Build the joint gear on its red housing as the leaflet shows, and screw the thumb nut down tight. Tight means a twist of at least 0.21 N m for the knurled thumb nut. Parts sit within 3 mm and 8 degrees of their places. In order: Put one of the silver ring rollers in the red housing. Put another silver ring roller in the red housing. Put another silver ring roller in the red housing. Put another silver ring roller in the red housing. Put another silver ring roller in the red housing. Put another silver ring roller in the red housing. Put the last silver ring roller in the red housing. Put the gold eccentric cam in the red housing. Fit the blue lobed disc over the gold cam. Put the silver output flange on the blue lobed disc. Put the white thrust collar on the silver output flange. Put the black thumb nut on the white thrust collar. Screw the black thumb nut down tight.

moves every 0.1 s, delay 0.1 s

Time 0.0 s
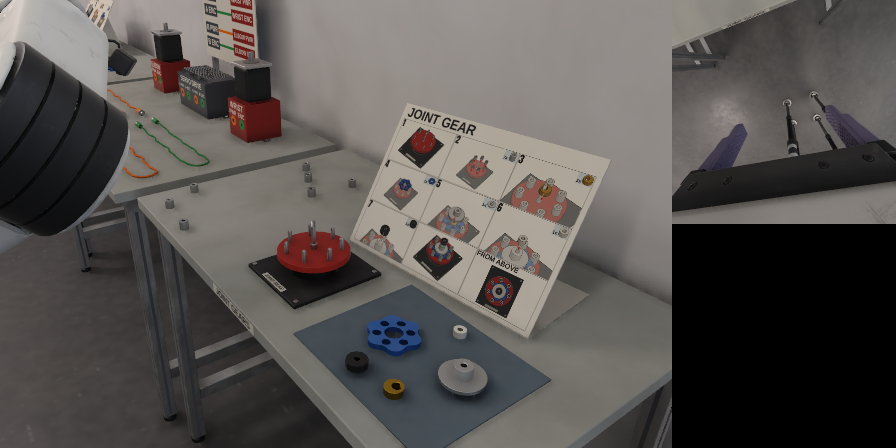C528 R417572409500600500552500415110e454531327

hold
B501501500
B505505501
B510511501
B514517502
B519522503
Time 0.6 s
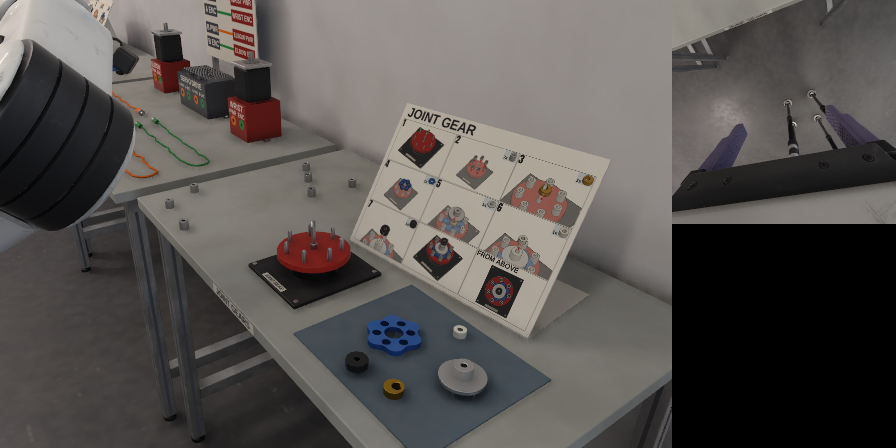C528 R418572413500600500552500415110e455531333

B523526503
B527530503
B529533504
B532537505
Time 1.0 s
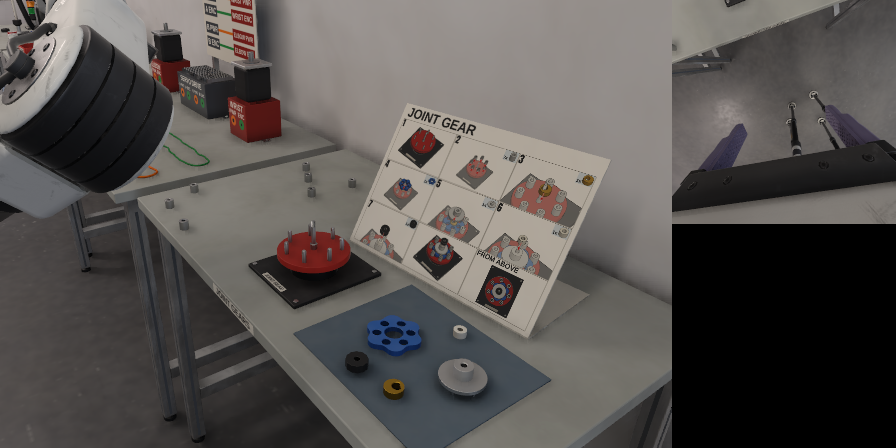C528 R419572427500600500553500415110e457531346

B534539505
B536541504
B537542505
B538543505
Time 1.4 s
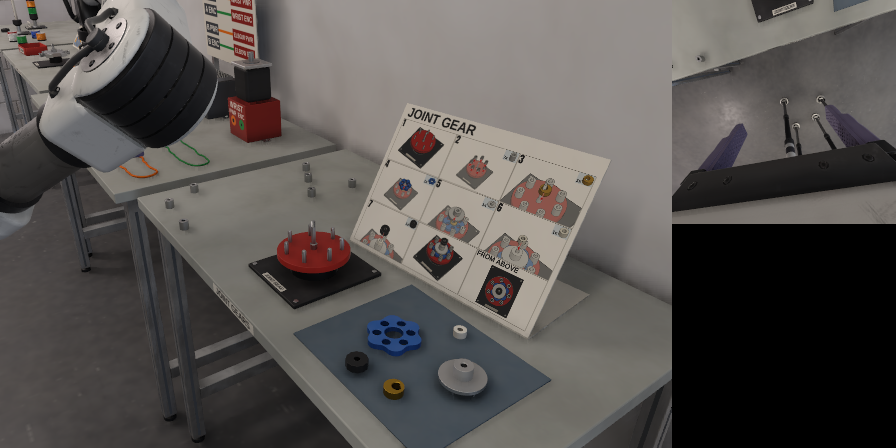C528 R422572450500600500554500416110e461531370

B537542505
B536541505
B535539505
B533537504
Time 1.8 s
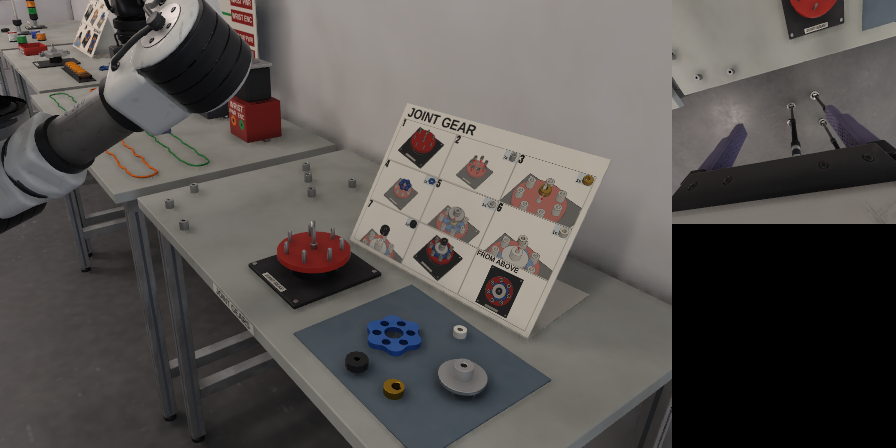C528 R424572479500600500556500417110e465531402

B530534504
B526531504
B523527503
B519522502
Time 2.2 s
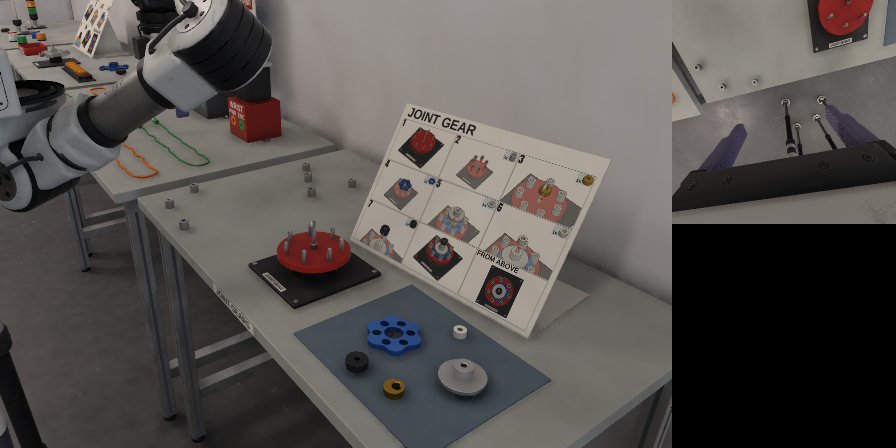C528 R426572499500600500557500418110e467531422

B515517502
B511512502
B506506501
hold
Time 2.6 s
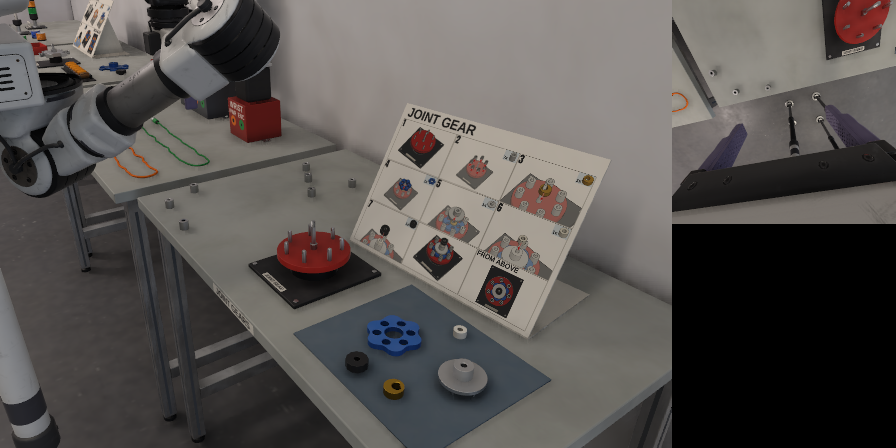C528 R426572509500600500557500418110e468531430

hold
hold
hold
hold
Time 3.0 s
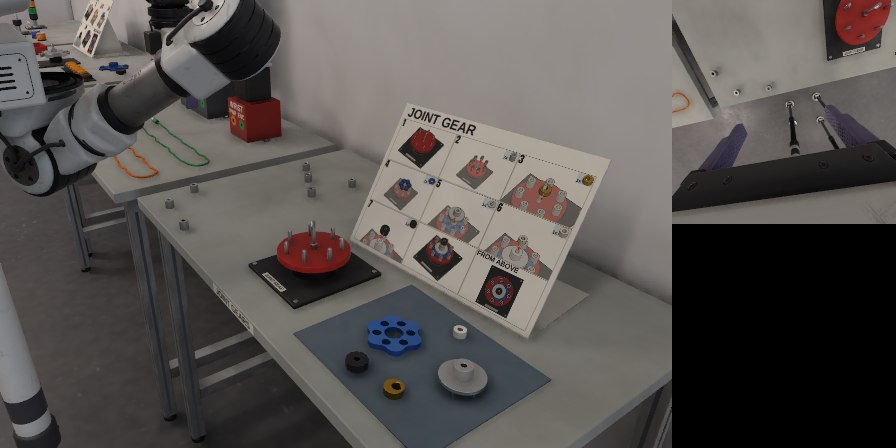C528 R426572508500600500557500418110e468531430

hold
R497507504500500500460e507508510
R494516510500500500460e514517522
R489528519500500500460e519525536
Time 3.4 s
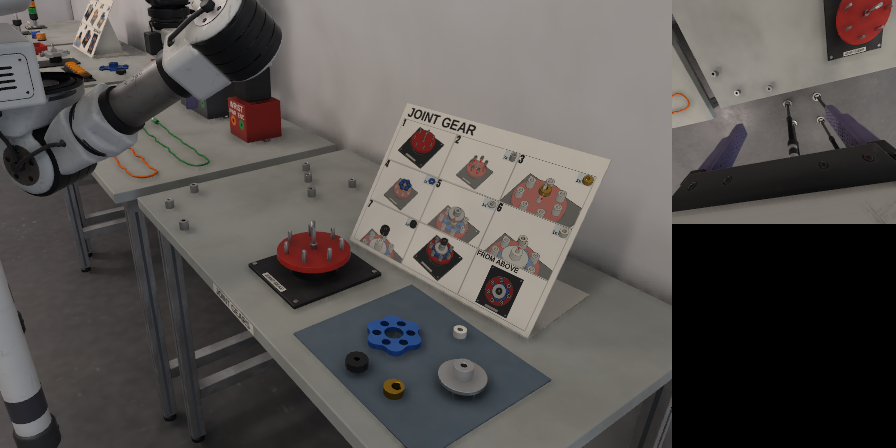C528 R426573509501600500557500418110e469533431

R485538525500500500460e514519541
R483543528500500500460e511520544
R482544528500500500470e510523546
R482544529e506520544
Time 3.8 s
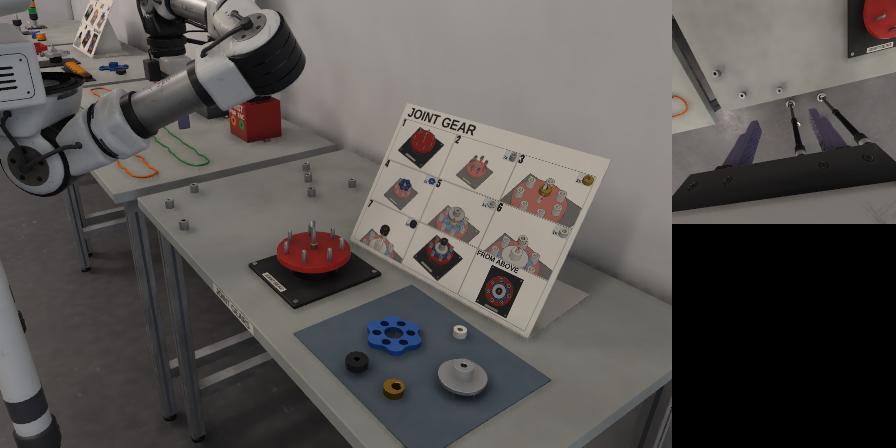C528 R419591521500600500557500418052e477544454

R482544529e500513541
R482544529
R483544529
R484545529
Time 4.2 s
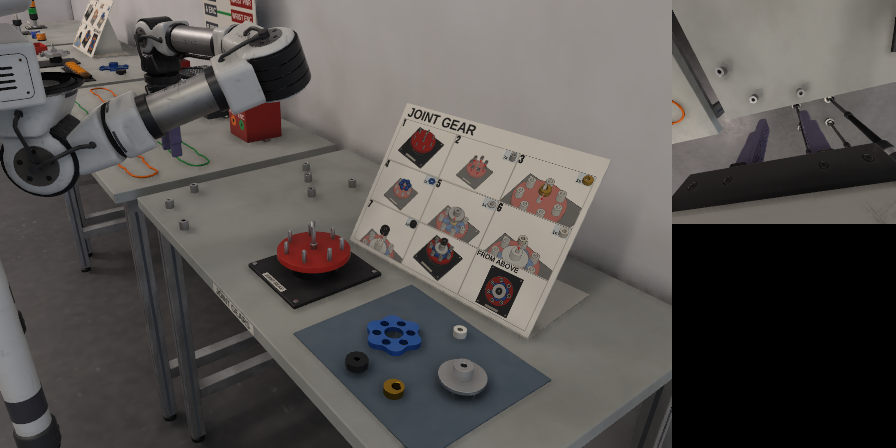C528 R412610533500600499557499418044e476550472

R484544528501499500500
R485540525
R488534521
R493525513
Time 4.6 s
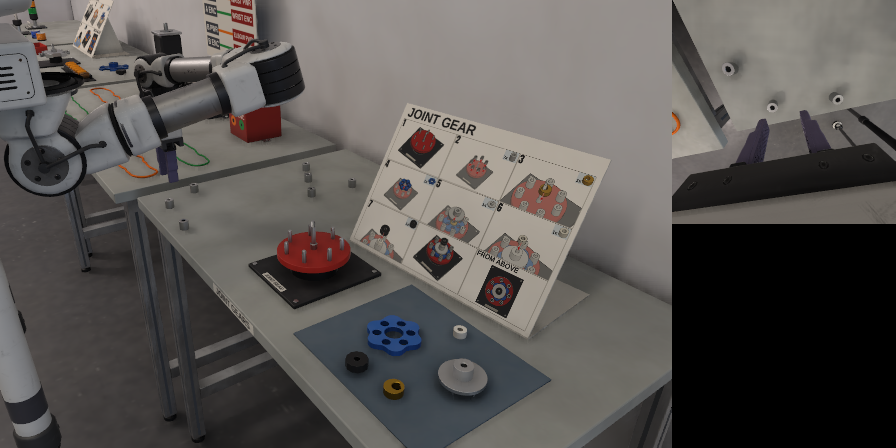C528 R406626544500600500557499418044e473556485

R497516505
R500507501
R500502500
hold
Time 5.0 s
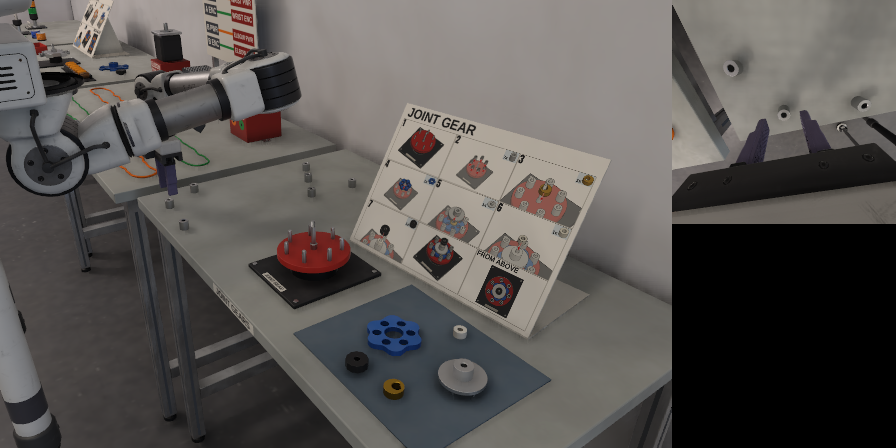C528 R404634547500600500557500418044e472560489

hold
R500505500
R499512500
R498516500499500500500
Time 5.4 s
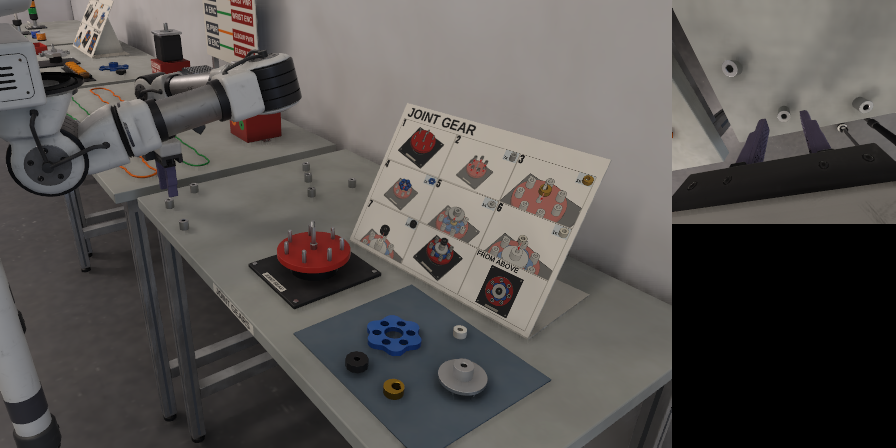C528 R404636547500600500557500418044e472561489

R499517500
R500515499
R500510499
R500505500
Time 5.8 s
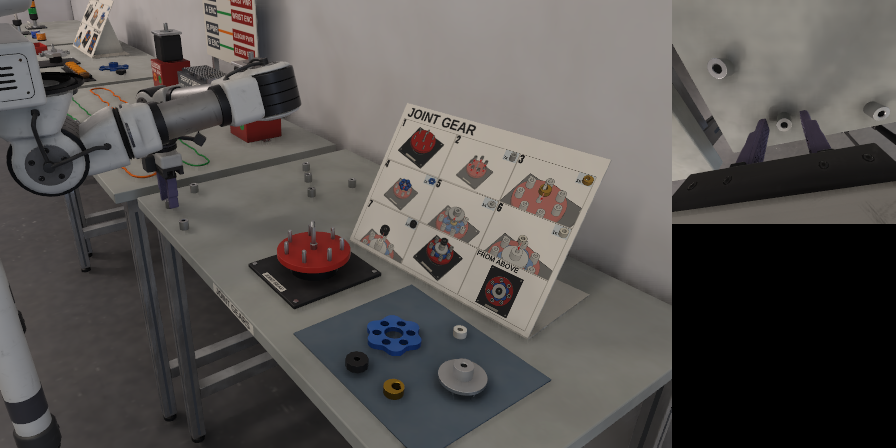C528 R403643547500600499557499418044e471565491

hold
hold
R500500500500500501460
R500500500500500500460
R500500500500500500460
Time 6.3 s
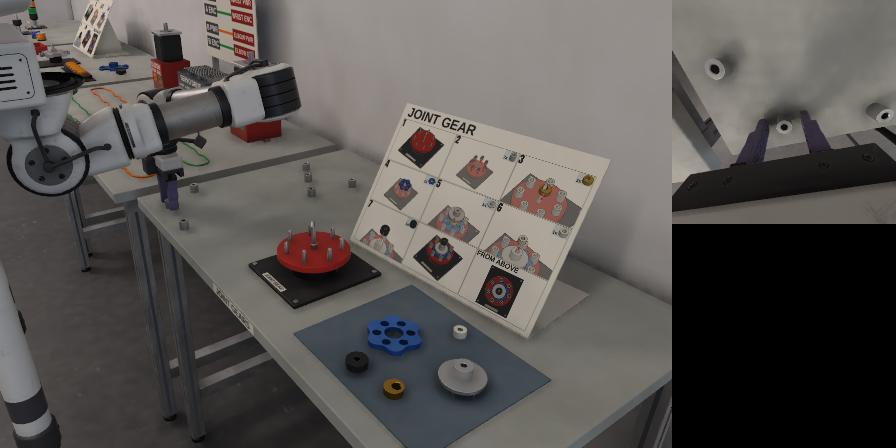C528 R403643547500600499557500418044e471565491

hold
hold
hold
hold
R500500500500500500460
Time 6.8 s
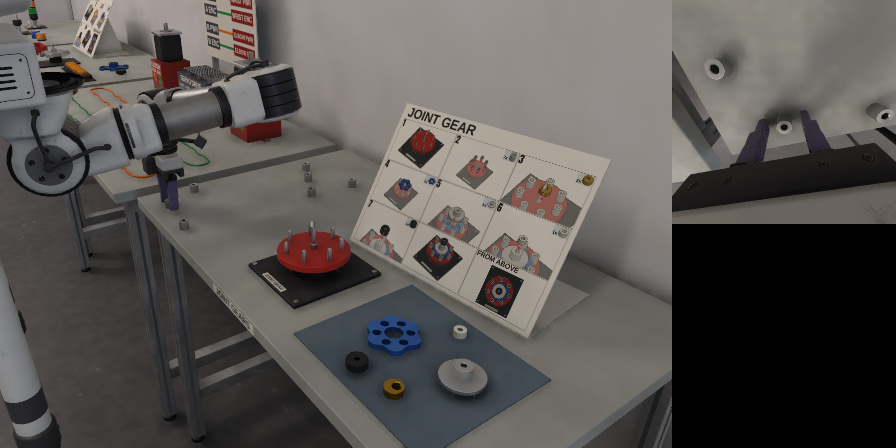C528 R403643547500600499557500418043e471565491

R500500500500500500472
hold
hold
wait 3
R500492499
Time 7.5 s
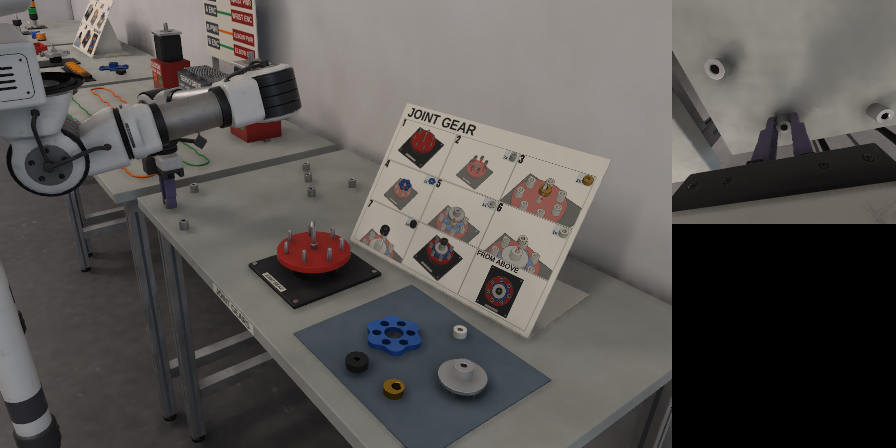C528 R403643547500600499557500418018e471565491

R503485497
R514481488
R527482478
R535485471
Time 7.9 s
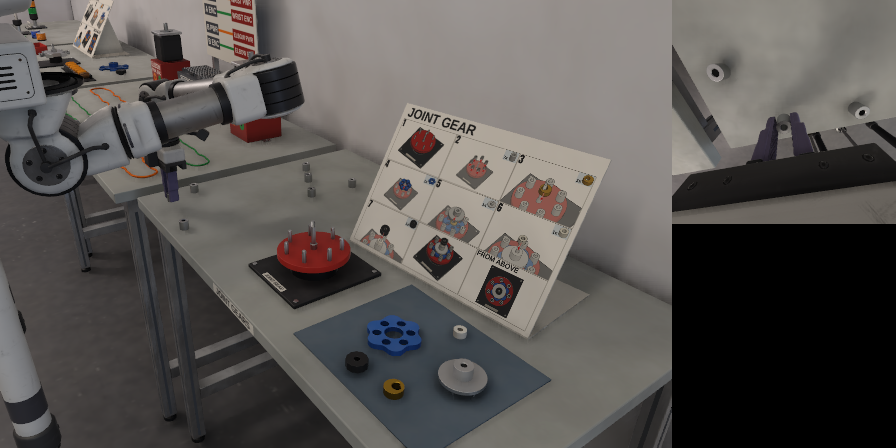C528 R409636542500600500557500418018e475561482

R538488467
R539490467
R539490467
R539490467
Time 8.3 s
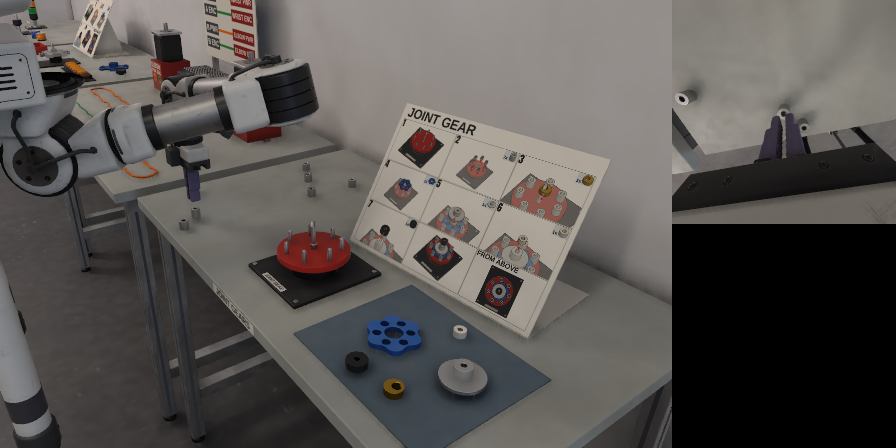C528 R426631528500600500557500418000e480557457

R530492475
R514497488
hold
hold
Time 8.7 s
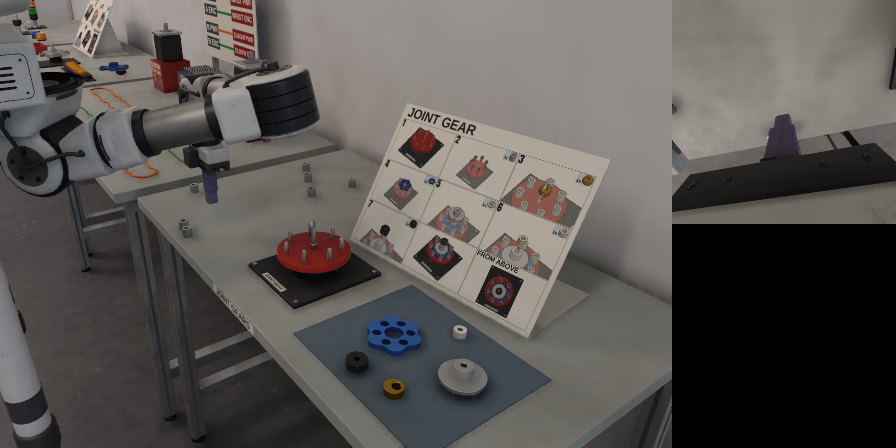C528 R434629521500600500557500418000e480557444

R500500500500500500500
R499500499500498501540
R496500498499494501540
R492501495498489502540
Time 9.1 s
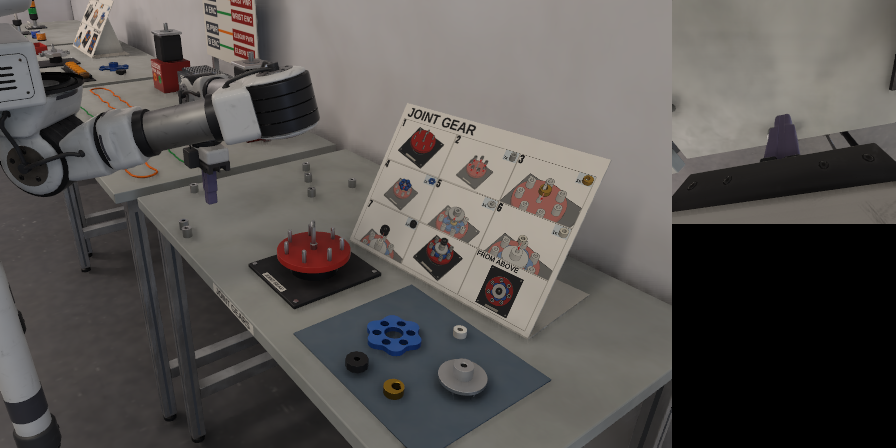C528 R434630520499600499559500419000e480557444

R487501491496480504540
R484502488495474506533
R482502487494471506500
R482503487493471504500
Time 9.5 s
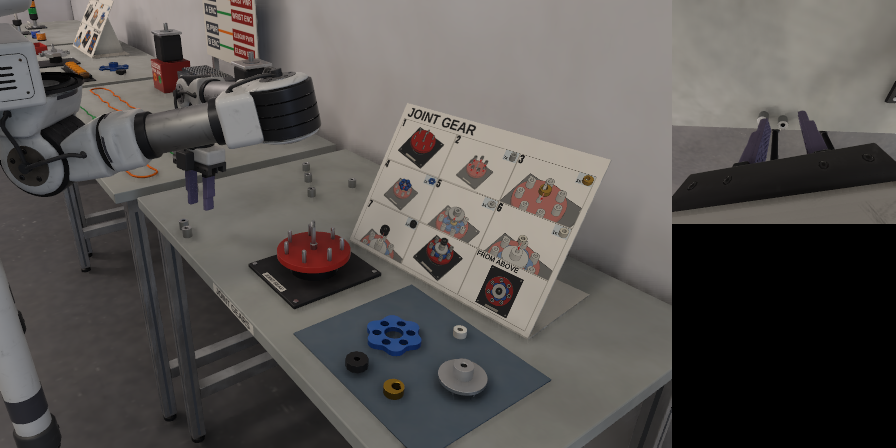C528 R427630516494599490585500447043e481560447

R484504488493475503500
R489505491495481502500
R494508495497489501500
R498508498
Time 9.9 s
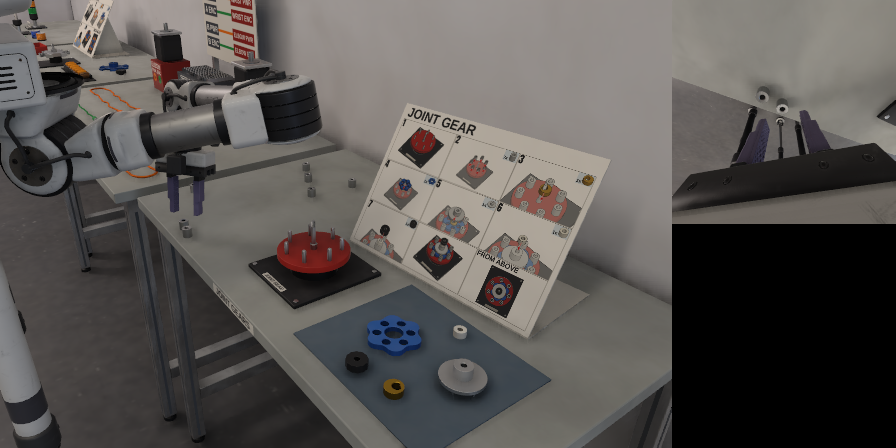C528 R422632512495598482596500473043e481562453

hold
R500501500500500500500
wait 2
R500506499
R499512499
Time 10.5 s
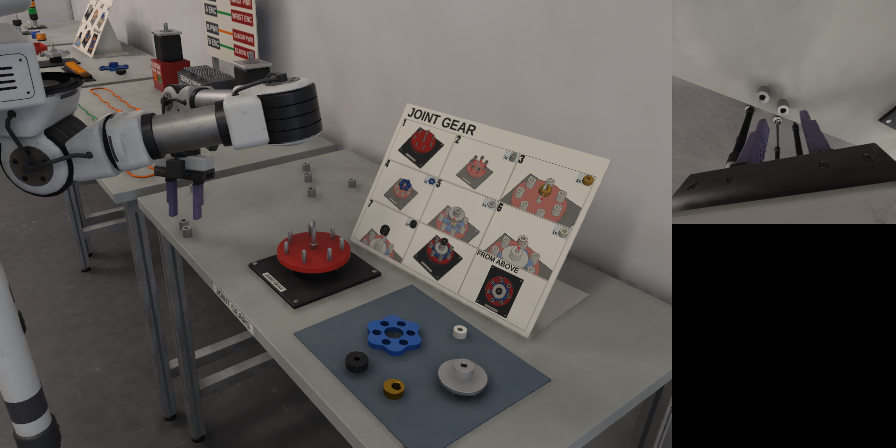C528 R422634512495598481597500474043e482563454

R499516499
R499517499
R499514500
R500510500
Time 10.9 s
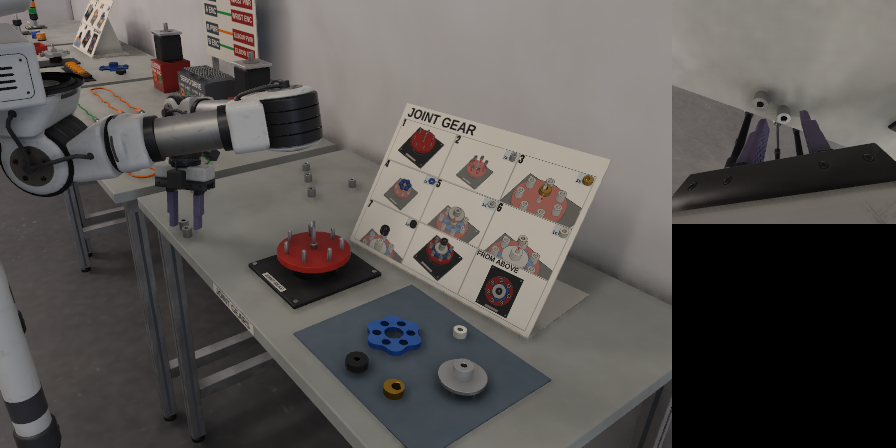C528 R422640511495598481597500474043e482566455

R500505500
hold
hold
R500500500500500501460
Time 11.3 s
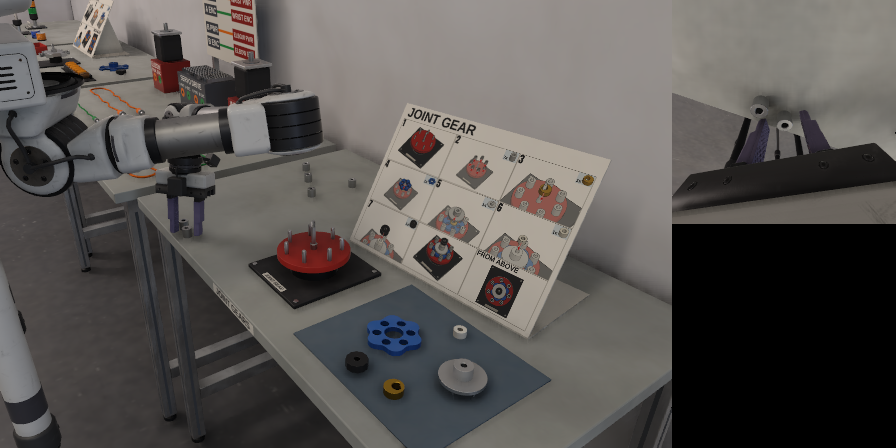C528 R421643511495598481597500474043e482567455

R500500500500500501460
R500500500500500500460
hold
R500500500500500500460
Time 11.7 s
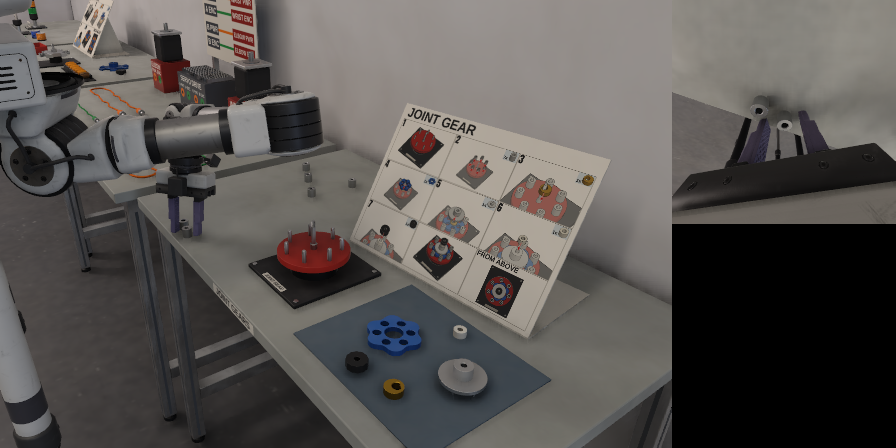C528 R421643511495598481597500474034e482568455

hold
hold
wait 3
R500492500
R504484499500501500500
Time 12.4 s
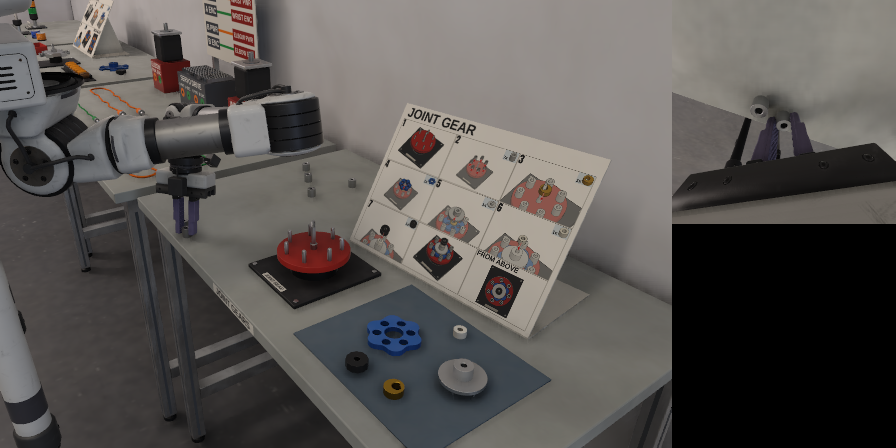C528 R422643511495598481597500474019e482568455

R517480492500502500500
R531479485500504500500
R540481480500505500500
R543484478500505500500
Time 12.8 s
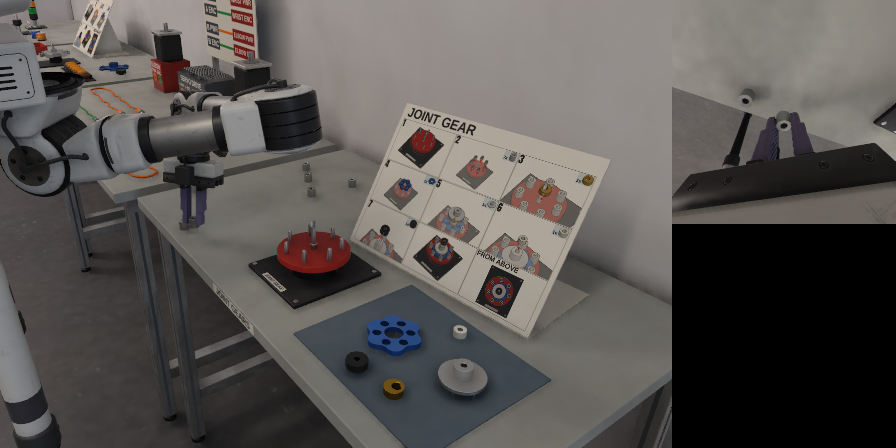C528 R431634507493598481595501470019e481562439

R545485478500506500500
R545485478499506500500
R545486477499506499500
R545486477499505499500
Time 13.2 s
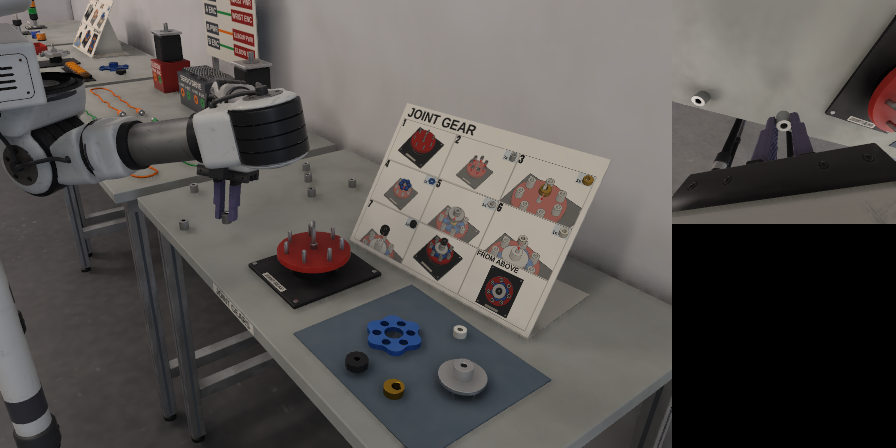C528 R450627497492598482592501462019e476559418

R545485478500505500500
R544486479500506500500
R540489480500505499500
R533492484499504499500
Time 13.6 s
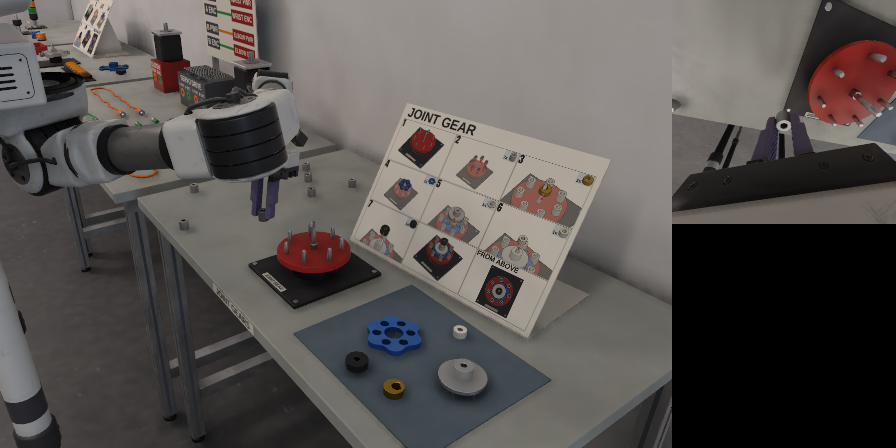C528 R470621487490598483589501454019e470558406

R520499490
R509506496500501500500
R503506499
hold
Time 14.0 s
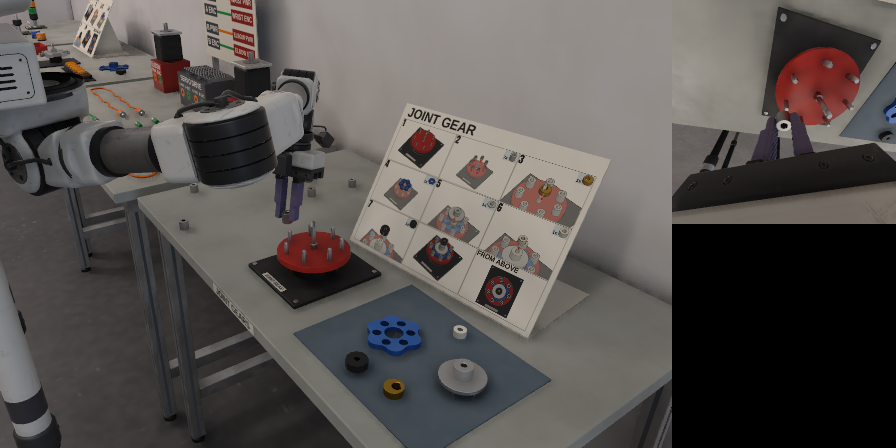C528 R477621484490598483588501452019e469559404

hold
hold
R500504499
R501507498
R501509498
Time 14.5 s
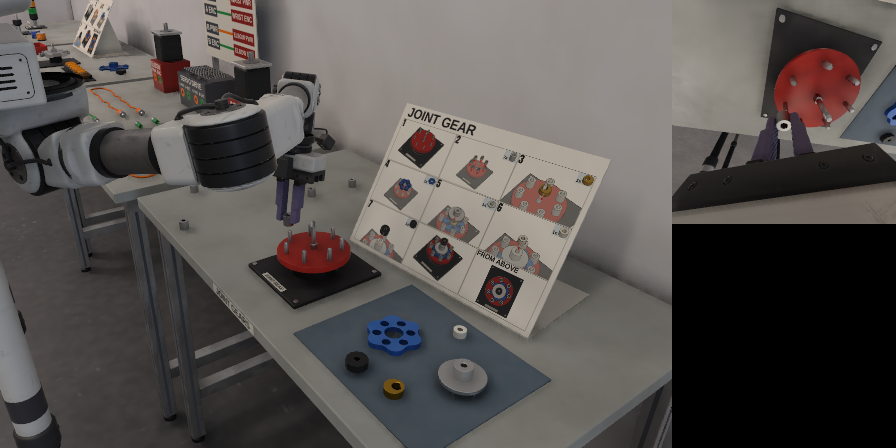C528 R477622483490598483588501452019e469559404

R501509499
R500512500
R499514501
R499513501
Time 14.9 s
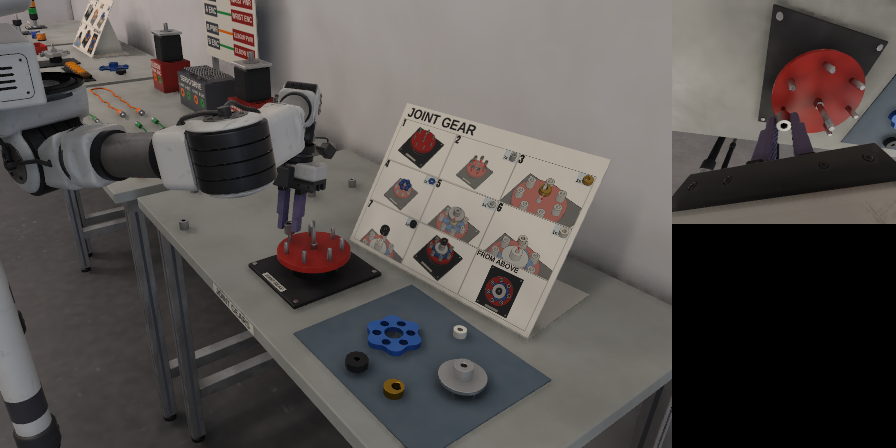C528 R478627483490598483587500452019e470562404

R499510501
R499506501
hold
hold
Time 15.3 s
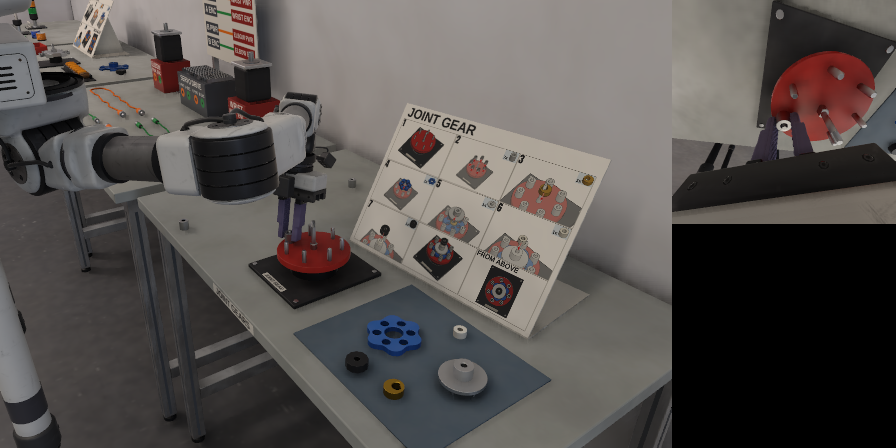C528 R478630483490598482587500452019e470563404

R499502501500500500514
R499502501500500500511
hold
hold
hold
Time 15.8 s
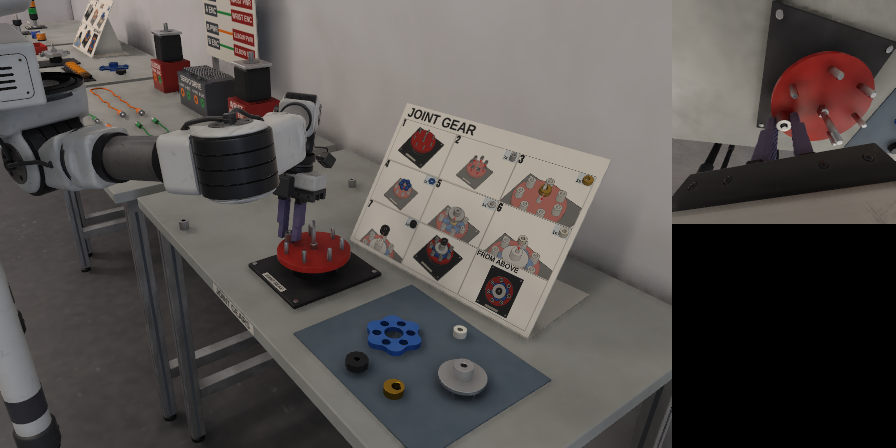C528 R478630483490598482587500452019e470563404

R500501500
hold
hold
hold
hold
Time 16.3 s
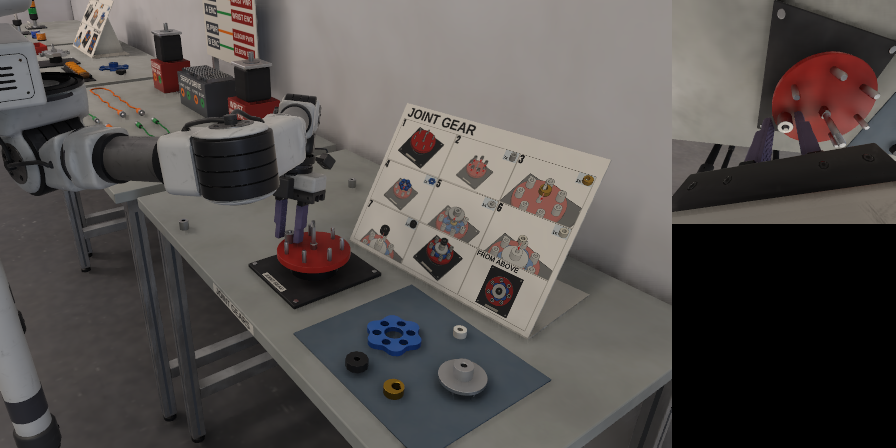C528 R478631483490598482588500452030e470564404

hold
R500492500
R500484502500500500514
R501480514501501499500
R501481529503501499500
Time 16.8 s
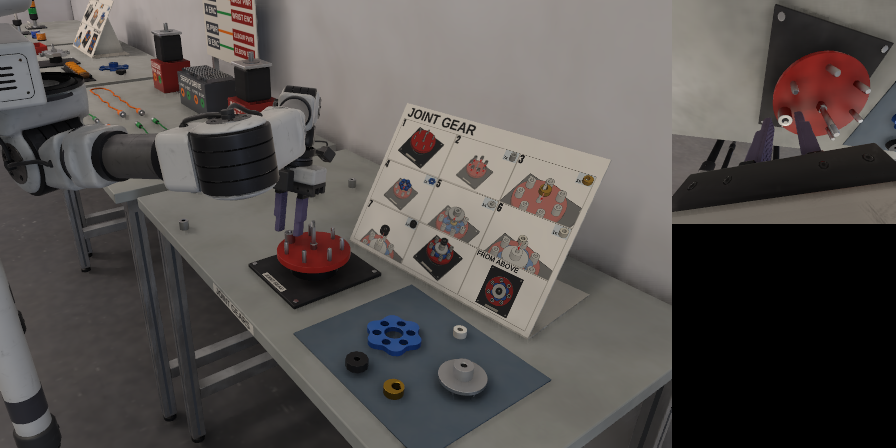C528 R478626484490598483587500451030e470562404

R501490542504501498500
R501500550504502497500
R501506554504502497500
R501506554504502497500
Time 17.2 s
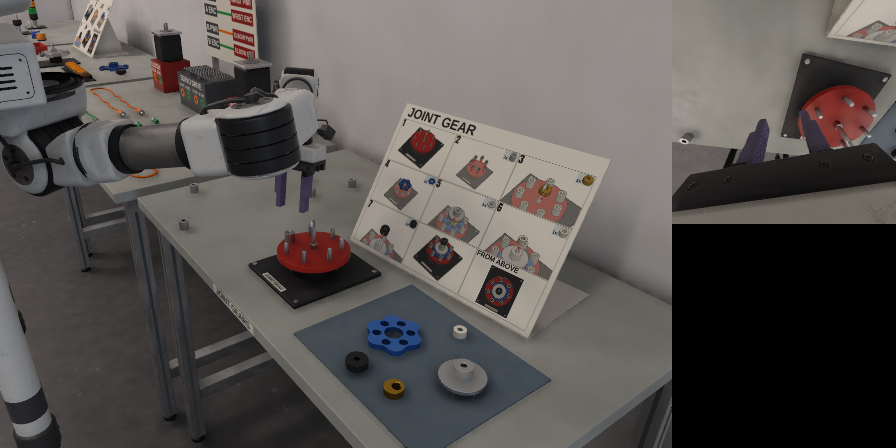C528 R478623506493599489586500449044e477561422

R501506553505502497500
R501506553505503497500
R502506554505503497500
R502505554505502497500
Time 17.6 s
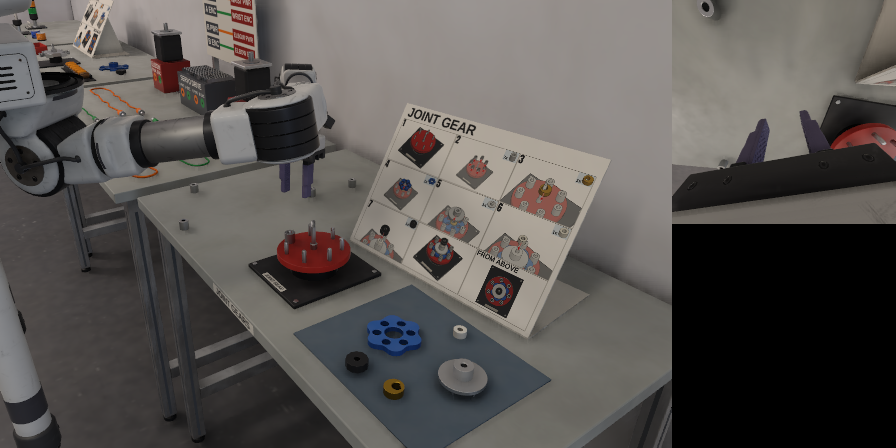C528 R478626529497600496584500446044e482564441

R501505554505502497500
R501506554505502496500
R502506554505502496500
R502505553504502496500
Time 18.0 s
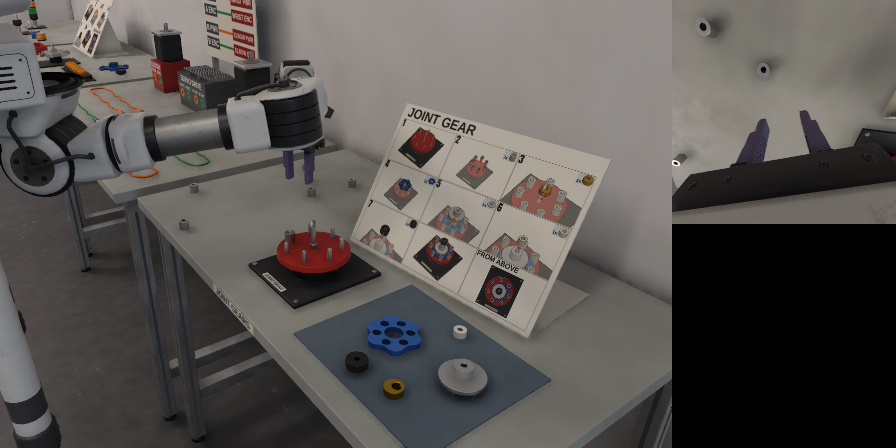C528 R479628550501600502583500444044e482565456

R502505553504502496500
R502506554505502496500
R502506554505502496500
R502505554505502496500
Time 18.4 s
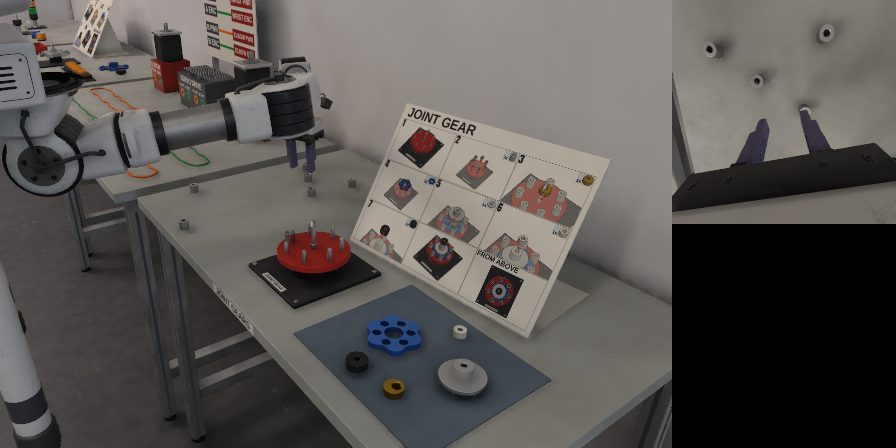C528 R479630577506599508580500441044e476569481

R503505553505502496500
R503505552505502496500
R502506546504502496500
R502506538503502497500
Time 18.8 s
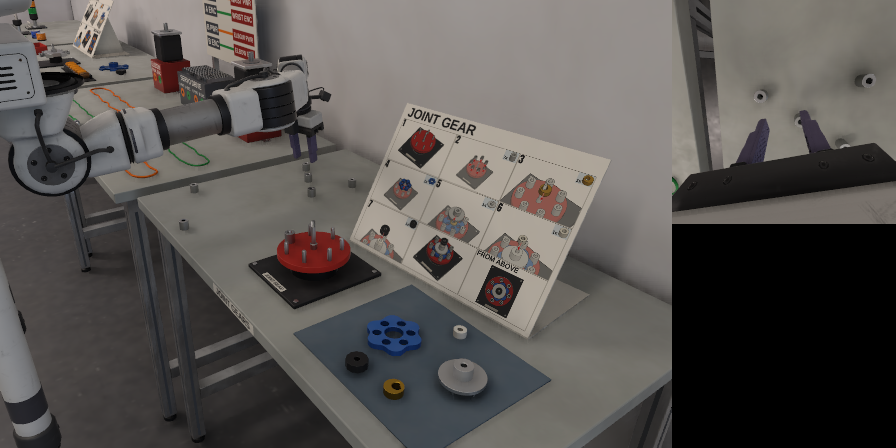C528 R479632596510599513579500438044e469571496

R502508523502501498500
R502509509
R502507502501500499500
hold
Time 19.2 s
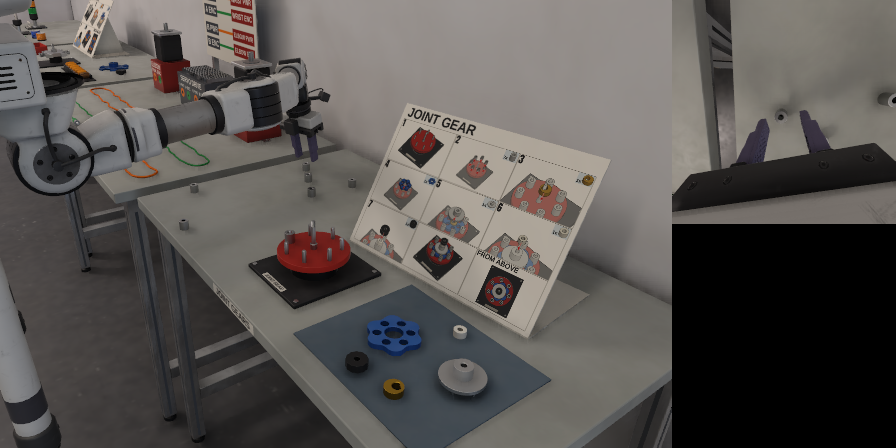C528 R480635605512598515578500437044e462574506

hold
hold
R500504502
R500509504
R499513504
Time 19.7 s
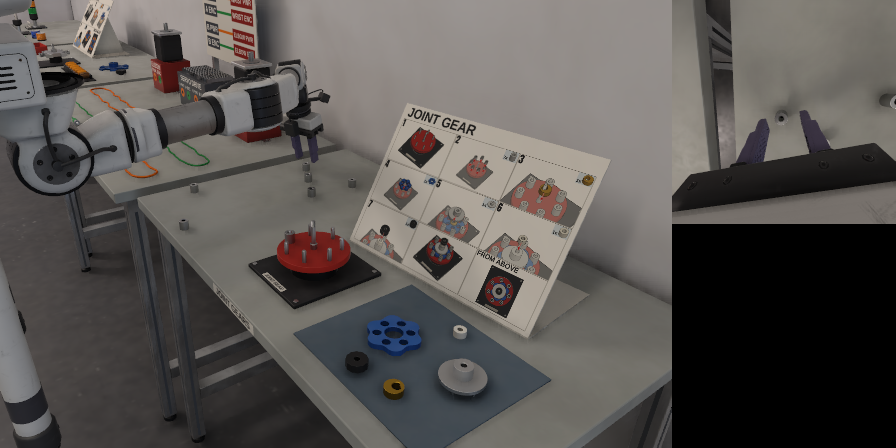C528 R480636605513598516578500437044e462575506

R499514503
R500512501
R501509500
hold
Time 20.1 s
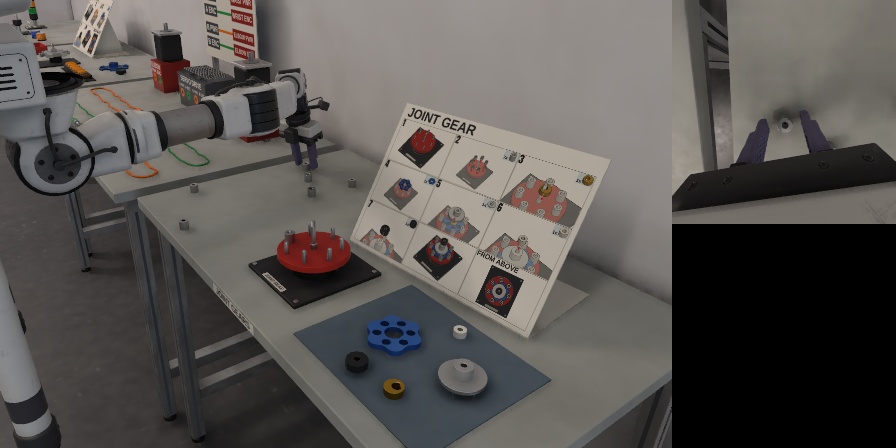C528 R479642607513598516578500437044e461578508

R500501500
R500500500500500500460
R500500500500500500460
R500500500500500500460
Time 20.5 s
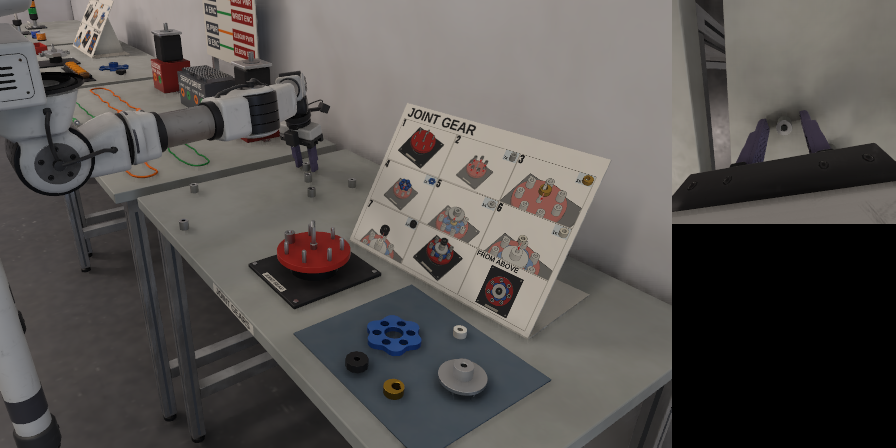C528 R480643607513598516578500437044e461578508

R500500500500500500462
hold
hold
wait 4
R500492499
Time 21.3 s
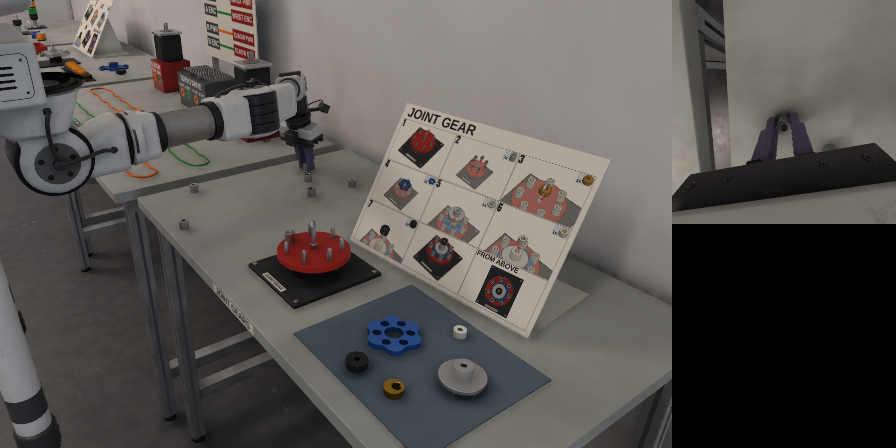C528 R480643607513598516578500437019e461578508

R500484495
R501481479500501500500
R502484461
R504488449500501501500
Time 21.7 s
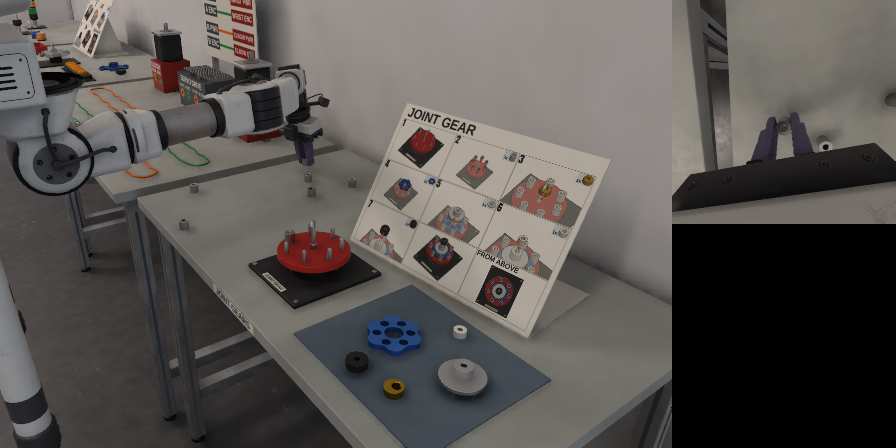C528 R480637600514598516577499437019e468573498

R503490446500502501500
R503491445500502501500
R503492445
R503492445499502501500
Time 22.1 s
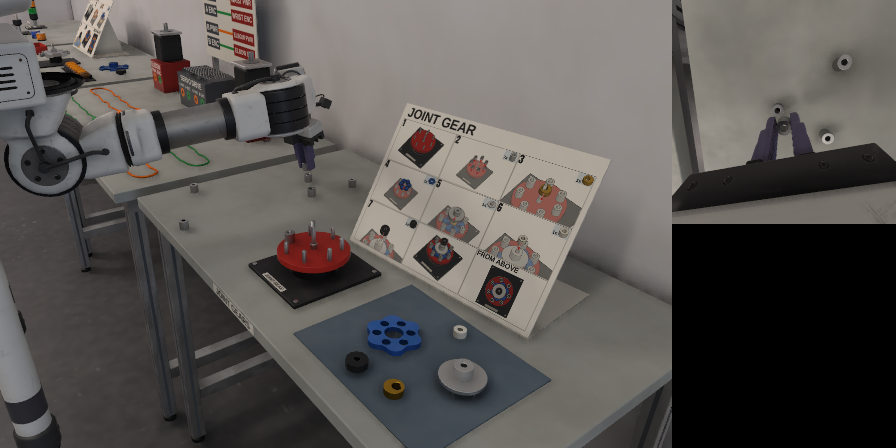C528 R482632577514598516576500435019e479568474

R503491445499502501500
R503491445500502501500
R503492445
R503492445499502501500
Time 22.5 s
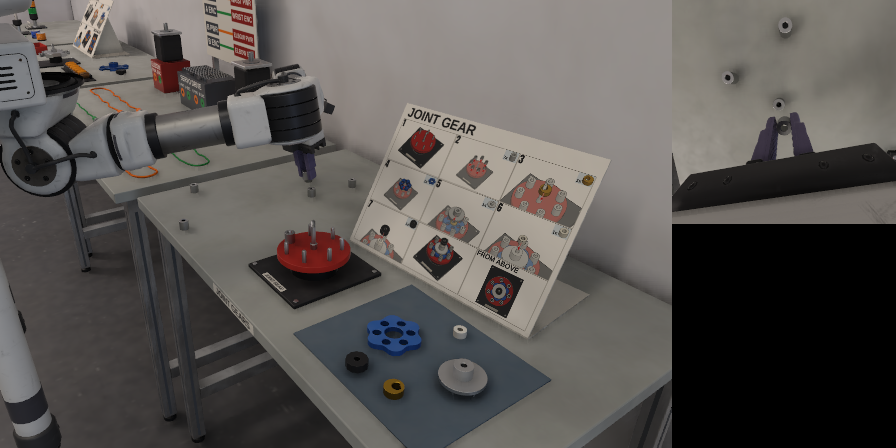C528 R483629553514598516574500433019e482563451

R503491445
R504491445500502501500
R504492445
R503492446500501501500e485497445
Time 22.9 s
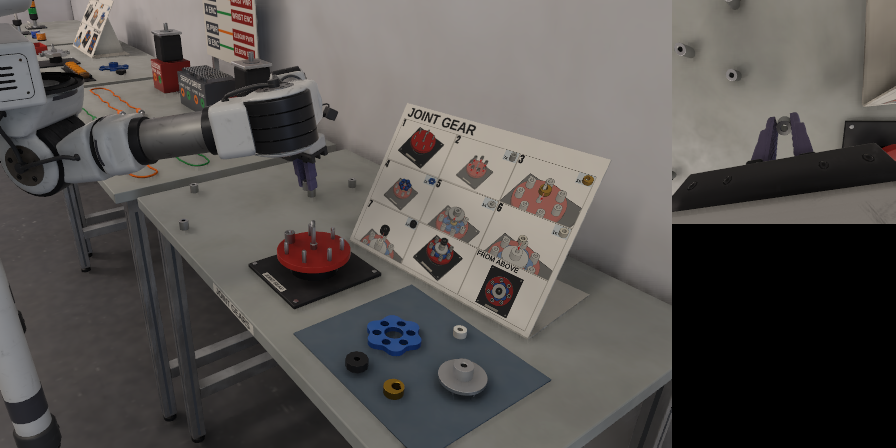C528 R485626532514598515573500431019e480560433

R503492446499502500500e482498447
R504491445499502500500
R504492446
R503493452500501501500
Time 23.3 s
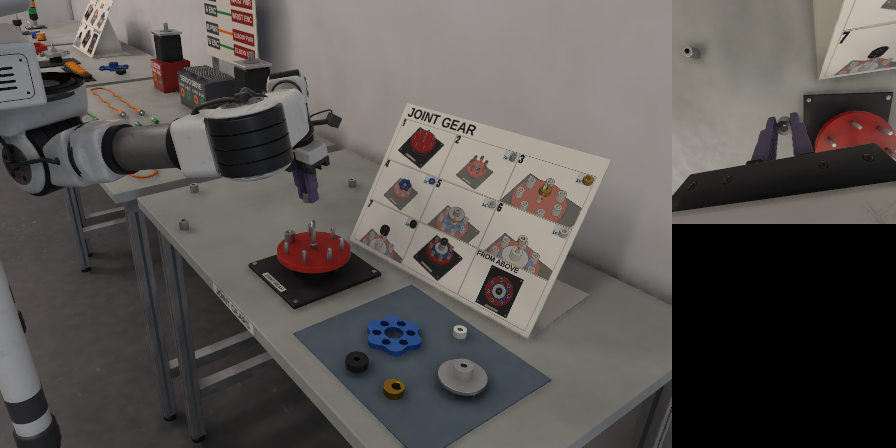C528 R486622508515598515571500430019e472559410

R502496460500502500500
R502502475
R501508489
R500507497
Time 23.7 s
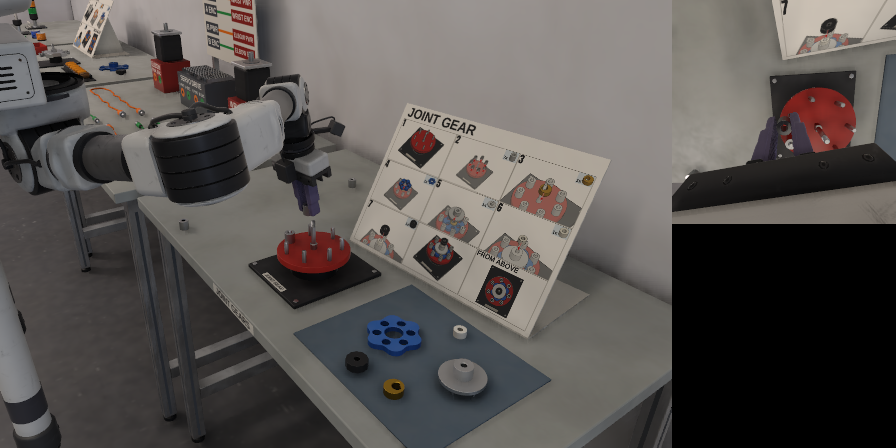C528 R487621491515598515570500428019e462559394

R500502499
hold
hold
R501503500
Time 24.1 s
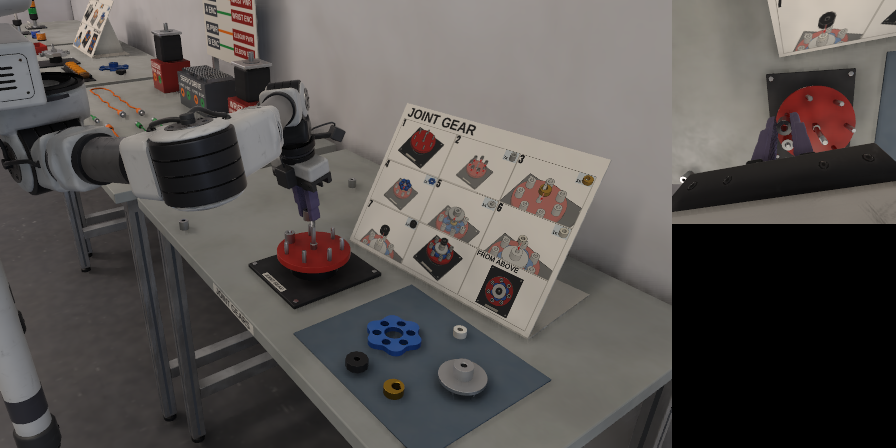C528 R487622490515598514570500428019e462560393

R502506499
R501508500
R500509500
R500511500
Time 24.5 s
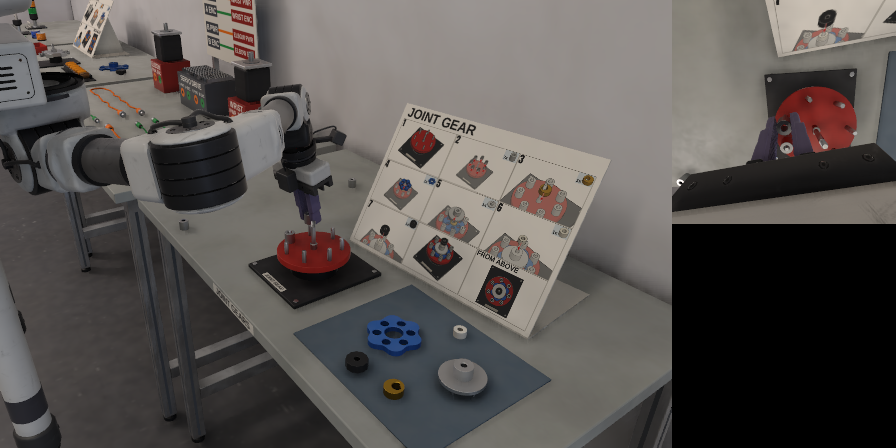C528 R488625490515598514570500428019e462562393

R499513500
R499512500
R499508500
R499504500
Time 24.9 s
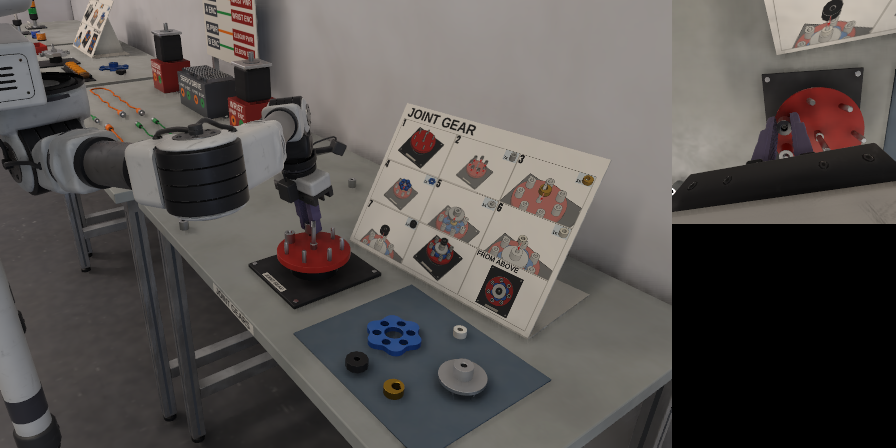C528 R488630490515598514570499428019e463564393

hold
hold
hold
R499501500500500501514
R499500500500500501511
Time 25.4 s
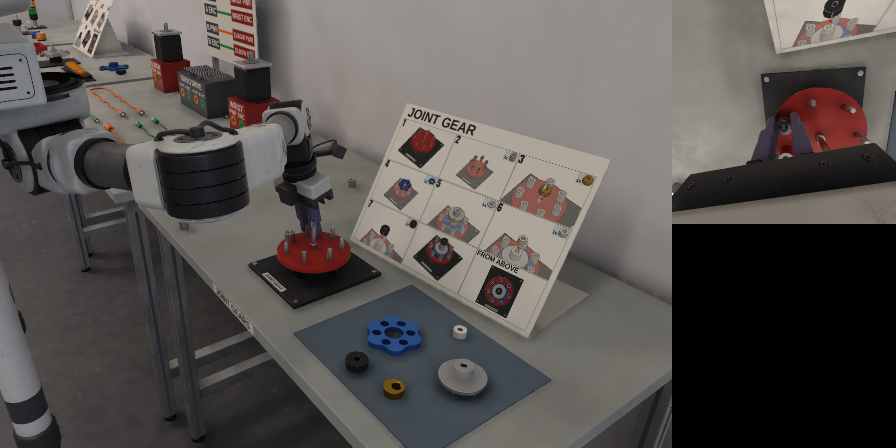C528 R488631490515598514570500428019e463564393

R499500500
hold
hold
hold
hold
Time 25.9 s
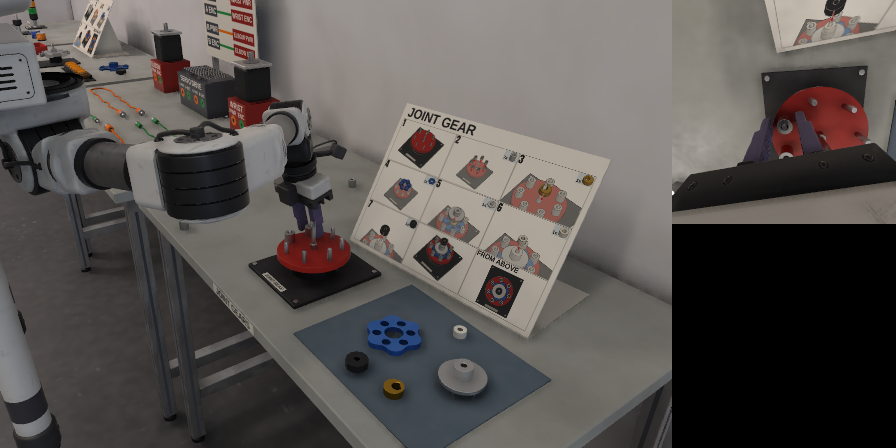C528 R488631490514598514570500428033e463564393

hold
hold
hold
R500491500
R501483503500500500514
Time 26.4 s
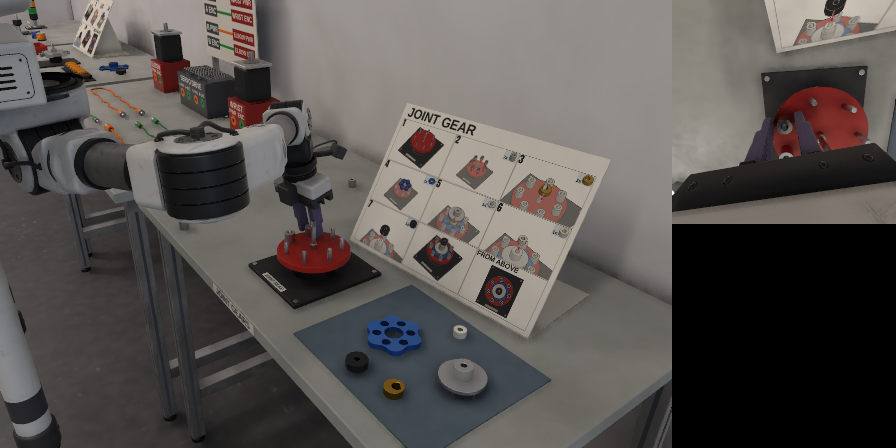C528 R488629490514598514570500428030e463563393

R504481516
R508484531
R511493544
R513502551
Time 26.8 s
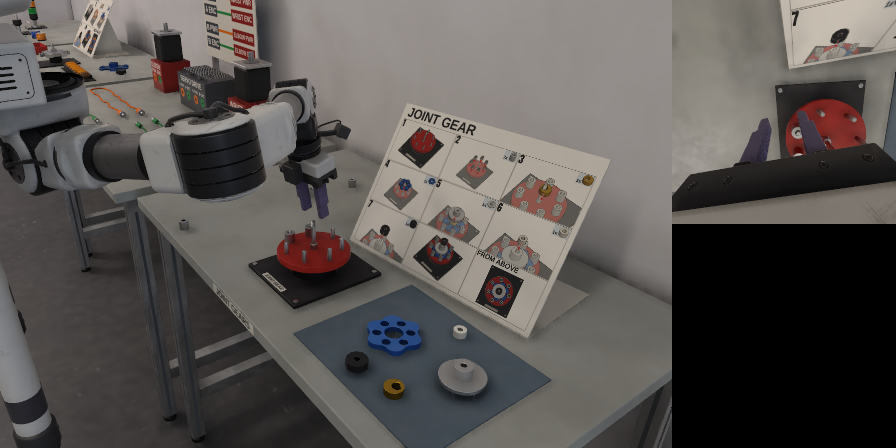C528 R490623500514598514570500428043e467560400

R513507554
R513508554500500499500
R513508554
R514507554
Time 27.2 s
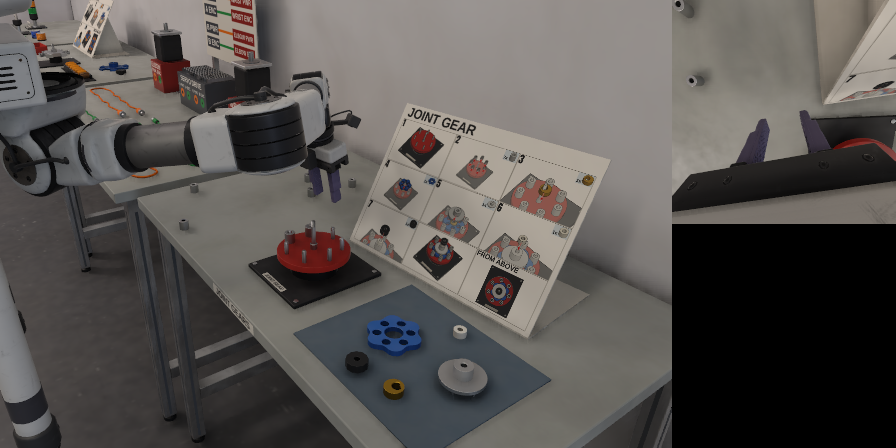C528 R497626526514598514570500428044e479562428

R514507554
R514508554
R513508554500500499500
R513508554
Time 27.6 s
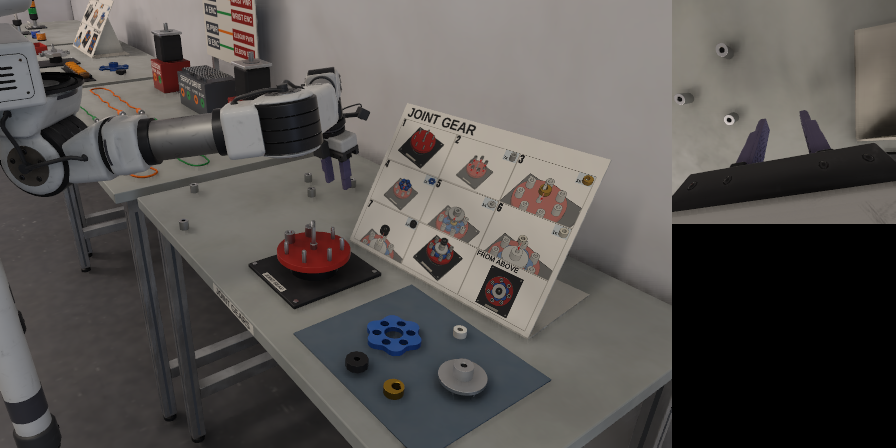C528 R502629550514598514570500428044e482566452

R514507553
R514507552
R512508547
R510508540
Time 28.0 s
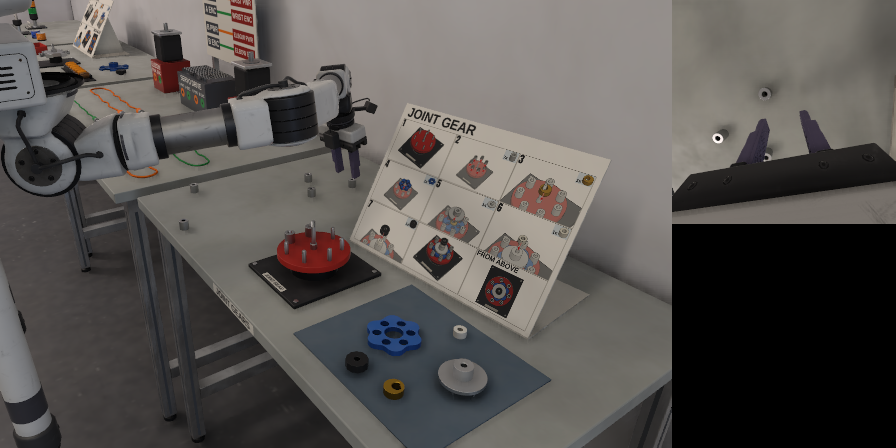C528 R507631570514598514570501428044e480569470

R507510525
R504510511
R503507502500500499500
hold
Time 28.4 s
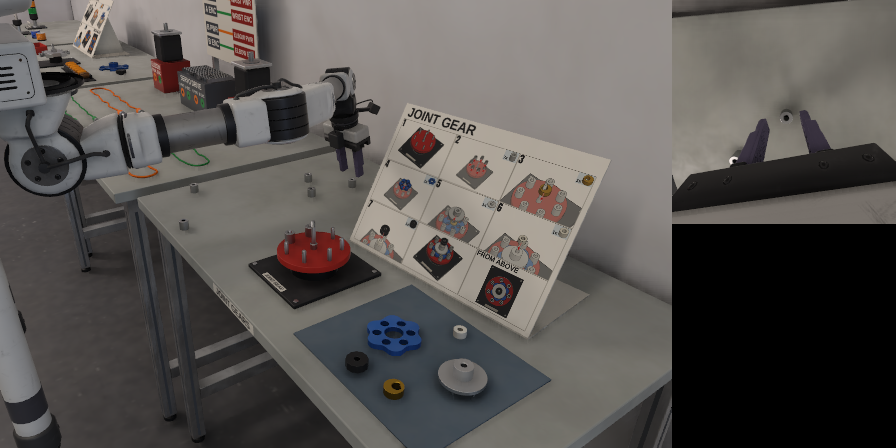C528 R509635579514598514570500428044e476573484

R500501500
hold
hold
R501505500
R502509500
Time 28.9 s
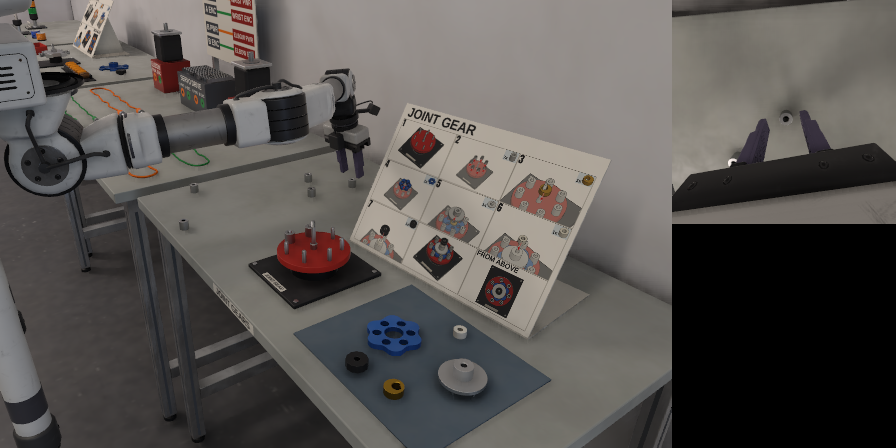C528 R509636579514598514570500428044e476574484

R501513500500499499500
R501514500
R500512500
R500508500
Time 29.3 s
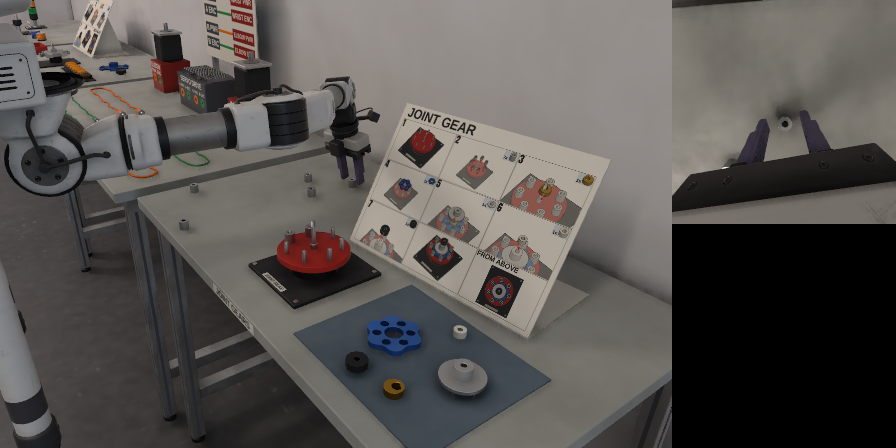C528 R510641579515598514570499429044e476576484

R500504500
hold
hold
R499500500500500500460
R500500500500500500460
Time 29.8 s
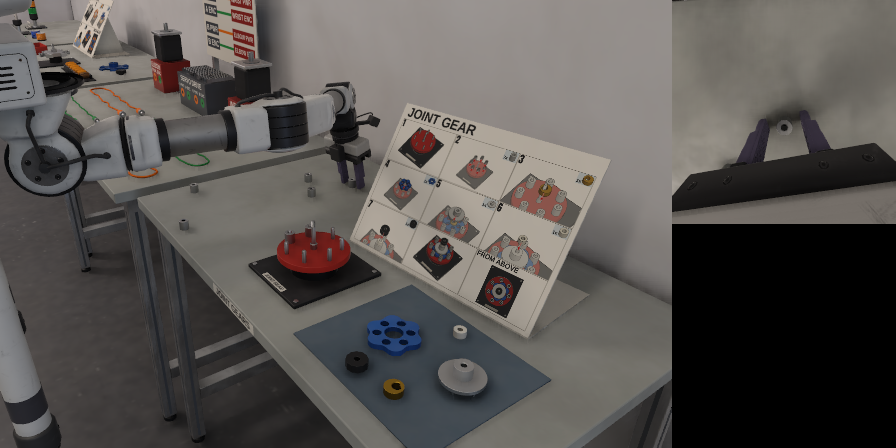C528 R510643579515598514570500429044e476577484

R500500500500500500460
R500500500500500500462
hold
hold
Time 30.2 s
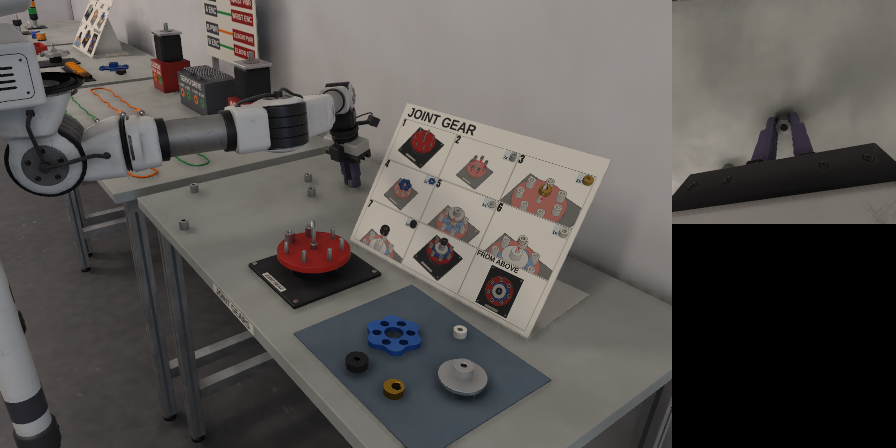C528 R510643579515598514570500429018e476577484

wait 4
R500492499
R499484495
R497480479500501500500
R495482461500502501500
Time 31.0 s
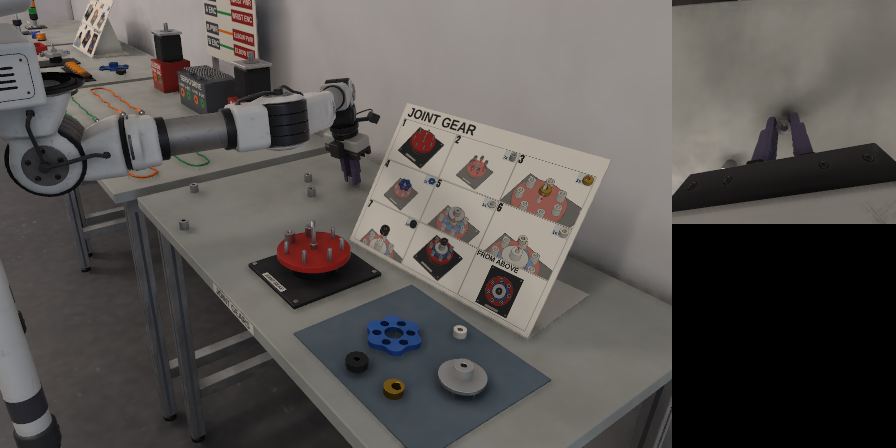C528 R510639577515598514570499429018e477573480

R494485450501502501500
R493488446500502501500
R493490445499502501500
R493490445500502501500e503493445
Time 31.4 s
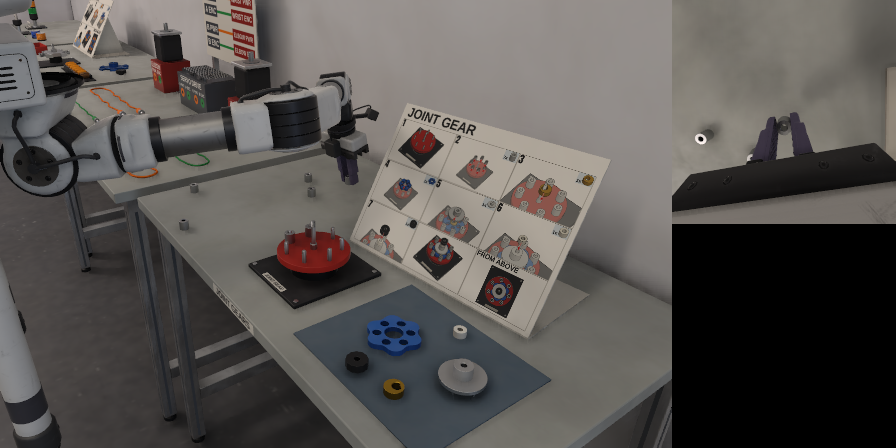C528 R507633559516598515568500427018e482568461

R493490445500502501500
R493489445500502501500
R493489445500502501500
R493489445499502501500
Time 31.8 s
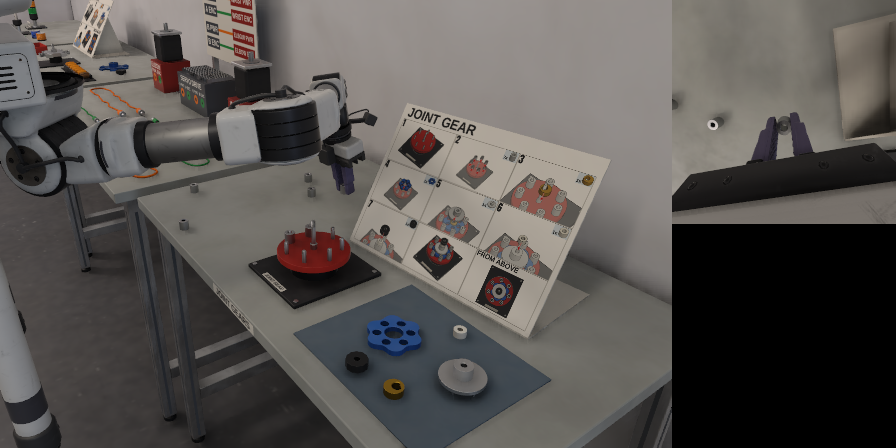C528 R504628532516598514566500425018e480564431

R493490445499503501500
R493490446
R493489446500502500500
R493489447500502500500
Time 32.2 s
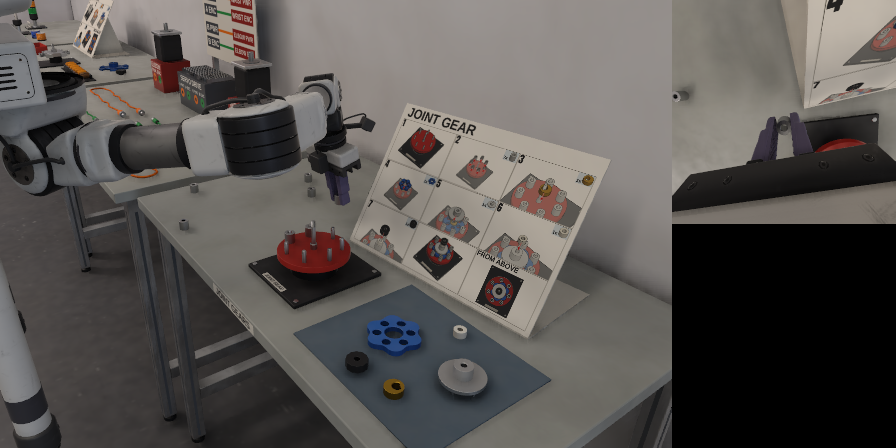C528 R502624511516598513563500423018e475561415

R494491452500502500500
R495495459500502501500
R497501474
R498507488
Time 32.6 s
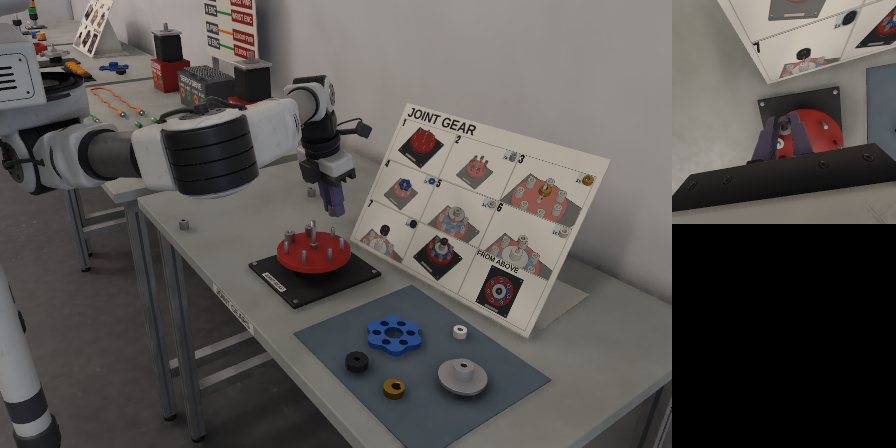C528 R499621490517598513561500421018e464559396

hold
R500502499
hold
hold
R500504500
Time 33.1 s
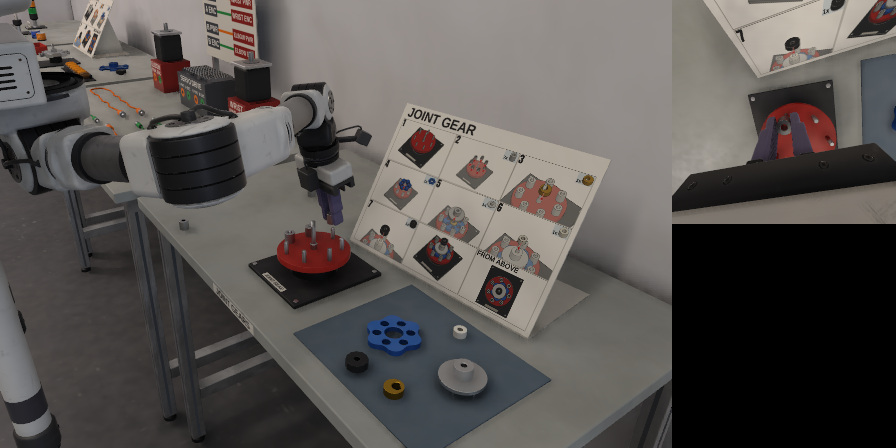C528 R499623487516598513561500421018e462559393

R500509499
R500513499
R500514500
R499515500
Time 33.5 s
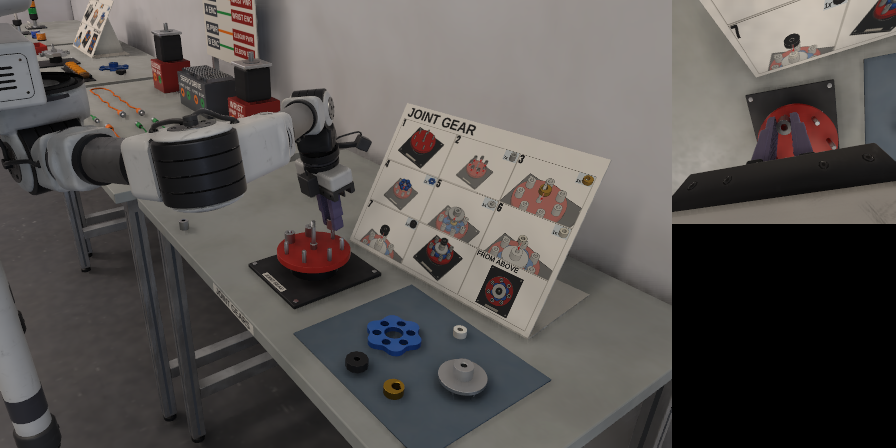C528 R499626487517598513561500421018e462562393

R499513500
R499507500
hold
hold
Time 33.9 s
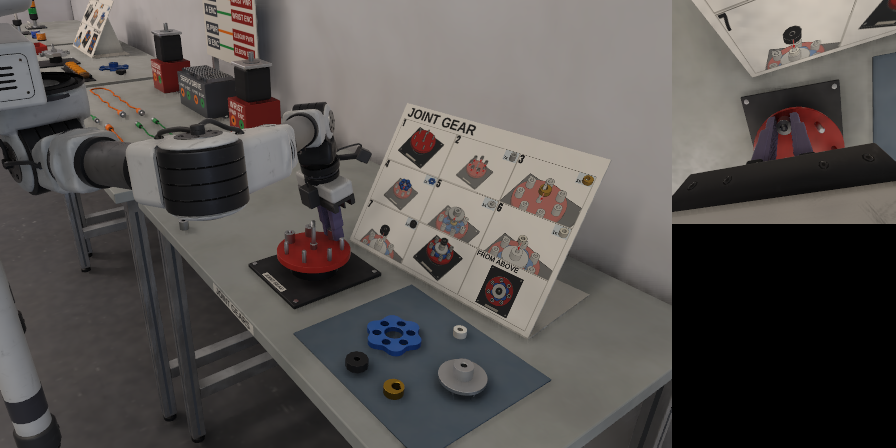C528 R499631487517598513561500421018e463563393

R499500500500500500514
R499500500500500500512
hold
hold
hold
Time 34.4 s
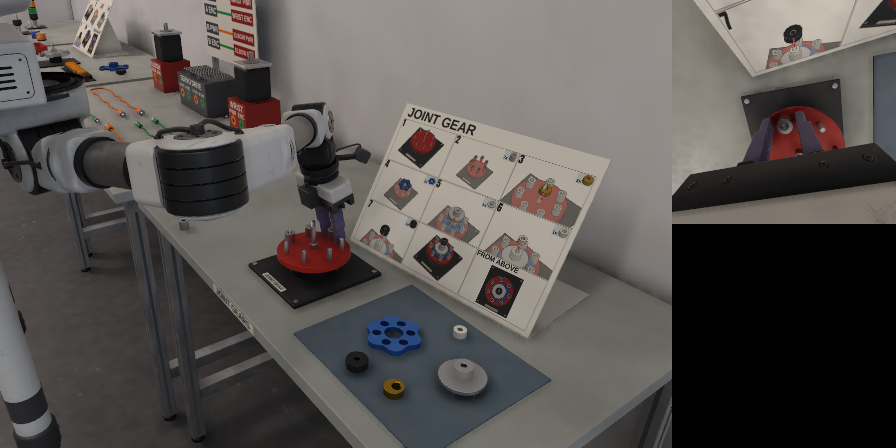C528 R499631487517598513561500421030e463563393

hold
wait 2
R500492500
R500483502500500500514
R498480515499500501500
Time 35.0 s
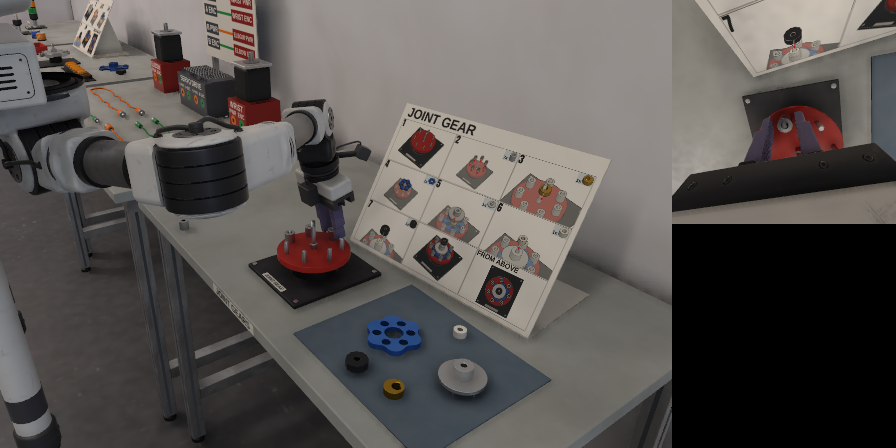C528 R499628487517598513561500421030e463563393

R495483531
R492492545498500502500
R491502551498500503500
R491506553498500502500
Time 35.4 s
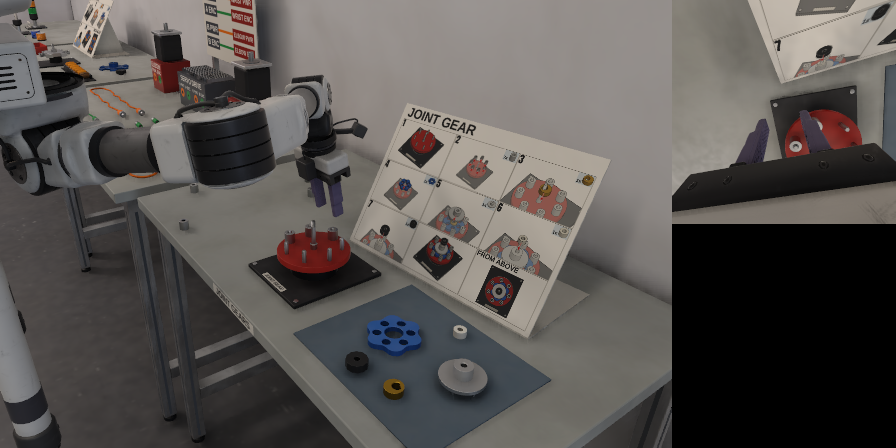C528 R496623502514598511561500421044e469558404

R491507553498500502500
R491506554498500502500
R491507554498500502500
R491507554499500502500
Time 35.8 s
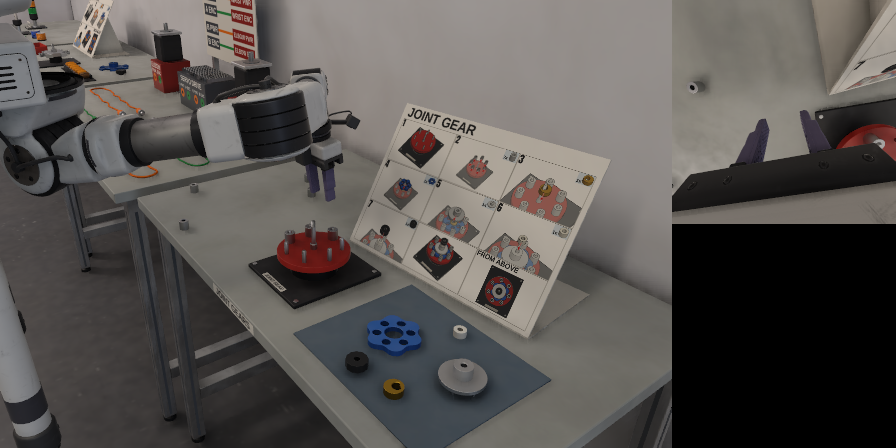C528 R492626525511599507561499421044e479559428

R491506553499500502500
R491506553498500502500
R491506554498500502500
R491507554499500502500
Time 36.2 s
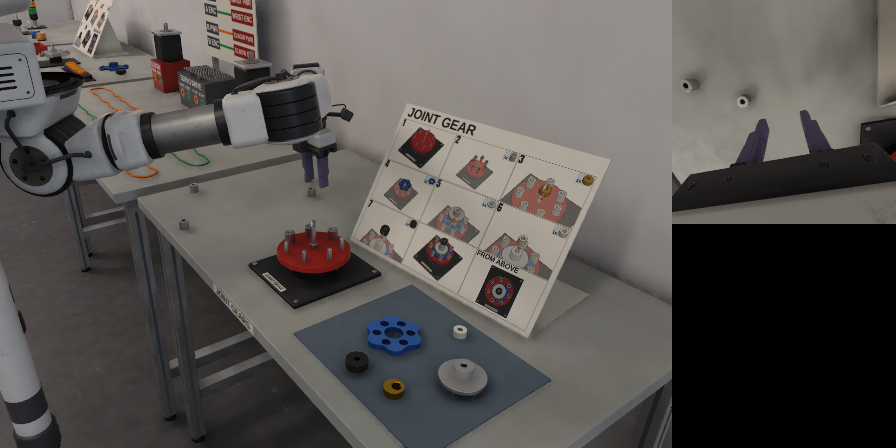C528 R487629552506600504561499420044e481563460

R491507554499500502500
R491506553498500502500
R491506552
R492506547499500501500
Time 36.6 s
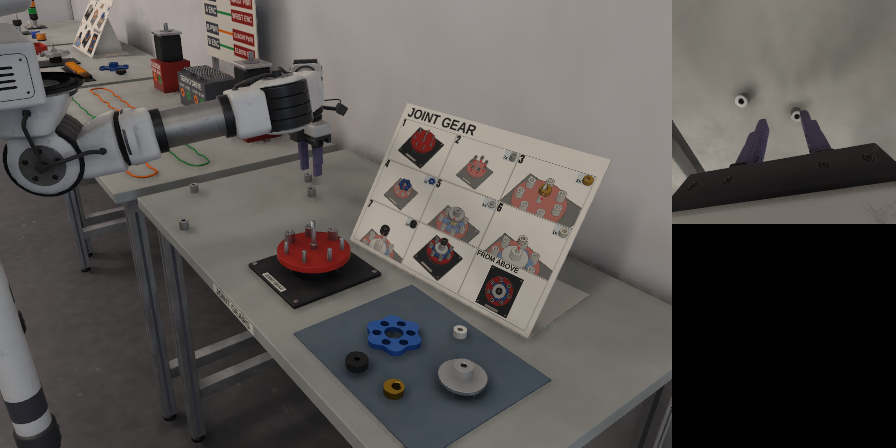C528 R484631573502600501561500420044e477567479

R494507539499499501500
R497509525
R500510511500500500500
R502506503
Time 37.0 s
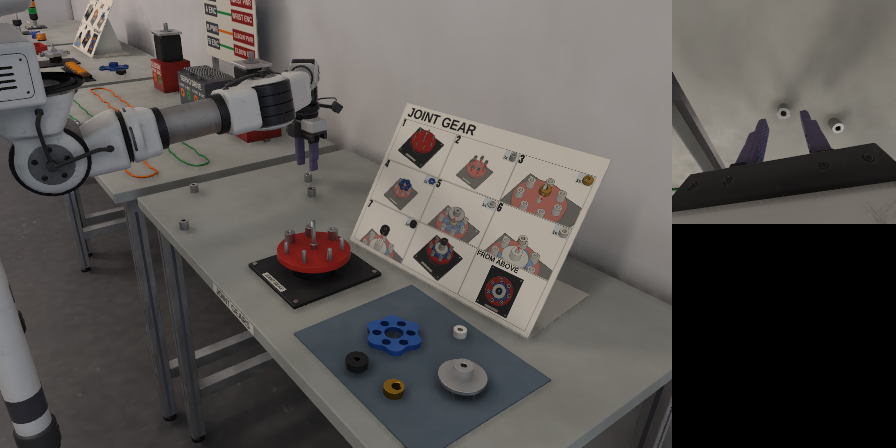C528 R481635587501600500561499421044e468572498

R500502501501500500500
hold
R501500499
hold
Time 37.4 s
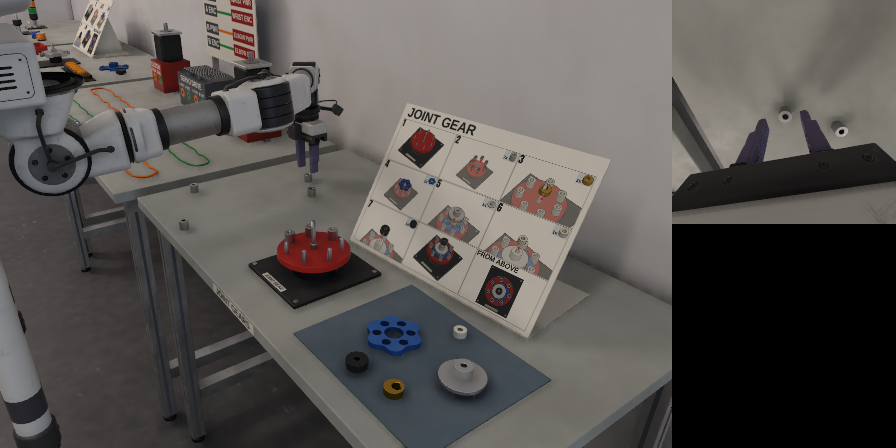C528 R481636587501600500561500421044e468572498

R501504500
R501509500
R501513499
R500515499
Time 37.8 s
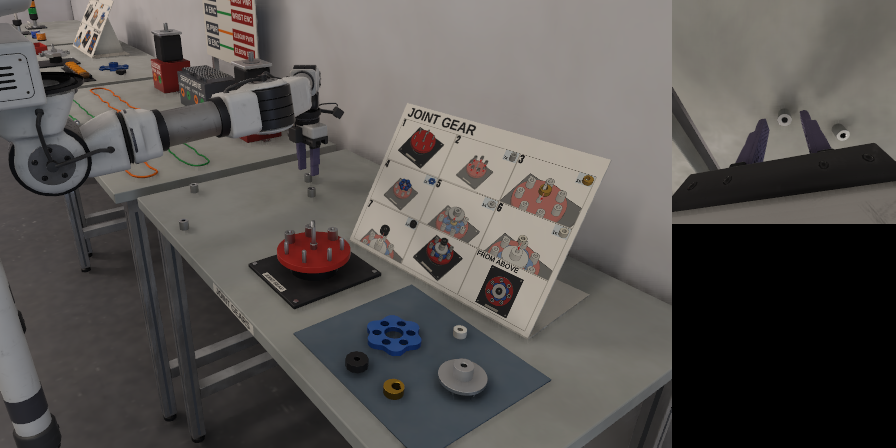C528 R482639587501600500561500421044e469574497

R500513499
R500508500
R500504500
hold
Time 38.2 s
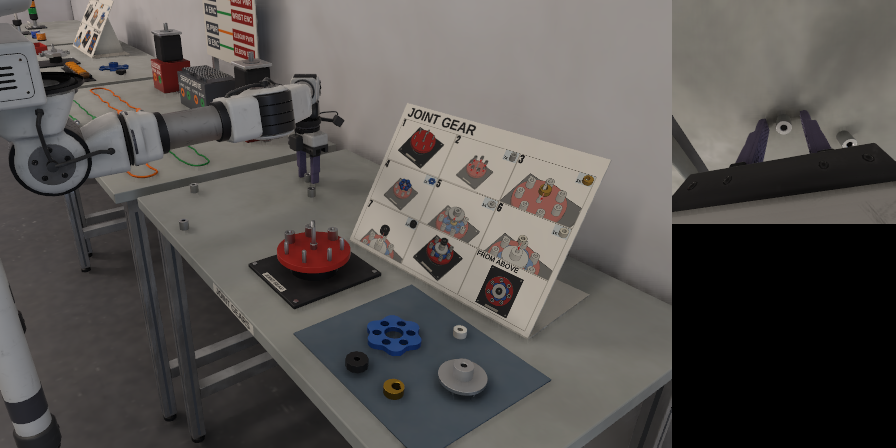C528 R482643587501600500561500421044e469576497

hold
R500500500500500500460
R500500500500500500460
R500500500500500500460
R500500500500500500460
R500500500500500500471
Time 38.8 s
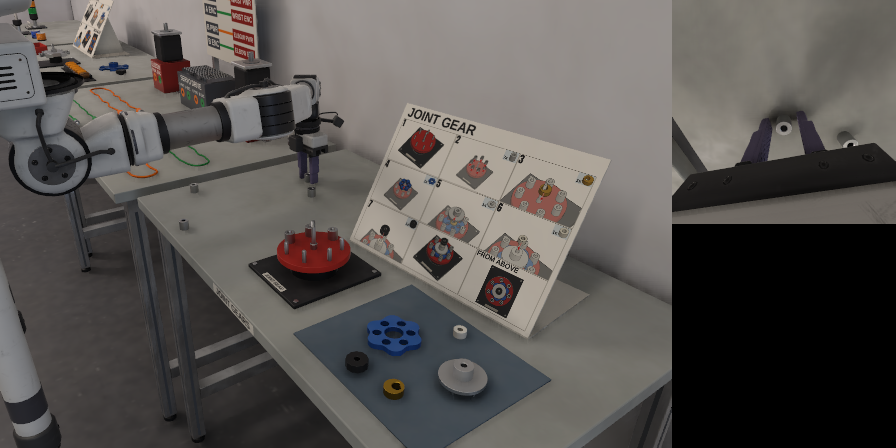C528 R482643587501600500561500421021e469576497

hold
hold
hold
R500492499
R501484496
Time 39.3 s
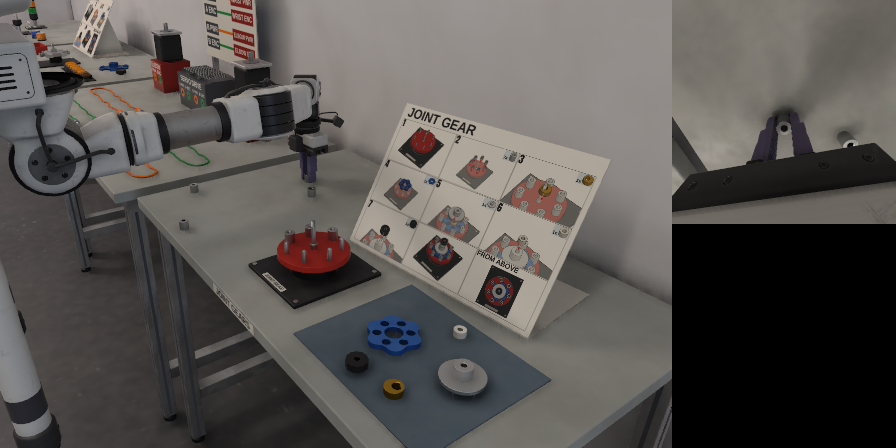C528 R482642587501600500561500421018e469575497

R504481480
R507483463
R509487452
R510490449500500501500
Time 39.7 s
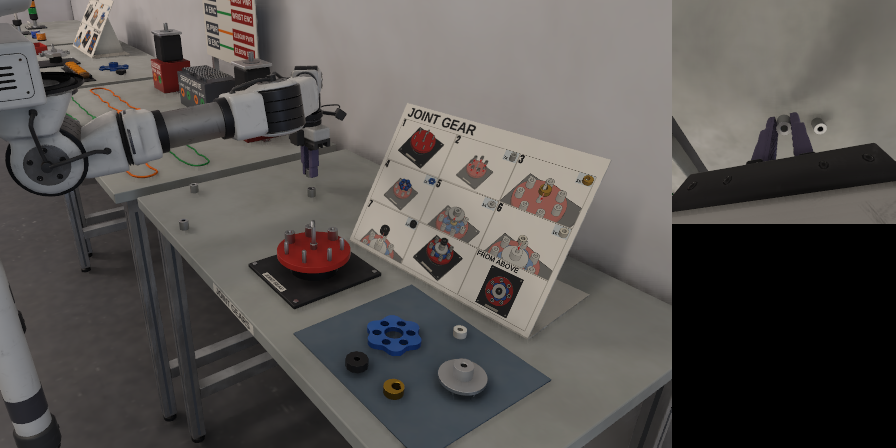C528 R484635573502600501561500421018e476569483

R510492447
R509491447
R509491447
R510492447
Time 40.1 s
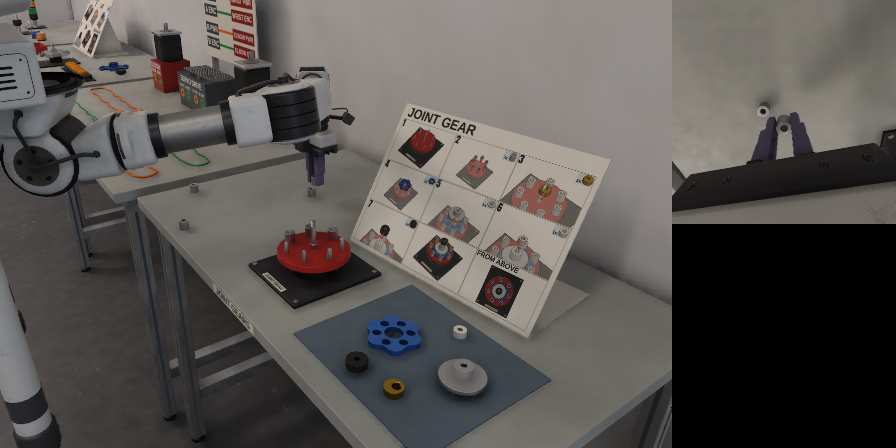C528 R488632553501600501561500421018e481566465

R510492447
R509492447
R510491447500500501500
R510491447
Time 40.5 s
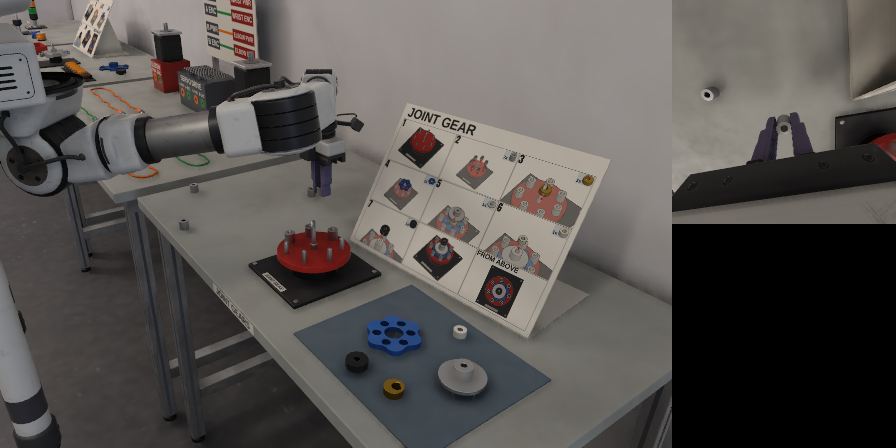C528 R493628527501600501561500421018e481562437

R510492447
R509492448e487499453
R509492448
R510492448
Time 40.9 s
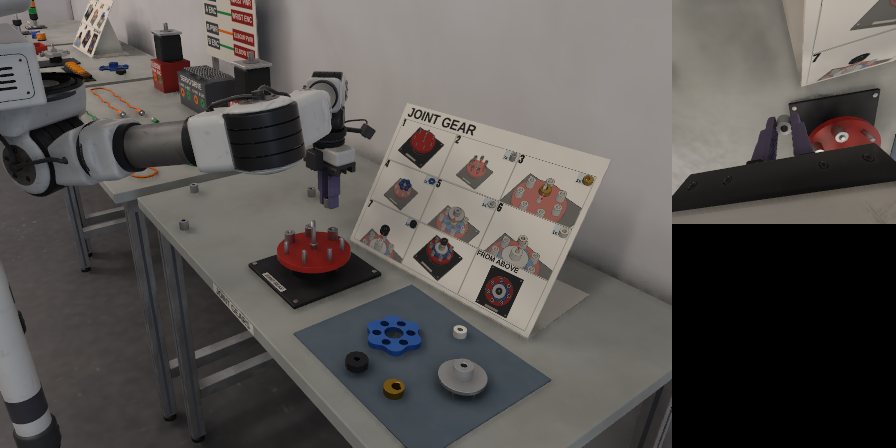C528 R497624504501600501561500421018e475561416

R510491448
R510492449
R509494455
R507496463
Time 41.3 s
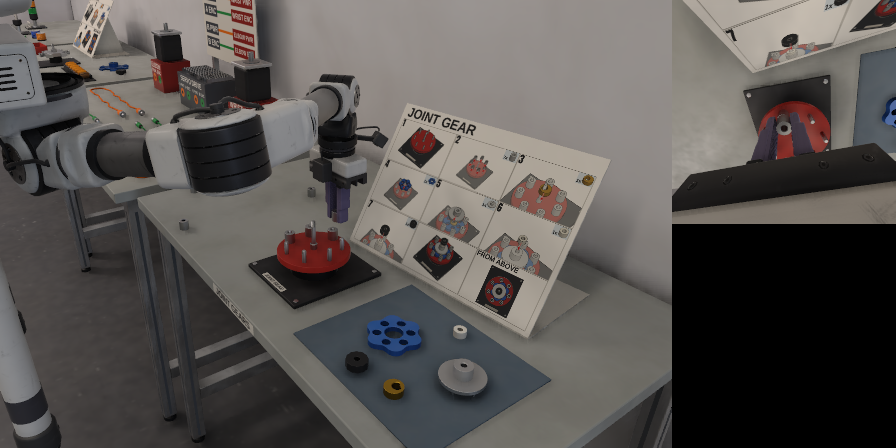C528 R501621483501600501561500421018e466560399

R504502477
R502507489
R501507497
hold
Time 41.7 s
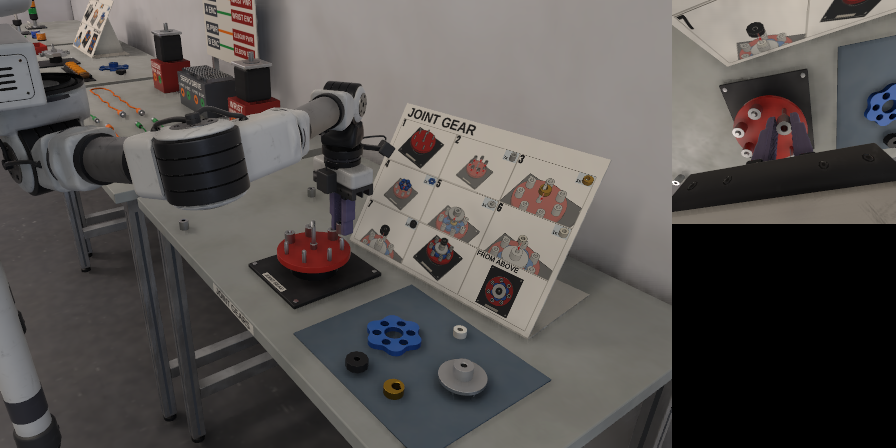C528 R503623476501600500561500421018e463561394

hold
hold
R499504500
R499508500
R500512500
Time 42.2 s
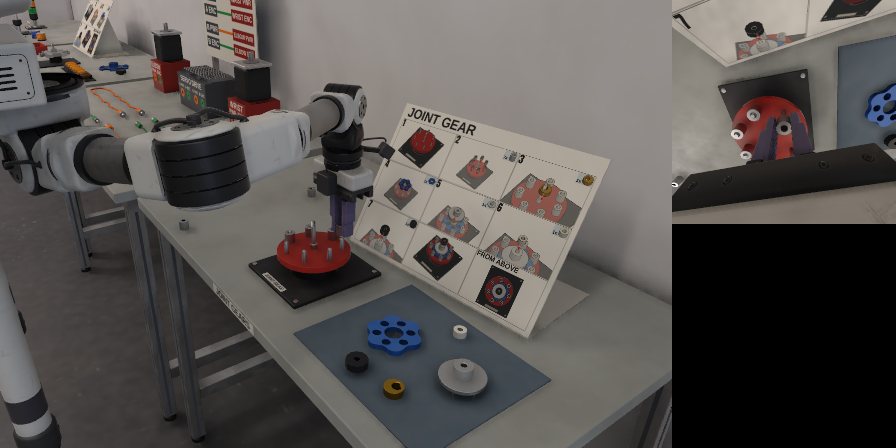C528 R502624476501600500561500421018e463562394

R500514501
R499514500
R499511500
R499507500
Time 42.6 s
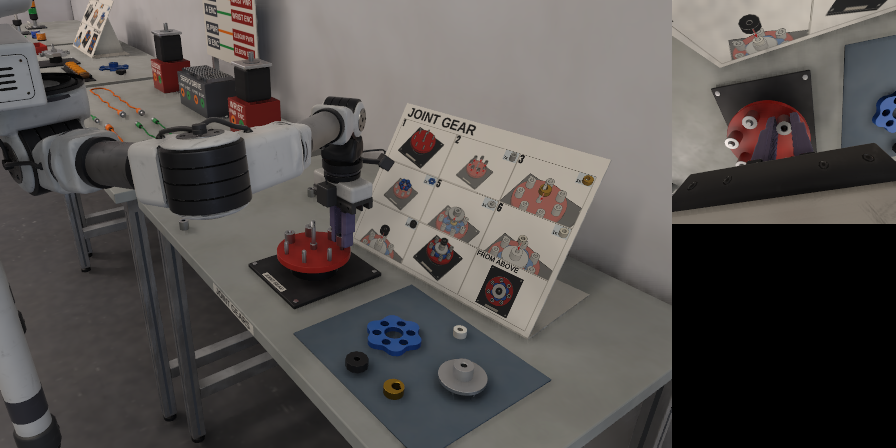C528 R503630476501600500561499421018e463564394

hold
hold
hold
R499500500500500501515
R499500500500500501511
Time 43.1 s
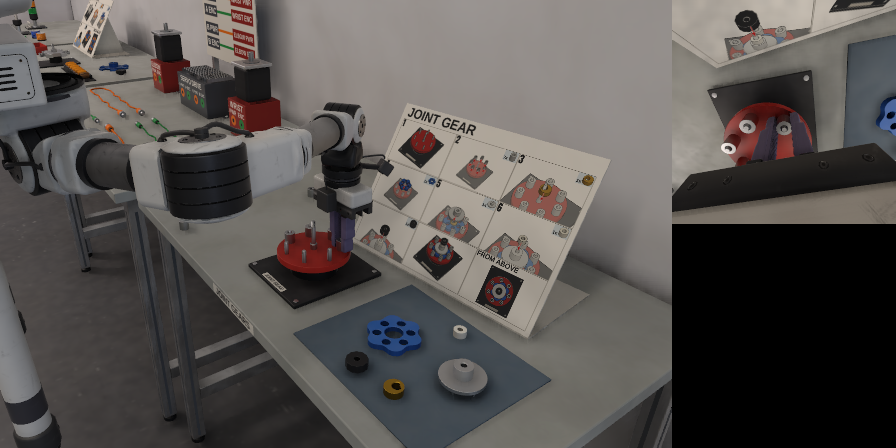C528 R503631476501600500561500421018e464565394

hold
hold
hold
hold
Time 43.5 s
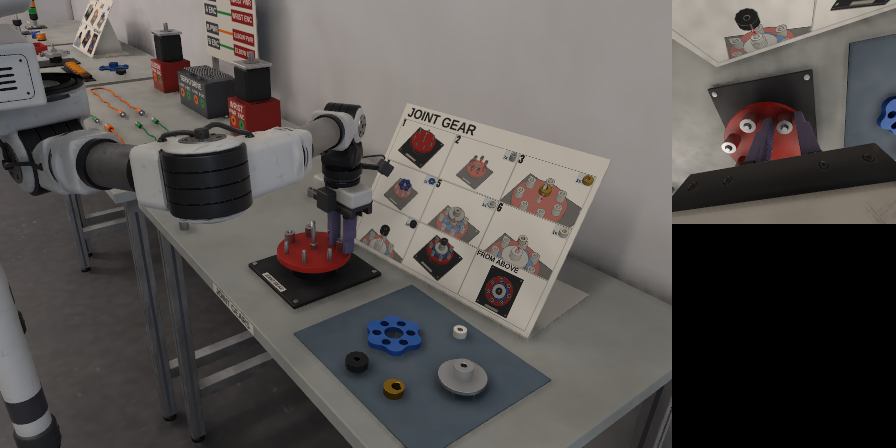C528 R502631476501600500561500421029e464565394

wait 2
R500491500
R500483502500500500514
R497480516
R494483531
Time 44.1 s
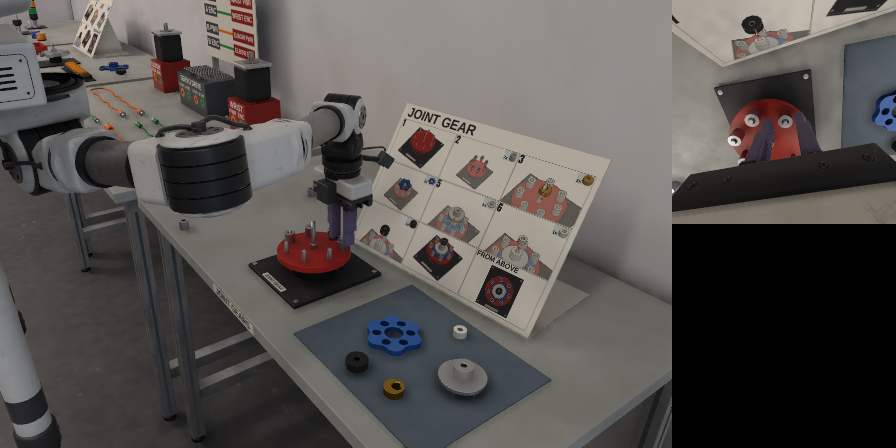C528 R502625479501600501561500421029e464562396

R491492544
R490502550
R489507553
R489508554
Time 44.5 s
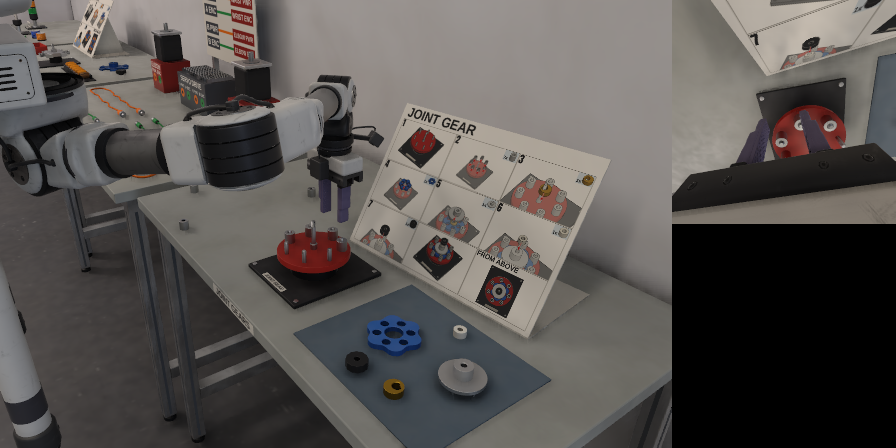C528 R497624500500600500561500421043e474561412

R489507554
R489507553
R489508553500500499500
R489507553
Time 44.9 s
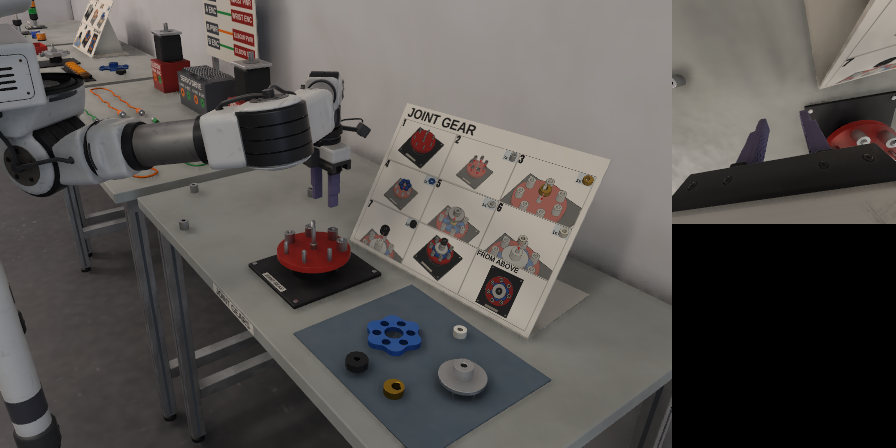C528 R493628523500600500561500421043e480563434

R489507553
R489507553
R489507554
R490507552
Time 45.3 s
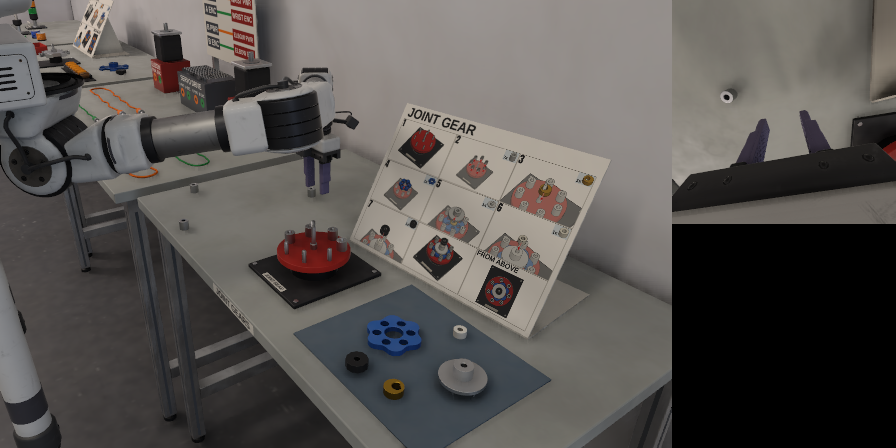C528 R488630544500600500561500421043e482565451

R491508546
R492508538
R495509524
R498510511
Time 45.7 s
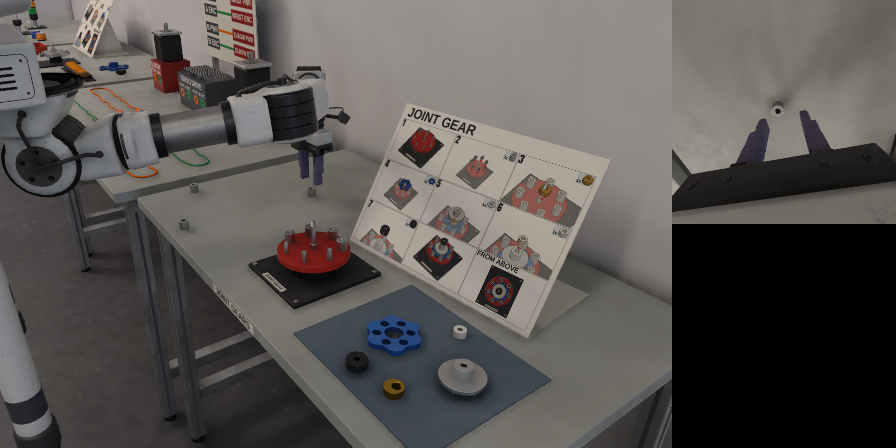C528 R484634563500600500561500421043e480568471

R500507503
hold
hold
hold
R502504500
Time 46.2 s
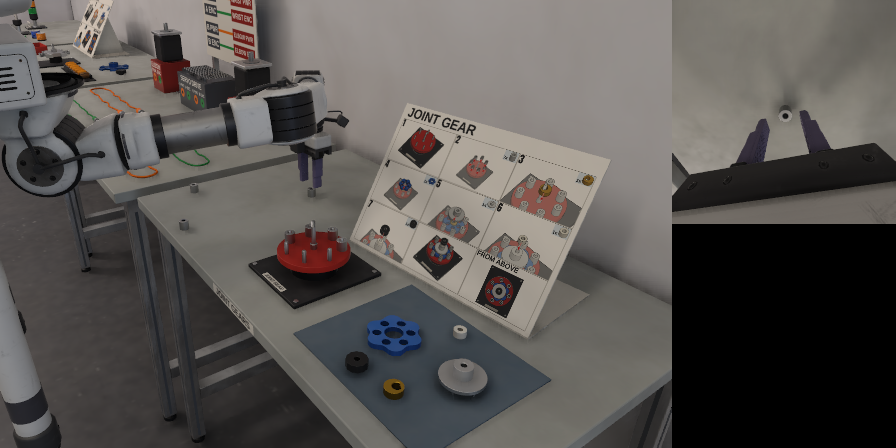C528 R484636564500600501561500421043e479570474

R502509500
R502513499
R501514499
R500512500
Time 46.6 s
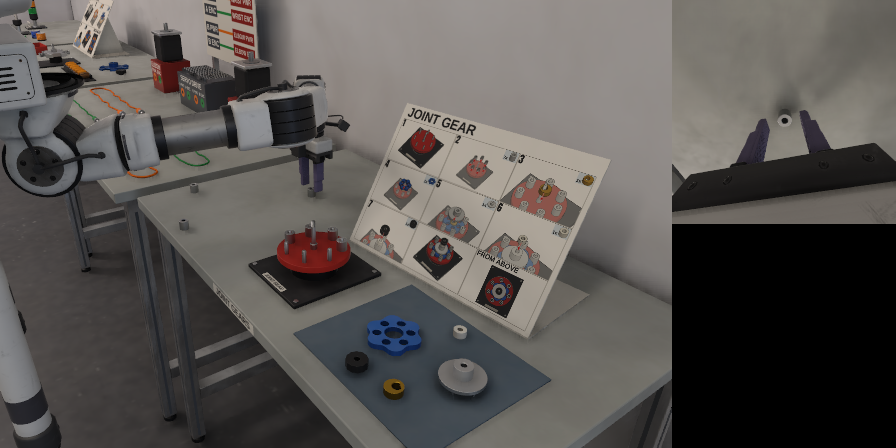C528 R485639564500600501561500421043e479571474

R500508500
R500504500
hold
hold
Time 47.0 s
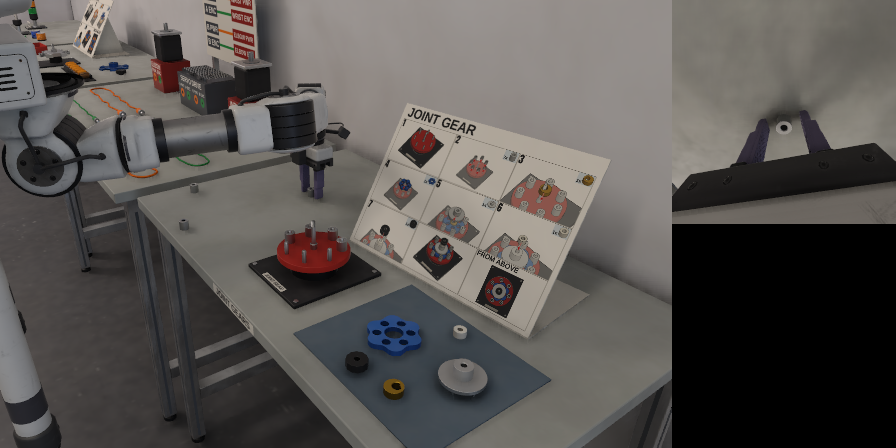C528 R485643564500600501561500421043e479573474

R500500500500500500460
R500500500500500500460
R500500500500500500460
R500500500500500500460
R500500500500500500472
hold
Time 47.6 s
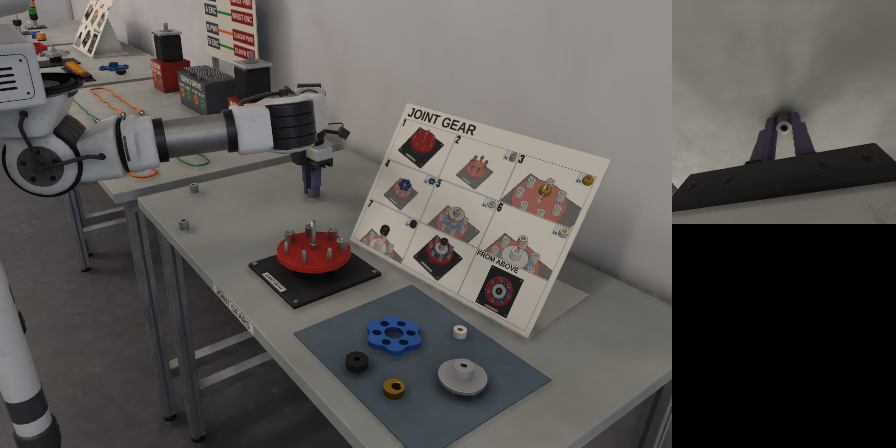C528 R485643564500600501561500421019e479573474

hold
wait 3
R500492499
R500483495
R499480479
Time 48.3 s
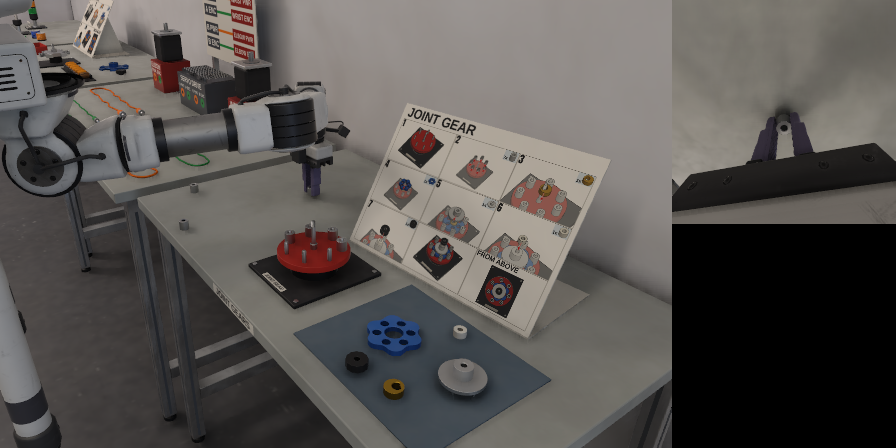C528 R485641564501600501561500421019e479573474

R497482461
R496485450
R495488447
R495490446
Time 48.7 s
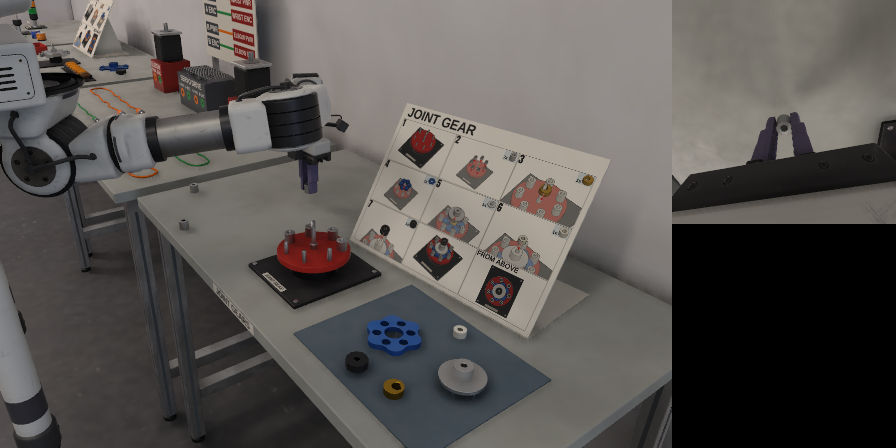C528 R484634546501600501561500421019e482567459

R495489445
R495489445500501501500
R495489445
R495489445
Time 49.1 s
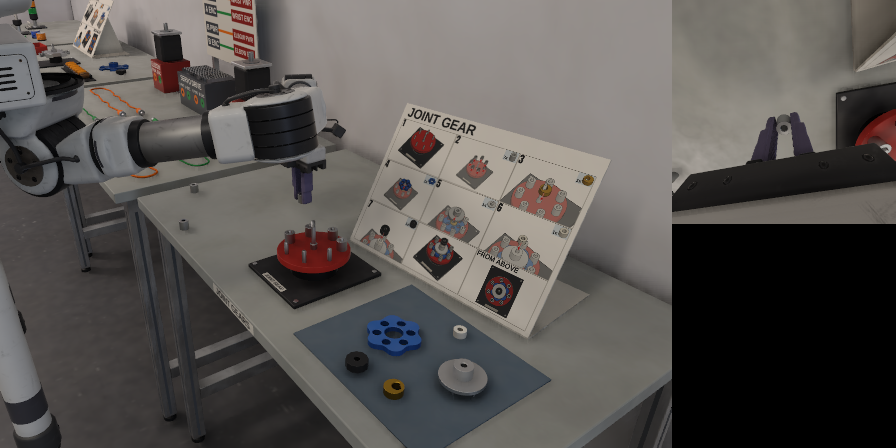C528 R482629523501600501560500420019e481562435

R495490445
R496490445
R496489445
R495489446
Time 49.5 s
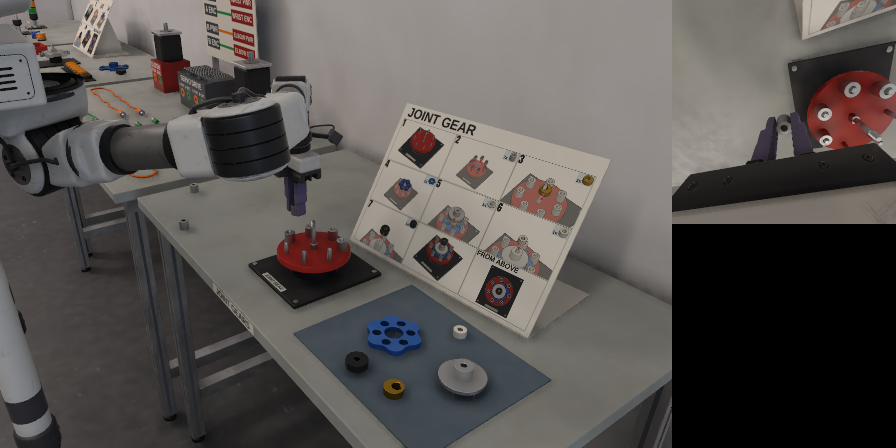C528 R480625499501600501560500420019e473559411

R495490447500500501500
R496491452
R497494460
R498502474
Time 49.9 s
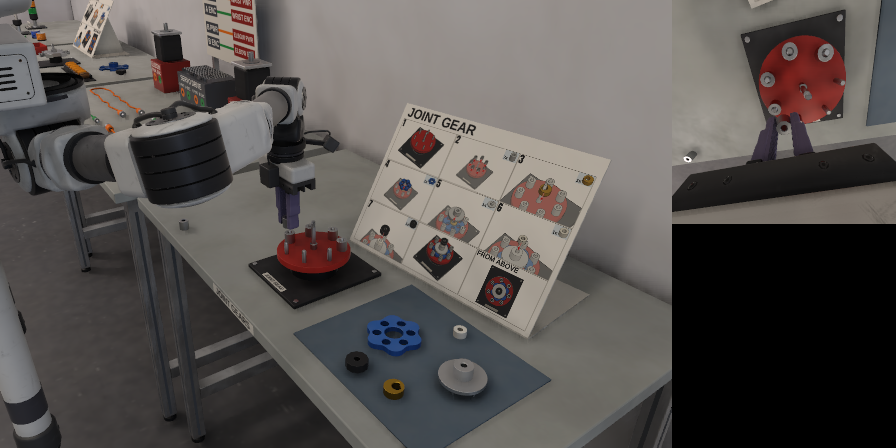C528 R478621477501600501560501420019e458558390

R499507488
R500506497
hold
R500500500
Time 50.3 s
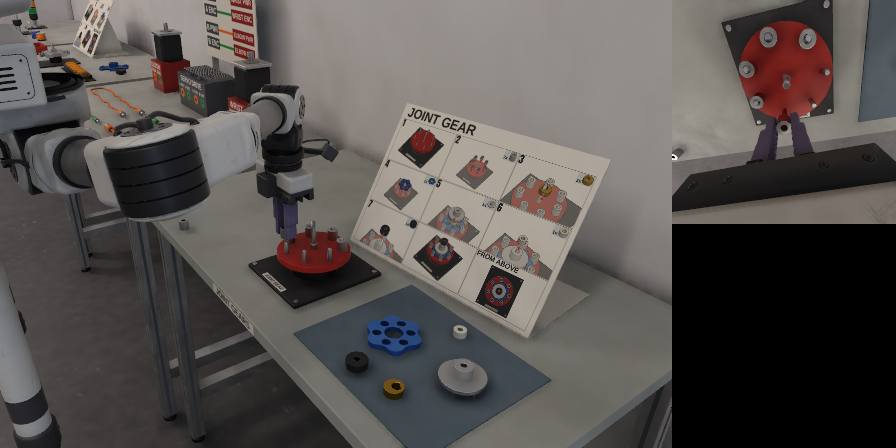C528 R478623472500600501560500420019e453559384

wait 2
R500503499
R499506499
R499508499
R500509500
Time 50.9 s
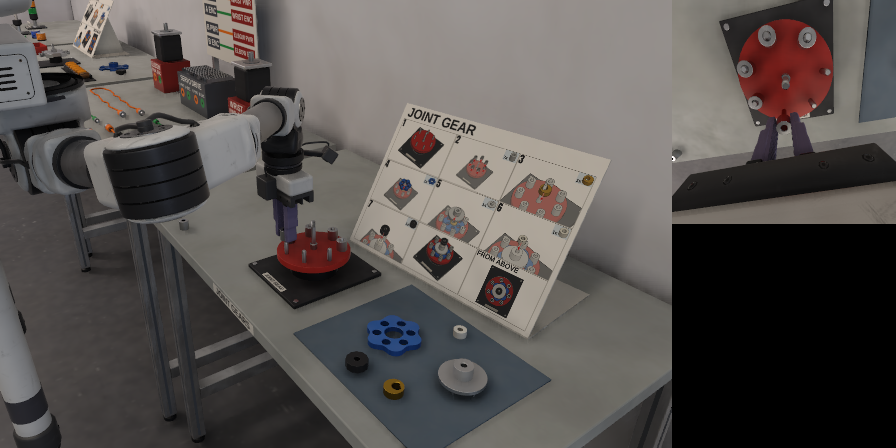C528 R477624472500600501560500420019e453559384

R500511500
R499513500
R499512500
R499509499
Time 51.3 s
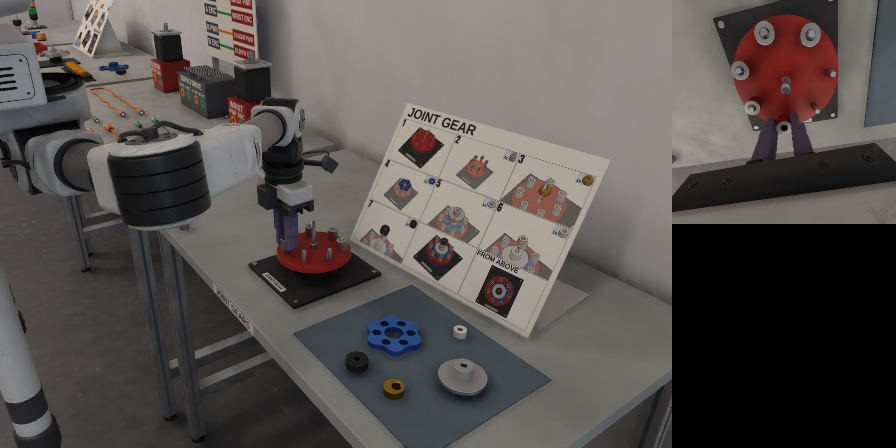C528 R478629472501600501560500420019e454562384

R499505499
hold
hold
R499500499500500500514
R499500499500500500511
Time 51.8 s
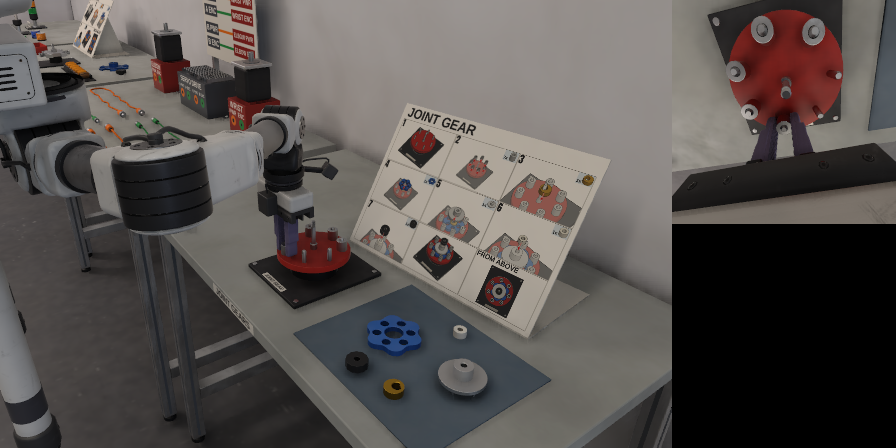C528 R478631472501600501560500420019e454563384

hold
hold
hold
hold
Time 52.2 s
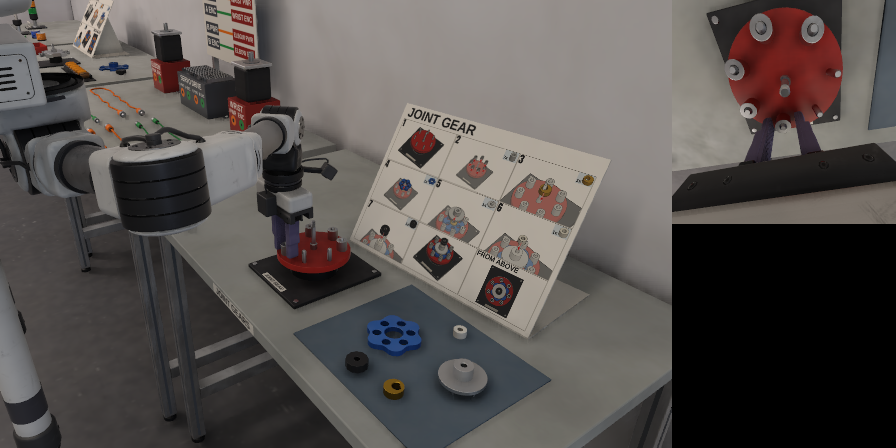C528 R478631472501600501560500420030e454563384

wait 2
R500493500
R499485502500500500514
R493480511
R485480523
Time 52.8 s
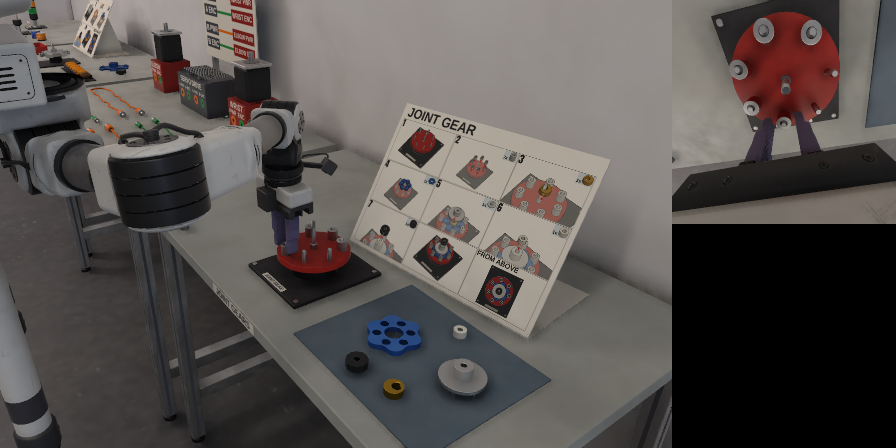C528 R477628472501600501560500420030e454561384

R478489533
R474500540
R472505543
R471505543
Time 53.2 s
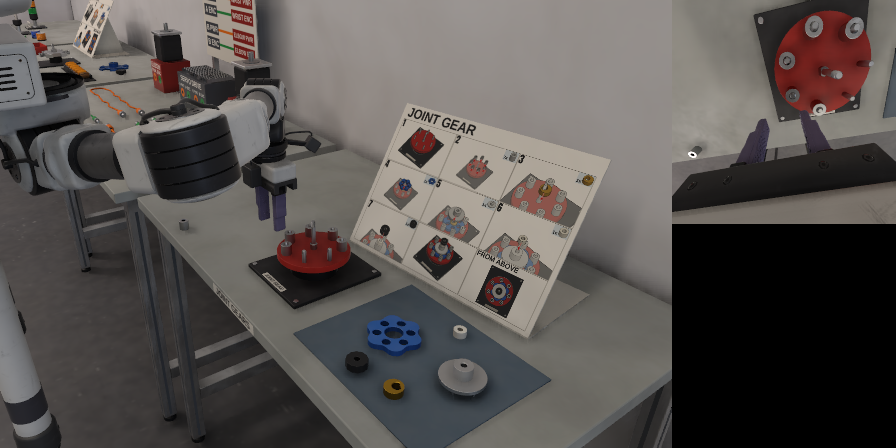C528 R469623485501600501560500420044e462557395

R472505543
R472505543500500500500
R472505543
R472505543
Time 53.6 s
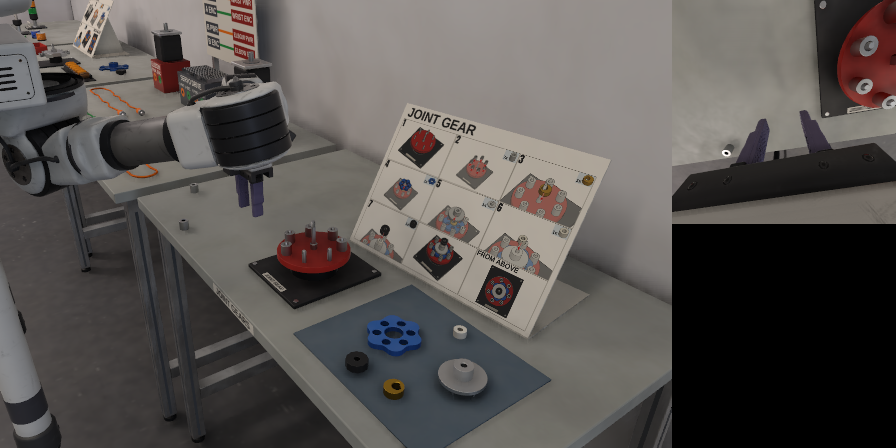C528 R456626504501600501560500420044e474556416

R472505543
R472505543500500500500
R472505543
R472505543
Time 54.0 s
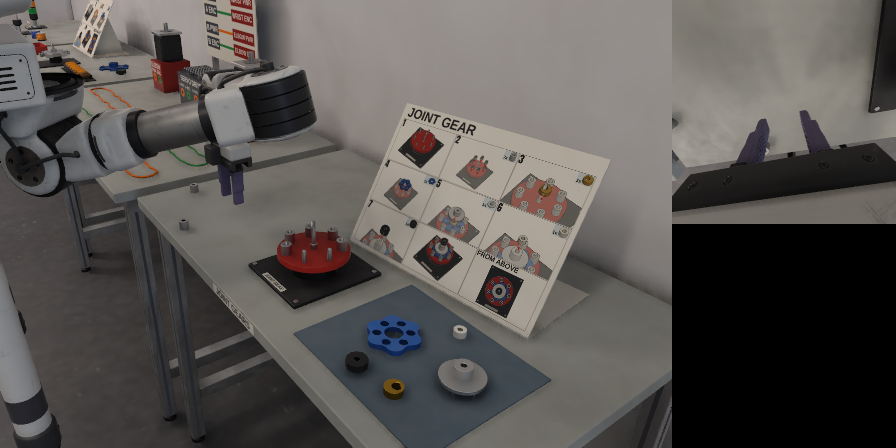C528 R444628523501600500560500420044e480555442

R472505542
R472505543
R472505543
R472505543
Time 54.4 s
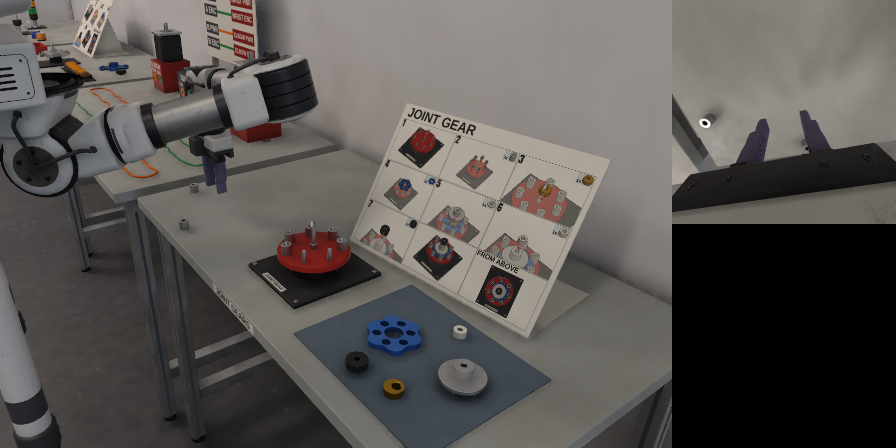C528 R430630545501600500560500420044e477558472

R472505543
R473505541
R476506536500500500500
R481507530
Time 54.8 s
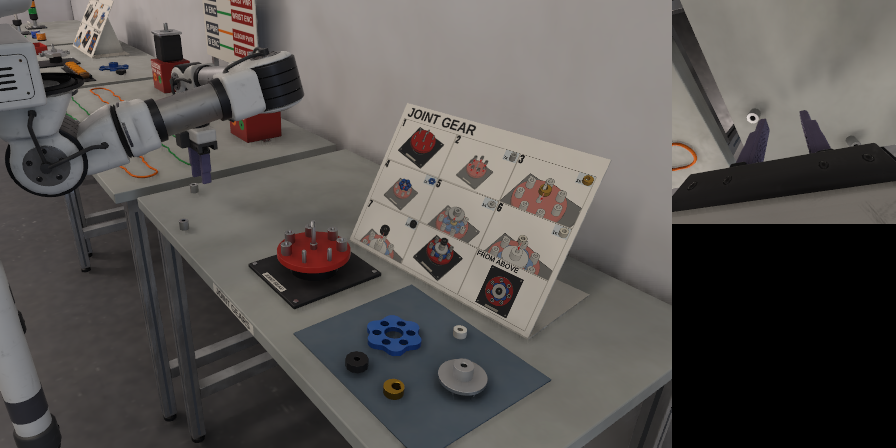C528 R419632561500600500560500420044e472560489

R488508518
R495509507
R499506502
hold
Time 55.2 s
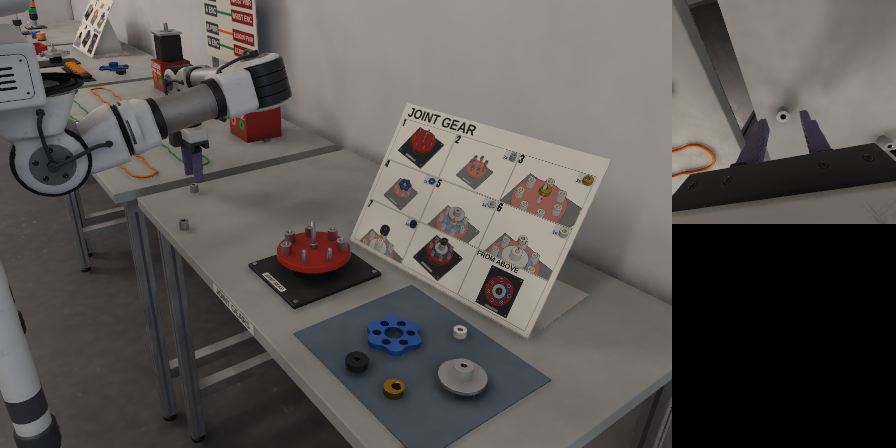C528 R413635569500600500560500420044e467563498

hold
hold
R500504499
R499509499500499499500
R498513499
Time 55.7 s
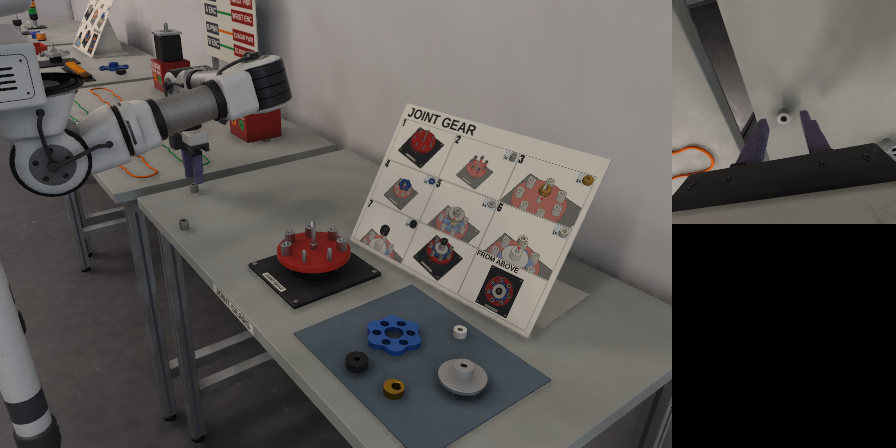C528 R413637569500600500560500420044e467563498

R499514500
R500512500
R499509500
hold
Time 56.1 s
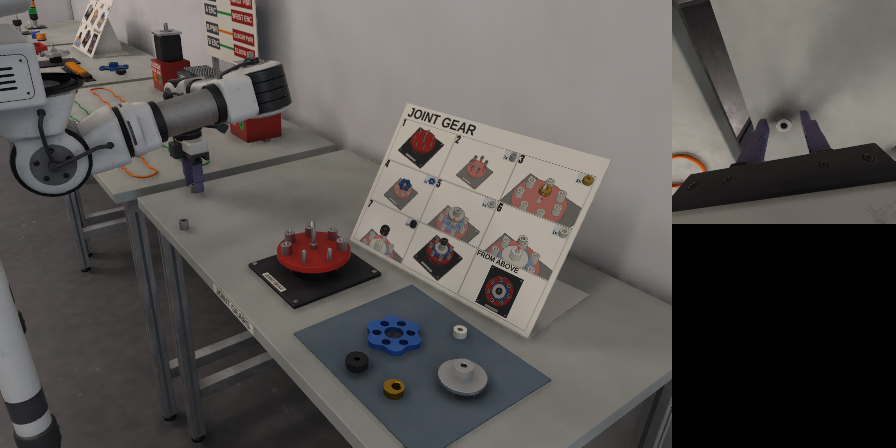C528 R412643569501600500561499421044e466566499

R500501500
R501500500500500500460
R500500500500500500460
R500500500500500500460
hold
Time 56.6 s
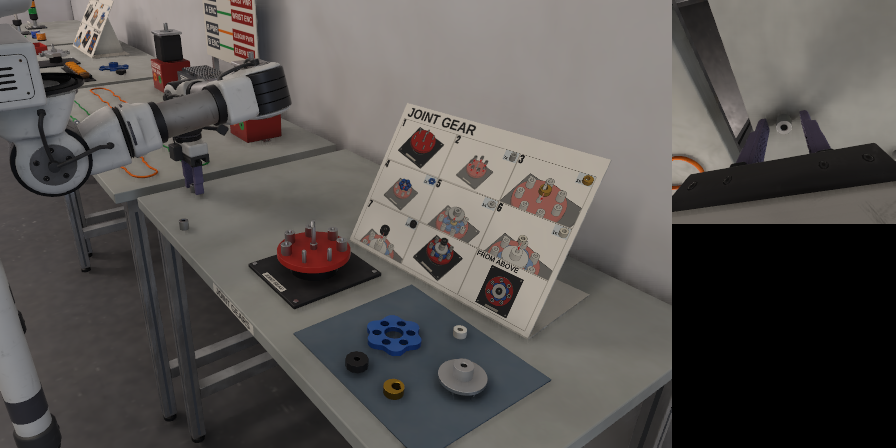C528 R412643569501600500561499421029e466566500

R500500500500500500470
hold
R500500500
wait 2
R501492499
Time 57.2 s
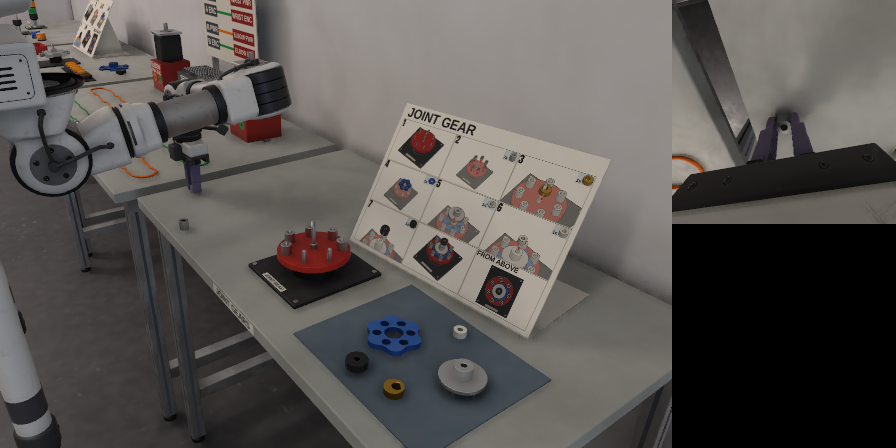C528 R412643569501600500561499421018e466566500

R503484496
R512482483
R522484468
R529487459500500501500
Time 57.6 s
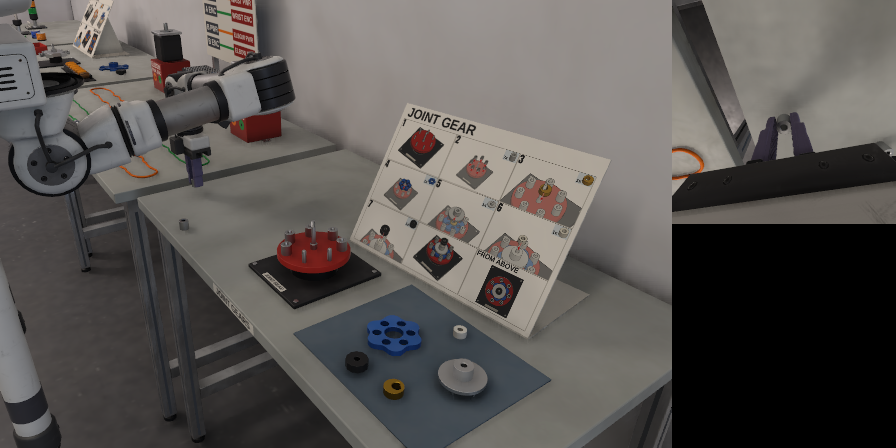C528 R416637564501600500561500421018e469563496

R530491456
R530492455
R530492455
R531492455
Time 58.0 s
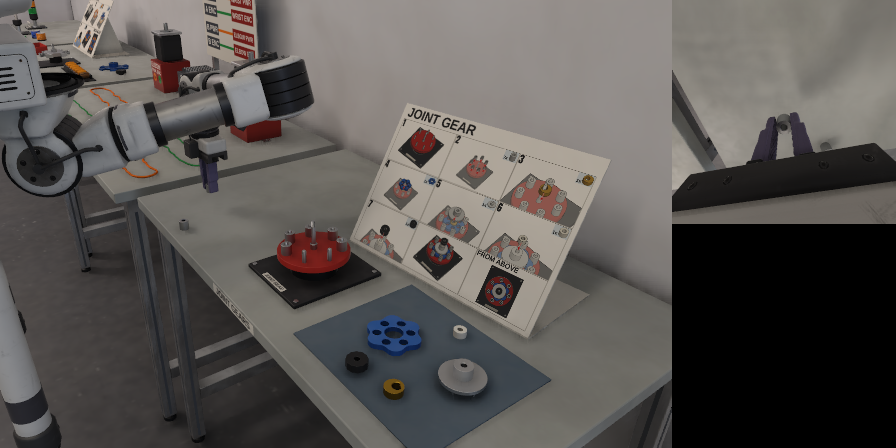C528 R431633543501600501561500421018e479558467

R531493455
R531493455
R531492456
R531492456500500500500
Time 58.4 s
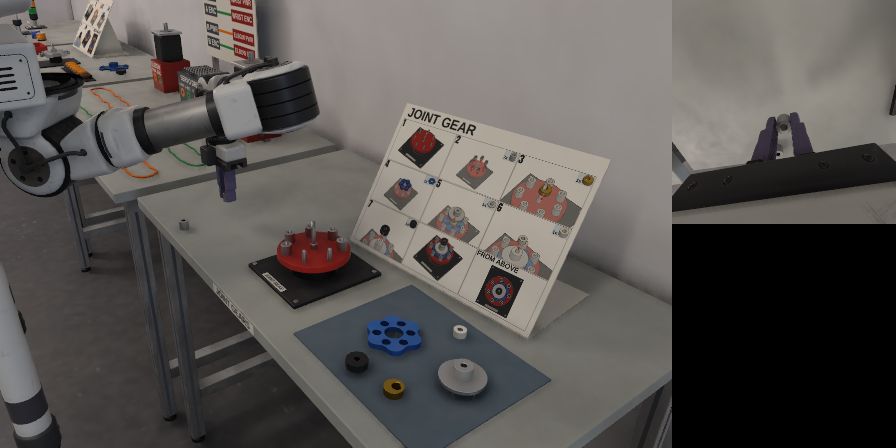C528 R443630525501600501561500421018e480556447

R531493456
R531493455
R531493455
R531493455
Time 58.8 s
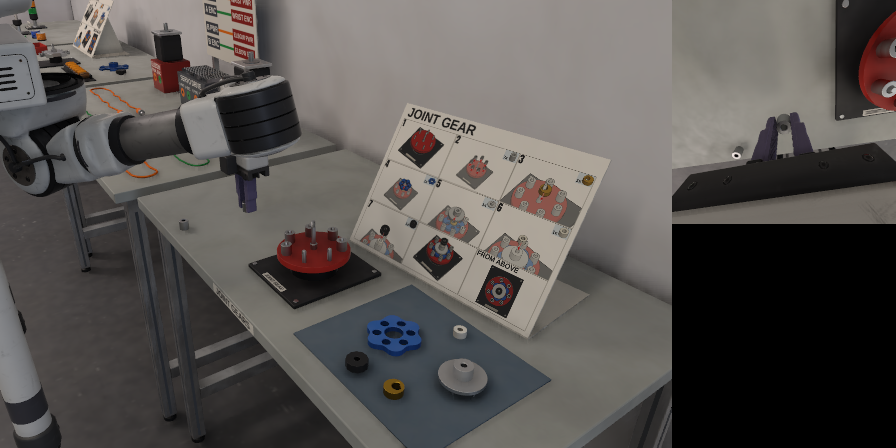C528 R459626503501600501561500421018e473555414

R531493456
R531493456
R531493456
R531493456
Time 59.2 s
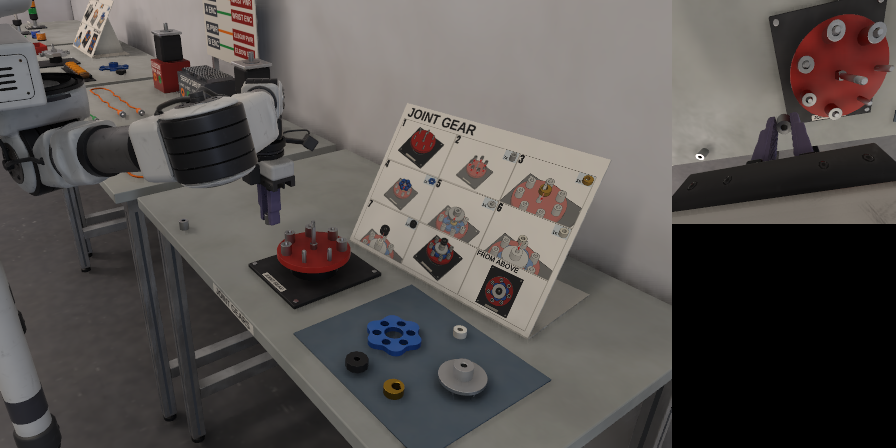C528 R472623484501600501561500421018e461556394

R530493456
R527494460
R523497468
R515503480
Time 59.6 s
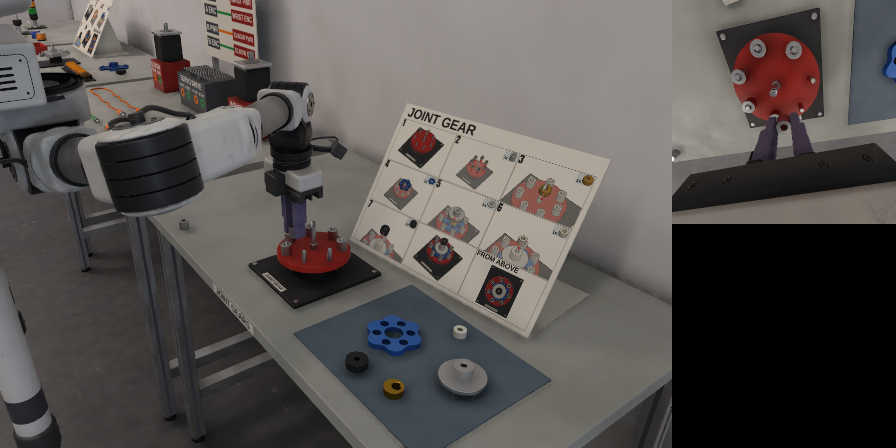C528 R483621468501600501561500421018e452557384

R507508491
R502506497
hold
hold
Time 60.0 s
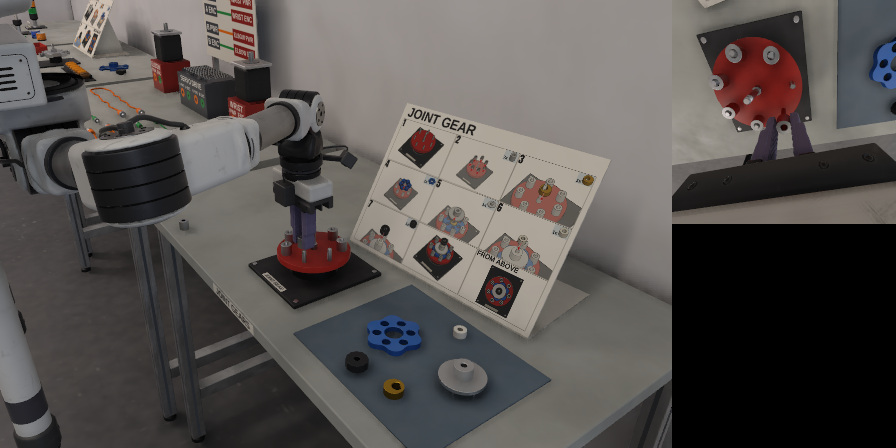C528 R486623464501600500561499421018e449559381

hold
R500503501
R500506501
R500508501
R500510500
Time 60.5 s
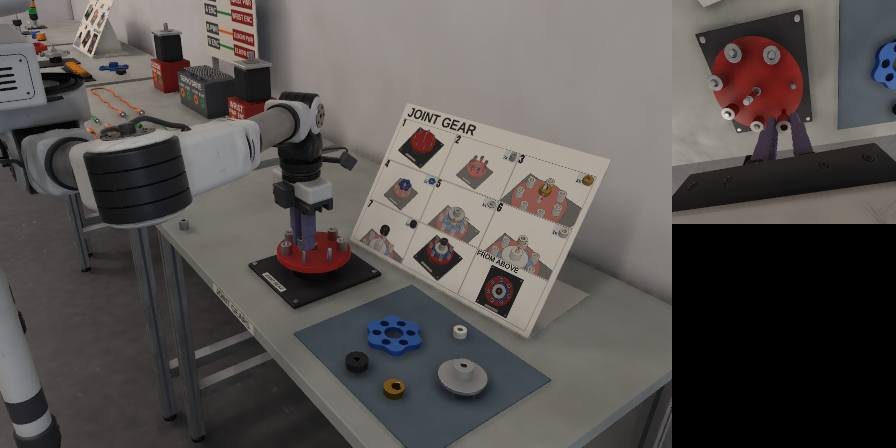C528 R486625464501600500561499421018e450560381

R500512500
R500512500
R500511500
R499508500
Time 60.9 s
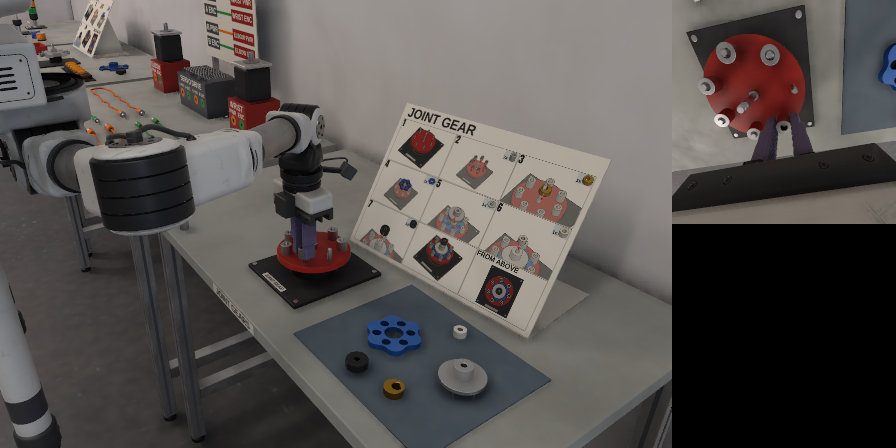C528 R486630464501600500561499421018e451562381

R499504500
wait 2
R500501500500500500514
R500501500500500500511
hold
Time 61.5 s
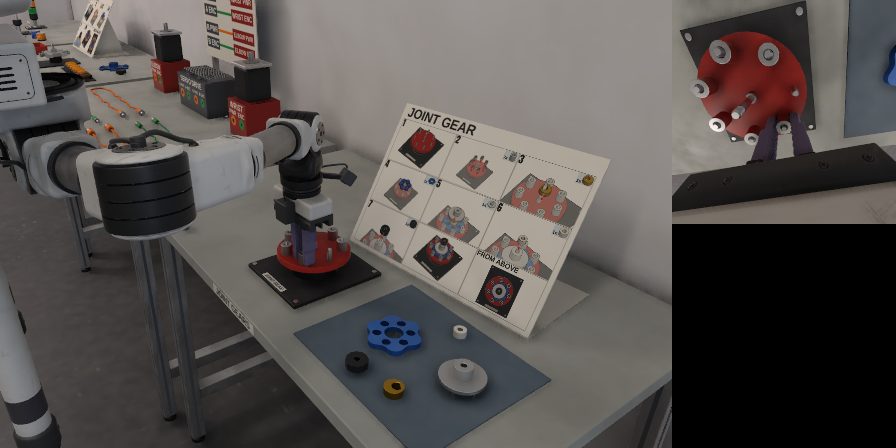C528 R486631464502600500561499421018e451563381

hold
hold
hold
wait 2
R500491500
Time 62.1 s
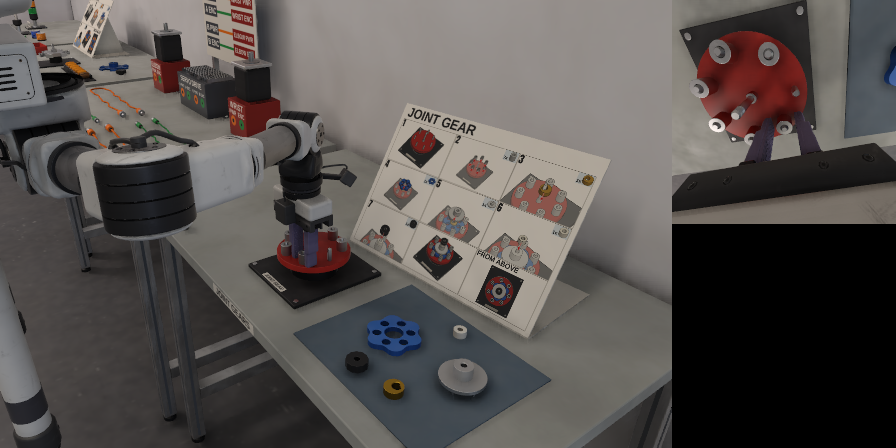C528 R486631464502600500561499421029e451563381

R498483502500500500514
R488480509
R476482519
R467492528
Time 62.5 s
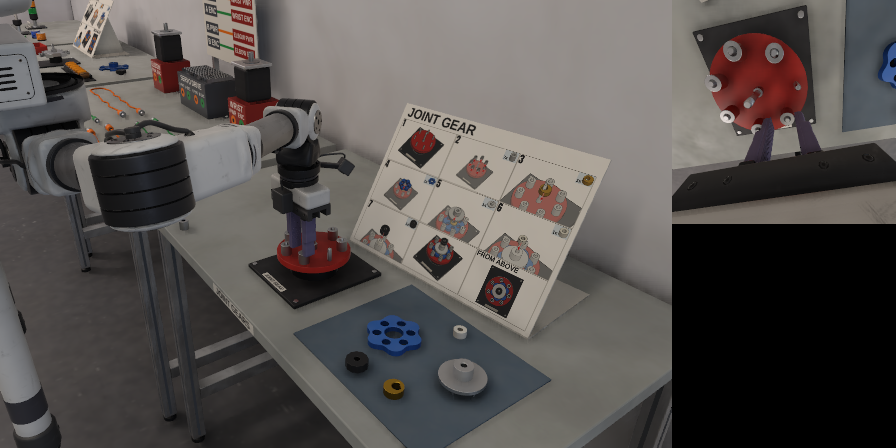C528 R484626466502600500561499421037e450560382

R461502533
R458506535
R458506534
R458507534
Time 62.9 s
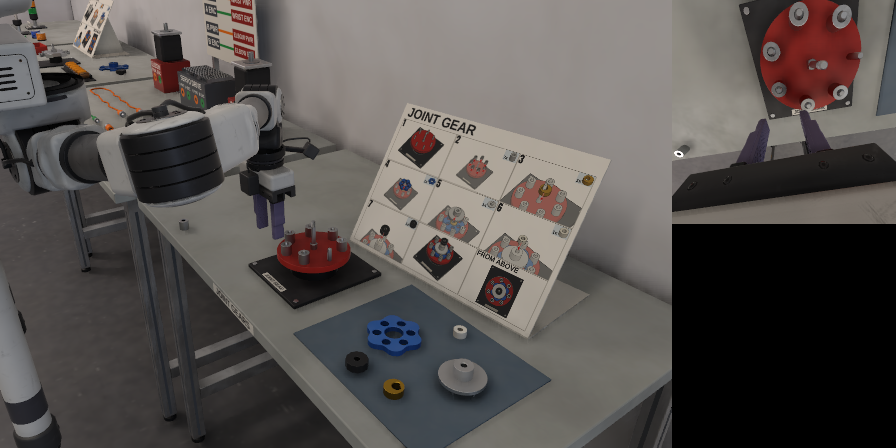C528 R468625479502600500561499421043e458556390

R458507534
R459506534500500501500
R459506534
R458507534
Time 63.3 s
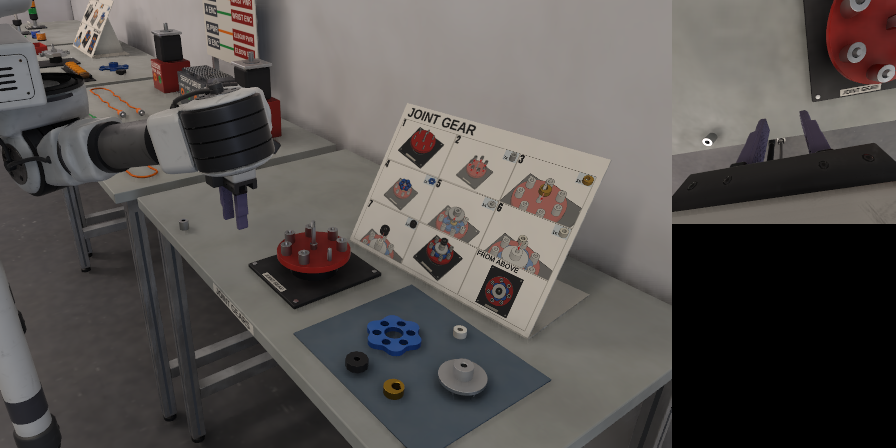C528 R449628494502600500561499421043e470555408

R458507534
R459507534
R460507534
R464507530
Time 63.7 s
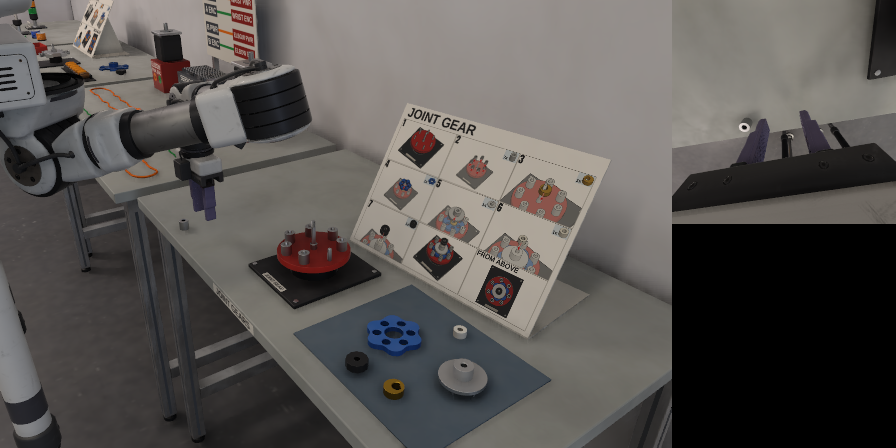C528 R429631511501600500561499421043e480554443

R470507524
R482509515
R492510506
R498506502
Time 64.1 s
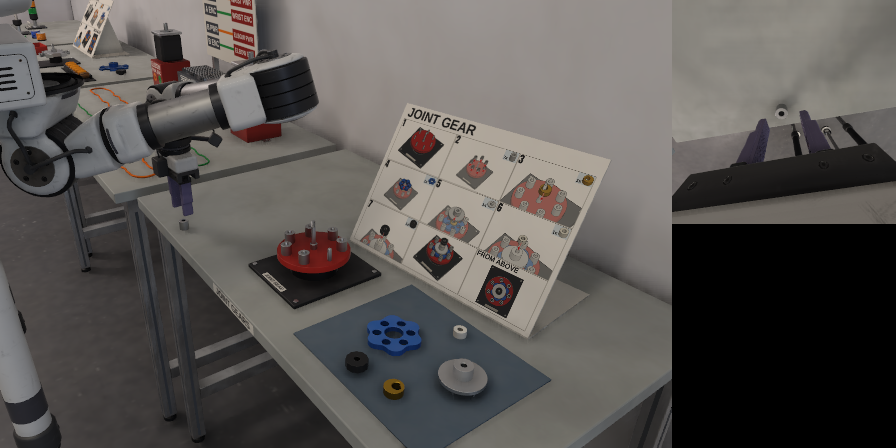C528 R418634520501600500561499421043e480555457

hold
R500500500
hold
R500501500
R501505500
R501509499500501501500
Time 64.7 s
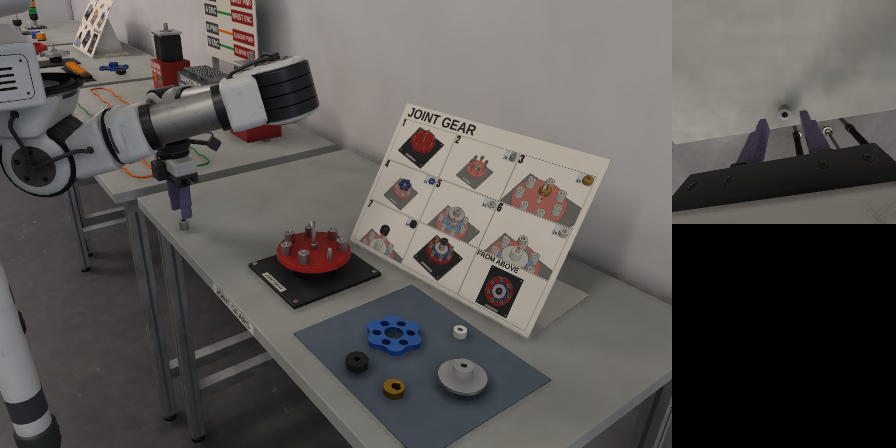C528 R418636520501600500561500421043e480557459

R501513499
R500514500
R500512500
R500509500
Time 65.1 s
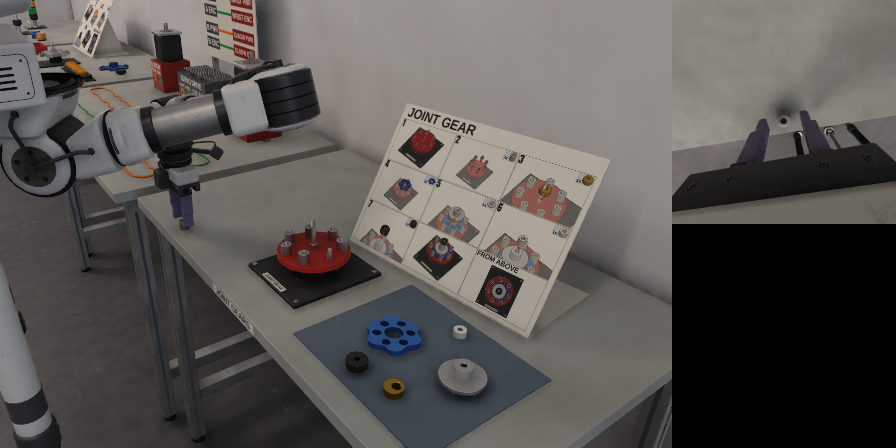C528 R418642520500600500560500420043e481560459

hold
R500501500
R500500500500500500460
R500500500500500500460
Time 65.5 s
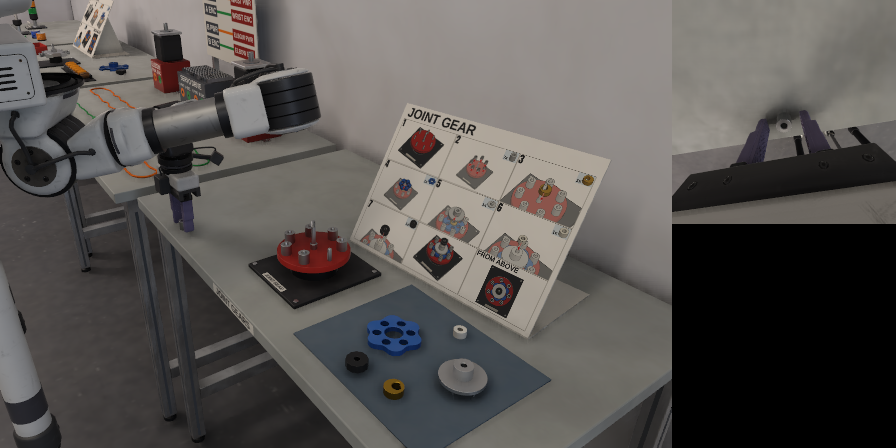C528 R418644520500600500560500420043e481560460

R500500500500500500460
R500500500500500500462
hold
hold
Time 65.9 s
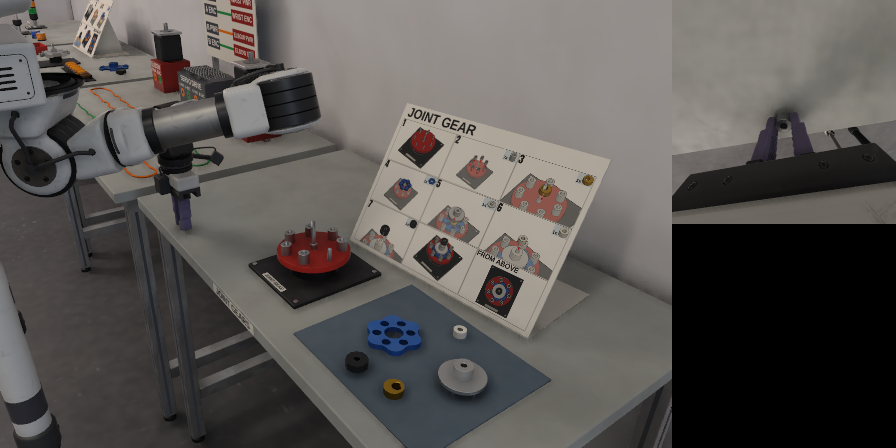C528 R418644520500600500560500420018e481560460

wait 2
R501491500
R504483497
R517479488
R531479479
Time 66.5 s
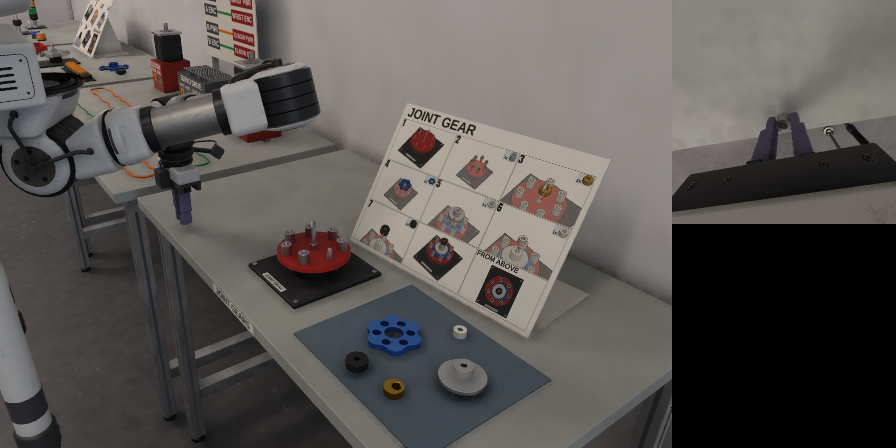C528 R421638518500600500560500420018e480557453

R540481473
R543484470
R544485470
R544485470
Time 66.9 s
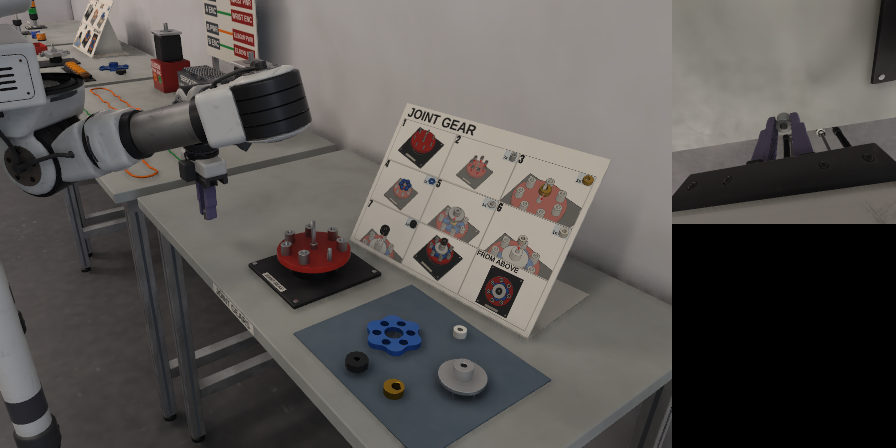C528 R437631507500600500560500420018e478554431

R544485470
R544486470
R544486470
R543485470
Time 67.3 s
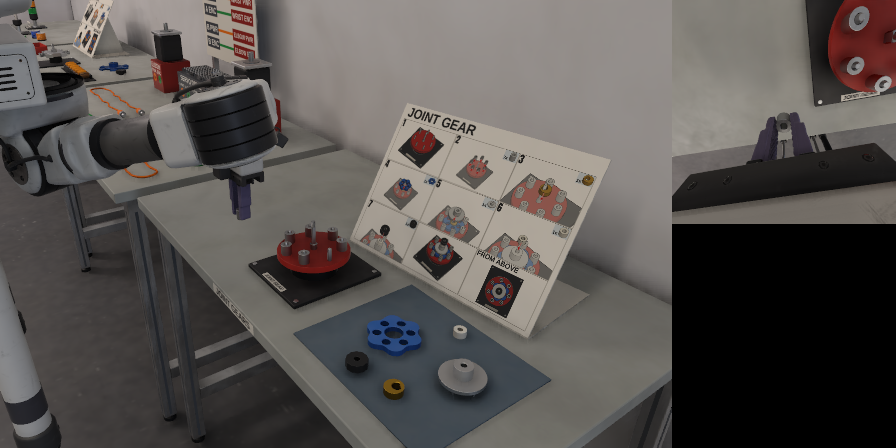C528 R456624494500600500560500420018e469553407

R544485470
R544485470
R544486470
R544486470
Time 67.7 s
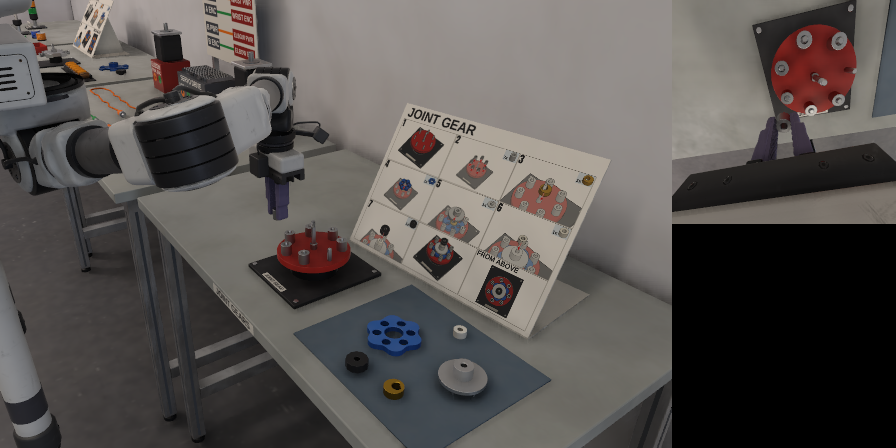C528 R475617481499600500560500420018e460554393

R543490471
R540497472
R531511479
R519522487
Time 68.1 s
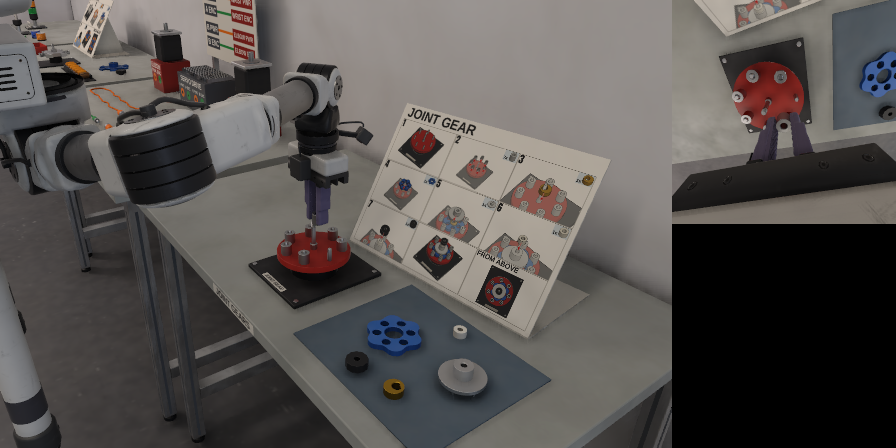C528 R495616467499600500560501420018e455557386

R509523494
R503516498
R500508500
hold
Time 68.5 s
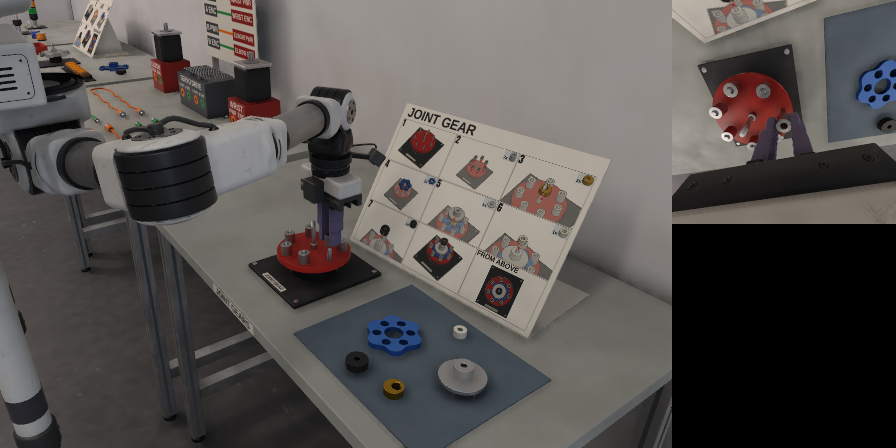C528 R497623466500600500560500420018e455561386

hold
hold
R500504501
R500508501
R500512501
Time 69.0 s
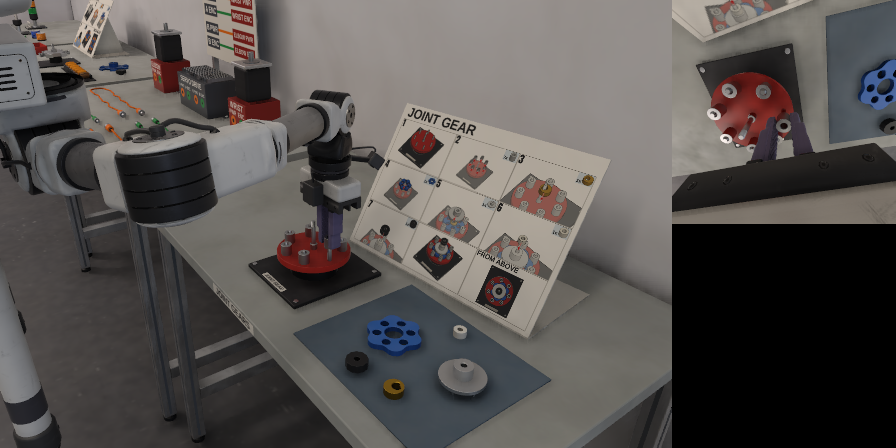C528 R497624466500600500560500420018e455561386

R500514501
R500514500
R500511500
R500506500
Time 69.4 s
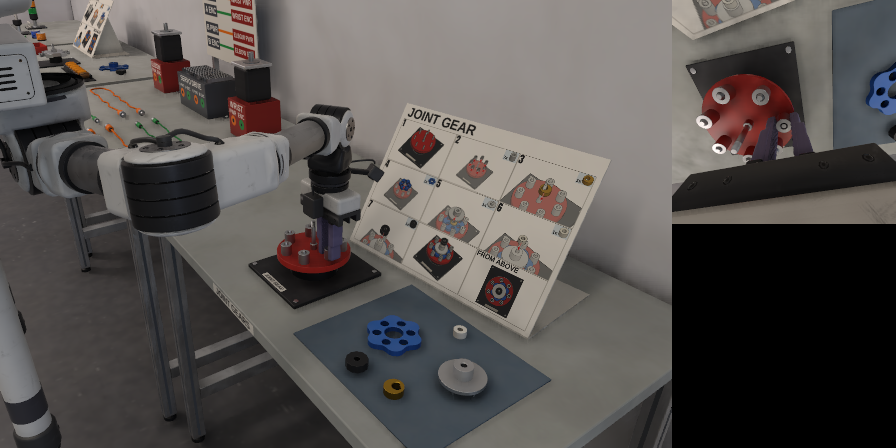C528 R497630466500600500560500420018e456564386

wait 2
R500501500500500500515
R500501500501500500511
hold
R500501500500500500500
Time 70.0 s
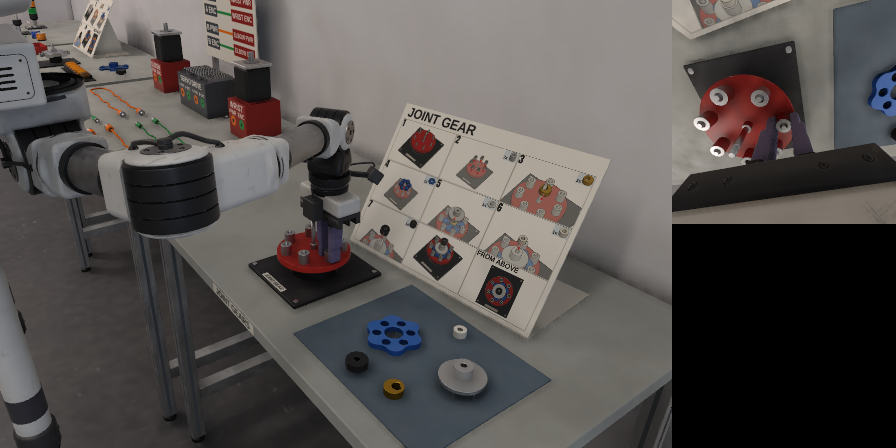C528 R497631466500600501560501420018e456565385

hold
hold
R500500500
hold
hold
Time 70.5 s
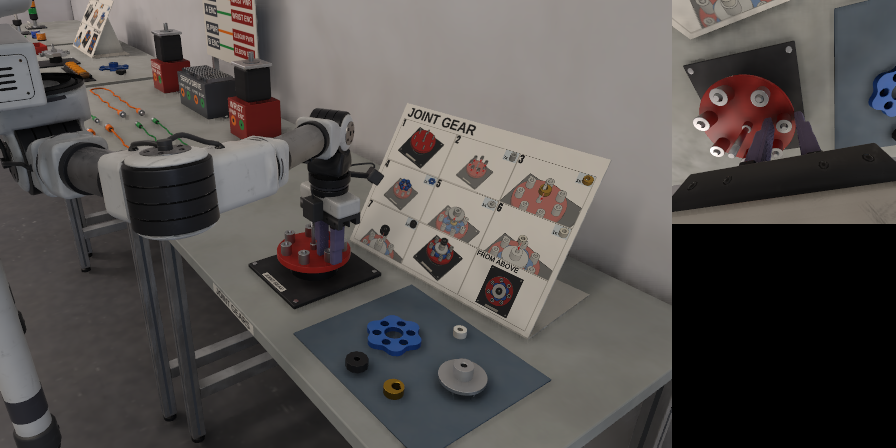C528 R497631466500600500560500420029e456565385

R501493500
R501485498500502500520
R504480488500509500500
R507482477500518500500
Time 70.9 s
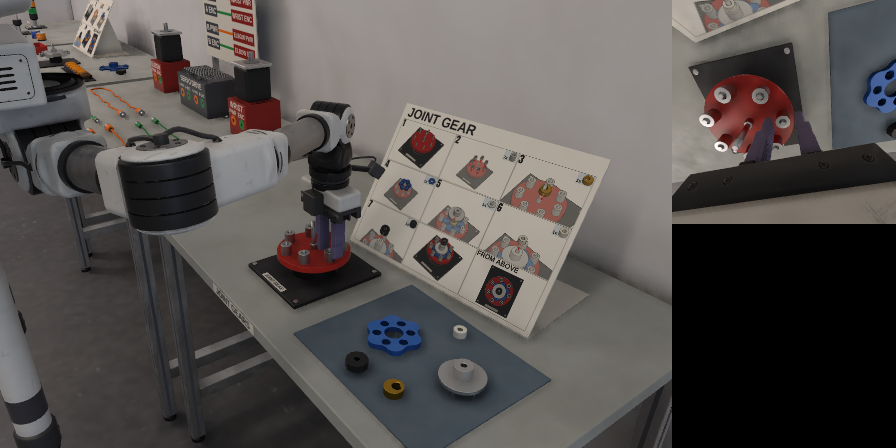C528 R497627465500600501558500418029e455563385

R510492467500527500500
R513502461500532500500
R514508458500534500500
R513509458500534500500
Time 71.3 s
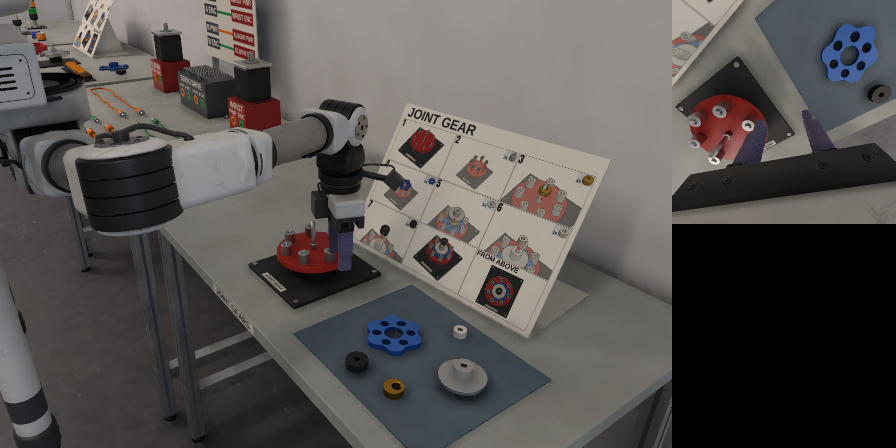C528 R503625448500600501513501401049e446561377

R513508458499534500500
R513508458499534500500
R513508458500534500500
R513508458500534500500
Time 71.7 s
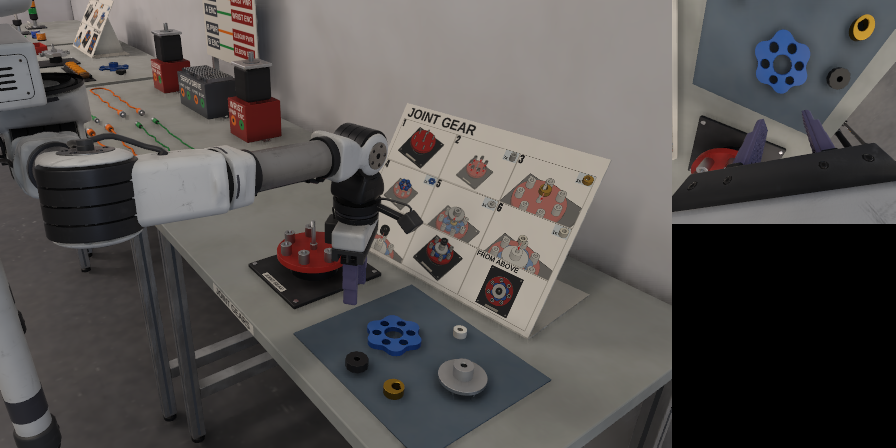C528 R508628432500600500468500405049e440561374

R513508458499534500500
R513508458499534500500
R513508458500534500500
R513509459500533500500
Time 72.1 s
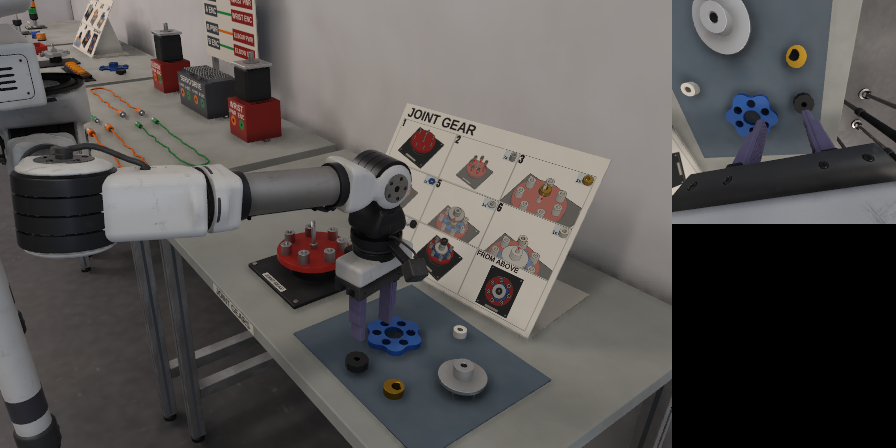C528 R515632411500600500421500439049e435562370

R511509464499529500500
R509509471499523500500
R506509483499514499500
R502509493499506499500
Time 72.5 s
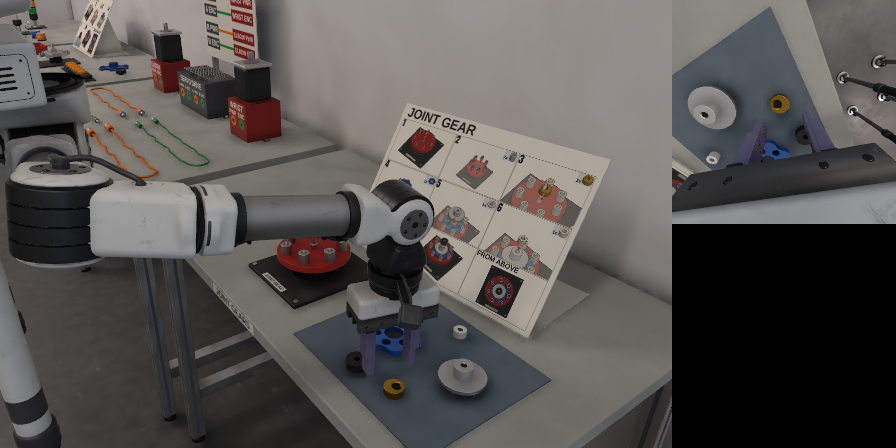C528 R519635399500600500405500468049e434564369

R500506498
R500502500500500500500
hold
R500500500
hold
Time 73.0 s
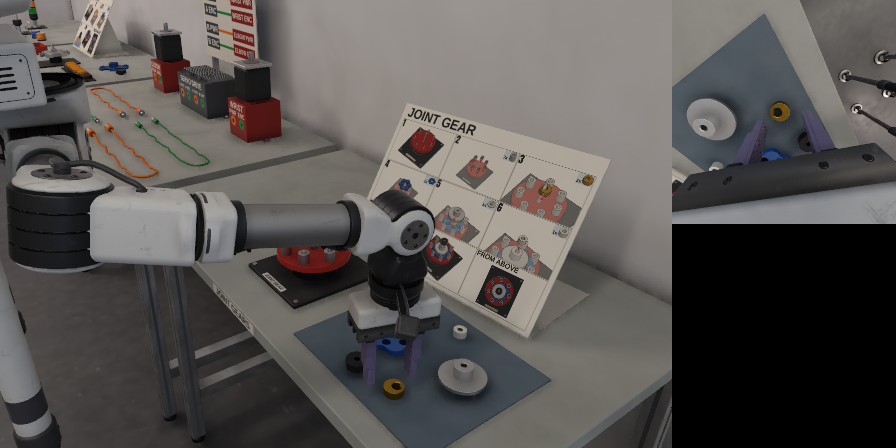C528 R519637398500600500404500471049e434565369

R501501499500502500500
R502503499500504500500
R502504498500507500500
R502505497500508500500
R503506497500508500500
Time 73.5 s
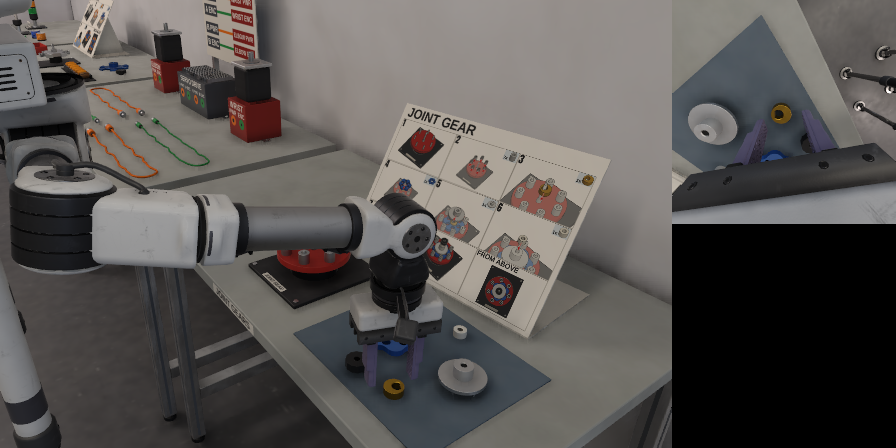C528 R519638397500600500402500479049e435566369

R502508497500508500500
R501509498500505500500
R500509499
hold
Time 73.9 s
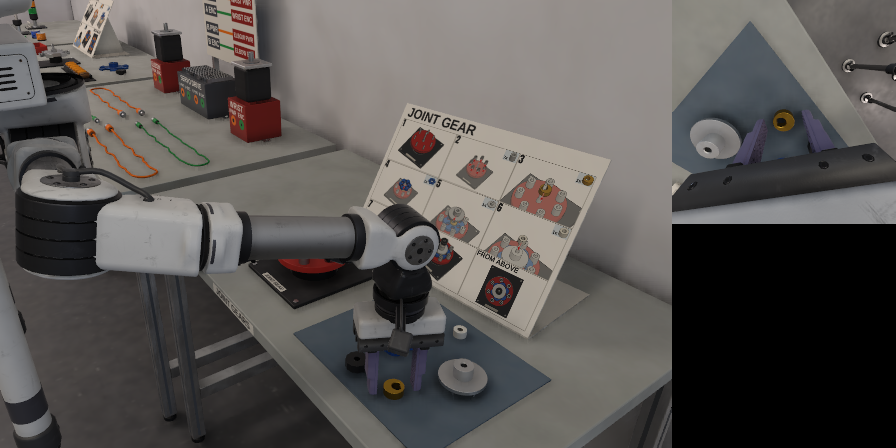C528 R520642396500600500401500487049e435568369

R500502501
R500500501500500499460
R500500500500500500460
R500500499500500500460
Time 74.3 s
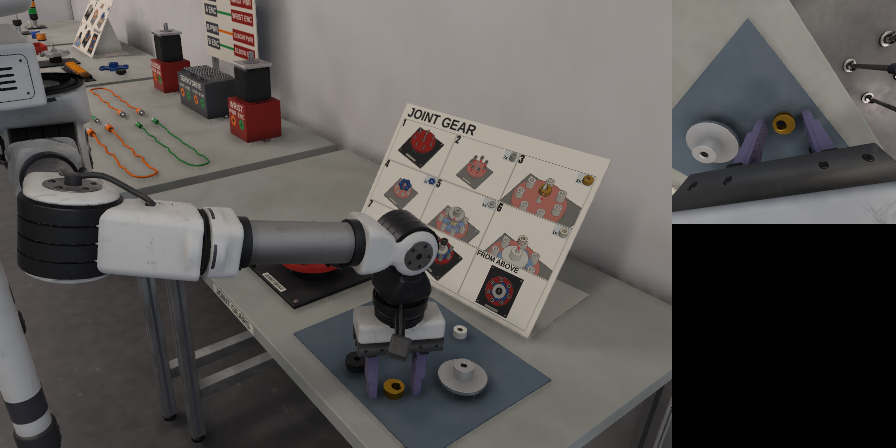C528 R520643397501600500401501487049e435568369

hold
hold
hold
hold
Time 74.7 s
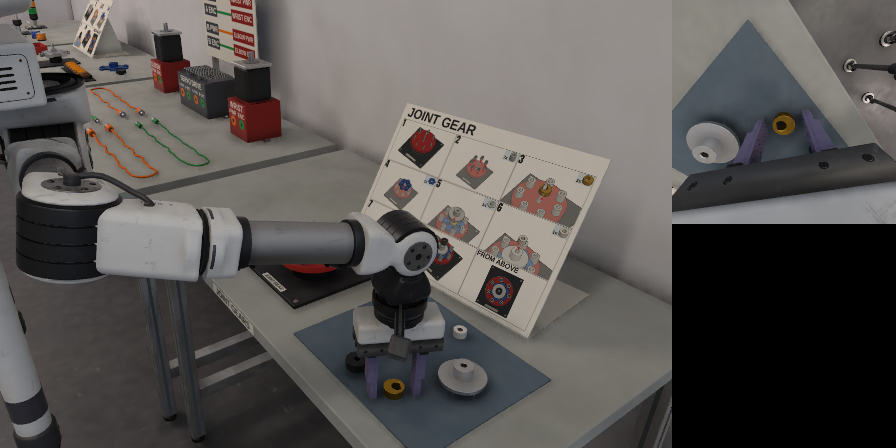C528 R520643396501600500401501487049e435568369

hold
R500500501500500500465
hold
hold
hold
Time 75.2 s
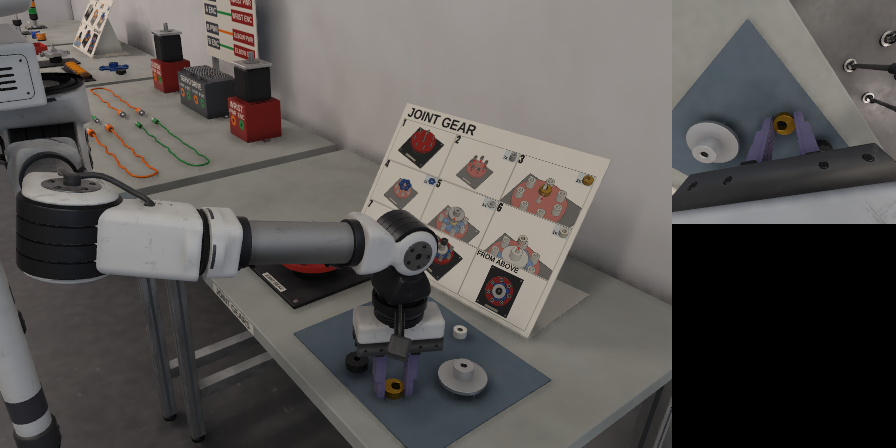C528 R520643396501600500401501487028e435568369

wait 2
R500492500
R499485503500498500500
R495480515500488500500
R490480528500477500500
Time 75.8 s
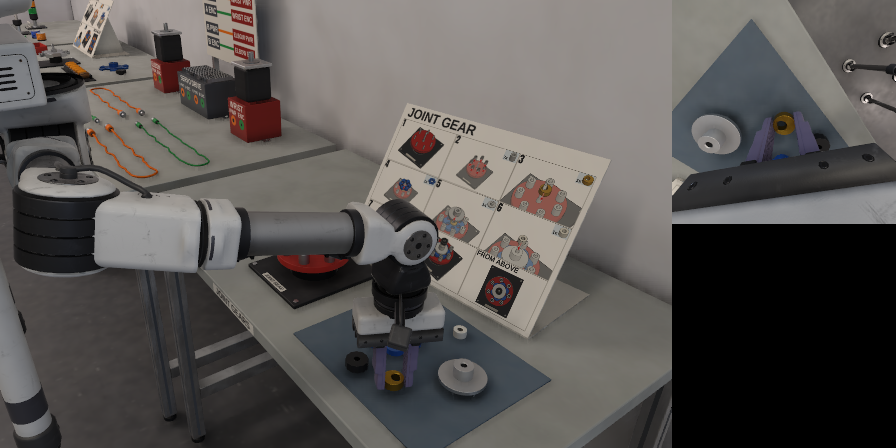C528 R520639398501600500401501484028e435566369

R486482537500470500500
R484485541500467501500
R484486542501466501500
R485487542501466501500
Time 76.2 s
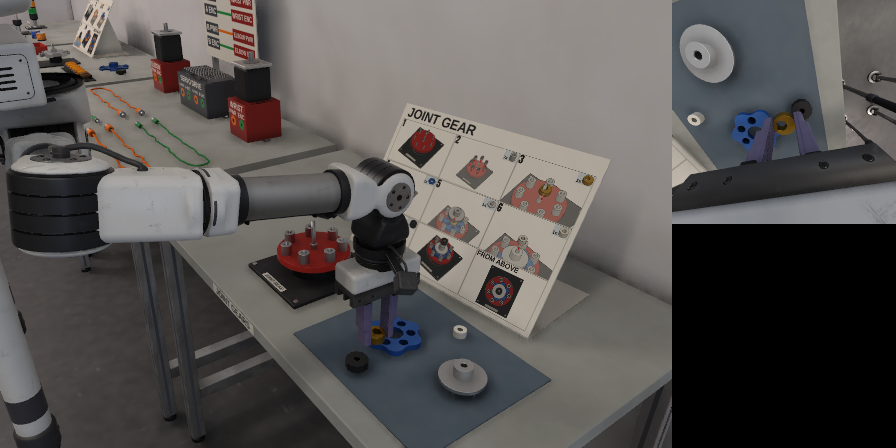C528 R513631416501600500423500436028e435561371

R485487542500466500500
R484487542500466500500
R484486542501466500500
R485486542501466500500
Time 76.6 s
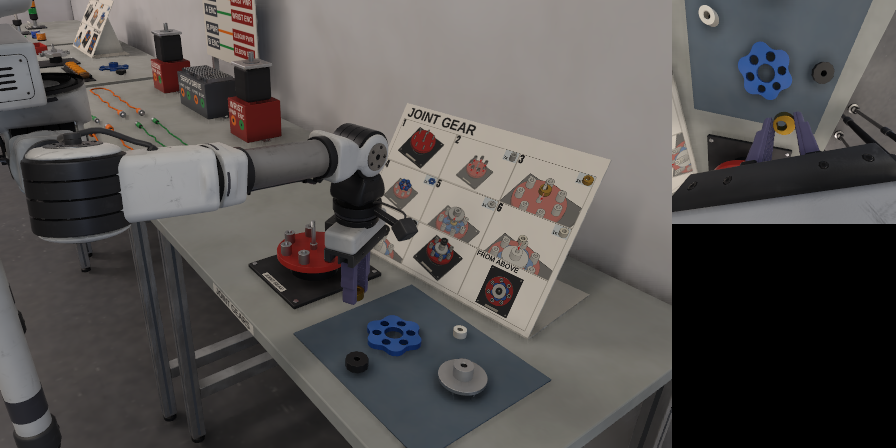C528 R506625435501600500465500406028e439559373

R485487542500466500500
R484487542500466500500
R484487542500466501500
R485487542500466501500
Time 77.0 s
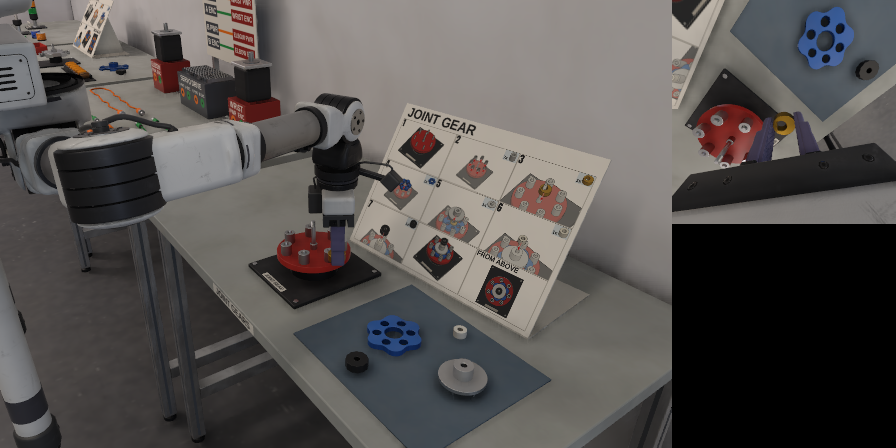C528 R499620451501600500510500400028e444558377

R485487542501466500500
R485488541501467500500
R487490536500471500500
R489493529500476500500
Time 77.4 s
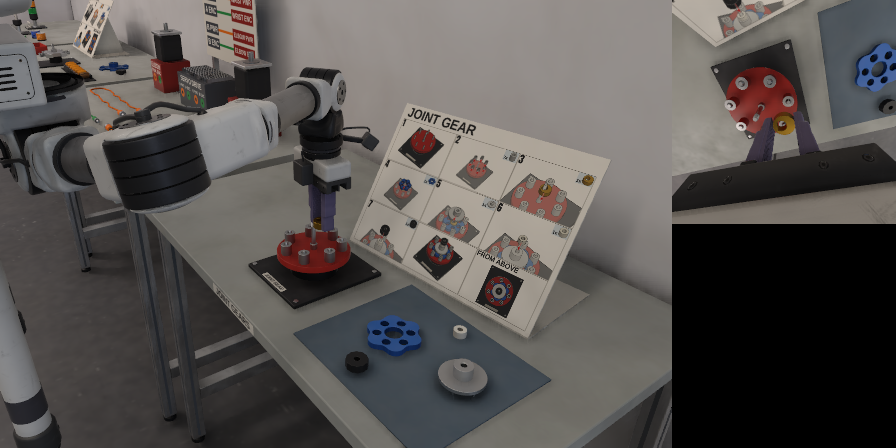C528 R492614471501600500561500421028e456557387

R493500519501485500500
R496506509501493500500
R499506503
hold
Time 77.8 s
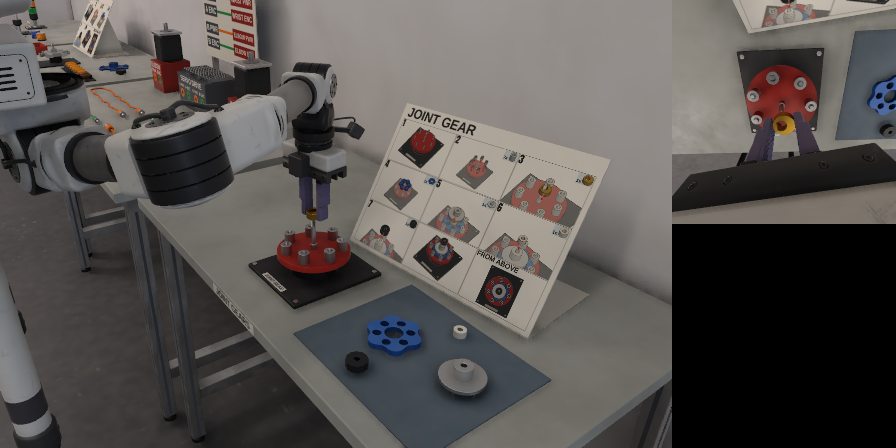C528 R490615476501600501572500431028e459558390

hold
hold
R500504499
R499509499
R499516500
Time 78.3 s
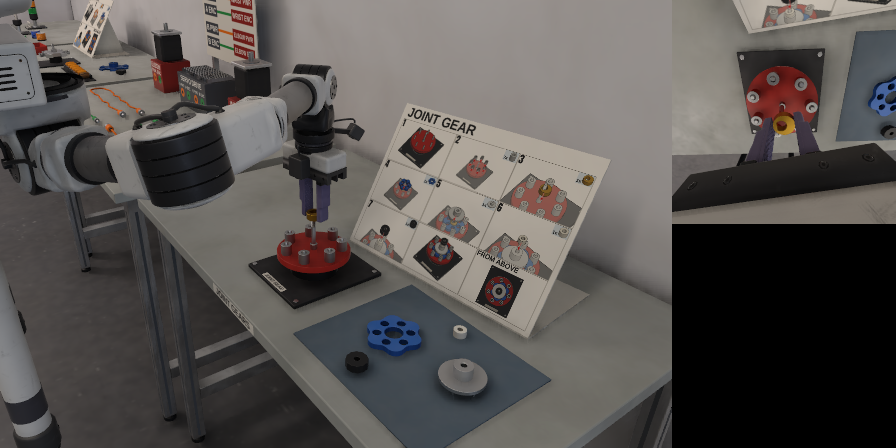C528 R490616476501600501572500430028e459558390

R500521500
R500522500
R499520500
R499515500
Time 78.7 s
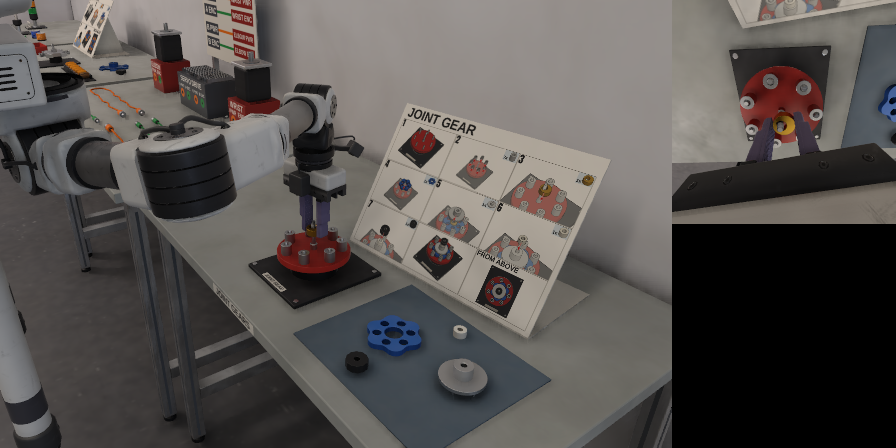C528 R490625476501600501572500430028e460563390

R500511501
R500510500
R500509500
hold
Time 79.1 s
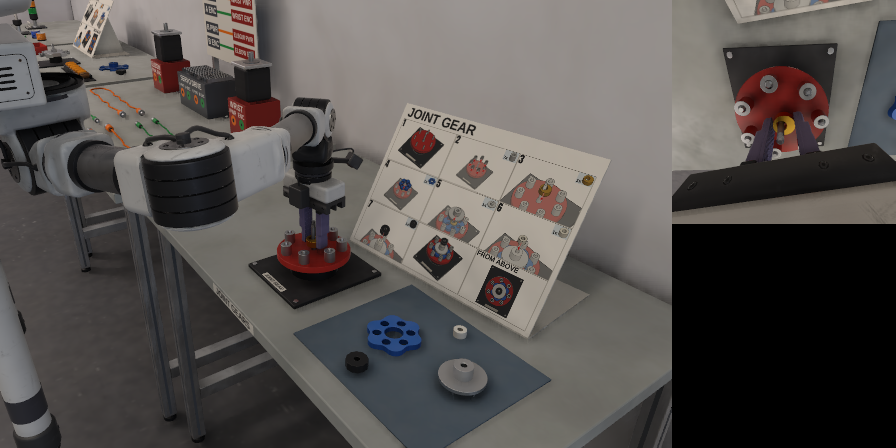C528 R490629476501600501572500430028e460565390

hold
R499500499
hold
R499500499499500501515
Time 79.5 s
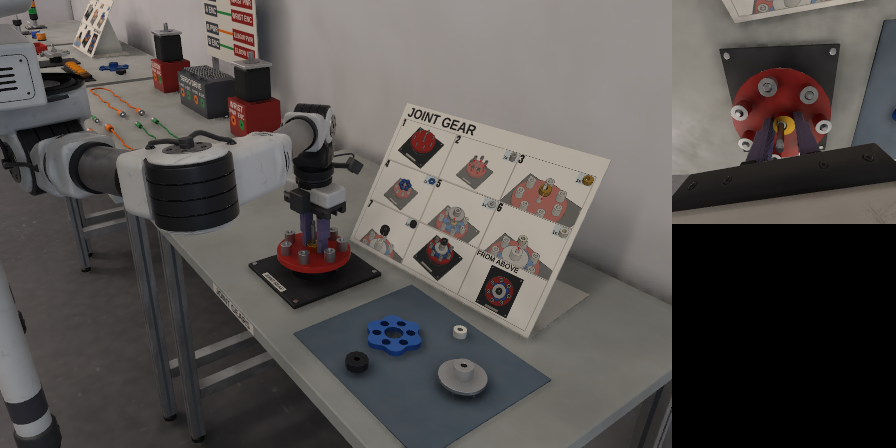C528 R490631476501600501572500430028e460566390

R499500499499500501511
hold
R499500499500500500500
hold
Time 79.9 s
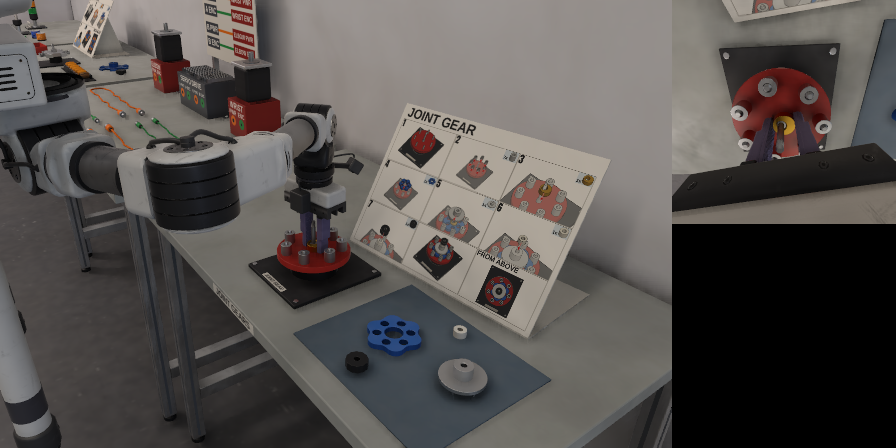C528 R490631476500600501572500430037e460566390

hold
hold
hold
R500492500
R500482500
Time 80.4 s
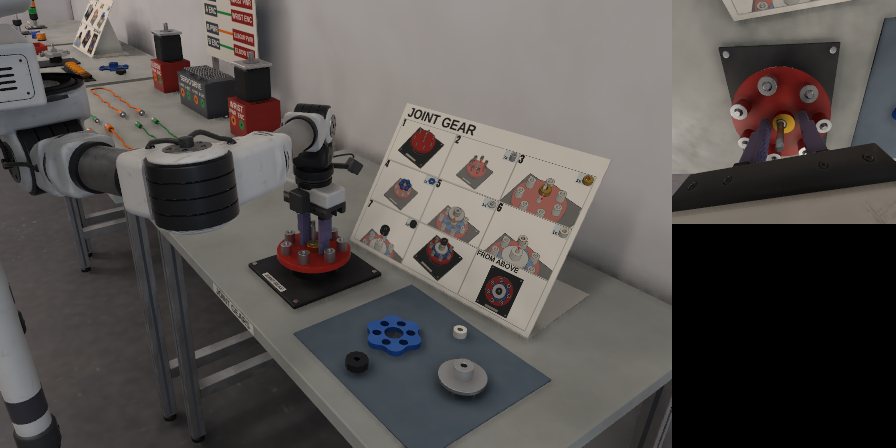C528 R490630476500600501572500430039e460565390

R501468499
R503459495500502500540
R512465483500509500540
R521480470500515500540
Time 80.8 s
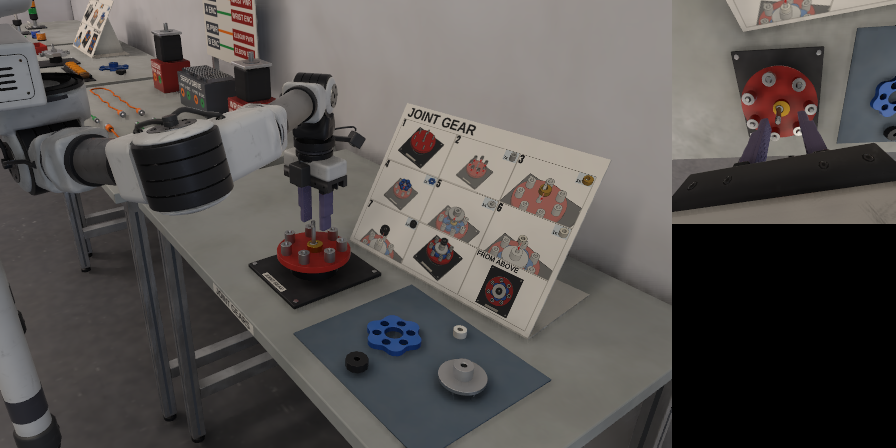C528 R492615473501600501568500426039e457558388

R526498462500518500540
R528511459500520500540
R528518459499521500540
R528519459499520500540
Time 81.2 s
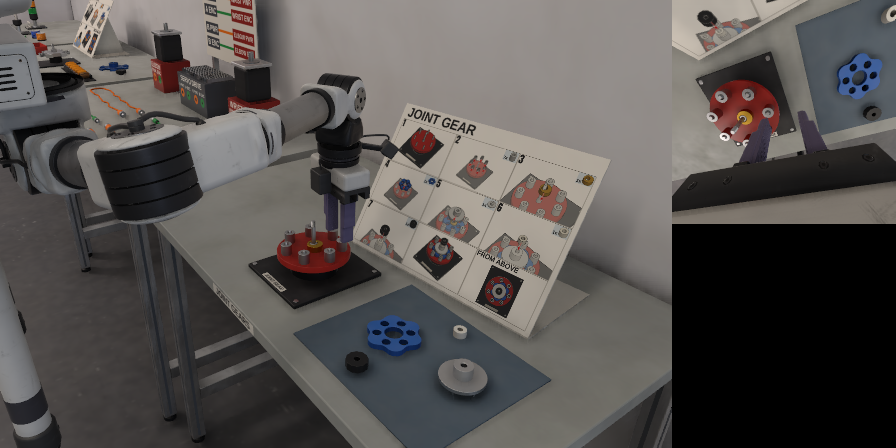C528 R504618456501600501543500410046e451560382

R528518458500520500540
R528518458500521500540
R528519459499520500535
R526520462499519500500
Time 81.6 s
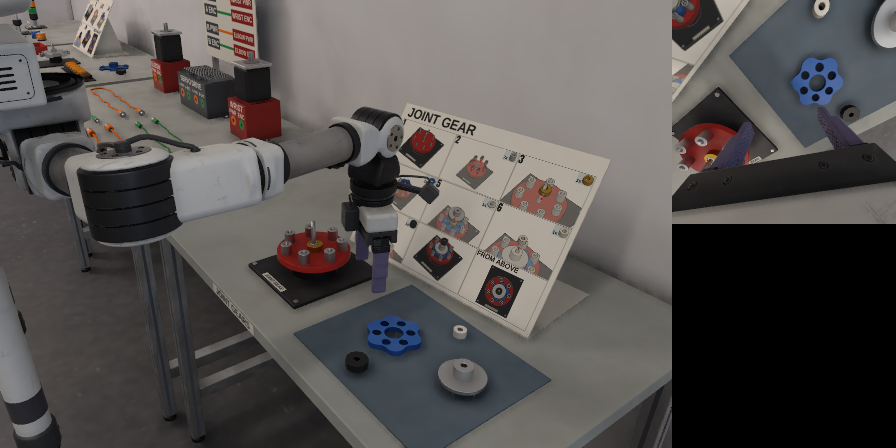C528 R515625439500600501517501402096e448563379

R520524471499515499500
R513526481500509499500
R507522491500504499500
R503514497
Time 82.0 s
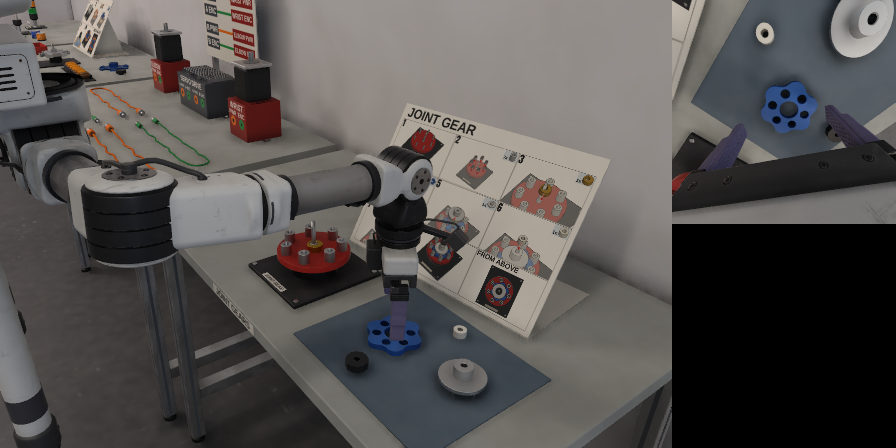C528 R523635428500600501498501400109e448568378

R500507500
R500502500500500500500
R500500500
hold
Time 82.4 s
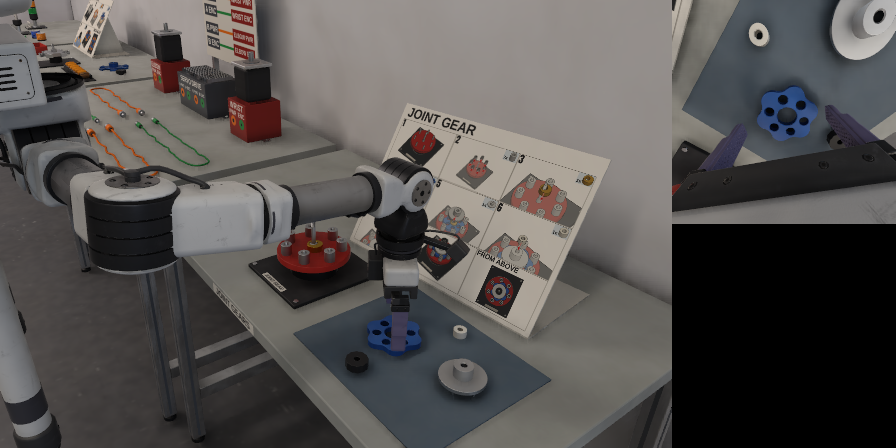C528 R523638428501600500498500400109e448570377

R500501500
R502505499
R504510497
R503512497
R501511499500501500500
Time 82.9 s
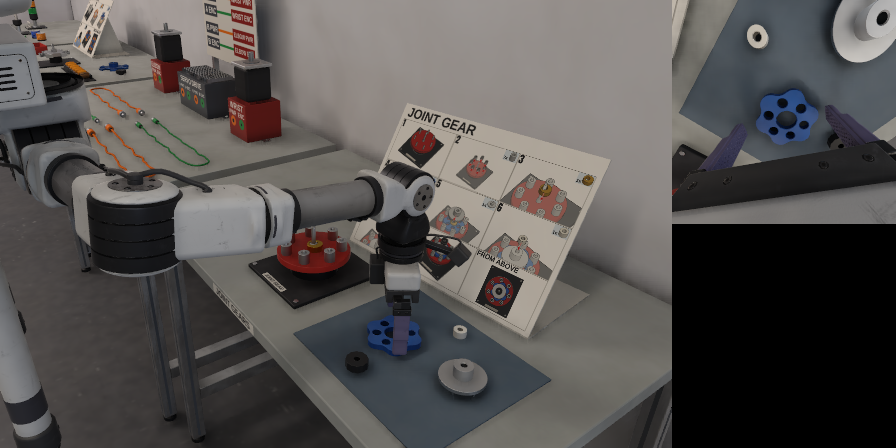C528 R524641427501600500498500400109e448572378

R501506500
hold
hold
R500500500500500500460
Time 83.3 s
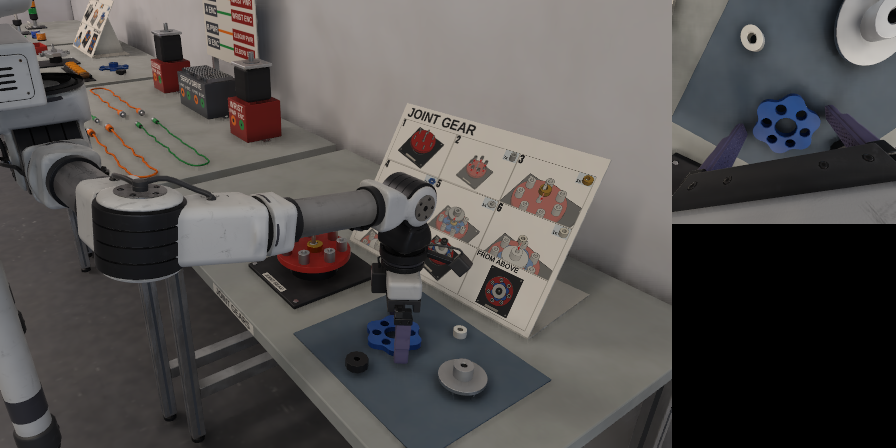C528 R525643427501600500497500400109e449573378

R500500500500500500460
R500500500500500500460
hold
R500500500500500500460
R500500500500500500490
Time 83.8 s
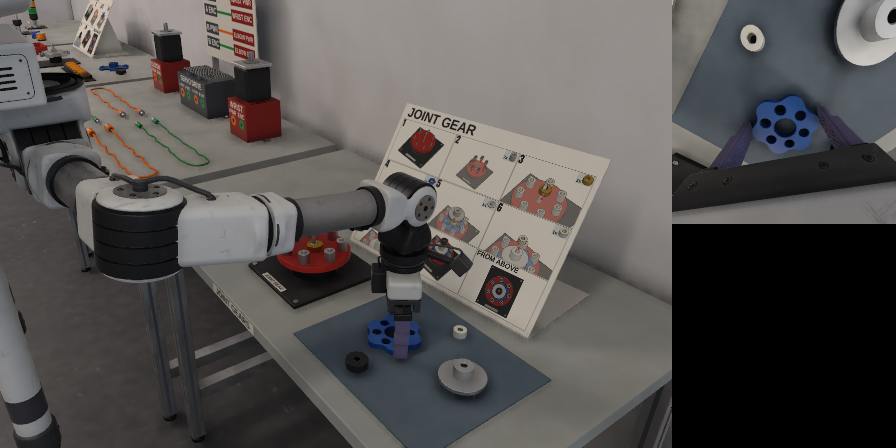C528 R525643427501600500497500400089e449573378

R500500500500500500490
R500500500500500500490
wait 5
R499492500
R498484503500501500500
R491477513500507500500
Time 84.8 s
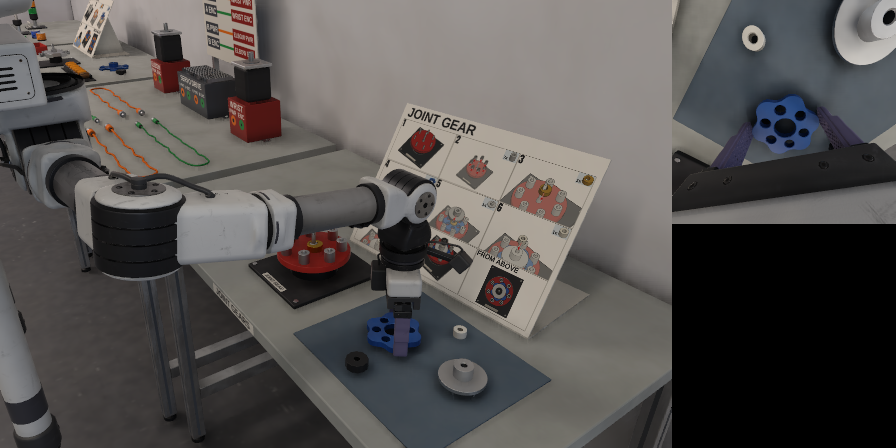C528 R524641427501600500497500400089e449572378

R483473525500514501500
R477472533500519501500
R474475537500521500500
R474476538500522500500
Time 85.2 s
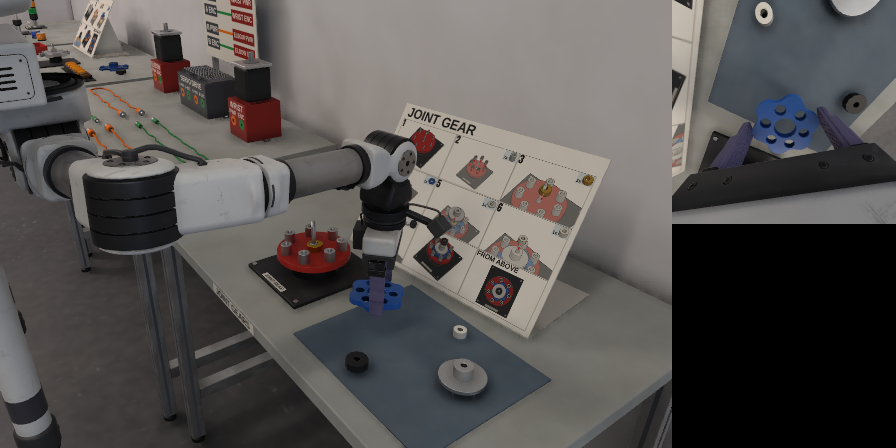C528 R515628441501600500471500404089e448563379

R474476538500522501500
R473476538500522501500
R473476538500521501500e506476513
R474476538501521500500
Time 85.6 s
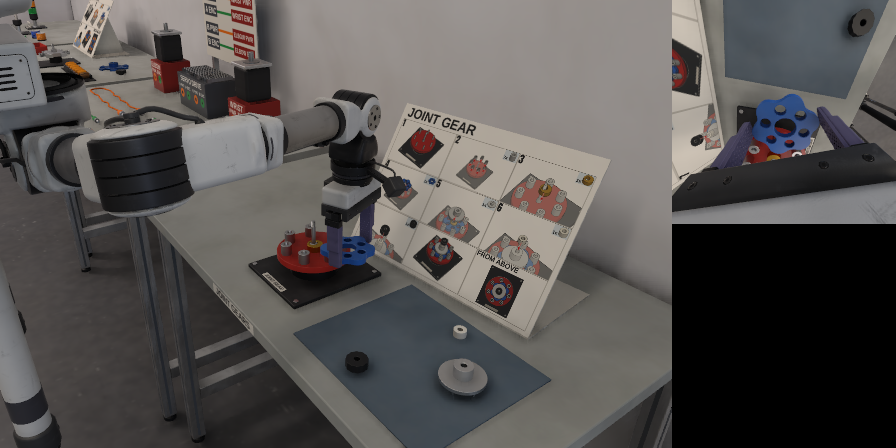C528 R504619455500600499445499417089e450557382

R475477538501522500500
R476485535500521501500e511487516
R479495531500517501500e515503514
R486510520500511500500e512513506
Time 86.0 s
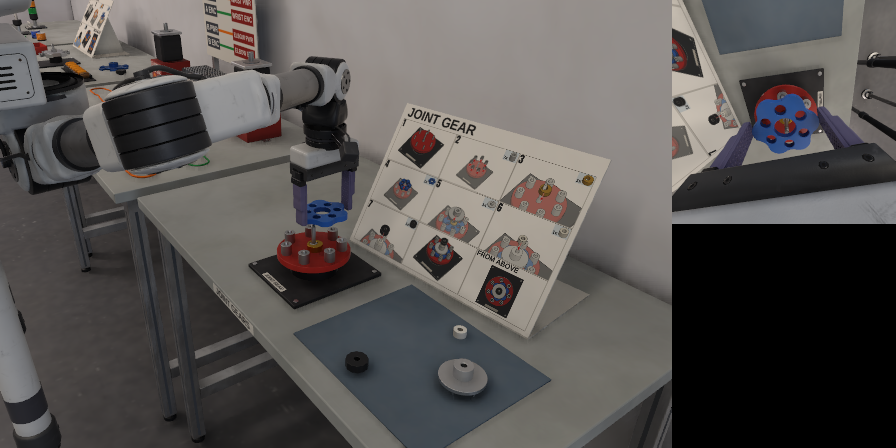C528 R493611472500600500420499440089e455549390

R494521509501505500500
R499524502
R499523500
R500519500
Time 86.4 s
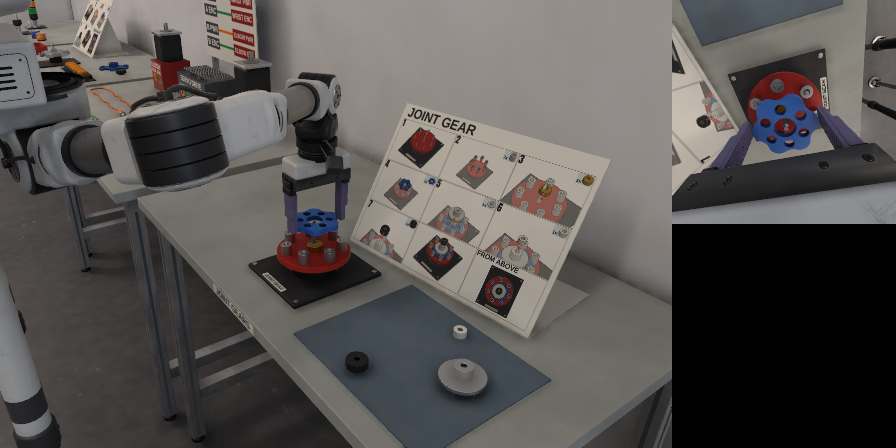C528 R491620475499600500417500444089e458553391

R500513500
R500507500
hold
hold
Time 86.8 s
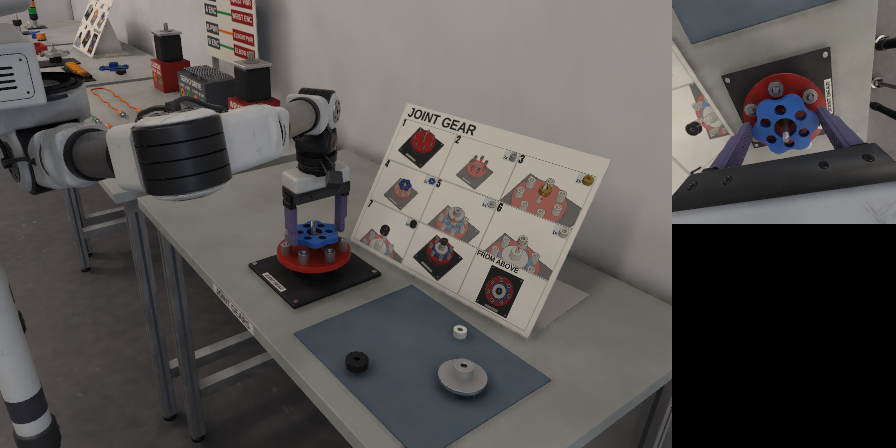C528 R491625475499600500417500444089e459556391

hold
R500502500
R500504500
R500505500
R500505500
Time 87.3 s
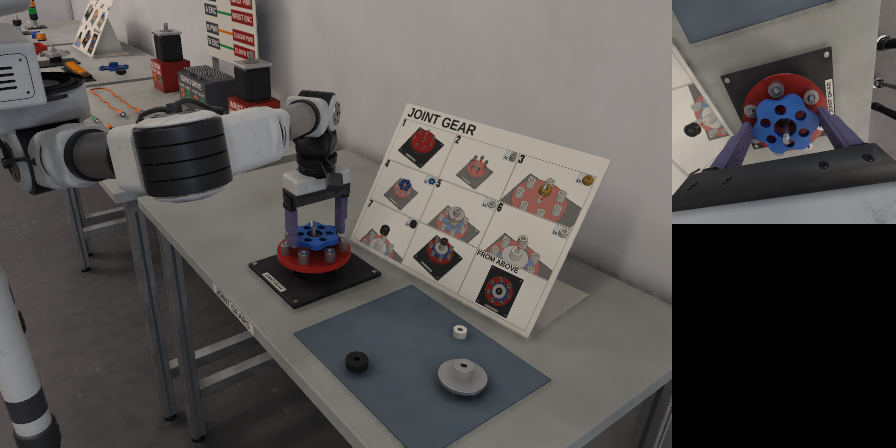C528 R491626475500600500417500444089e459557391

hold
R500501500
hold
hold
R500502499
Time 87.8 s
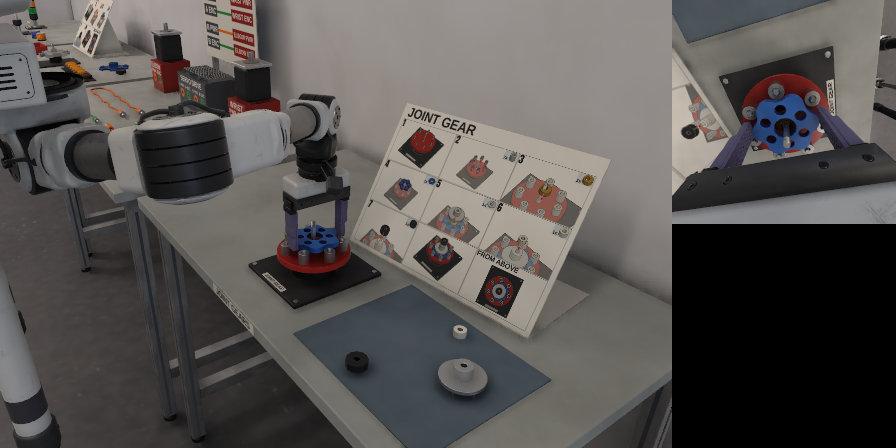C528 R491627475500600500417500444089e459557391

R499505499
R499507499
R500507500
R500508500
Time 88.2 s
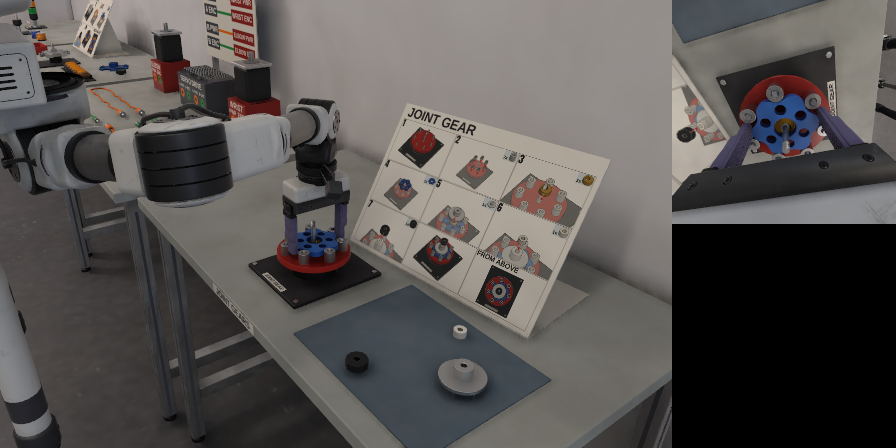C528 R491629474500600501417500444089e459558390

R500507500
R500504500
hold
R500501500
hold
R500501500500500500514
R500501500500500500512
hold
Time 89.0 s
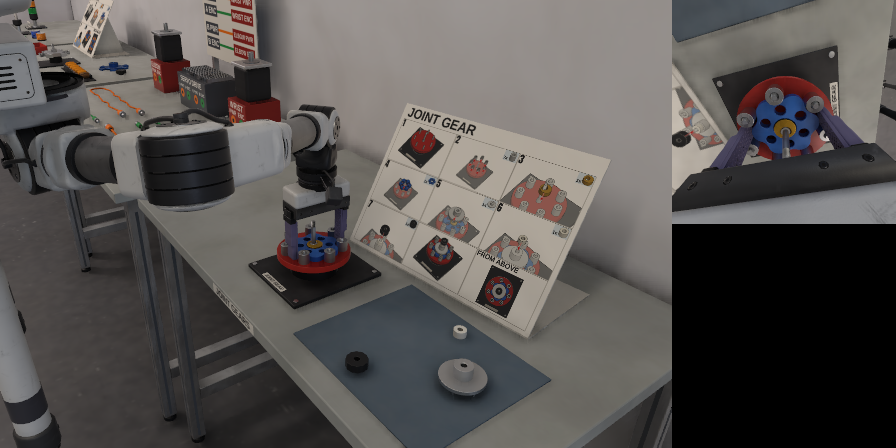C528 R491632474499600500417500444089e460559391

hold
hold
hold
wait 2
R500492500
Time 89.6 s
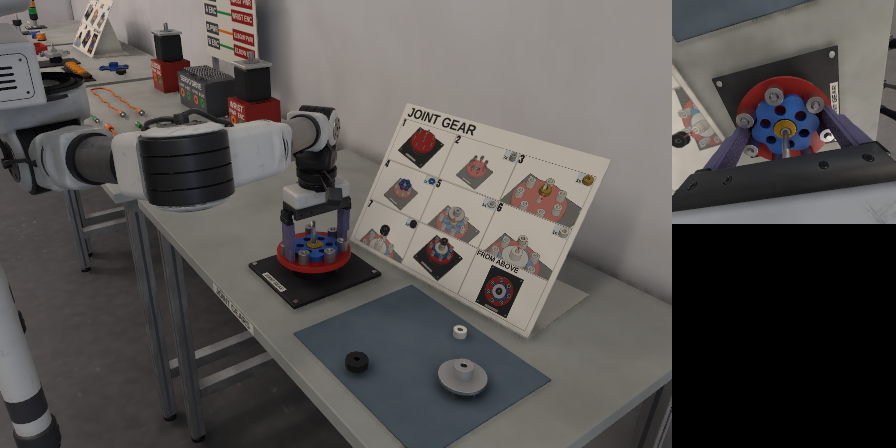C528 R491632474499600500417500444101e460560391

R500482500
R502468498
R506461493500500500460
R515472479500500500460
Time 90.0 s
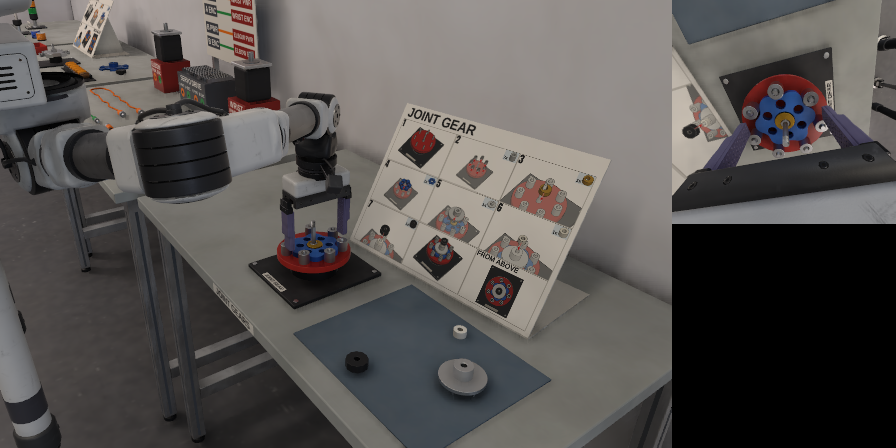C528 R492622474500600501418500443101e457554390

R525489465499500500460
R530501458499500500460
R531507457500500500470
R531509457
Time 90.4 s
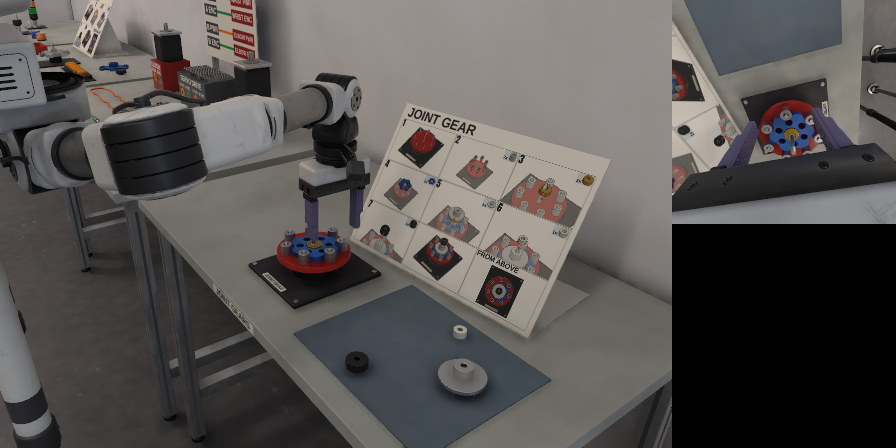C528 R502617459500600500418500443061e451555383

R531509456
R531509456
R531509457
R531509457
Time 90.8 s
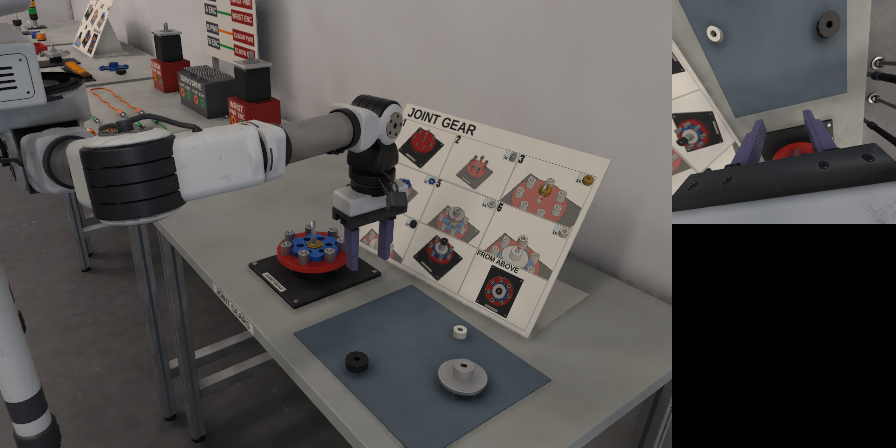C528 R516621440499600501418500443052e448560380

R531509457499500499500
R530509457
R531508457
R531508457
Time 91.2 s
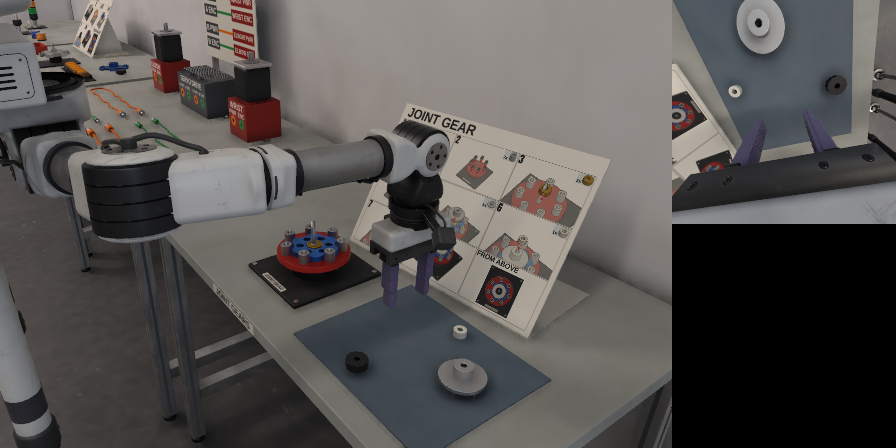C528 R529625421500600500417500444052e449564380

R530509459
R527509464
R522509470
R514510482
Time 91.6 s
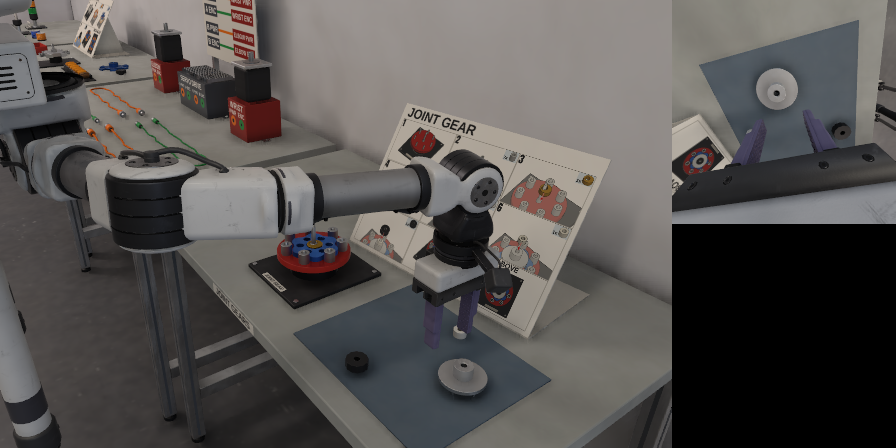C528 R542628404500600501417500444052e454568383

R507510493
R502506499
hold
R500500500
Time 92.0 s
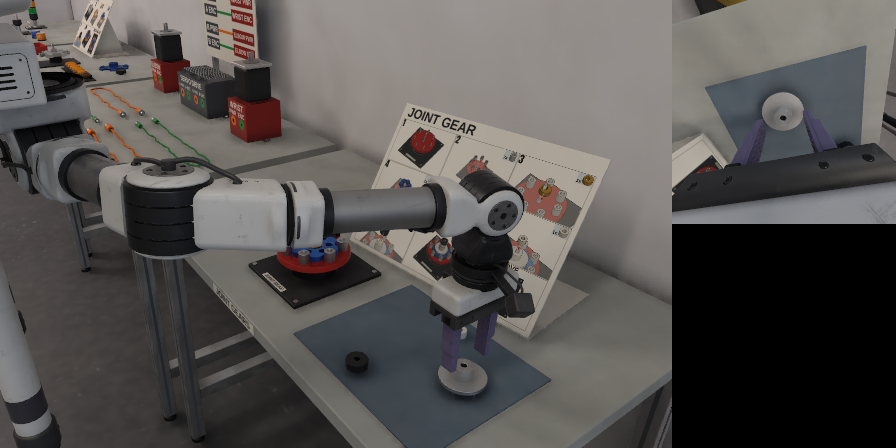C528 R544632401500600500417500444052e455570384

hold
hold
R500503502
R501507502
R501512502
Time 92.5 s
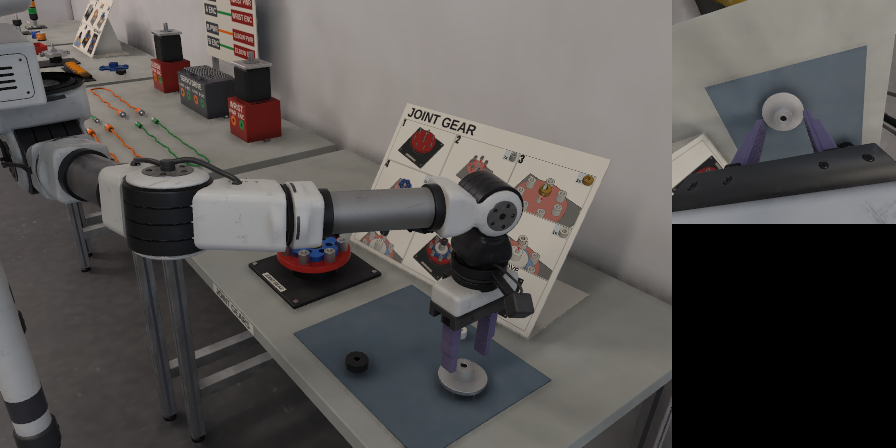C528 R544632401501600500417501444052e455570384

R500513502
R500510501
R500507500
hold
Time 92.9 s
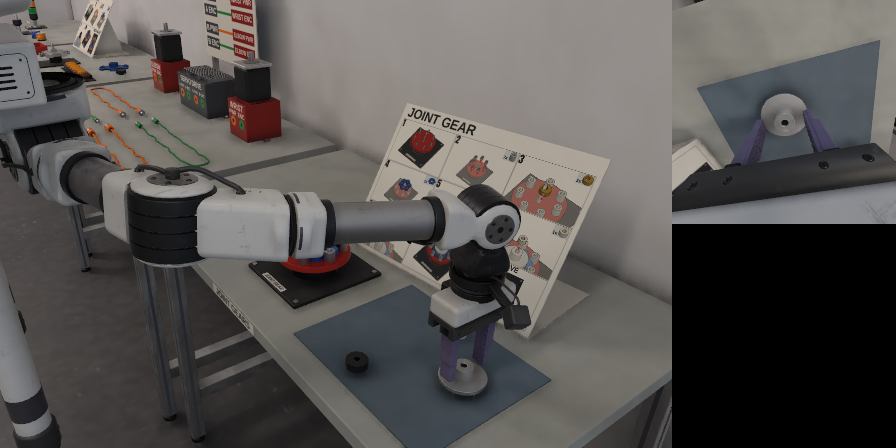C528 R545637401500600500417501444052e456572384

hold
R500500500500500500460
R500500500500500500460
R500500500500500500460
hold
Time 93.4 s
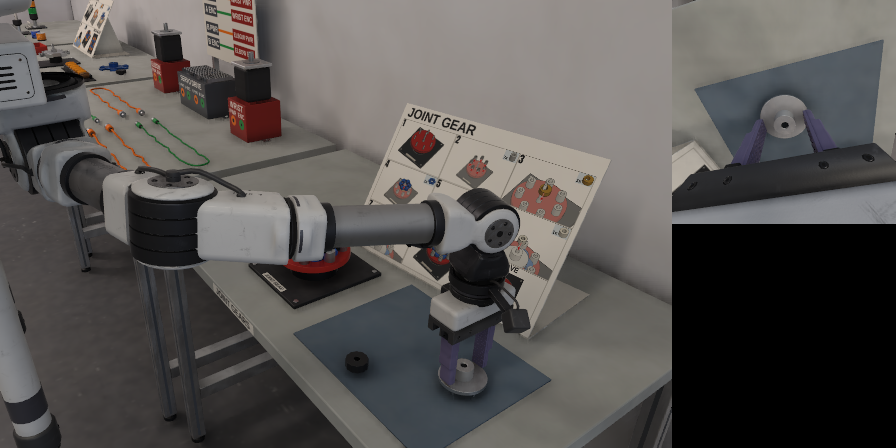C528 R545638401500600500417501444050e456573384

R500500500500500500460
R500500500500500500465
hold
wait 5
R500493500
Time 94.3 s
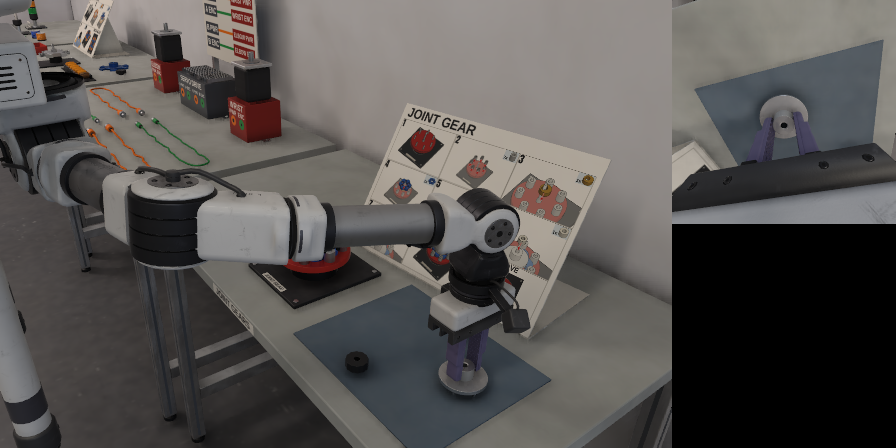C528 R545638401501600500417501444027e456573384

R498485503
R490480514500499500500
R481479526500498500500
R474482535500497500500
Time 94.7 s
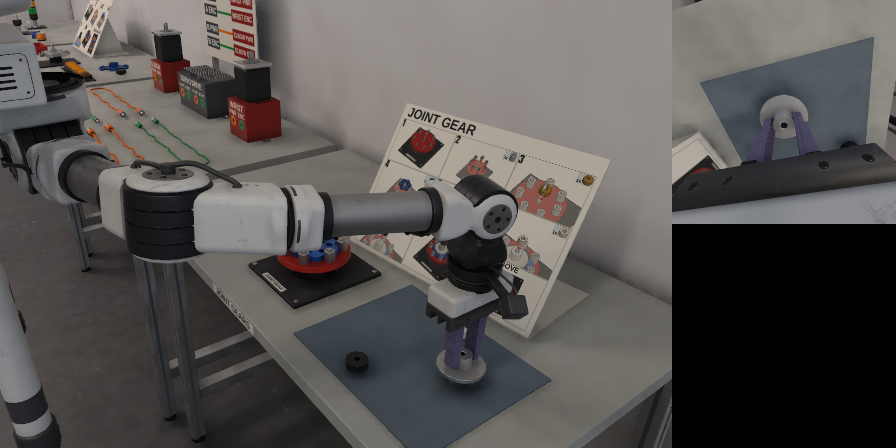C528 R543633404501600500418501443027e454570383

R471485539500497500500
R471487541500496501500
R471486541501496501500
R470486541501497500500
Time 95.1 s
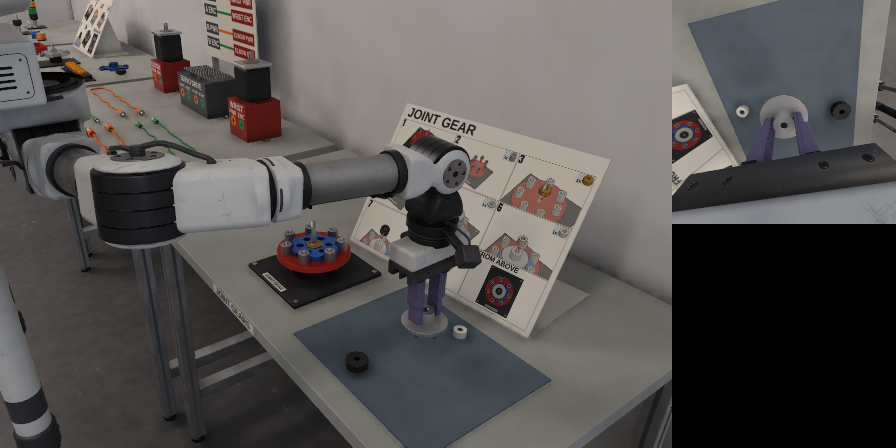C528 R531626420501600499421500439027e450564380

R470486540500497500500
R471486541500497501500
R471487541501496501500
R471487541501496500500
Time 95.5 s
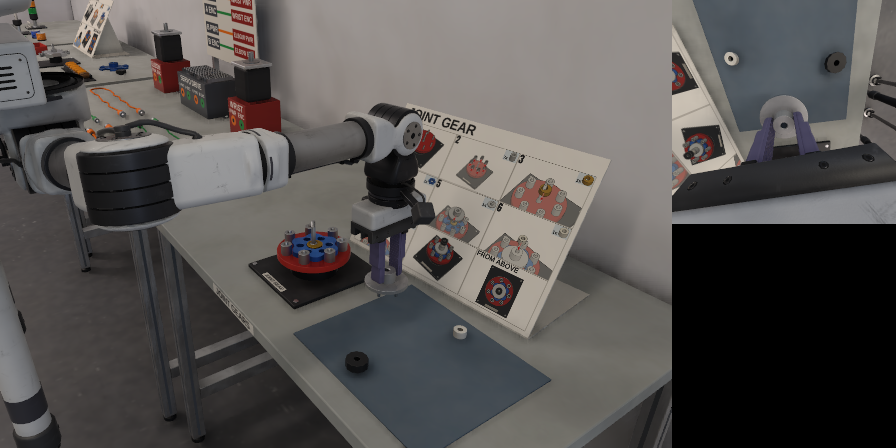C528 R516619440501600499424500435027e448558380

R471486540500497500500
R471486541500497501500
R471487541500497501500
R471487540500497500500
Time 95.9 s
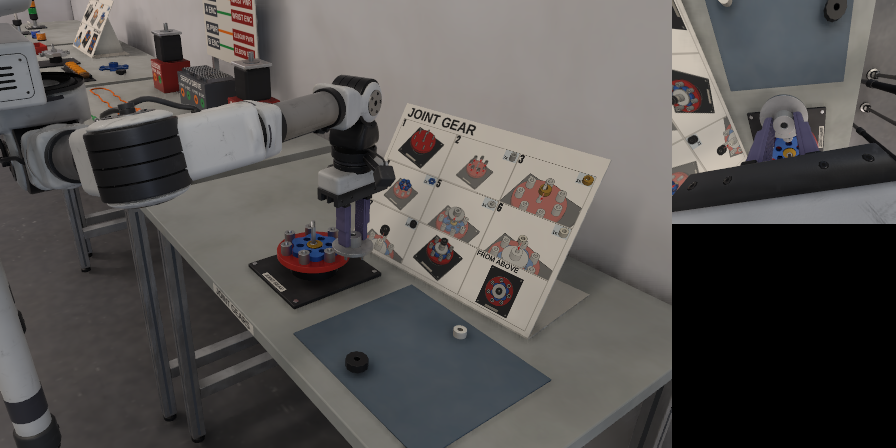C528 R503614458501600499428500431027e452553385

R472487539501497500500
R475489535501497500500
R480493528500497500500
R487500517
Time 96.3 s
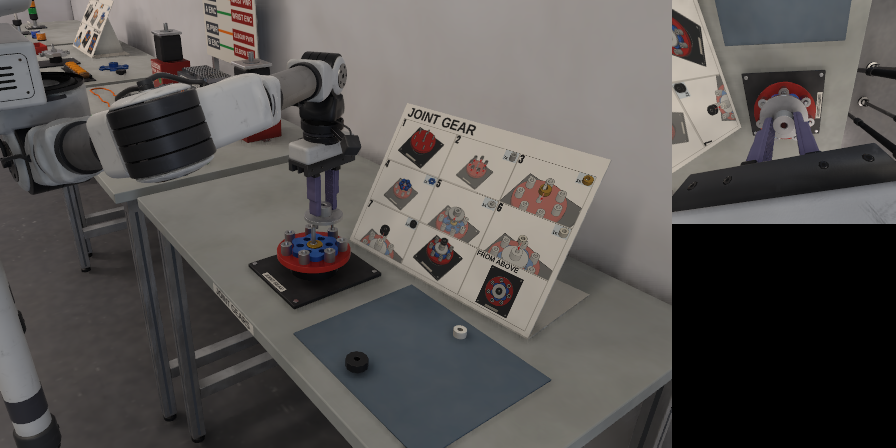C528 R492609474501600499431500428027e456549391

R494506508
R498506502
hold
hold
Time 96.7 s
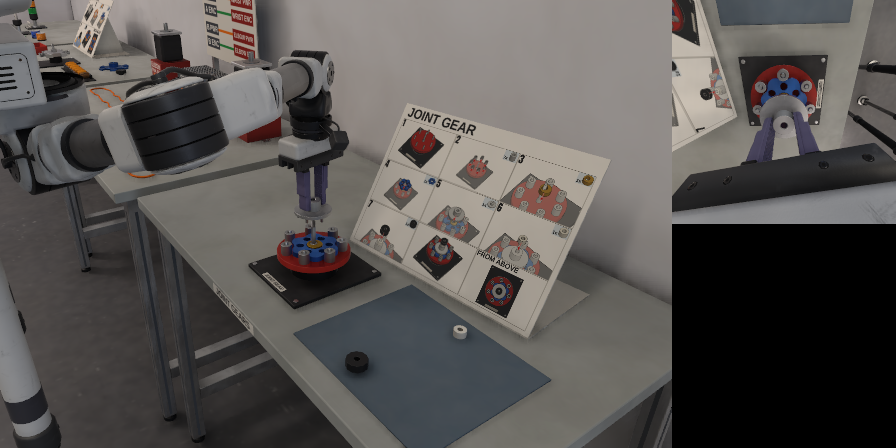C528 R489611477501600499432500427027e457549392

hold
R501505500
R501511500500499500500
R500513500
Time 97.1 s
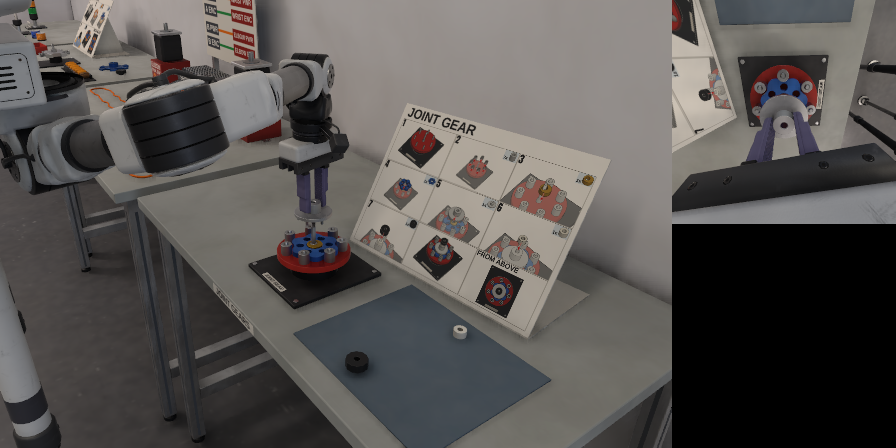C528 R489613477501600499432500427027e458550392

R500513500
R500516501
R500521500
R499519500
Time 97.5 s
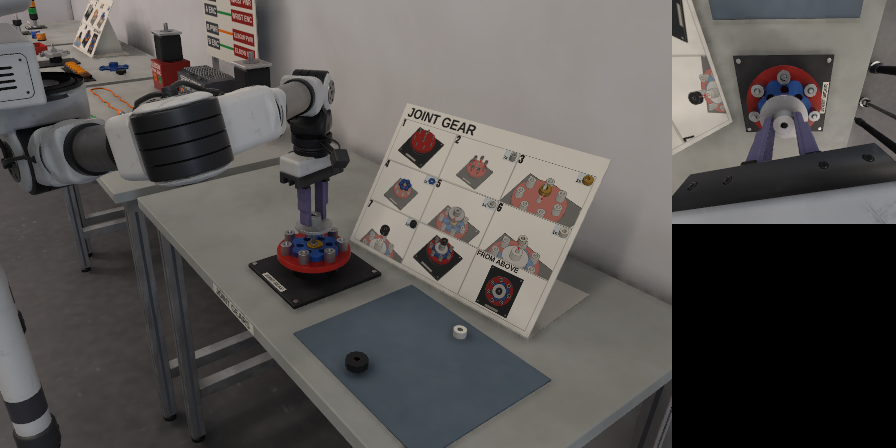C528 R489619477501600499432500426027e459553392

R500514500
R500510500
R500509500
hold
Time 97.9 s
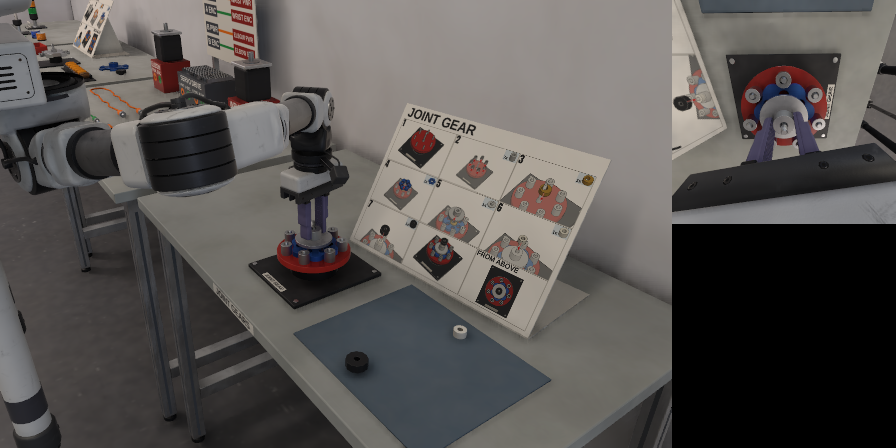C528 R489626477501600499432500426027e460556392

R500501500
R500500500
hold
R500500500500500500515
R500500500500500500511
hold
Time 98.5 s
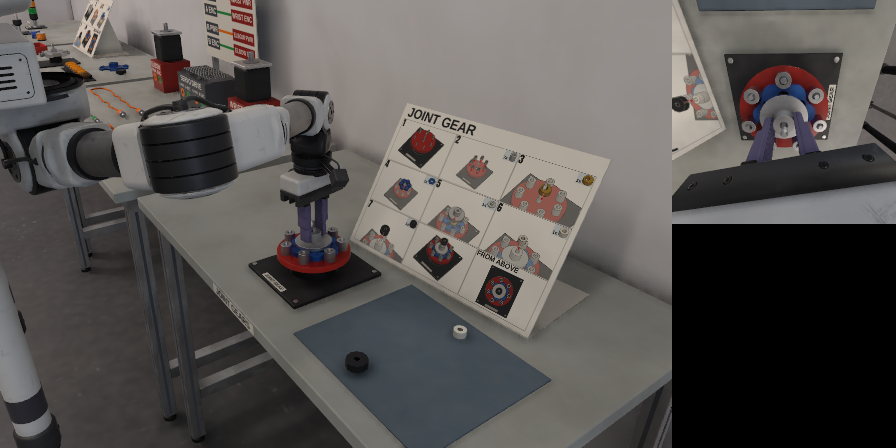C528 R489626477501600499432500426027e460556392

hold
hold
hold
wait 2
R500491500
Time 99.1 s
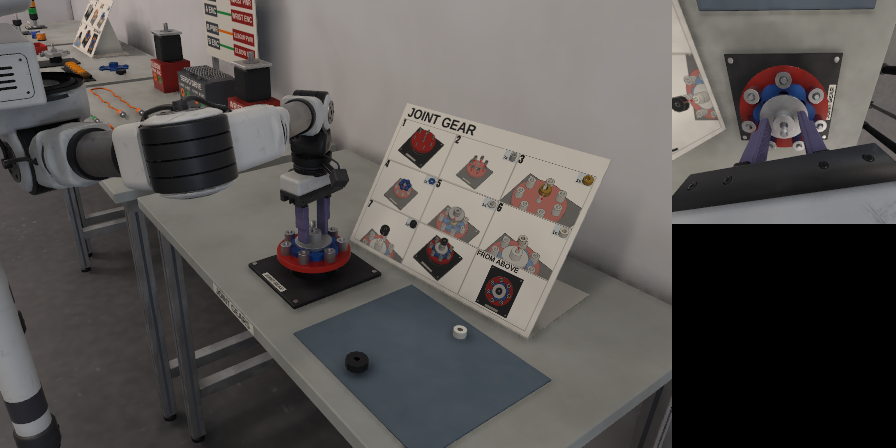C528 R489626477501600499432500426038e460556392

R502482499500500500504
R510476492
R520477483
R530491475
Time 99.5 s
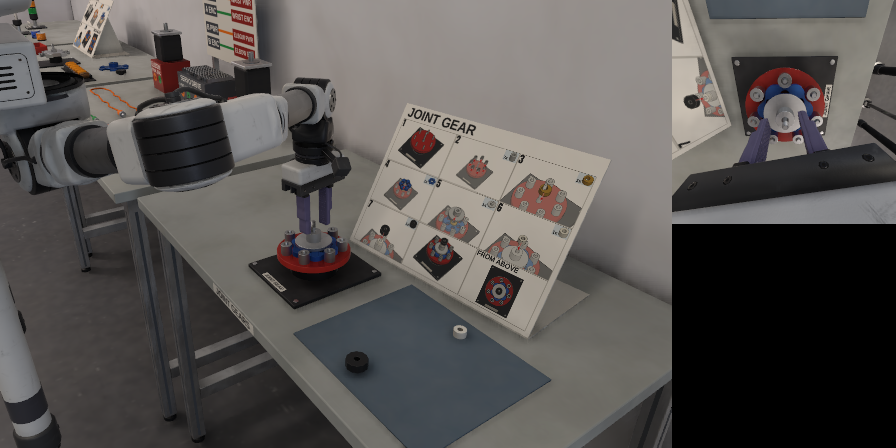C528 R492618475501600499432500426042e457553391

R537507469
R541515466
R542516465500500500500
R541515465
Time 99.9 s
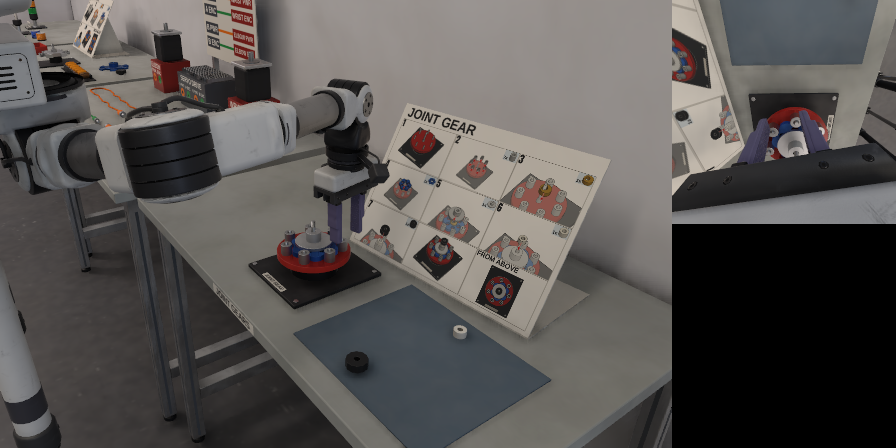C528 R509621461500600500432500426042e456558387

R541515465
R542516465
R542516466
R542515466
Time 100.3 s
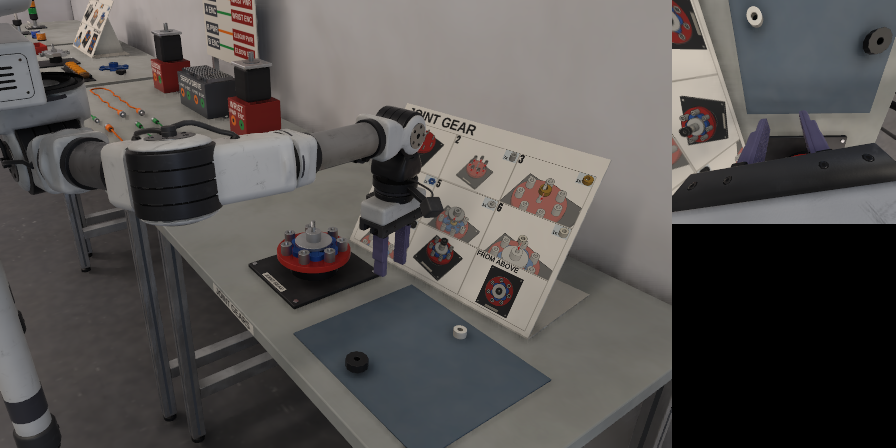C528 R527627446500600500432500426042e458564388

R541514467
R536514470
R530514475
R519513485
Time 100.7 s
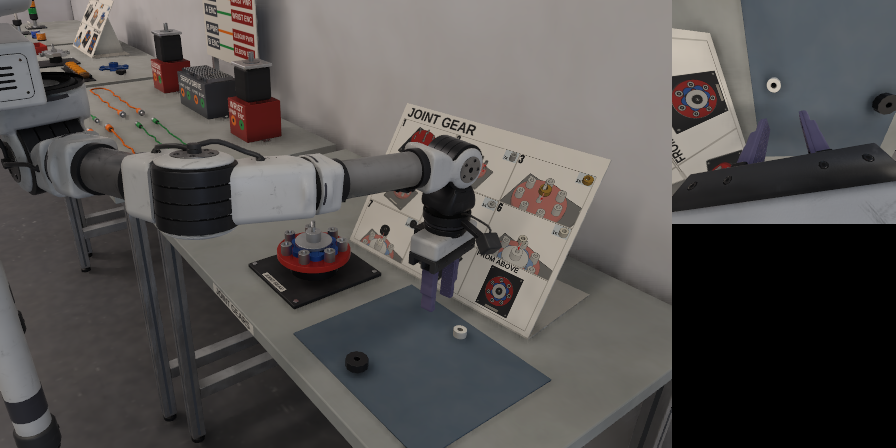C528 R543633432500600501432501427042e463570392

R509512494
R503507499
R501502500
hold
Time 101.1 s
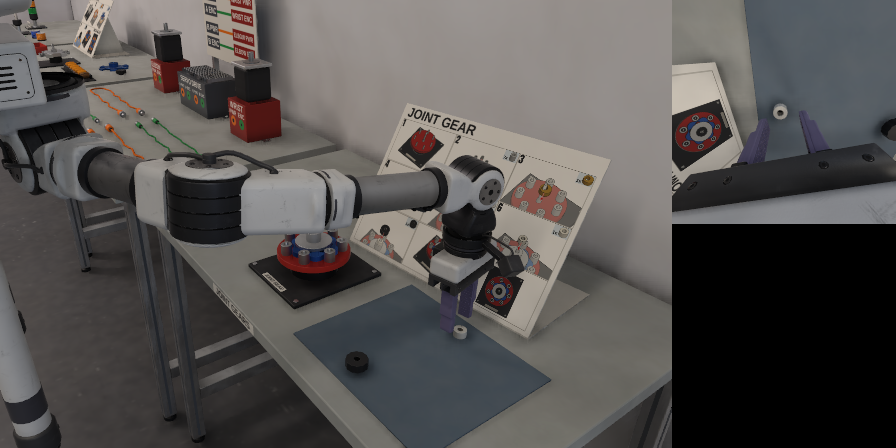C528 R547637429501600500432501427042e464572393

hold
R504505499
R506511498
R505513499
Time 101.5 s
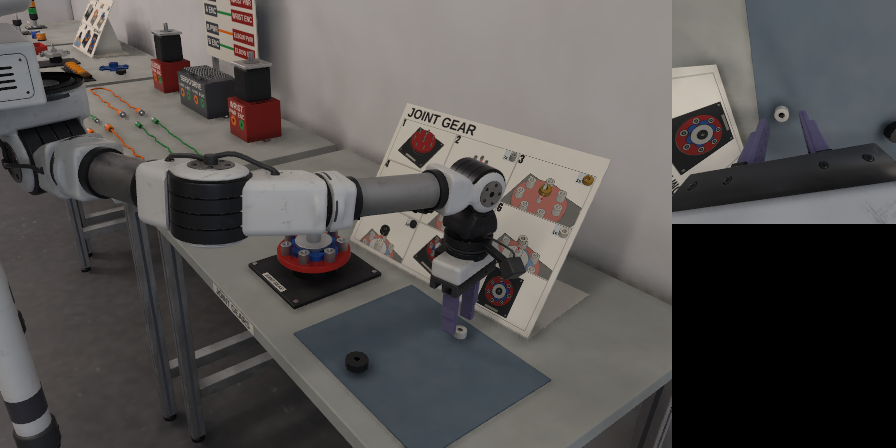C528 R548639429501600500432501427042e464572394

R502511499
R500507500
hold
hold
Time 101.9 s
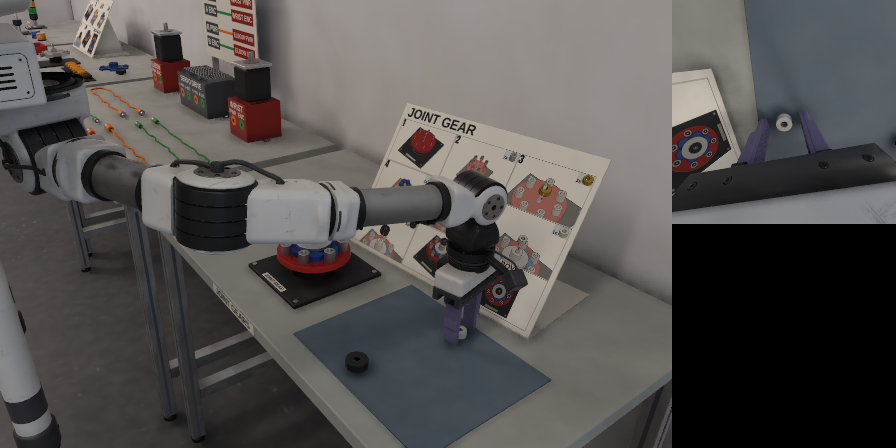C528 R549643429501600500432501427042e465575395

R500500500499500500460
R500500500499500500460
R500500500500500500460
hold
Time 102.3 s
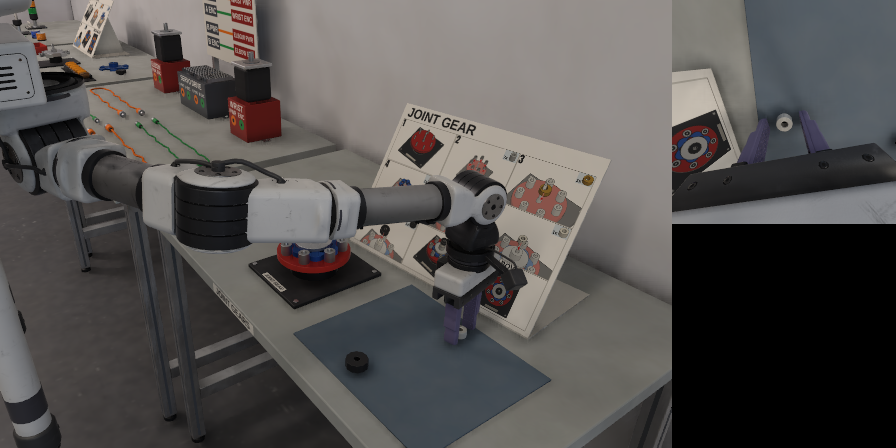C528 R549643429501600499432500427042e465574395

R500500500500500500462
hold
hold
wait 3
R500491500
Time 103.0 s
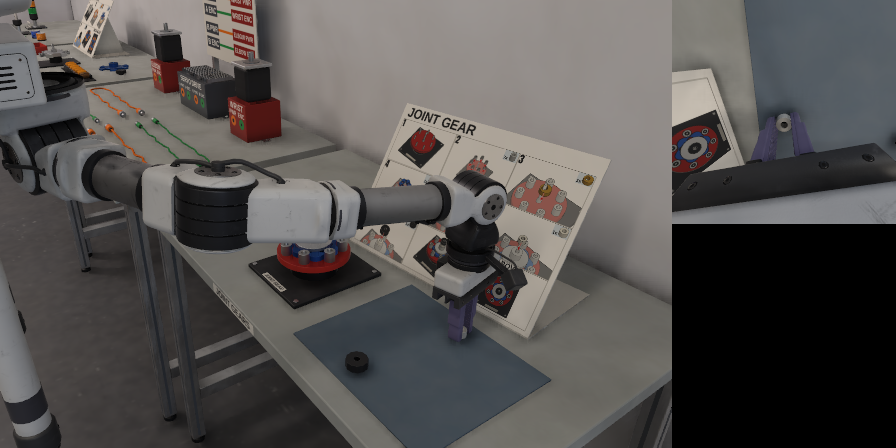C528 R549643429501600500432500427019e465574395

R497483502
R484478512
R471478523
R464480530
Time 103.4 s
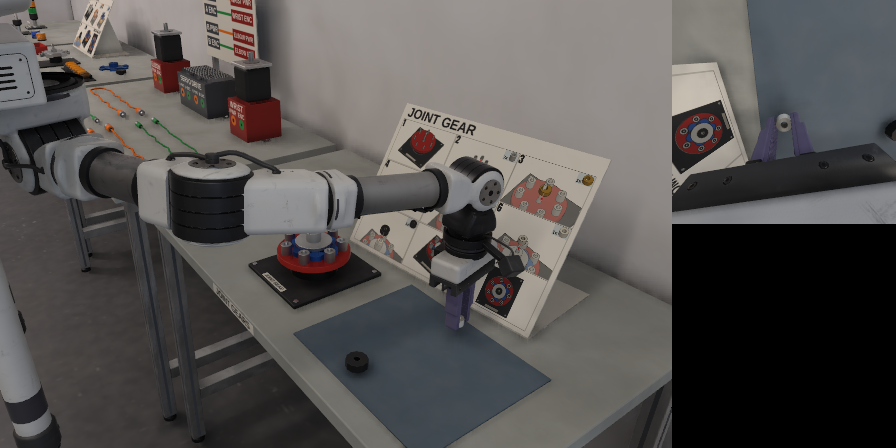C528 R544635432501600499432500427019e462569391

R461483533
R459483534501500501500
R459482534
R459483533
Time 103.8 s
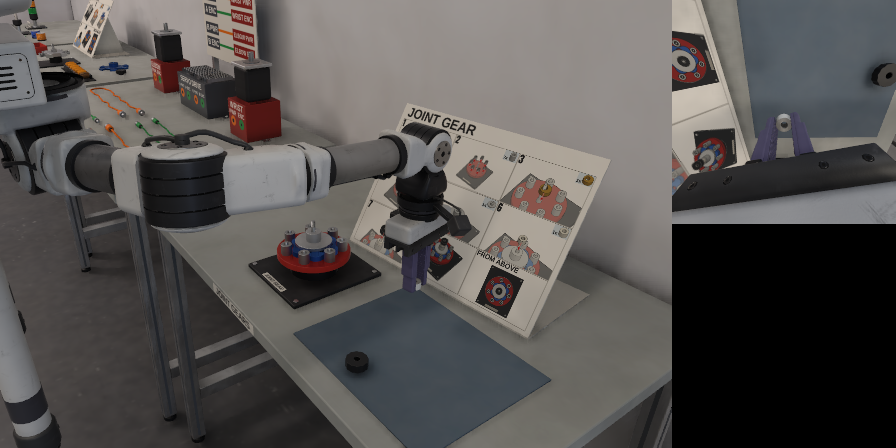C528 R527628446501600499432501426019e457562387

R459483534
R459484534
R460483534
R460483534
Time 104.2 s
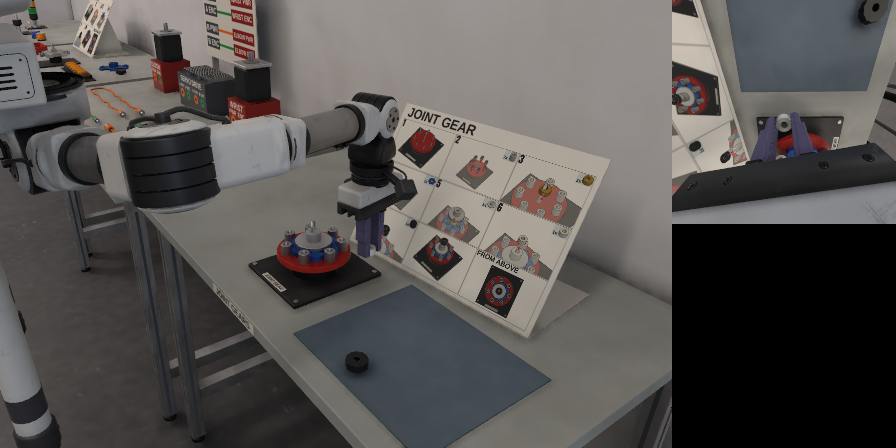C528 R512621459501600499432500426019e456557387

R461483533
R464486529
R470490525
R481498516
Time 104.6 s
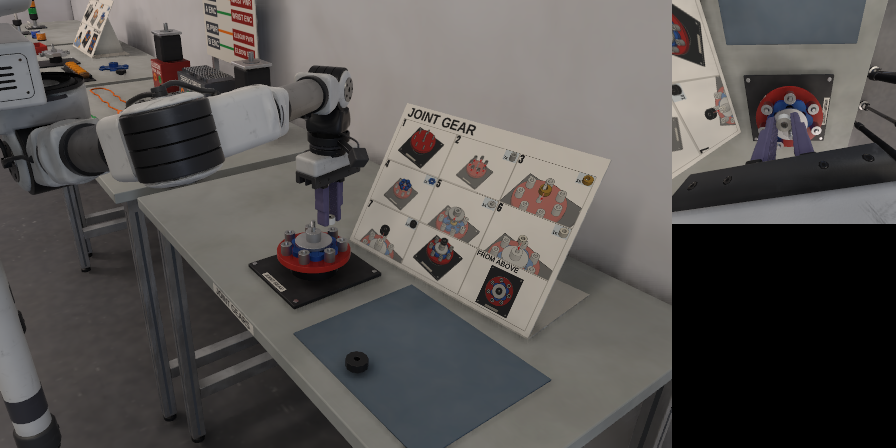C528 R493614474501600499432500426019e457551391

R491505508
R497506503
hold
R500500500
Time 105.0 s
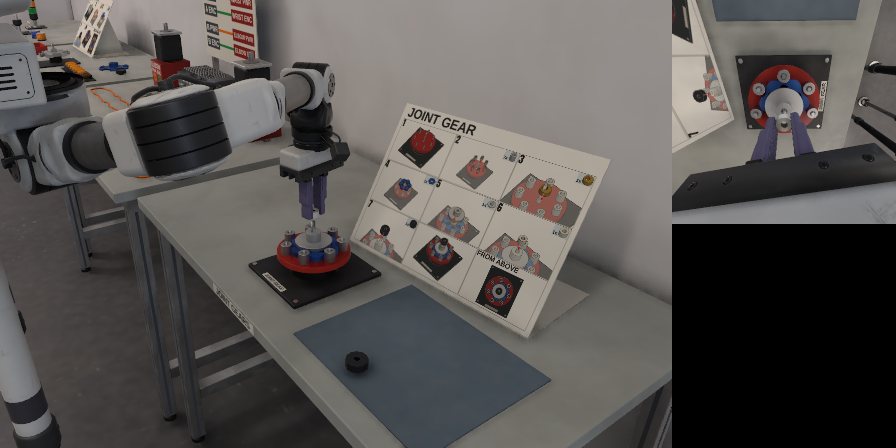C528 R489615477501600499432500426019e458551392

hold
hold
R500504499
R500508499
R500510500
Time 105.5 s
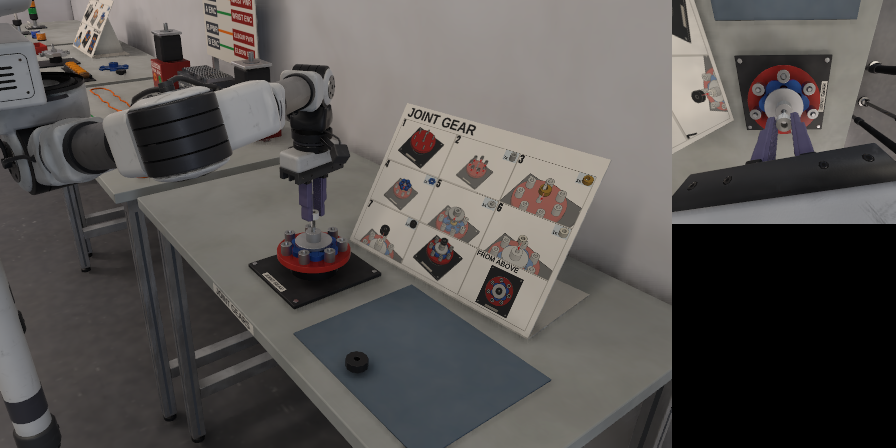C528 R489617477501600499432500426019e458552392

R500512501
R500512501
R500510500
R499506500
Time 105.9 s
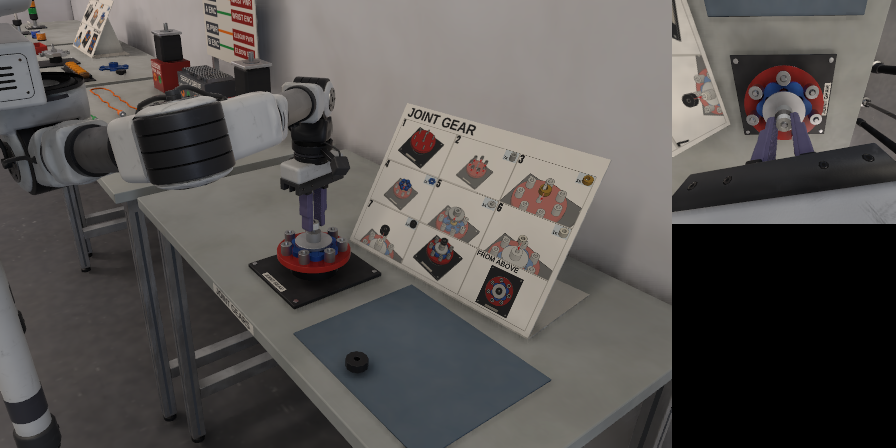C528 R490621477500600499432500426019e459554392

hold
hold
R500500500
R500500500500500500514
R500500500500500500511
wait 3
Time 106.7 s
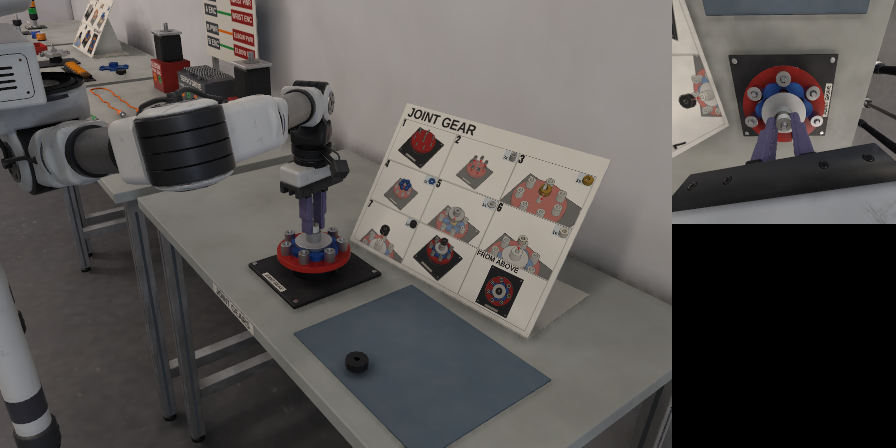C528 R489622477501600499432500426025e459554392

hold
hold
hold
R500493500
R501486498500500500523
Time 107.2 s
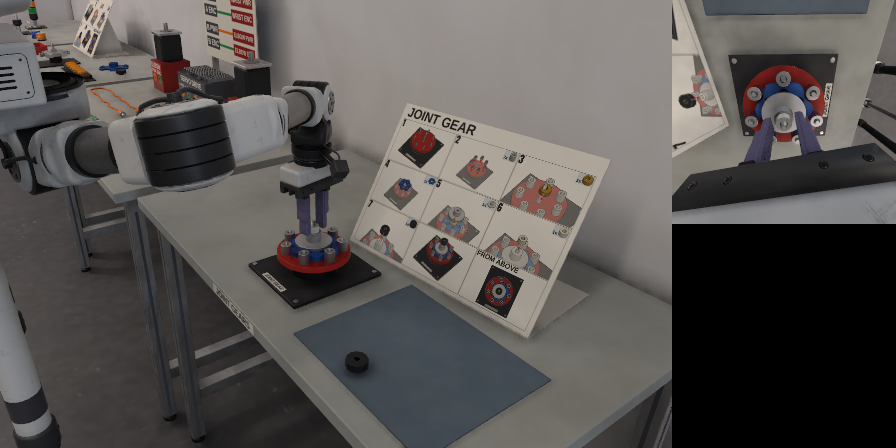C528 R489621477501600499432500426030e459554392

R504485485500495500500
R508490471500489500500
R511500460500485500500
R512509455500483500500
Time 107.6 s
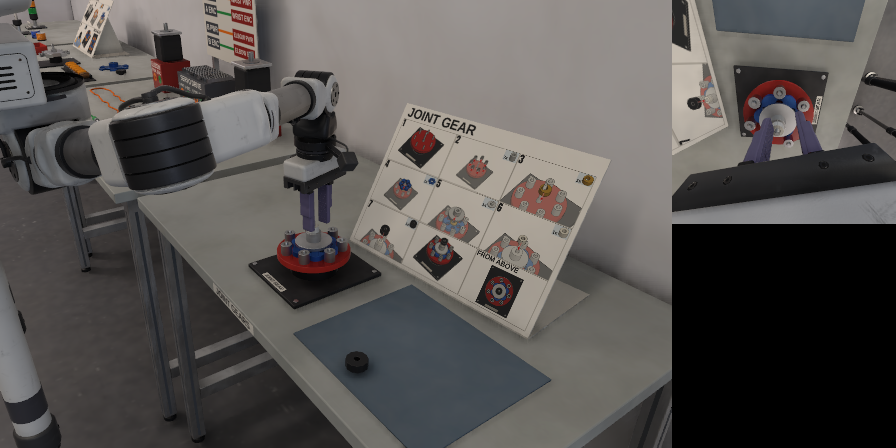C528 R492617468501600500441500419039e455553388

R512513453500482500500
R512513452500482500500
R513513452500482500500
R513514453500482500500
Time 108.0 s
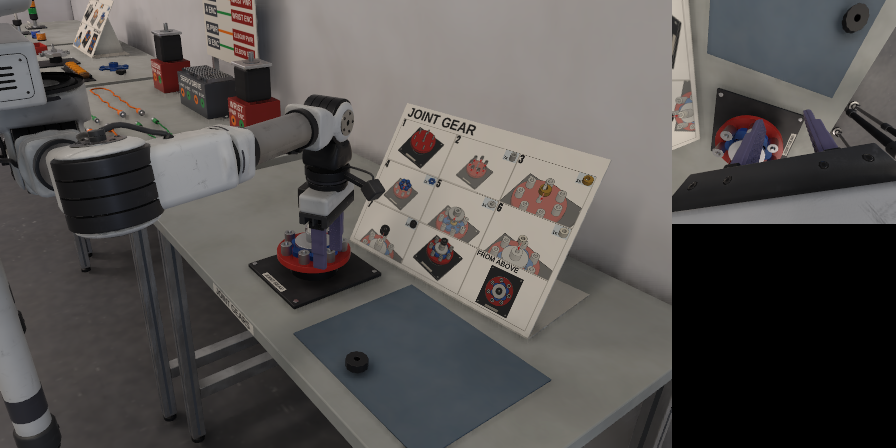C528 R498623445501600500468501405053e441561374

R513514453500483500500
R512513452499483500500
R512513452499482500500
R512514454500482500500
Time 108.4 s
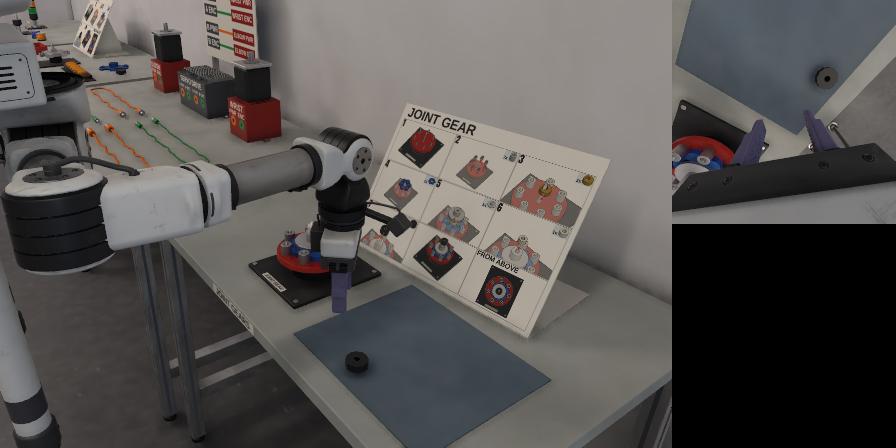C528 R504629424501600500494500400053e432566368

R511513460500485500500
R508512468499488500500
R505512481499492500500
R503511492
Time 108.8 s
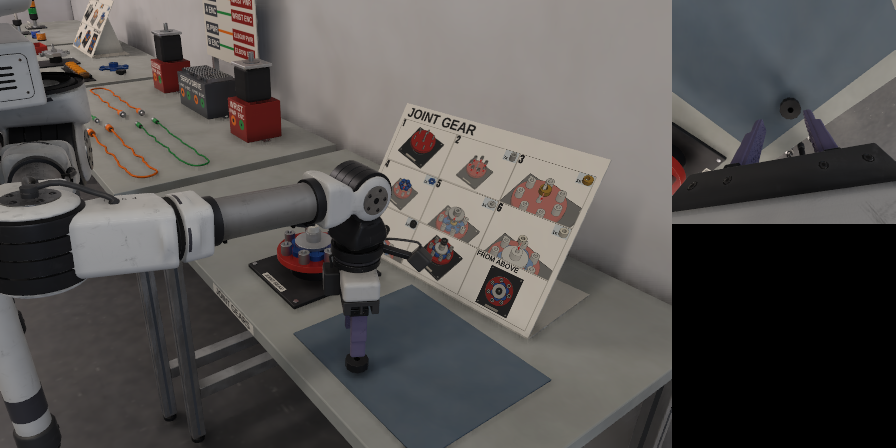C528 R507634410500600500511500401053e428569366

R501506498
hold
hold
R500504500
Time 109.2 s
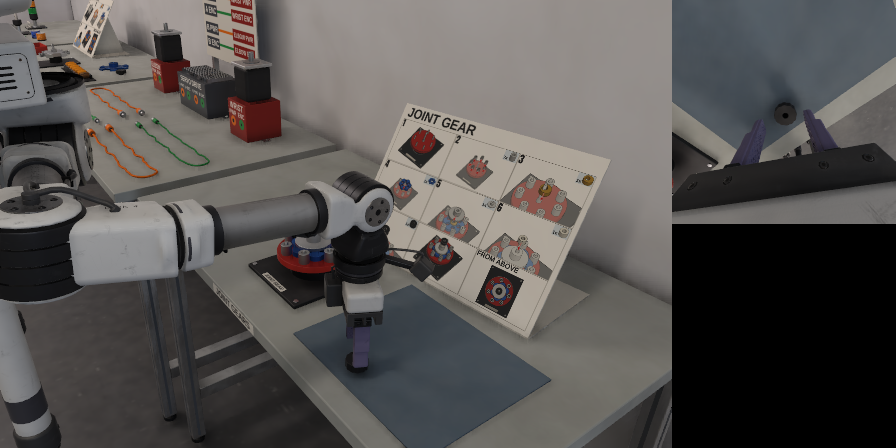C528 R508636409500600500512500401053e428571366

R500508499
R501511499e499509499
R501512500501500499500
R500511500
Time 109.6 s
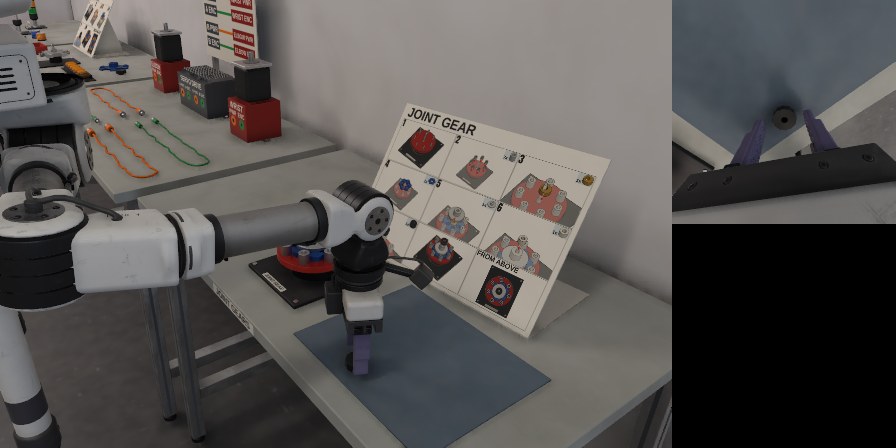C528 R508640409501600500512500401053e428573366

R499508500500500500500
hold
hold
R501500500500500500460
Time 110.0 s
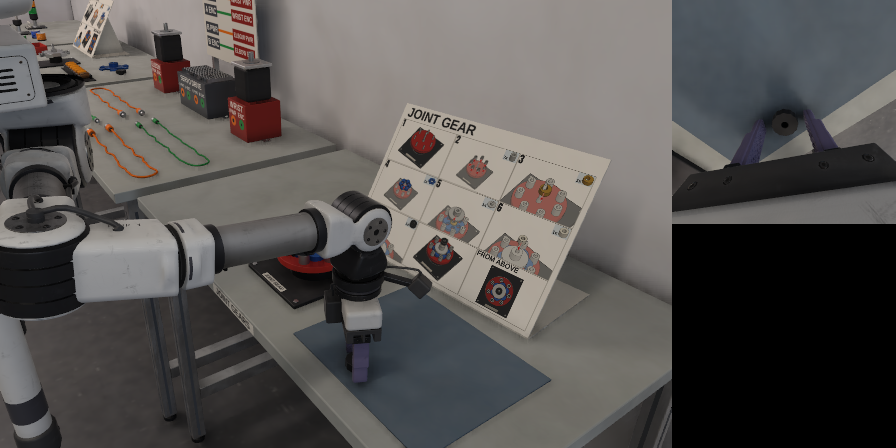C528 R508642409501600500512500401053e428575365

R500500500500500500460
R500500500500500500460
R500500500500500500460
R500500500500500500464
R500500500
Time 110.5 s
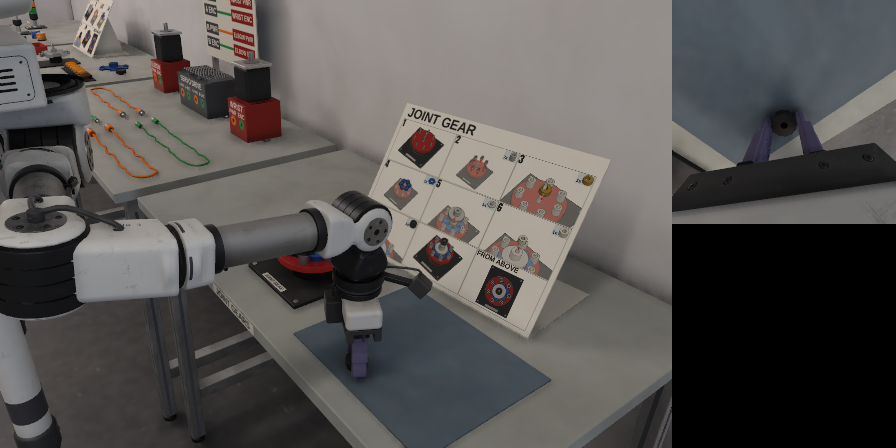C528 R508642409501600500512500401032e428575366

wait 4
R500492500
R499484503500498500500
R495479517500493500500
R491478533500487500500
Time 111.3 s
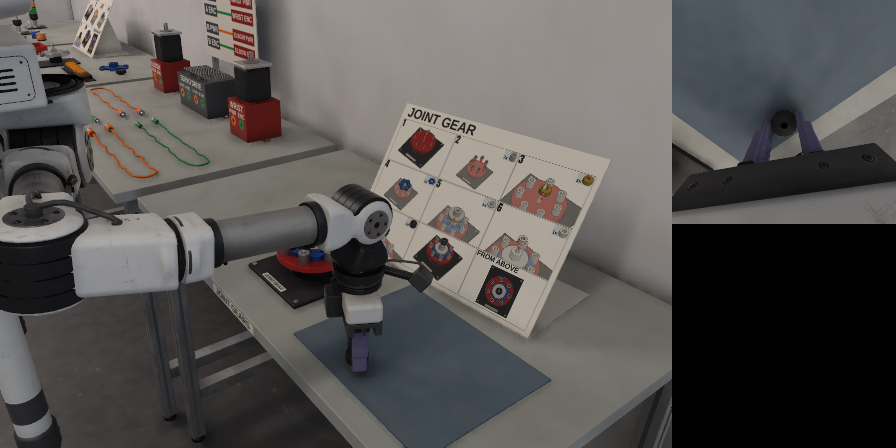C528 R508639410501600500514500401032e428573366

R489479542500484500500
R488481545500482500500
R488483546500482500500
R488484546500482500500
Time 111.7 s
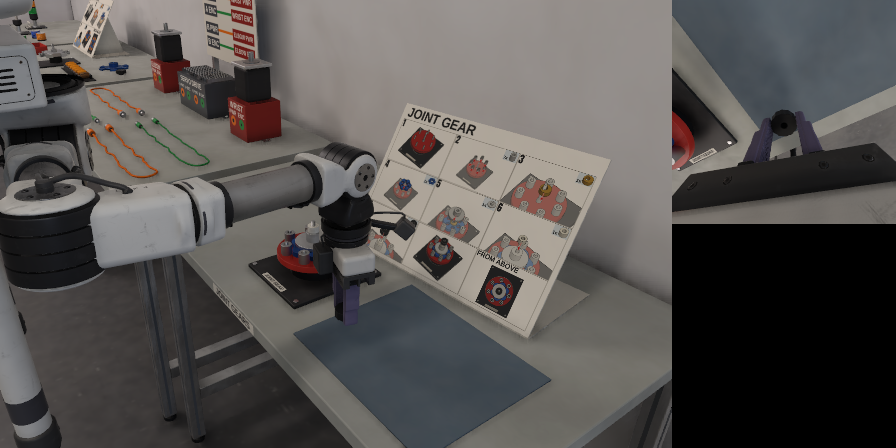C528 R502629429502600500539499408032e435567369

R488484546501481501500
R488483546501481501500
R488483546500482500500
R488484546500482500500
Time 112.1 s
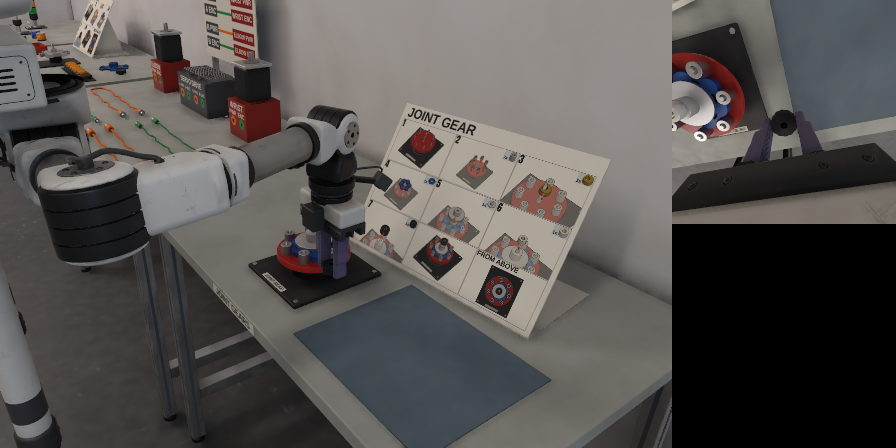C528 R497622449501600501563500422032e445563376

R487484546500482500500
R488484545501482500500
R490486540501484500500
R491490533500487500500
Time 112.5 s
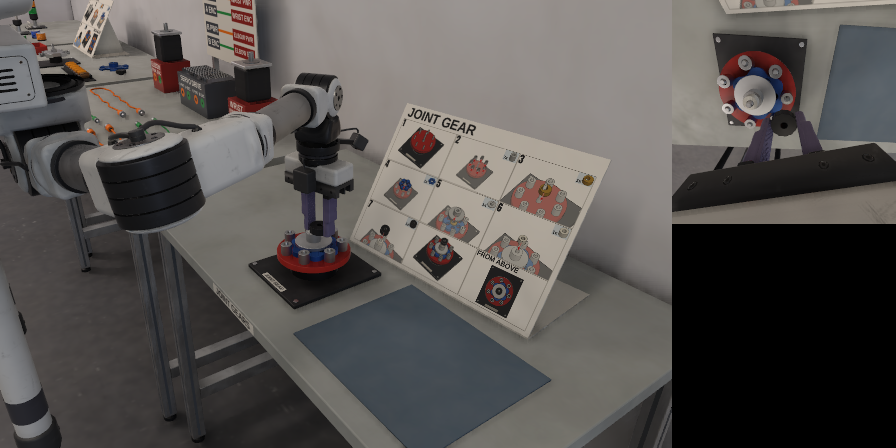C528 R492616467501600501580500440032e453561384

R494499521500492500500
R497506510500496500500
R499506503
R500502501
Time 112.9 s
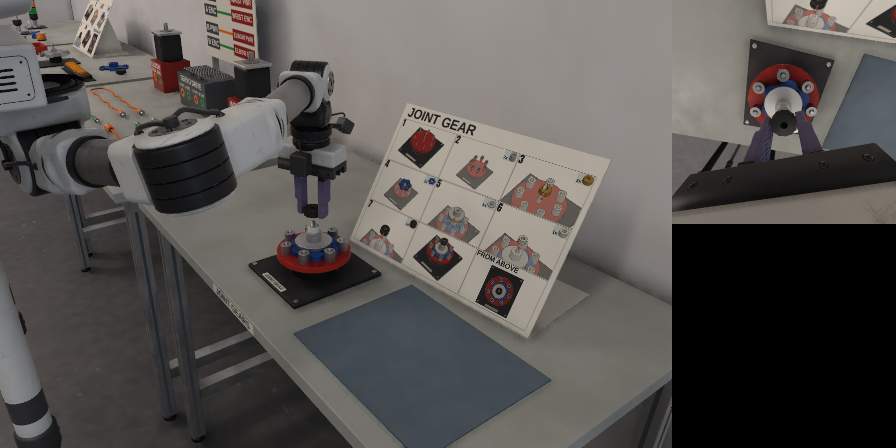C528 R489615477501600501587499451032e459560390

hold
hold
R500503499
R501506499
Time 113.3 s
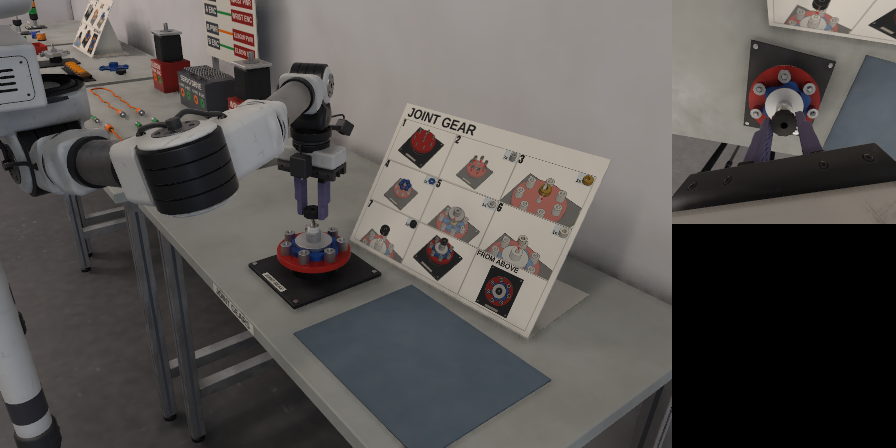C528 R489615477501600501587499451032e460560391

R501506499
R500505500
R500503500
R500501500
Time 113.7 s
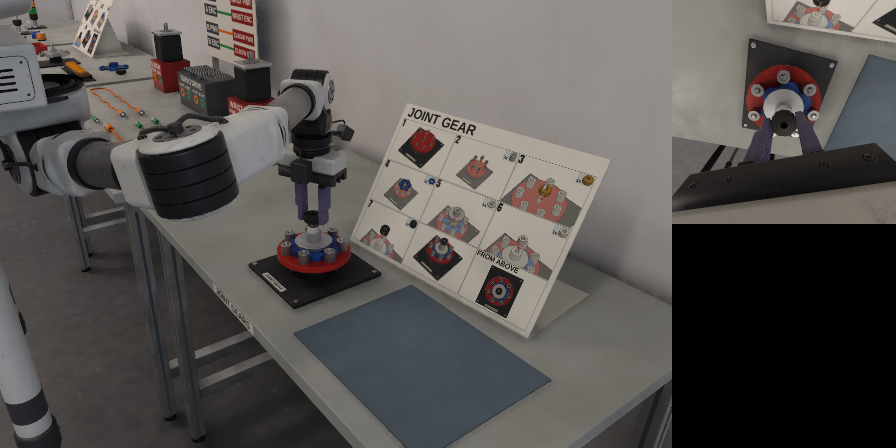C528 R489618477501600500587499451032e460562390

hold
hold
R500501500500511500500
R500501500501524501500
R500501500501539501500
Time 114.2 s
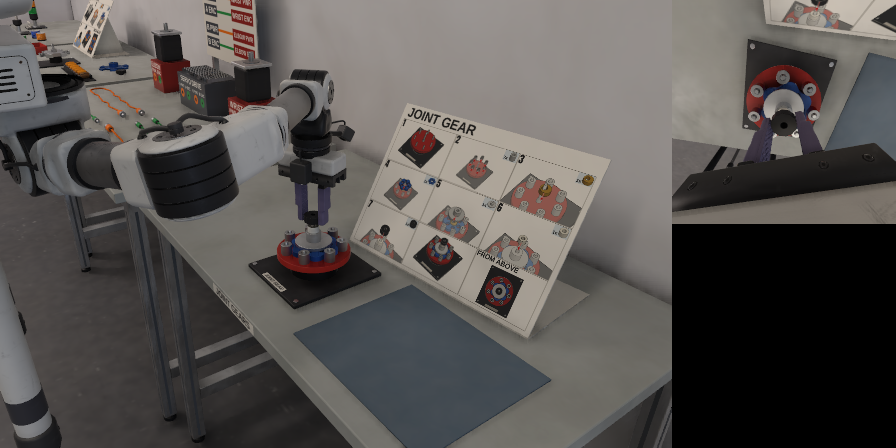C528 R489618477501600501584499446032e460561390

R500501500500549500500
R500501500500554500500
R500501500500555500500
R500501500500555500500
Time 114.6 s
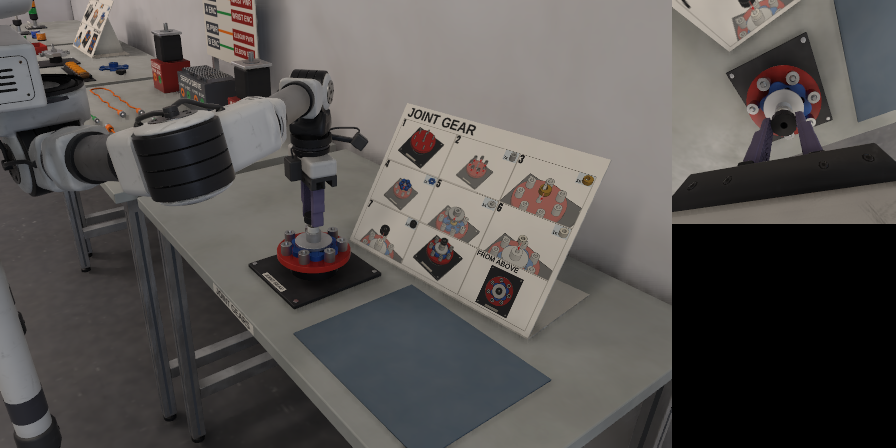C528 R489618477501600500531500405032e459557391

R500501499500555500500
R500501499500555500500
R500501499500555500500
R500501499500555500500e500498500
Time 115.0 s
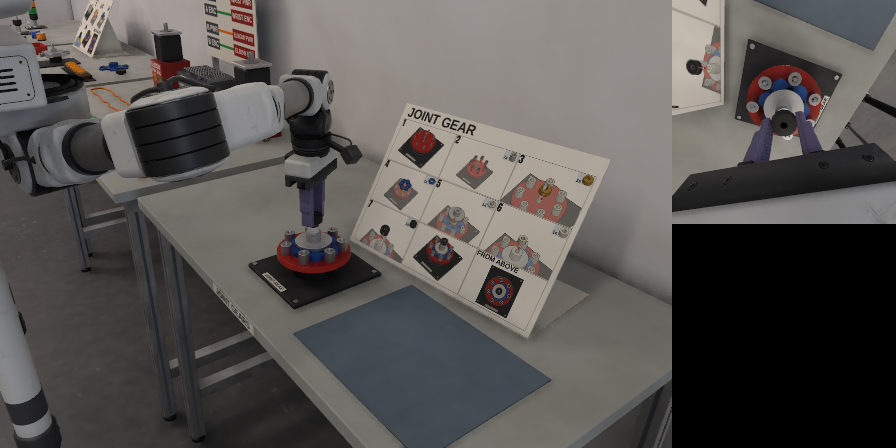C528 R489618477501600500451500413032e458550392

R500501499500555500500
R501501499500555500500e500498500
R501501499500555500500e501505498
R501501499500554500500
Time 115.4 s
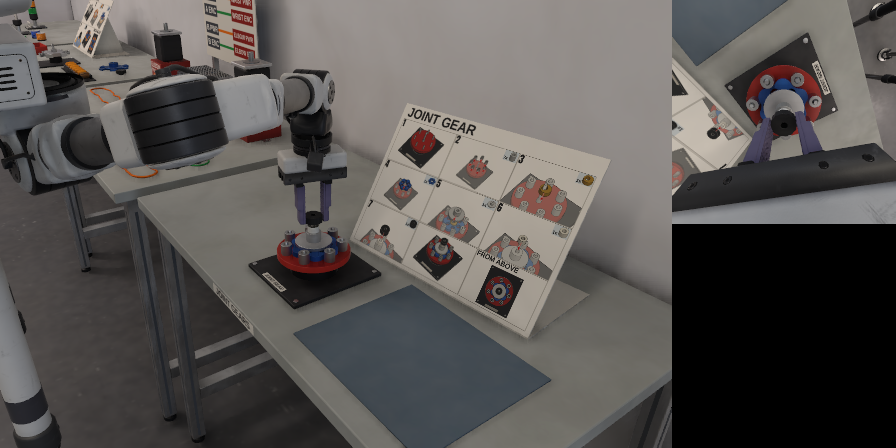C528 R489618477501600500403501477032e458548393

R501501499500554500500e499497500
R501501499500555500500e501505499
R501501499500555500500
R501501499500555500500e498496500
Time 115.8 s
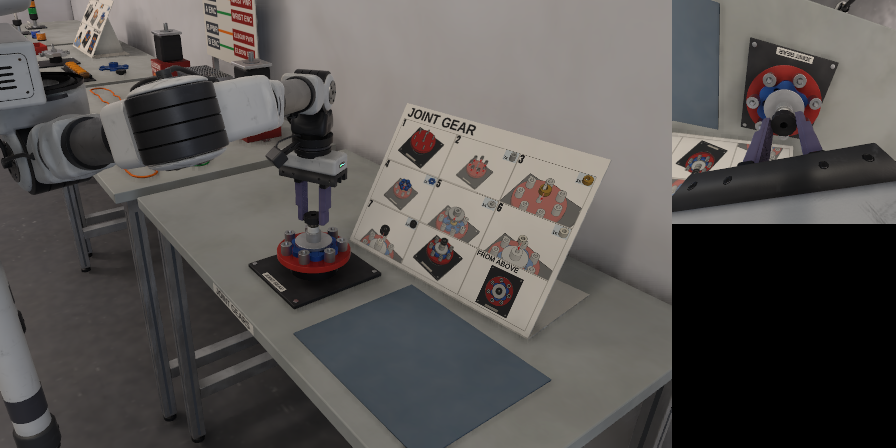C528 R489618477500600500417500556032e458549393

R501501499500555500500e500505497
R501501499500555500500
R500501499500555500500e500502499
R500501499500555500500e501507498
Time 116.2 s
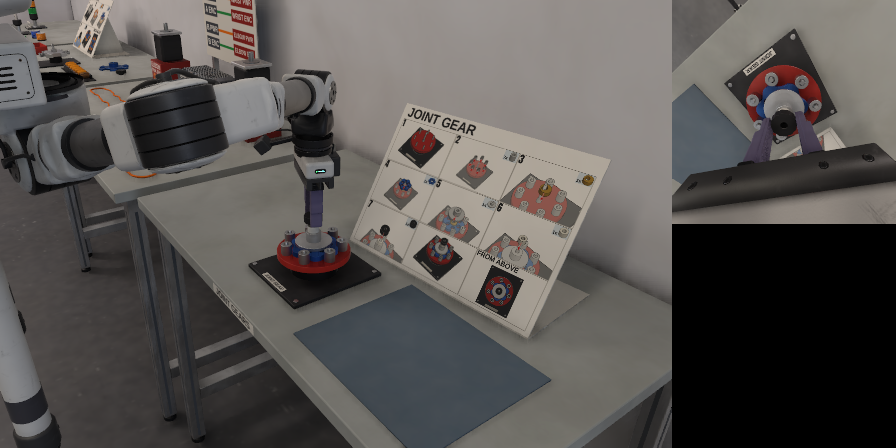C528 R490618477500600500485500599032e457548393

R500501499500555500500
R500501499500555500500e499498500
R500501499500555500500e500503499
R500501499500555500500
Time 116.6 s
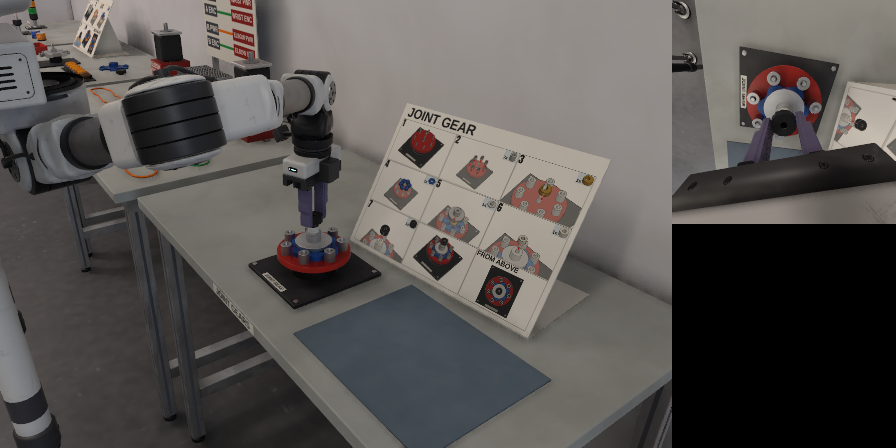C528 R489618477500600501563499578032e457549392

R500501499500553500500
R500501499500544500500
R500501499500531500500
R500501499500517500500
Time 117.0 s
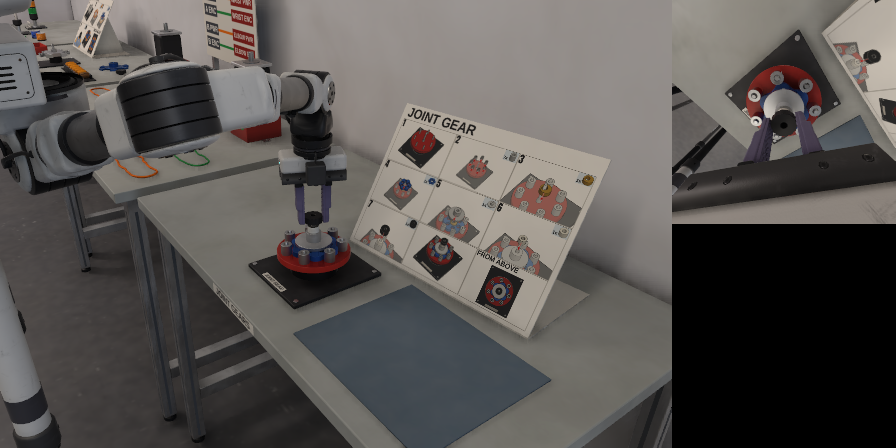C528 R489618477501600501599499513032e456545393

hold
hold
R500501499500499500514
R500501499500499500511
hold
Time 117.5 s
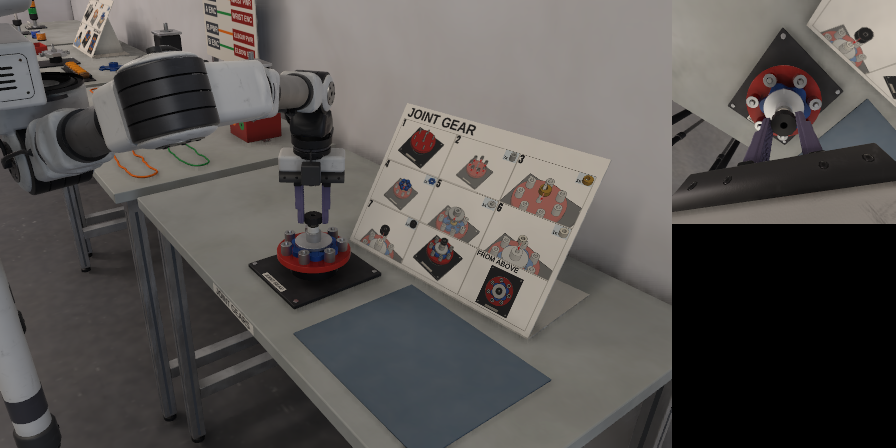C528 R489618477501600501600499498032e456543394

hold
hold
hold
R500500500500498500500
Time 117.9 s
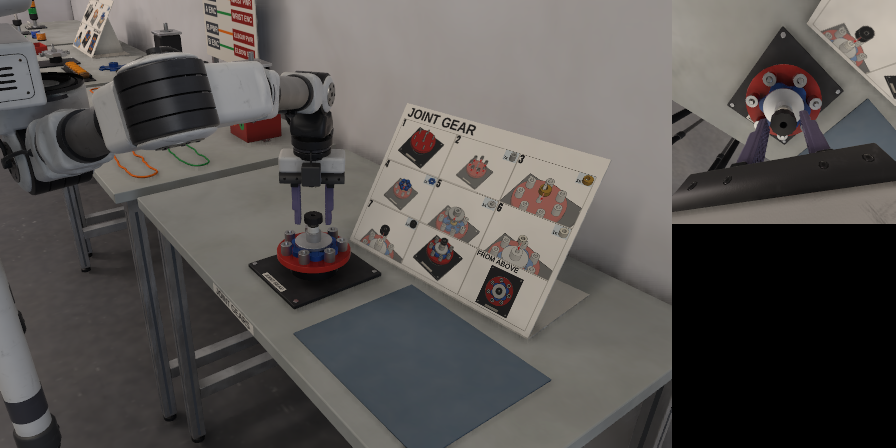C528 R489618477501600501600499498043e455543393

R500500500500488500500
R501500500500475500500e503512496
R501500500500460500500
R500500500500448500500
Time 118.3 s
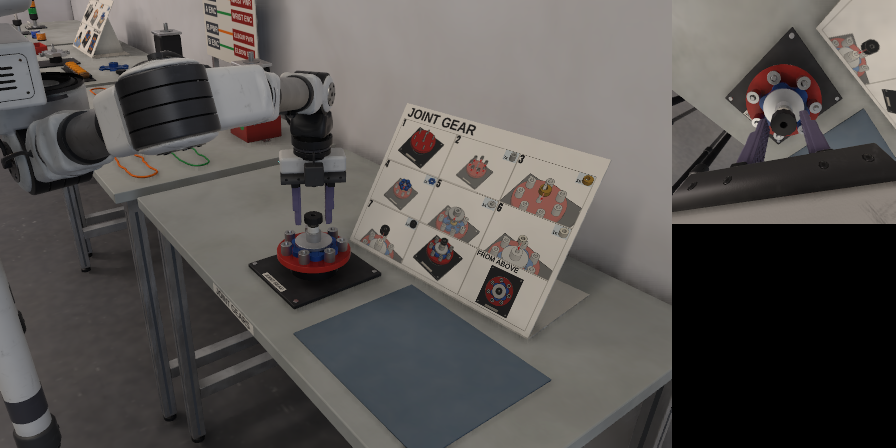C528 R490618476501600501598499517043e456545393

R500500500500443500500
R500500501500442500500
R500500501500442500500e505518498
R500500501500442500500
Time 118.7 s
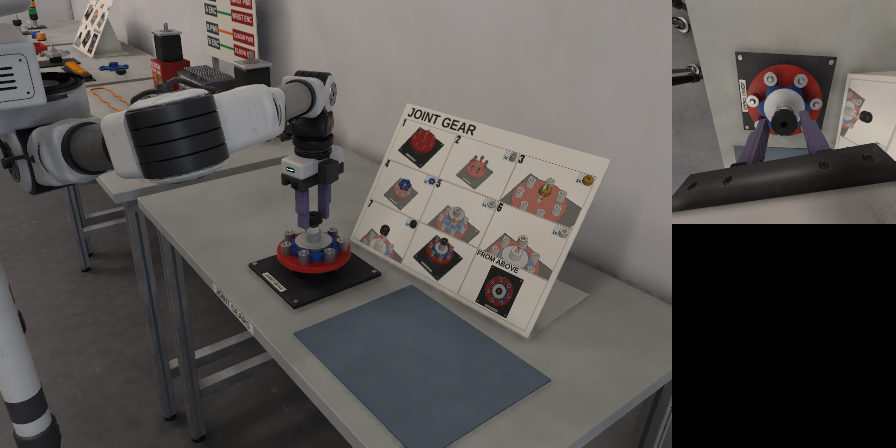C528 R490618477500600501554499584043e458552391

R500500501500443500500
R500500500500443499500
R500500500500442500500
R500500500500442500500
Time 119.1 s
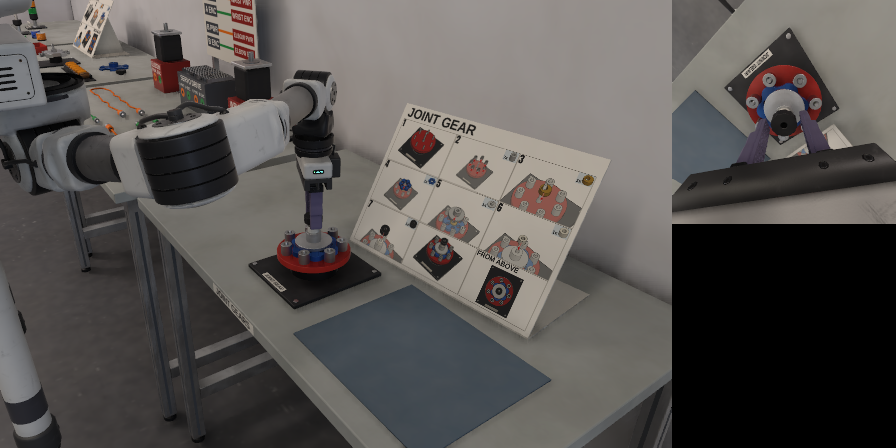C528 R490618477500600500471500596043e460559391

R500501501500442500500e503514499
R500501500500442500500
R500500500500442500500
R500500500500442500500
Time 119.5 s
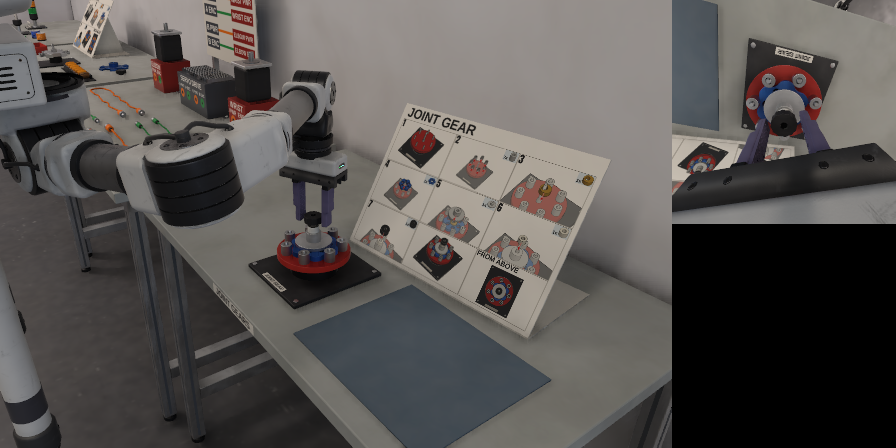C528 R490618477500600500404500529043e461565391

R499500501500442500500
R499500500500442500500e502512501
R500500500500442500500
R500500500500443500500
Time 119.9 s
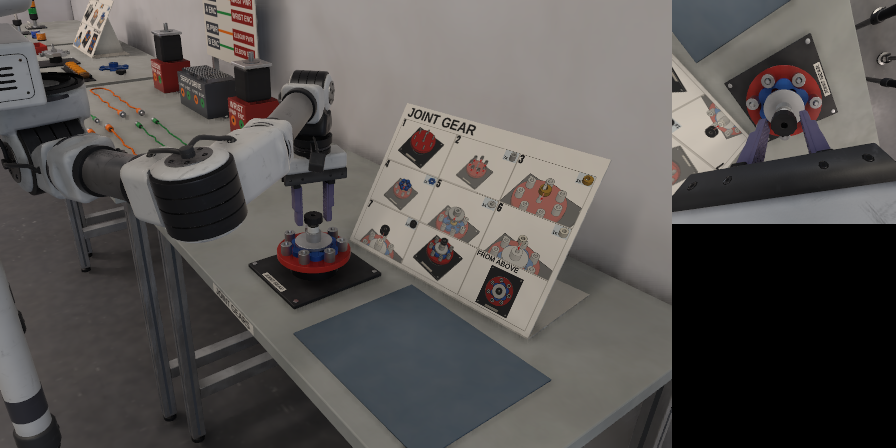C528 R489618477501600500416501445043e462570391

R499500500500443500500
R499500500500442500500
R500500500500442500500
R501500500500444500500e501512500
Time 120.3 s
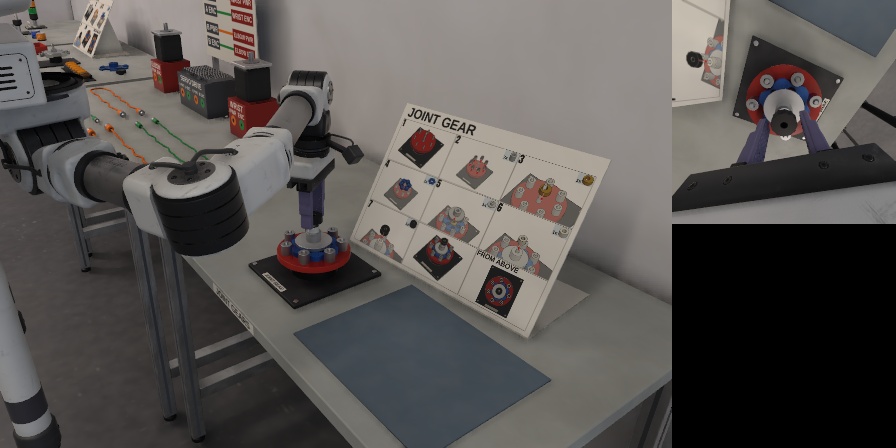C528 R489618477501600500477500403043e462573391

R501500500500454500500
R500500500500467500460e500497501
R499500500500482500460
R500500499500494500460
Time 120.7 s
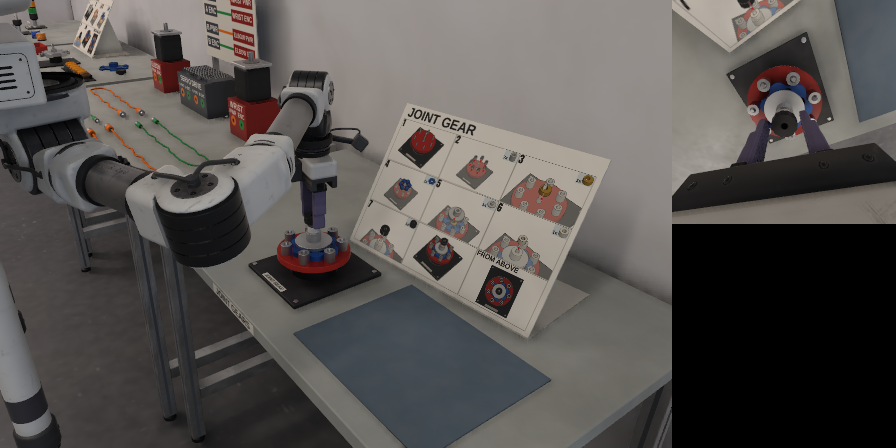C528 R489618477501600501544500410043e462575391

hold
R500500500500501500467
hold
R500500500500502500500
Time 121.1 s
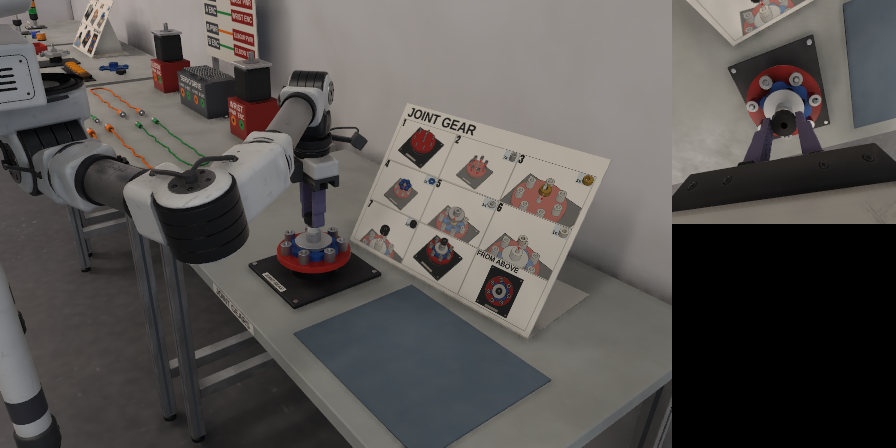C528 R489618476501600501549500413032e462574391

R500500500500511500500
R500500500500523500500
R500501500500538500500
R500501501500549500500
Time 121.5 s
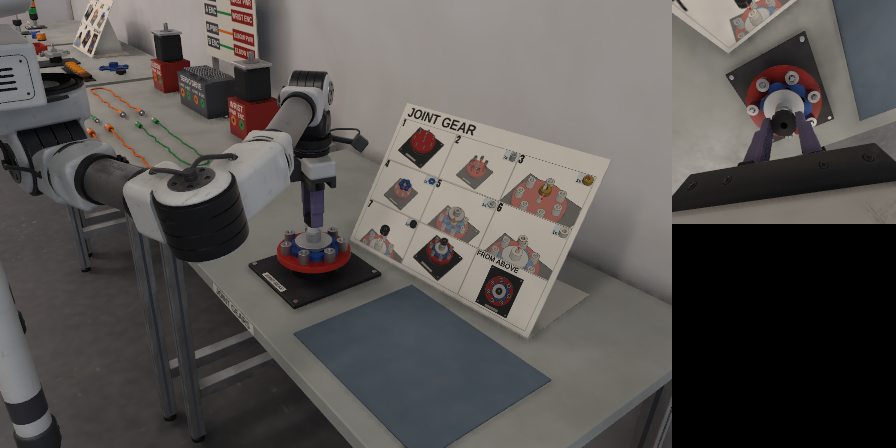C528 R489618476501600501526500403032e462573391

R500501501500553500500
R500501500500554500500
R500501500500554500500
R500501500500554500500
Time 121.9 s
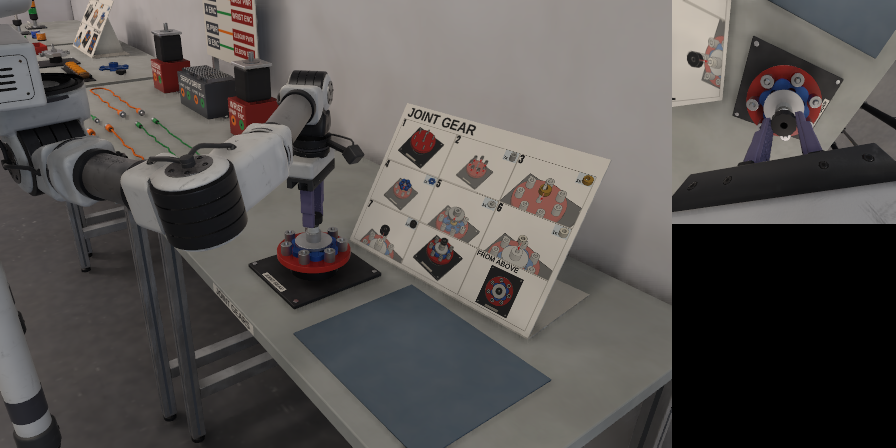C528 R489618477501600500449501414032e461569391

R500501500500554500500
R500501500500554501500
R501501500500554501500
R501501500500554500500
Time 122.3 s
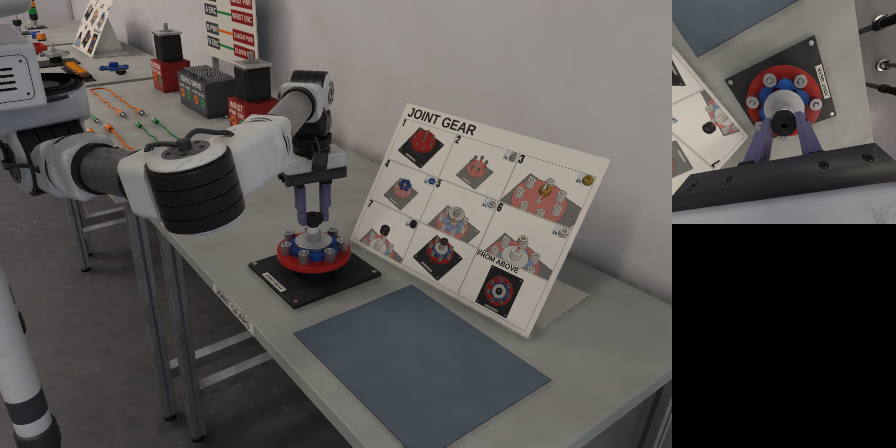C528 R489618477501600500402501478032e461564391

R501501500500554500500
R501501500500554500500
R501501499500554500500
R501501499500554500500
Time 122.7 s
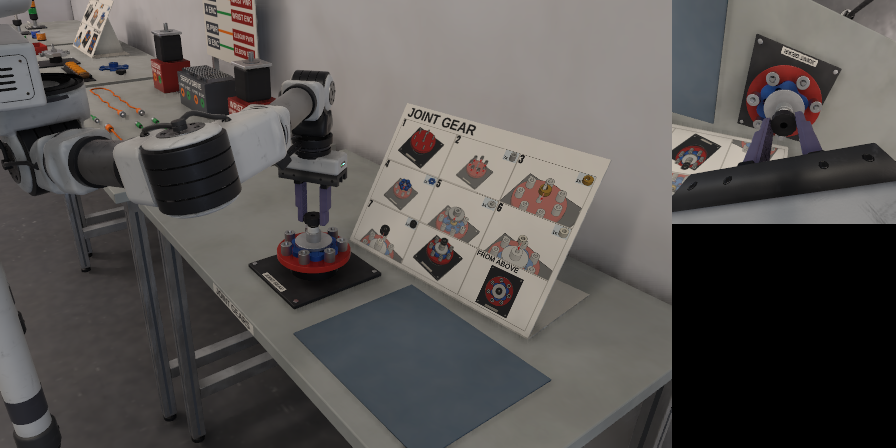C528 R490618477500600499412501547032e460560391

R501501499500554500500
R501501499500554500500
R500501499500554500500
R500501499500555500500
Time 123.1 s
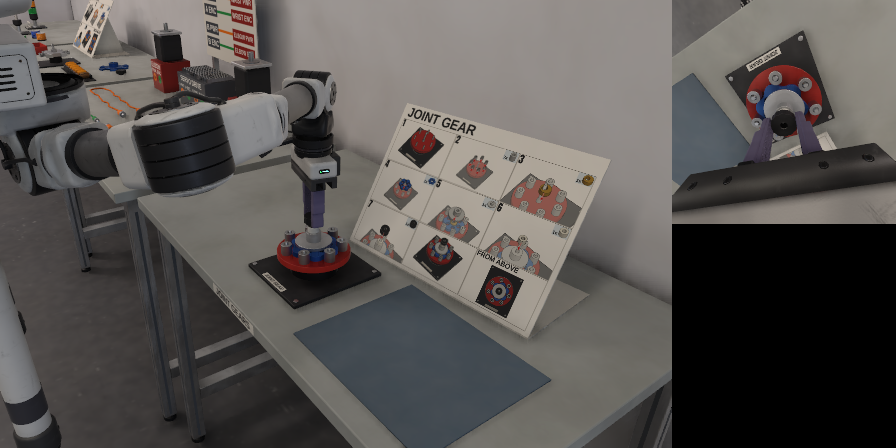C528 R490618477500600500483500599032e459553392

R500501499500555500500
R500501499500554500500e497490501
R500501499500554500500e500503498
R500501499500554500500
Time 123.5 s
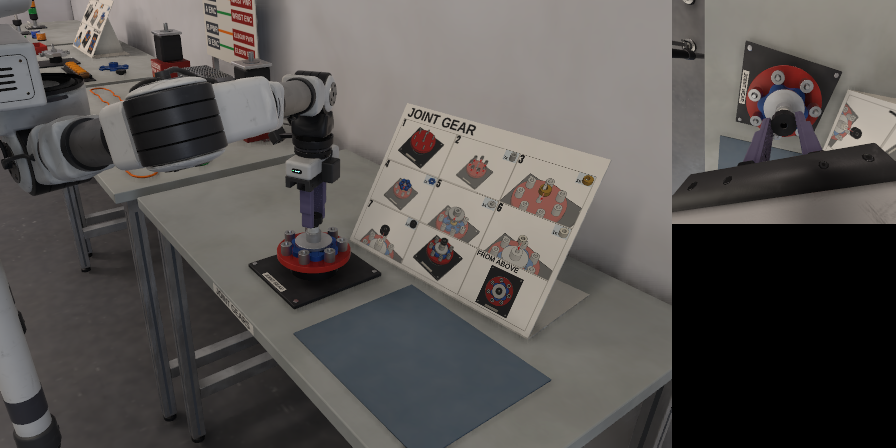C528 R490618477500600501561499579032e457549392

R500501499500554500500
R500501499500552500500e496487503
R500501499500543500500
R500501499500531500500
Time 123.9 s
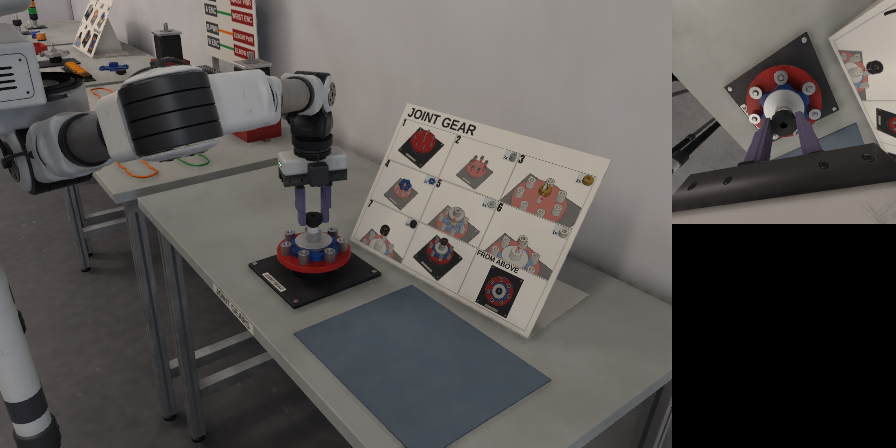C528 R489618477500600501599499513032e456545393

R500501499500516500500
R500501499500505500500
hold
hold
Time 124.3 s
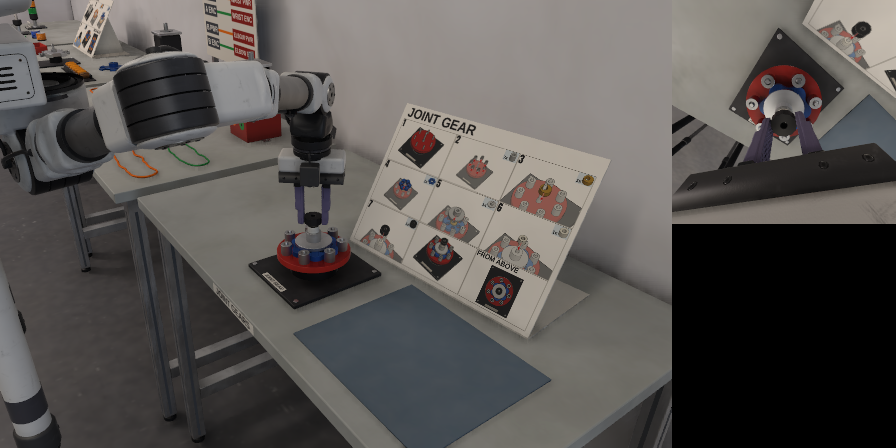C528 R489618477501600501600499492032e455543394

R500501499500499500514
R500501499500499500511
hold
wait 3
R500499500500493500500
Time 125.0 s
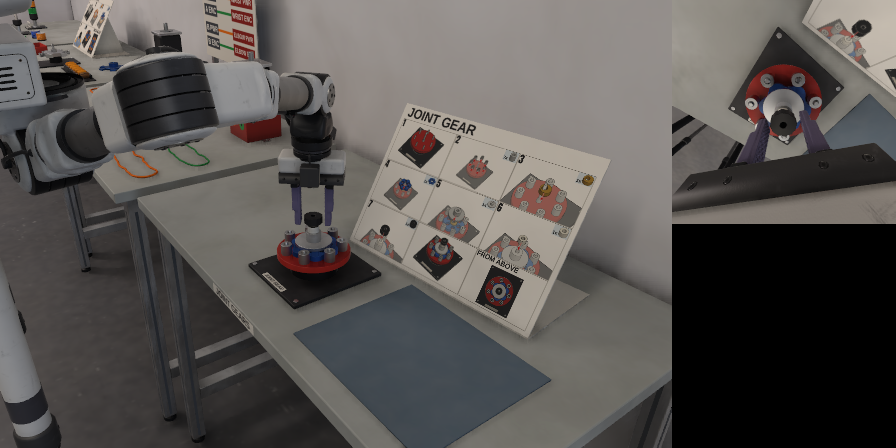C528 R489619476501600501600499492043e455543393

R500499500500482500500
R501500500500468500500
R501500500500453500500
R500500501500445500500e506520496
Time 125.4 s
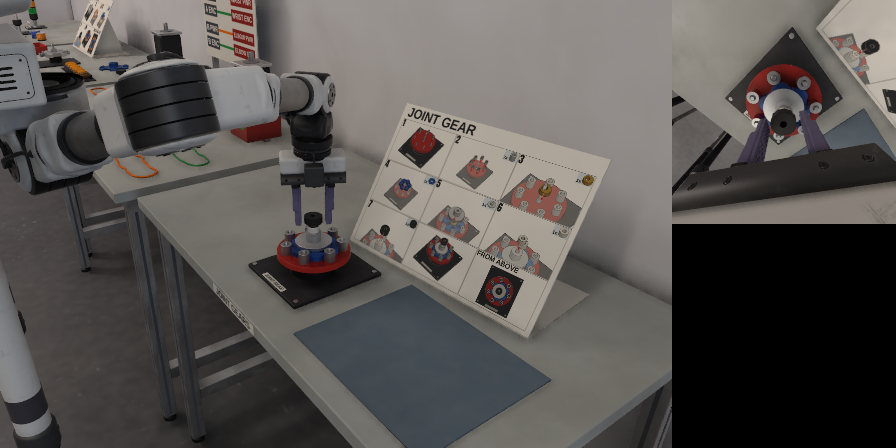C528 R490619476500600501598499519043e456545393

R500501501500443500500
R500501501500442500500
R500500500500442499500
R500500500500442499500
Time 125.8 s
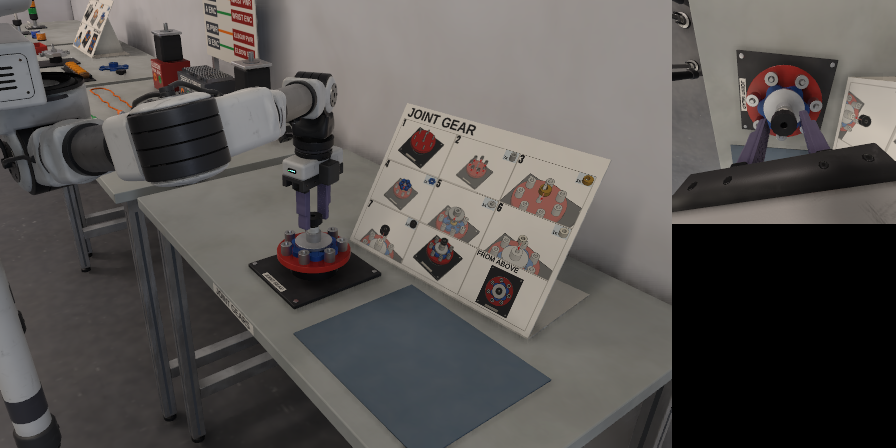C528 R490619477499600501541500591043e459555391

R500500500500442500500e504516499
R500500501500442500500
R500500501500442500500
R500500500500442500500
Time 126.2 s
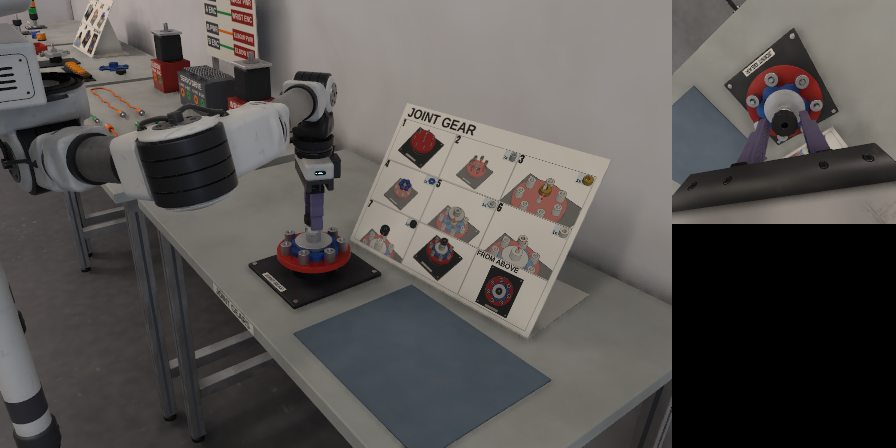C528 R490619477500600500456500590043e460561391

R500500500500442500500
R500500500500443500500
R499500501500443500500e503515500
R500500500500442500500
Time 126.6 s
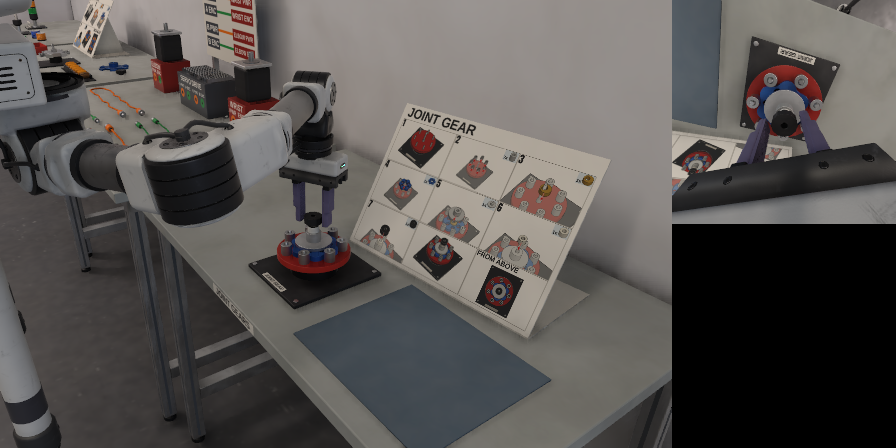C528 R490619477500600500406500535043e461564391

R500501500500442500500
R500500500500442500500
R499500501501442500500
R499500500500442500500
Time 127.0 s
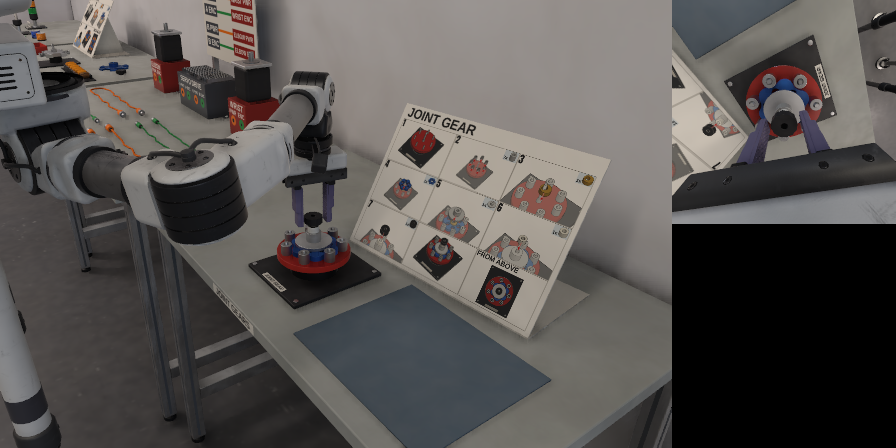C528 R490618477501600500419500441043e462570391

R500500500500442500500
R500500500500442500500
R500500500500442500500
R500500500500449500500e501511500
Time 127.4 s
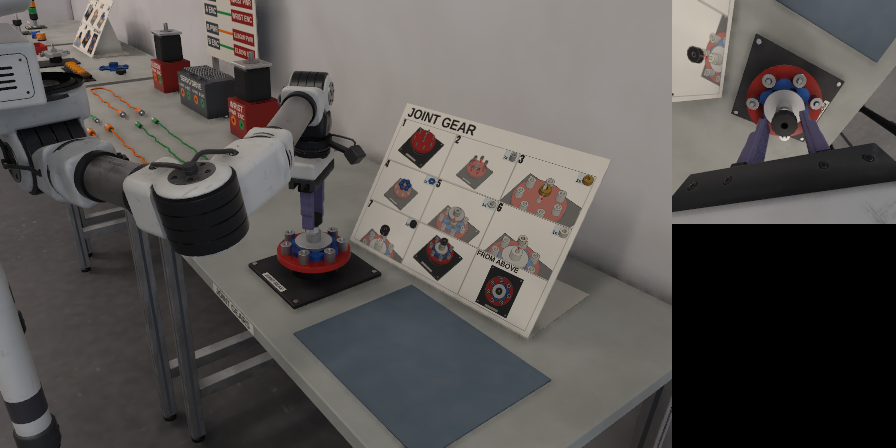C528 R489619477501600500482501402043e462573391

R500500500500461500500
R500500500500475500460
R500501500500489500460
R500500500500497500460
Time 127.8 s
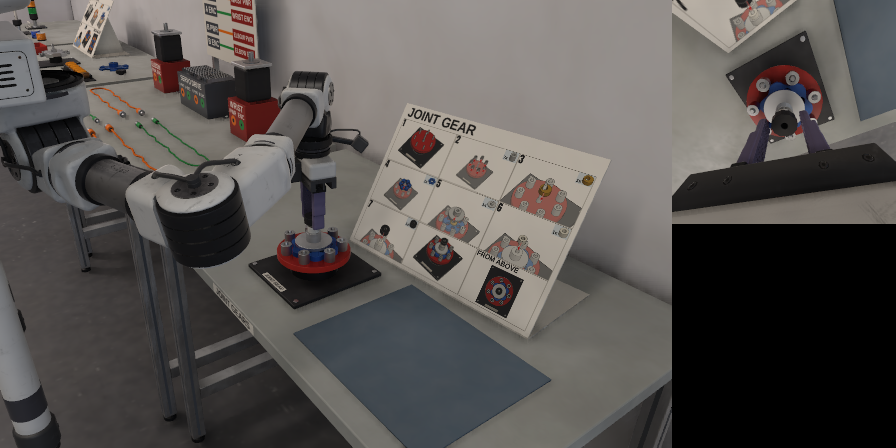C528 R489619477501600501543500410043e462576391

hold
R500500500500500500468
hold
R500500500500507500500
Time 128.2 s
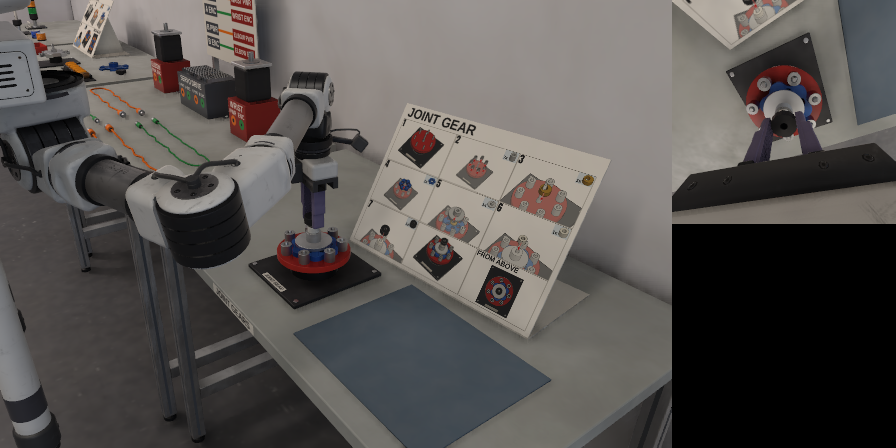C528 R489619476501600501544500410032e462576391

R500500500500519500500
R500500500500533500500
R500500500500547500500
R500500501500555500500
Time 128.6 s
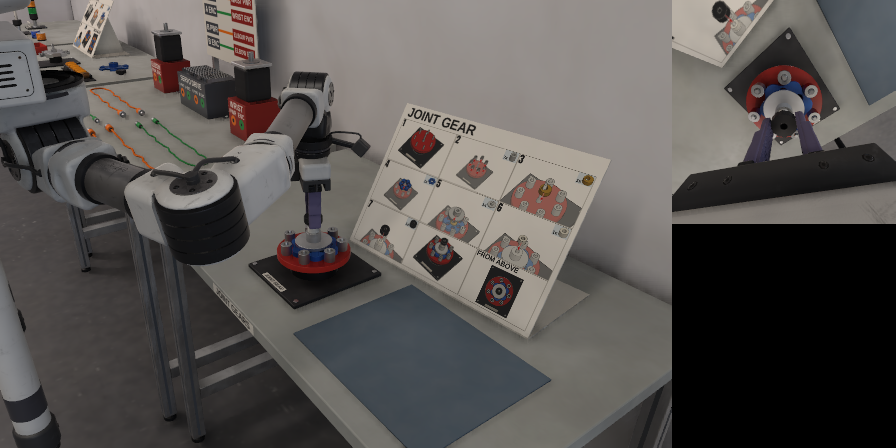C528 R489619477501600501508501400032e462575391

R500500501500557500500
R500500501500558500500
R500500500500558500500
R500500500500558500500
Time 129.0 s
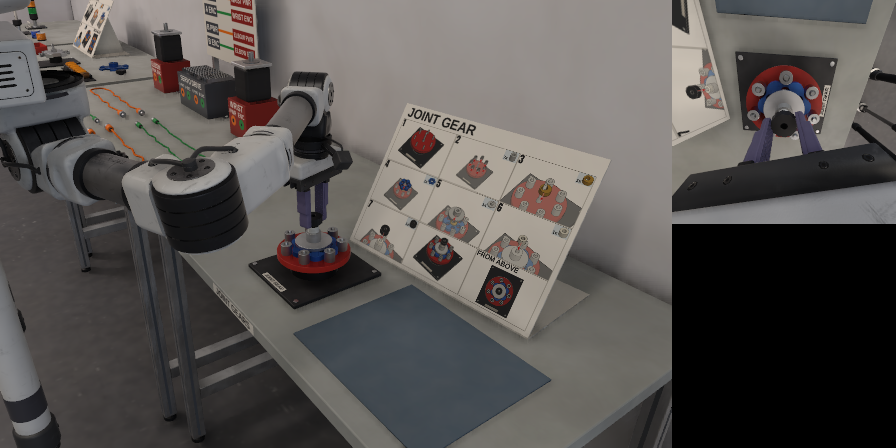C528 R490619477501600500430501429032e462571391

R500500500500558500500
R500500501500558501500
R500500500500558501500
R501500500500558500500
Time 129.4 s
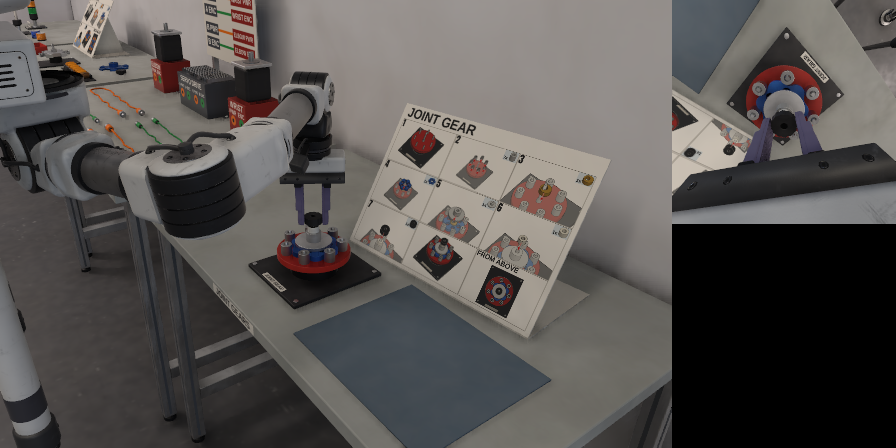C528 R489619477501600500402501519032e461566391

R501500500500558500500
R501500500500558500500
R501500500500558500500
R501500500500558500500
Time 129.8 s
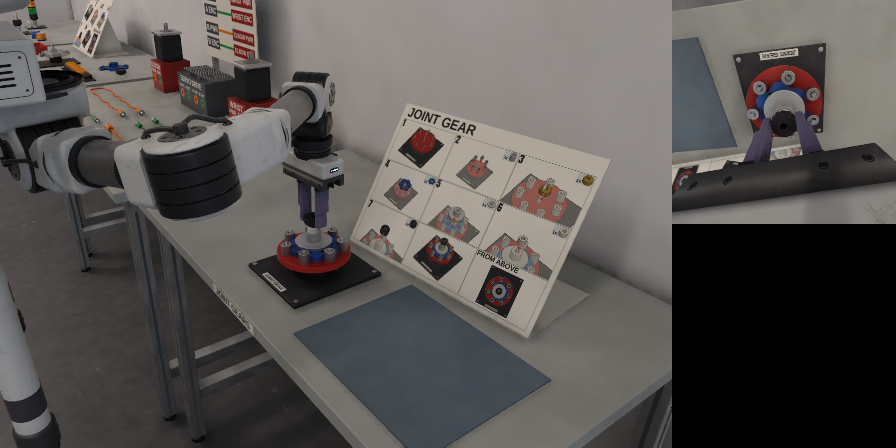C528 R489619477500600500442500582032e461562391

R501500500500558500500
R501500499500558500500
R501500499500558500500
R501500499500558500500
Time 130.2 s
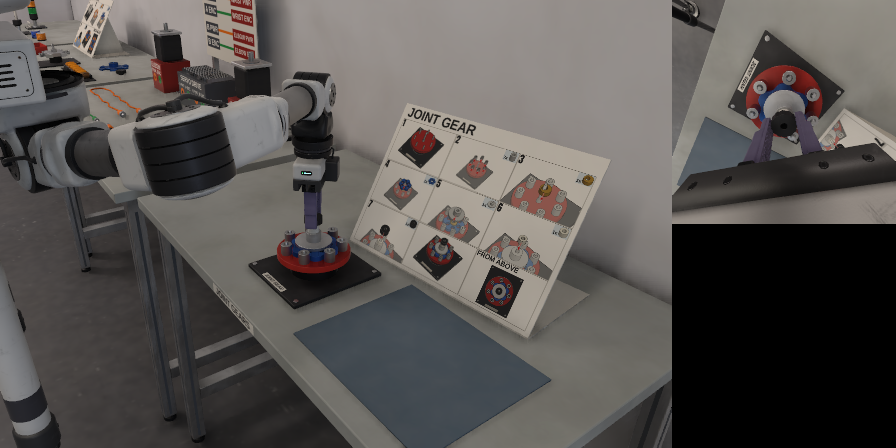C528 R489619477500600500536500593032e459554392

R501500499500558500500
R501500499500558500500
R500500498500558500500
R500500498500552500500e494488501
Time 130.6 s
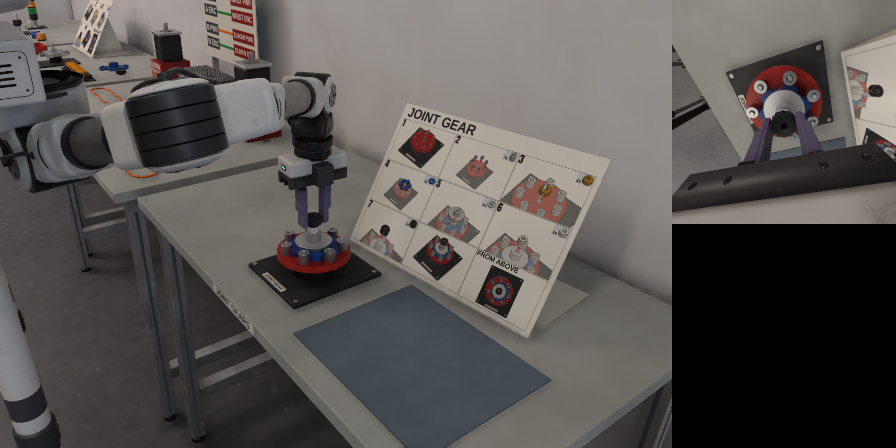C528 R489619477500600501594500533032e457547393

R500500498500540500500
R500500498500525500500
R500500498500511500500
hold
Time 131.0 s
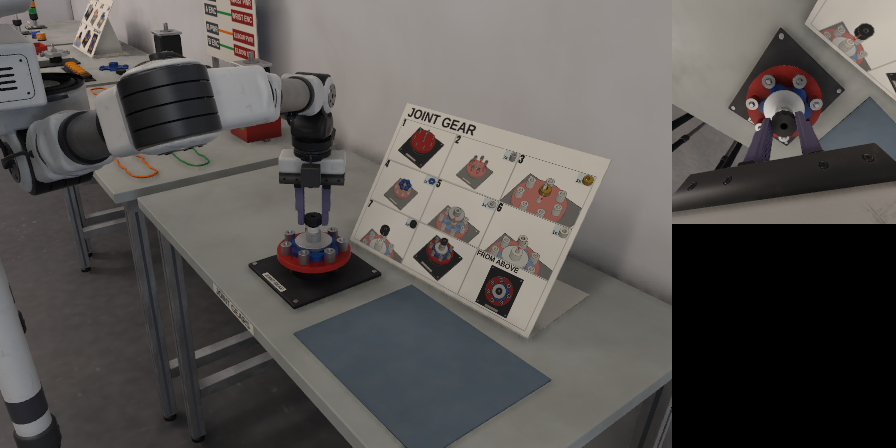C528 R489619477500600501600500493032e456545393

hold
R500500498500500500515
R500500498500500500511
hold
hold
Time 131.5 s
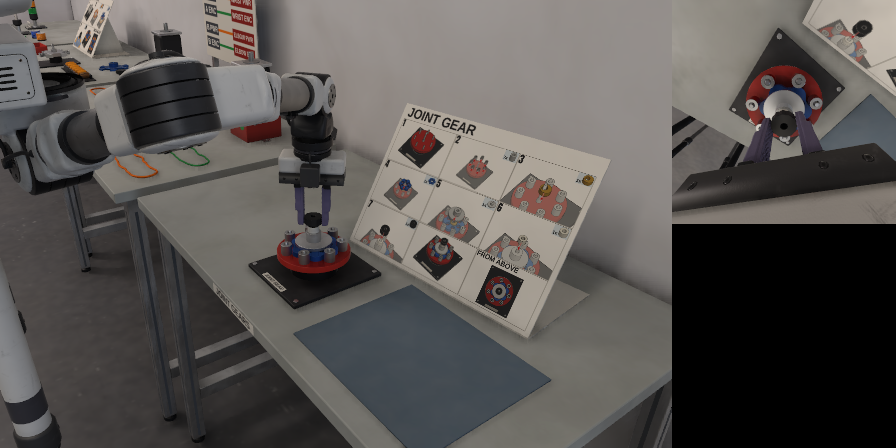C528 R489619477500600501600500491039e456544393

R500500500500497500500
R500500500500487500500
R500500500500475500500
R500500501500460500500
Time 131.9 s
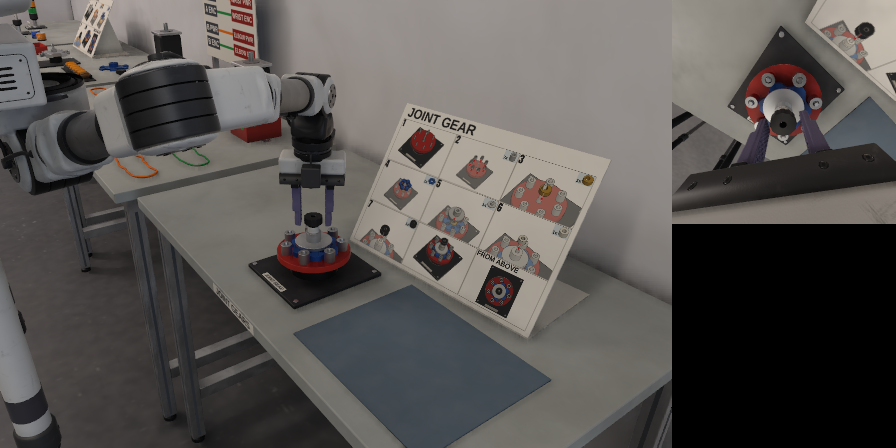C528 R489619476500600501600500505043e456546393

R501500501500448499500
R501500500500443499500e505519496
R500500500500442500500
R500500501500442500500
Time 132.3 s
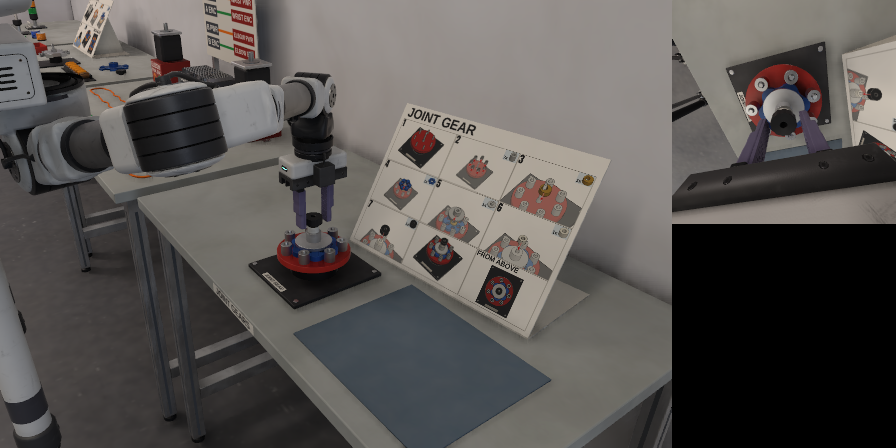C528 R490619476500600501576499565043e458551392

R500500501500442500500
R500500501500443500500
R500500500500443500500e504517499
R500501500500442500500
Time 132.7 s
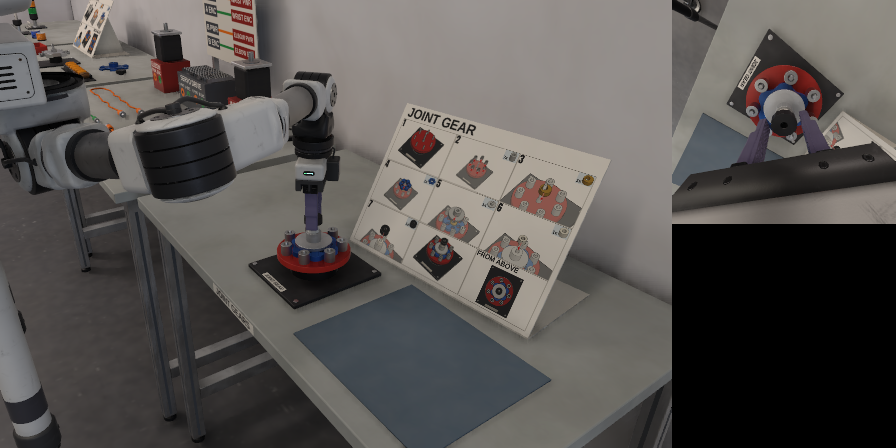C528 R490619477500600500499500600043e460557391

R500500500500442500500
R500500500500442500500
R500500500500442500500
R500500501501442500500
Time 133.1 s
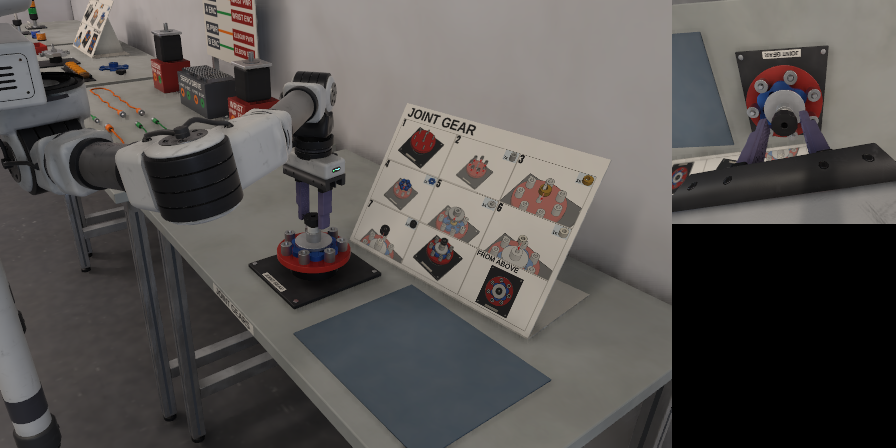C528 R490619477500600499423500563043e461563391

R499500501501442500500
R499500500500442500500
R500500500500442499500
R500500500500443500500e502513501
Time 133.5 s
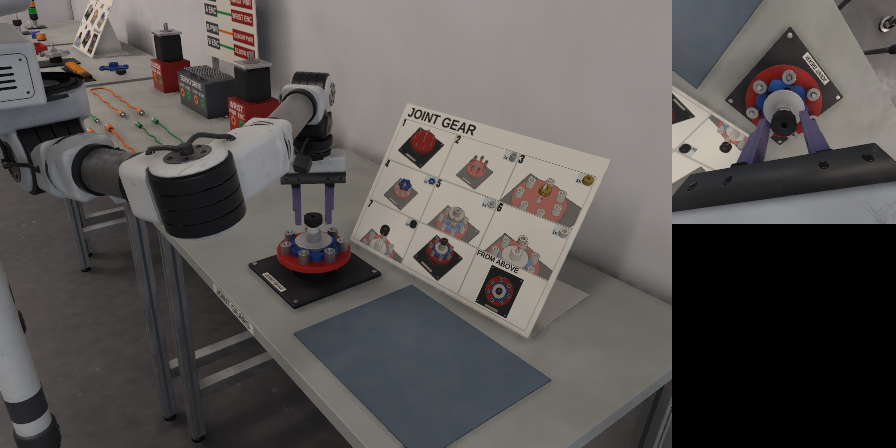C528 R489619477500600500402500481043e461568391

R500500500500443500500
R500500500500442500500
R499500500500442500500
R500500500500442500500
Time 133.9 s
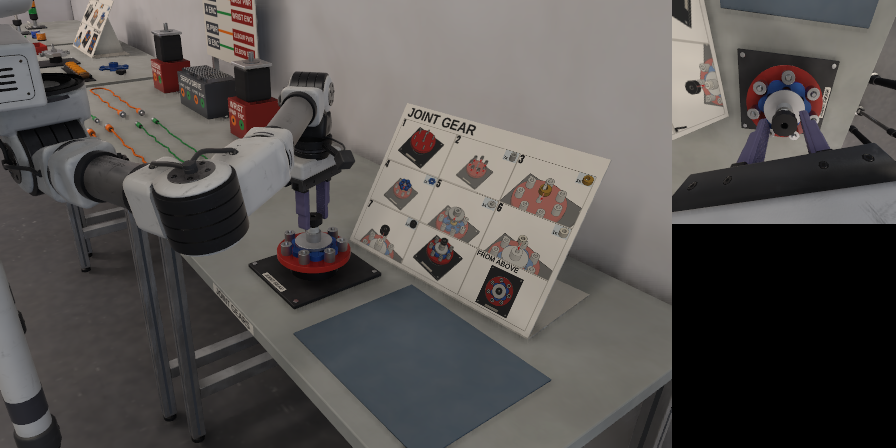C528 R489619477501600500451501413043e462572391

R500501500500444500500
R500500500500454500500
R500500500500467500460
R500500500500482500460
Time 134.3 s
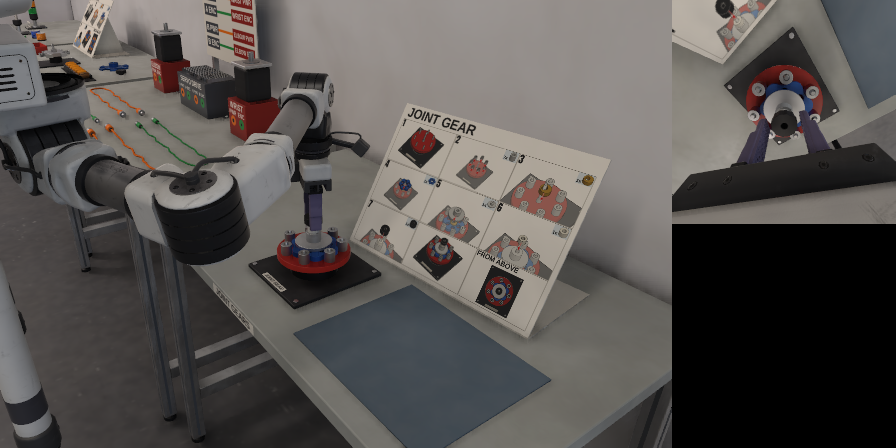C528 R489619477501600501534500406043e462575391

R500500500500494500460
hold
R500500500500501500467
hold
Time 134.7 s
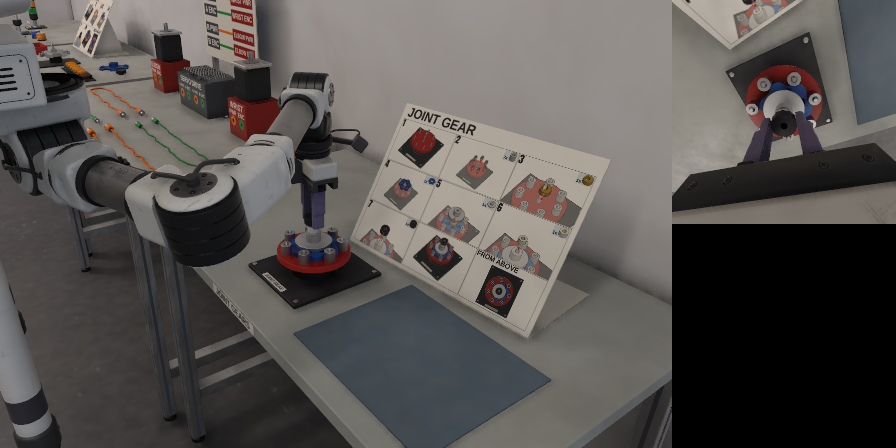C528 R489619476501600501543500410032e462575391

R500500500500502500500
R500500500500512500500
R500500500500525500500
R500500501500540500500
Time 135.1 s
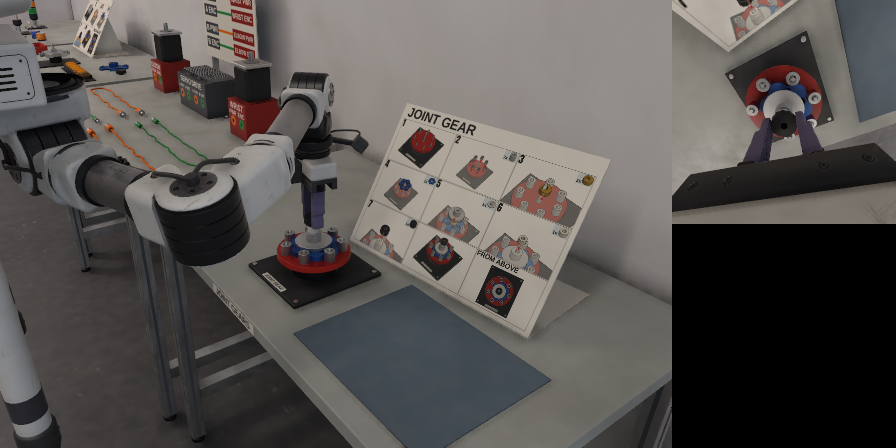C528 R489619476501600501536500407032e462575391

R500500501500552500500e500495500
R500500501500557500500
R500500500500558500500
R500500500500558500500
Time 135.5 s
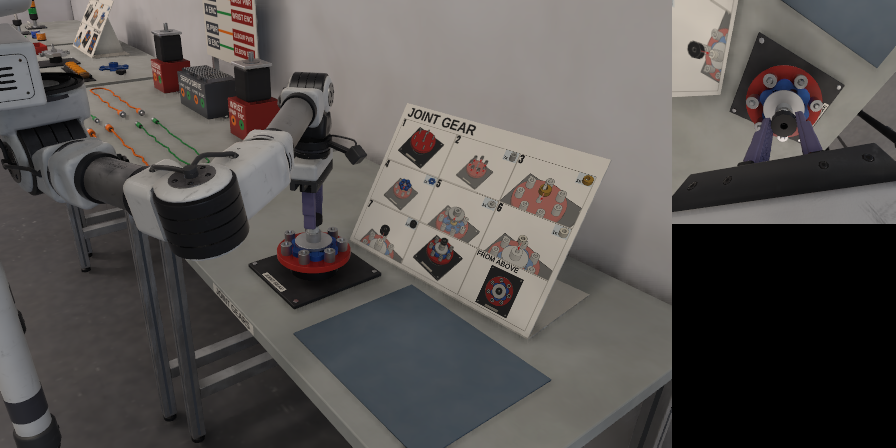C528 R489619477501600500466501406032e462573391

R500500500500558500500
R500500500500558500500
R500500500500558500500
R500500500500558500500e500493502
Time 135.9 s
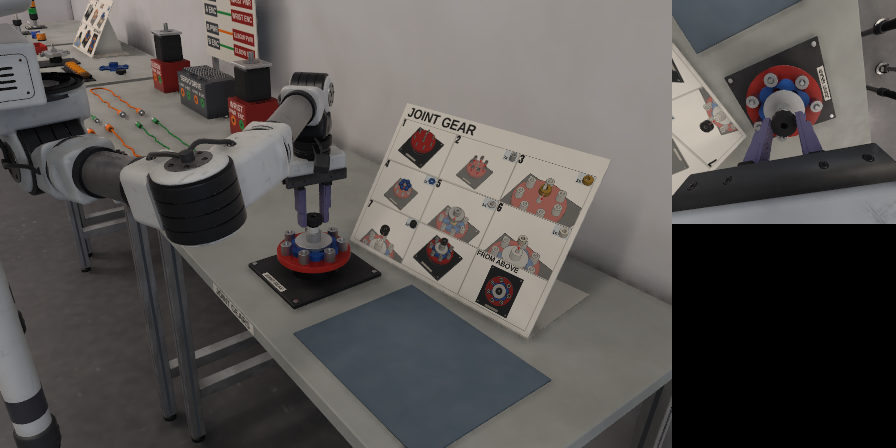C528 R489619477501600500403501476032e461567391

R501500500500558500500
R501500500500558500500
R501500500500558500500
R501500500500558500500
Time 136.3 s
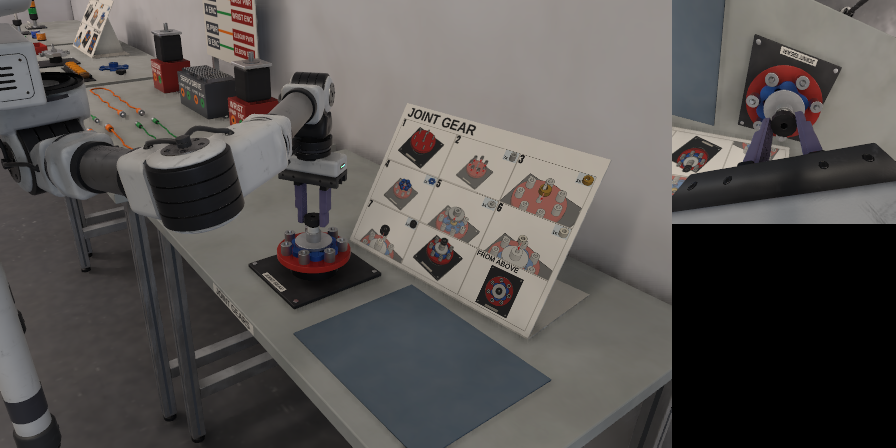C528 R489619477501600500419501559032e461563391

R501500500500558500500
R501500500500558500500
R501500499500558500500
R501500499500558500500
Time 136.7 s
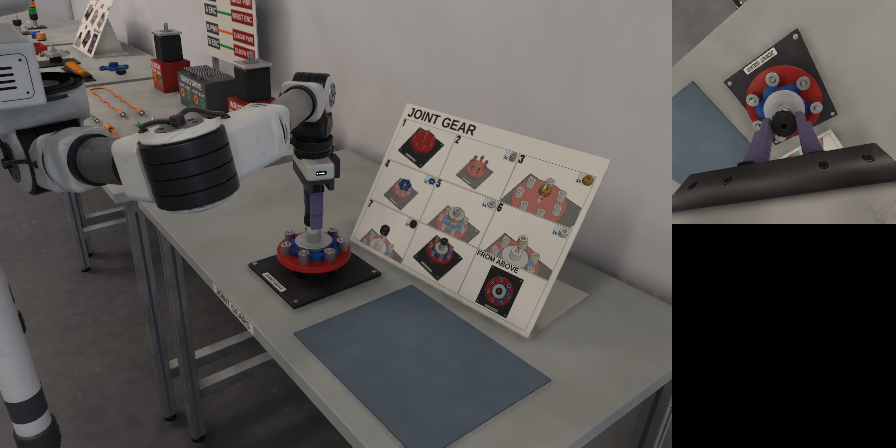C528 R489619477500600500482500598032e460559391

R500500499500558500500
R500500499500558500500
R500500499500558500500e496488500
R500500499500558500500
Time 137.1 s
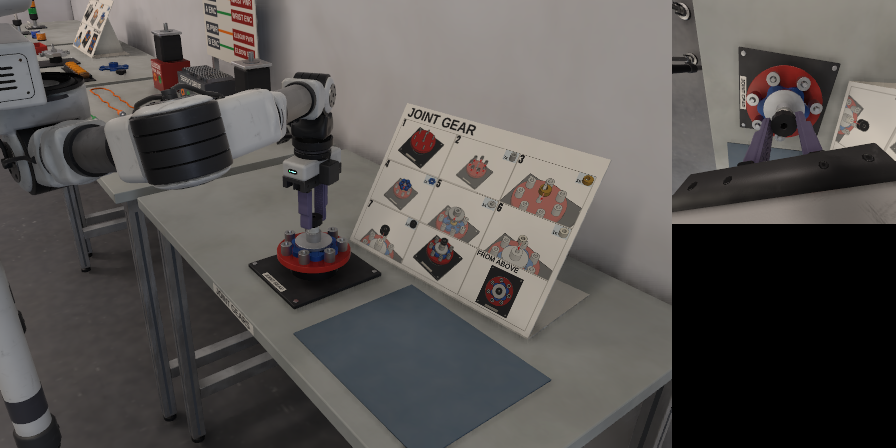C528 R489619477500600500564500577032e458552392

R500500499500556500500
R500500499500546500500
R500500498500533500500
R500500498500517500500
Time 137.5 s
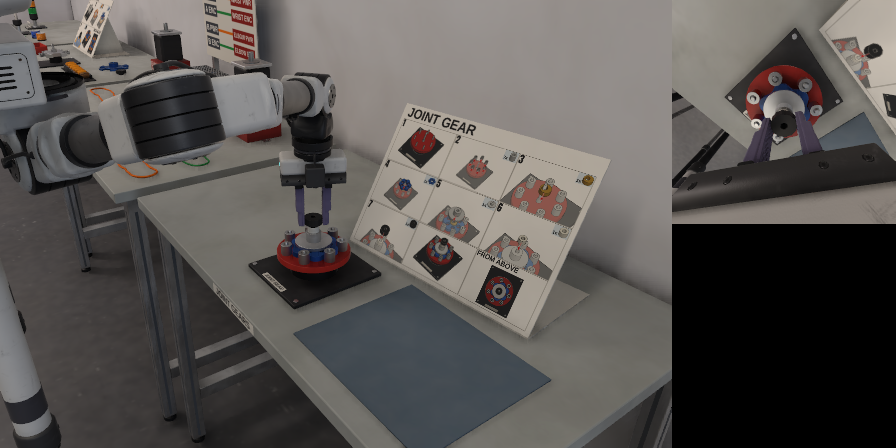C528 R489619477500600501600500502032e456545393

R500500498500506500500
hold
hold
R500500498500499500515
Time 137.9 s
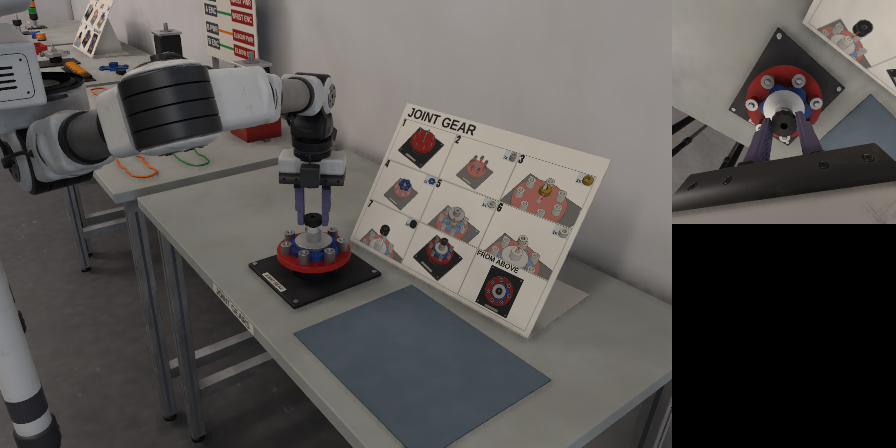C528 R489619477500600501600500492032e456545393

R500500498500499500511
hold
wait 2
R500500500
R500500501500498500500
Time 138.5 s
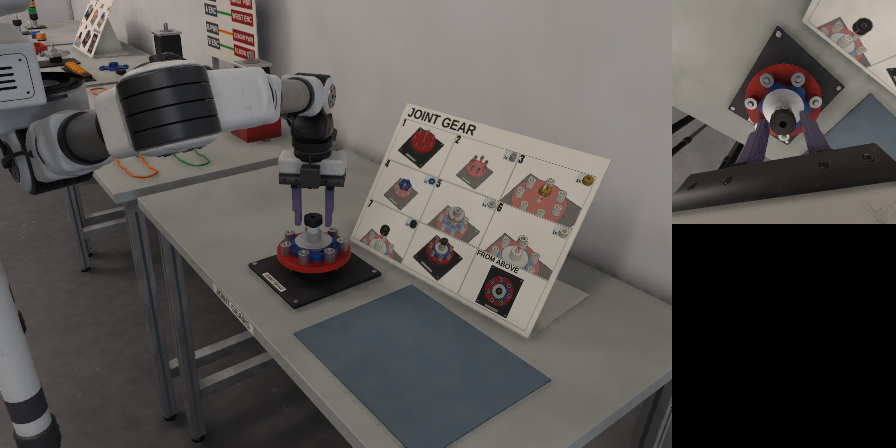C528 R490619476500600501600500492043e456545393

R500500500500488500500
R500500500500475500500
R500500500500461500500
R501500501500449500500e505518496
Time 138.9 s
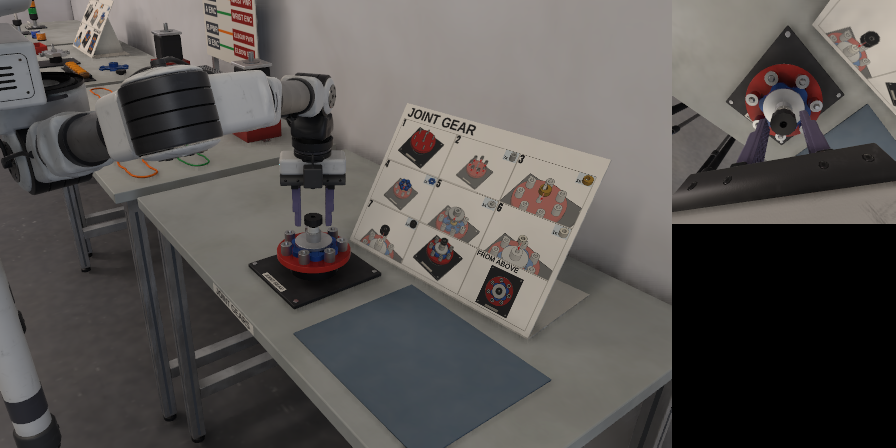C528 R489619476500600501598500518043e457548392

R500500501500444500500
R500500501500443500500
R500500500500443499500
R500501500500443500500
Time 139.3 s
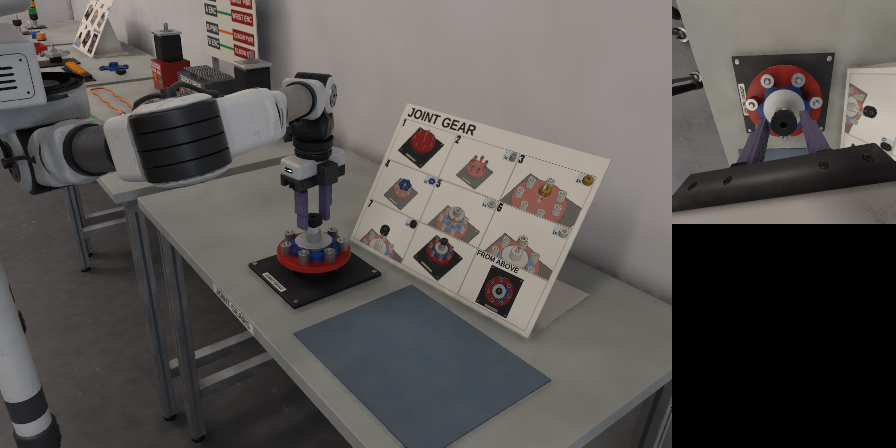C528 R490619477500600500561500579043e459554392

R500501500500443500500e504517499
R500500501501444500500
R500500501500444500500
R500500500500443500500
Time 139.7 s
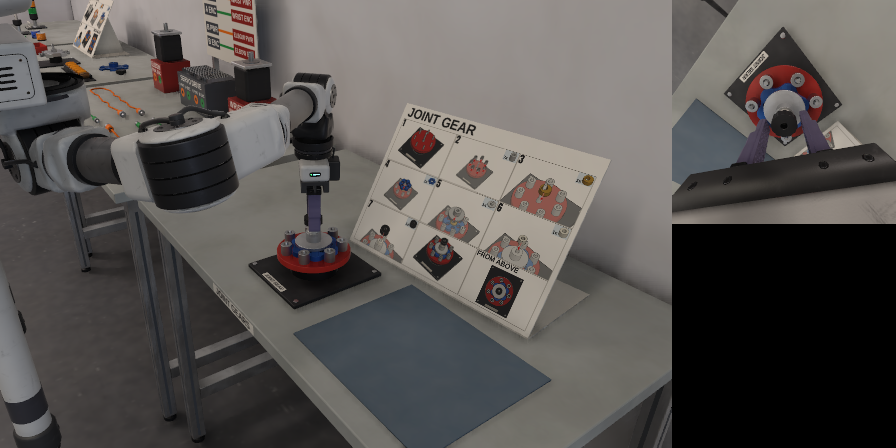C528 R490619477500600500470500596043e460561391

R500500500500443500500
R500500500500443500500
R500500501500443500500
R500500500500443500500e502512500
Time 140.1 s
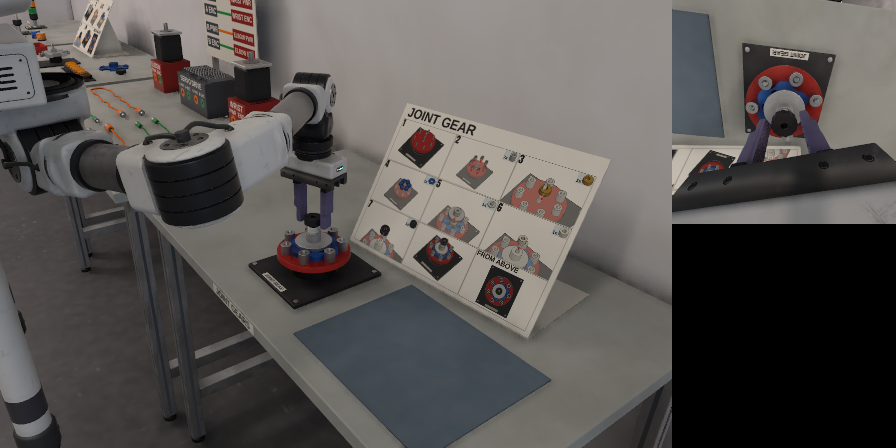C528 R490619477500600500408500540043e461565391

R500500500500443500500
R499500500500444500500
R499500500500444500500
R500500500501443500500
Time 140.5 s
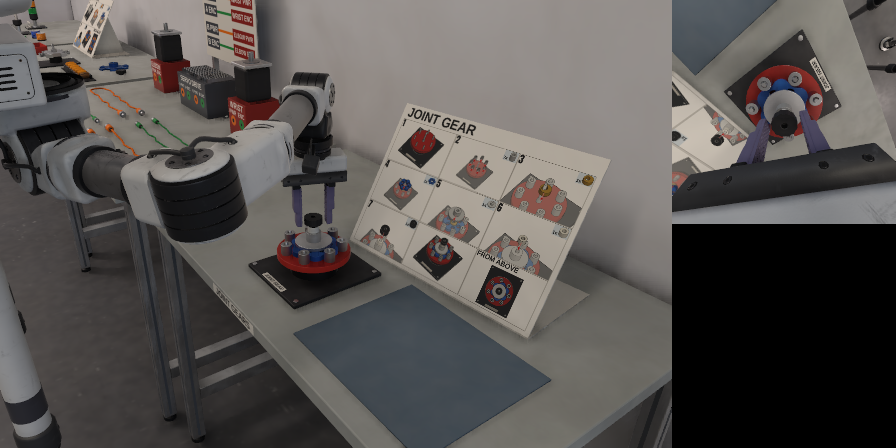C528 R489619477501600499406500467043e462569391

R500500500500443500500
R500500500500445500500e501510500
R500500500500455500500
R500500500500468500460
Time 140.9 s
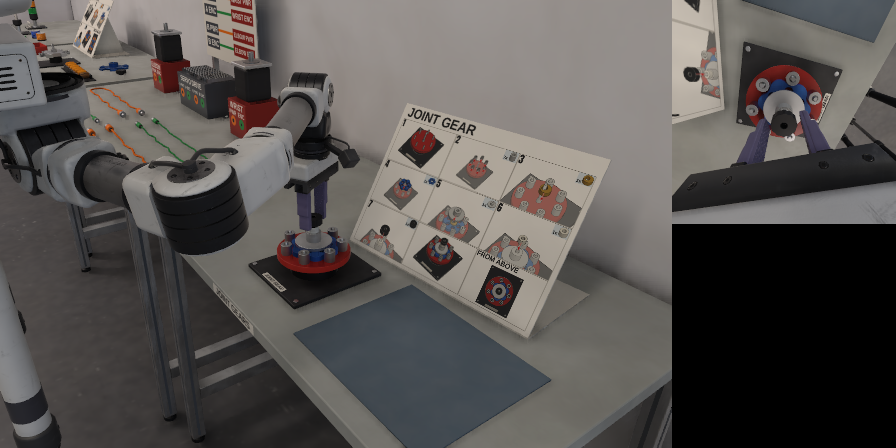C528 R489619477501600501471501404043e462573391

R500500500500483500460
R500500500500494500460
R500500500500499500464
hold
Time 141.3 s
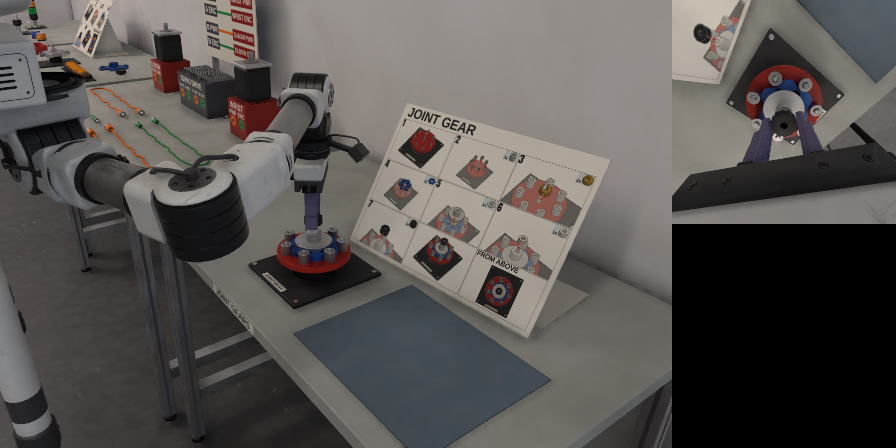C528 R489619477501600501493501400032e462574391

hold
R500500500500502500500
R500500500500512500500
R500500500500525500500
R500500501500539500500
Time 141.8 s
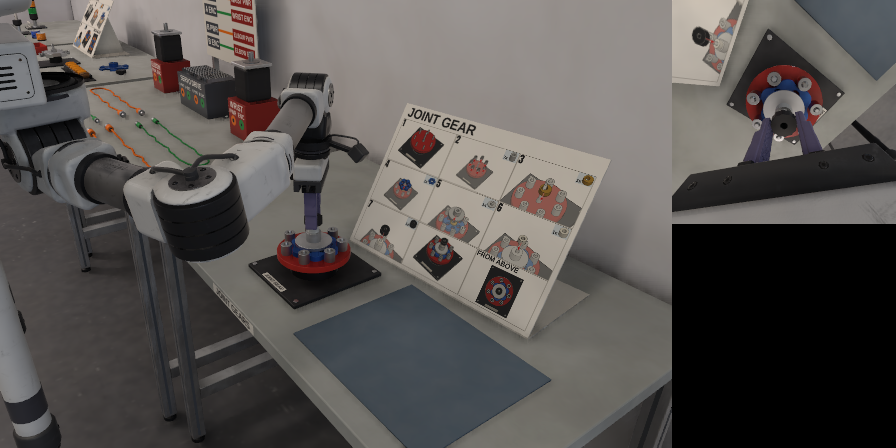C528 R489619477501600500485501401032e462574391

R500500501500550500500
R500500501500555500500
R500500500500556500500e500495501
R500500500500556500500
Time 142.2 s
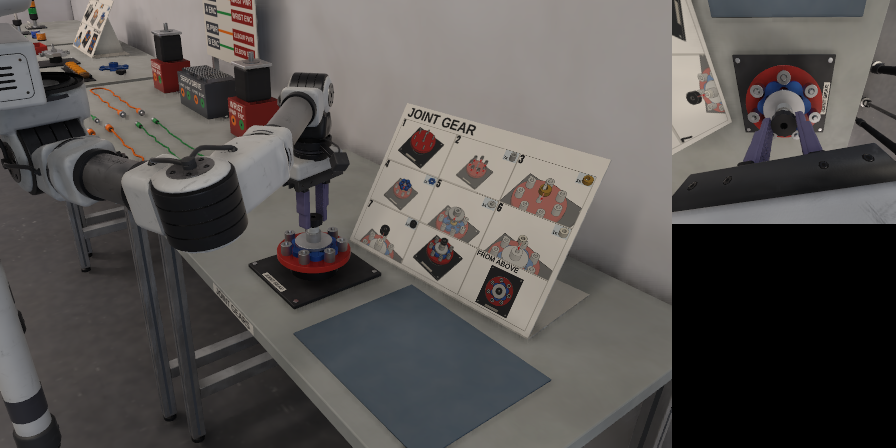C528 R489619477501600500425501434032e462570391

R500500500500556500500
R500500500500556500500
R501500500500556500500
R501501500500556501500
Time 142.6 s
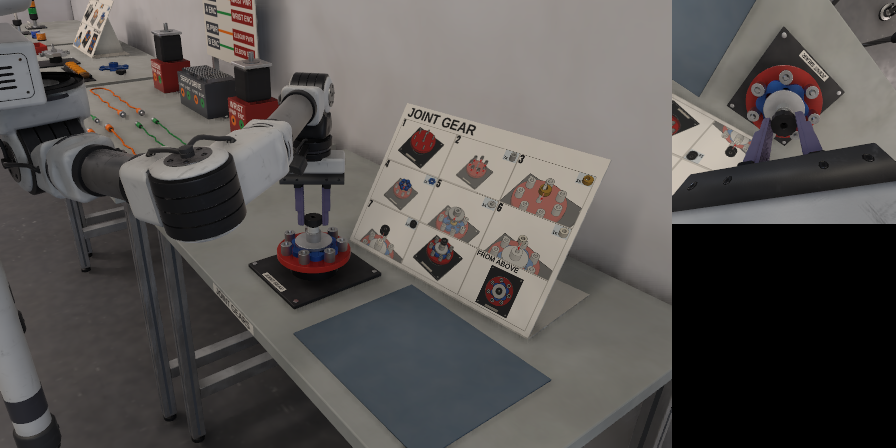C528 R490619477501600500402501522032e461566391

R501501500500556500500
R500501500500556500500
R500501500500556500500
R500501499500556500500
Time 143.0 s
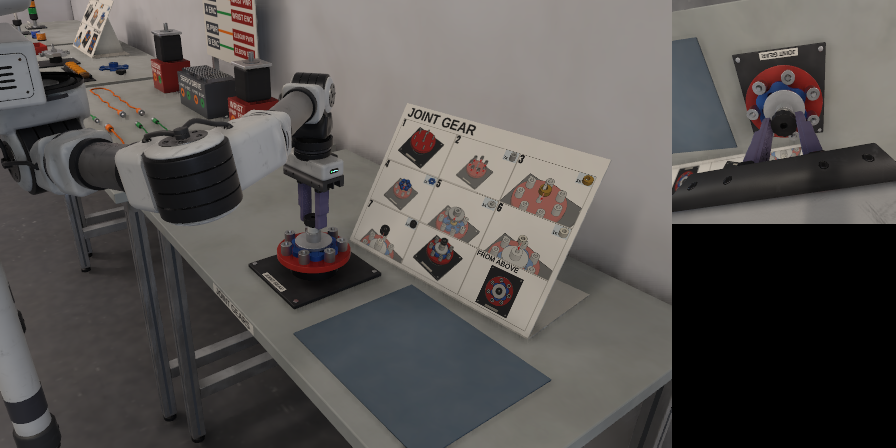C528 R490619477500600500443500582032e461562391

R500501499500556500500
R500501499500556500500
R500501499500556500500
R500501499500556500500
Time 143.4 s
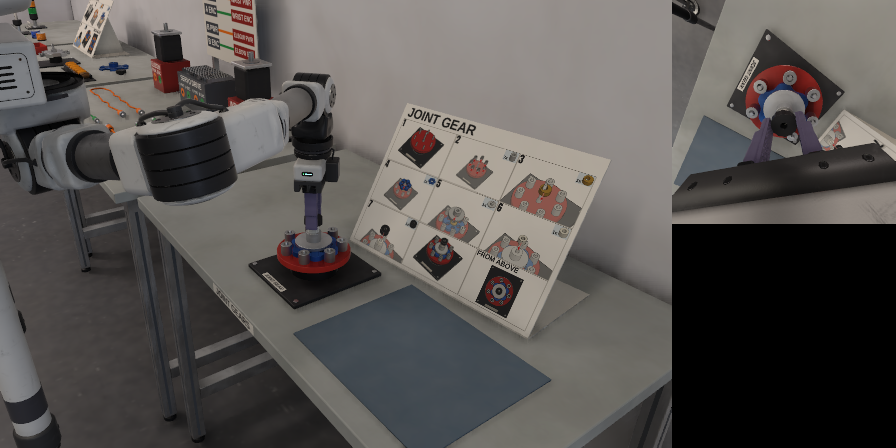C528 R490619477500600500523500597032e459557391

R500501499500554500500
R500501499500539500500e498495500
R500501499500523500500
R500500499500511500500
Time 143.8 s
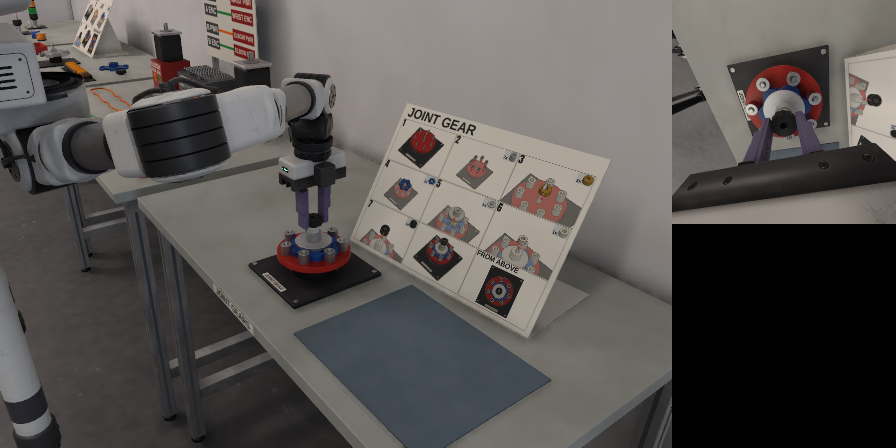C528 R490619477500600501582500558032e458552392

hold
hold
R500500500500501500515
R500500500500501500511
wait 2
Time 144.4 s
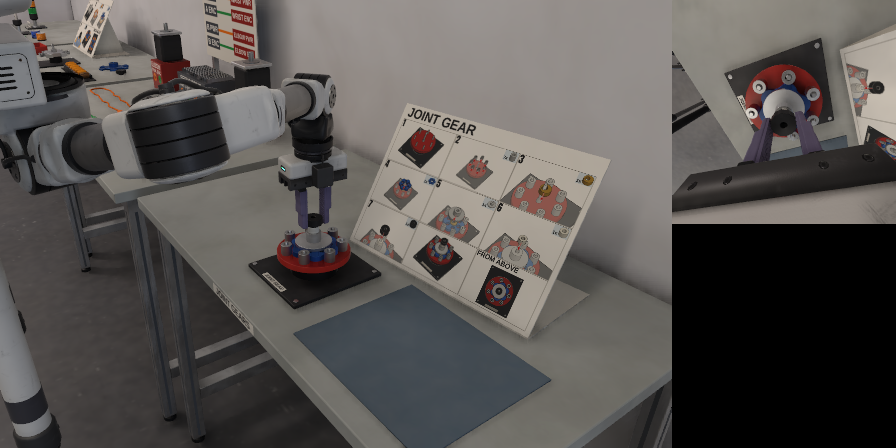C528 R490619477500600501587499550032e458552392

hold
hold
hold
hold
R500493500
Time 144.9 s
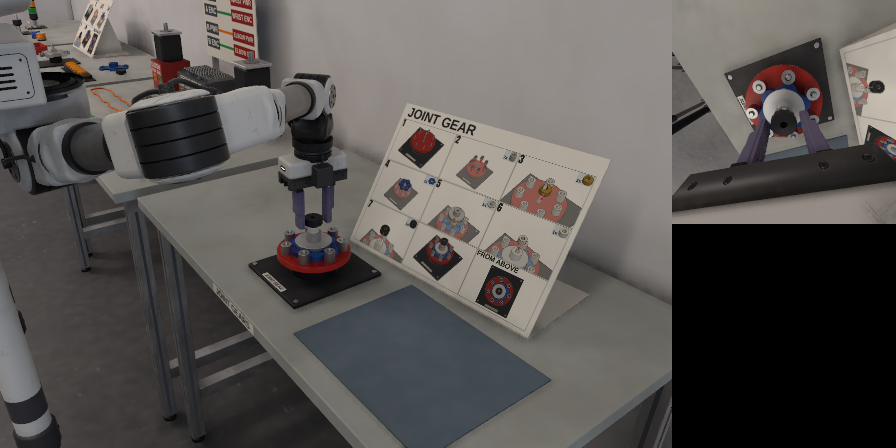C528 R490619477500600501587499549043e458552392

R500484499500500500540
R503471495500500500540
R505462491500500500540
R508464487500500500540e490493493
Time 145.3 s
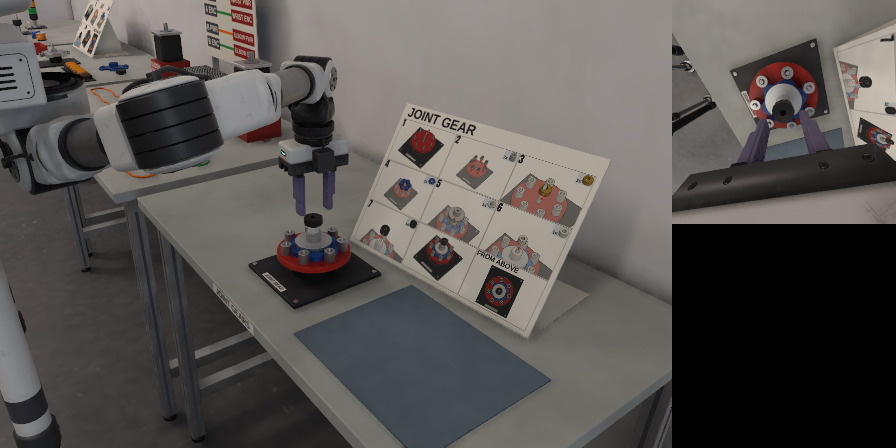C528 R491608475500600501587499550043e455547391

R509471485500500500540e495508491
R508481487500500501540e498510493
R505489491500500501540e498503496
R502496496500500500528
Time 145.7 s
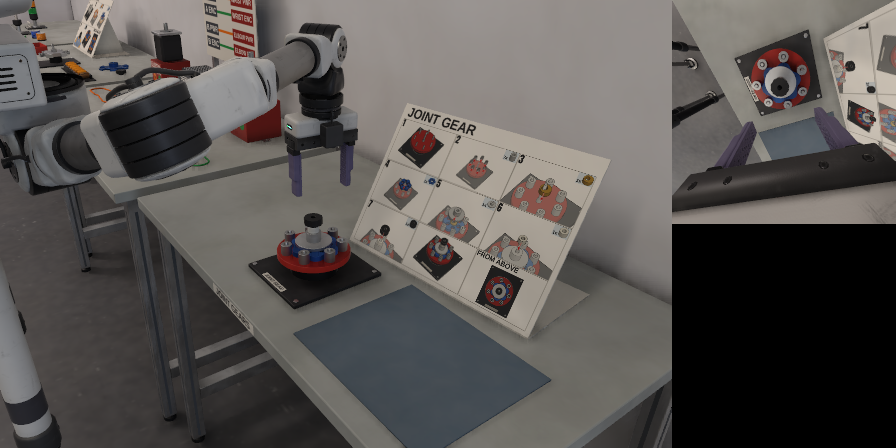C528 R493598469500600501587500550083e453549388

R501499499
hold
hold
hold
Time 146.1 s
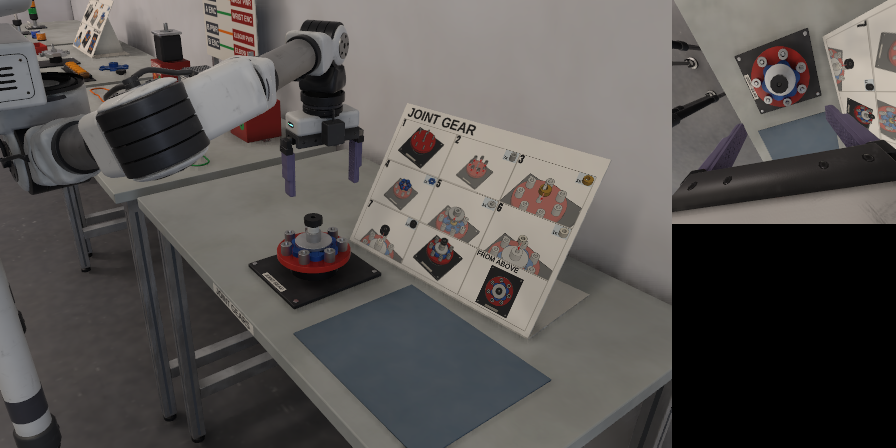C528 R494598469500600501587499550110e453549388

hold
hold
hold
hold
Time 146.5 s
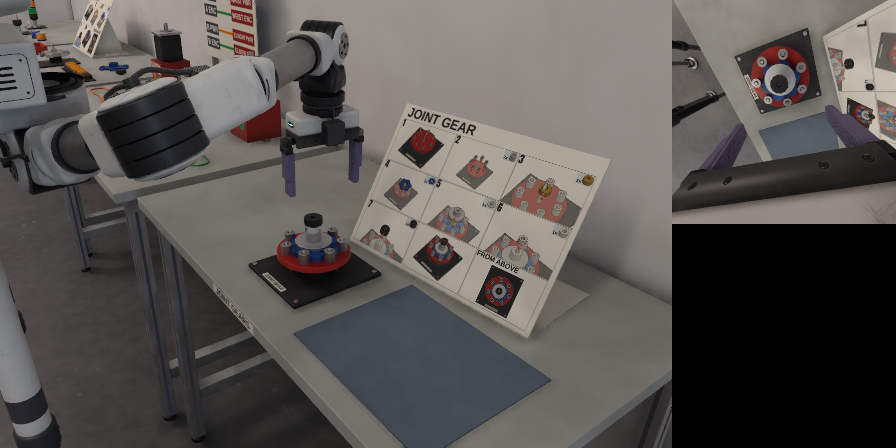C528 R494598469500600501587499550110e453549388

hold
hold
hold
hold
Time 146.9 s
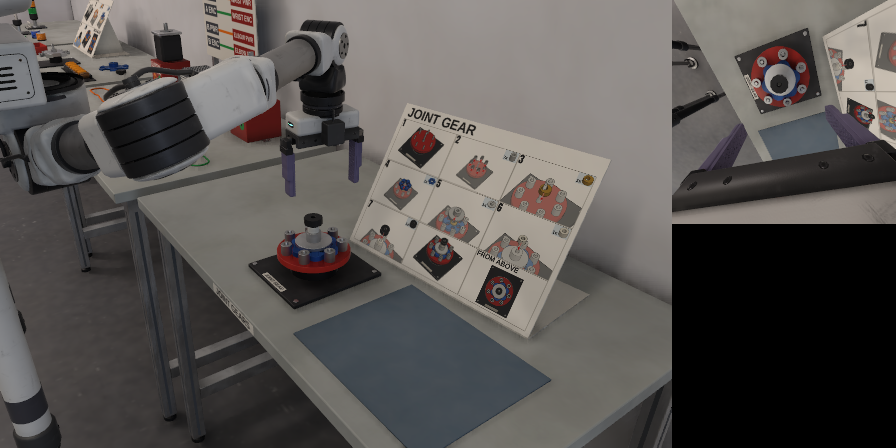C528 R494598469500600501587499550110e453549388

done
